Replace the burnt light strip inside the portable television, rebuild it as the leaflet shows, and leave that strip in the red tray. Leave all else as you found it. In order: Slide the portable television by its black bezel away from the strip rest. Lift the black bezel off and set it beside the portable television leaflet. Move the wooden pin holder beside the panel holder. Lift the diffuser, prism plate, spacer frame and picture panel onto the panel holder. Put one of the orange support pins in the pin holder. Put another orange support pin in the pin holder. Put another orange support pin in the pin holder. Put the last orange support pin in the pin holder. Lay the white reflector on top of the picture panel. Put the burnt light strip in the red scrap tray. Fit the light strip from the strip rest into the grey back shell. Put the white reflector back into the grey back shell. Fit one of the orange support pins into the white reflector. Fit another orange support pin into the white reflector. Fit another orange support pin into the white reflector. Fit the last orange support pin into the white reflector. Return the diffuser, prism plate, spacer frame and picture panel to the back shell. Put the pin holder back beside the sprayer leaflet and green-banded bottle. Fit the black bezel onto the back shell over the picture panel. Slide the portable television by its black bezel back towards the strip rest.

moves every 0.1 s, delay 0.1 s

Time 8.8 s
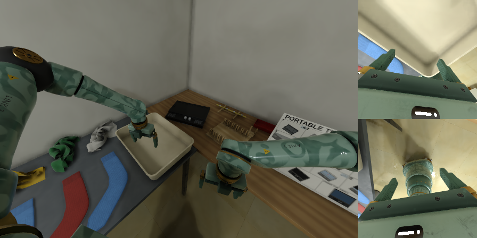C539 R534621293500600500596500472110e600542277 L456624352500600501596500471110e415521317 E517539

hold
L499499500
L496496502501500500500
L492491505502499500500
R500499499 L486486509503498500500
L479480512503498500500
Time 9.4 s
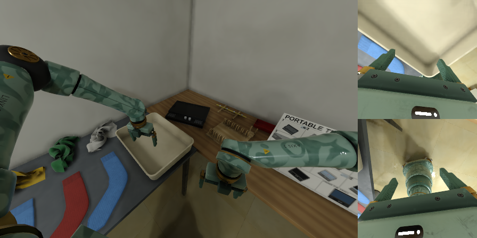C539 R534621293500600500596500472110e600542277 L453622354500600502596500472110e412519315 E517539

L474475514504498500500
L470470514505497499500
L466467513506496498500
L463465512506496498500
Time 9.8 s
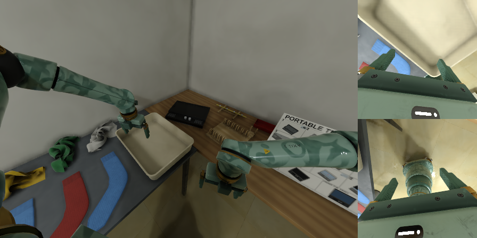C539 R534621293500600500596500472110e600542277 L444612359501600508597501475110e404515310 E517539

L461465510506497497500
L460465506506497496500
L461468502506497495500
L465471498506498493500
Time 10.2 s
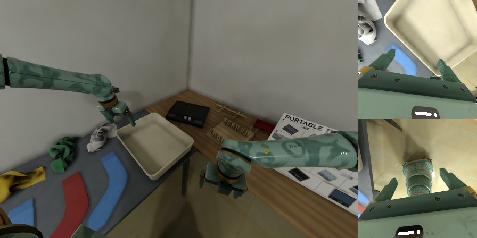C539 R534621293500600499596500472110e600542277 L427597364506598517598498480110e389514298 E517539

L471475495506500491500
L477480494506502490500
L486485493506504489500
L494488494506505488500
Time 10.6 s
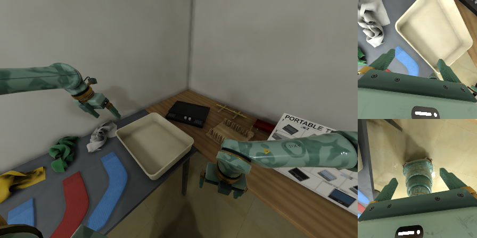C539 R534621293500600500596500472110e601542277 L413585362520594527597485479110e372528280 E517539

L498490497506505489500
L498492501504503491500e495537492
Re500502500 L498500502500500492500e501536500
L499518500493497494500e507542509
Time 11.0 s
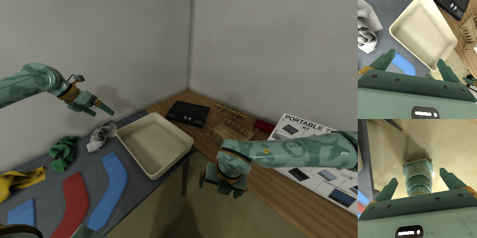C539 R534620293500600500596500472110e601541277 L412581361536588532592473472110e369546276 E517539

L507533498487497495500e514544517
L516541498484499497500e520541524
R500500500 L526535501485502500500e525535528
L534528503487504503500e529529531
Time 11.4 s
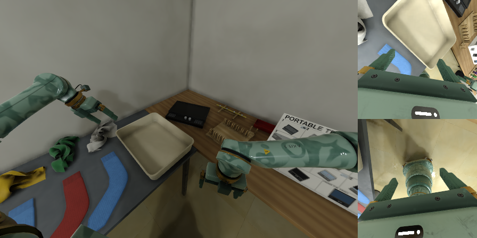C539 R534621293500600500596500472110e601542277 L415593361541589519591462480110e374560282 E517539

L539520505490506505500e532521534
L541512507492508507500e535514535
L540504509494509509500e536506535
L538498510497509510500e536500533
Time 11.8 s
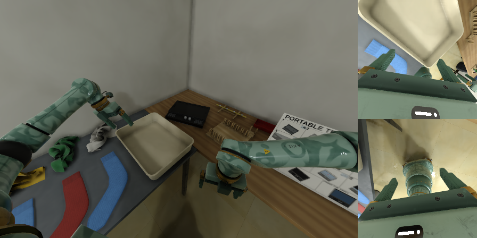C539 R534621293500600500596500472110e601542277 L430603363536593501591465478110e387569296 E517539

L535493511499509511500
L531489511501509512500
L528486511502508512500
L524485510503507511500
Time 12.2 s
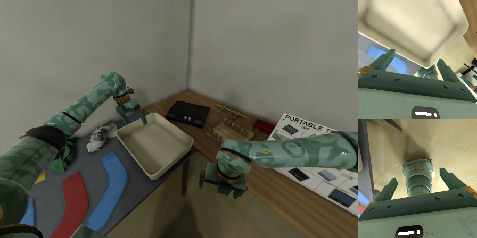C539 R534621293500600500596500472110e600542277 L446600368518598494592481465110e405566312 E517539

L519484509504506510500
L515485508504504508500
L512487507503503506500
L508490505503502505500
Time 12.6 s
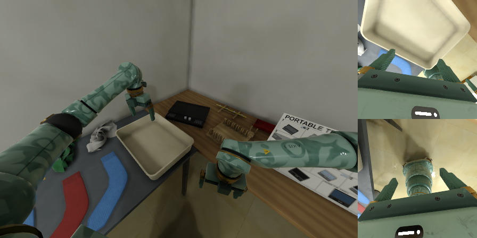C539 R534621293500600500596500472110e600542277 L454594372504600498591495458110e414561317 E517539

L505494502502502503500
L502497500
Le503503500
hold
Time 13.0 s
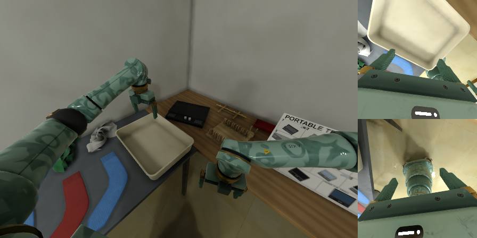C539 R534621293500600500596500472110e600542277 L456592373500600500590500456110e415560318 E517539

hold
hold
R499499499
R497499499500500501500
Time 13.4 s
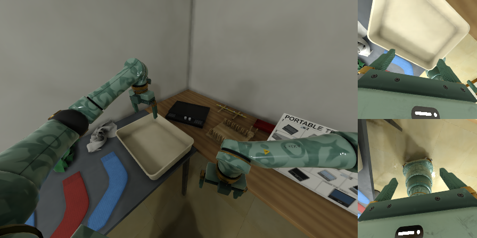C539 R534621293500600500596500472110e600542277 L456592374500600500590500456110e416561318 E517539

R493500498499501503500e499499501
R489500498498501506500e499499501
R485498497497502508500
R481497496497503509500e500503500
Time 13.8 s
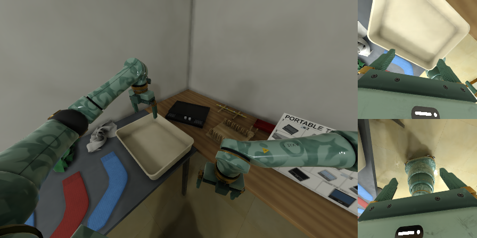C539 R530620292492600497595506470110e600542277 L456591373500600500590500456110e416560318 E517539

R477497496497503511500e498501501
R472495497496504514500e498501501
R468492497495506516500e498503501
R465489497494507518500e498503501
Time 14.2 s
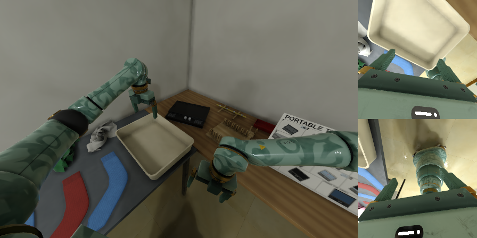C539 R518619291474596492590522463110e599543278 L456592374500600500590500456110e416561318 E517539

R461485498494508520500e499504501
R459481501493510522500e498504501
R457476504492512524500e500506500
R456471508491514525500e500507500
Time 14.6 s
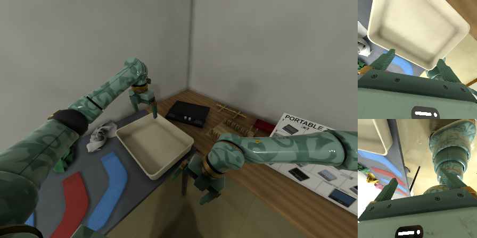C539 R504612291449585488577539450110e598544279 L456592373500600500590500456110e416560318 E517539

R457466512490516526500e498507501
R459460519490519528500e498506501
R462456525489521529500e498508501
R467453531487523530500e497509501
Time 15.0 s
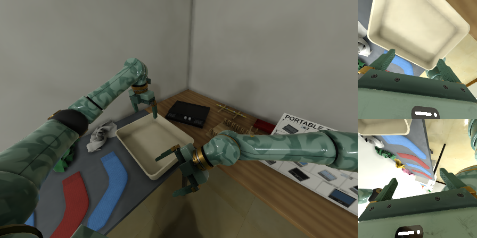C539 R486597297419558494543553427110e597546279 L456592373500600500590500456110e416560318 E517539

R474451538486526530500e496510501
R482451545484529530500e496511501
R491454549481530530500e494511502
R500460553479531531500e494512502
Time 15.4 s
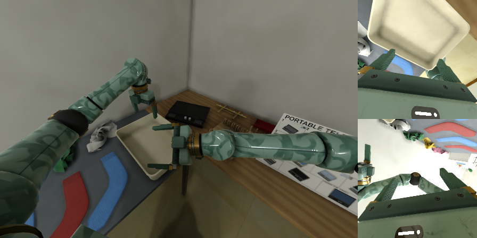C539 R475578314404522520491542410110e595549280 L456592374500600500590500456110e416561318 E517539

R510470558476534530500e492514502
R518480556474535529500e491515502
R526494553471535528500e490516502
R533508549469536527500e489516503
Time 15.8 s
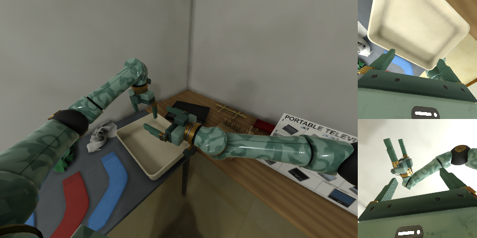C539 R480567338420500560440494421110e592554281 L456592374500600500590500456110e416561318 E517539

R539519543468537526500e487516503
R543530536466538526500e487515502
R545535527465538527500e486512502
R546538519465539529500e486509503
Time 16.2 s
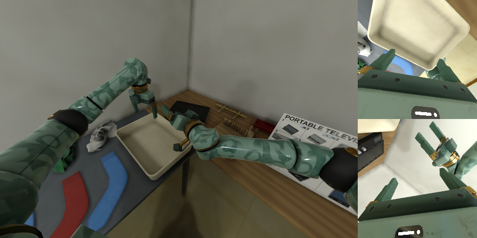C539 R496576355460514591424439476110e587560282 L456592373500600500590500456110e416561318 E517539

R544536512467540532500e486506504
R540530507470541534500e487503504 L500500500
R535523502475541535500e488499504
R529517498479540534500e490497504
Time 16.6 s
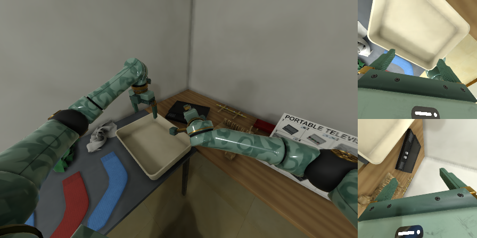C539 R514590360498548588467417545110e582563283 L456592374500600500590500456110e416561318 E517539

R524513495482539533500e491496504
R519510493484539531500e492495504
R516507492486538529500e492494504
R512505490487537527500e492494504
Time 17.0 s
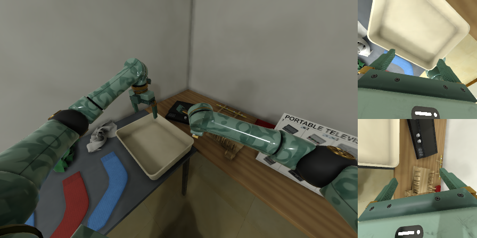C539 R525596358515574565545436562110e578561285 L456592374500600500590500456110e416561318 E517539

R509503488488536524500e493494503
R506502487488535521500
R503500486489533519500
R501499486489531517500
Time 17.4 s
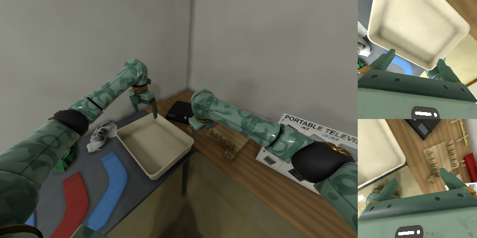C539 R527597353517589543588467535110e575559286 L456592374500600500590500456110e416561318 E517539

R500498486489529515500
R499496487490527513500e495497502
R498495488490525511500e494499502
R497496488490523510500e495498502
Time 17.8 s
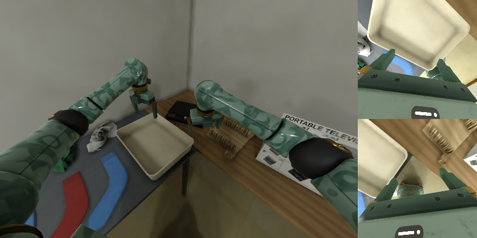C539 R527595348511597523599489500110e573557287 L456592374500600500590500456110e416561318 E517539

R497495489491521508500e496496501
R497495490492518507500e496497501
R497495491493516506500e497498501
R497495492494514505500e497498501
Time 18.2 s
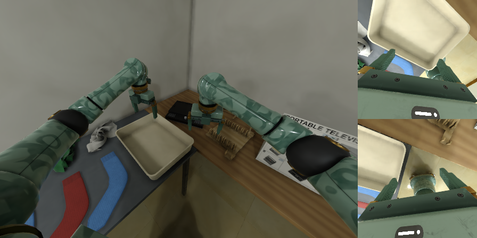C539 R526594344505599509596498473110e572556288 L456592374500600500590500456110e416561318 E517539

R498495494494511504500e497498501
R498496494495509503500e498498501
R498497495496507502500e498499501
R499497497498505501500
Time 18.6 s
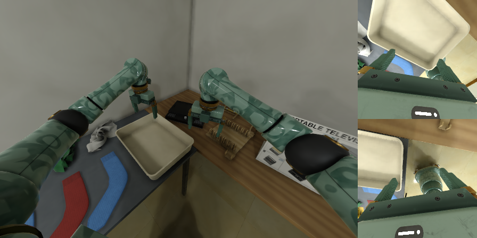C539 R525592342501600502592500460110e571555288 L456592374500600500590500456110e416561318 E517539

R499499498499503501500
hold
R500499499
hold
hold
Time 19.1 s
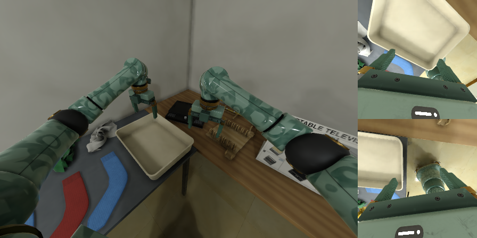C539 R525592341500600500590500457110e571555288 L456592374500600500590500456110e416560318 E517539

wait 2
E497500
E480498
E452496
E418493
E387490
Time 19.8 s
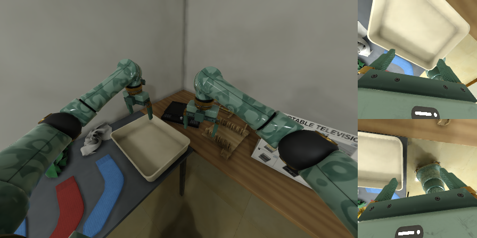C538 R517592343500600500593500463110e567555293 L446592370500600500593500462110e410561312 E513539

E364488
E352486
E352486
E363488
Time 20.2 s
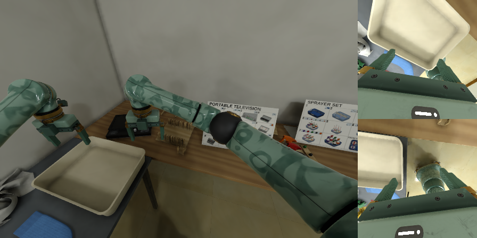C536 R458593336500600500599500515110e525556318 L382593324500600500599500514110e380562256 E482536

E386490
E417493
hold
hold
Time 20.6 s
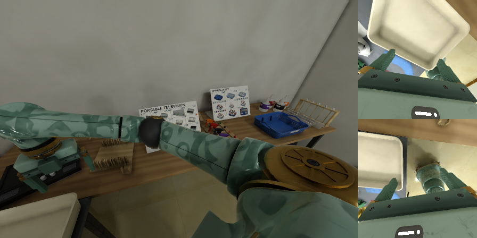C533 R410594300500600500578500562110e477557319 L351594252500600500579500562110e383563192 E452533

hold
hold
hold
hold
hold
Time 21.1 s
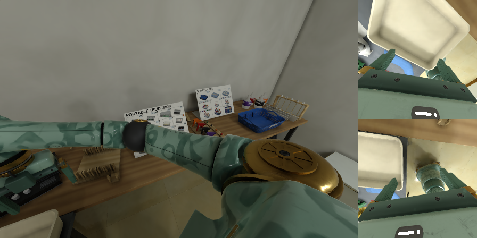C532 R405594293500600500573500568110e471557317 L349594241500600500574500568110e386563183 E448533

E503501
E521505
E551512
E586520
E616527
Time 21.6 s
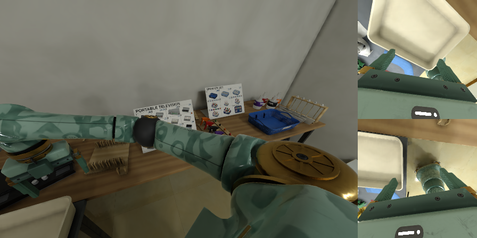C534 R413593304500600500581500559110e481556320 L352593259500600500581500558110e382562197 E455535

E634531
E639532
E628529
E604524
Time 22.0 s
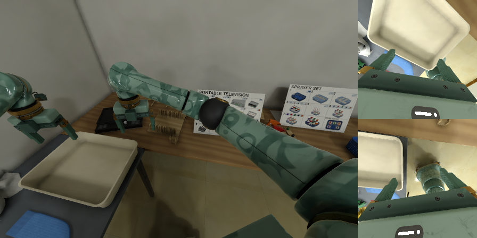C542 R473590342500600500600500501110e537553314 L397590340500600500600500500110e385559273 E490543

E568516
hold
hold
hold
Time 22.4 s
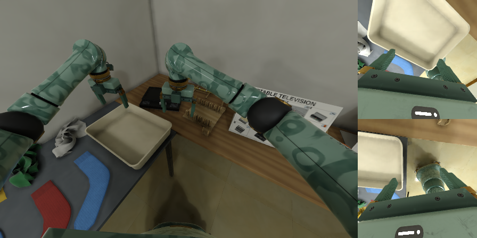C545 R499589345500600500598500478110e556552304 L425589361500600500597500477110e398558299 E504546

hold
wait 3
R500502500e501498501 L500502500e497497500
R500508500e505496504 L500508500e493495500
R500515500499501500500e508498506 L500515500e490500501
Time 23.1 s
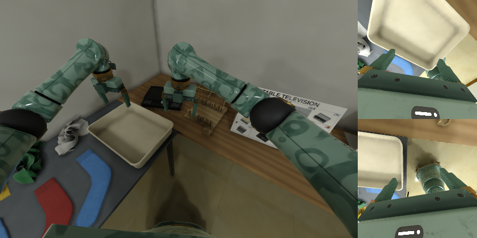C546 R500589345500600500597500478110e556552304 L425589362500600500597500477110e398557299 E504546

R500522500e509504507 L500522500e490507502
R500526501e508509507 L500527500499500500500e491512502
R500525501e507512507 L500525500e493514502
R500523500e506513507 L500523499e493515502
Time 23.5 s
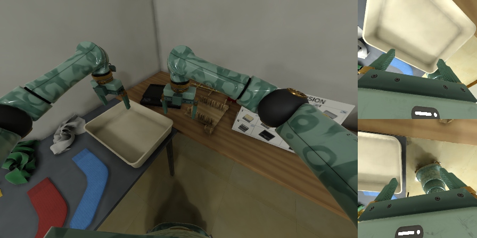C546 R500591343500600499597500477110e559546304 L425591359500600499597500477110e394552297 E504546

R500521499e506513507 L500521499e493516502
R500520499e506513507 L500520499e494517503
R500521500e505514507 L500521500e494517503
R500520500e505514507 L500521500e494517503
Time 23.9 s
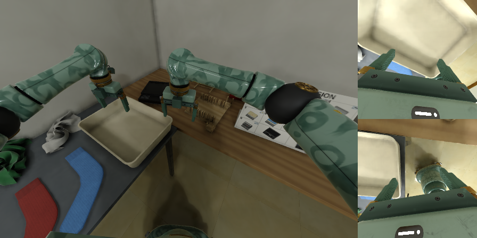C546 R499592339500600499597500477110e562542303 L425592356500600499597500477110e391550294 E504546

R500521499e505513507 L500521499e494517503
R500520499e505512507 L500519499e494516503
R500519499e505511507 L500519499e494516503
R500516499e505508507 L500517499e494515503
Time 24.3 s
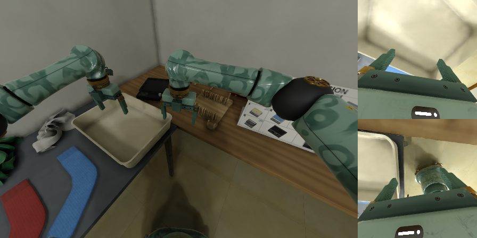C546 R499591335500600499597500477110e564538303 L425591351500600499597500477110e387548291 E504546

R500512499501500500500e504505507 L500513499e494512503
Re502498504 L500505499501500500500e495504501
L500499499
hold
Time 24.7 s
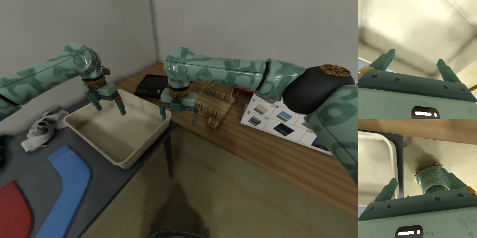C546 R499589331500600500597500477110e565532301 L424589348500600500597500477110e385544288 E504546

hold
hold
hold
hold
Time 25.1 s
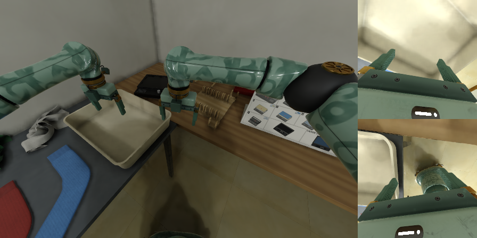C546 R499588331500600500597500477110e565531301 L424588348500600500597500477110e385544288 E504546

B501500500
B503500500
B504499501
B506499501
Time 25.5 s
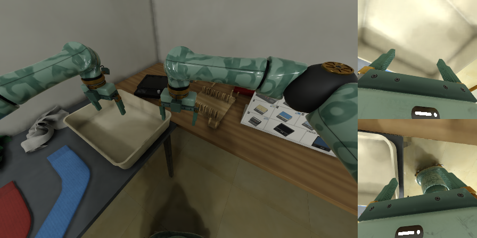C546 R499588331500600500597500477110e565531301 L425588348500600500597500477110e385544288 E504546

B507499501
B508499501
B509498501
L500500499 B511498501
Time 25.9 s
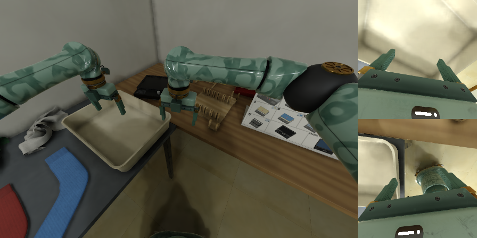C546 R499588331500600500597500477110e565532301 L425588348500600500597500477110e385544288 E504546

B512498501
B513498502
B514498502
B515498502
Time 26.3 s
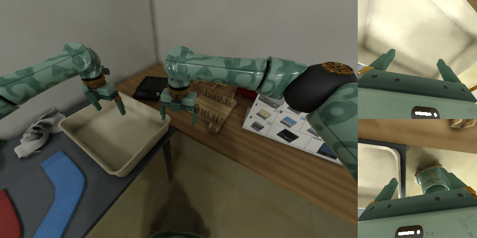C546 R499588331500600500597500477110e565531300 L424589348500600500597500477110e385544288 E504546

B516498502
B517497502
B519497502
B519497502
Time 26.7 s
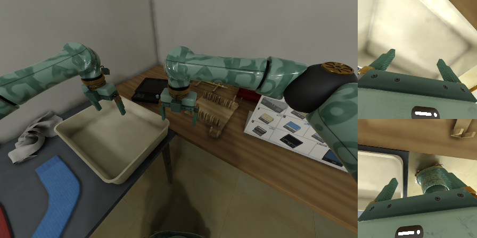C546 R499588331500600500597500477110e565532300 L424589348500600500597500477110e385544287 E504546

B520497502
B521497503
B521497503
B521496503
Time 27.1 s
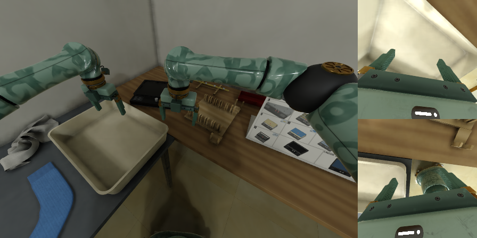C546 R499589331500600500597500477110e565531301 L424589348500600500597500477110e385544288 E504546

B522496503
B523497503
B523497502
B524496503
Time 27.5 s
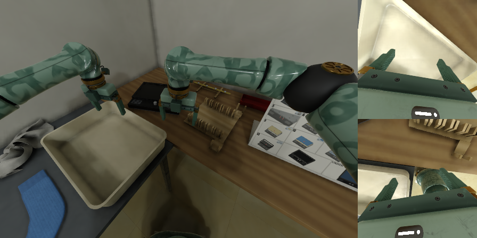C546 R499589331500600500597500477110e564531300 L424589348500600500597500477110e385544287 E504546

B524496503
B523496503
B523496503
B524497503
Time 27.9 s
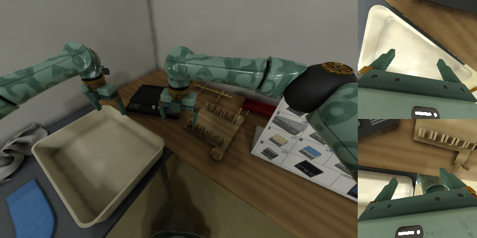C546 R499589331500600500597500477110e564531300 L424589348500600500597500477110e385544287 E504546

B524497503
B523496503
B522496503
B522497502
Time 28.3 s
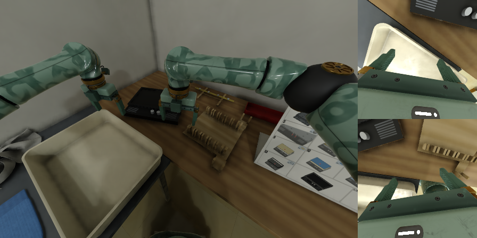C546 R499589331500600500597500477110e564531300 L424589348500600500597500477110e385544287 E504546

B522497502
B522497503
B521496503
B520496502
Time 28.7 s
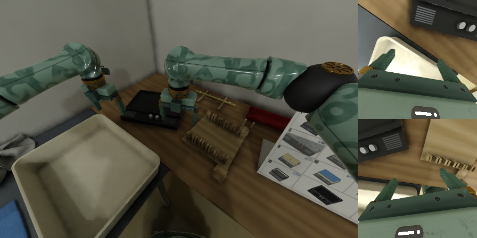C546 R499589331500600500597500477110e564531300 L424589348500600500597500477110e385544287 E504546

B519497502
B519498502
B518498503
B517497502
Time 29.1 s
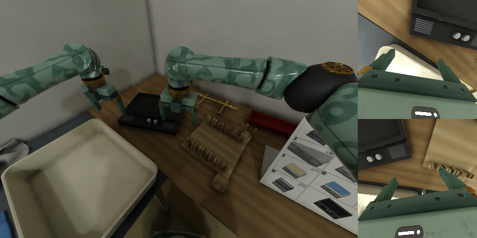C546 R499589331500600500597500477110e565531301 L424589348500600500597500477110e385544288 E504546

B515497502
B514498502
B514498502
B513498501
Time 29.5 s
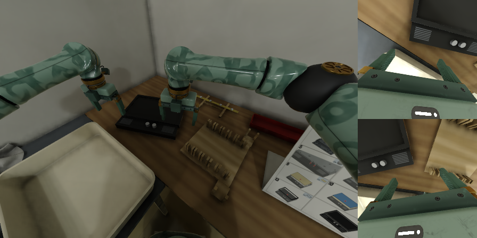C546 R499588331500600500597500477110e565532301 L424589348500600500597500477110e385544288 E504546

B511498501
B510498501
B508499501
B507499501
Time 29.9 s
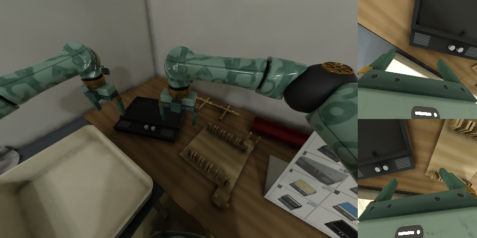C546 R499588331500600500597500477110e564532301 L424589348500600500597500477110e385544288 E504546

B506499501
B505499501
hold
B502500500
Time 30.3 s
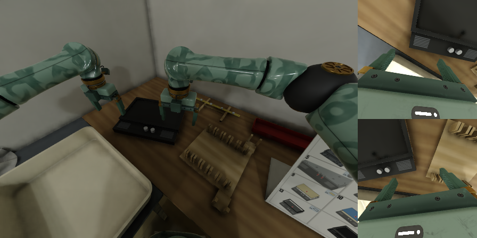C546 R499589331500600500597500477110e564531301 L424589348500600500597500477110e385544288 E504546

hold
hold
hold
hold
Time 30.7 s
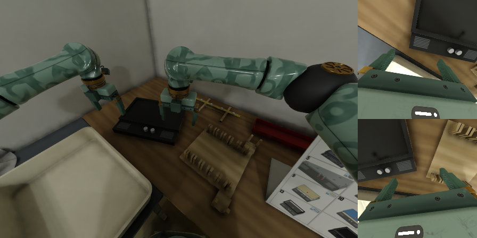C546 R499589331500600500597500477110e565531301 L424589348500600500597500477110e385544288 E504546

R499500507500500500460 L502500507500500500460
R497502515500500500460 L505502516500500500460
R496503523500501500460 L507503524500501500460
R496503526501501500462 L508503527500501500460
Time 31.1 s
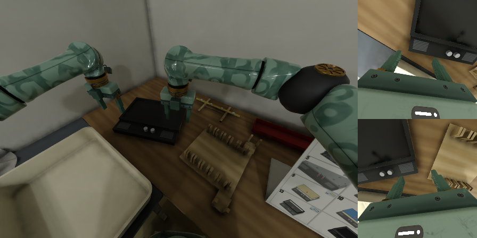C546 R498589336500600499597500477056e562532301 L426589352500600500597500476070e387544290 E504546

R496502524 L507502525501501500462
R497502519 L506501520
R498501510 L503501511
hold
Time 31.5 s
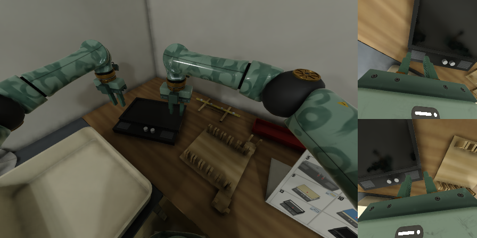C546 R496590345500600500597500476032e554535301 L429590362501600500597499475032e397545298 E504546

L500499500
hold
hold
hold
hold
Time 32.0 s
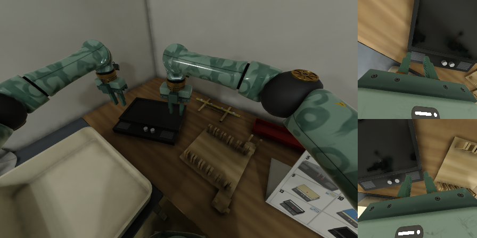C546 R496590345500600500597500476032e554535301 L429590363500600500597500475032e397545298 E504546

hold
hold
R500499500 L500499499
L500498499
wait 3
R503508505 L498508506
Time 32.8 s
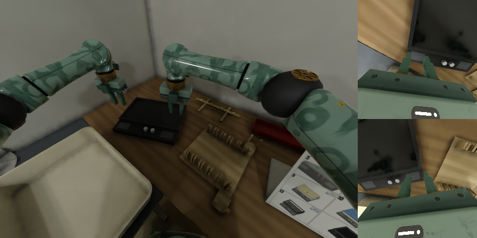C546 R496590345500600500597500476032e554535301 L428590362500600500597500475032e397545298 E504546

R506518511 L496516514
R509528518499501500500 L495526523
R510534522 L494531528
R510536520 L494533526501499501500
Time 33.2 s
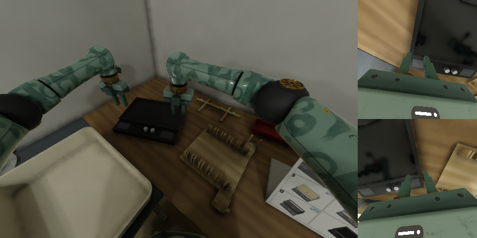C546 R500601352500600499597499475032e550542301 L426600371501600499597499475032e406549302 E504546

R508533516 L494530521
R505525509 L497523511
R501518503 L499517504
R500512500 L500512501
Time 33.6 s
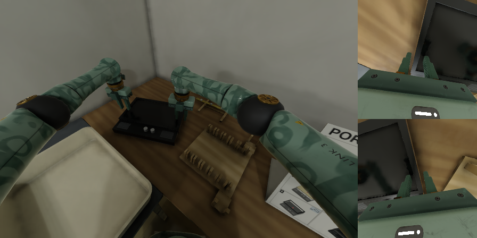C546 R502612357500600499597500475032e544549299 L425611377500600500597500476032e415553305 E504546

R500509499 L500509500
R500504500
hold
R500503500500500499500
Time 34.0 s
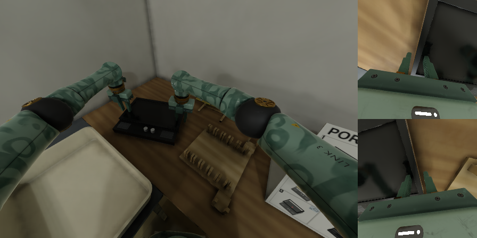C545 R502614357500600500597500476032e544550300 L424613377500600501597501476032e416554305 E504546

hold
R500503500500500499468 L500502500500500500468
R500501500 L500501500
R501500500 L499500500
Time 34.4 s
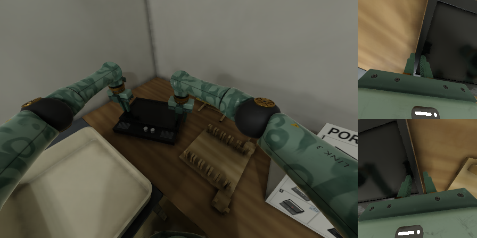C545 R501614357500600500597500476016e544550300 L425613377500600501597500476014e416554305 E504546

hold
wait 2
R501500499
R499500494499502500500 L498500499500502500500
R496499487499504500500 L497500498500504500500
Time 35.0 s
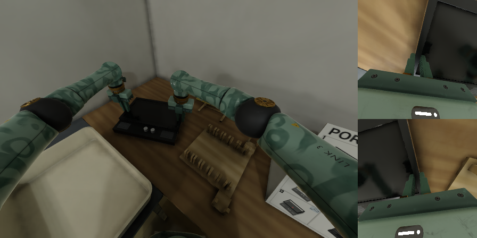C546 R501614357501600500597500475014e544550299 L425613377500600501597500476014e415554305 E504546

R491499479499506500500 L494500496500506501500
R487499474499508500500 L493500495500507501500
R485499470499508500500 L492500494500509500500
R484499468498509500500 L492500493500509500500
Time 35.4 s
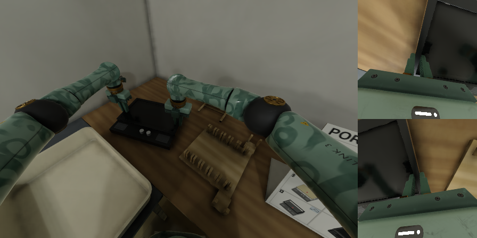C546 R497614349501600501594500466014e550549300 L423613376500600501594500467014e413554304 E504546

R483499468498509500500e505493501 L493500493500509500500
R483499469498508500500 L493500493500509500500
R484499471499508500500 L494500493500508500500
R484499473499508501500 L494500494500507500500
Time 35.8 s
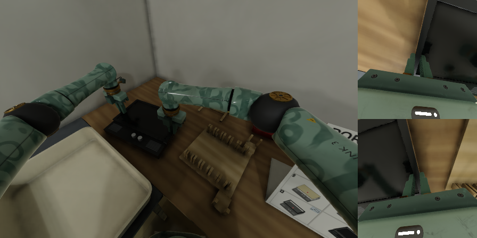C546 R490614335501600500588499453014e552546301 L420612373500600501588500453014e407555301 E504546

R487499478499506501500 L495500495500506500500
R490499484499504500500 L496500496500504501500
R494499490 L498500497500502501500
hold
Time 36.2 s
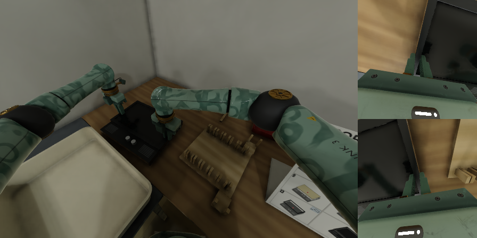C546 R486614329501600500584500446014e552545301 L419612371500600501585500447014e405556300 E504546

L499500499
L499500499500500500500
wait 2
R499498498 L499498499
R499496498 L499497499
R499495498 L499495499
R500495498499500501500 L500495499
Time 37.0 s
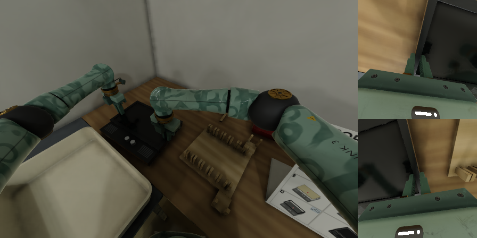C546 R486613328501600500584499446014e551545301 L419612371500600501585500447014e404555300 E504546

R500495499 L500495500
R500495499 L500495500
R500496499
hold
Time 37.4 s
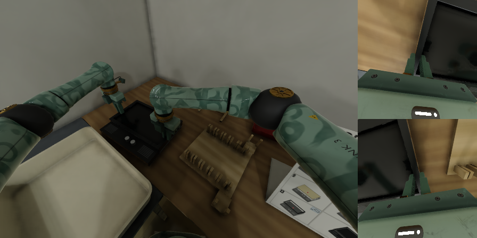C546 R486612328500600499584499446014e551544301 L419611371500600500585500447014e405555300 E504546

L500499500
hold
R500498499 L500497500
R500489499 L500489500
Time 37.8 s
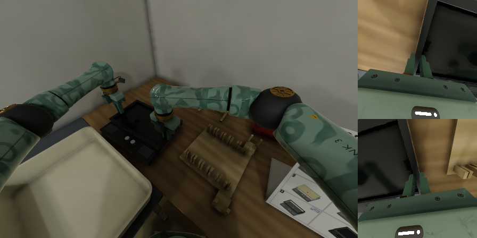C546 R486611328500600500584499446014e552544301 L419610371500600500585500447014e405555300 E504546

R500479498 L500480499
R500471491 L499471492
R499469483 L498469483
R498473471 L497473472
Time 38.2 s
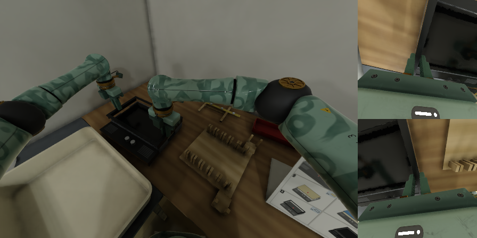C546 R486601325500600500584500446014e553536301 L419600368500600501585500447014e399551298 E504546

R497480464 L497480464e466489479
R498486466 L497486466
R499490474 L497490474
R500495485 L498495485
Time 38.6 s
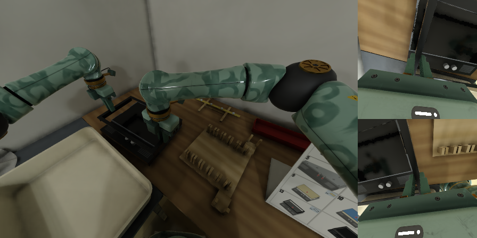C545 R485595312500600500584500446014e556530301 L418593355500600501585501447014e387547290 E504546

R500498494 L499498495
hold
hold
B500500499
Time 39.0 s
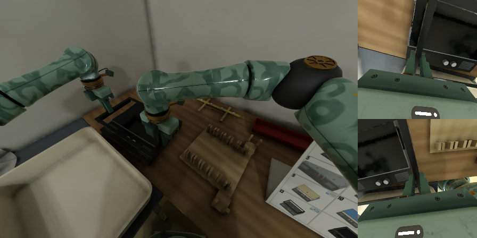C546 R485594311500600500584500446014e556529301 L418593354500600501585500447014e386547289 E504546

B496498493
B488496480
B480493465
B472491452
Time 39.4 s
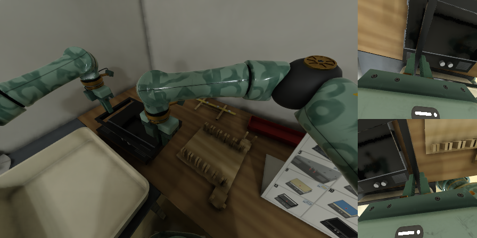C546 R485594311500600499584500446014e554529302 L418593354500600500585500447014e385547288 E504546

B465489442
R501500499 B461488433
B457487427
B456486425
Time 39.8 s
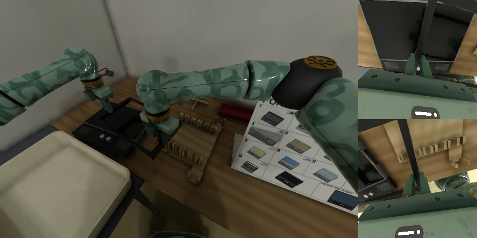C546 R485594311500600500584500446014e556529300 L418593354500600500585500447014e386547289 E504546

B456486426
B458487429
B462489436
B468490446
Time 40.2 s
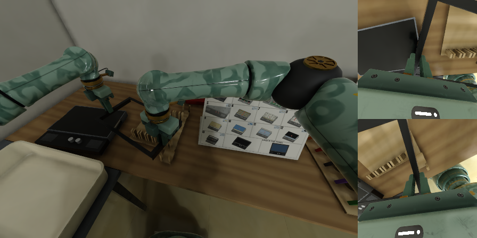C545 R485594311500600500584500446014e555529301 L418593354500600501585501447014e386547290 E504546

B476492458
B484494472
B492497486
hold
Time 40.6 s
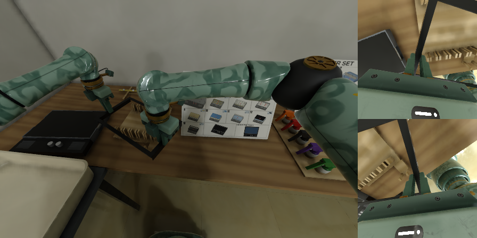C545 R485594311500600500584500446014e555529302 L418593354500600501585501447014e385547289 E504546

hold
hold
hold
hold
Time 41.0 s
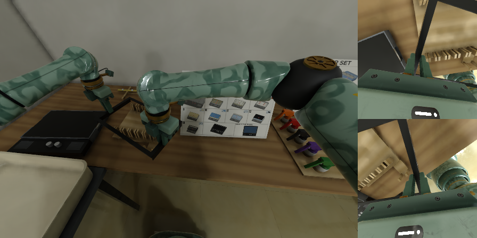C546 R485594311500600500584500446014e556529301 L418593354500600501585500447014e386547289 E504546

hold
R511500498500498500500 L509500494500498500500
R524500497500497500500 L520500488500497500500
R538500495500495500500 L531500483500495500500
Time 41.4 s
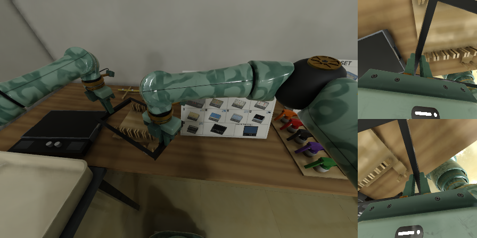C546 R488594310500600500585500448014e558529301 L421593352500600501586501448014e387547289 E504546

R547500495500493500500 L538500479500494500500
R552501495500493499500 L542501476500493499500
R553501494500493499500e550506489 L543501475500493499500
R554501495500492499500 L544501474499493499500
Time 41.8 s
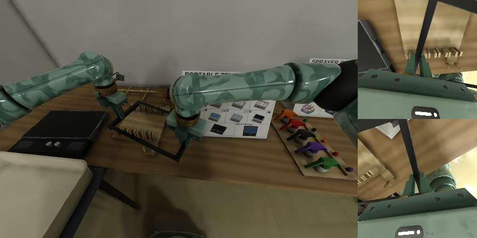C546 R507595308500600500590500456014e576529299 L436594344499600501590501457014e387546290 E504546

R555502495500492499500 L545500474499493499500
R555502495500493499500 L546500474499493499500
R555501494500493499500 L546501473500493500500
R554501495500493499500 L546501473500493500500
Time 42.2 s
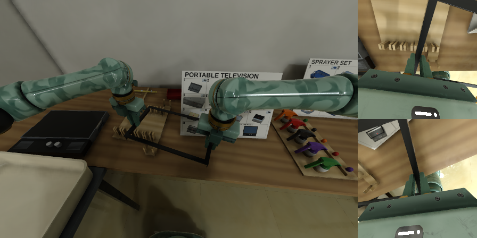C546 R530595306499600500595501467014e598532291 L455594333500600501595501468014e393544295 E504546

R554501496500493499500 L546501474500493500500
R554502496500493499500 L547501474499493499500e532497517
R554502495500493498500 L547501473499493499500e534498516
R553501495500493498500 L546500473500493500500e536496515
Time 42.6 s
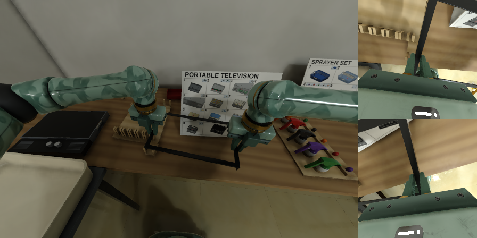C546 R552596304499600500598501479014e616535276 L475595322500600501598500479014e404542302 E504546

R552501495500493498500 L546500474500493500500
R552501495500493498500 L546501475500494500500
R551504496500494498500 L545503476500494500500
R543513497501495498500 L537512479500495500500
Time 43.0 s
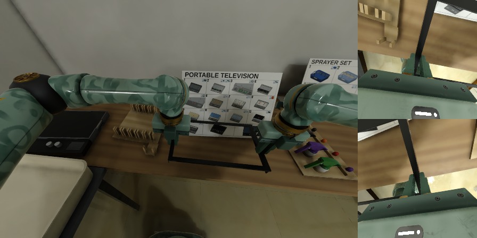C546 R574597302499600500600501491014e629538259 L496596311500600501600500491014e421540308 E504546

R533523497501496498500 L527523484500496500500e528516503
R519532499 L514532491e515526500
R508535501 L503535497
R503531501 L498532500
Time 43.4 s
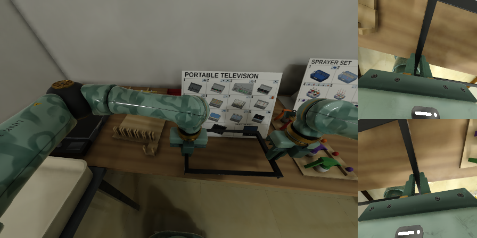C546 R584609301499600500600501496014e633543249 L506608306500600500600500496014e434548309 E504546

R502525501 L497525500
R502517501 L497517500
R503510501 L497511500
R502504501 L497505501
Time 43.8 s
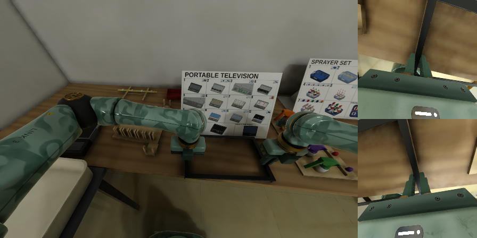C546 R584617301499600500600501497014e633545250 L506616306501600501600499496014e434553308 E504546

R502503501
hold
hold
R502501501500501499511 L497501500500501501511
R502500501
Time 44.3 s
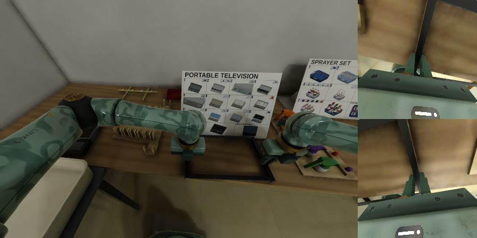C545 R585617302500600500600500497014e633546250 L506616306501600501600499496016e434554309 E504546

R500499500
R499498500 L500499500500500501500
L500499500
hold
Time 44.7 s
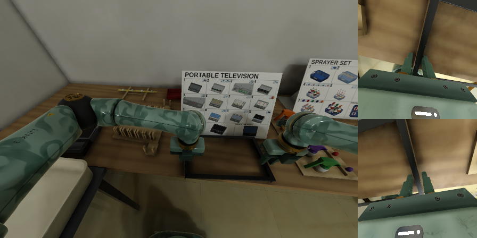C546 R585617302500600500600500496025e633545250 L506616306500600501600500496025e434553308 E504546

hold
hold
R500489500 L499487500
R501480500500501500500 L495476500
R507477502500504500500 L480474499
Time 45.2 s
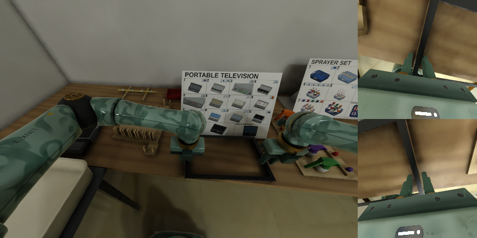C546 R585614302501600501600500495025e633544249 L505613306500600501600500496025e433549309 E504546

R514479504499507500500 L462478498e462487497
R518482506499509500500 L451483498
R520485507500510500500 L447486497499501500500
R521486507500510500500 L445487498
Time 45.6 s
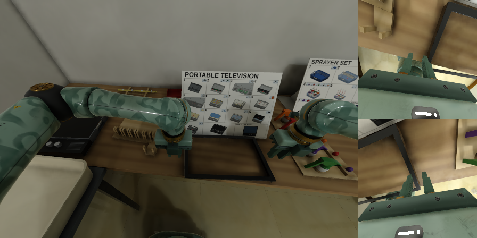C546 R590606303501600500599499487025e634542247 L492605305500600501600500496025e420545307 E504546

R521486507500510500500 L444488498
R521486508500510500500 L444488497e448495472
R521486508500510500500 L445488497499501501500
R521486507500510500500 L445488498
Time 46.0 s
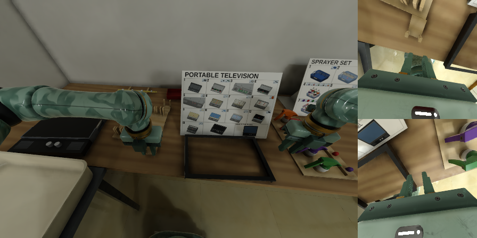C546 R600600307500600500595500470025e635540244 L466599304501600501600499495025e391541294 E504546

R521486507500510500500 L445488498
R521486507500510500500 L445488497
R521487507500510500500 L445488497
R521487507501510500500 L445488498499501501500
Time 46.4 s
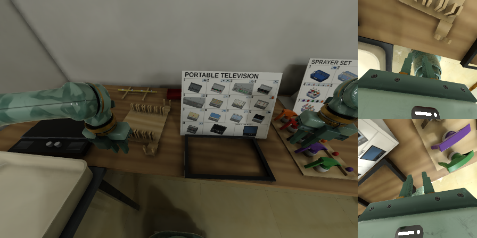C546 R608595310500600499591500458025e635539243 L446594303501600501600499494025e377540280 E504546

R520487506500509500500 L448489498
R516489505500508500500 L457491498
R511492504500506499500 L468494499
R507496502 L482497499
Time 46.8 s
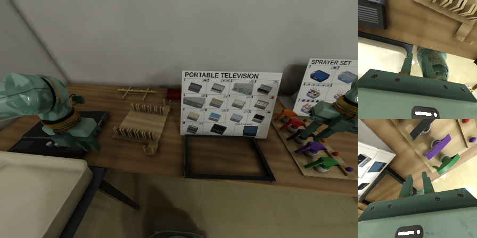C546 R616590313499600500584501446025e635538243 L425590302501600500600499493025e366538261 E504546

hold
hold
L500500500
hold
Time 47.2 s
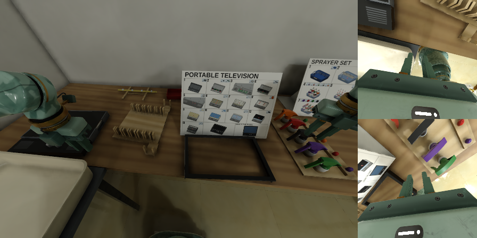C546 R618589314500600500583500444025e635538243 L421589302500600500600500493025e365538257 E504546

hold
hold
R500500499
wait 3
B501497502
B505490508
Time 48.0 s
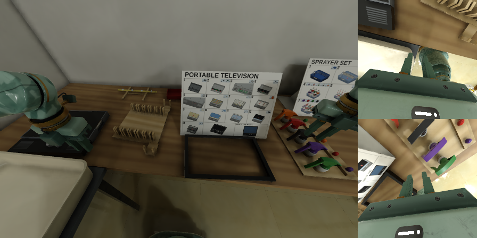C546 R618589314500600500583500444025e635538243 L421589302500600500600500493025e365538257 E504546

B510479517
B515468526
B520459534
B524453540
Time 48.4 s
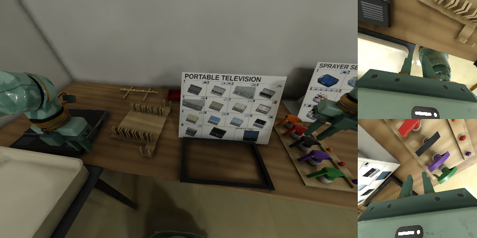C545 R618589314500600500583500444025e635538244 L421589302500600500600500493025e365539257 E504546

B526450543
B526448544
B526449543
B524452540
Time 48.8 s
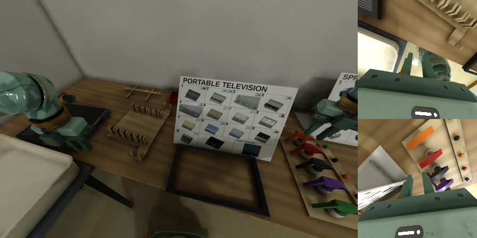C545 R618589314500600500583500444025e635538244 L421589302500600500600500493025e364538257 E504546

B521459534
B516467527
B511478518
B505489509
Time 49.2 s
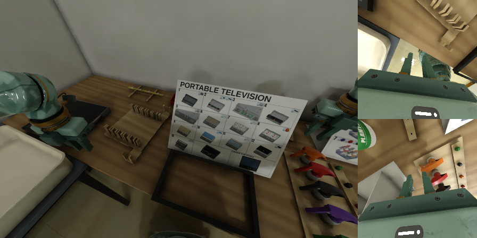C546 R618589314500600500583500444025e634538243 L420589302500600500600500493025e364538257 E504546

hold
hold
hold
hold
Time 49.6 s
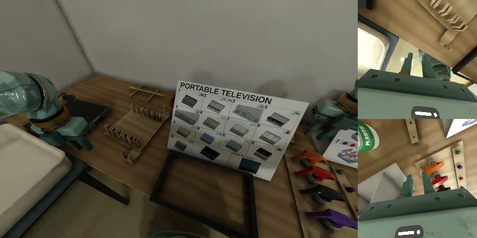C546 R618589314500600500583500444025e635538243 L421589302500600500600500493025e365538257 E504546

R506500508500500500517
R512500516
R519502525
R524503531
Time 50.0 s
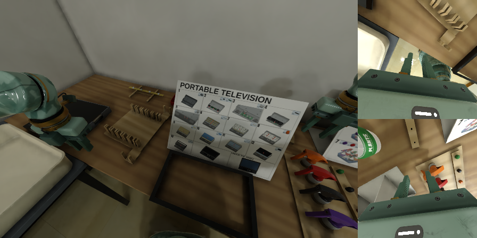C546 R623590320500600499583500444042e633538249 L421589302500600500600500493025e365538257 E504546

R526503534
R526504534501501500500
R523512530
R519520525
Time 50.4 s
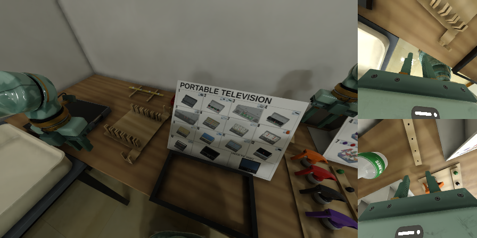C546 R633592334499600499582500443042e627539262 L421589302500600500600500493025e365538257 E504546

R513528517
R507531510
R504529505
R503524504
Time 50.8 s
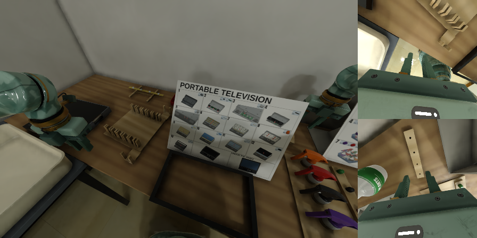C546 R637603339499600499582500443042e623543268 L421589302500600500600500493025e365538257 E504546

R502514502
hold
hold
hold
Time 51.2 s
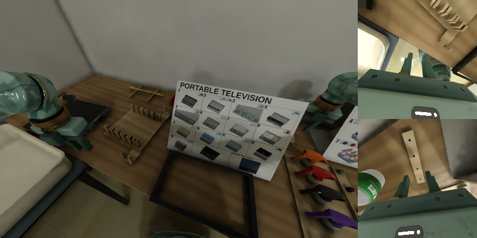C546 R638608340500600500583500444042e622546269 L421589302500600500600500493025e365538257 E504546

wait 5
R499499501
hold
hold
hold
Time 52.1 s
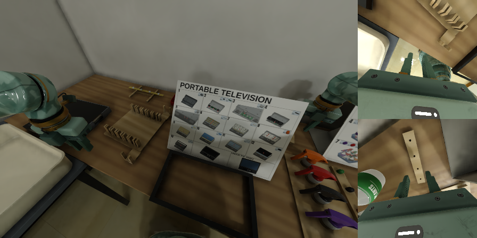C546 R637608340500600500583500444042e622546270 L421589302500600500600500493025e365538257 E504546

R500510499500499500500
R500521499499498500500
R500525499
R499521500500499500500
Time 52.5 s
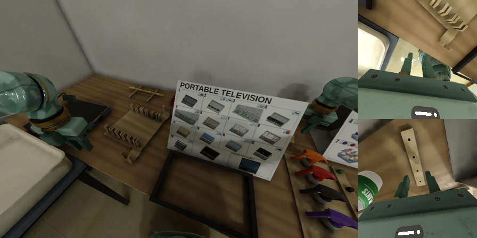C546 R637614340500600499583500445042e621548270 L421589302500600500600500493025e365538257 E504546

R500517499
R500514499
hold
R499502500
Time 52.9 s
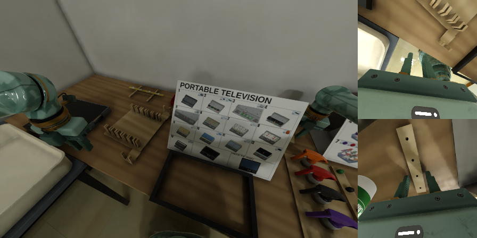C546 R637621340500600499584500445042e620552271 L421589302500600500600500493025e365538257 E504546

hold
hold
R500499500500500500460
R500499500500500500460
R500499500500500500460
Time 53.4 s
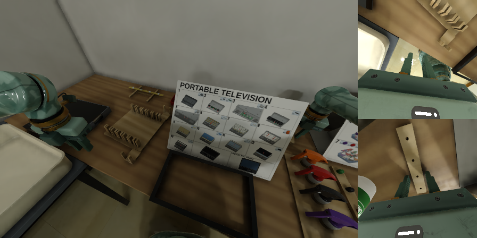C546 R637621340500600499584500445027e620552271 L421589302500600500600500493025e365538257 E504546

hold
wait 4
R500488499
R500475499
R500467499e506483496
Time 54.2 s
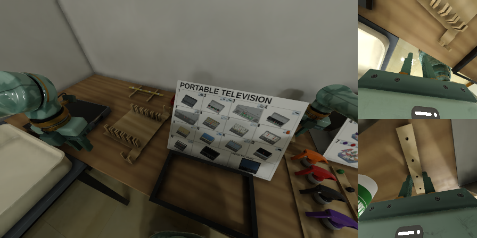C546 R637616340500600499584500445027e621550270 L421589302500600500600500493025e364538257 E504546

R500464499500499500500e505481497
R498459498500496500500
R497454496500494501500
R497449494500491501500
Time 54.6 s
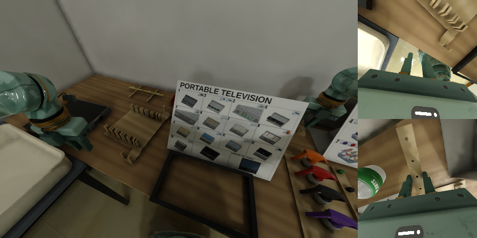C546 R637602339500600500586500448027e623544269 L421589302500600500600500493025e365538257 E504546

R496445494500488500500
R495443493500486500500
R494442493500486500500
R495443492500486500500
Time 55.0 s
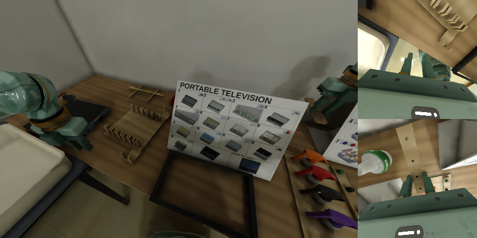C546 R635576336500600500594500466027e625533266 L421589302500600500600500493025e365538257 E504546

R494445489500486500500
R491451481500484500500
R487460472500481499500
R484474462499480500500
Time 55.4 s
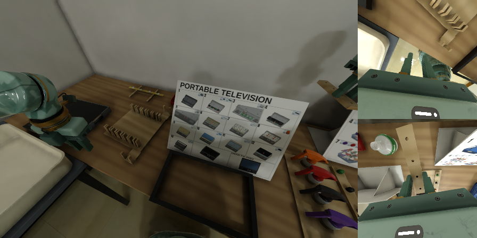C546 R632557331500600501599500486027e625527263 L421589302500600500600500493025e365538257 E504546

R482487455499480500500e516496462
R480495452499480500500e516498457
R478498451499480501500e513500458
R472502452499481501500
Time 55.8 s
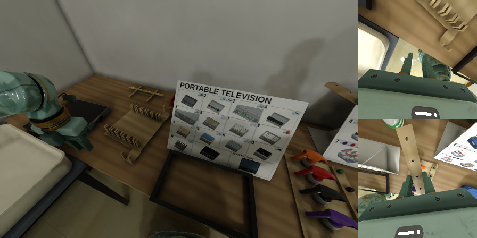C545 R623552310501600502598499518027e633525243 L421589302500600500600500493025e365538257 E504546

R466506455498482501500
R459509463498484501500
R454513470498486501500
R449516480499490501500
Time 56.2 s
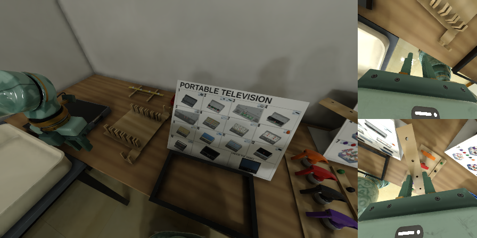C545 R607555294501600501591499541027e636528233 L421589302500600500600500493025e365538257 E504546

R447518489499493501500
R445520495499496501500
R445521499500497501500e492486526
R445521500e489484531
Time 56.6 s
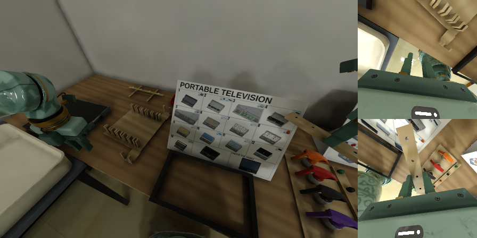C546 R584564291501600500588499547027e634524241 L421589302500600500600500493025e365538257 E504546

R445521500500498501500e486484536
R445521500500497501500
R445521501500497502500 L500500502
R444521501500497502500 L500500511500502498500
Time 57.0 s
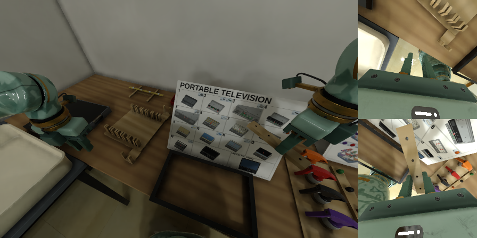C546 R562573291501600500586499550027e626518258 L421589303500600500600500493025e365538257 E504546

R444521500 L499501522499505497500
R444521500500498501500 L499502535499508495500
R445521500500498501500 L499502544499510494500
R445521500500498502500 L499502549498511493500
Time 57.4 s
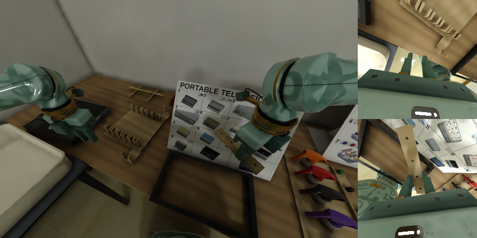C546 R539582291502600500585499553027e609515279 L420590316506600497598494483025e368539265 E504546

R445521500501497502500 L499502551498512493500
R445521500 L499502552499512493500
R445521499500498501500 L499502552499512493500
R445521499500498501500 L498502551500511493500
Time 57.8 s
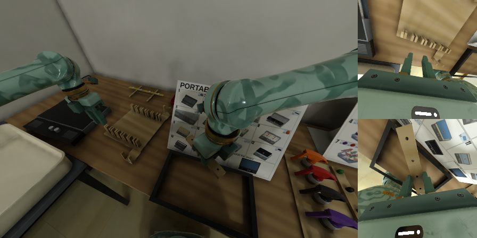C546 R520590291501600500583499555027e592517291 L420591335514599492593484468025e374541276 E504546

R448520499500498502500e448517519 L499502548500510493500
R456517499500498502500e458517513 L499502539500509495500
R467512499e469513508 L500501529500507497500
R481506499 L500499516
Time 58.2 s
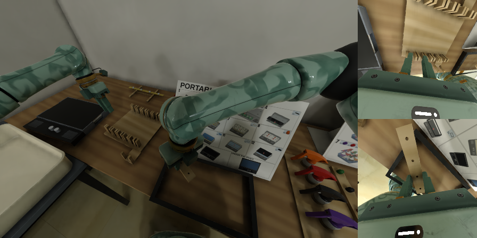C546 R499598291501600500582500558027e568523299 L419592355522597487585474455025e389544292 E504546

L500499506501501500500
hold
R500500499500499500500
hold
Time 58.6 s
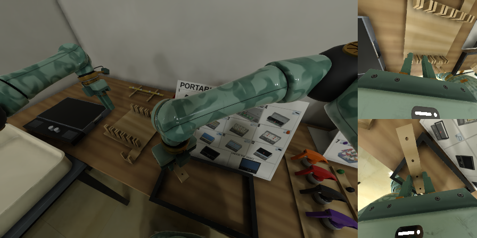C546 R497598291500600500581500558027e566524300 L419592357522597487585474454025e391544293 E504546

hold
L500499499
B502503502
B505509504
B507516506
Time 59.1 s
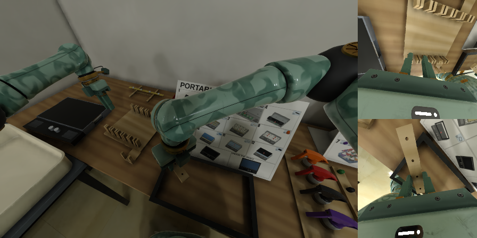C545 R497598291500600500581500559027e566524300 L419592357522597488585475454025e390544293 E504546

B510523509
B513529512
B516535514
B518540515
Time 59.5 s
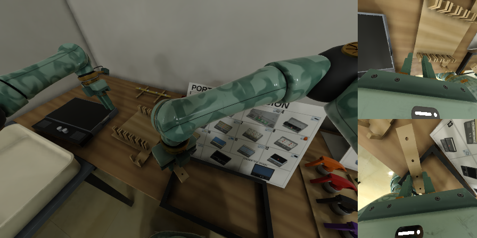C546 R497598291500600500581500559027e563524301 L419592357522597488585475454025e388544294 E504546

B519543516
B520546518
B521548519
B522549519
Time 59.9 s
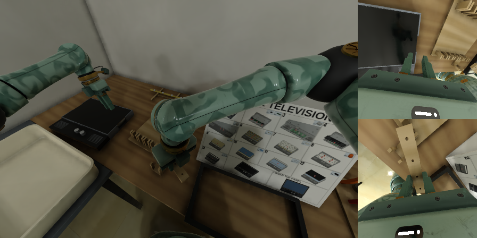C546 R497598291500600500581500558027e566524300 L419592356522597488585474454025e390544293 E504546

B521548519
B520547518
B520545517
B519541516
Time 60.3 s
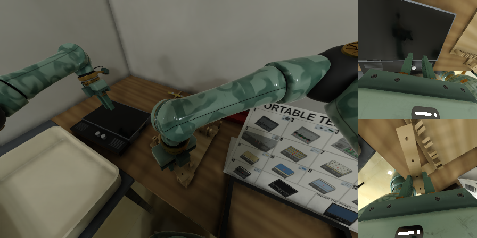C546 R497598291500600500581500558027e566524299 L419592356522597488585474454025e390544293 E504546

B516537515
B514532512
B512526510
B509519508
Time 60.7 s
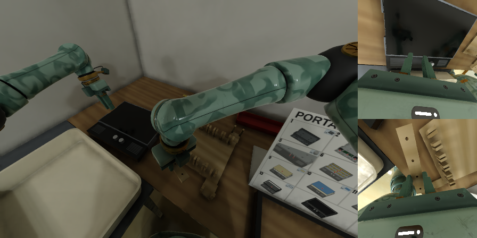C546 R497598291500600500581500558027e566524300 L419592356523597488585474454025e391544293 E504546

B505512505
B502506502
R501499498
hold
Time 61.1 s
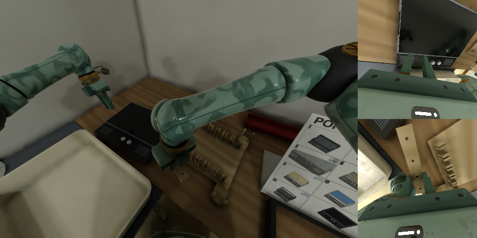C546 R497598291500600500581500558027e566524300 L419592356523597488585474454025e391544293 E504546

hold
hold
hold
R501509499
R501520499
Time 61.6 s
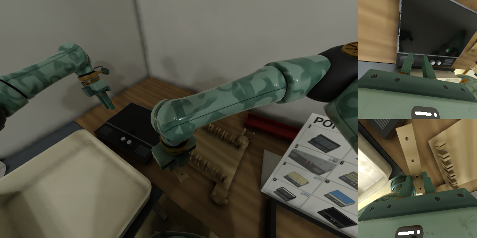C546 R497598291500600500581500558027e566525300 L419592356522597488585474454025e390544293 E504546

R501528500
R502532500500500499500
R502533500
R502531499
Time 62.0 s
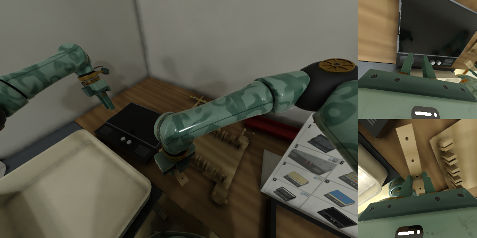C546 R498611291501600499581499559027e565534301 L419592356522597488585474454025e390544293 E504546

R501524499
R501516499500500500500
R501511500
R500507500
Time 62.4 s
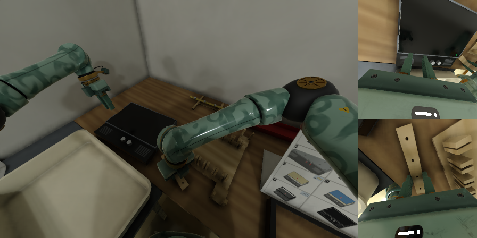C546 R498621291501600499581499559027e564540301 L419592356522597488585474454025e390544293 E504546

R500503499
R500503499
hold
hold
R500501499500500500511
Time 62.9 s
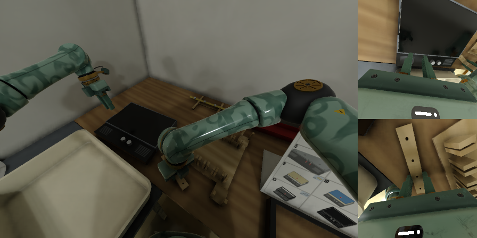C546 R498621291501600499581499559027e564540302 L419592357522597488585474454025e390544293 E504546

R500499499
hold
hold
hold
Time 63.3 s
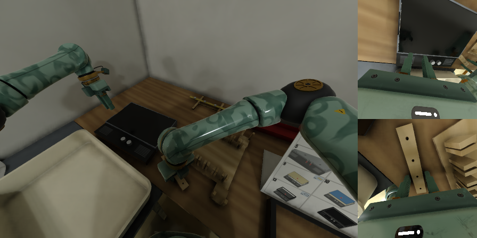C546 R498621291501600499581499559038e564540301 L419592356522597488585474454025e390544293 E504546

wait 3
R500488500
R500475499
R500466499e505478499
R499464500500501500500
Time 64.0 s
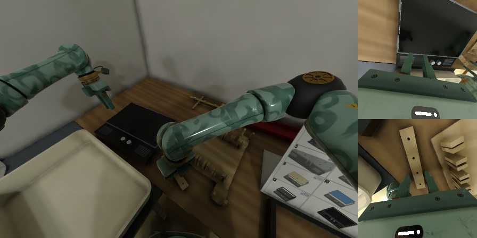C546 R498614290501600499581499559038e564536301 L419592356522597488585474454025e390543293 E504546

R494466506499506502500
R489472513499511503500 L500500499
R485483518500515504500 L501501499
R483492520500517504500 L501501499
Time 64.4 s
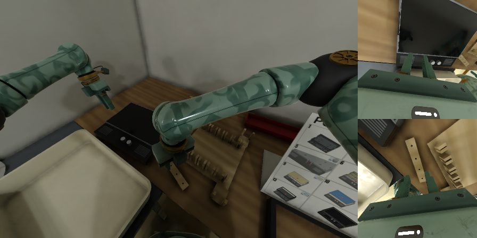C546 R495601294498600499587502549038e566527300 L419592356522597488585474454025e390543293 E504546

R482496521500518504500 L501501499
R482496521500518505500 L500501499
R483496521500518505500 L500501499
R483496521500518505500
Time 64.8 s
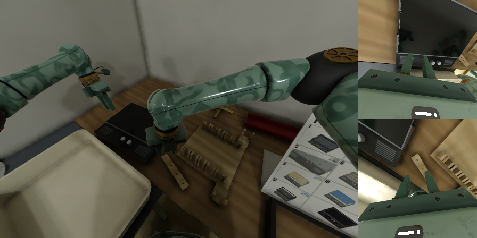C546 R486599305491600500597509521038e561526300 L419592356522597488585474454025e390544293 E504546

R483496522500518505500 L501500499
R482496522501518505500 L501501499
R483497522501518505500
R483496522500518505500 L500501499
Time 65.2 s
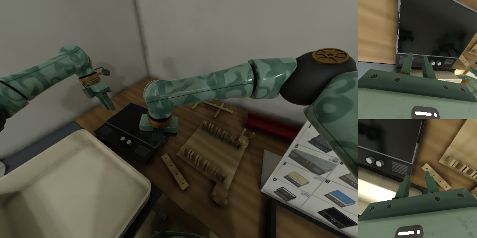C546 R480598313486599503599515498038e558526300 L419593356522597488585474454025e390544293 E504546

R483496522500518505500 L501501499
R483496521501518505500
R483496521501518505500 L500500499
R484496520500517505500 L500501499
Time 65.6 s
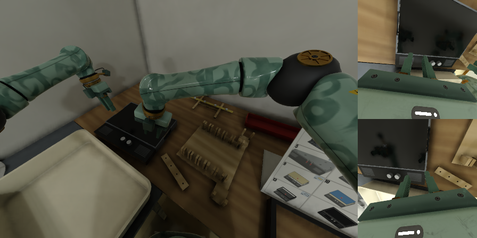C546 R472597322480598508594521472038e552526300 L420593356522597488585474454025e390544293 E504546

R487497517500514504500
R491498512501510503500
R495499507501506501500
L501499499
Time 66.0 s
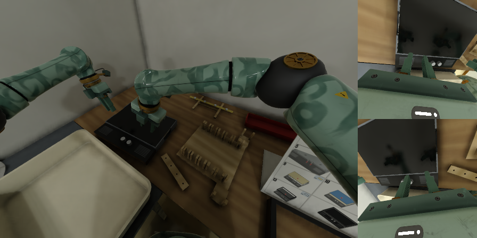C546 R467596329477597512586526455038e547527300 L419594356522597488585474454025e390545292 E504546

hold
hold
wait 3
R505502505501500502540 L502503506501499496540
R509505511502500504540 L505506513503498493540
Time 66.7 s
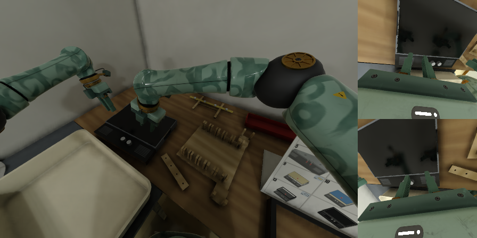C546 R467596329478597512585525454038e546527299 L420594356522597488585474454025e390545292 E504546

R513507516503500506540 L507509518503497491540
R514508517504500506532 L507509520504497490540
R514508517504500506500 L507508521504497489540
R513509517503500506500 L507509520504497489512
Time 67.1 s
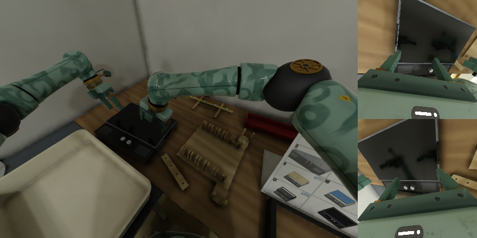C546 R472599336470594517583535456110e556532301 L422598364536593493582464456106e396549296 E504546

R510514514503500505500 L507514515503497492500
R506518510502500503500 L506518509503498495500
R501518505 L504518504
R499516502 L502515500
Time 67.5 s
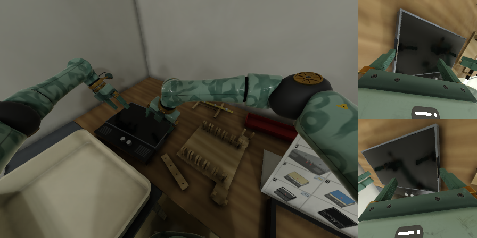C546 R476606342464591519581541457110e559538301 L425604369546589498580457457110e400553298 E504546

R499513500 L502513499
R499511500 L502511499
R498508501 L503508498
R496506501 L504505497
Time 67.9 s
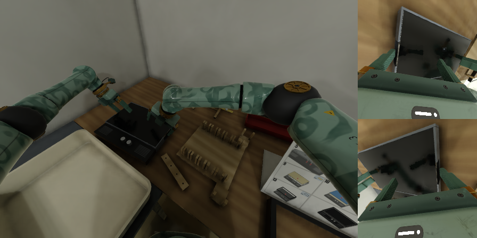C546 R475611342464591519581541457110e558541301 L426609369546589498580457457110e401555298 E504546

R495502501 L504502497
R495500502 L505501497
R497499502
L502499498
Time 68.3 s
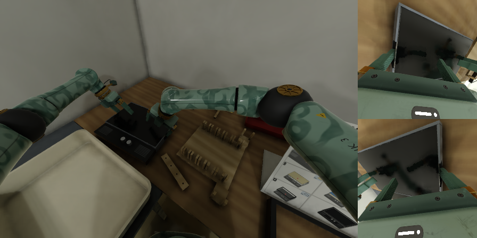C546 R473613343464591519581541457110e556543301 L427611369546589498580458457110e400556297 E504546

hold
hold
R499491499 L502491499
R499484499 L502484499
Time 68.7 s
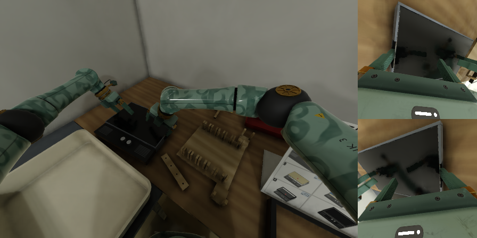C546 R473613343465592519581540457110e555543301 L427611368546589499580458457110e400556297 E504546

R499477500 L501477499
R499474499 L502474499
R500473499 L503473499
R502473498 L505473498
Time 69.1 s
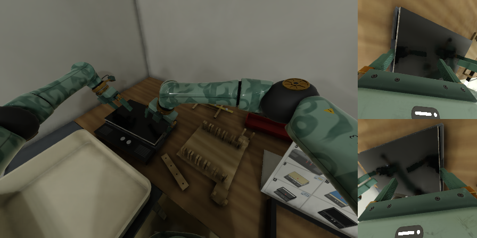C546 R473604343464591519581540457110e557537301 L427603368546589498580458457110e398552297 E504546

R511475493500501501500 L514475494500501499500
R521478488 L526478490e494490497
R533486484501502501500 L538485486500502499500
R540493480501502501500 L545493482500503499500
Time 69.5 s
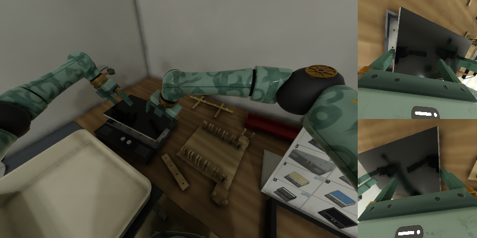C546 R480596340464591520580541456110e568531300 L434594366546589498580458456110e396549296 E504546

R543498478500502501500 L548498481500503500500
R543498479500502500500 L548498481500503499500
R543498478500503500500 L548498480499503499500
R543498478e543493482 L548498480499503499500
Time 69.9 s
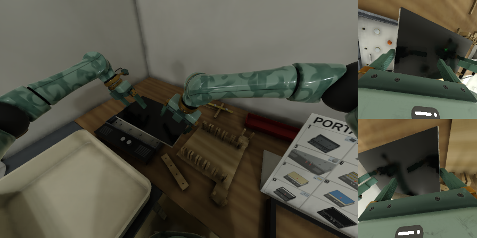C546 R498595331465591522578541453110e587528296 L454594359546589497578458453110e397551296 E504546

R543498479500502501500e543494479 L549498481500503499500
R543499479500503500500 L549498481500503499500
R543499478500503500500 L549498481500503499500
R543499478500502500500 L548498480500503499500
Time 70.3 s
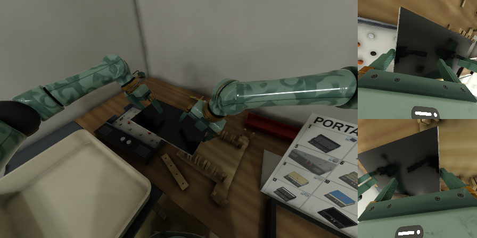C546 R517595322466591523576541450110e604526286 L473593351545589495576459450110e403551300 E504546

R543498479500502501500 L548498480500503499500
R544498479500503501500 L548498481499503499500
R543499478500503500500 L548498481499503499500
R542500479500502500500 L547499481500503499500
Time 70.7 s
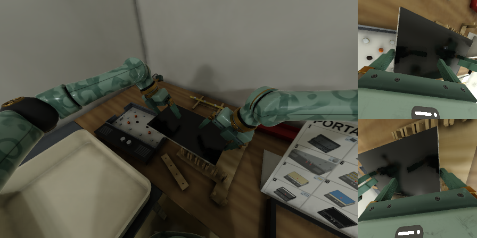C546 R533595314466591524574541448110e617527275 L490594345545589493575458448110e410552303 E504546

R536506482500502500500 L540505484
R528513486 L531512487500502499500
R515517492 L517517492
R504518497 L506517497
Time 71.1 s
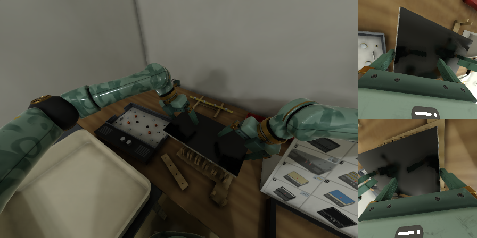C546 R549599307467591525573541446110e629533258 L508597339545589491573458445110e421555306 E504546

R499514499 L501514499
R500509499 L501509499
R502505498 L499505500
R505504496 L495503503
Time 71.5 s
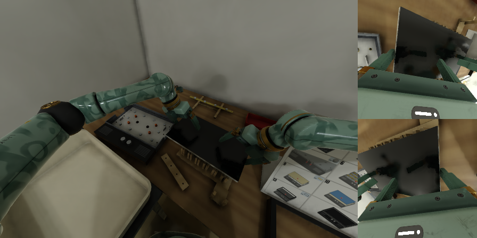C546 R550604306467591525573541446110e629535258 L509603338545589491572458445110e422558306 E504546

R506497495 L493497505
R505489495 L494490504
R503481496e503490492 L496482503
R501477497 L498477502
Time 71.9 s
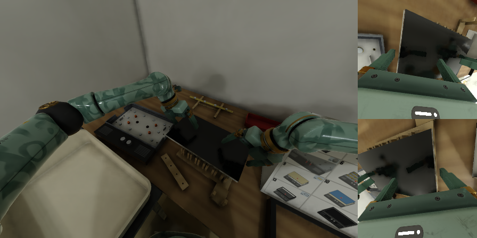C546 R552603305467591525573541446110e630535255 L506602340545589491572458445110e421557306 E504546

R501477499 L499477501
R501481499 L499481500
R501489499 L499489500
R500496499
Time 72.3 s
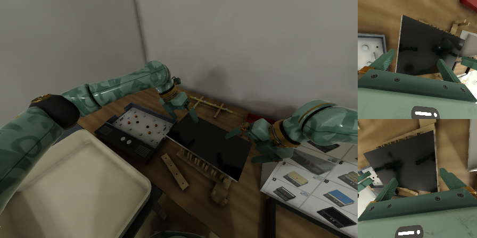C546 R553594304467591525573541446110e631531253 L506593341545589491572458445110e420551307 E504546

hold
hold
L500499499
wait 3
L490502504500499502460
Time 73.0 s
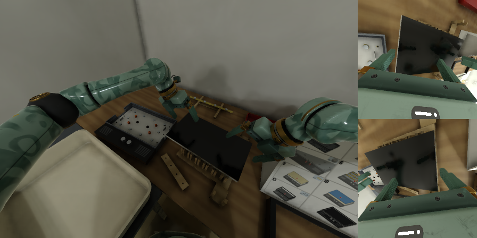C546 R553594304467591525573541446110e631531253 L506592341545589491572458445110e420551307 E504546

L478505510501499504460
L466508515501499506460
L459510518501498508460
L454510521502498509475
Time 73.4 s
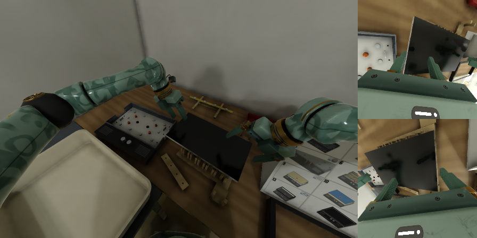C546 R553594304467591525573541446110e631531253 L497594344541591492575462446049e417551306 E504546

L452510521502498510500
L451511521502498510500
L451511521502497510500
L452511522502497510500
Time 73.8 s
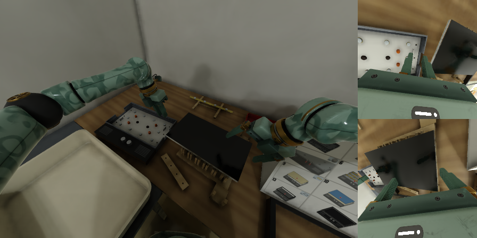C546 R553594304467591525573541446110e631531253 L475600354527596496582475448024e410549304 E504546

L452511522502498510500
L452511521502498510500
L451511521502498510500
L452510521502498510500
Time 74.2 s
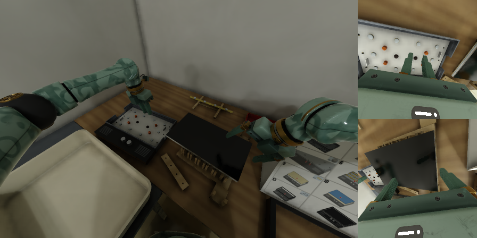C546 R553594304467591525573541446110e631531253 L457604363515599499586487450024e408549303 E504546

L457510519502498509500
L470514513501498507500
L484516507501499504500e504503502
L494511503
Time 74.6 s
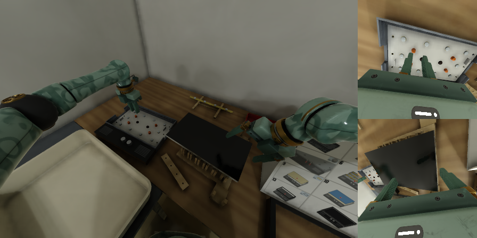C546 R553594304467591525573541446110e631531253 L438610370502600500588498453024e410551303 E504546

L499504501
hold
hold
hold
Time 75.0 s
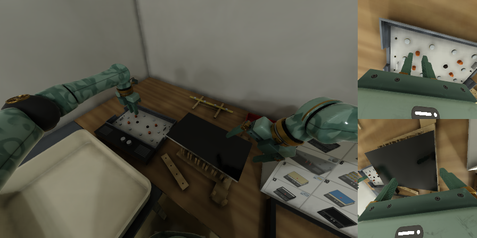C546 R553593304467591525573541446110e631531253 L437612371501600501588499453024e410551303 E504546

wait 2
L500506499500500501500
L500513499500500502500
L500516499
L500513499
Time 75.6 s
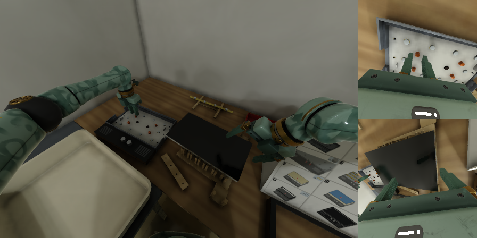C546 R553593304467591525573541446110e631531253 L437615371500600501588501453024e411552304 E504546

L500507499
hold
hold
L500499500
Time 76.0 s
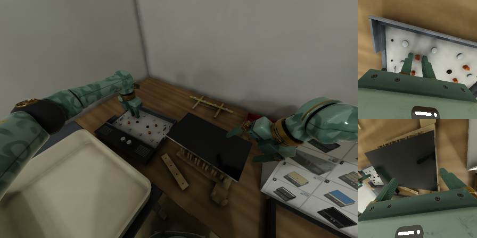C546 R553593304467591525573541446110e631531253 L437619371500600501588501453024e411554303 E504546

hold
L500499500500500500476
hold
hold
hold
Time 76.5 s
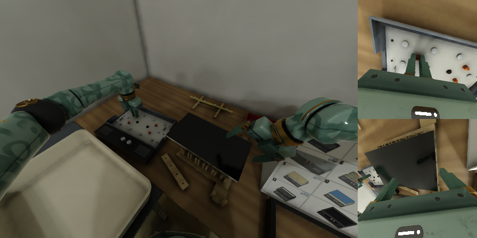C546 R553593304467591525573541446110e631531253 L437619371499600501588501453010e412554304 E504546

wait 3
L500498499
L500496499
L500493499
L500490499
hold
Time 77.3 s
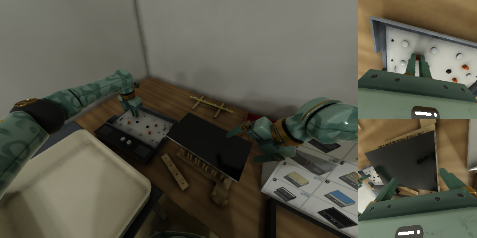C546 R553593304467591525573541446110e631531252 L438617371500600501588501453010e411553303 E504546

hold
hold
L500499500
hold
L500497500
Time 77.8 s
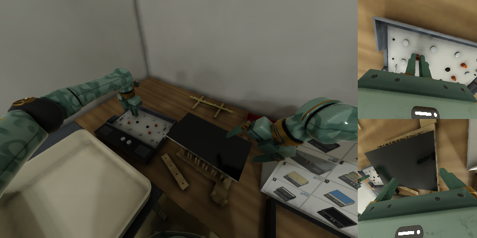C546 R553593304467591525573541446110e631531253 L437616371500600501588501453010e411553304 E504546

L500487500
L502476497
L510473486
L519476474
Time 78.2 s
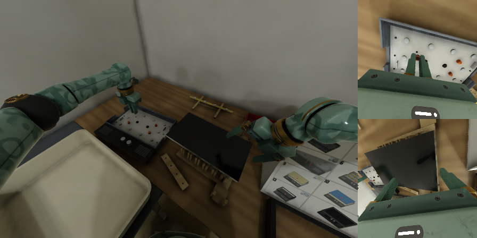C546 R553593304467591525573541446110e631531253 L439608369499600502588501453010e408549303 E504546

L527485462
L532493456
L534497453498500500500
L535498452
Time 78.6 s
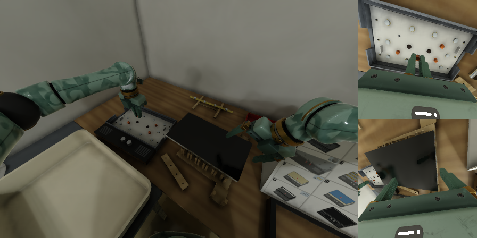C546 R553594304467591524573541446110e631531253 L452604352499600502588502453010e401546300 E504546

L535497452
L535497453
L535498453
L535498453
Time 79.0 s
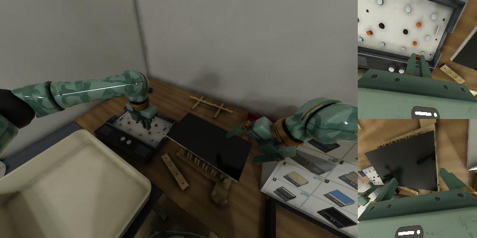C546 R553593304467591525573541446110e631531253 L467603332499600501588501453010e402544301 E504546

L535497452
L535498452
L533504456
L529512461
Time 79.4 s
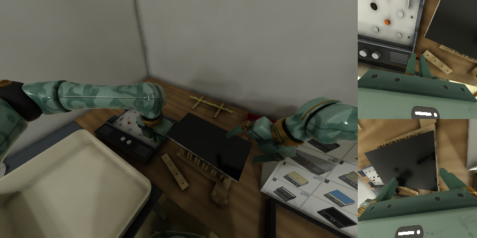C546 R553593304467591525573541446110e631531253 L479603315499600501588501453010e408541303 E504546

L518521476
L507524490499500499500
L501517498
hold
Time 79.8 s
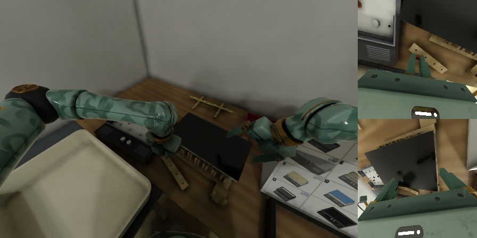C546 R553593304467591525573541446110e631531253 L486611307499600500588500453010e415545306 E504546

hold
hold
hold
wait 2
L499506502
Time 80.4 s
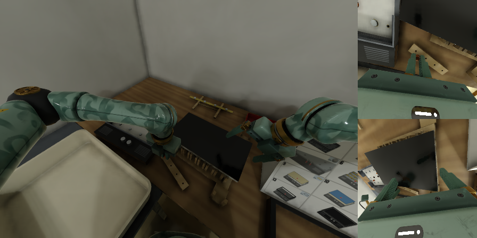C546 R553593304467591525573541446110e631531253 L486612307500600500588500453010e414547306 E504546

L498512505
L498513504
L499509502
L499507500
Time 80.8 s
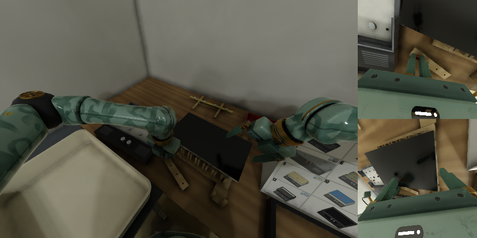C546 R553593304467591525573541446110e631531253 L485616309500600500588500453010e414550305 E504546

L499505500
L500503500
hold
hold
L500501500500500500514
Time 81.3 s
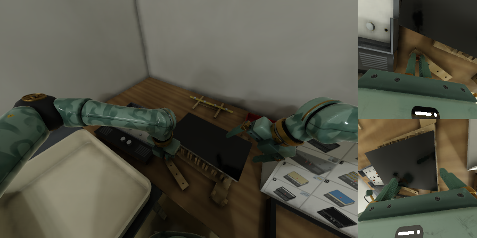C546 R553593304467591525573541446110e631531253 L485618309500600500588500453010e414551305 E504546

hold
L500500499
hold
L500497499
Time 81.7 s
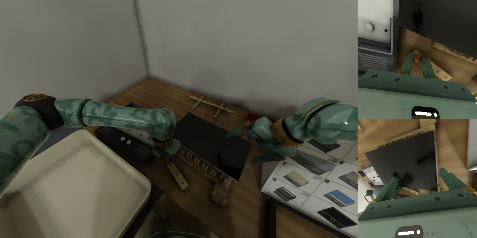C546 R553593304467591525573541446110e631531253 L485618309500600500588500453024e414551305 E504546

L500488500
L500478500
L499469500
L499466502
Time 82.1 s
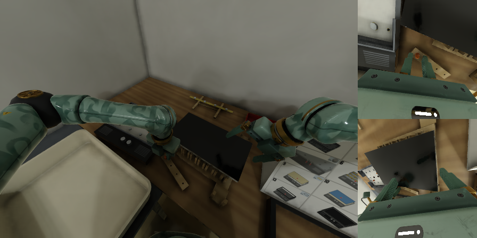C546 R553593304467591525573541446110e631531253 L485612309500600500588500453024e414545305 E504546

L495470514
L490478528
L485488540
L483496546
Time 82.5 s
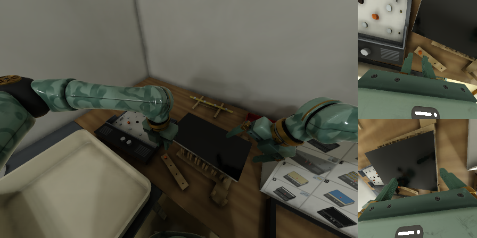C546 R553593304467591525573541446110e631531253 L482601317500600500588500453024e411539305 E504546

L482501548
L482501549501500500500e500510500
L482501550
L482503548
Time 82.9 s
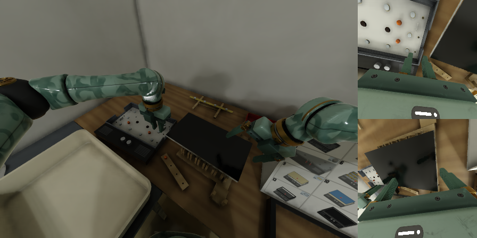C546 R553593304467591525573541446110e631531253 L475600335500600500588500453024e410541304 E504546

L485512541
L489522532
L493527518
L498526506
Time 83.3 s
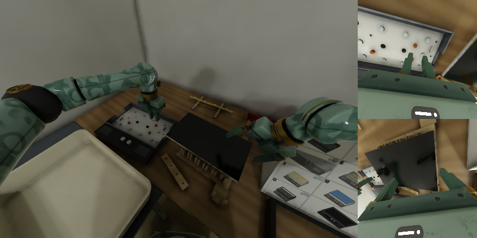C546 R553593304467591525573541446110e631531253 L469605353500600499588500453024e414546306 E504546

L500516500502500500500
hold
hold
hold
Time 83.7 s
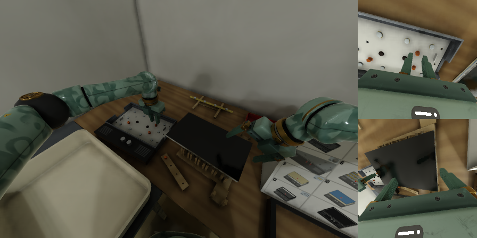C546 R553593304467591525573541446110e631531253 L468612354500600501588500453024e415550305 E504546

hold
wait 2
L500507499
L500514500
L500516500
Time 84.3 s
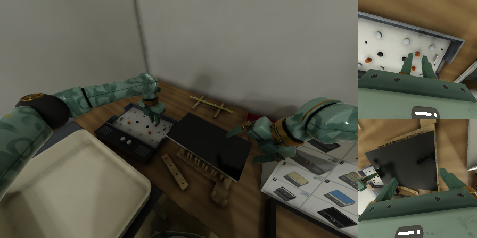C546 R553593304467591525573541446110e631531253 L468615354500600501588501453024e416552305 E504546

L500512500
L500507499
hold
hold
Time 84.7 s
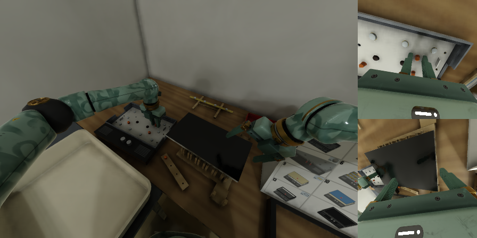C546 R553593304467591525573541446110e631531253 L468619354500600501588501453024e416554305 E504546

hold
L499499500500500500476
hold
hold
hold
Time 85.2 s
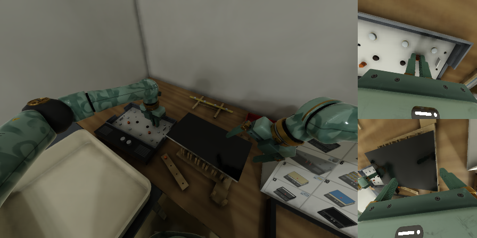C546 R553593304467591525573541446110e631531253 L468619354500600501588500453010e416554305 E504546

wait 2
L500498500
L500496500
L500494500
L500494499
L500494499
hold
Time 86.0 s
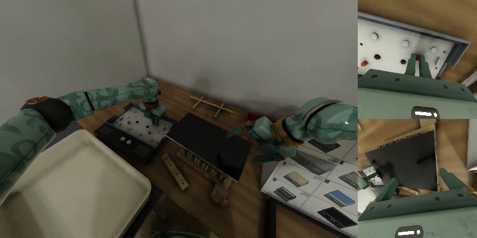C546 R553593304467591525573541446110e631531253 L468617354500600501588501453010e416553305 E504546

hold
hold
hold
L500487500
L500474499
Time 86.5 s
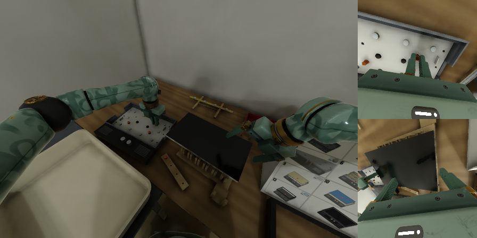C546 R553593304467591525573541446110e631531252 L468614354500600501588501453010e415552305 E504546

L501465497
L503463492
L510472476
L516485459
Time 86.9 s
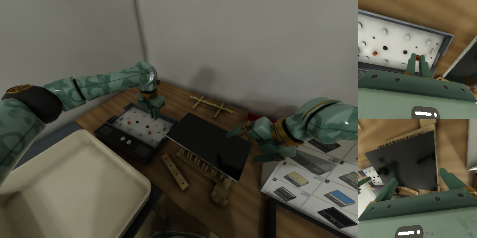C546 R553593304467591525573541446110e631531253 L469601352500600502588501453010e414545305 E504546

L520494450
L522499447498500500500
L522500446
L522501445
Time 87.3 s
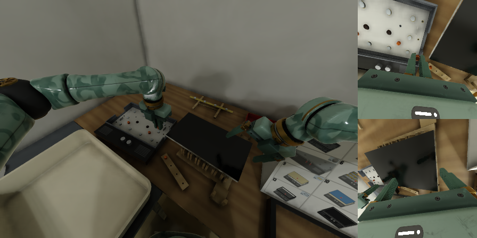C546 R553593304467591525573541446110e631531253 L478599331500600501588501453010e411541305 E504546

L522500446
L522502447
L520510452
L516520460
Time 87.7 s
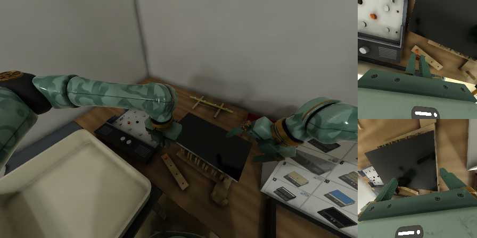C546 R553593304467591525573541446110e631531253 L488601307500600501588501453010e417538307 E504546

L509526475e511520502
L503526490e504523500
L501517498
L500507500
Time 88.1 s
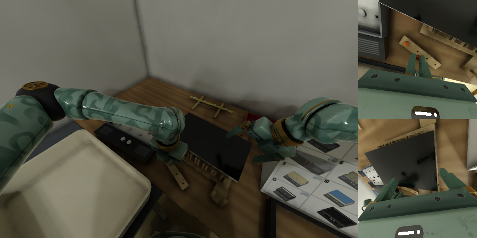C546 R553593304467591525573541446110e631531253 L491611301500600500588500453010e420544307 E504546

hold
hold
hold
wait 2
L500506499
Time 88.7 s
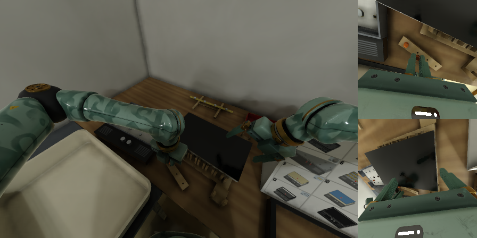C546 R553593304467591525573541446110e631531253 L491611301500600500588500453010e420546307 E504546

L500512499
L500513500
L500510500
L500507500
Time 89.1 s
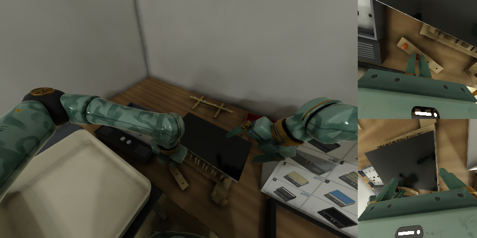C546 R553593304467591525573541446110e631531253 L491616301500600500588500453010e420549307 E504546

L500506499
hold
hold
hold
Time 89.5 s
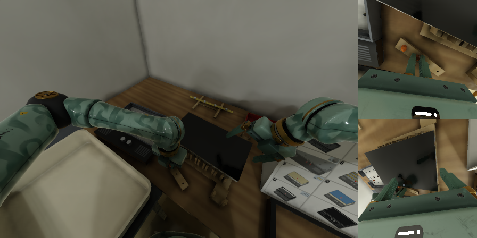C546 R553593304467591525573541446110e631531253 L491618301500600500588500453010e420551307 E504546

L500500500
L500501500
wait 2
L500501499500500500513
hold
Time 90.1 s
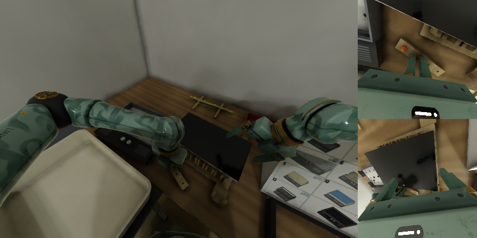C546 R553593304467591525573541446110e631531253 L491618301500600500588500453011e420551307 E504546

hold
hold
L500493500
L500482500
L499471501
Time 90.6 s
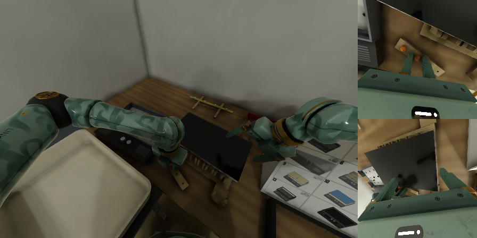C546 R553593304467591525573541446110e631531253 L491617300500600500588500453023e420550307 E504546

L497465502
L488469511
L475482523
L466493533e466502488
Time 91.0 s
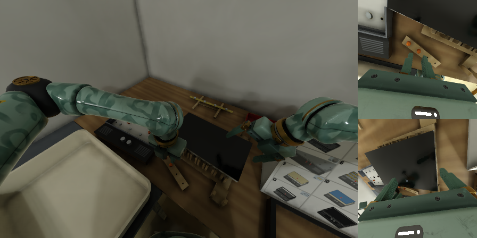C546 R553593304467591525573541446110e631531253 L487604304500600500588500453023e414540306 E504546

L462500537
L460502538
L460503538
L460502538
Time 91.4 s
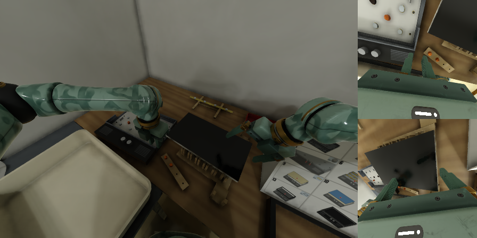C546 R553594304467591525573541446110e631531253 L471604320500600500588500453023e400543300 E504546

L461502538
L461502538
L461502538
L461502538
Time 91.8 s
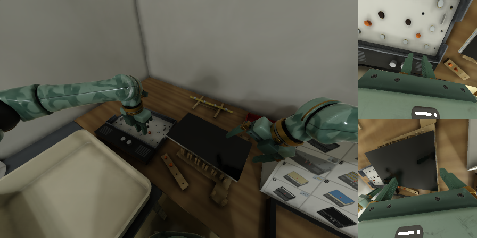C546 R553594304467591525573541446110e631531253 L456605334500600500588500453023e395544296 E504546

L461503538
L461503538
L462503537
L471508529
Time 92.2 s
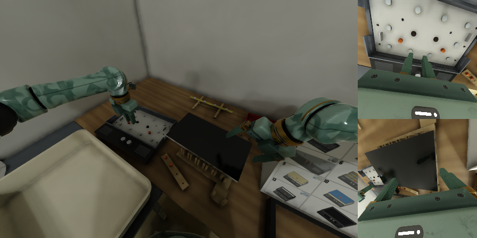C546 R553594304467591525573541446110e631531253 L439606350500600500588500453023e393546295 E504546

L484518516
L495518506
L499510501
L501502500
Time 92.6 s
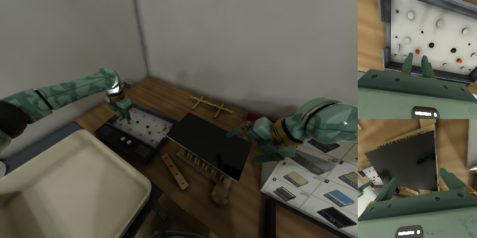C546 R553594304467591525573541446110e631531253 L431612359500600500588500453023e396550296 E504546

L501500500501500500500
hold
hold
hold
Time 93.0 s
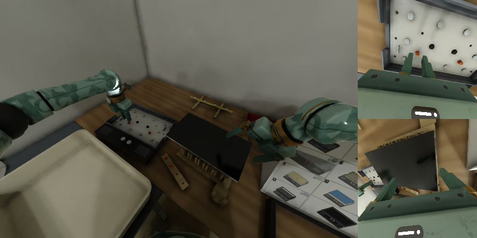C546 R553594304467591525573541446110e631531253 L431612359500600501588500453023e395550296 E504546

hold
L500506499
L500513499
L500516500
L500512500501500500500
L500507499
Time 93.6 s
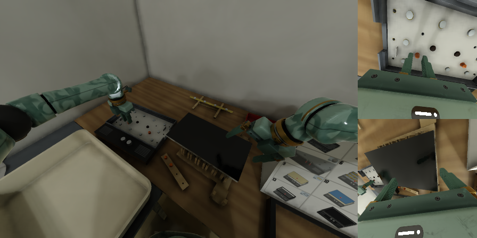C546 R553594304467591525573541446110e631531253 L431617359500600501588500453023e396552296 E504546

hold
hold
L500499500
L500499500500500500476
hold
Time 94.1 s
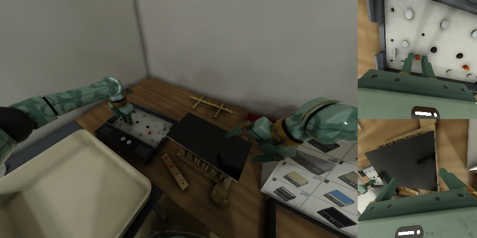C546 R553594304467591525573541446110e631531253 L431619359500600501588501453023e396553296 E504546

hold
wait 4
L500498500
L500495500
L500493500
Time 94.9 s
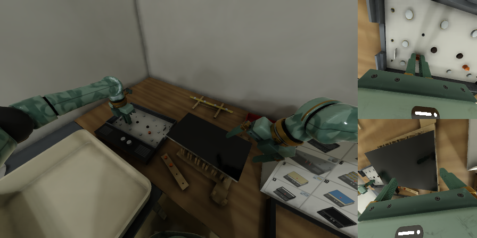C546 R553594304467591525573541446110e631531253 L431618359500600501588501453010e396553296 E504546

L500492499
hold
hold
hold
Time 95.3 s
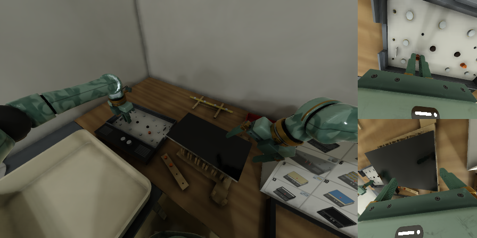C546 R553594304467591525573541446110e631531253 L431616359500600501588501453010e396552296 E504546

hold
L500488499
L501477498
L508472491
L517475482
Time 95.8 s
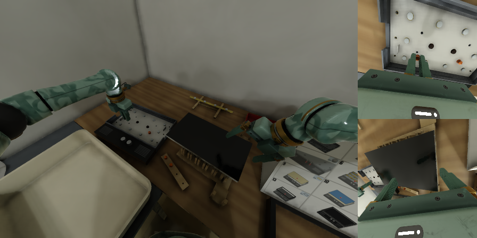C546 R553594304467591525573541446110e631531253 L431610358500600502588501453010e395550296 E504546

L527483473
L534492466
L537497462
L537498461
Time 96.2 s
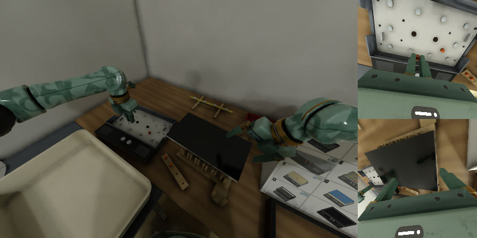C546 R553594304467591524573541446110e631531253 L445604344500600502588501453010e393545295 E504546

L538497461
L538497461
L538498461
L538498462
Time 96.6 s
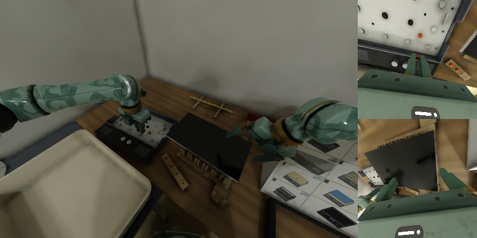C546 R553594304467591525573541446110e631531253 L459604330500600502588501453010e395544296 E504546

L537497462
L537497461499500500500
L537497461
L537498462
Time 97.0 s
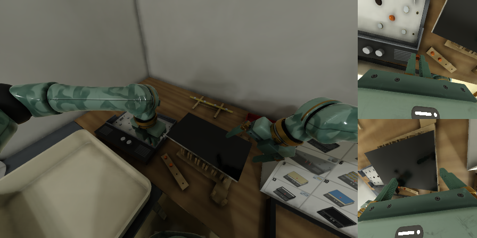C546 R553594304467591525573541446110e631531253 L475603314500600501588501453010e403541301 E504546

L538498462
L537498463
L533505466
L527513471499500499500
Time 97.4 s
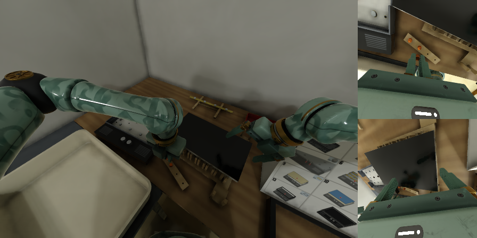C546 R553594304467591525573541446110e631531253 L492603297499600501588501453010e422538308 E504546

L516520482
L506523494e508522500
L500515499
L499505500
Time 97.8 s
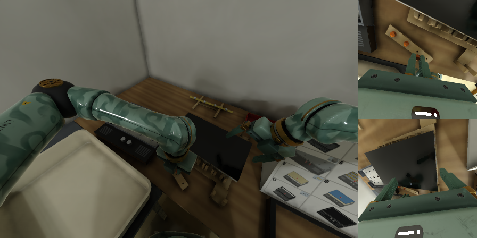C546 R553594304467591524573541446110e631531253 L497611293500600500588500453010e427545309 E504546

hold
hold
hold
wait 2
L500507500
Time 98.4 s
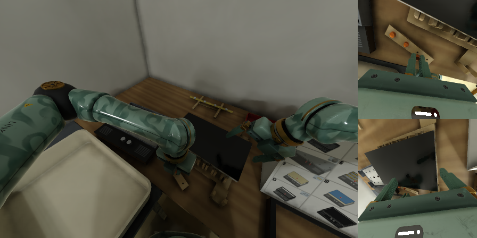C546 R553594304467591525573541446110e631531253 L497611293500600500588500453010e427545309 E504546

L500514500
L500514500
L500511499
L500508499
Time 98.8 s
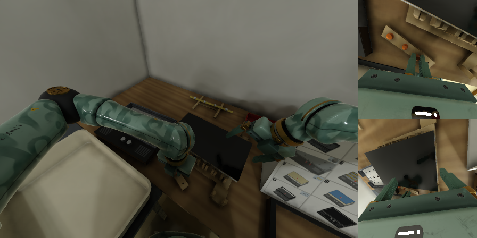C546 R553594304467591525573541446110e631531253 L497616293500600500588500453010e427548308 E504546

L500505500
L500503500
hold
L499500499
hold
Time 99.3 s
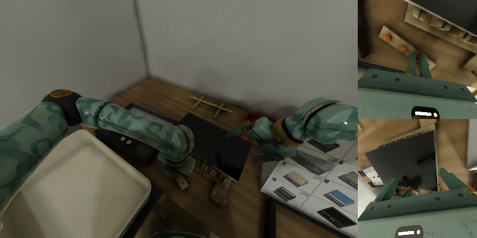C546 R553594304467591525573541446110e631531253 L497618293500600500588500453010e427550308 E504546

L500500499500500501514
L500500500
hold
hold
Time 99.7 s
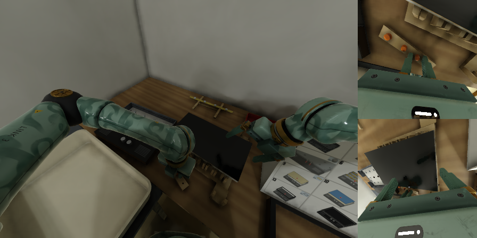C546 R553594304467591525573541446110e631531253 L497618293499600500588501453024e428550308 E504546

L500498499
L500489499
L500478500
L498469502
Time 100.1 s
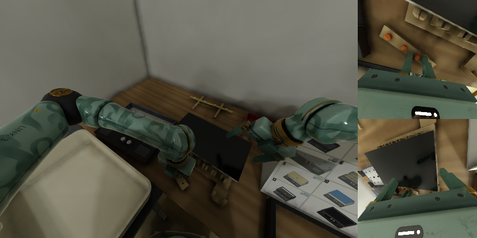C546 R553594304467591525573541446110e631531253 L497615293500600500588501453024e428546309 E504546

L495466506e492477500
L486474519
L478485532
L472492540
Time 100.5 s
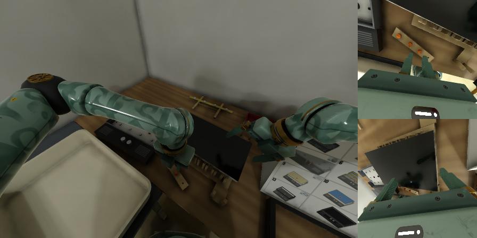C545 R553594304467591525573541446110e631531253 L494604297500600501588500453024e424540308 E504546

L471495541
L470497541
L470497542501500500500
L470497542
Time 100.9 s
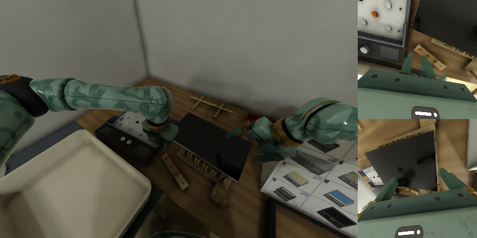C546 R553594304467591525573541446110e631531253 L480601316500600500588500453024e408540304 E504546

L471497542
L471496542
L472499540e491507496
L477512532e495515497
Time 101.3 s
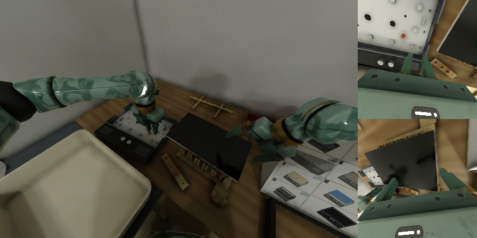C546 R553594304467591525573541446110e631531253 L469600332500600500588500453024e404541302 E504546

L484525523
L492529512
L498526503
L501515499
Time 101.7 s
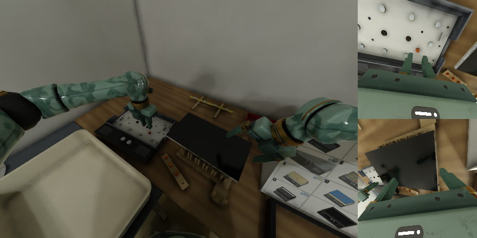C546 R553594304467591525573541446110e631531253 L461610342500600500588500453024e403549301 E504546

L501505499
hold
hold
hold
hold
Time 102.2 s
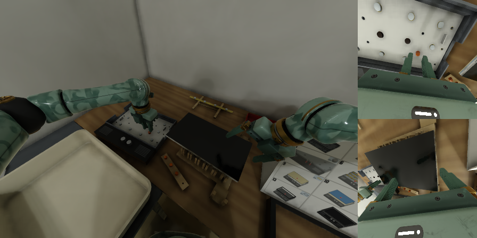C546 R553594304467591525573541446110e631531253 L462612342500600501588501453024e403550300 E504546

hold
L500506499500500499500
L501513499
L500515499
L500513499
L500507499
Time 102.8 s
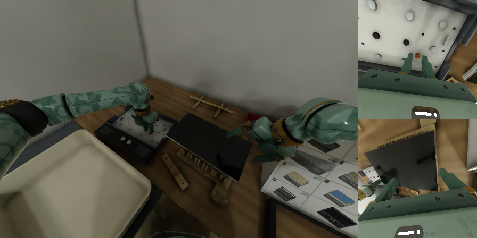C546 R553594304467591525573541446110e631531253 L462617342501600501588500453024e403553300 E504546

hold
hold
L500500500500500500476
hold
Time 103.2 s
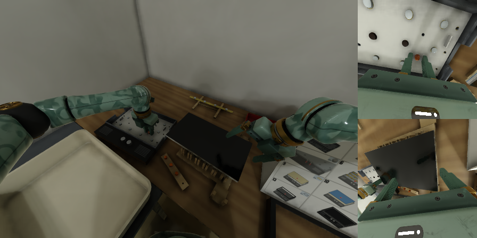C546 R553594304467591525573541446110e631531253 L462619342500600501588500453013e404554300 E504546

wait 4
L500499500
L500497500
L500495500
L500492500
L500493499
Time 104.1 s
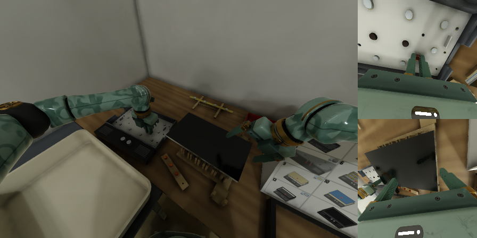C546 R553593304467591525573541446110e631531253 L462618342501600501588500453010e403553300 E504546

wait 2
L500499500
hold
L500497499
L500488499
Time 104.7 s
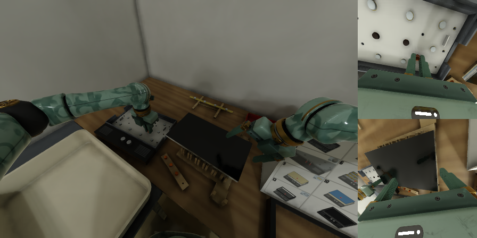C546 R553594304467591525573541446110e631531253 L462616342500600501588500453010e403552300 E504546

L501478498
L507473490
L514474479
L522482468
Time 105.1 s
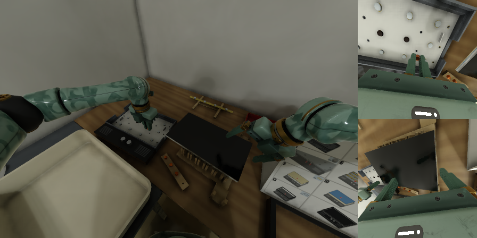C546 R553594304467591525573541446110e631531253 L463609341501600501588500453010e403548300 E504546

L527490460
L530495456
L531496456
L531496455
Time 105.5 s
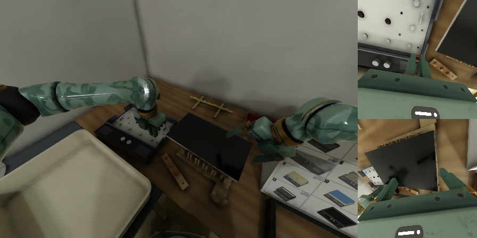C546 R553594304467591525573541446110e631531253 L476603323500600502588500453010e407542303 E504546

L531496455
L531496456
L531496456
L530495456
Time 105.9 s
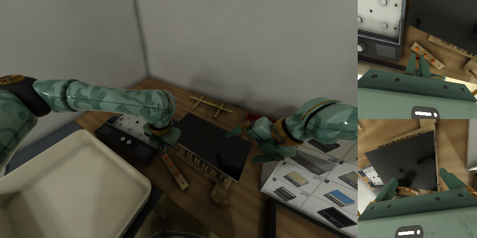C546 R553594304467591525573541446110e631531253 L487602307500600501588500453010e415539306 E504546

L529497457e538495507
L526507461e537505505
L521518469
L512524483
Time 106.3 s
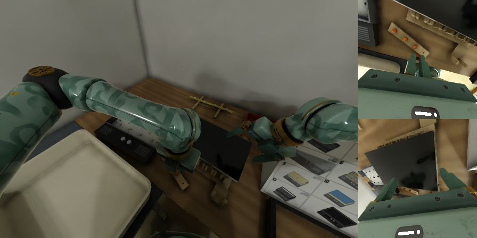C546 R553594304467591525573541446110e631531253 L499602289500600501588500453010e431537309 E504546

L504524494
L500515499
hold
L500500500
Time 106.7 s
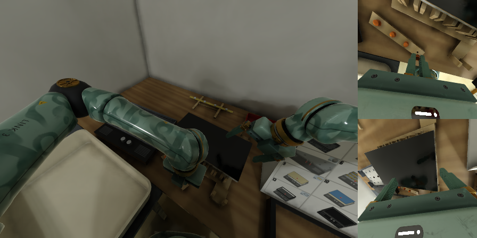C546 R553594304467591525573541446110e631531253 L503611284500600500588500453010e436544309 E504546

hold
hold
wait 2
L500506499
L500513500499500501500
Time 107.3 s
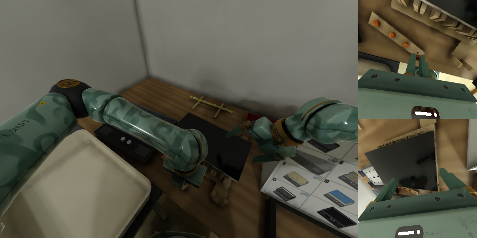C546 R553594304467591525573541446110e631531253 L503611285501600501588500453010e436544310 E504546

L500514500
L500511500
L500507499
L500505499
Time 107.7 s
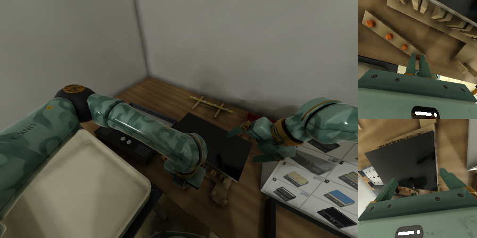C546 R553594304467591525573541446110e631531253 L503617285500600500588500453010e436549309 E504546

L500503500
hold
hold
R500500500500501500460 L500500500500500500512
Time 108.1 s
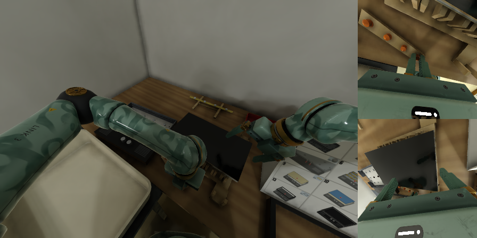C546 R553594304467591525573541446110e631531253 L503618285500600500588500453010e436549309 E504546

R500500500500501500460
R500499499500500500460
R500499499501499500460
R500499500501500500467
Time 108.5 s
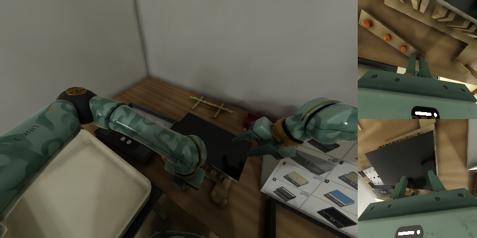C546 R553594304467591525573542446030e631531252 L503618285500600500588500453010e436549309 E504546

R499500500500500500500
hold
hold
R500498499 L499493499
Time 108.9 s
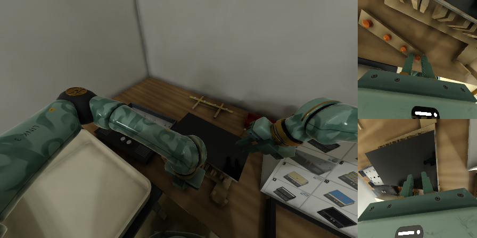C546 R552594304467591525573541446022e631531253 L503618285500600500588500453022e437549309 E504546

R500497499 L499482499e499489501
R499496500 L499471501e498481502
R498496500 L498465502
R490497503499500499500 L490468509
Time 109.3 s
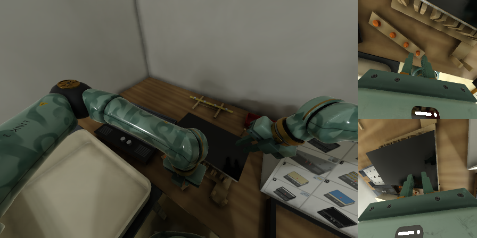C546 R552592304467591525573541445022e631531253 L502607285500600500588500453022e435541310 E504546

R478499507498499497500 L477478521
R468501511497498496500 L466489531
R463502513497498495500e468483546 L462497536
R462503513497498495500e463483545 L461500536
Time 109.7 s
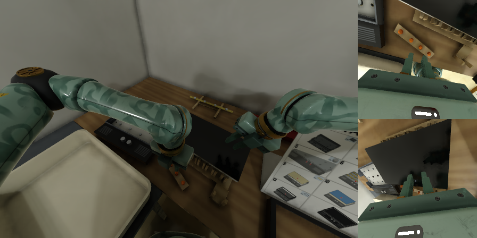C546 R543592308471593521576536446022e625527264 L492601294500600500588500453022e424537308 E504546

R462503512497498496500 L460501536
R462503513497498496500 L460501537e461509485
R463502513497498496500 L460501537
R463503513497498496500 L460502537
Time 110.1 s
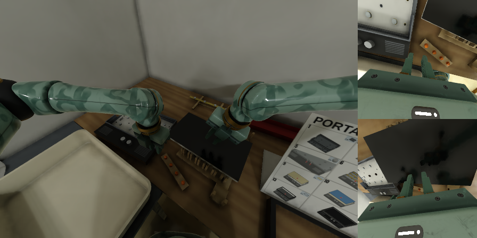C546 R525594314478596515580527446022e603521285 L473602312500600499588499453022e402541300 E504546

R463502512498498496500 L461501537
R463502512498498495500 L461501537
R463502512497498495500 L461501537
R463503513497498496500 L461501537
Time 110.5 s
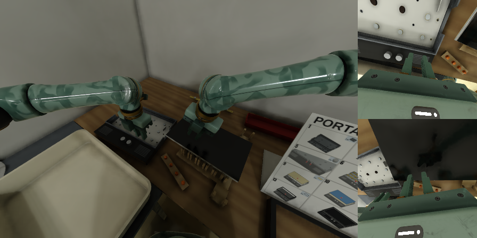C546 R511595319484598511583520448022e589519293 L458602326500600499588500453022e394542296 E504546

R463503513497498496500 L461501537
R463503512497498496500 L461501537
R463502513498498496500 L461501537
R463502513498498496500 L461501537
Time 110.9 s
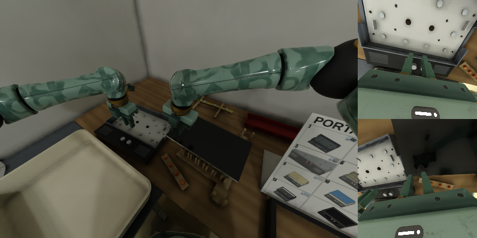C546 R495597325491599506585511449022e569521299 L441603342500600499588500453022e390544292 E504546

R464503513497498496500 L461501537
R464504513497498495500 L462501536
R466507513498498496500 L463501535
R473513509499498497500 L472501528
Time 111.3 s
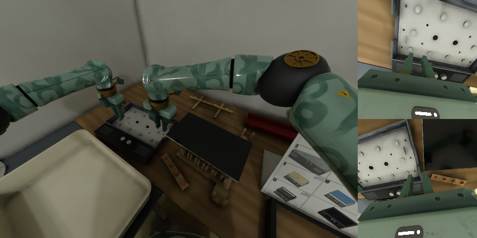C546 R478599331498600500588502452022e542528299 L422604359500600499588500453022e392546294 E504546

R487521505 L486501515
R497520502
hold
hold
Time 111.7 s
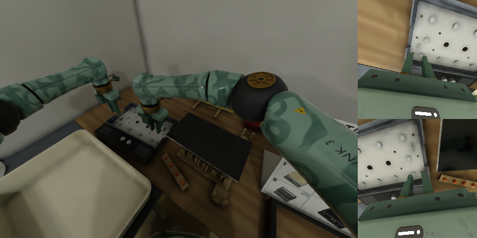C546 R474606332499600500588500453022e536534298 L418604363500600500588500453022e394546295 E504546

hold
hold
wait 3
R505504509503500498500 L501504501
R511509519507500495500 L501509502501499499500
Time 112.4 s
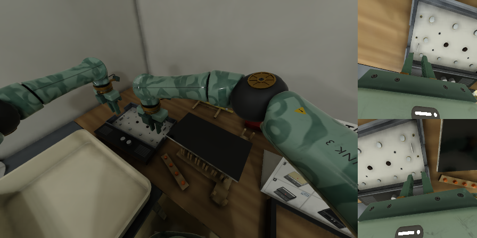C546 R474606333500600501588501453022e536535298 L418604363499600500588501453022e394547296 E504546

R515513528510500493500 L502513503
R516515531511500493500 L502515503
R513519523509500495500 L502520502
R508522513505500497500 L501522502
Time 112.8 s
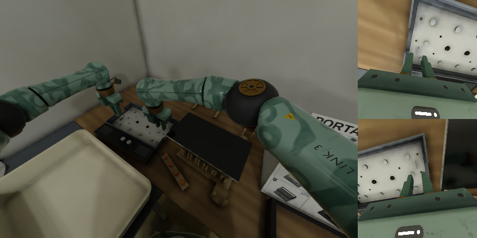C546 R480612344509599514588499453022e533539297 L419610365500600501589500454022e396550296 E504546

R503519505 L501520500
R501514501 L501514500
R501508499 L500508499
hold
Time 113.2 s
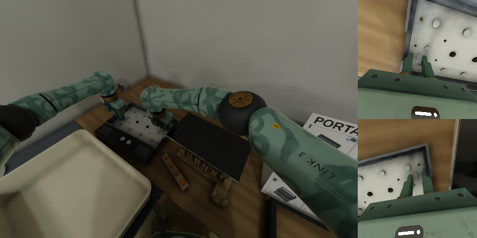C546 R482620347510598516588499453022e532544296 L419618365500600501588500453022e398553297 E504546

hold
hold
R500499500500500500478 L500499500501500500478
hold
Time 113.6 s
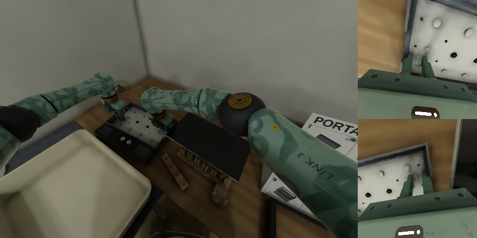C546 R482620347510598516588499453022e532544296 L419619365500600501588500453017e397554296 E504546

hold
L499499499500500500500
hold
hold
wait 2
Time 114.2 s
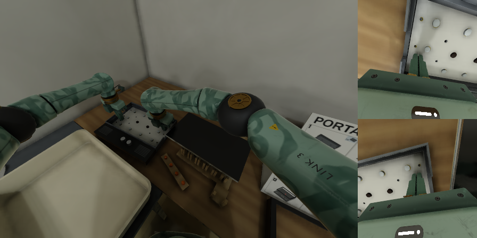C546 R482620347510598516588499453001e532544296 L419619365501600501588500453001e397554296 E504546

R501490499 L499490500
R501481499 L499480500
R501475499 L499474500
R501475499 L499474500
R501474500 L499474500
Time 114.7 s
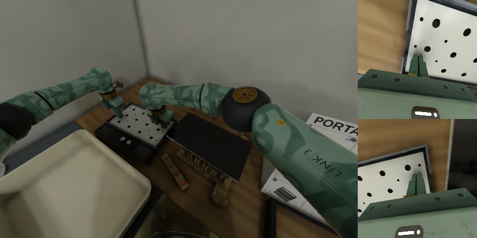C546 R481612347510598517588499452001e533538297 L419611365501600502588500453001e396550296 E504546

R502474499 L500474499
R506472496 L505472497
R513473493 L512473495
R528481487500500500500 L528480489500501500500
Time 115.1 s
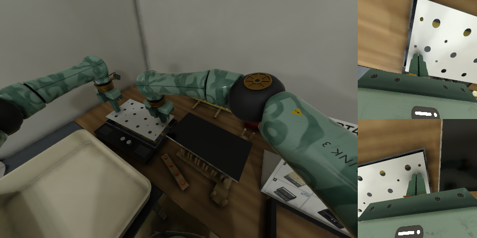C546 R483601346510598517588499452001e538530298 L421600364501600502588500453001e395545296 E504546

R542491481500501500500 L542490483
R550497478 L550496480
R551499477499501499500 L551498479499501500500e512494508
R551500476499501499500 L551499479499502500500e515494509
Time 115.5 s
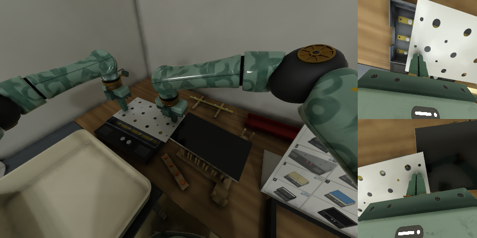C546 R500598338510598518587500451001e560522299 L438596358501600502588500452001e397542298 E504546

R552500476499501499500 L552500479
R552501476499501499500 L552500479500501500500
R552501477499502499500 L551500479500501500500
R552501477 L551499479500502500500
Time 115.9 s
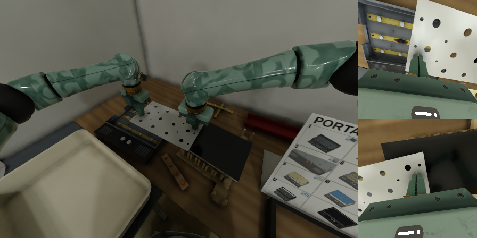C546 R522598329511598517586499450001e582517295 L460597349501600501587500450001e406541303 E504546

R552500476 L551499479
R552500476499502499500 L551499479500502500500
R552500477 L551499480
R551501478499502499500 L549500481
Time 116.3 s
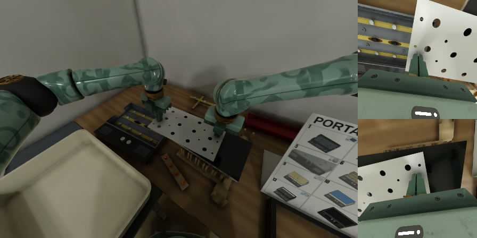C546 R543598319511598517585500448001e603516284 L482597341501600501585500448001e420539307 E504546

R546502479 L545502482500501500500
R532509486 L530508487
R516516493 L514515494501501500500
R505516498 L503515499
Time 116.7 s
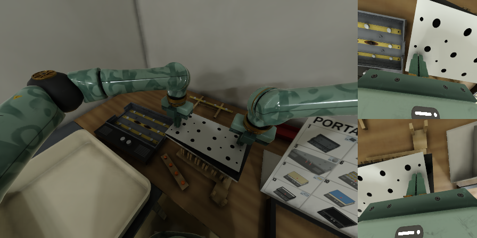C545 R558599312511598517585500447001e613519276 L498598335500600501585500447001e430539309 E504546

R502511499 L500510500
L499505499
hold
R501503500
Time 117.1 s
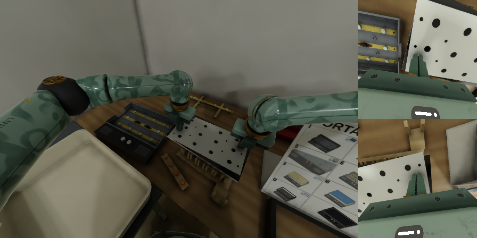C545 R560604312511598516585499447001e615522276 L499603335501600501585500447001e432542310 E504546

hold
R501503500500501499521 L499501501501500500521
R501501500
R500499500 L500499500
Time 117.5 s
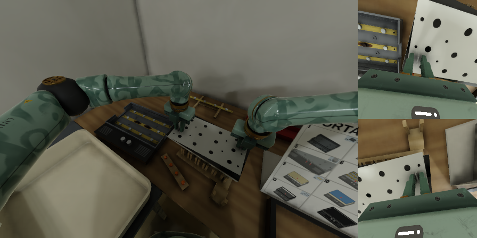C546 R560604311512598516584499446022e614521276 L499603335501600501585500447022e431542309 E504546

L500497499
hold
hold
hold
R500499500
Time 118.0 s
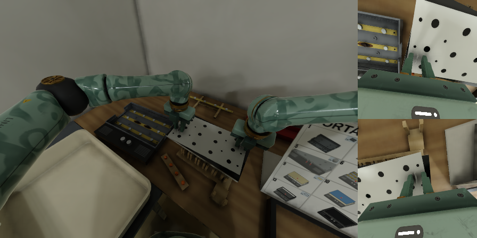C546 R560604311512598516584498446022e614521276 L499602335501600501585500447022e431542309 E504546

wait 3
L500491499
L500484499
L500487500
L499495500
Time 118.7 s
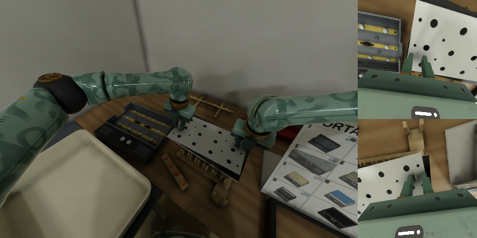C546 R560604312512598516584499446022e614521276 L499598335501600502585500447022e431539309 E504546

hold
hold
R500491499 L500488499500500500540
R499482499500499500500 L498477500500500500540
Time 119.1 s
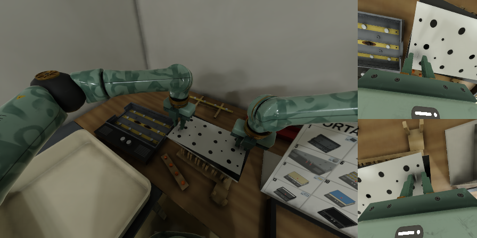C546 R560603311512598516584498446022e614520275 L499598334501600501585500447022e431538309 E504546

R494476496499498501500 L488475504500500500540
R488475493498496502500 L476482509500499500538
R483481491496494502500 L464497514499498500500
R480488489495493502500 L457511516499498500500
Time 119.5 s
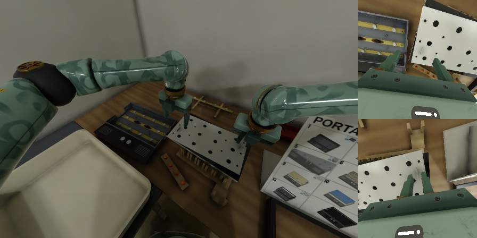C546 R557594310509598515586499450022e613515274 L492589337501600502585500448098e423534308 E504546

R479492487495492502500 L453518517
R478492487495492502500 L452518517500498500500
R478491487495492503500 L453518516
R478491487495493503500 L453518517500498501500
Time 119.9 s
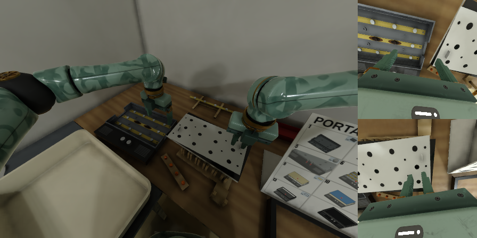C546 R549591305506599509591498459022e610513276 L475595344501600500586499450098e413539305 E504546

R479492487495493503500 L454518517500498501500
R481493488496493502500 L457516515500498500500
R484494490496494502500 L464513512500498500500
R488495492497495502500 L473510509
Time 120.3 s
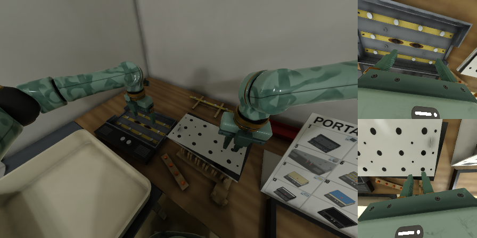C546 R540587300502600503595499469022e606511279 L455603351501600500588499452098e403544301 E504546

R494497496 L486505505
L496501502
R500499499
hold
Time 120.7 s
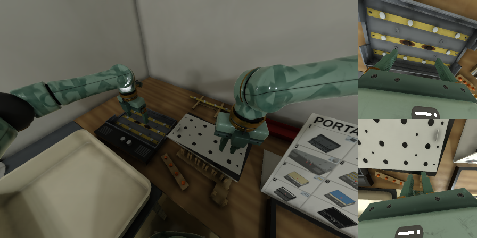C546 R537586298500600500596500473022e604510280 L448606353501600500588499453098e400546299 E504546

hold
L500499499
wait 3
L502508502
L503517505
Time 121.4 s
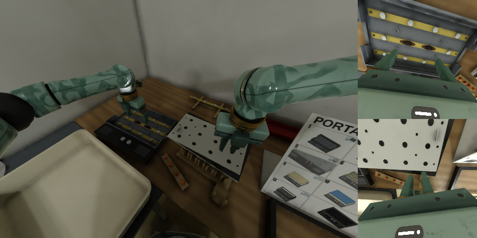C546 R537586298500600500596500473022e604510280 L448606353501600500588499453098e400546299 E504546

R500500500 L504524506501500501500
L504524506
L503519504
L501513502
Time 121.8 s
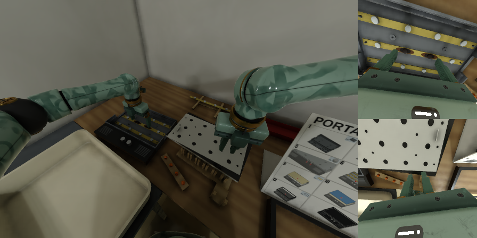C546 R537586298500600500596500473022e604510280 L450616356500600500588500453098e404551300 E504546

L500509500
L500507500
L500504499
hold
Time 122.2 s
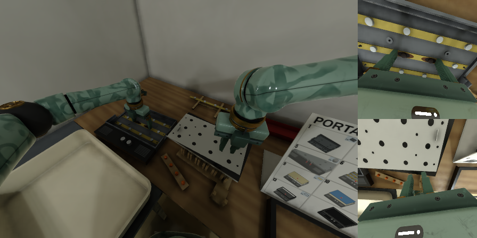C546 R537586298500600500596500473022e604510280 L450620357500600501588500453098e405554301 E504546

L500501499
hold
L500501499500500500460
L500500499500500500460
L500499499500500501460
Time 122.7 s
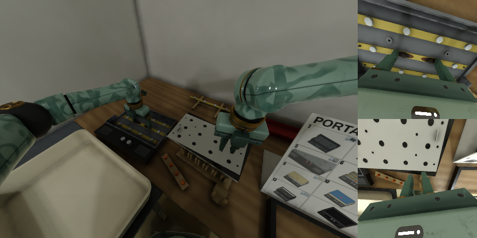C546 R537586298500600500596500473022e604510281 L450620356500600501588500453082e405554301 E504546

L500499500500500501490
L500499500501500500490
L500500500501500500490
hold
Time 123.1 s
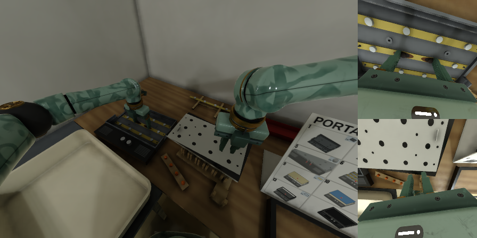C546 R537586298500600500596500473022e604510280 L450620356500600501588500453082e405553301 E504546

hold
L500499499
hold
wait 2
L500491500
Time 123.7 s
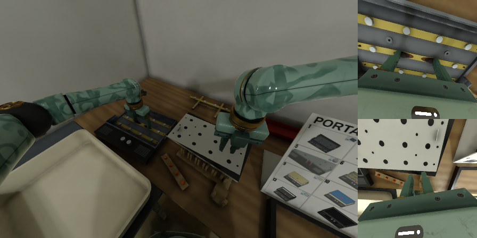C546 R537586298500600500596500473022e604510280 L450620356500600501588501453082e405553300 E504546

L500481500
L500476500
L499475500500499500500
L497473501500497500500
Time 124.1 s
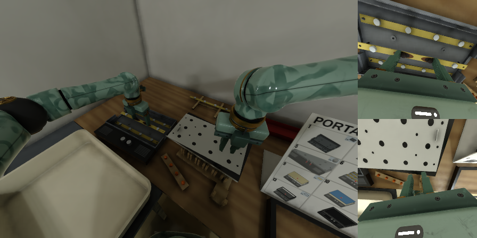C546 R537586298500600500596500473022e604510280 L450611357500600502588501453082e403549301 E504546

L493473502501494500500
L488480505502489500500
L484490507502484500500
L481495509503482501500
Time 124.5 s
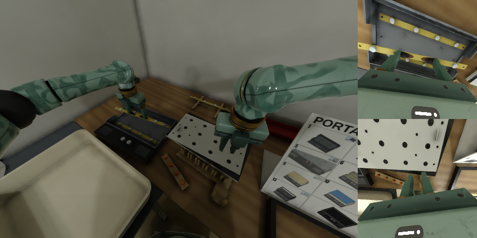C546 R537586298500600500596500473022e604510281 L446603358500600504593502464082e401545300 E504546

L481496509503482501500
L481496508503482500500
L481496508504482500500
L481496508504483501500
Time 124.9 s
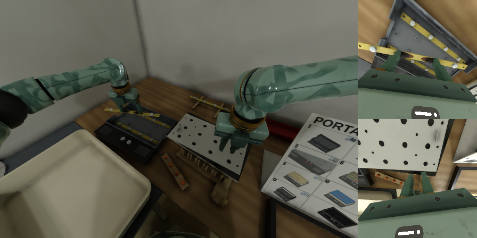C546 R537586298500600500596500473022e604510280 L437601362498600508600503494082e398543298 E504546

L481496508503483501500
L481496508503482500500
L481496508504482500500
L480496508504482501500
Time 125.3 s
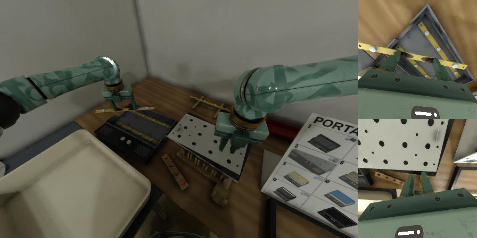C546 R537586298500600500596500473022e604510280 L430600365495599511598503517082e396542297 E504546

L481495508503482501500
L481496508503482501500
L481496508504482501500
L481496508504483500500
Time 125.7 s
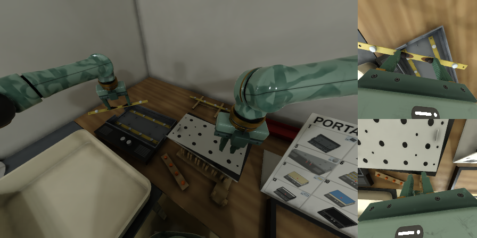C546 R537586298500600500596500473022e604510280 L421599369490599514590503543082e395541297 E504546

L482496507503484500500
L485496506503487500500
L489497504502490501500
L494498502
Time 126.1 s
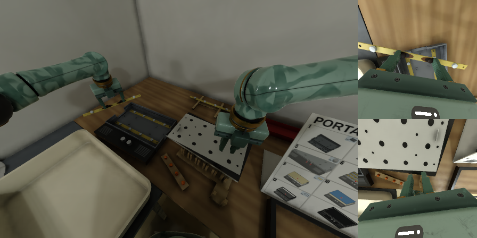C546 R537586298500600500596500473022e604510280 L414597372487598516578500563082e395540296 E504546

L499499500500498500500
hold
hold
hold
B499500493
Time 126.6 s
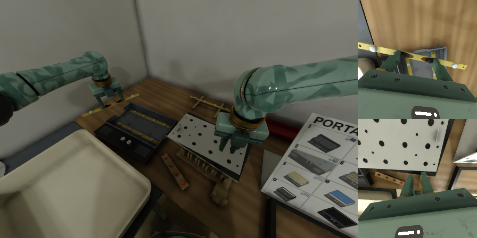C546 R537586298500600500596500473022e604510280 L414597372487598515577500564082e395540297 E504546

B497499481
B495498467
B492497454
B490497443
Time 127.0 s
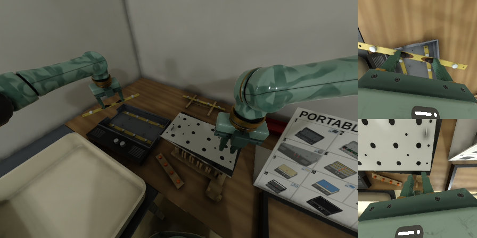C546 R537586298500600500596500473022e603510283 L414597372487598515577500564082e393540295 E504546

B489496435
B488496428
B488496425
B488496424
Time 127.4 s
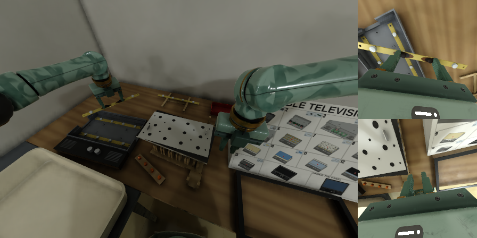C546 R537586298500600500596500473022e604510280 L414597372487598515577500564082e395540297 E504546

B488496426
B488496431
B490496439
B492497449
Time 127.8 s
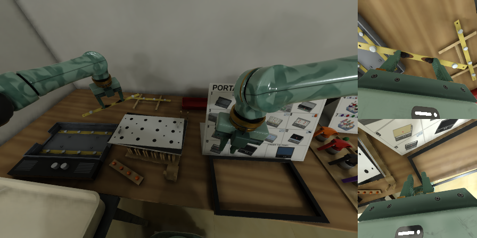C546 R537586298500600500596500473022e602510283 L414597372486598515577501564082e393540295 E504546

B493498461
B495498474
B498499488
B501501491
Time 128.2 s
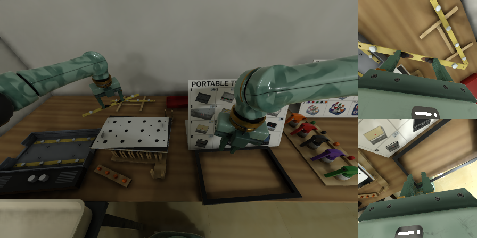C545 R537586298500600500596500473022e604510281 L414597373486598515577500564082e395540296 E504546

B503503483
B505504469
B507506456
B508507444
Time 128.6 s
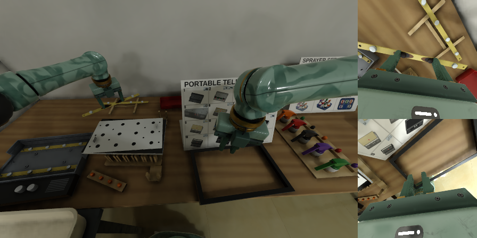C546 R537586298500600500596500473022e603510282 L414597372487598515577500564082e394540295 E504546

B509509435
B510510429
B511510425
L500499500 B512510424
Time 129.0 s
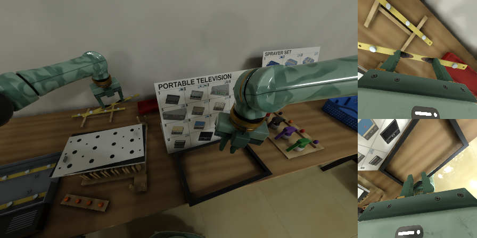C546 R537586298500600500596500473022e603510283 L414597372487598515577500564082e393540293 E504546

B511510426
B510509431
B509508439
B508507448
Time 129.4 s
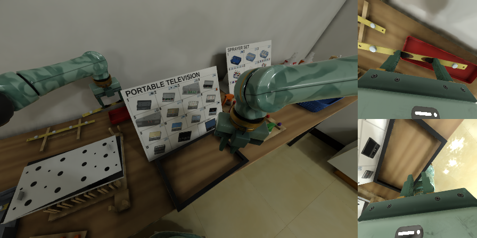C546 R537586298500600500596500473022e603510282 L414597373487598515577501564082e394540294 E504546

B506505460
B504503474
hold
hold
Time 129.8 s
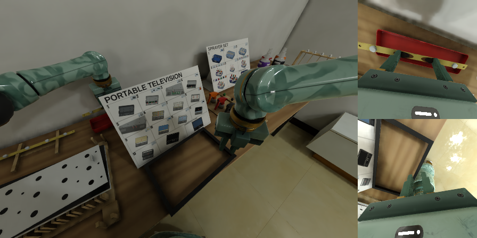C546 R537586298500600500596500473022e604510281 L413597373486598515577501564082e395540296 E504546

hold
hold
hold
L505508501498501498500
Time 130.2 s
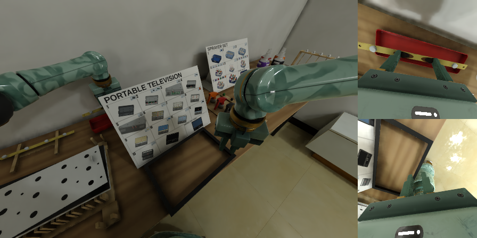C546 R537586298500600500596500473022e604510280 L413597373487598515577500564082e395540297 E504546

L510517504496502496500
L515525506494503495500
L516530506493503495500
L511531504495502496500
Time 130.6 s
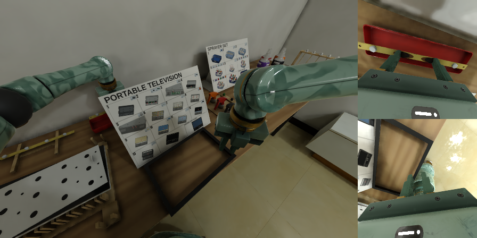C546 R537586298500600500596500473022e604510280 L419607375494600507579501561082e404545301 E504546

L505528502
L501522500500501499500
L501516499
L501511499
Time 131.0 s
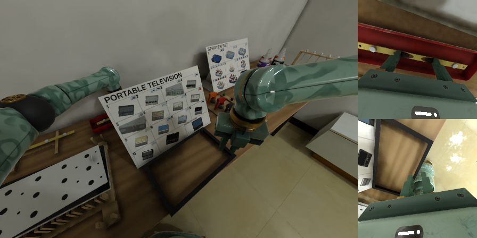C546 R537586298500600500596500473022e604510280 L420618375496600505580500560082e408551303 E504546

L500508500
hold
hold
hold
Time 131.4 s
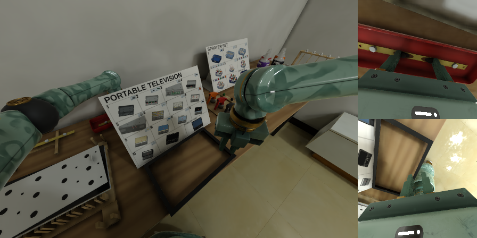C546 R537586298500600500596500473022e604510280 L420620376496600506580499560082e409552303 E504546

L499502499
L499503499
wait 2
L500501499500500501516
L500500499
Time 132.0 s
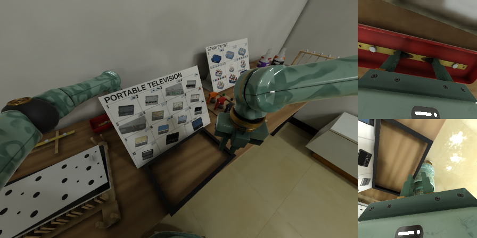C545 R537586298500600500596500473022e604510281 L420620376496600506580499560082e408552303 E504546

L499499499
hold
hold
hold
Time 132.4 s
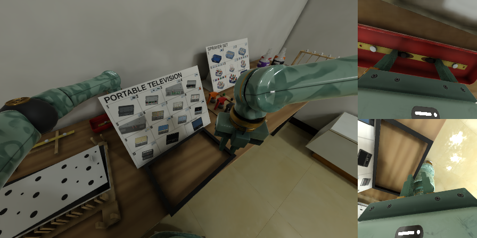C546 R537586298500600500596500473022e604510280 L420620375496600506580500560098e408552302 E504546

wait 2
L500488500
L498476498
L489471491
L477474484499500499500
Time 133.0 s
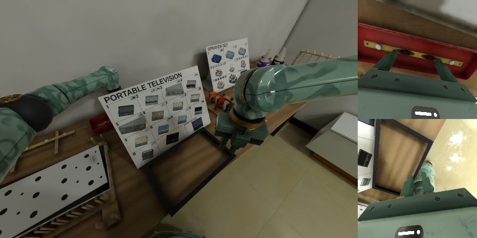C546 R537586298500600500596500473022e604510280 L419613375495600506580500560098e407550302 E504546

L465483476
L457492471499501499500e458492473
L453497468
L453498467498501499500
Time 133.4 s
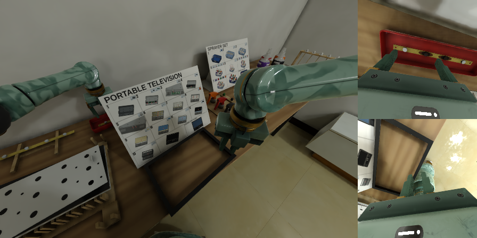C546 R537586298500600500596500473022e604510280 L404607365496600505580500559098e391545293 E504546

L454498467498501499500
L453498468498501499500
L453498468498501499500
L454497468
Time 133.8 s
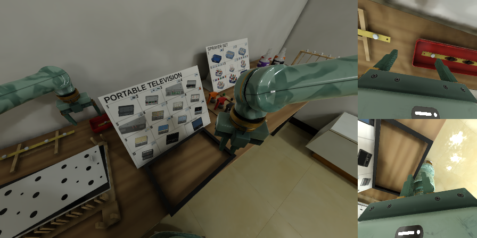C546 R537586298500600500596500473022e604510280 L382606349498600503581500558098e375544276 E504546

L454497468499501499500
L454497468499501499500
L454498468498501499500
L454498468
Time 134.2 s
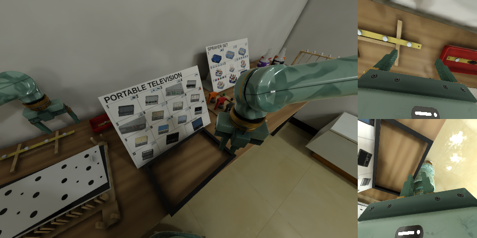C546 R537586298500600500596500473022e604510280 L362605336499600502582500557098e367543263 E504546

L455498469499501500500
L457497470499501500500
L464497475499501500500
L473498482
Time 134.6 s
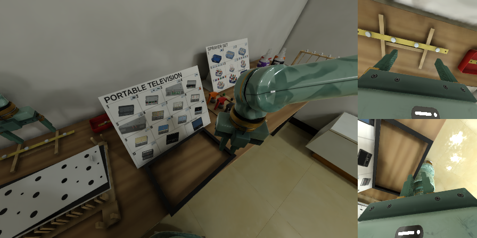C546 R537586298500600500596500473022e604510280 L346605325500600500583500556098e364542256 E504546

L486499490
hold
hold
L500500500
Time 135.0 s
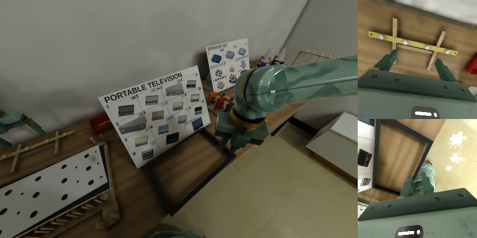C546 R537586298500600500596500473022e604510280 L341604321500600500583500555098e363542252 E504546

hold
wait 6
L497508502
L494516505
L492522506
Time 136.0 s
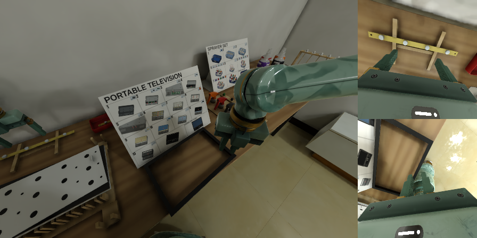C545 R537586298500600500596500473022e604510281 L340607322500600500583500555098e364543255 E504546

L492522505
L495518503501499500500
L498512501
L499509500
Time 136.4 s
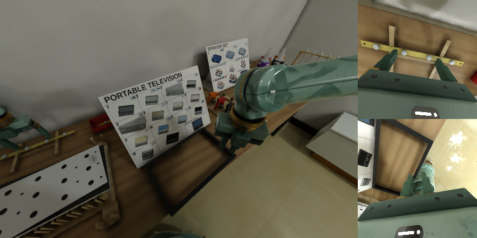C546 R537586298500600500596500473022e604510280 L338615324500600500583500556098e365545258 E504546

L500508499
hold
hold
L500501500
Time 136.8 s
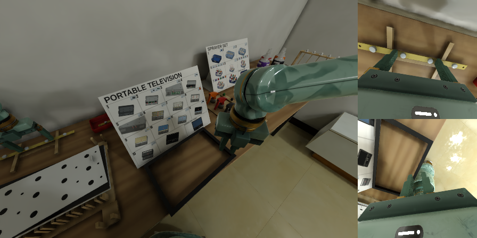C546 R537586298500600500596500473022e604510280 L337618324500600501583500556098e365546259 E504546

hold
L500501500500501500460
L500500500500501500460
L500499500500500500460
L500499500500500500490
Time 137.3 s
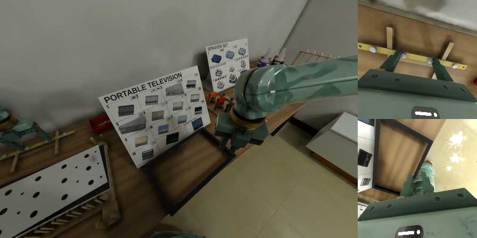C546 R537586298500600500596500473022e604510280 L337618324500600501583500556082e366546259 E504546

L500499499500500500490
L501499499500500500490
hold
L500499500
hold
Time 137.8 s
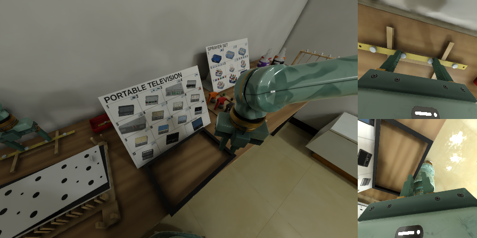C546 R537586298500600500596500473022e604510280 L337618324500600500583500556082e365546259 E504546

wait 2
L502489500
L507479502500502500500
L522476506500506500500
L538480510500510500500e498491498
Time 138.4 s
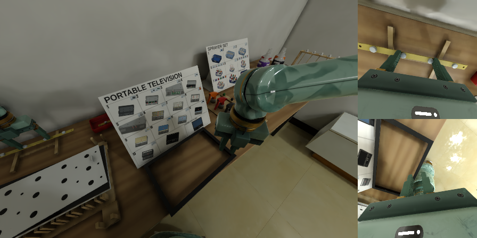C546 R537586298500600500596500473022e604510280 L339613324499600501584500555082e365545258 E504546

L547482513500513499500
L550483514500514499500
L551483514499515499500
L552482514499515499500
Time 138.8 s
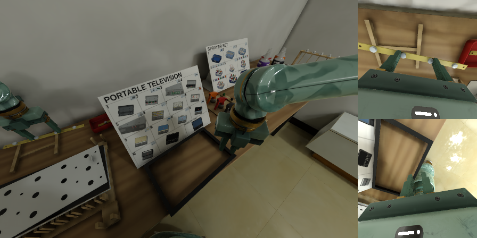C546 R537586298500600500596500473022e604510280 L359604330499600501593500537082e365542259 E504546

L552483514500514499500
L551483514500514500500
L550483514500514500500
L548484513500513500500
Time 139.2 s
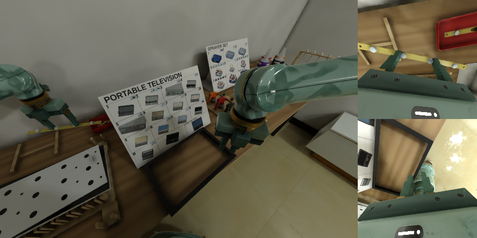C546 R537586298500600500596500473022e604510280 L381597336500600501599500517082e368541266 E504546

L539487511500511499500
L529490508500508499500
L516494504500505500500
L506497501500502500500
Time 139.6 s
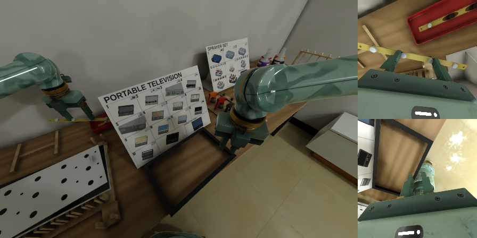C546 R537586298500600500596500473022e604510280 L396592341500600501600500502082e372540272 E504546

hold
hold
hold
hold
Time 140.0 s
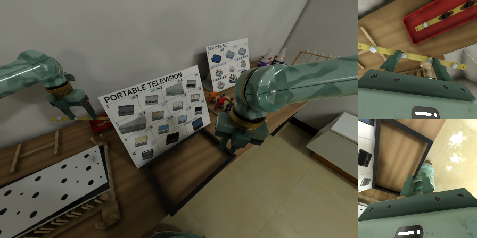C546 R537586298500600500596500473022e604510280 L396592341500600501600500501082e372540273 E504546

B500499507
B499497519
B498494533
B498491546
B498489557
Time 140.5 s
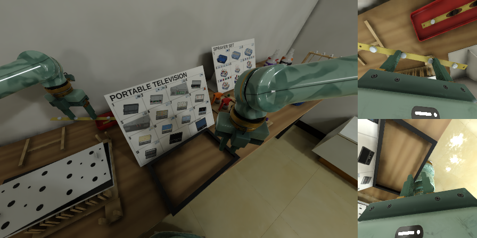C546 R537586298500600500596500473022e603510282 L396592341500600501600500502082e371540270 E504546

B498488566
B498487572
B497486575
B497486575
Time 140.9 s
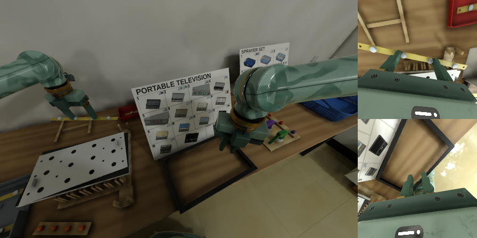C546 R537586298500600500596500473022e603510283 L396592341500600501600500502082e371540269 E504546

B497486574
B498487569
B498489560
B498491550
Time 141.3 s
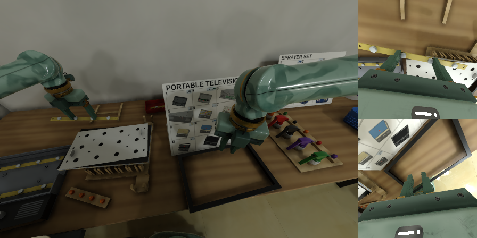C546 R537586298500600500596500473022e603510282 L396592341500600501600500502082e371540270 E504546

B498493538
B499496524
B500498511
B501500509
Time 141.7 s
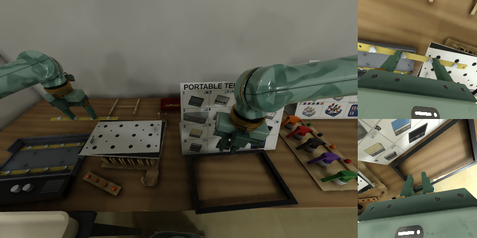C545 R537586298500600500596500473022e604510281 L396592341500600501600500502082e372540272 E504546

B502503519
B503505533
B505507546
B506509557
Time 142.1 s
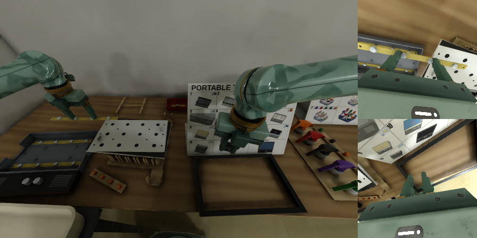C546 R537586298500600500596500473022e602510283 L396592341500600501600500502082e370540270 E504546

B507510565
B508511572
B508511576
B508511576
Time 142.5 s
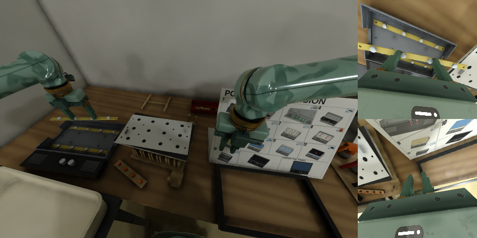C546 R537586298500600500596500473022e601510284 L396592341500600501600500502082e369540269 E504546

B507511573
B507510568
B506509560
B505507549
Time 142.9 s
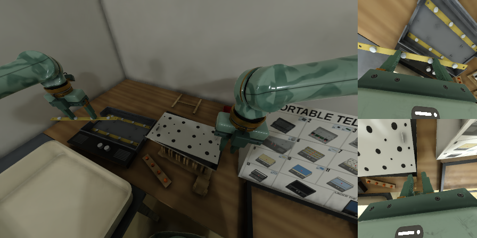C546 R537586298500600500596500473022e602510283 L396592341500600501600500502082e370540270 E504546

B504505537
B503504523
B502502510
hold
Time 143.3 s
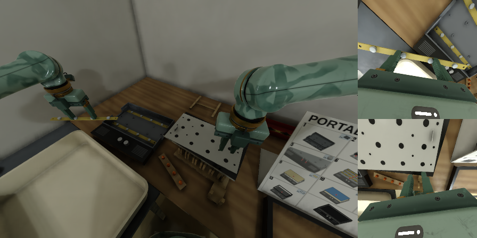C546 R537586298500600500596500473022e604510280 L396592341500600501600500502082e372540272 E504546

hold
hold
hold
hold
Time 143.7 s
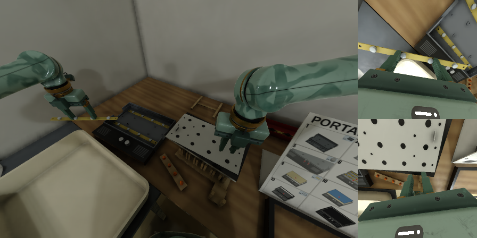C546 R537586298500600500596500473022e604510280 L396592341500600501600500502082e372540273 E504546

hold
L511502502500503500500
L523505506500506500500
L536508510500510500500
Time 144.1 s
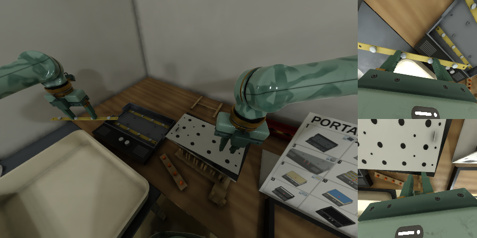C546 R537586298500600500596500473022e604510280 L398592341500600501600500500082e373540273 E504546

L545510513500512500500
L550511514501514500500
L551511514501514500500
L551511514500514500500
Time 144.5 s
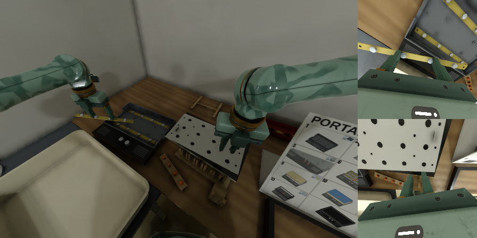C546 R537586298500600500596500473022e604510280 L416597347500600500599500483082e380543283 E504546

L551511514500514499500
L550511514501514499500
L547511513501513500500
L536512509501510500500
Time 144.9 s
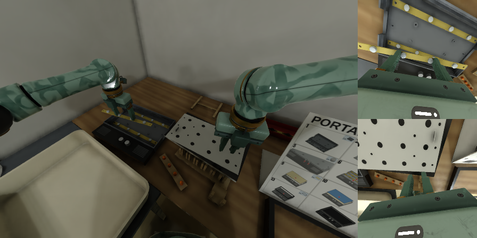C546 R537586298500600500596500473022e604510280 L440602354500600500592500461082e397547297 E504546

L522513506501506500500
L509508502501503500500
L503503500
hold
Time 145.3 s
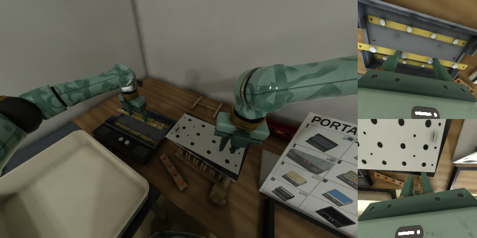C546 R537586298500600500596500473022e604510280 L448607356500600501588500453082e402549300 E504546

hold
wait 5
L499498499
hold
L499499499
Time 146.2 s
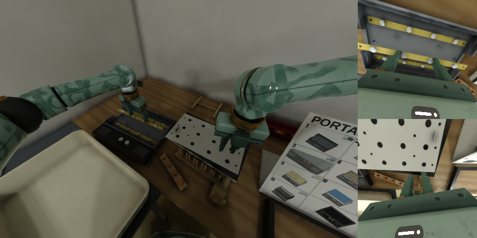C546 R537586298500600500596500473022e604510280 L448607356500600501588501453082e402549300 E504546

hold
hold
L500509499499500500500
L500519498498500500500
L500524499
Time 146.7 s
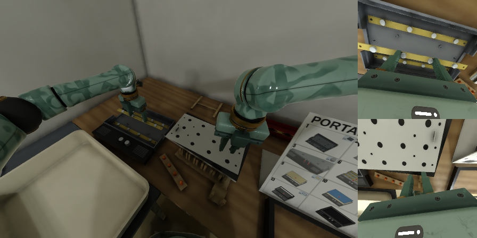C546 R537586298500600500596500473022e604510280 L448608356500600501588500453082e402550300 E504546

L501521499
L501512499
hold
hold
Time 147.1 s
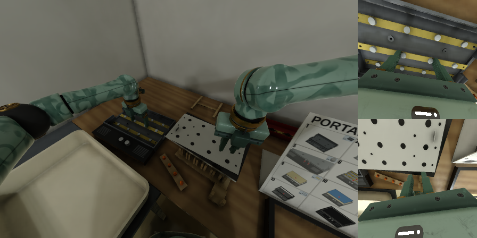C546 R537586298500600500596500473022e604510280 L448617356500600499588500453082e403554300 E504546

hold
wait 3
L499502501
L499505502
L499506501
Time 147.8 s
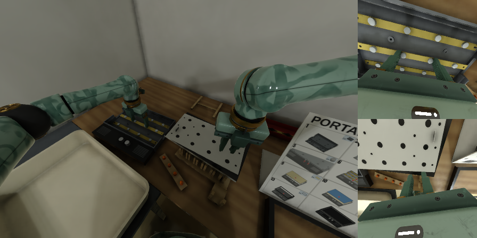C546 R537586298500600500596500473022e604510280 L448617356500600499588500453082e403555300 E504546

L499506500501500500500
L499505500
L499504500
L499503500
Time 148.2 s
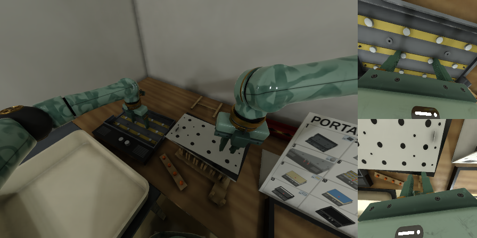C545 R537586298500600500596500473022e604510280 L448620356500600500588500453082e404556300 E504546

hold
hold
L499501500500500500514
L499500500
hold
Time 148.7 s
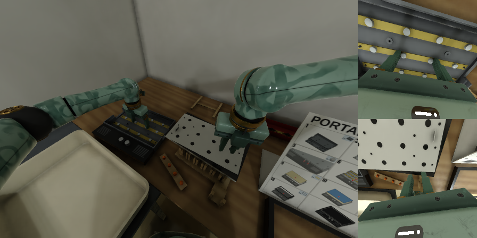C546 R537586298500600500596500473022e604510280 L447620356500600500588500453095e404556300 E504546

hold
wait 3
L501491499
L501484499
L500486500
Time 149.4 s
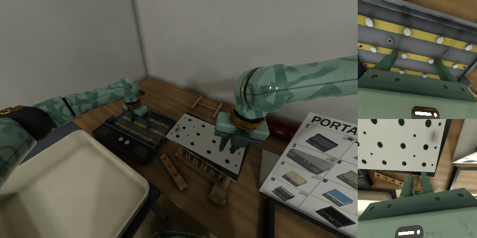C546 R537586298500600500596500473022e604510280 L448617356500600500588500453096e403554299 E504546

hold
hold
hold
L500487499500500500460
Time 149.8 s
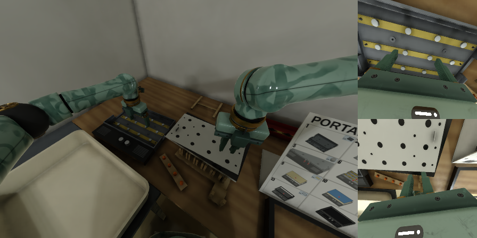C546 R537586298500600500596500473022e604510280 L448615356500600500588500453096e403554300 E504546

L502476498500500500460
R503500499500502500500 L511469494500500500460
R506501500500504500500 L522469489500501500460
R509502500500506500500 L534474483499502500468
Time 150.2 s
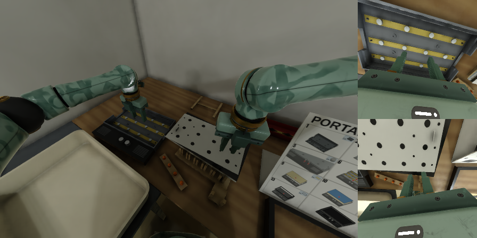C546 R538586298500600500596500471022e605510280 L451605355500600501588500453040e403550300 E504546

R511503500500507500500 L542481478499502500500
R512503500500507500500 L546484477500502500500
R512502501500508500500 L547483477500502500500
R512502501500508500500 L547483476499502500500
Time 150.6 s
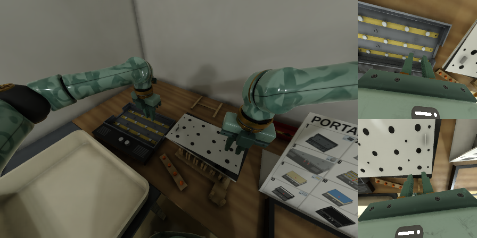C546 R543587298500600500592500460022e609511277 L471596345500600500587500450022e411542305 E504546

R512503501500508500500 L546483476499502500500
R511503500501508500500 L545484477500502500500
R511502500501507500500 L543485478500502499500
R509501500500505500500 L534491482
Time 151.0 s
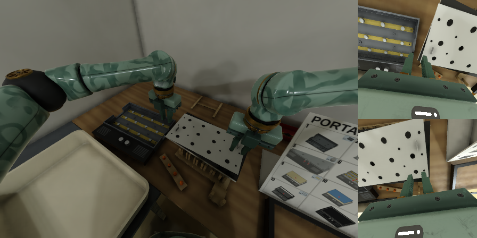C546 R548589299500600500587500450022e612512274 L490589335500600500585500448022e424536308 E504546

R506501500500504500500 L523497488
L511500494500501500500
hold
R500499500
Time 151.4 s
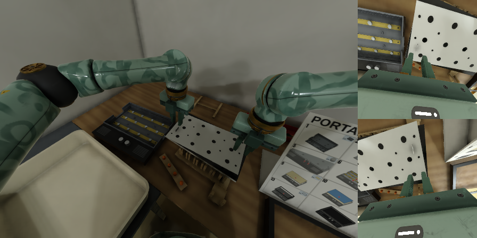C546 R549589299500600500585500447022e614513273 L497589332500600500585500447022e428535309 E504546

hold
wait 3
R505504508503500497500 L500503501
R512509517506500495500 L500507503500499499500
R517514525509499493500 L500512504
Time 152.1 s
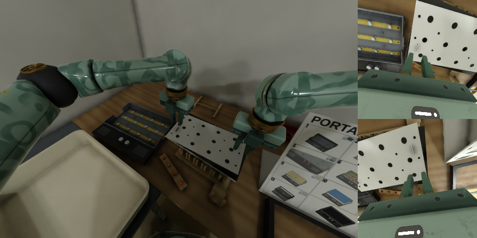C545 R551590302502600503585500447022e613513274 L497590333500600500585500447022e428536309 E504546

R519516528511499493500 L500514504501499500500
R514519521508499494500 L500518502501499500500
R508521511505500497500 L500521501
R502519504 L500519500
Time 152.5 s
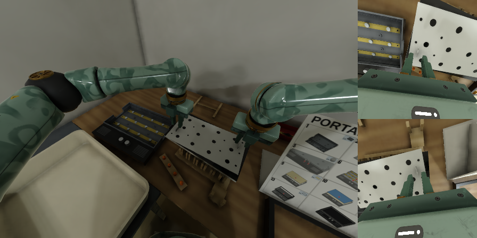C546 R557598311511598515585499448022e613518276 L497597334501600500586500448022e428541309 E504546

R501515500 L500514499
R500508499 L500507499
hold
L500500500
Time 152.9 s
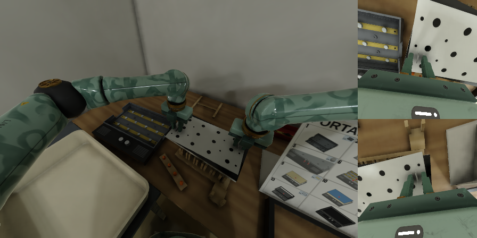C546 R558603312511598516585499448022e613520277 L497602334501600500586500448022e429544309 E504546

hold
R500499500500500500478 L500500499500500500478
L500499499
hold
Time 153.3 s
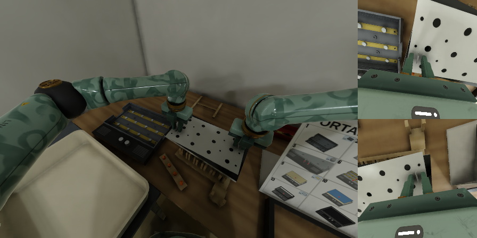C546 R557603312511598516585499448001e613520277 L497602334501600500586499448001e429544309 E504546

R501500499
hold
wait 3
R494492501 L493492503
R485486505 L484486506
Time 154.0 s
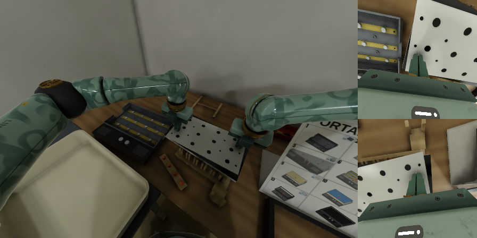C546 R557602312510598516585500448001e612520277 L496601334501600500585500448001e428543309 E504546

R470488512500499499500 L468488512500499500500
R456495518 L455495517
R448499521500499500500 L447499520500498500500
R446500522500498500500 L445500520
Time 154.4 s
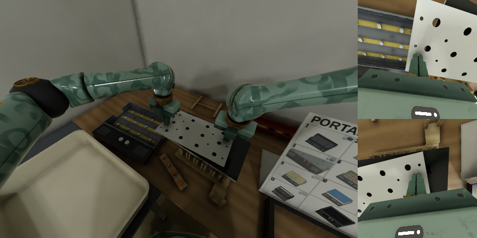C546 R541599319511598516586499448001e597516288 L480598341501600501586499449001e415542306 E504546

R447500521 L446499520500498500500
R447499521500498500500 L446499521
R446500521 L446499521500498501500
R446500521500498501500 L446500520
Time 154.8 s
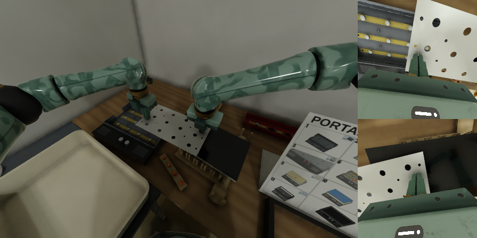C546 R521599328511598515586498450001e581517295 L459598348502600500587499450001e405543302 E504546

R447500522 L446499520500498501500
R447499522501498500500 L447499520
R447499521501498500500 L447499520501497500500
R448501521 L447501520
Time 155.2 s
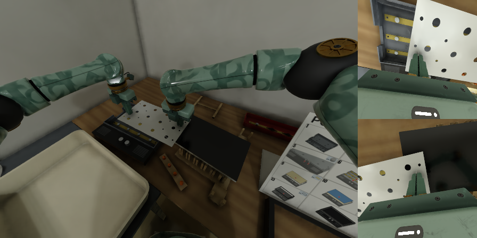C546 R499599338511598515587498451001e558522300 L437598357501600501587499451001e396544297 E504546

R452509519501498500500 L452508518500498501500
R461518516 L460517515500498501500
R477525510 L477525509
R492527503 L492525503
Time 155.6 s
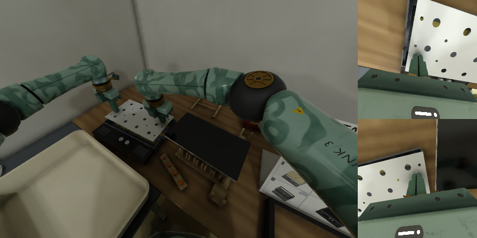C546 R480604345511598515588498452001e535533297 L418604364502600500588498453001e394547295 E504546

R500518500 L500516500
L501505499
R500500499501499500500
hold
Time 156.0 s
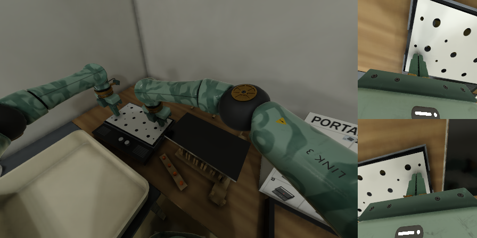C546 R479610346510598516588499452001e531539296 L417610364501600501588499453001e394550295 E504546

R501500500
hold
L500499500
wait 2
R501504500 L500503500500498500500
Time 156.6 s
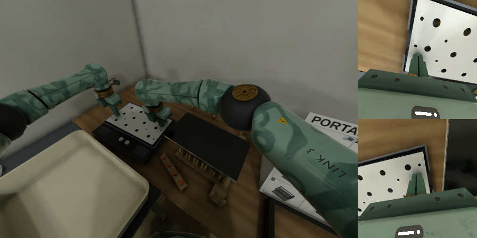C546 R479611346510598516588499453001e531539296 L417610364501600501588499453001e394550295 E504546

R501508502501498499500 L500507499
R501509501 L500509499
R501508500501499500500 L500509499
R501508500 L500507500
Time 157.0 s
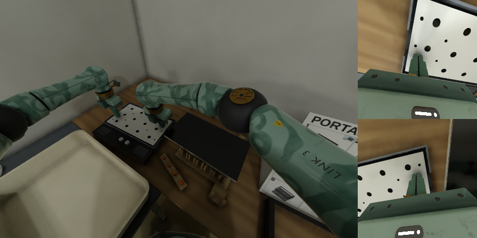C546 R479614346510598516589499454001e531542296 L417613364501600501589499454001e395552295 E504546

R501507500 L500506500500499501500
R500504499
L500501499
hold
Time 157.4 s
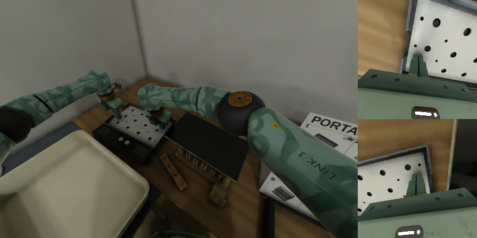C546 R479616346510598517589499454001e531543296 L417615364501600502589500454001e395553295 E504546

hold
R500502499 L500502500
R500505499 L500505499
R500506500 L500506499
R500505500 L500505500
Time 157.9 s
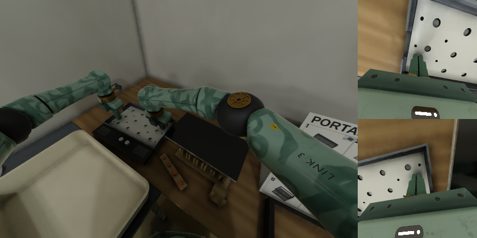C546 R479617346510598517589499454001e530544296 L417616364501600502589500454001e395554295 E504546

R500504499 L500504500
R500504499 L500503499
hold
hold
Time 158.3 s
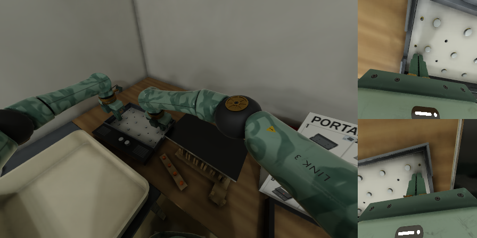C546 R479619346510598517589499454001e530545296 L417618364501600502589500454001e395555295 E504546

L500501500
hold
R500501500500499500521 L500501500499499500521
hold
R501499500 L500500500
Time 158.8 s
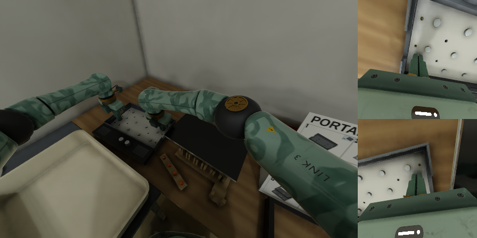C546 R479620346510598517589499454022e530546296 L417619364501600502589500454018e396555295 E504546

L500498499
hold
hold
R500499500
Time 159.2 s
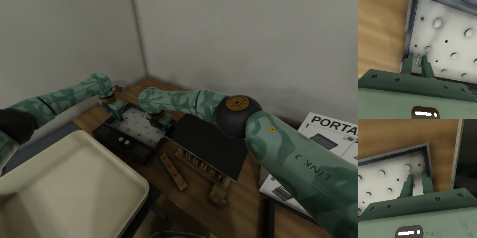C546 R480620346510598517589499454022e530545296 L417619364501600501589500455022e396555295 E504546

hold
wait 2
R500488499 L500493500500500500503
R500476499 L500486500
R500466499 L500480499
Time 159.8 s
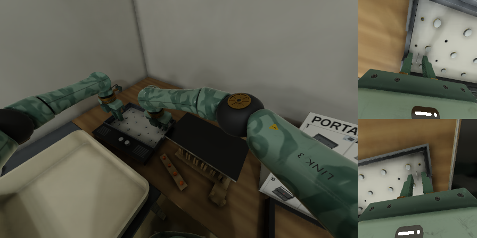C546 R480616346510598517589499454022e531544296 L417617364501600501589500455025e396554295 E504546

R501463498 L502479497
R509465492500501501500e519469505 L510481491
R519470485500501502500 L520484483
R530478477499502504500 L531489474
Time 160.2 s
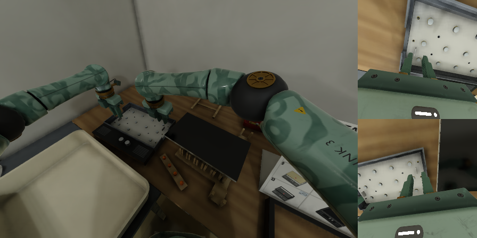C546 R483601344508598518589501454022e540530298 L421608361501600501589500455025e393550294 E504546

R536486471499502506500 L538493467
R539491468499502506500 L541496465
R540491467498502506500 L542496464499501500500
R540492467498503506500 L542496463
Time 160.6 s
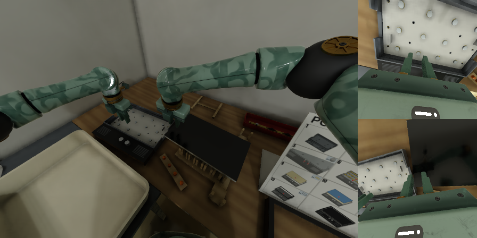C546 R497596333501598518587508452022e558522300 L436606349501600502589500455025e390549292 E504546

R540492468498503505500 L542496464
R540492468498503505500 L542497464
R540492468499502506500 L542497464
R541492468499502506500 L542497464
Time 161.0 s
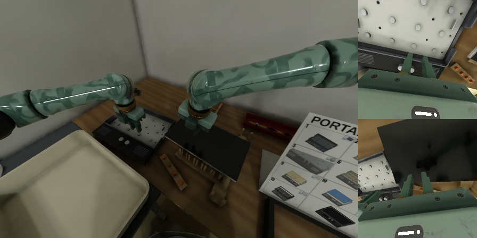C546 R516592318492598517584516448022e587515292 L455605332500600501589500454025e393547295 E504546

R541492467498502505500 L543496463499501500500
R540492468498503505500 L543496463
R539492468499503506500 L541497465
R538492469499502505500 L539500466
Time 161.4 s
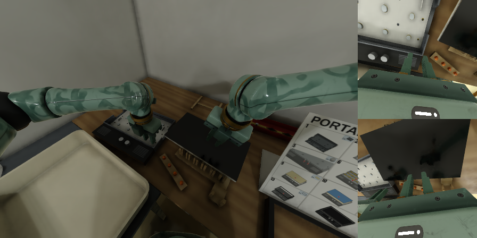C546 R532588304483597516580523445022e609516278 L473604317500600501589500453025e403545301 E504546

R535494472499502504500 L535505469499500500500
R522496483499501503500 L523514481
R509499493 L509521492
L500516499
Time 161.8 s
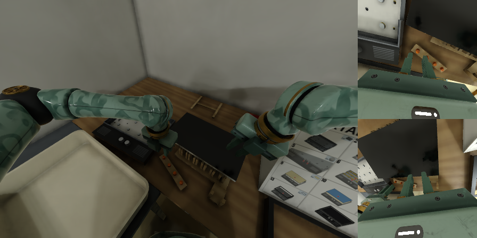C545 R542586297479596516578527443022e620519267 L483608309500600500589500454025e411546305 E504546

hold
hold
L501499499
hold
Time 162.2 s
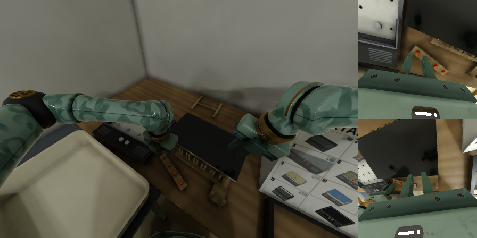C546 R542586297479597515578526443022e621519267 L483611309500600500589500454025e412548304 E504546

hold
hold
L500507500
L500515500499501501500
L500517500
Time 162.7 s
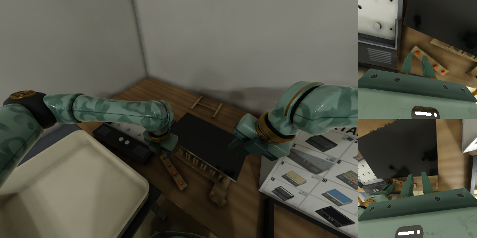C546 R542586297479597515578526443022e621519267 L483612309500600500589500454025e412549304 E504546

L500514500
L500508500
hold
hold
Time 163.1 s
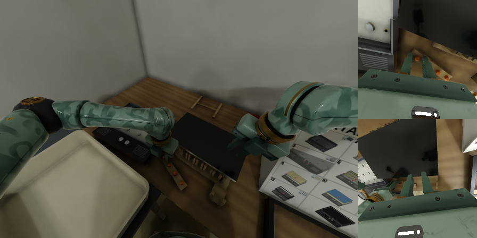C546 R542586297479597515578526443022e621519267 L484618309499600499588500453025e413553304 E504546

L500499499
L500499499500500500475
hold
hold
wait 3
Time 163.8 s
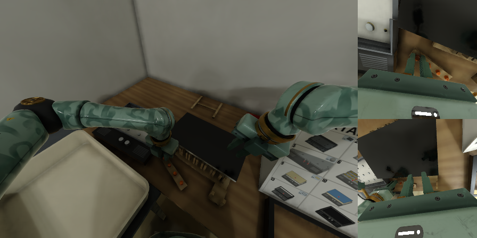C546 R542586297479597515578526443022e621519267 L484618309499600499588500453010e413553304 E504546

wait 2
L500498500
L500490500
L500481500
L499476499
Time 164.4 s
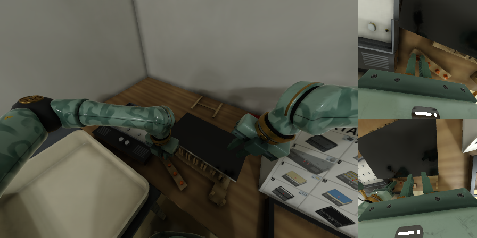C546 R542586297479597515578526443022e621519267 L484614309500600499588500453010e412550304 E504546

L499475499
L500474500e500485502
L499475502
L493476509
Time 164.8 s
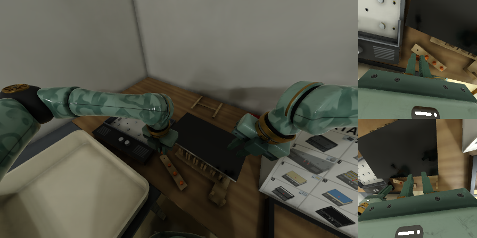C546 R542586296479597515578526443022e621519266 L483603309500600499588500453010e412543305 E504546

L485480519
L476491530
L470501539501500500500
L466506543
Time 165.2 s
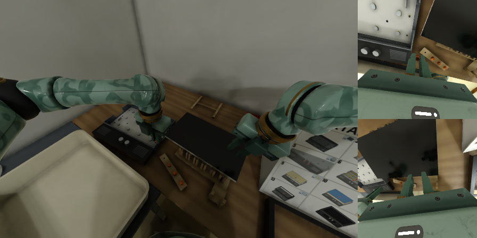C546 R542586297479597515578526443022e621519266 L474598321500600499588500453010e405541302 E504546

L465507544
L466507543
L466507544
L466508544502500500500
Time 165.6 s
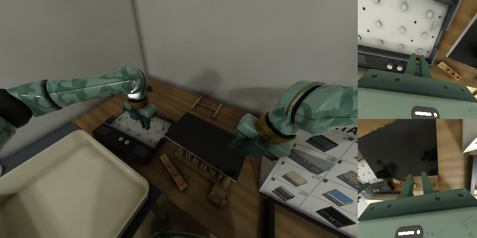C546 R542586296479597515578526443022e621519266 L461601337500600499588500453010e401544300 E504546

L466507544
L466507543
L466507544
L467508544502500500500
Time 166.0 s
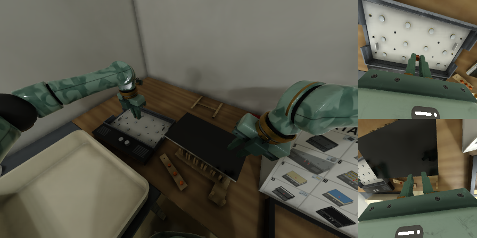C546 R542586297479597515578526443022e621519266 L445604358500600499588500453010e402548300 E504546

L470509540
L480515526
L490521512
L497515505
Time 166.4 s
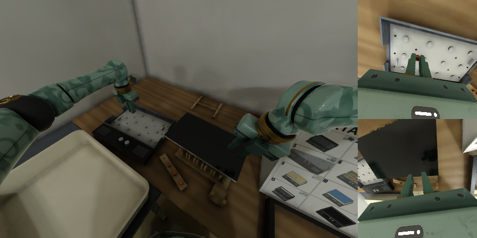C546 R542586296479597515578526443022e621519266 L435610370500600501588500453010e408551302 E504546

hold
hold
hold
hold
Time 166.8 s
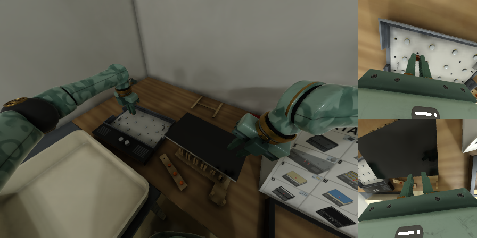C546 R542586296479597515578526443022e621519266 L435612370500600501588501453010e409552303 E504546

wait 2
L500507499500499500500
L501514499
L501514499500499500500
L501509499
L500506499
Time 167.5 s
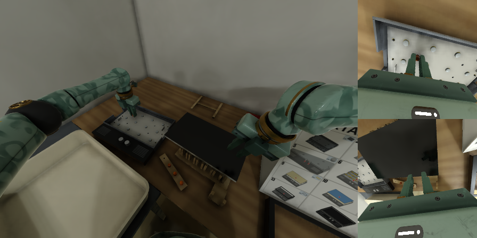C546 R542586296479597515578526443022e621519266 L436617370500600501589500454010e410555302 E504546

L500506499
L500506499
L500508499
L500509499
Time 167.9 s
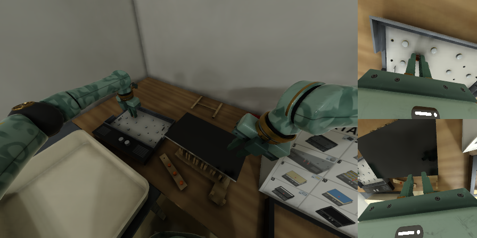C545 R542586297479597515578526443022e621519267 L436618371500600502589501454010e410555303 E504546

hold
hold
L500504499
L500500499
L500498499
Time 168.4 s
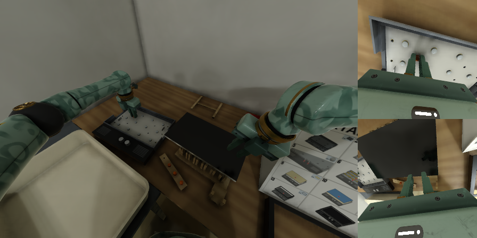C545 R542586297479597515578526443022e621519267 L435618371500600502589501454010e410555303 E504546

hold
L500497499
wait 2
L500497499500500500513
hold
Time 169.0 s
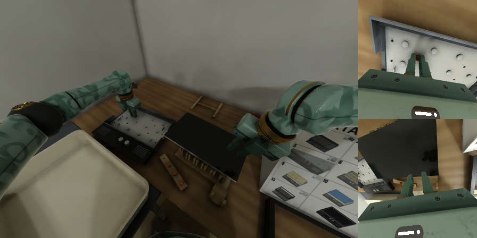C546 R542586296479597515578526443022e621518266 L436618370500600501589500454010e410555302 E504546

hold
hold
L500494500
L500484499
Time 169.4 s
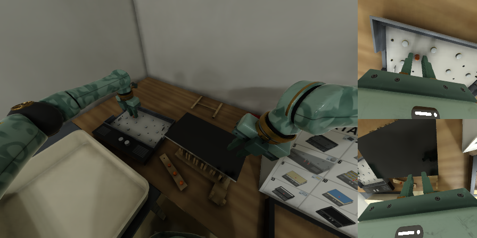C546 R542586296479597515578526443022e621519266 L436617370500600501589500454023e410555302 E504546

L503474495
L508470488
L516474478
L525484467499500500500
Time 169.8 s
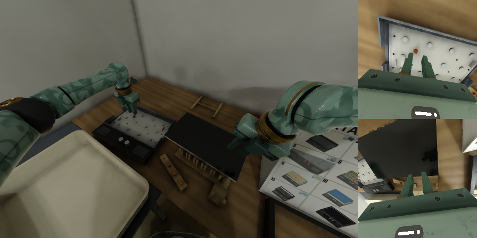C546 R542586296479597515578526443022e621519266 L438607367500600502589501454023e404550301 E504546

L530492460
L532494458
L532495457
L532495457
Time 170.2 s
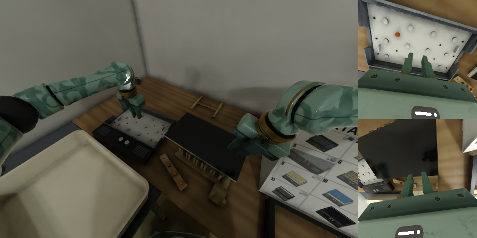C546 R542586296479597515578526443022e621519266 L449603353500600501589501454023e400548299 E504546

L532495457498500500500
L533494457
L532495457
L532494457
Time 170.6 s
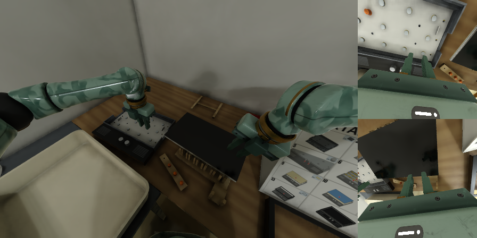C546 R542586296479597515578526443022e621519266 L464601333500600501589501454023e401544300 E504546

L532495457
L533494457499500500500
L533495457
L532494457499500500500
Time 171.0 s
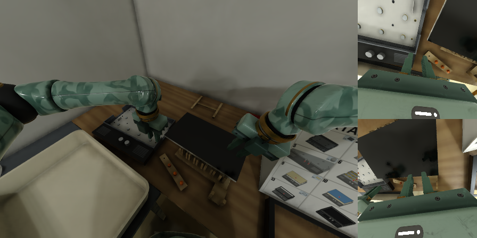C546 R542586296479597515578526443022e621519266 L478599315499600500589501454023e409540304 E504546

L528503462
L522518471
L514528482499500500500e516522504
L506529491e507525500
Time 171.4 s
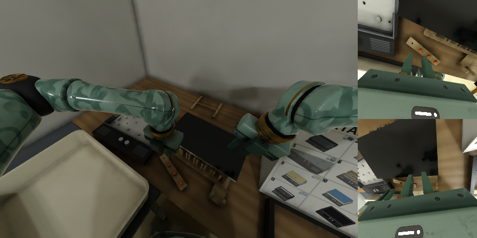C545 R542586297479597515578526443022e621519267 L488601302499600500589501454023e417541307 E504546

L501521497
L500509499
L500502500
hold
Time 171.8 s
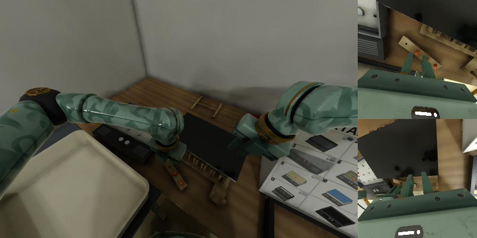C546 R542586297479597515578526443022e621519267 L490610300499600499589500454023e419548307 E504546

hold
hold
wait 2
L500507500
L499515500
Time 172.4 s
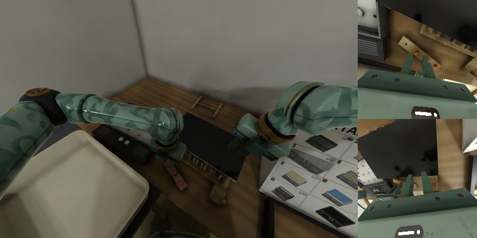C546 R542586297479597515578526443022e621519267 L490612301499600499589500454023e419549307 E504546

L499517500
L499513500
L500508499
hold
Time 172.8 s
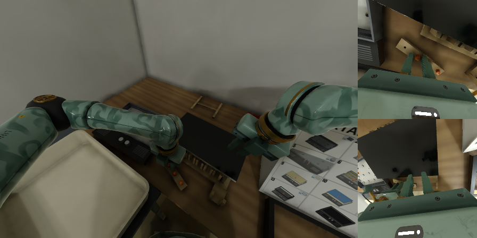C546 R542586297479597515578526443022e621519267 L489617301499600499589500454023e418553306 E504546

hold
hold
L500499500500500500476
hold
hold
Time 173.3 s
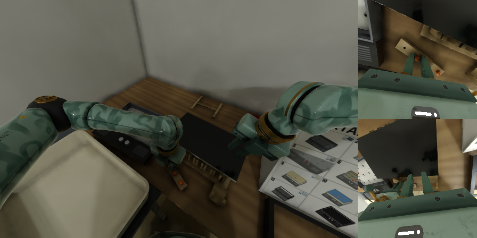C546 R542586297479597515578526443022e621519267 L489618301499600499589500454010e419553306 E504546

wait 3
L500495499
L500486499
L500479500
L500477500
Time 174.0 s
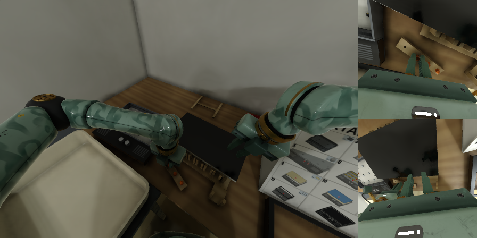C546 R542586297479597515578526443022e621519267 L489615301499600499589500454010e418551306 E504546

L499476500
L499475501
L496477508e495487500
L491480520
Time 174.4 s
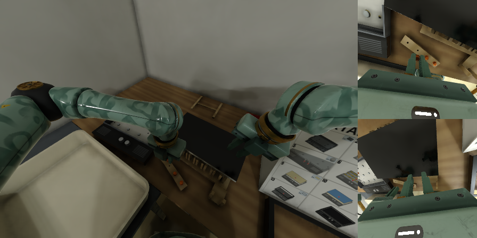C546 R542586297479597515578526443022e621519267 L489603301499600499589500454010e417542307 E504546

L486486532
L483493542
L481499546
L479501548501500500500
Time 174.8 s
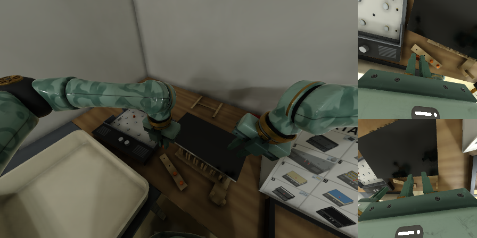C546 R542586296479597515578526443022e621518266 L484598313499600498589500454010e413540305 E504546

L479501549
L479501549502500500500
L480501548
L480501548
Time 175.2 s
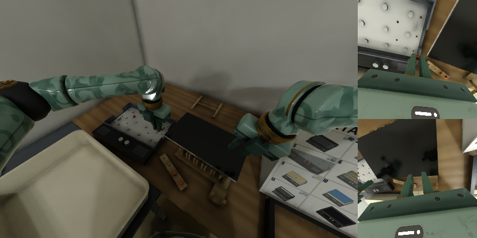C546 R542586296479597515578526443022e621519266 L475599334500600499589500454010e410542304 E504546

L482509543
L486522533
L491530520502500500500
L497530509
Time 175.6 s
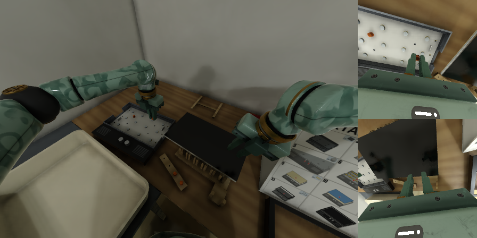C546 R542586296479597515578526443022e621518266 L467603352499600499589500454010e413546305 E504546

L500522502
L501510499
L500502499
hold
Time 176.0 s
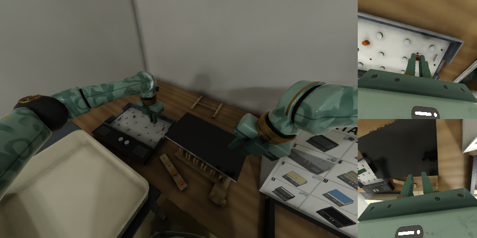C546 R542586296479597515578526443022e621518266 L467612354499600501589501454010e414552305 E504546

L500500499
hold
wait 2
L500507499500500499500
L500514499
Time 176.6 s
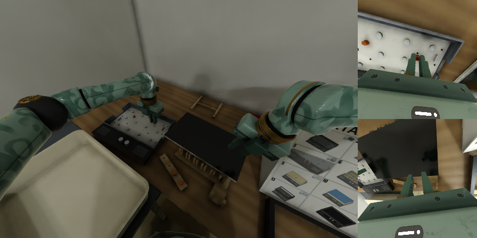C546 R542586296479597515578526443022e621519266 L467613354500600501589500454010e414553305 E504546

L500514499
L500508499
L501506499
L500506499
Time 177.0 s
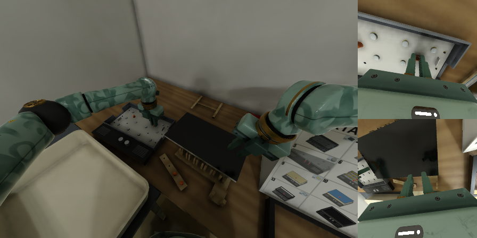C546 R542586296479597515578526443022e621519266 L467618354500600501589500454010e414555304 E504546

L500507499
L500509499
hold
hold
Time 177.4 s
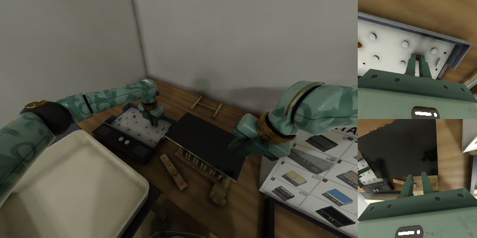C545 R542586297479597515578526443022e621519267 L467618354500600501589500454010e414556304 E504546

L500504499
L500500499
L500499499
L500498499
L500497499
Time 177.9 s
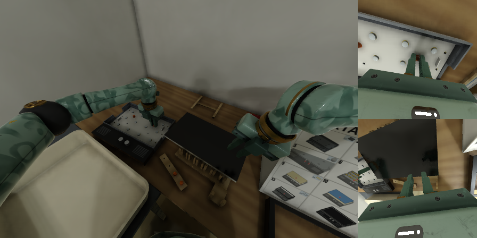C546 R542586296479597515578526443022e621518266 L466618354500600501589500454010e414555304 E504546

hold
hold
hold
L500497500500501500513
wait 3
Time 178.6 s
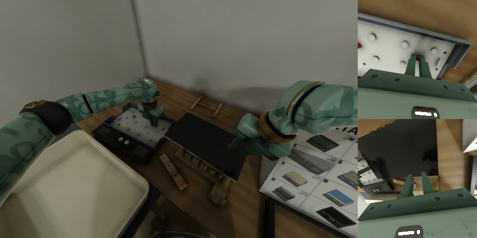C546 R542586296479597515578526443022e621518266 L467618354500600501588500453010e414555304 E504546

hold
hold
L500494499
L500482499
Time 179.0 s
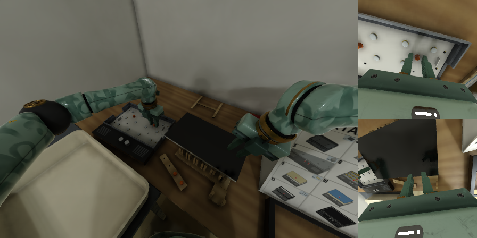C546 R542586296479597515578526443022e621518266 L467617354500600501588500453023e414555304 E504546

L500471499
L500464498
L504466489
L512475474
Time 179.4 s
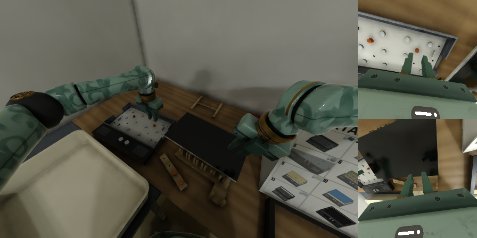C546 R542586296479597515578526443022e621519266 L467603352500600501588500453023e412547305 E504546

L519486460
L522494452e496496498
L523499448
L524501447498500500500
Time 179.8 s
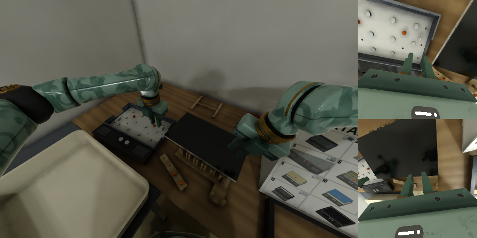C546 R542586297479597515578526443022e621519267 L476600334500600502588500453023e410545304 E504546

L524501447
L524500448
L524501447
L524501447499500501500
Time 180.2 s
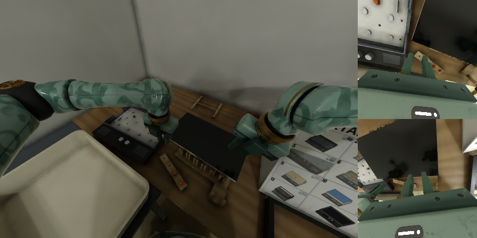C546 R542586297479597515578526443022e621519267 L486600312500600500588500453023e414542306 E504546

L523504450e526500507
L521511454
L516519466
L508525482
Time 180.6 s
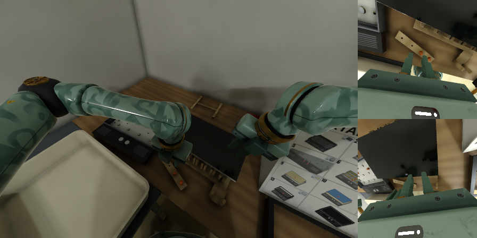C546 R542586297479597515578526443022e621519267 L494604295499600500588501453023e423542308 E504546

L502521495
L500511499499500499500
hold
hold
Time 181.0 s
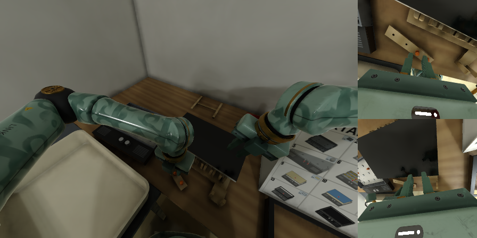C546 R542586297479597515578526443022e621519267 L495611292500600499588500453023e426548308 E504546

hold
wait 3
L499507500
L499515500500500501500
L499517499
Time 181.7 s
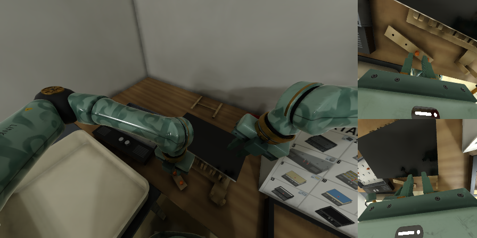C546 R542586297479597515578526443022e621519267 L495613293500600499588500453023e426550308 E504546

L500513499
L500507499
hold
hold
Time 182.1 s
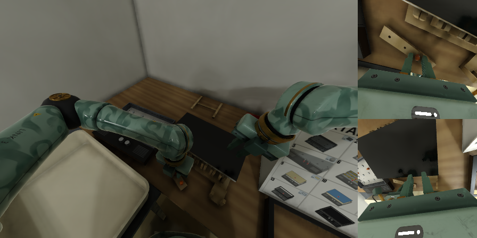C546 R542586297479597515578526443022e621519267 L495618293499600499588500453023e426553308 E504546

hold
L500499500500500500476
hold
L500500499
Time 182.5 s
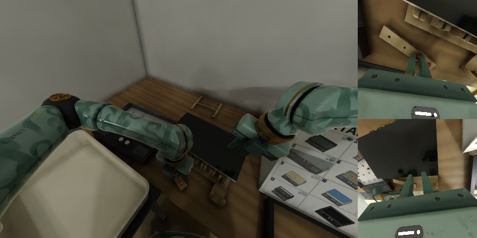C546 R542586297479597515578526443022e621519267 L495618293499600499588500453011e426553307 E504546

L500500499
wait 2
L500495500
L500486500
L500479500
L499476499e499484502
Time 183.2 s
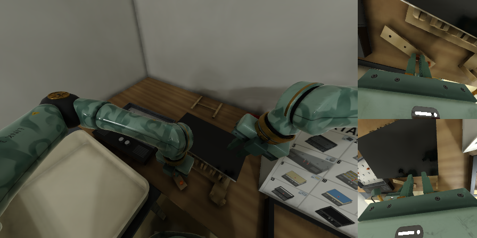C546 R542586297479597515578526443022e621519267 L495614293499600499588500453010e426549308 E504546

L497475502e497485501
L493474506500499500500
L484479515
L473488526
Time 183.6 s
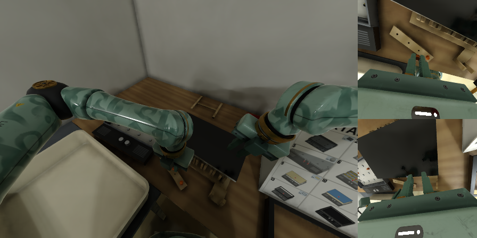C546 R542586297479597515578526443022e621519267 L493603294499600499589500454010e421542308 E504546

L466497534500500500500
L463501537
L462502538
L462502538
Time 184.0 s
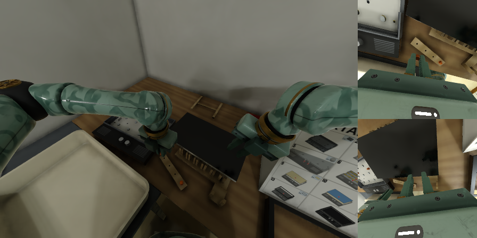C546 R542586297479597515578526443022e621519266 L479602309500600499589500454010e405543302 E504546

L462501537
L462501537501500500500e477508486
L462502537
L462502538
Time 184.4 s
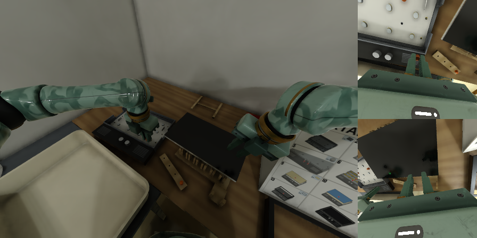C546 R542586297479597515578526443022e621519267 L462603325500600499589500454010e395546296 E504546

L462501538
L462501537
L462502537502500500500
L463502538
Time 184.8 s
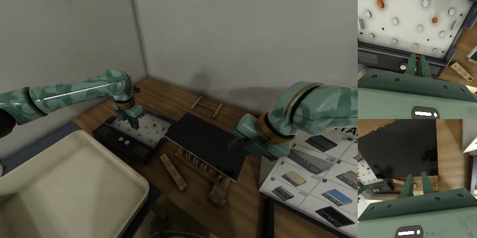C546 R542586297479597515578526443022e621519267 L448603339500600499589500454010e392547294 E504546

L464503537
L466508534
L475514525
L488521513
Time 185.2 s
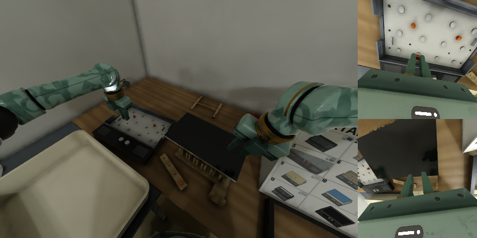C546 R542586297479597515578526443022e621519267 L430606356500600500589500454010e393550294 E504546

L498520504
L501510500
hold
L501499499
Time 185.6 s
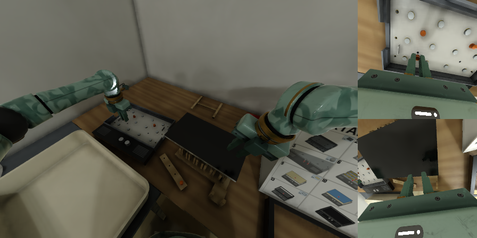C546 R542586297479597515578526443022e621519267 L429613358500600501589501454010e394552294 E504546

hold
hold
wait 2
L501507500
L501514501500500499500
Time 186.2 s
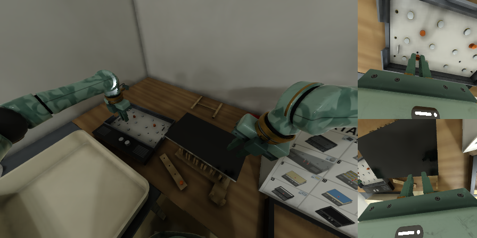C546 R542586297479597515578526443022e621519267 L429614358500600501589501454010e394553295 E504546

L501514501
L500509500
L500506500
L501506500
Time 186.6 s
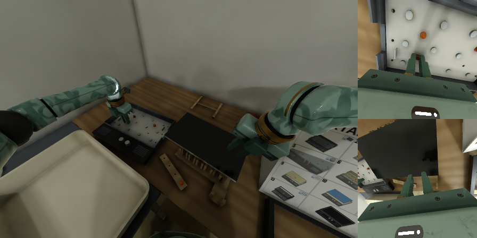C546 R542586297479597515578526443022e621519267 L429618358501600501589500454010e395555295 E504546

L500507500
L500509500
L500509500
hold
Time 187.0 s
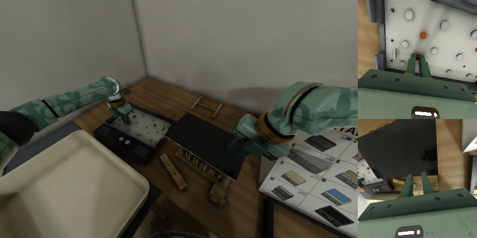C545 R542586297479597516578526443022e621519267 L429619359500600501589500454010e395556295 E504546

hold
L500504500
L500500500
L500498500
L500497500
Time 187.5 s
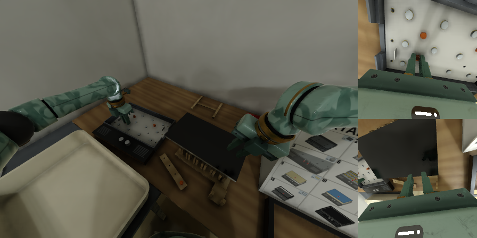C546 R542586297479597515578526443022e621519267 L429619358500600500589500454010e395555294 E504546

hold
hold
L501497500500500500513
hold
L500499499
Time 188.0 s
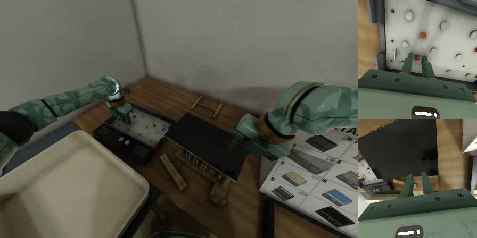C546 R542586297479597515578526443022e621519267 L429618359501600501589500454023e395555295 E504546

hold
L499494499
L500481499
L505472494
L514470485
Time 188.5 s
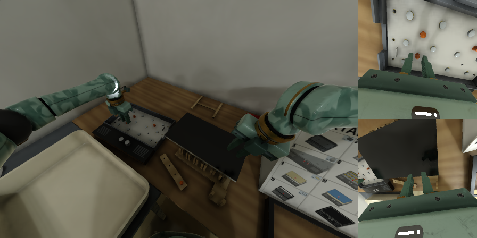C546 R542586297479597515578526443022e621519267 L429615358501600501589500454023e395554295 E504546

L524477475
L533488466
L539495460
L540498458
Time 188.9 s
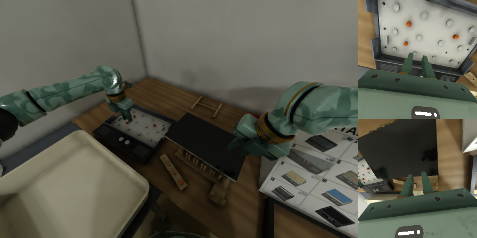C546 R542586297479597515578526443022e621519267 L441605347500600501589500454023e391549293 E504546

L540497457499500500500
L541497457
L541497458
L541498458499500500500
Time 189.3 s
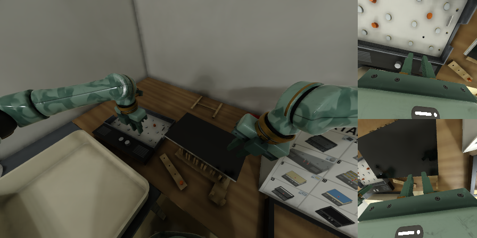C546 R542586297479597515578526443022e621519267 L458604329500600501589501454023e395547296 E504546

L541498457
L541497458
L540497458
L540497458
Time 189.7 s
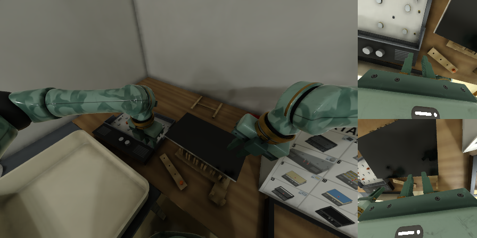C546 R542586297479597515578526443022e621519267 L475603312500600501589501454023e406544302 E504546

L541497458499500500500
L540498458
L539500459
L537504461e547503508
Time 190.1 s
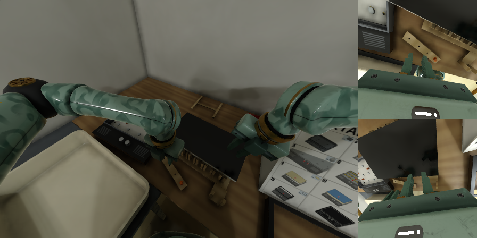C546 R542586297479597515578526443022e621519267 L490602297499600500589501454023e419541307 E504546

L528512471
L514521485
L504521495
L500511499
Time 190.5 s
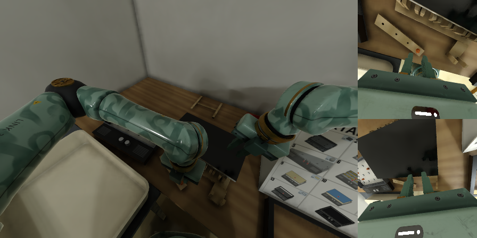C546 R542586297479597515578526443022e621519267 L501609285499600500589501454023e435546309 E504546

hold
hold
hold
hold
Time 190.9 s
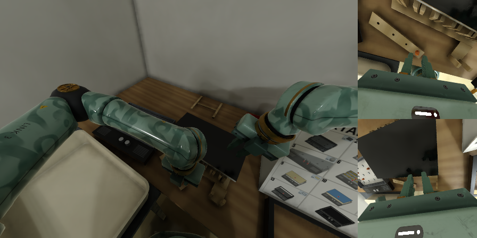C546 R542586297479597515578526443022e621519267 L501610285500600499589500454023e434547309 E504546

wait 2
L500508499
L500516499
L499518499
L499514500
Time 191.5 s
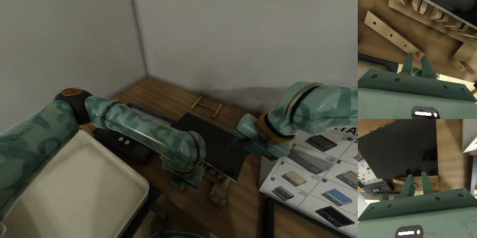C546 R542586297479597515578526443022e621519267 L501615284499600499589500454023e434550309 E504546

L500508500
hold
hold
hold
L500499500500501500476
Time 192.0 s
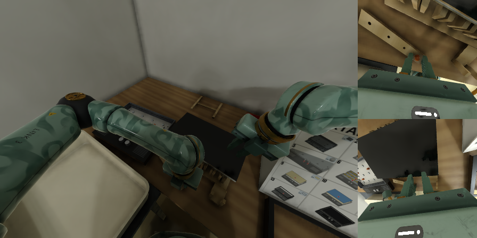C546 R542586297479597515578526443022e621519267 L501618285500600499589500454023e434553308 E504546

hold
hold
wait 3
L500495499
L500486499
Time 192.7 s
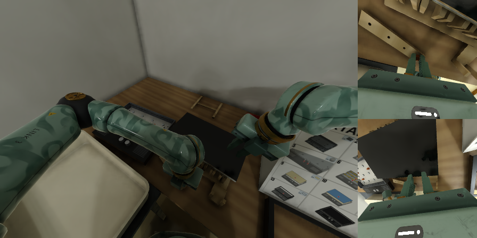C546 R542586297479597515578526443022e621519267 L501618285499600499588500453010e434553308 E504546

L500478500e498486503
L499475500
L496474504
L491474512
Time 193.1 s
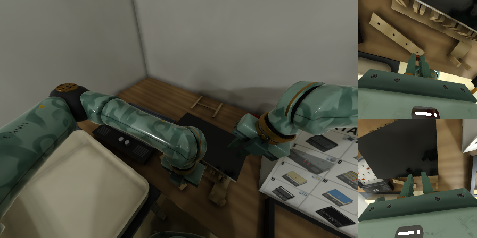C546 R542586297479597515578526443022e621519266 L501608285500600500588500453010e434547309 E504546

L483479524
L474488536500499500500
L469494543e459503492
L468497545501500500500e462507490
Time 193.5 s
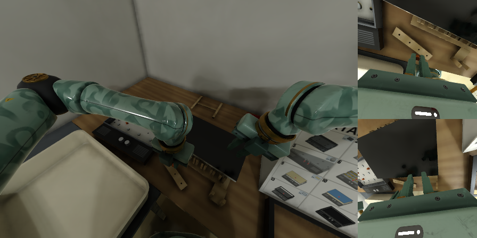C546 R542586297479597515578526443022e621519266 L491601299500600499589499454010e419541307 E504546

L468497545
L468497545
L468497545
L468498545
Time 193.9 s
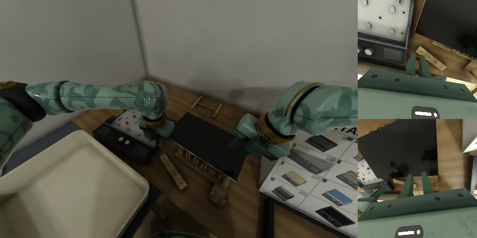C546 R542586297479597515578526443022e621519267 L479600316500600500588500453010e409542304 E504546

L468497545
L468497545501500500500
L471506540
L478522530
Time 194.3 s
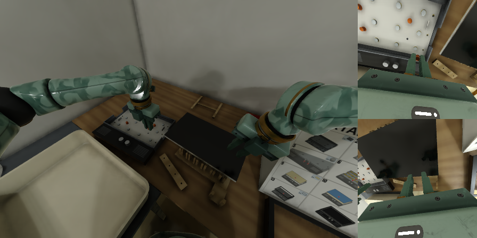C546 R542586297479597515578526443022e621519267 L464600337501600500588499453010e402544300 E504546

L487532519
L495532508
L499523501
L501511499
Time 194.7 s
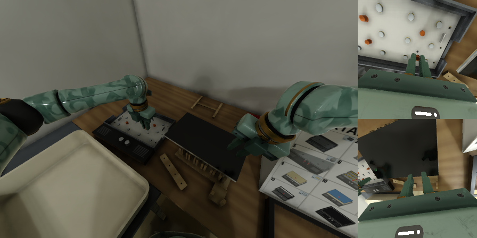C546 R542586297479597515578526443022e621519266 L460611342500600500588500453010e402550299 E504546

hold
hold
hold
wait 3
L500507499
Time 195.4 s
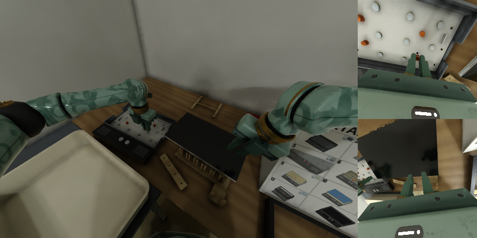C546 R542586297479597515578526443022e621519267 L460613342500600501588500453010e402552299 E504546

L499513499501500499500
L499513499
L500509499
L500507499
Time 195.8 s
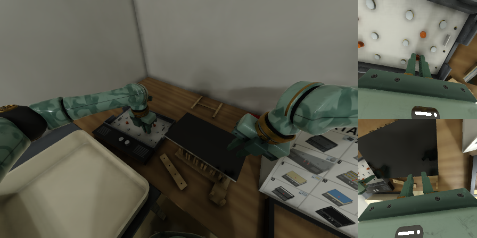C546 R542586297479597515578526443022e621519267 L460617342501600501588500453010e402555299 E504546

L500506499
L500506500
L500508500
hold
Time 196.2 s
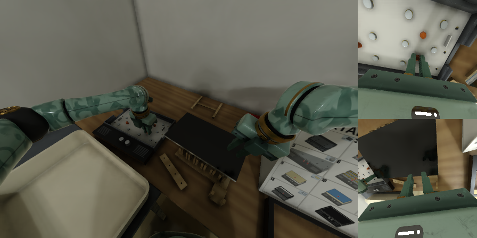C545 R542586297479597516578526443022e621519267 L460619342501600502588500453010e402556299 E504546

L500507499
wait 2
L500503499
L500500499
L500499499
L500498499
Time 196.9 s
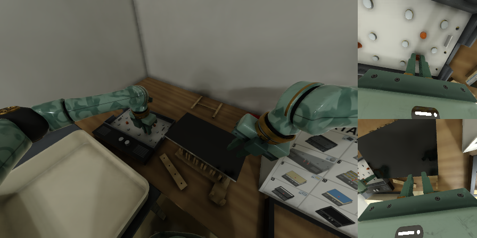C546 R542586297479597515578526443022e621519267 L460618342501600501588500453010e402556298 E504546

L500497499
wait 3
L500497499500500500513
hold
hold
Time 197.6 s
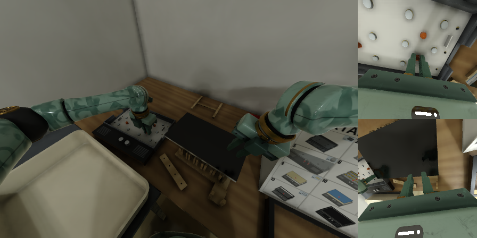C546 R542586297479597515578526443022e621519266 L460618342501600501588500453024e402555298 E504546

hold
L500495500
L500483500
L503471498
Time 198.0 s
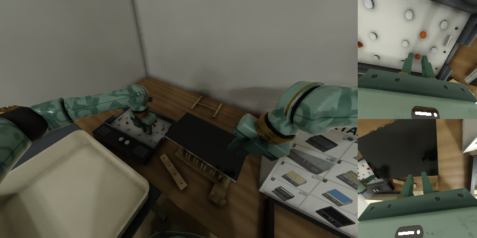C546 R542586297479597515578526443022e621519266 L460616342501600501588500453023e401554299 E504546

L508464497499501499500
L520465493498502497500
L535469488496504495500
L545474484495505493500e522493511
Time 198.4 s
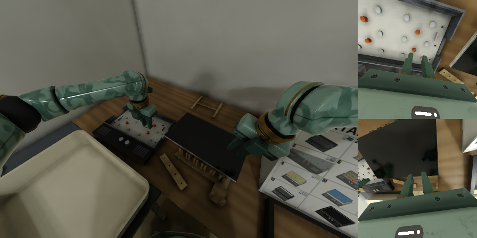C546 R542586297479597515578526443022e621519267 L466602340504600500587496452023e405546302 E504546

L548476482494505492500
L548477482494505492500
L547477483494505492500
L542480484495505493500
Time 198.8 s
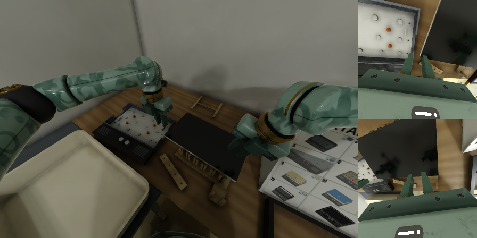C546 R542586297479597515578526443022e621519267 L484593333513599492583485446023e413544305 E504546

L534484488496504494500
L522490492
L509495496499501498500
hold
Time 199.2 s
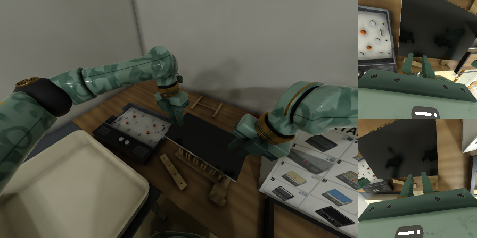C546 R542586297479597515578526443022e621519267 L499586328520597485578475443023e422542308 E504546

hold
hold
hold
hold
hold
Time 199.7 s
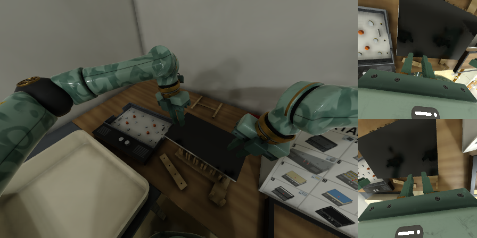C546 R542586297479597515578526443022e621519267 L499586328521597485578474443023e422542308 E504546

R504503503501500502540 L503502505501499497540
R509506507503500504540 L506505511501498493540
R513509509504501505540 L507507515502497490540
R514510510504501505540 L507507517502497489540
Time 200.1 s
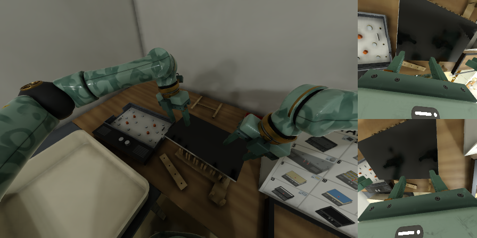C546 R544588299475595518577530444067e623522264 L500588331527595486577470444078e421544308 E504546

R514510511504500505536 L507508517502497489526
R513510511504500505500 L508509516502497490500
R509515509503500504500 L507513511502497492500
R505519506502500503500 L506517506502498494500
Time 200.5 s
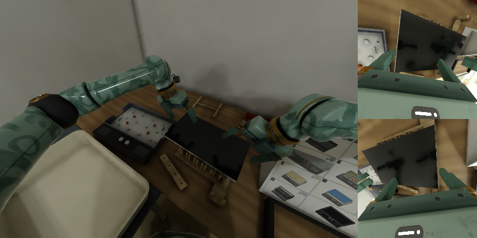C546 R550593303468592523574539446110e629529257 L504592338542590490574460446110e420552306 E504546

R501518503 L504517502
R499515502 L502515500
R499513500 L501513498
R499511500 L501512498
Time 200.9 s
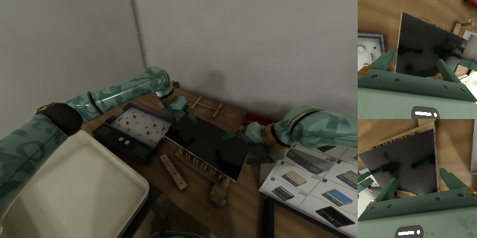C546 R550601305467591524574541446110e630534257 L505599339545589492573458446110e420559305 E504546

R498509501 L502508498
R496506502 L504505497
R495503502 L505503496
R495500503 L504501496
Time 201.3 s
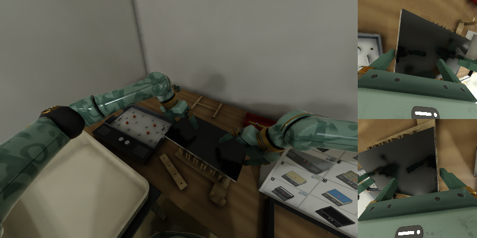C546 R549604305467591524574541446110e629535259 L506602339545589492573458446110e421560305 E504546

L503499497
hold
hold
hold
R499491500 L501491498
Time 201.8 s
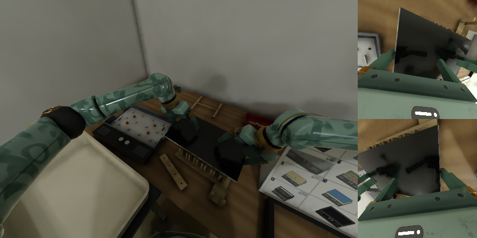C546 R548604306467591524574541446110e628535260 L507602338545589492574458446110e421560305 E504546

R498484501 L500484499
R491479503 L494479501
R482480506501499500500 L485480504500499499500
R470486512501498501500 L471487508500498499500
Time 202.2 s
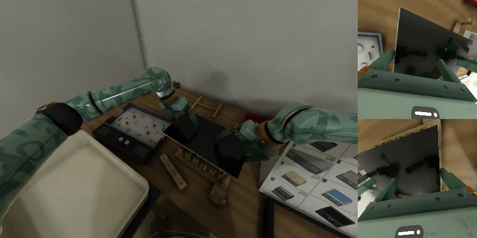C546 R546598307467591524574541446110e627533261 L505597339545589492574459446110e420558305 E504546

R461494517501498501500e472489538 L461494511499498499500
R456497519501497501500 L456497513499498499500
R455497519501497500500 L456498514500497499500
R454497518500497500500 L456498513500497500500
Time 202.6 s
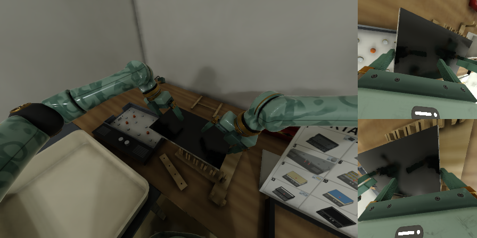C546 R529596314466591523576541449110e613527278 L486595345546589494576458450110e407556301 E504546

R454497518500497501500 L455498513500498500500
R454497519501497501500 L455497513500498499500
R454497519501497501500 L455498513500497499500
R455497519501497501500 L456498513499497500500
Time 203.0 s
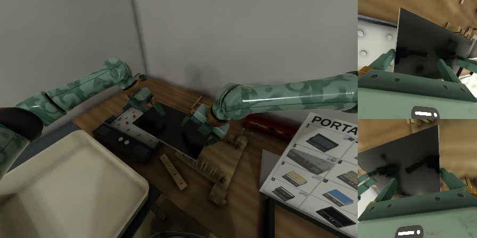C546 R510596323466592521578540452110e596527291 L466595351546589496578458453110e397555296 E504546

R455496519501497501500 L456498513499497500500
R455497519501497501500 L456497514500497499500
R456498518501497501500 L457498513500497499500
R461502515 L463502511
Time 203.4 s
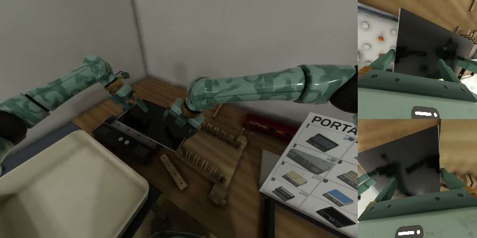C546 R492596331465592519580540456110e578529298 L447595357546589498580458457110e392554293 E504546

R470507512501499501500 L472507508500499500500
R483511507501499502500 L486512504500499500500
R493513503 L497514501
R498508501 L502509499
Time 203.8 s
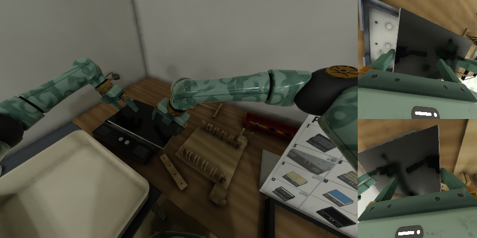C546 R484601334464591519581541457110e570533300 L438599360545589498580458458110e392555292 E504546

R499502500
hold
hold
hold
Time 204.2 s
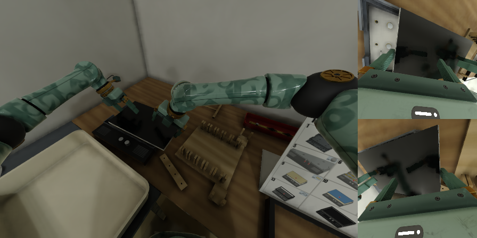C546 R484603334464591519580541457110e570535300 L438601360545589498581459458110e392556292 E504546

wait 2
R493497504501500499500 L497498503501500498500
R487497509502500498500 L491499508502500497500
R480497514503499498500 L483501512502500496500
R477498517503499497500 L480502515502500495500
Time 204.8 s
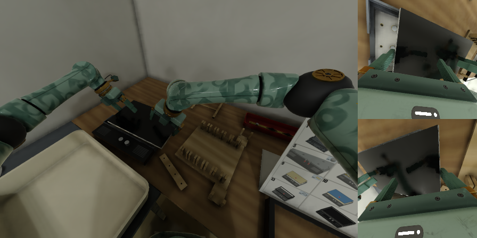C546 R480603337466592520581539458110e566535301 L435601362547588500580458457110e392556292 E504546

R479501515503500497500 L483504514502499495500
R483504511 L487506510502499497500
R491506506502500500500 L494507505502500498500
R496507502 L500507501
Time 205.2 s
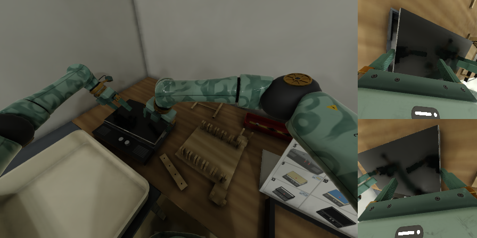C546 R473605342470593523583537459110e554537301 L427605368551586503578455456110e395557294 E504546

R499507500 L503507499
R499506500 L502505499
R497503500 L500502498
R494500498 L498500497
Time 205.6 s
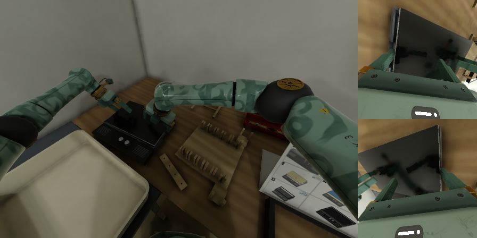C546 R472608343470592523583537459110e553539301 L426608368551586503578455456110e396559294 E504546

R493498497 L497498497
R493498497 L497497497
R495500498501500502500 L498498497500500501500
R496503498501500503500e501502500 L500499497501500502500
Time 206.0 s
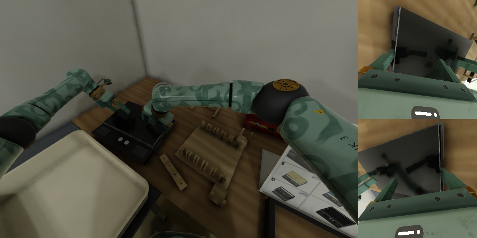C546 R470609342469592523583538460110e551540301 L424608367550586503578456456110e394559293 E504546

R498504499502500504500e504500500 L501499497501500502500
R498503499e504503500 L501499497
R498503499499500503500e503506500 L502500498498500501500
R498503499497500503500 L502502498496500502500
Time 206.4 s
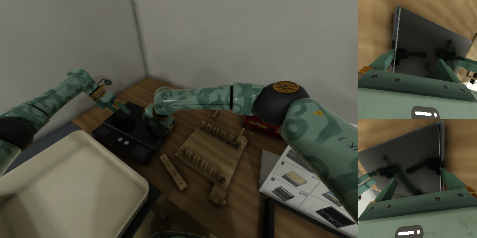C546 R470611342467591525582541460110e552541301 L424609367548587504579458455110e394559292 E504546

R498503500496500504500 L502502499496500502500
R498502500496500504500 L502502499496500502500
R499501499 L503502499
L503502499
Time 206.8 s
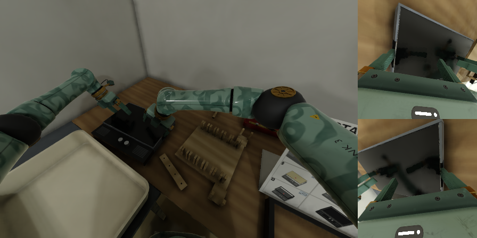C546 R470613342464591519581541458110e553544301 L424611367545589499581459458110e397558295 E504546

R499499499
hold
hold
R502499498 L500499500
R505499496 L497498501
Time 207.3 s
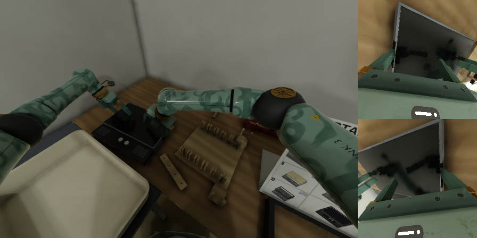C546 R470613342463591519581542458110e554544301 L425611368545589499581459458110e398558296 E504546

R507494497 L495493502
R505489497 L496488502
R503484498 L497484501
R502480498 L498480500
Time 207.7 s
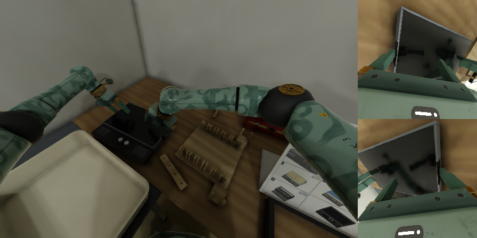C546 R472609341463591520580542458110e557541301 L423607368545589499581459458110e399556297 E504546

R502477498 L498477501
R502478498 L498478501
R502486499 L499486500
hold
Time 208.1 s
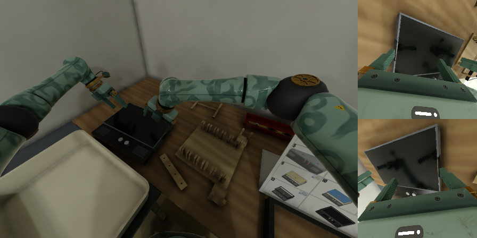C546 R473601341463591520580542458110e558537302 L422599369545589499581459458110e398553297 E504546

L500499500
hold
R500499499
hold
L500499499
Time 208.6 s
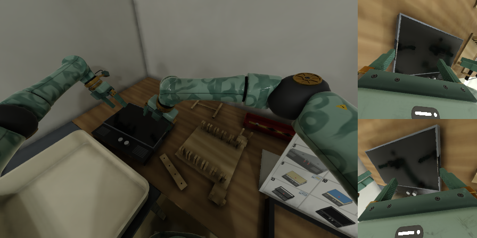C546 R473601341463591519580542458110e559537301 L422599369545589499581459458110e398553297 E504546

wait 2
R500487498500499500460 L501499499500500500460
R502477495500497499460 L501499497500500501460
R506482486500492496460 L503497492500500504460
R510494476500486494472 L504495486500500506460
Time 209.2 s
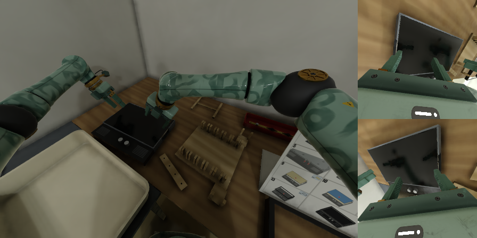C546 R474596340463591519581542459070e560534301 L422599368545589499581459458070e398553297 E504546

R512501471500483493500 L505495484500500507475
R513503470501482492500 L506495483500499507500
R512504469501481492500 L506495482500499508500
R513504469500481492500e506493499 L505495482500500508500
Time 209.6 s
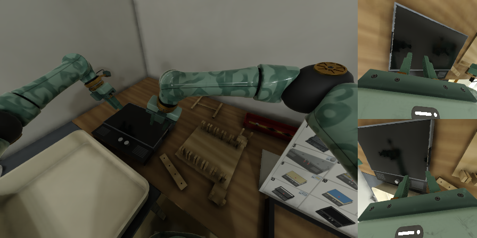C546 R478596329468594512592533479042e564531301 L425597363536593500585468459028e391552292 E504546

R513504469500482492500 L506495483500500507500
R513505470500482492500 L506495483499500507500
R513504470500481492500 L505494484500500508500
R514504470500481492500 L505494484500500508500
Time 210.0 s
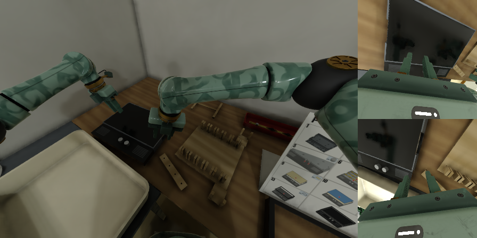C546 R484597315478597505597522509042e567528300 L427595354523597500589479459028e386550288 E504546

R514504470500482492500 L506494483500500508500
R513504470501482492500 L506494483499500508500
R513504470501482492500 L506494483500500507500
R513504470500482492500 L506495483500500507500
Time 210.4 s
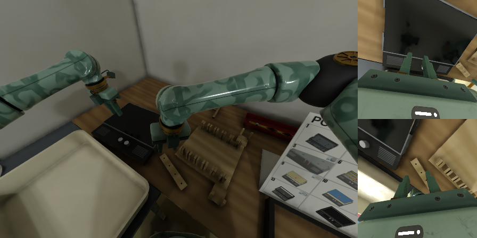C546 R490599302488599501593511535042e567526300 L430593348511599500591490459028e384547287 E504546

R513504471500482492500 L505495483500500507500
R513507473500483492500 L505495485499500507500
R508515482500489495500 L503496490499500505500
R504522492500495497500 L502498495
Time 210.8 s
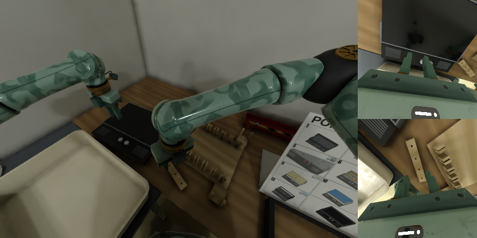C546 R495601292498600500583502555042e565525300 L432591342502600501591498460028e384545287 E504546

R501517498
L500499500500500500500
hold
hold
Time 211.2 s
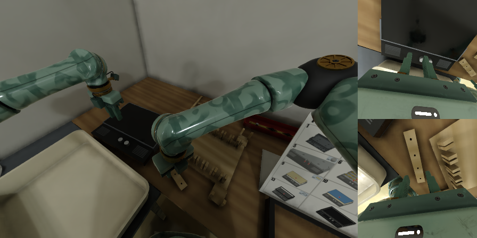C546 R496607290501600500581500559042e563528301 L432591341500600500591500460028e384544287 E504546

L500500499
hold
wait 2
R501511500
R502522501
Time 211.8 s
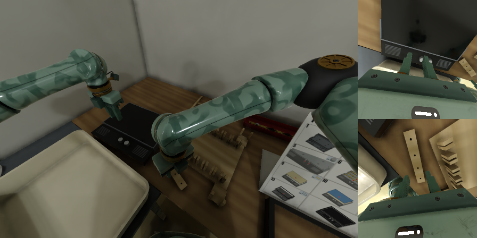C546 R496609290501600500581500559042e563530301 L432591341500600500591500460028e384544287 E504546

R502525501499500500500
R501521501
R500518500
R500514500
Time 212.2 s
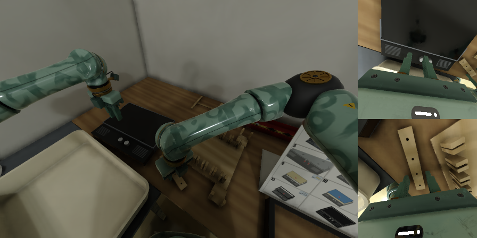C546 R497618291501600499581500559042e563535301 L432591340500600500591500460028e384544287 E504546

R500508499
hold
hold
hold
R500499500500500500460
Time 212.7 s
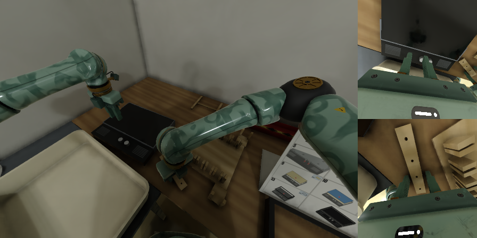C546 R497621291501600499581500559042e563538301 L432591341500600500591500460028e384544287 E504546

R500499500500500500460
R500500500500500500466
hold
hold
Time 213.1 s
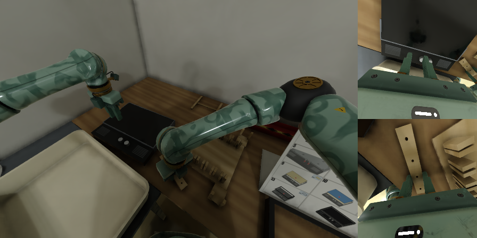C546 R497621291500600499581500559027e563538301 L432591341500600500591500460028e384544287 E504546

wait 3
R500487499
R500473499
R500461499
R500455499e505470496
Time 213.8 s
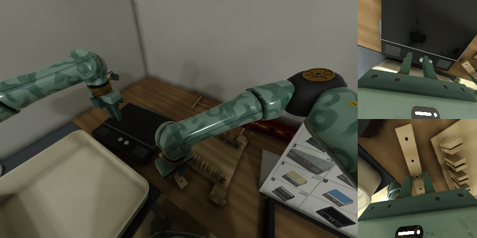C546 R497611291500600499581500559027e564531301 L432591340500600500591500460028e384544287 E504546

R500458499
R500467499
R500482499
hold
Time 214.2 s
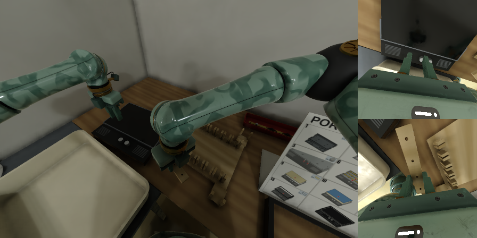C546 R497598291501600499581500559027e565523300 L432591341500600500591500460028e384545287 E504546

R500499500
hold
hold
B498496499
B494488496
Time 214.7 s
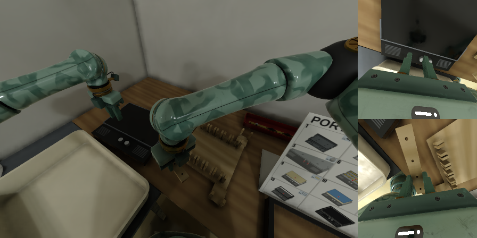C546 R497598291501600499581500559027e566522299 L432591341501600500591500460028e385544287 E504546

B490480492
B486472488
B483465485
B480459483
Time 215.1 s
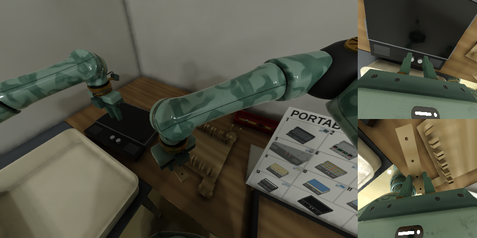C546 R497598291501600499581500559027e563522301 L432591341501600500591500460028e382544288 E504546

B477454481
B475450480
B474447479
B474447479
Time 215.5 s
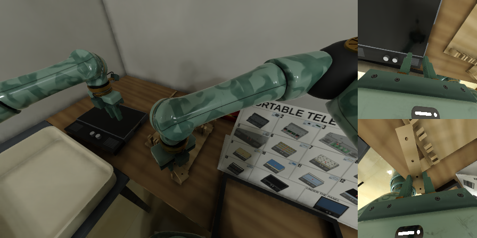C546 R497598291501600499581500559027e565522299 L432591341500600500591500460028e384545287 E504546

B474448479
B475450479
B477453481
B479458483
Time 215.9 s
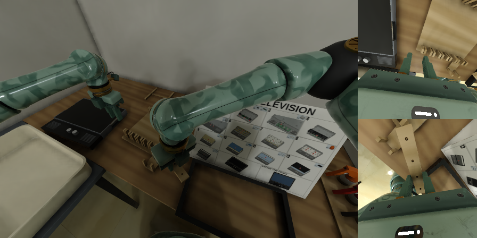C545 R497598291501600499581500559027e565522300 L432591341500600500591500460028e384545288 E504546

B482464485
B486472488
B490480492
B494488495
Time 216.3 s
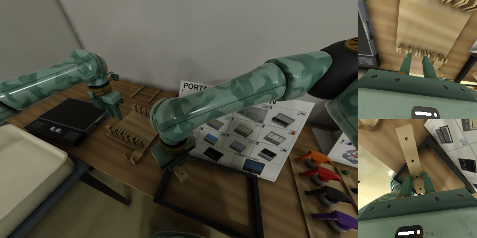C545 R497598291500600499581500559027e565522300 L432591341500600500591500460028e383545288 E504546

hold
hold
hold
hold
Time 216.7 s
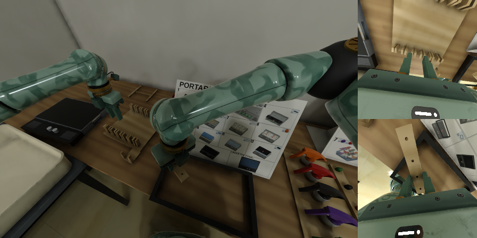C546 R497598291501600499581500559027e565522299 L432591341500600500591500460028e384545287 E504546

hold
R510493500500501500500
R521485501500502500500
R533476502500503500500
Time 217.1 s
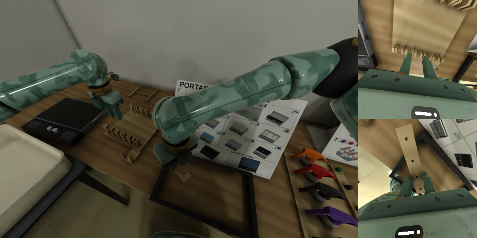C546 R501595291500600499582500558027e570520298 L432591341500600500591500460028e384545287 E504546

R540471503500504500500
R544469503500504500500
R546468503500504499500
R547467504500505499500
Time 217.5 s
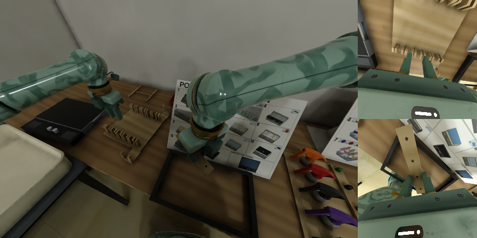C546 R516584293499600500584501553027e584513293 L432591341500600500591500460028e384545287 E504546

R546467504500505499500
R546467503500504499500
R546467503500504499500
R547468503500504499500
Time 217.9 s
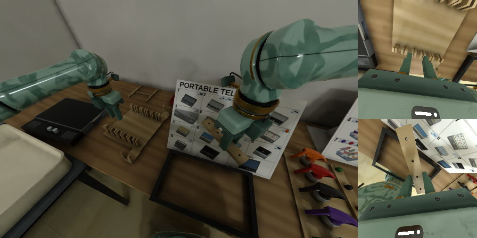C546 R535570294500600500588500548027e603507279 L432591341500600500591500460028e384545287 E504546

R547468504500505499500
R548470506500506499500
R549472508499507499500
R550475510499509499500
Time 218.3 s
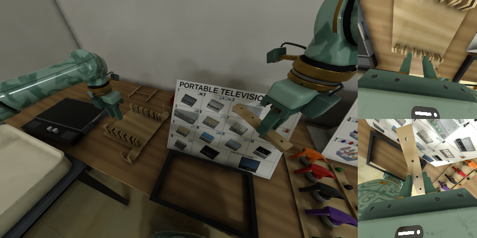C546 R558556297499600500592501539027e620507260 L432591341500600500591500460028e384545287 E504546

R551479513500510499500
R551483516500512499500
R552487519500513499500
R552492522500515499500
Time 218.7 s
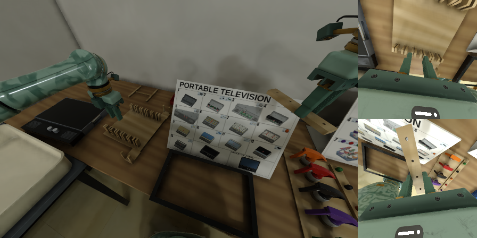C546 R576549303499600500597501525027e625509252 L432591341500600500591500460028e384545287 E504546

R552495523500516499500
R551496524500517499500
R551497525501517499500
R551498526501517499500
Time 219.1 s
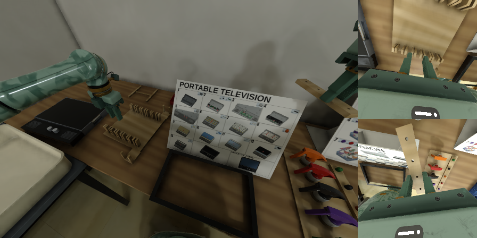C546 R600547314499600500600501499027e627512250 L432591341500600500591500460028e384545287 E504546

R551498525500517499500
R551499525500517499500
R550501525501517499500
R548511525501517499500
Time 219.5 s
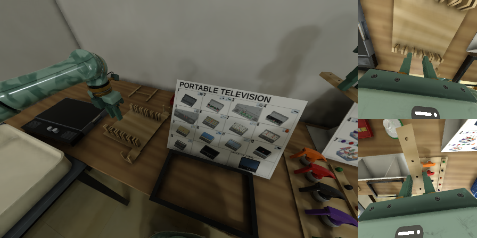C546 R621547325499600499597501475027e625512256 L432591341500600500591500460028e384545287 E504546

R542522524500515499500
R529537520500512499500
R517547516501509498500
R510553512501507498500
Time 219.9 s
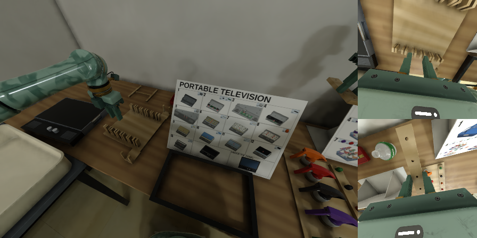C546 R634558333499600499591500459027e623516262 L432591341500600500591500460028e384545287 E504546

R505554510500505499500
R503555510500505500500
R503555510500505500500
R504555510500505500500
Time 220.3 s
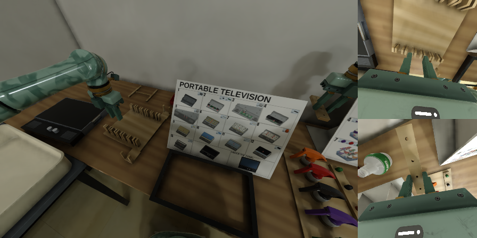C546 R636584338499600498587500451027e623528267 L432591341500600500591500460028e384545287 E504546

R503554509501504499500
R502552507501503499500
R501547505500502500500
R501542503500501500500
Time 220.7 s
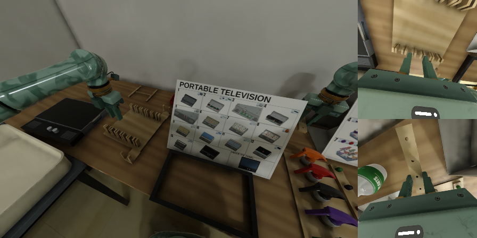C546 R637606341499600498585500447027e620538273 L432591341500600500591500460028e384545287 E504546

R501537501e494515506
R500529500501500499500
R500521499
R500514499
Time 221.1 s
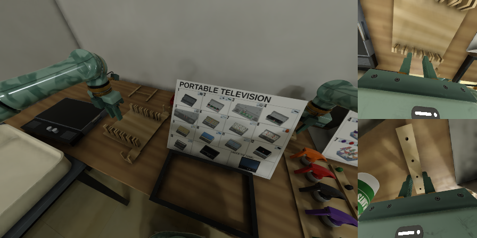C546 R637618341500600499585500447027e618543274 L432591341500600500591500460028e384544287 E504546

R500509499
R500504500
hold
hold
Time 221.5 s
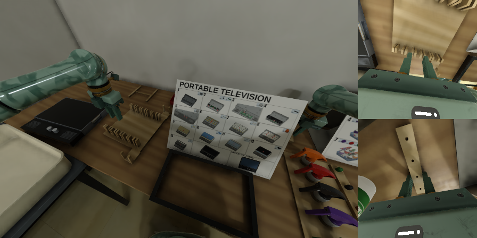C546 R637621341500600499585500447027e617545275 L432591341500600500591500460028e384544287 E504546

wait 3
R501499499
hold
R500499499
hold
hold
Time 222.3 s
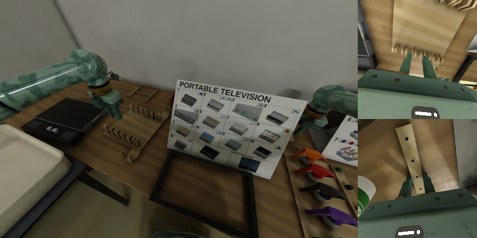C546 R637621341500600499585500447027e618545275 L432591341500600500591500460028e384544287 E504546

R500501499
R500503499
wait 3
R500501499500500500511
R500500499
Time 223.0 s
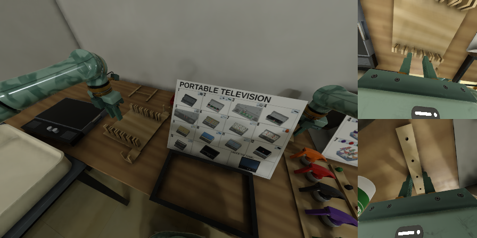C546 R637621341500600499585500447027e618546275 L432591341500600500591500460028e384545287 E504546

R500499500
hold
hold
hold
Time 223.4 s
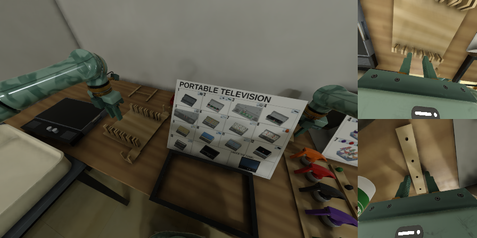C546 R637621341500600499585500447038e618545275 L432591341500600500591500460028e384544287 E504546

hold
R500499499
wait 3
R500488499 L509500494500499500500
R500474499 L520501487500497500500
R499461498 L532501481500495500500
R497453496 L539501477500495500500
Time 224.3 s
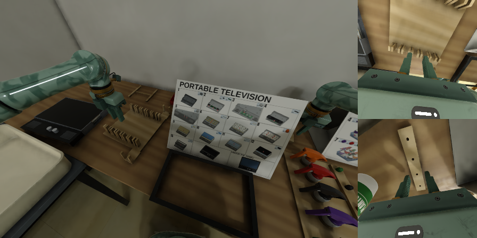C546 R637616341500600499585500447038e619543273 L436591338500600500592500461028e385544288 E504546

R495448493e509473487 L543501474500494500500
R492448488e511474483 L545501473500494500500
R485459475e517478471 L545502473500494500500
R477473464499500501500 L545503473500494500500
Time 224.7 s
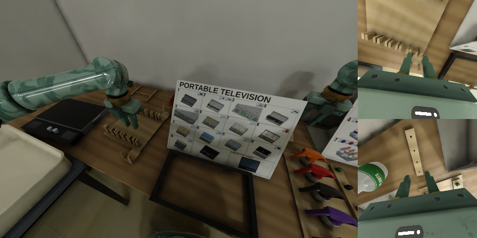C546 R635593337500600500584500446038e626530264 L456592327500600500596500471028e393542295 E504546

R473485456 L546501473500493500500
R472493455 L546501473500493499500
R476497461 L546501473500494499500
R481498471 L545502473499494500500e538498516
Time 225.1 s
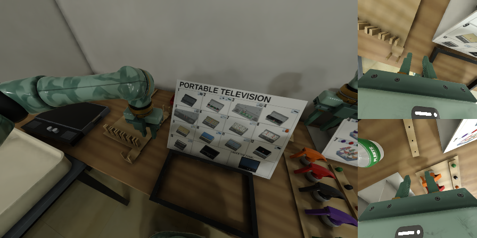C545 R625588322500600500584500446038e632529250 L473593317500600501598501479028e403540301 E504546

R489499484 L545502473500494500500
L545502473500494499500
R499500498 L544502474500494499500
L542502476500494499500
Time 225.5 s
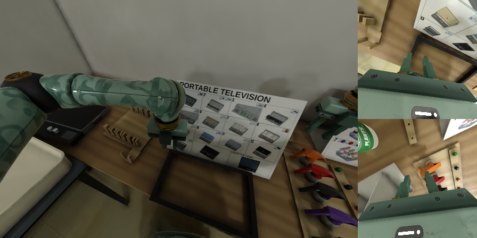C546 R620587314500600499584500446038e634531243 L495595304499600500599501489028e426537309 E504546

L535501480500495500500e537499504
L525500485500497499500
L513500492500498499500
L504500497
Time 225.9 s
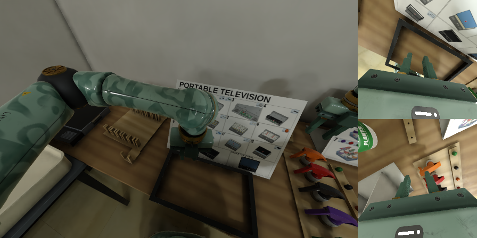C546 R620587314499600499584500446038e634531243 L508595297499600500600501495028e437537310 E504546

hold
hold
L500499500
hold
L501499500
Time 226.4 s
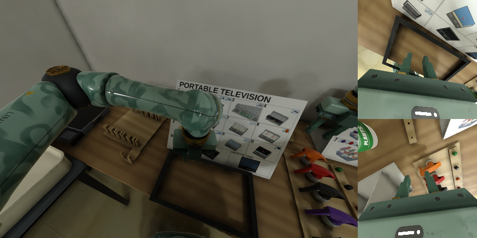C546 R620587314499600499584500446038e634531243 L509595297500600500600500496028e438537310 E504546

hold
hold
hold
B499502498
B496509492
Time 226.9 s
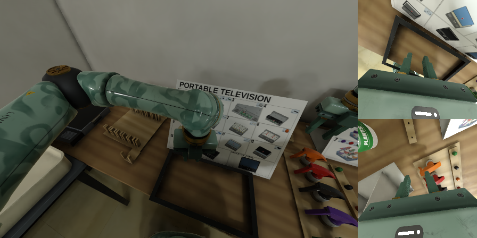C546 R620587314499600499584500446038e634531243 L509595297500600500600500496028e438537310 E504546

B491520484
B487531476
B484539469
B482546463
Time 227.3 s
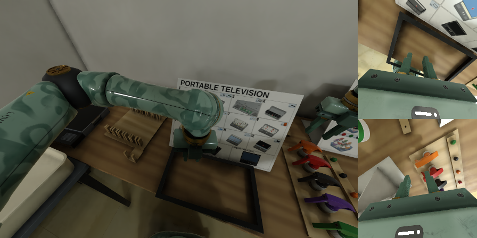C546 R620587314499600499584500446038e636531246 L509595297500600500600500496028e439537310 E504546

B480550459
B479552458
B479552459
B480549461
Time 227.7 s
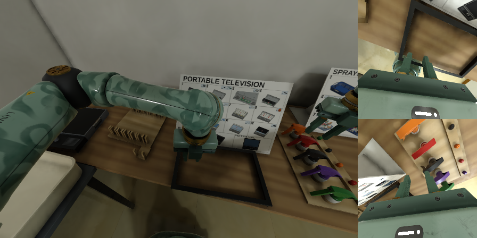C545 R620587314499600499584500446038e634531244 L509595297500600500600500496028e439537310 E504546

B483543466
B486535472
B489525480
B494514489
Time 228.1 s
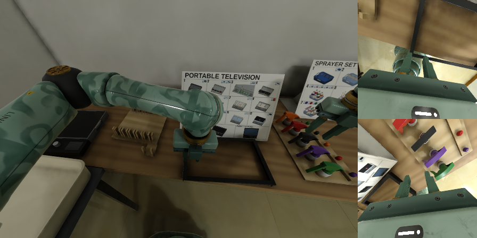C546 R620587314499600499584500446038e636531245 L509595297500600500600500496028e439537310 E504546

hold
hold
hold
hold
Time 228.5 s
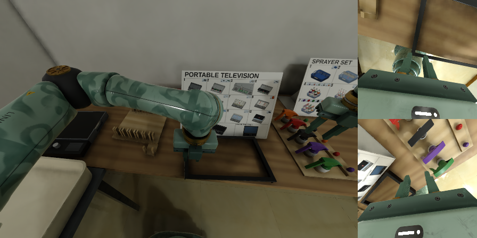C546 R620587314499600499584500446038e634531243 L509595297500600500600500496028e438537310 E504546

R490501494500496500490 L499500499
R479505489500492500500
R468508482500488500500 L500501500
R460510478501485500500 L499501499
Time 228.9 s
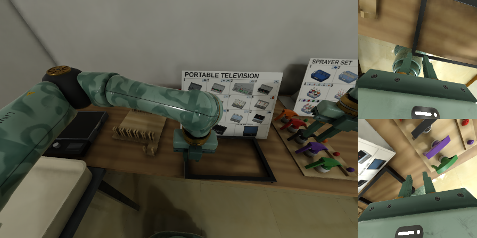C546 R614589311499600499588500453028e635531242 L509596297500600500600500496028e438537310 E504546

R456511476501483500500 L499502499
R454511475500482500500 L499502500
R454511475500482500500 L500502500
R457511477500483500500 L500502500
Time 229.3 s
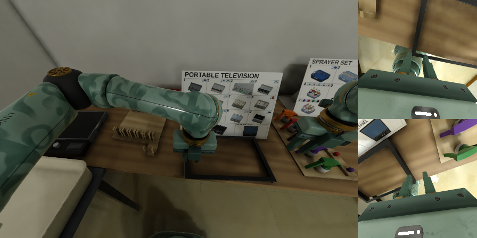C546 R595593301500600500597500477028e635533240 L509596297500600500600500496028e438537310 E504546

R464509481500486500500
R473506485500489500500 L499501499
R485503491
R495501497500498501500
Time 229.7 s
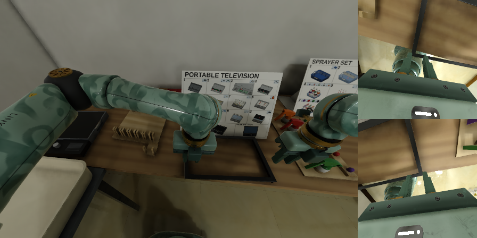C546 R582597293501600501600499495028e634533244 L509597296500600500600500496028e438538310 E504546

L500499500
hold
hold
hold
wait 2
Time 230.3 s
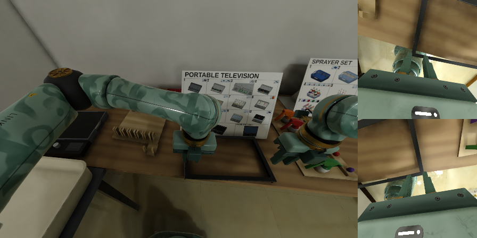C546 R582597293500600500600500496028e634533244 L509597297500600500600500496028e438538310 E504546

hold
R499500500 L499500499
hold
R499499500
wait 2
R502508508 L499507509
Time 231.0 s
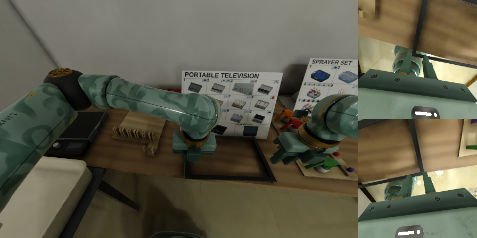C546 R581597293500600500600500496028e634533244 L509597296500600500600500496028e438538310 E504546

R504516518499500499500e496498515 L498515520
R506524528e491499525 L496523530
R507528533499499499500 L495527534500499499500
R506530524 L497528526
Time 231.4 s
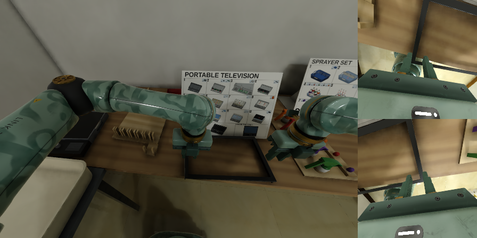C546 R583605302501600499600499496028e631533253 L508604306500600500600500496028e435546309 E504546

R504527513 L499526515501500499500
R502521505 L500521505
R501515501 L499515501
R500508500500500500500 L499508500
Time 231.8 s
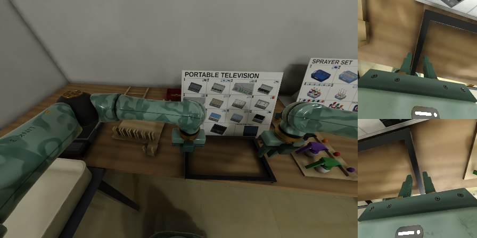C546 R585614307501600498600499497028e630536257 L507614312501600500600499497028e435552309 E504546

L500502500
hold
hold
R499499499500500500472 L500499499500500500472
hold
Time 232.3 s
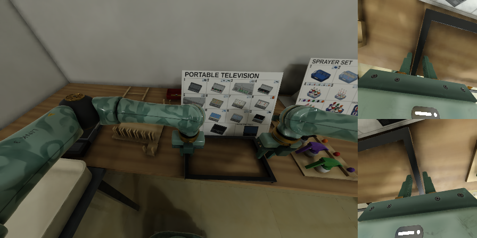C546 R585617307501600498600499497028e629537257 L507616312501600500600499497028e435553308 E504546

hold
hold
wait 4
R499488500 L500488500
R499475500 L500475500e499486502
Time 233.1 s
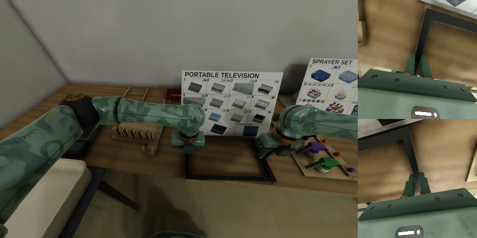C546 R585615307501600498600499497014e630536257 L507614312501600500600499497014e435552308 E504546

R498465499 L500465500
R495463497500501500500 L496463499500501500500
R480469492500503500500 L483469501500503500500
R464479487500506500500 L468478503499506500500
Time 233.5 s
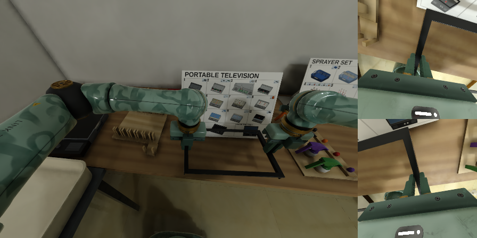C546 R581601306502600499600498494014e629531256 L503601312500600501600500495014e431543309 E504546

R451488484499507501500 L456487504499508499500
R446493484499507501500 L452493506499508499500e453503489
R444495485500508501500 L452496509499508500500e454506486
R443496488500508502500 L452496512500509500500e456505484
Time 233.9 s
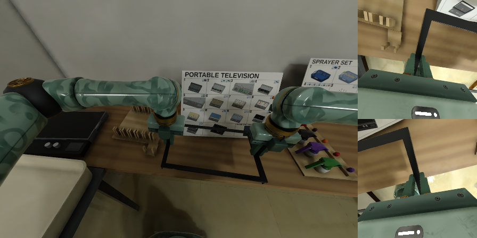C546 R561598300503600498598497482014e622525268 L484597316501600501598500482014e412543305 E504546

R442496493500508502500 L452496516500509500500
R441495497500508502500 L453496520499508499500
R441495501500508502500 L454496524499508499500
R441495504500508502500 L456496526500508500500
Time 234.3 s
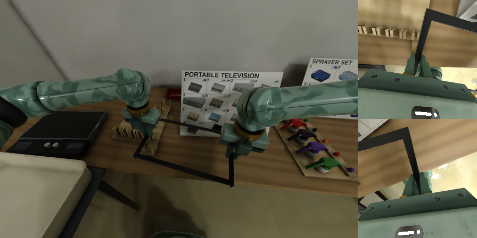C546 R538596298502600498595497469014e604519284 L463596324501600500595499469014e396544297 E504546

R442495508500508502500 L458496529500508500500
R443495511501507502500 L459496532500508499500
R444495515501507503500 L461496535500507499500
R446495518501507503500 L463496536500507499500
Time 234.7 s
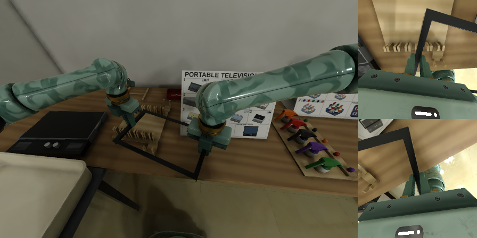C546 R516595303502600497590497457014e582515294 L444594338500600501590500457014e389545292 E504546

R449495520501507502500 L465497537500507499500
R452496521501506502500 L468498536500506499500
R460497518501505502500 L475499529500505500500
R471499514502503502500 L483499521500503500500
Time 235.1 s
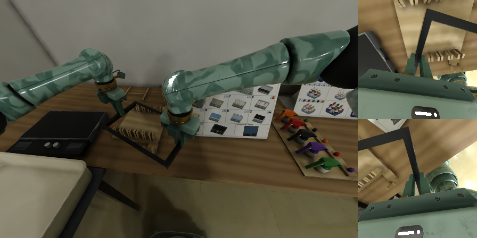C546 R497594310502600496585496448014e563516298 L430593353500600500585500448014e390546292 E504546

R483499508502501502500 L493499511
hold
hold
hold
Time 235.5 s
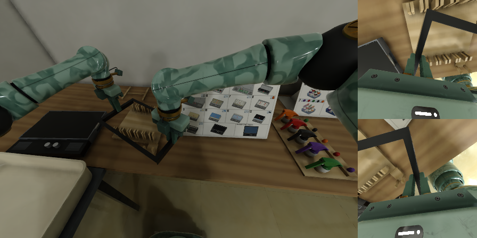C546 R493594312502600497584497446014e559517298 L427593356500600501584500447014e391546293 E504546

hold
B501501502
B503501506
B506502510
R497499502501499502500 B508503514
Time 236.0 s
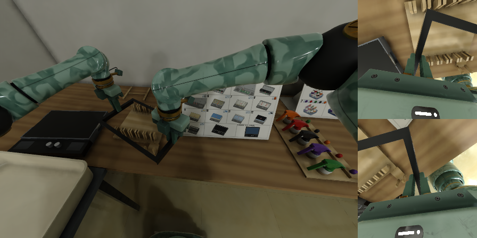C545 R493594312502600497584497446014e559517298 L427593356500600501585500447014e391546294 E504546

B510504518
R497498501 B512504523
B515505527
B516506530
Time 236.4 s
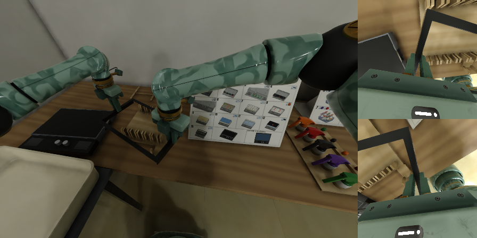C546 R493594312502600497584497446014e561517297 L427593356500600500585500447014e392546294 E504546

B518506532
B519507535
B520508537
B521508539
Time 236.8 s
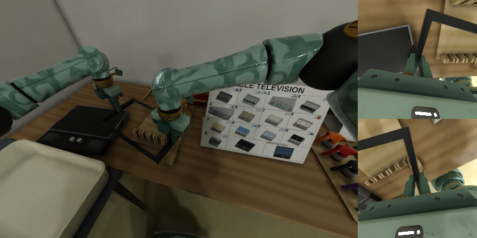C546 R493594312501600497584497446014e559517298 L427593356500600500585500447014e391546293 E504546

B522508540
B522508541
B522508541
B522508540
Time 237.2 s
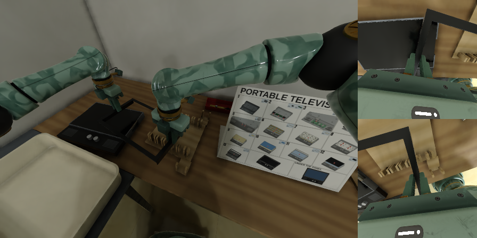C546 R493594312502600497584497446014e559517298 L427593356500600500585500447014e391546293 E504546

B522508540
B521508539
B520507537
B518507534
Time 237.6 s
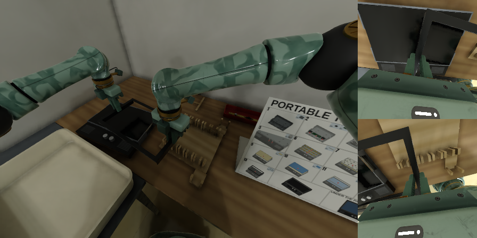C546 R493594312502600497584497446014e560517298 L427593356500600500585500447014e392546293 E504546

B517506531
L504500498 B516505528
B514505526
B512505522
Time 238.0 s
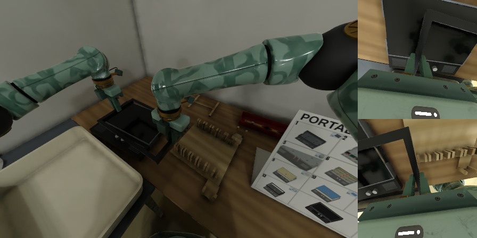C546 R493594312502600497584497446014e561517297 L427593356500600500585500447014e392546294 E504546

B510503518
B507502513
B505502509
hold
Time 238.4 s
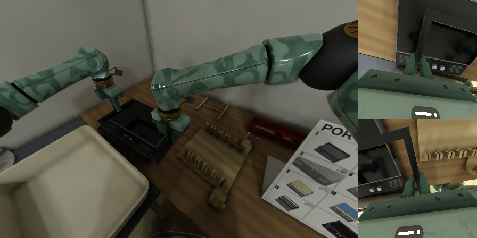C546 R493594312502600497584497446014e560517298 L427593356500600500585500447014e392546293 E504546

hold
hold
hold
hold
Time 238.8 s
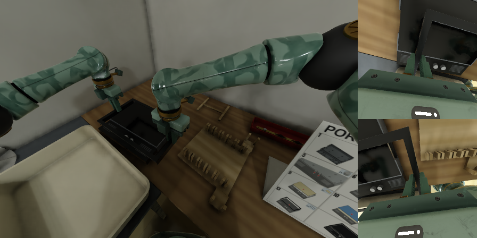C546 R493594312502600497584497446014e559517298 L427593356500600500585500447014e391546294 E504546

R498499503 L504501500
R499501511 L505503508
R501504521 L507505519
R502508533502499502500 L509509531500500498500
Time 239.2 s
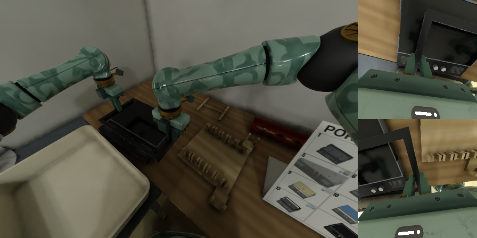C545 R494595315501600497584497446014e559517299 L427594359500600500585500447014e393546295 E504546

R503510538 L510511536
R502512532502499503500 L509513530
R501512522 L508512520
R500507512 L507507509
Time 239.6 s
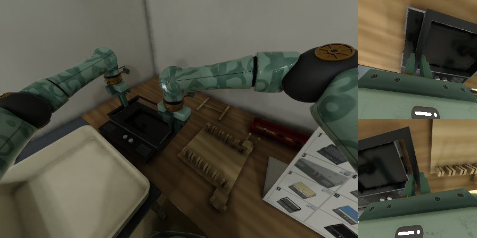C546 R495601329500600497585499447014e558526300 L429600373500600500584499446014e409548303 E504546

R498502505 L505502502
R497499502502499501500
L505500499500499498500
hold
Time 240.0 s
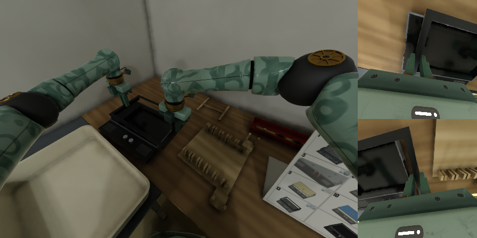C546 R495601330500600499585499447014e558526300 L429600374501600501584500446014e410549304 E504546

hold
hold
R490502505501499503500 L497499502500499500500
R483507509502498504500 L490500505501498501500
R480510511503498505500 L486502507501498502500
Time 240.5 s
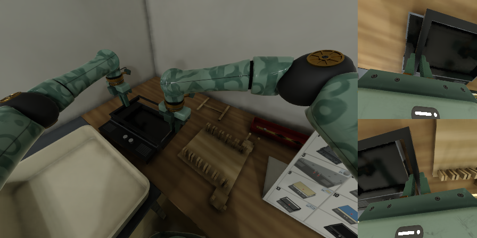C546 R493602331499600499585500447014e556529301 L427601375499600501585501447014e410549304 E504546

R481510510 L488503507501499501500
R487509507502499503500 L494504504501499500500
R493508503 L501506501
R496507501 L504507499
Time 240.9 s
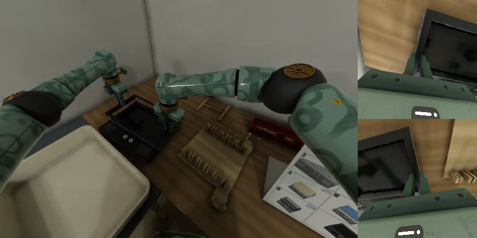C546 R488607334496600501585504448014e552533301 L421602377496600503585505448014e412549304 E504546

R497506501 L505507499
R496503502 L503504499
R494500502 L502501500
R494499502 L502499501
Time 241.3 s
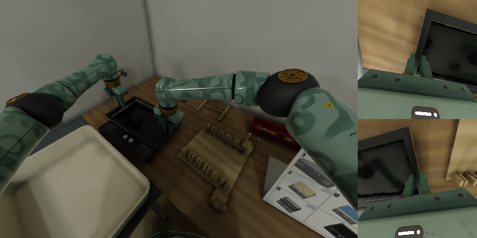C546 R488610335496600501585504448014e551534301 L421605377496600503585505448014e412550304 E504546

R495499502 L503500501
R495499502500499501500 L503502500499499498500
R495499502500499500500 L503505500499499497500
R496499501500499500500 L504506500499499496500
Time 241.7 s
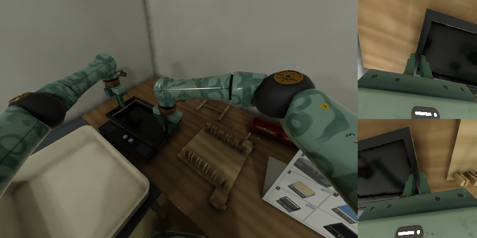C546 R487610335497600500585503448014e549535301 L420606378497600502585504448014e414550305 E504546

R496499501500499500500 L504506500499499497500
hold
hold
hold
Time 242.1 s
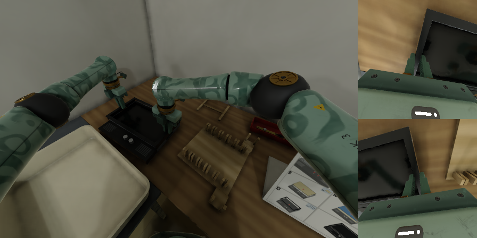C546 R487610335499600499585500448014e548535301 L420608378499600501585501448014e415550305 E504546

R496503501502499501500 L504503500501500498500
R496506501503499500500 L504507500501500497500
R496508501503499500500 L504508499502500497500
R496507500503499500500 L504507499502500497500
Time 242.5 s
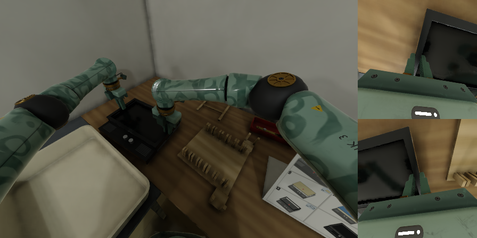C546 R487611335500600500585500448014e547536301 L420610378500600502585501448014e414551305 E504546

R496505500 L504505499
R496503501 L504503499
R497502502 L505501501
R498501503 L506500502
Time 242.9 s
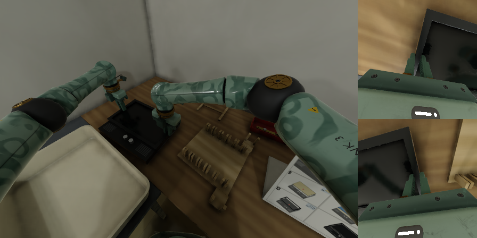C546 R487613335501600501585500448014e547537301 L420612378501600504585501448014e413553304 E504546

R498500504 L507499503
R499500505 L506499503
R498501504500499502500 L506500502499499499500
R497502502500499503500 L505501500498499500500
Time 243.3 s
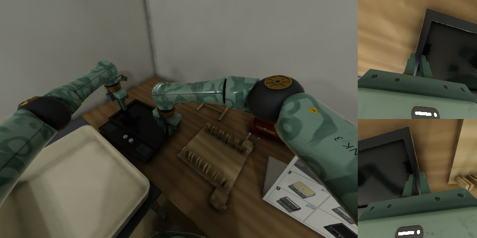C546 R487614336501600501585500448014e547537301 L420612379501600503585501448014e415553305 E504546

R497502502499499503500 L505502500
R497503502499499503500 L505503500498499500500
hold
hold
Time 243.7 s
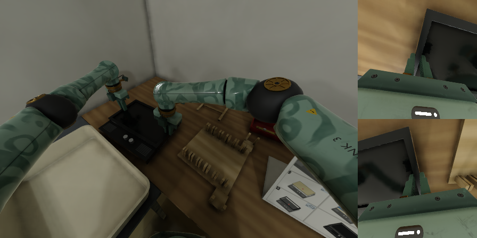C545 R487614337499600499585500448014e547538301 L420612379500600501585501448014e419552307 E504546

hold
R497502500500499502510 L502501500499500499510
R498501499500499502508 L500500499499500499508
R500500499 L499499499
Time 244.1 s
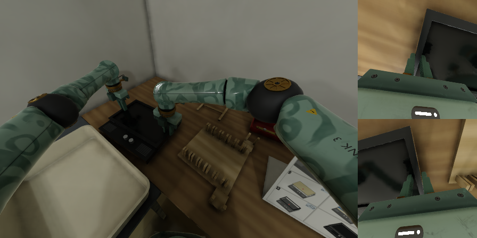C546 R487614336498600499586501448022e548538301 L420612379500600501585500447024e420552306 E504546

R500499499 L499498498
hold
R501499499 L500498499
hold
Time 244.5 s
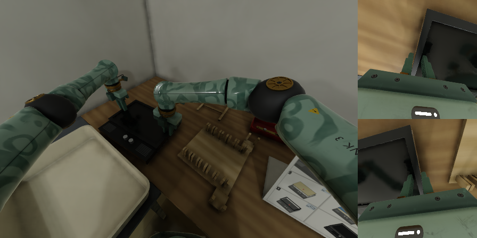C546 R487614336497600499586502449022e548538301 L420612379501600500585500448022e419552306 E504546

R501499500
hold
hold
R500499499500500500478 L500499500500500500478
hold
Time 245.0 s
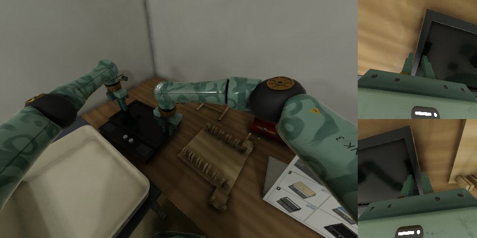C546 R487613336497600499586502449022e548538301 L420612379501600500585500448022e419551306 E504546

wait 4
R500500500 L500500499
R500501500 L500501499
R499502500 L500503499
R499504500 L500504499
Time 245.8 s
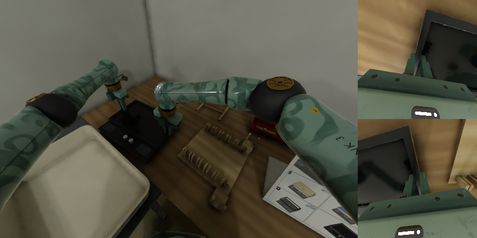C546 R487614336498600499586502448014e548538301 L420612379500600500585500448014e420551306 E504546

R499505500 L500506499
R499507500 L500507499
R499508500 L500508499
L500508499
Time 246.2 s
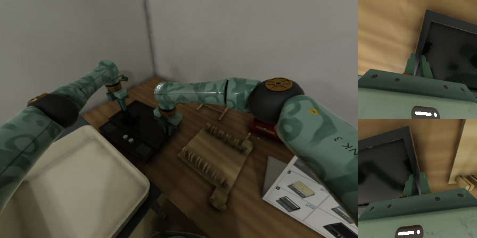C545 R487614336497600500586502448014e548539301 L420612379500600501585500448014e420552307 E504546

hold
hold
R499504499 L500504499
R499501499 L500501499
R499500499 L500499499
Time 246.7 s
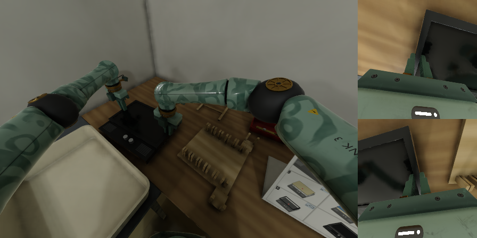C545 R487614336497600500585502448014e548538301 L420612379500600501585500448013e420552307 E504546

R499499499 L500498499
hold
hold
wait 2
L500497498
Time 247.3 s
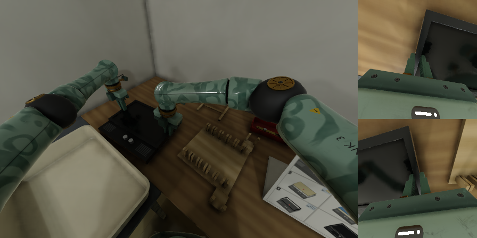C546 R487614336497600500585502448014e549538301 L420612379500600501585500448013e419552306 E504546

hold
hold
hold
hold
R499500499500500500510 L501501499500499500510
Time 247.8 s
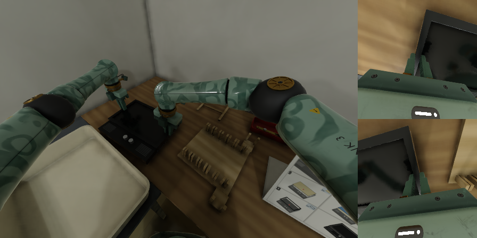C546 R487614336498600500585502448014e548538301 L420611379500600501585500448013e418552306 E504546

R499501500500500500508 L501501499500499500508
R500500500 L500500499
R501498500 L500498499
hold
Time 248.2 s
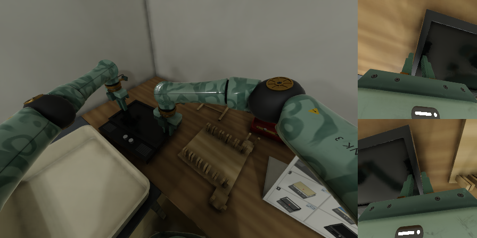C546 R487614336498600499585502448022e548538301 L420611379500600501586500448021e418552306 E504546

hold
hold
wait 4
L500500500
hold
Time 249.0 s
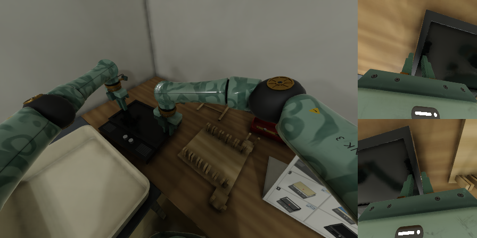C546 R487613336498600499585502448022e548538301 L420611379500600501586500448021e418552306 E504546

hold
hold
R500499499500500500478 L500500499500500500478
hold
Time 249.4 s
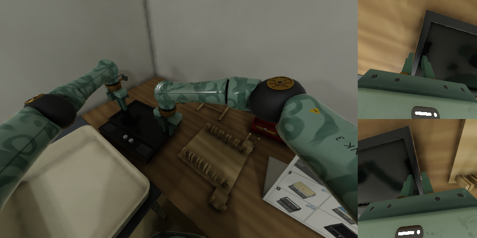C546 R487613336498600499585502448022e548538301 L420611379500600501586500448021e419552306 E504546

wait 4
R499500500
R499502500 L500502499
R499503500 L501504499
R499505500 L501505499
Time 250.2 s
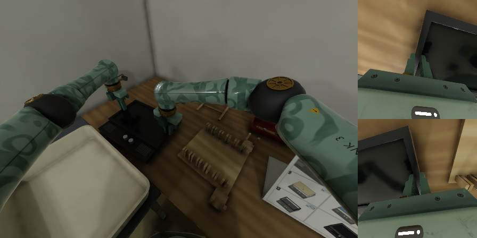C546 R487613336498600499585502448014e548538301 L420611379500600501585501448014e419552306 E504546

R499507500 L501507499
R499508500 L501509499499500499500
R499508500
L500509499
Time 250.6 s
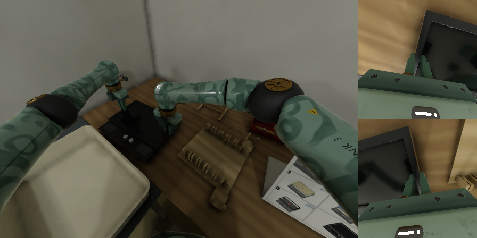C545 R487614336498600499585502448014e548539301 L420612380500600502585501448014e420552307 E504546

hold
hold
R499504499 L500504499
R499501499 L500500499
R499500499 L500499499
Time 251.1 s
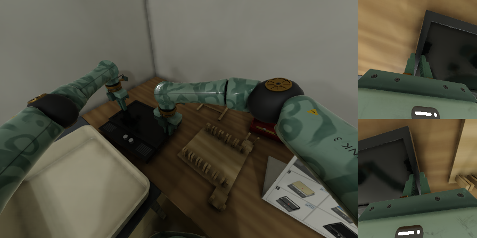C545 R487614336498600500585502448014e548538301 L420612379500600501585500448014e419552306 E504546

R499499499 L500498499
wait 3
L500497499
hold
L500496498
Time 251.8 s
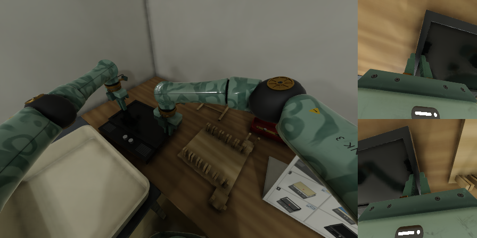C546 R487614336498600499585502448014e548538301 L420612379501600501585500448013e419552306 E504546

hold
hold
hold
R503500503500498501500 L502497499500498500500
R507500508500496500500 L502498499500496500500
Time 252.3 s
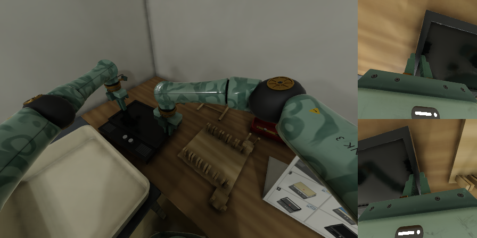C546 R487614336498600499585502448014e549538301 L420612378500600501586500448013e418552306 E504546

R512501515501493500500 L504498500500494500500
R514501518501492500500 L505498500500492500500
R516501521501491500500 L505498500500491500500
R516501524501491500500 L505498500500491500500
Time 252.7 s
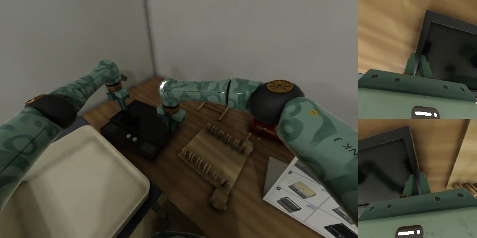C546 R492614342498600499590501456014e550541301 L421612379500600501590500456014e419552306 E504546

R516501525501491500500 L506498500500491500500
R516501524501491500500 L506498499500491500500
R515501523501491500500 L506498499500491500500
R513501521501492500500 L506498499500492499500
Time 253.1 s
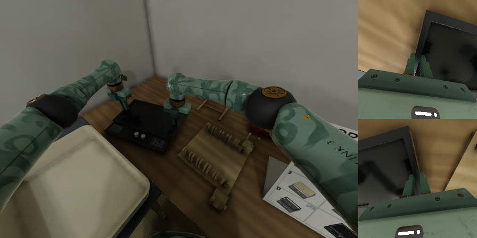C546 R497614351498600498595502467014e548544301 L423612379500600501594500467014e420552306 E504546

R511501518502493500500 L505498499500493499500
R508501513502495500500 L504498499500495500500
R505501508
L501498499500499500500
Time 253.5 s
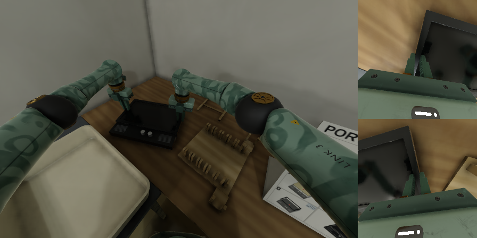C546 R501614358497600498597502477014e543547299 L425612378500600501597500477014e419552306 E504546

R502501502
hold
hold
R501500500
R499499499 L500496499
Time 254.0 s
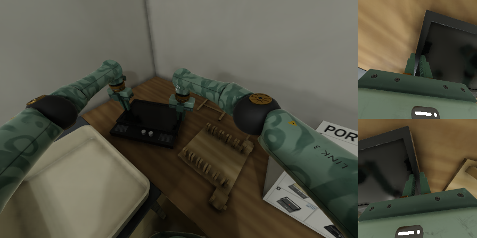C546 R502613358497600498597502477014e542547299 L425612378500600501597500477014e419553306 E504546

R499498499
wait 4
R499497499
hold
hold
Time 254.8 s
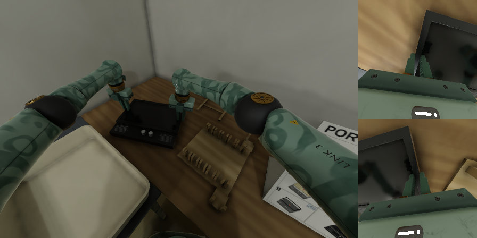C546 R501613358498600498597502477014e543546299 L425612378500600500597500477014e418552305 E504546

R499497498500499500518 L500496499500500500518
hold
R500498499
L500500498500499500500
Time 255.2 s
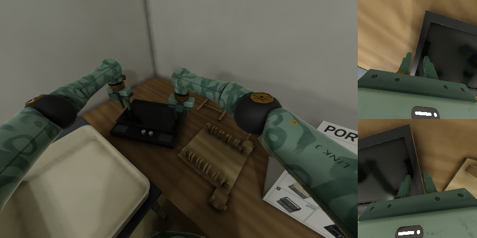C546 R501613358498600498597502478032e542546299 L425611379500600501597500477032e419552306 E504546

R500495500 L500498499
R500486499 L500490499
R499476495 L500480495e487490498
R497469489501500500500e519475504 L498472488
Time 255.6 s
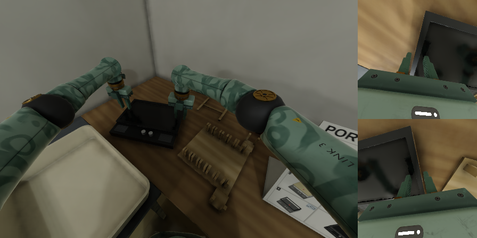C546 R501608357498600498597502478032e544543300 L425607378500600501597500478032e416550305 E504546

R495464483 L496466481
R494464477 L495462476499501499500
R494465475500501500500 L496462474
R494467476 L496464475
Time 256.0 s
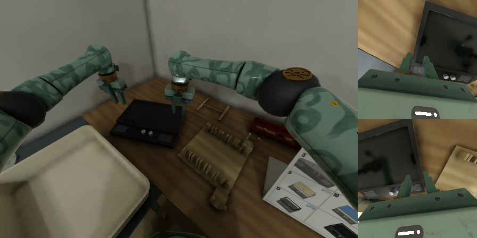C546 R498593349498600500597502477032e554531301 L423592369501600501597499477032e401545300 E504546

R495471479 L496469478
R496477483500500500500 L497475483
R497485489 L498484489
R499493495 L499493494
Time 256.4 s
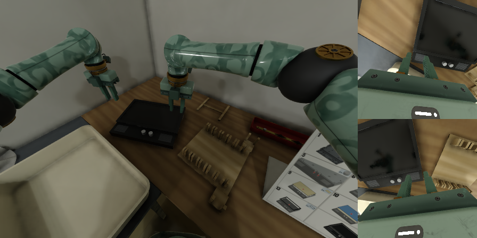C546 R497584343498600501597502477032e557524300 L422582362501600501597499477032e395541297 E504546

L500498498
hold
L500499499500501500500
hold
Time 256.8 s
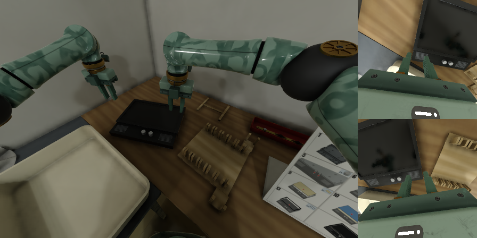C546 R497583342498600501597502477032e557523300 L422581361501600500597499476032e394540296 E504546

hold
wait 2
R500500500 L501500500
hold
R501500500
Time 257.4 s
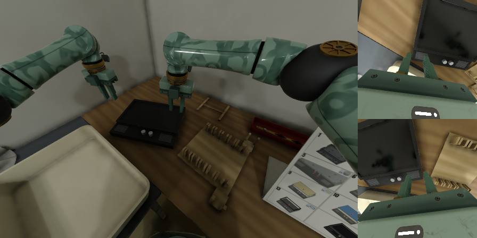C546 R497583342498600501597502477032e557523300 L422581361501600500597499476032e394540296 E504546

hold
hold
hold
hold
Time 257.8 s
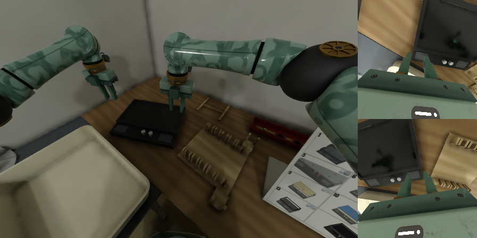C546 R497583342498600501597502477032e557523300 L422581362501600500597499476032e394540296 E504546

hold
hold
hold
hold
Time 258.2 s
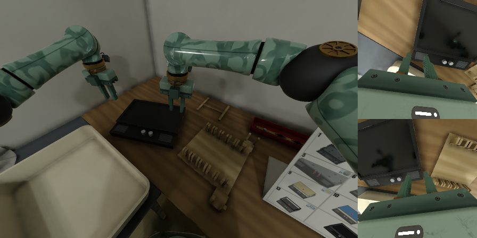C546 R497584342498600501597502477032e557523300 L422581362501600500597499476032e394540296 E504546

hold
hold
hold
hold
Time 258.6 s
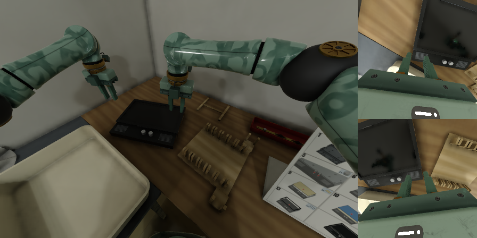C546 R497583342498600501597502477032e557523300 L422581362501600500597499476032e394540296 E504546

done
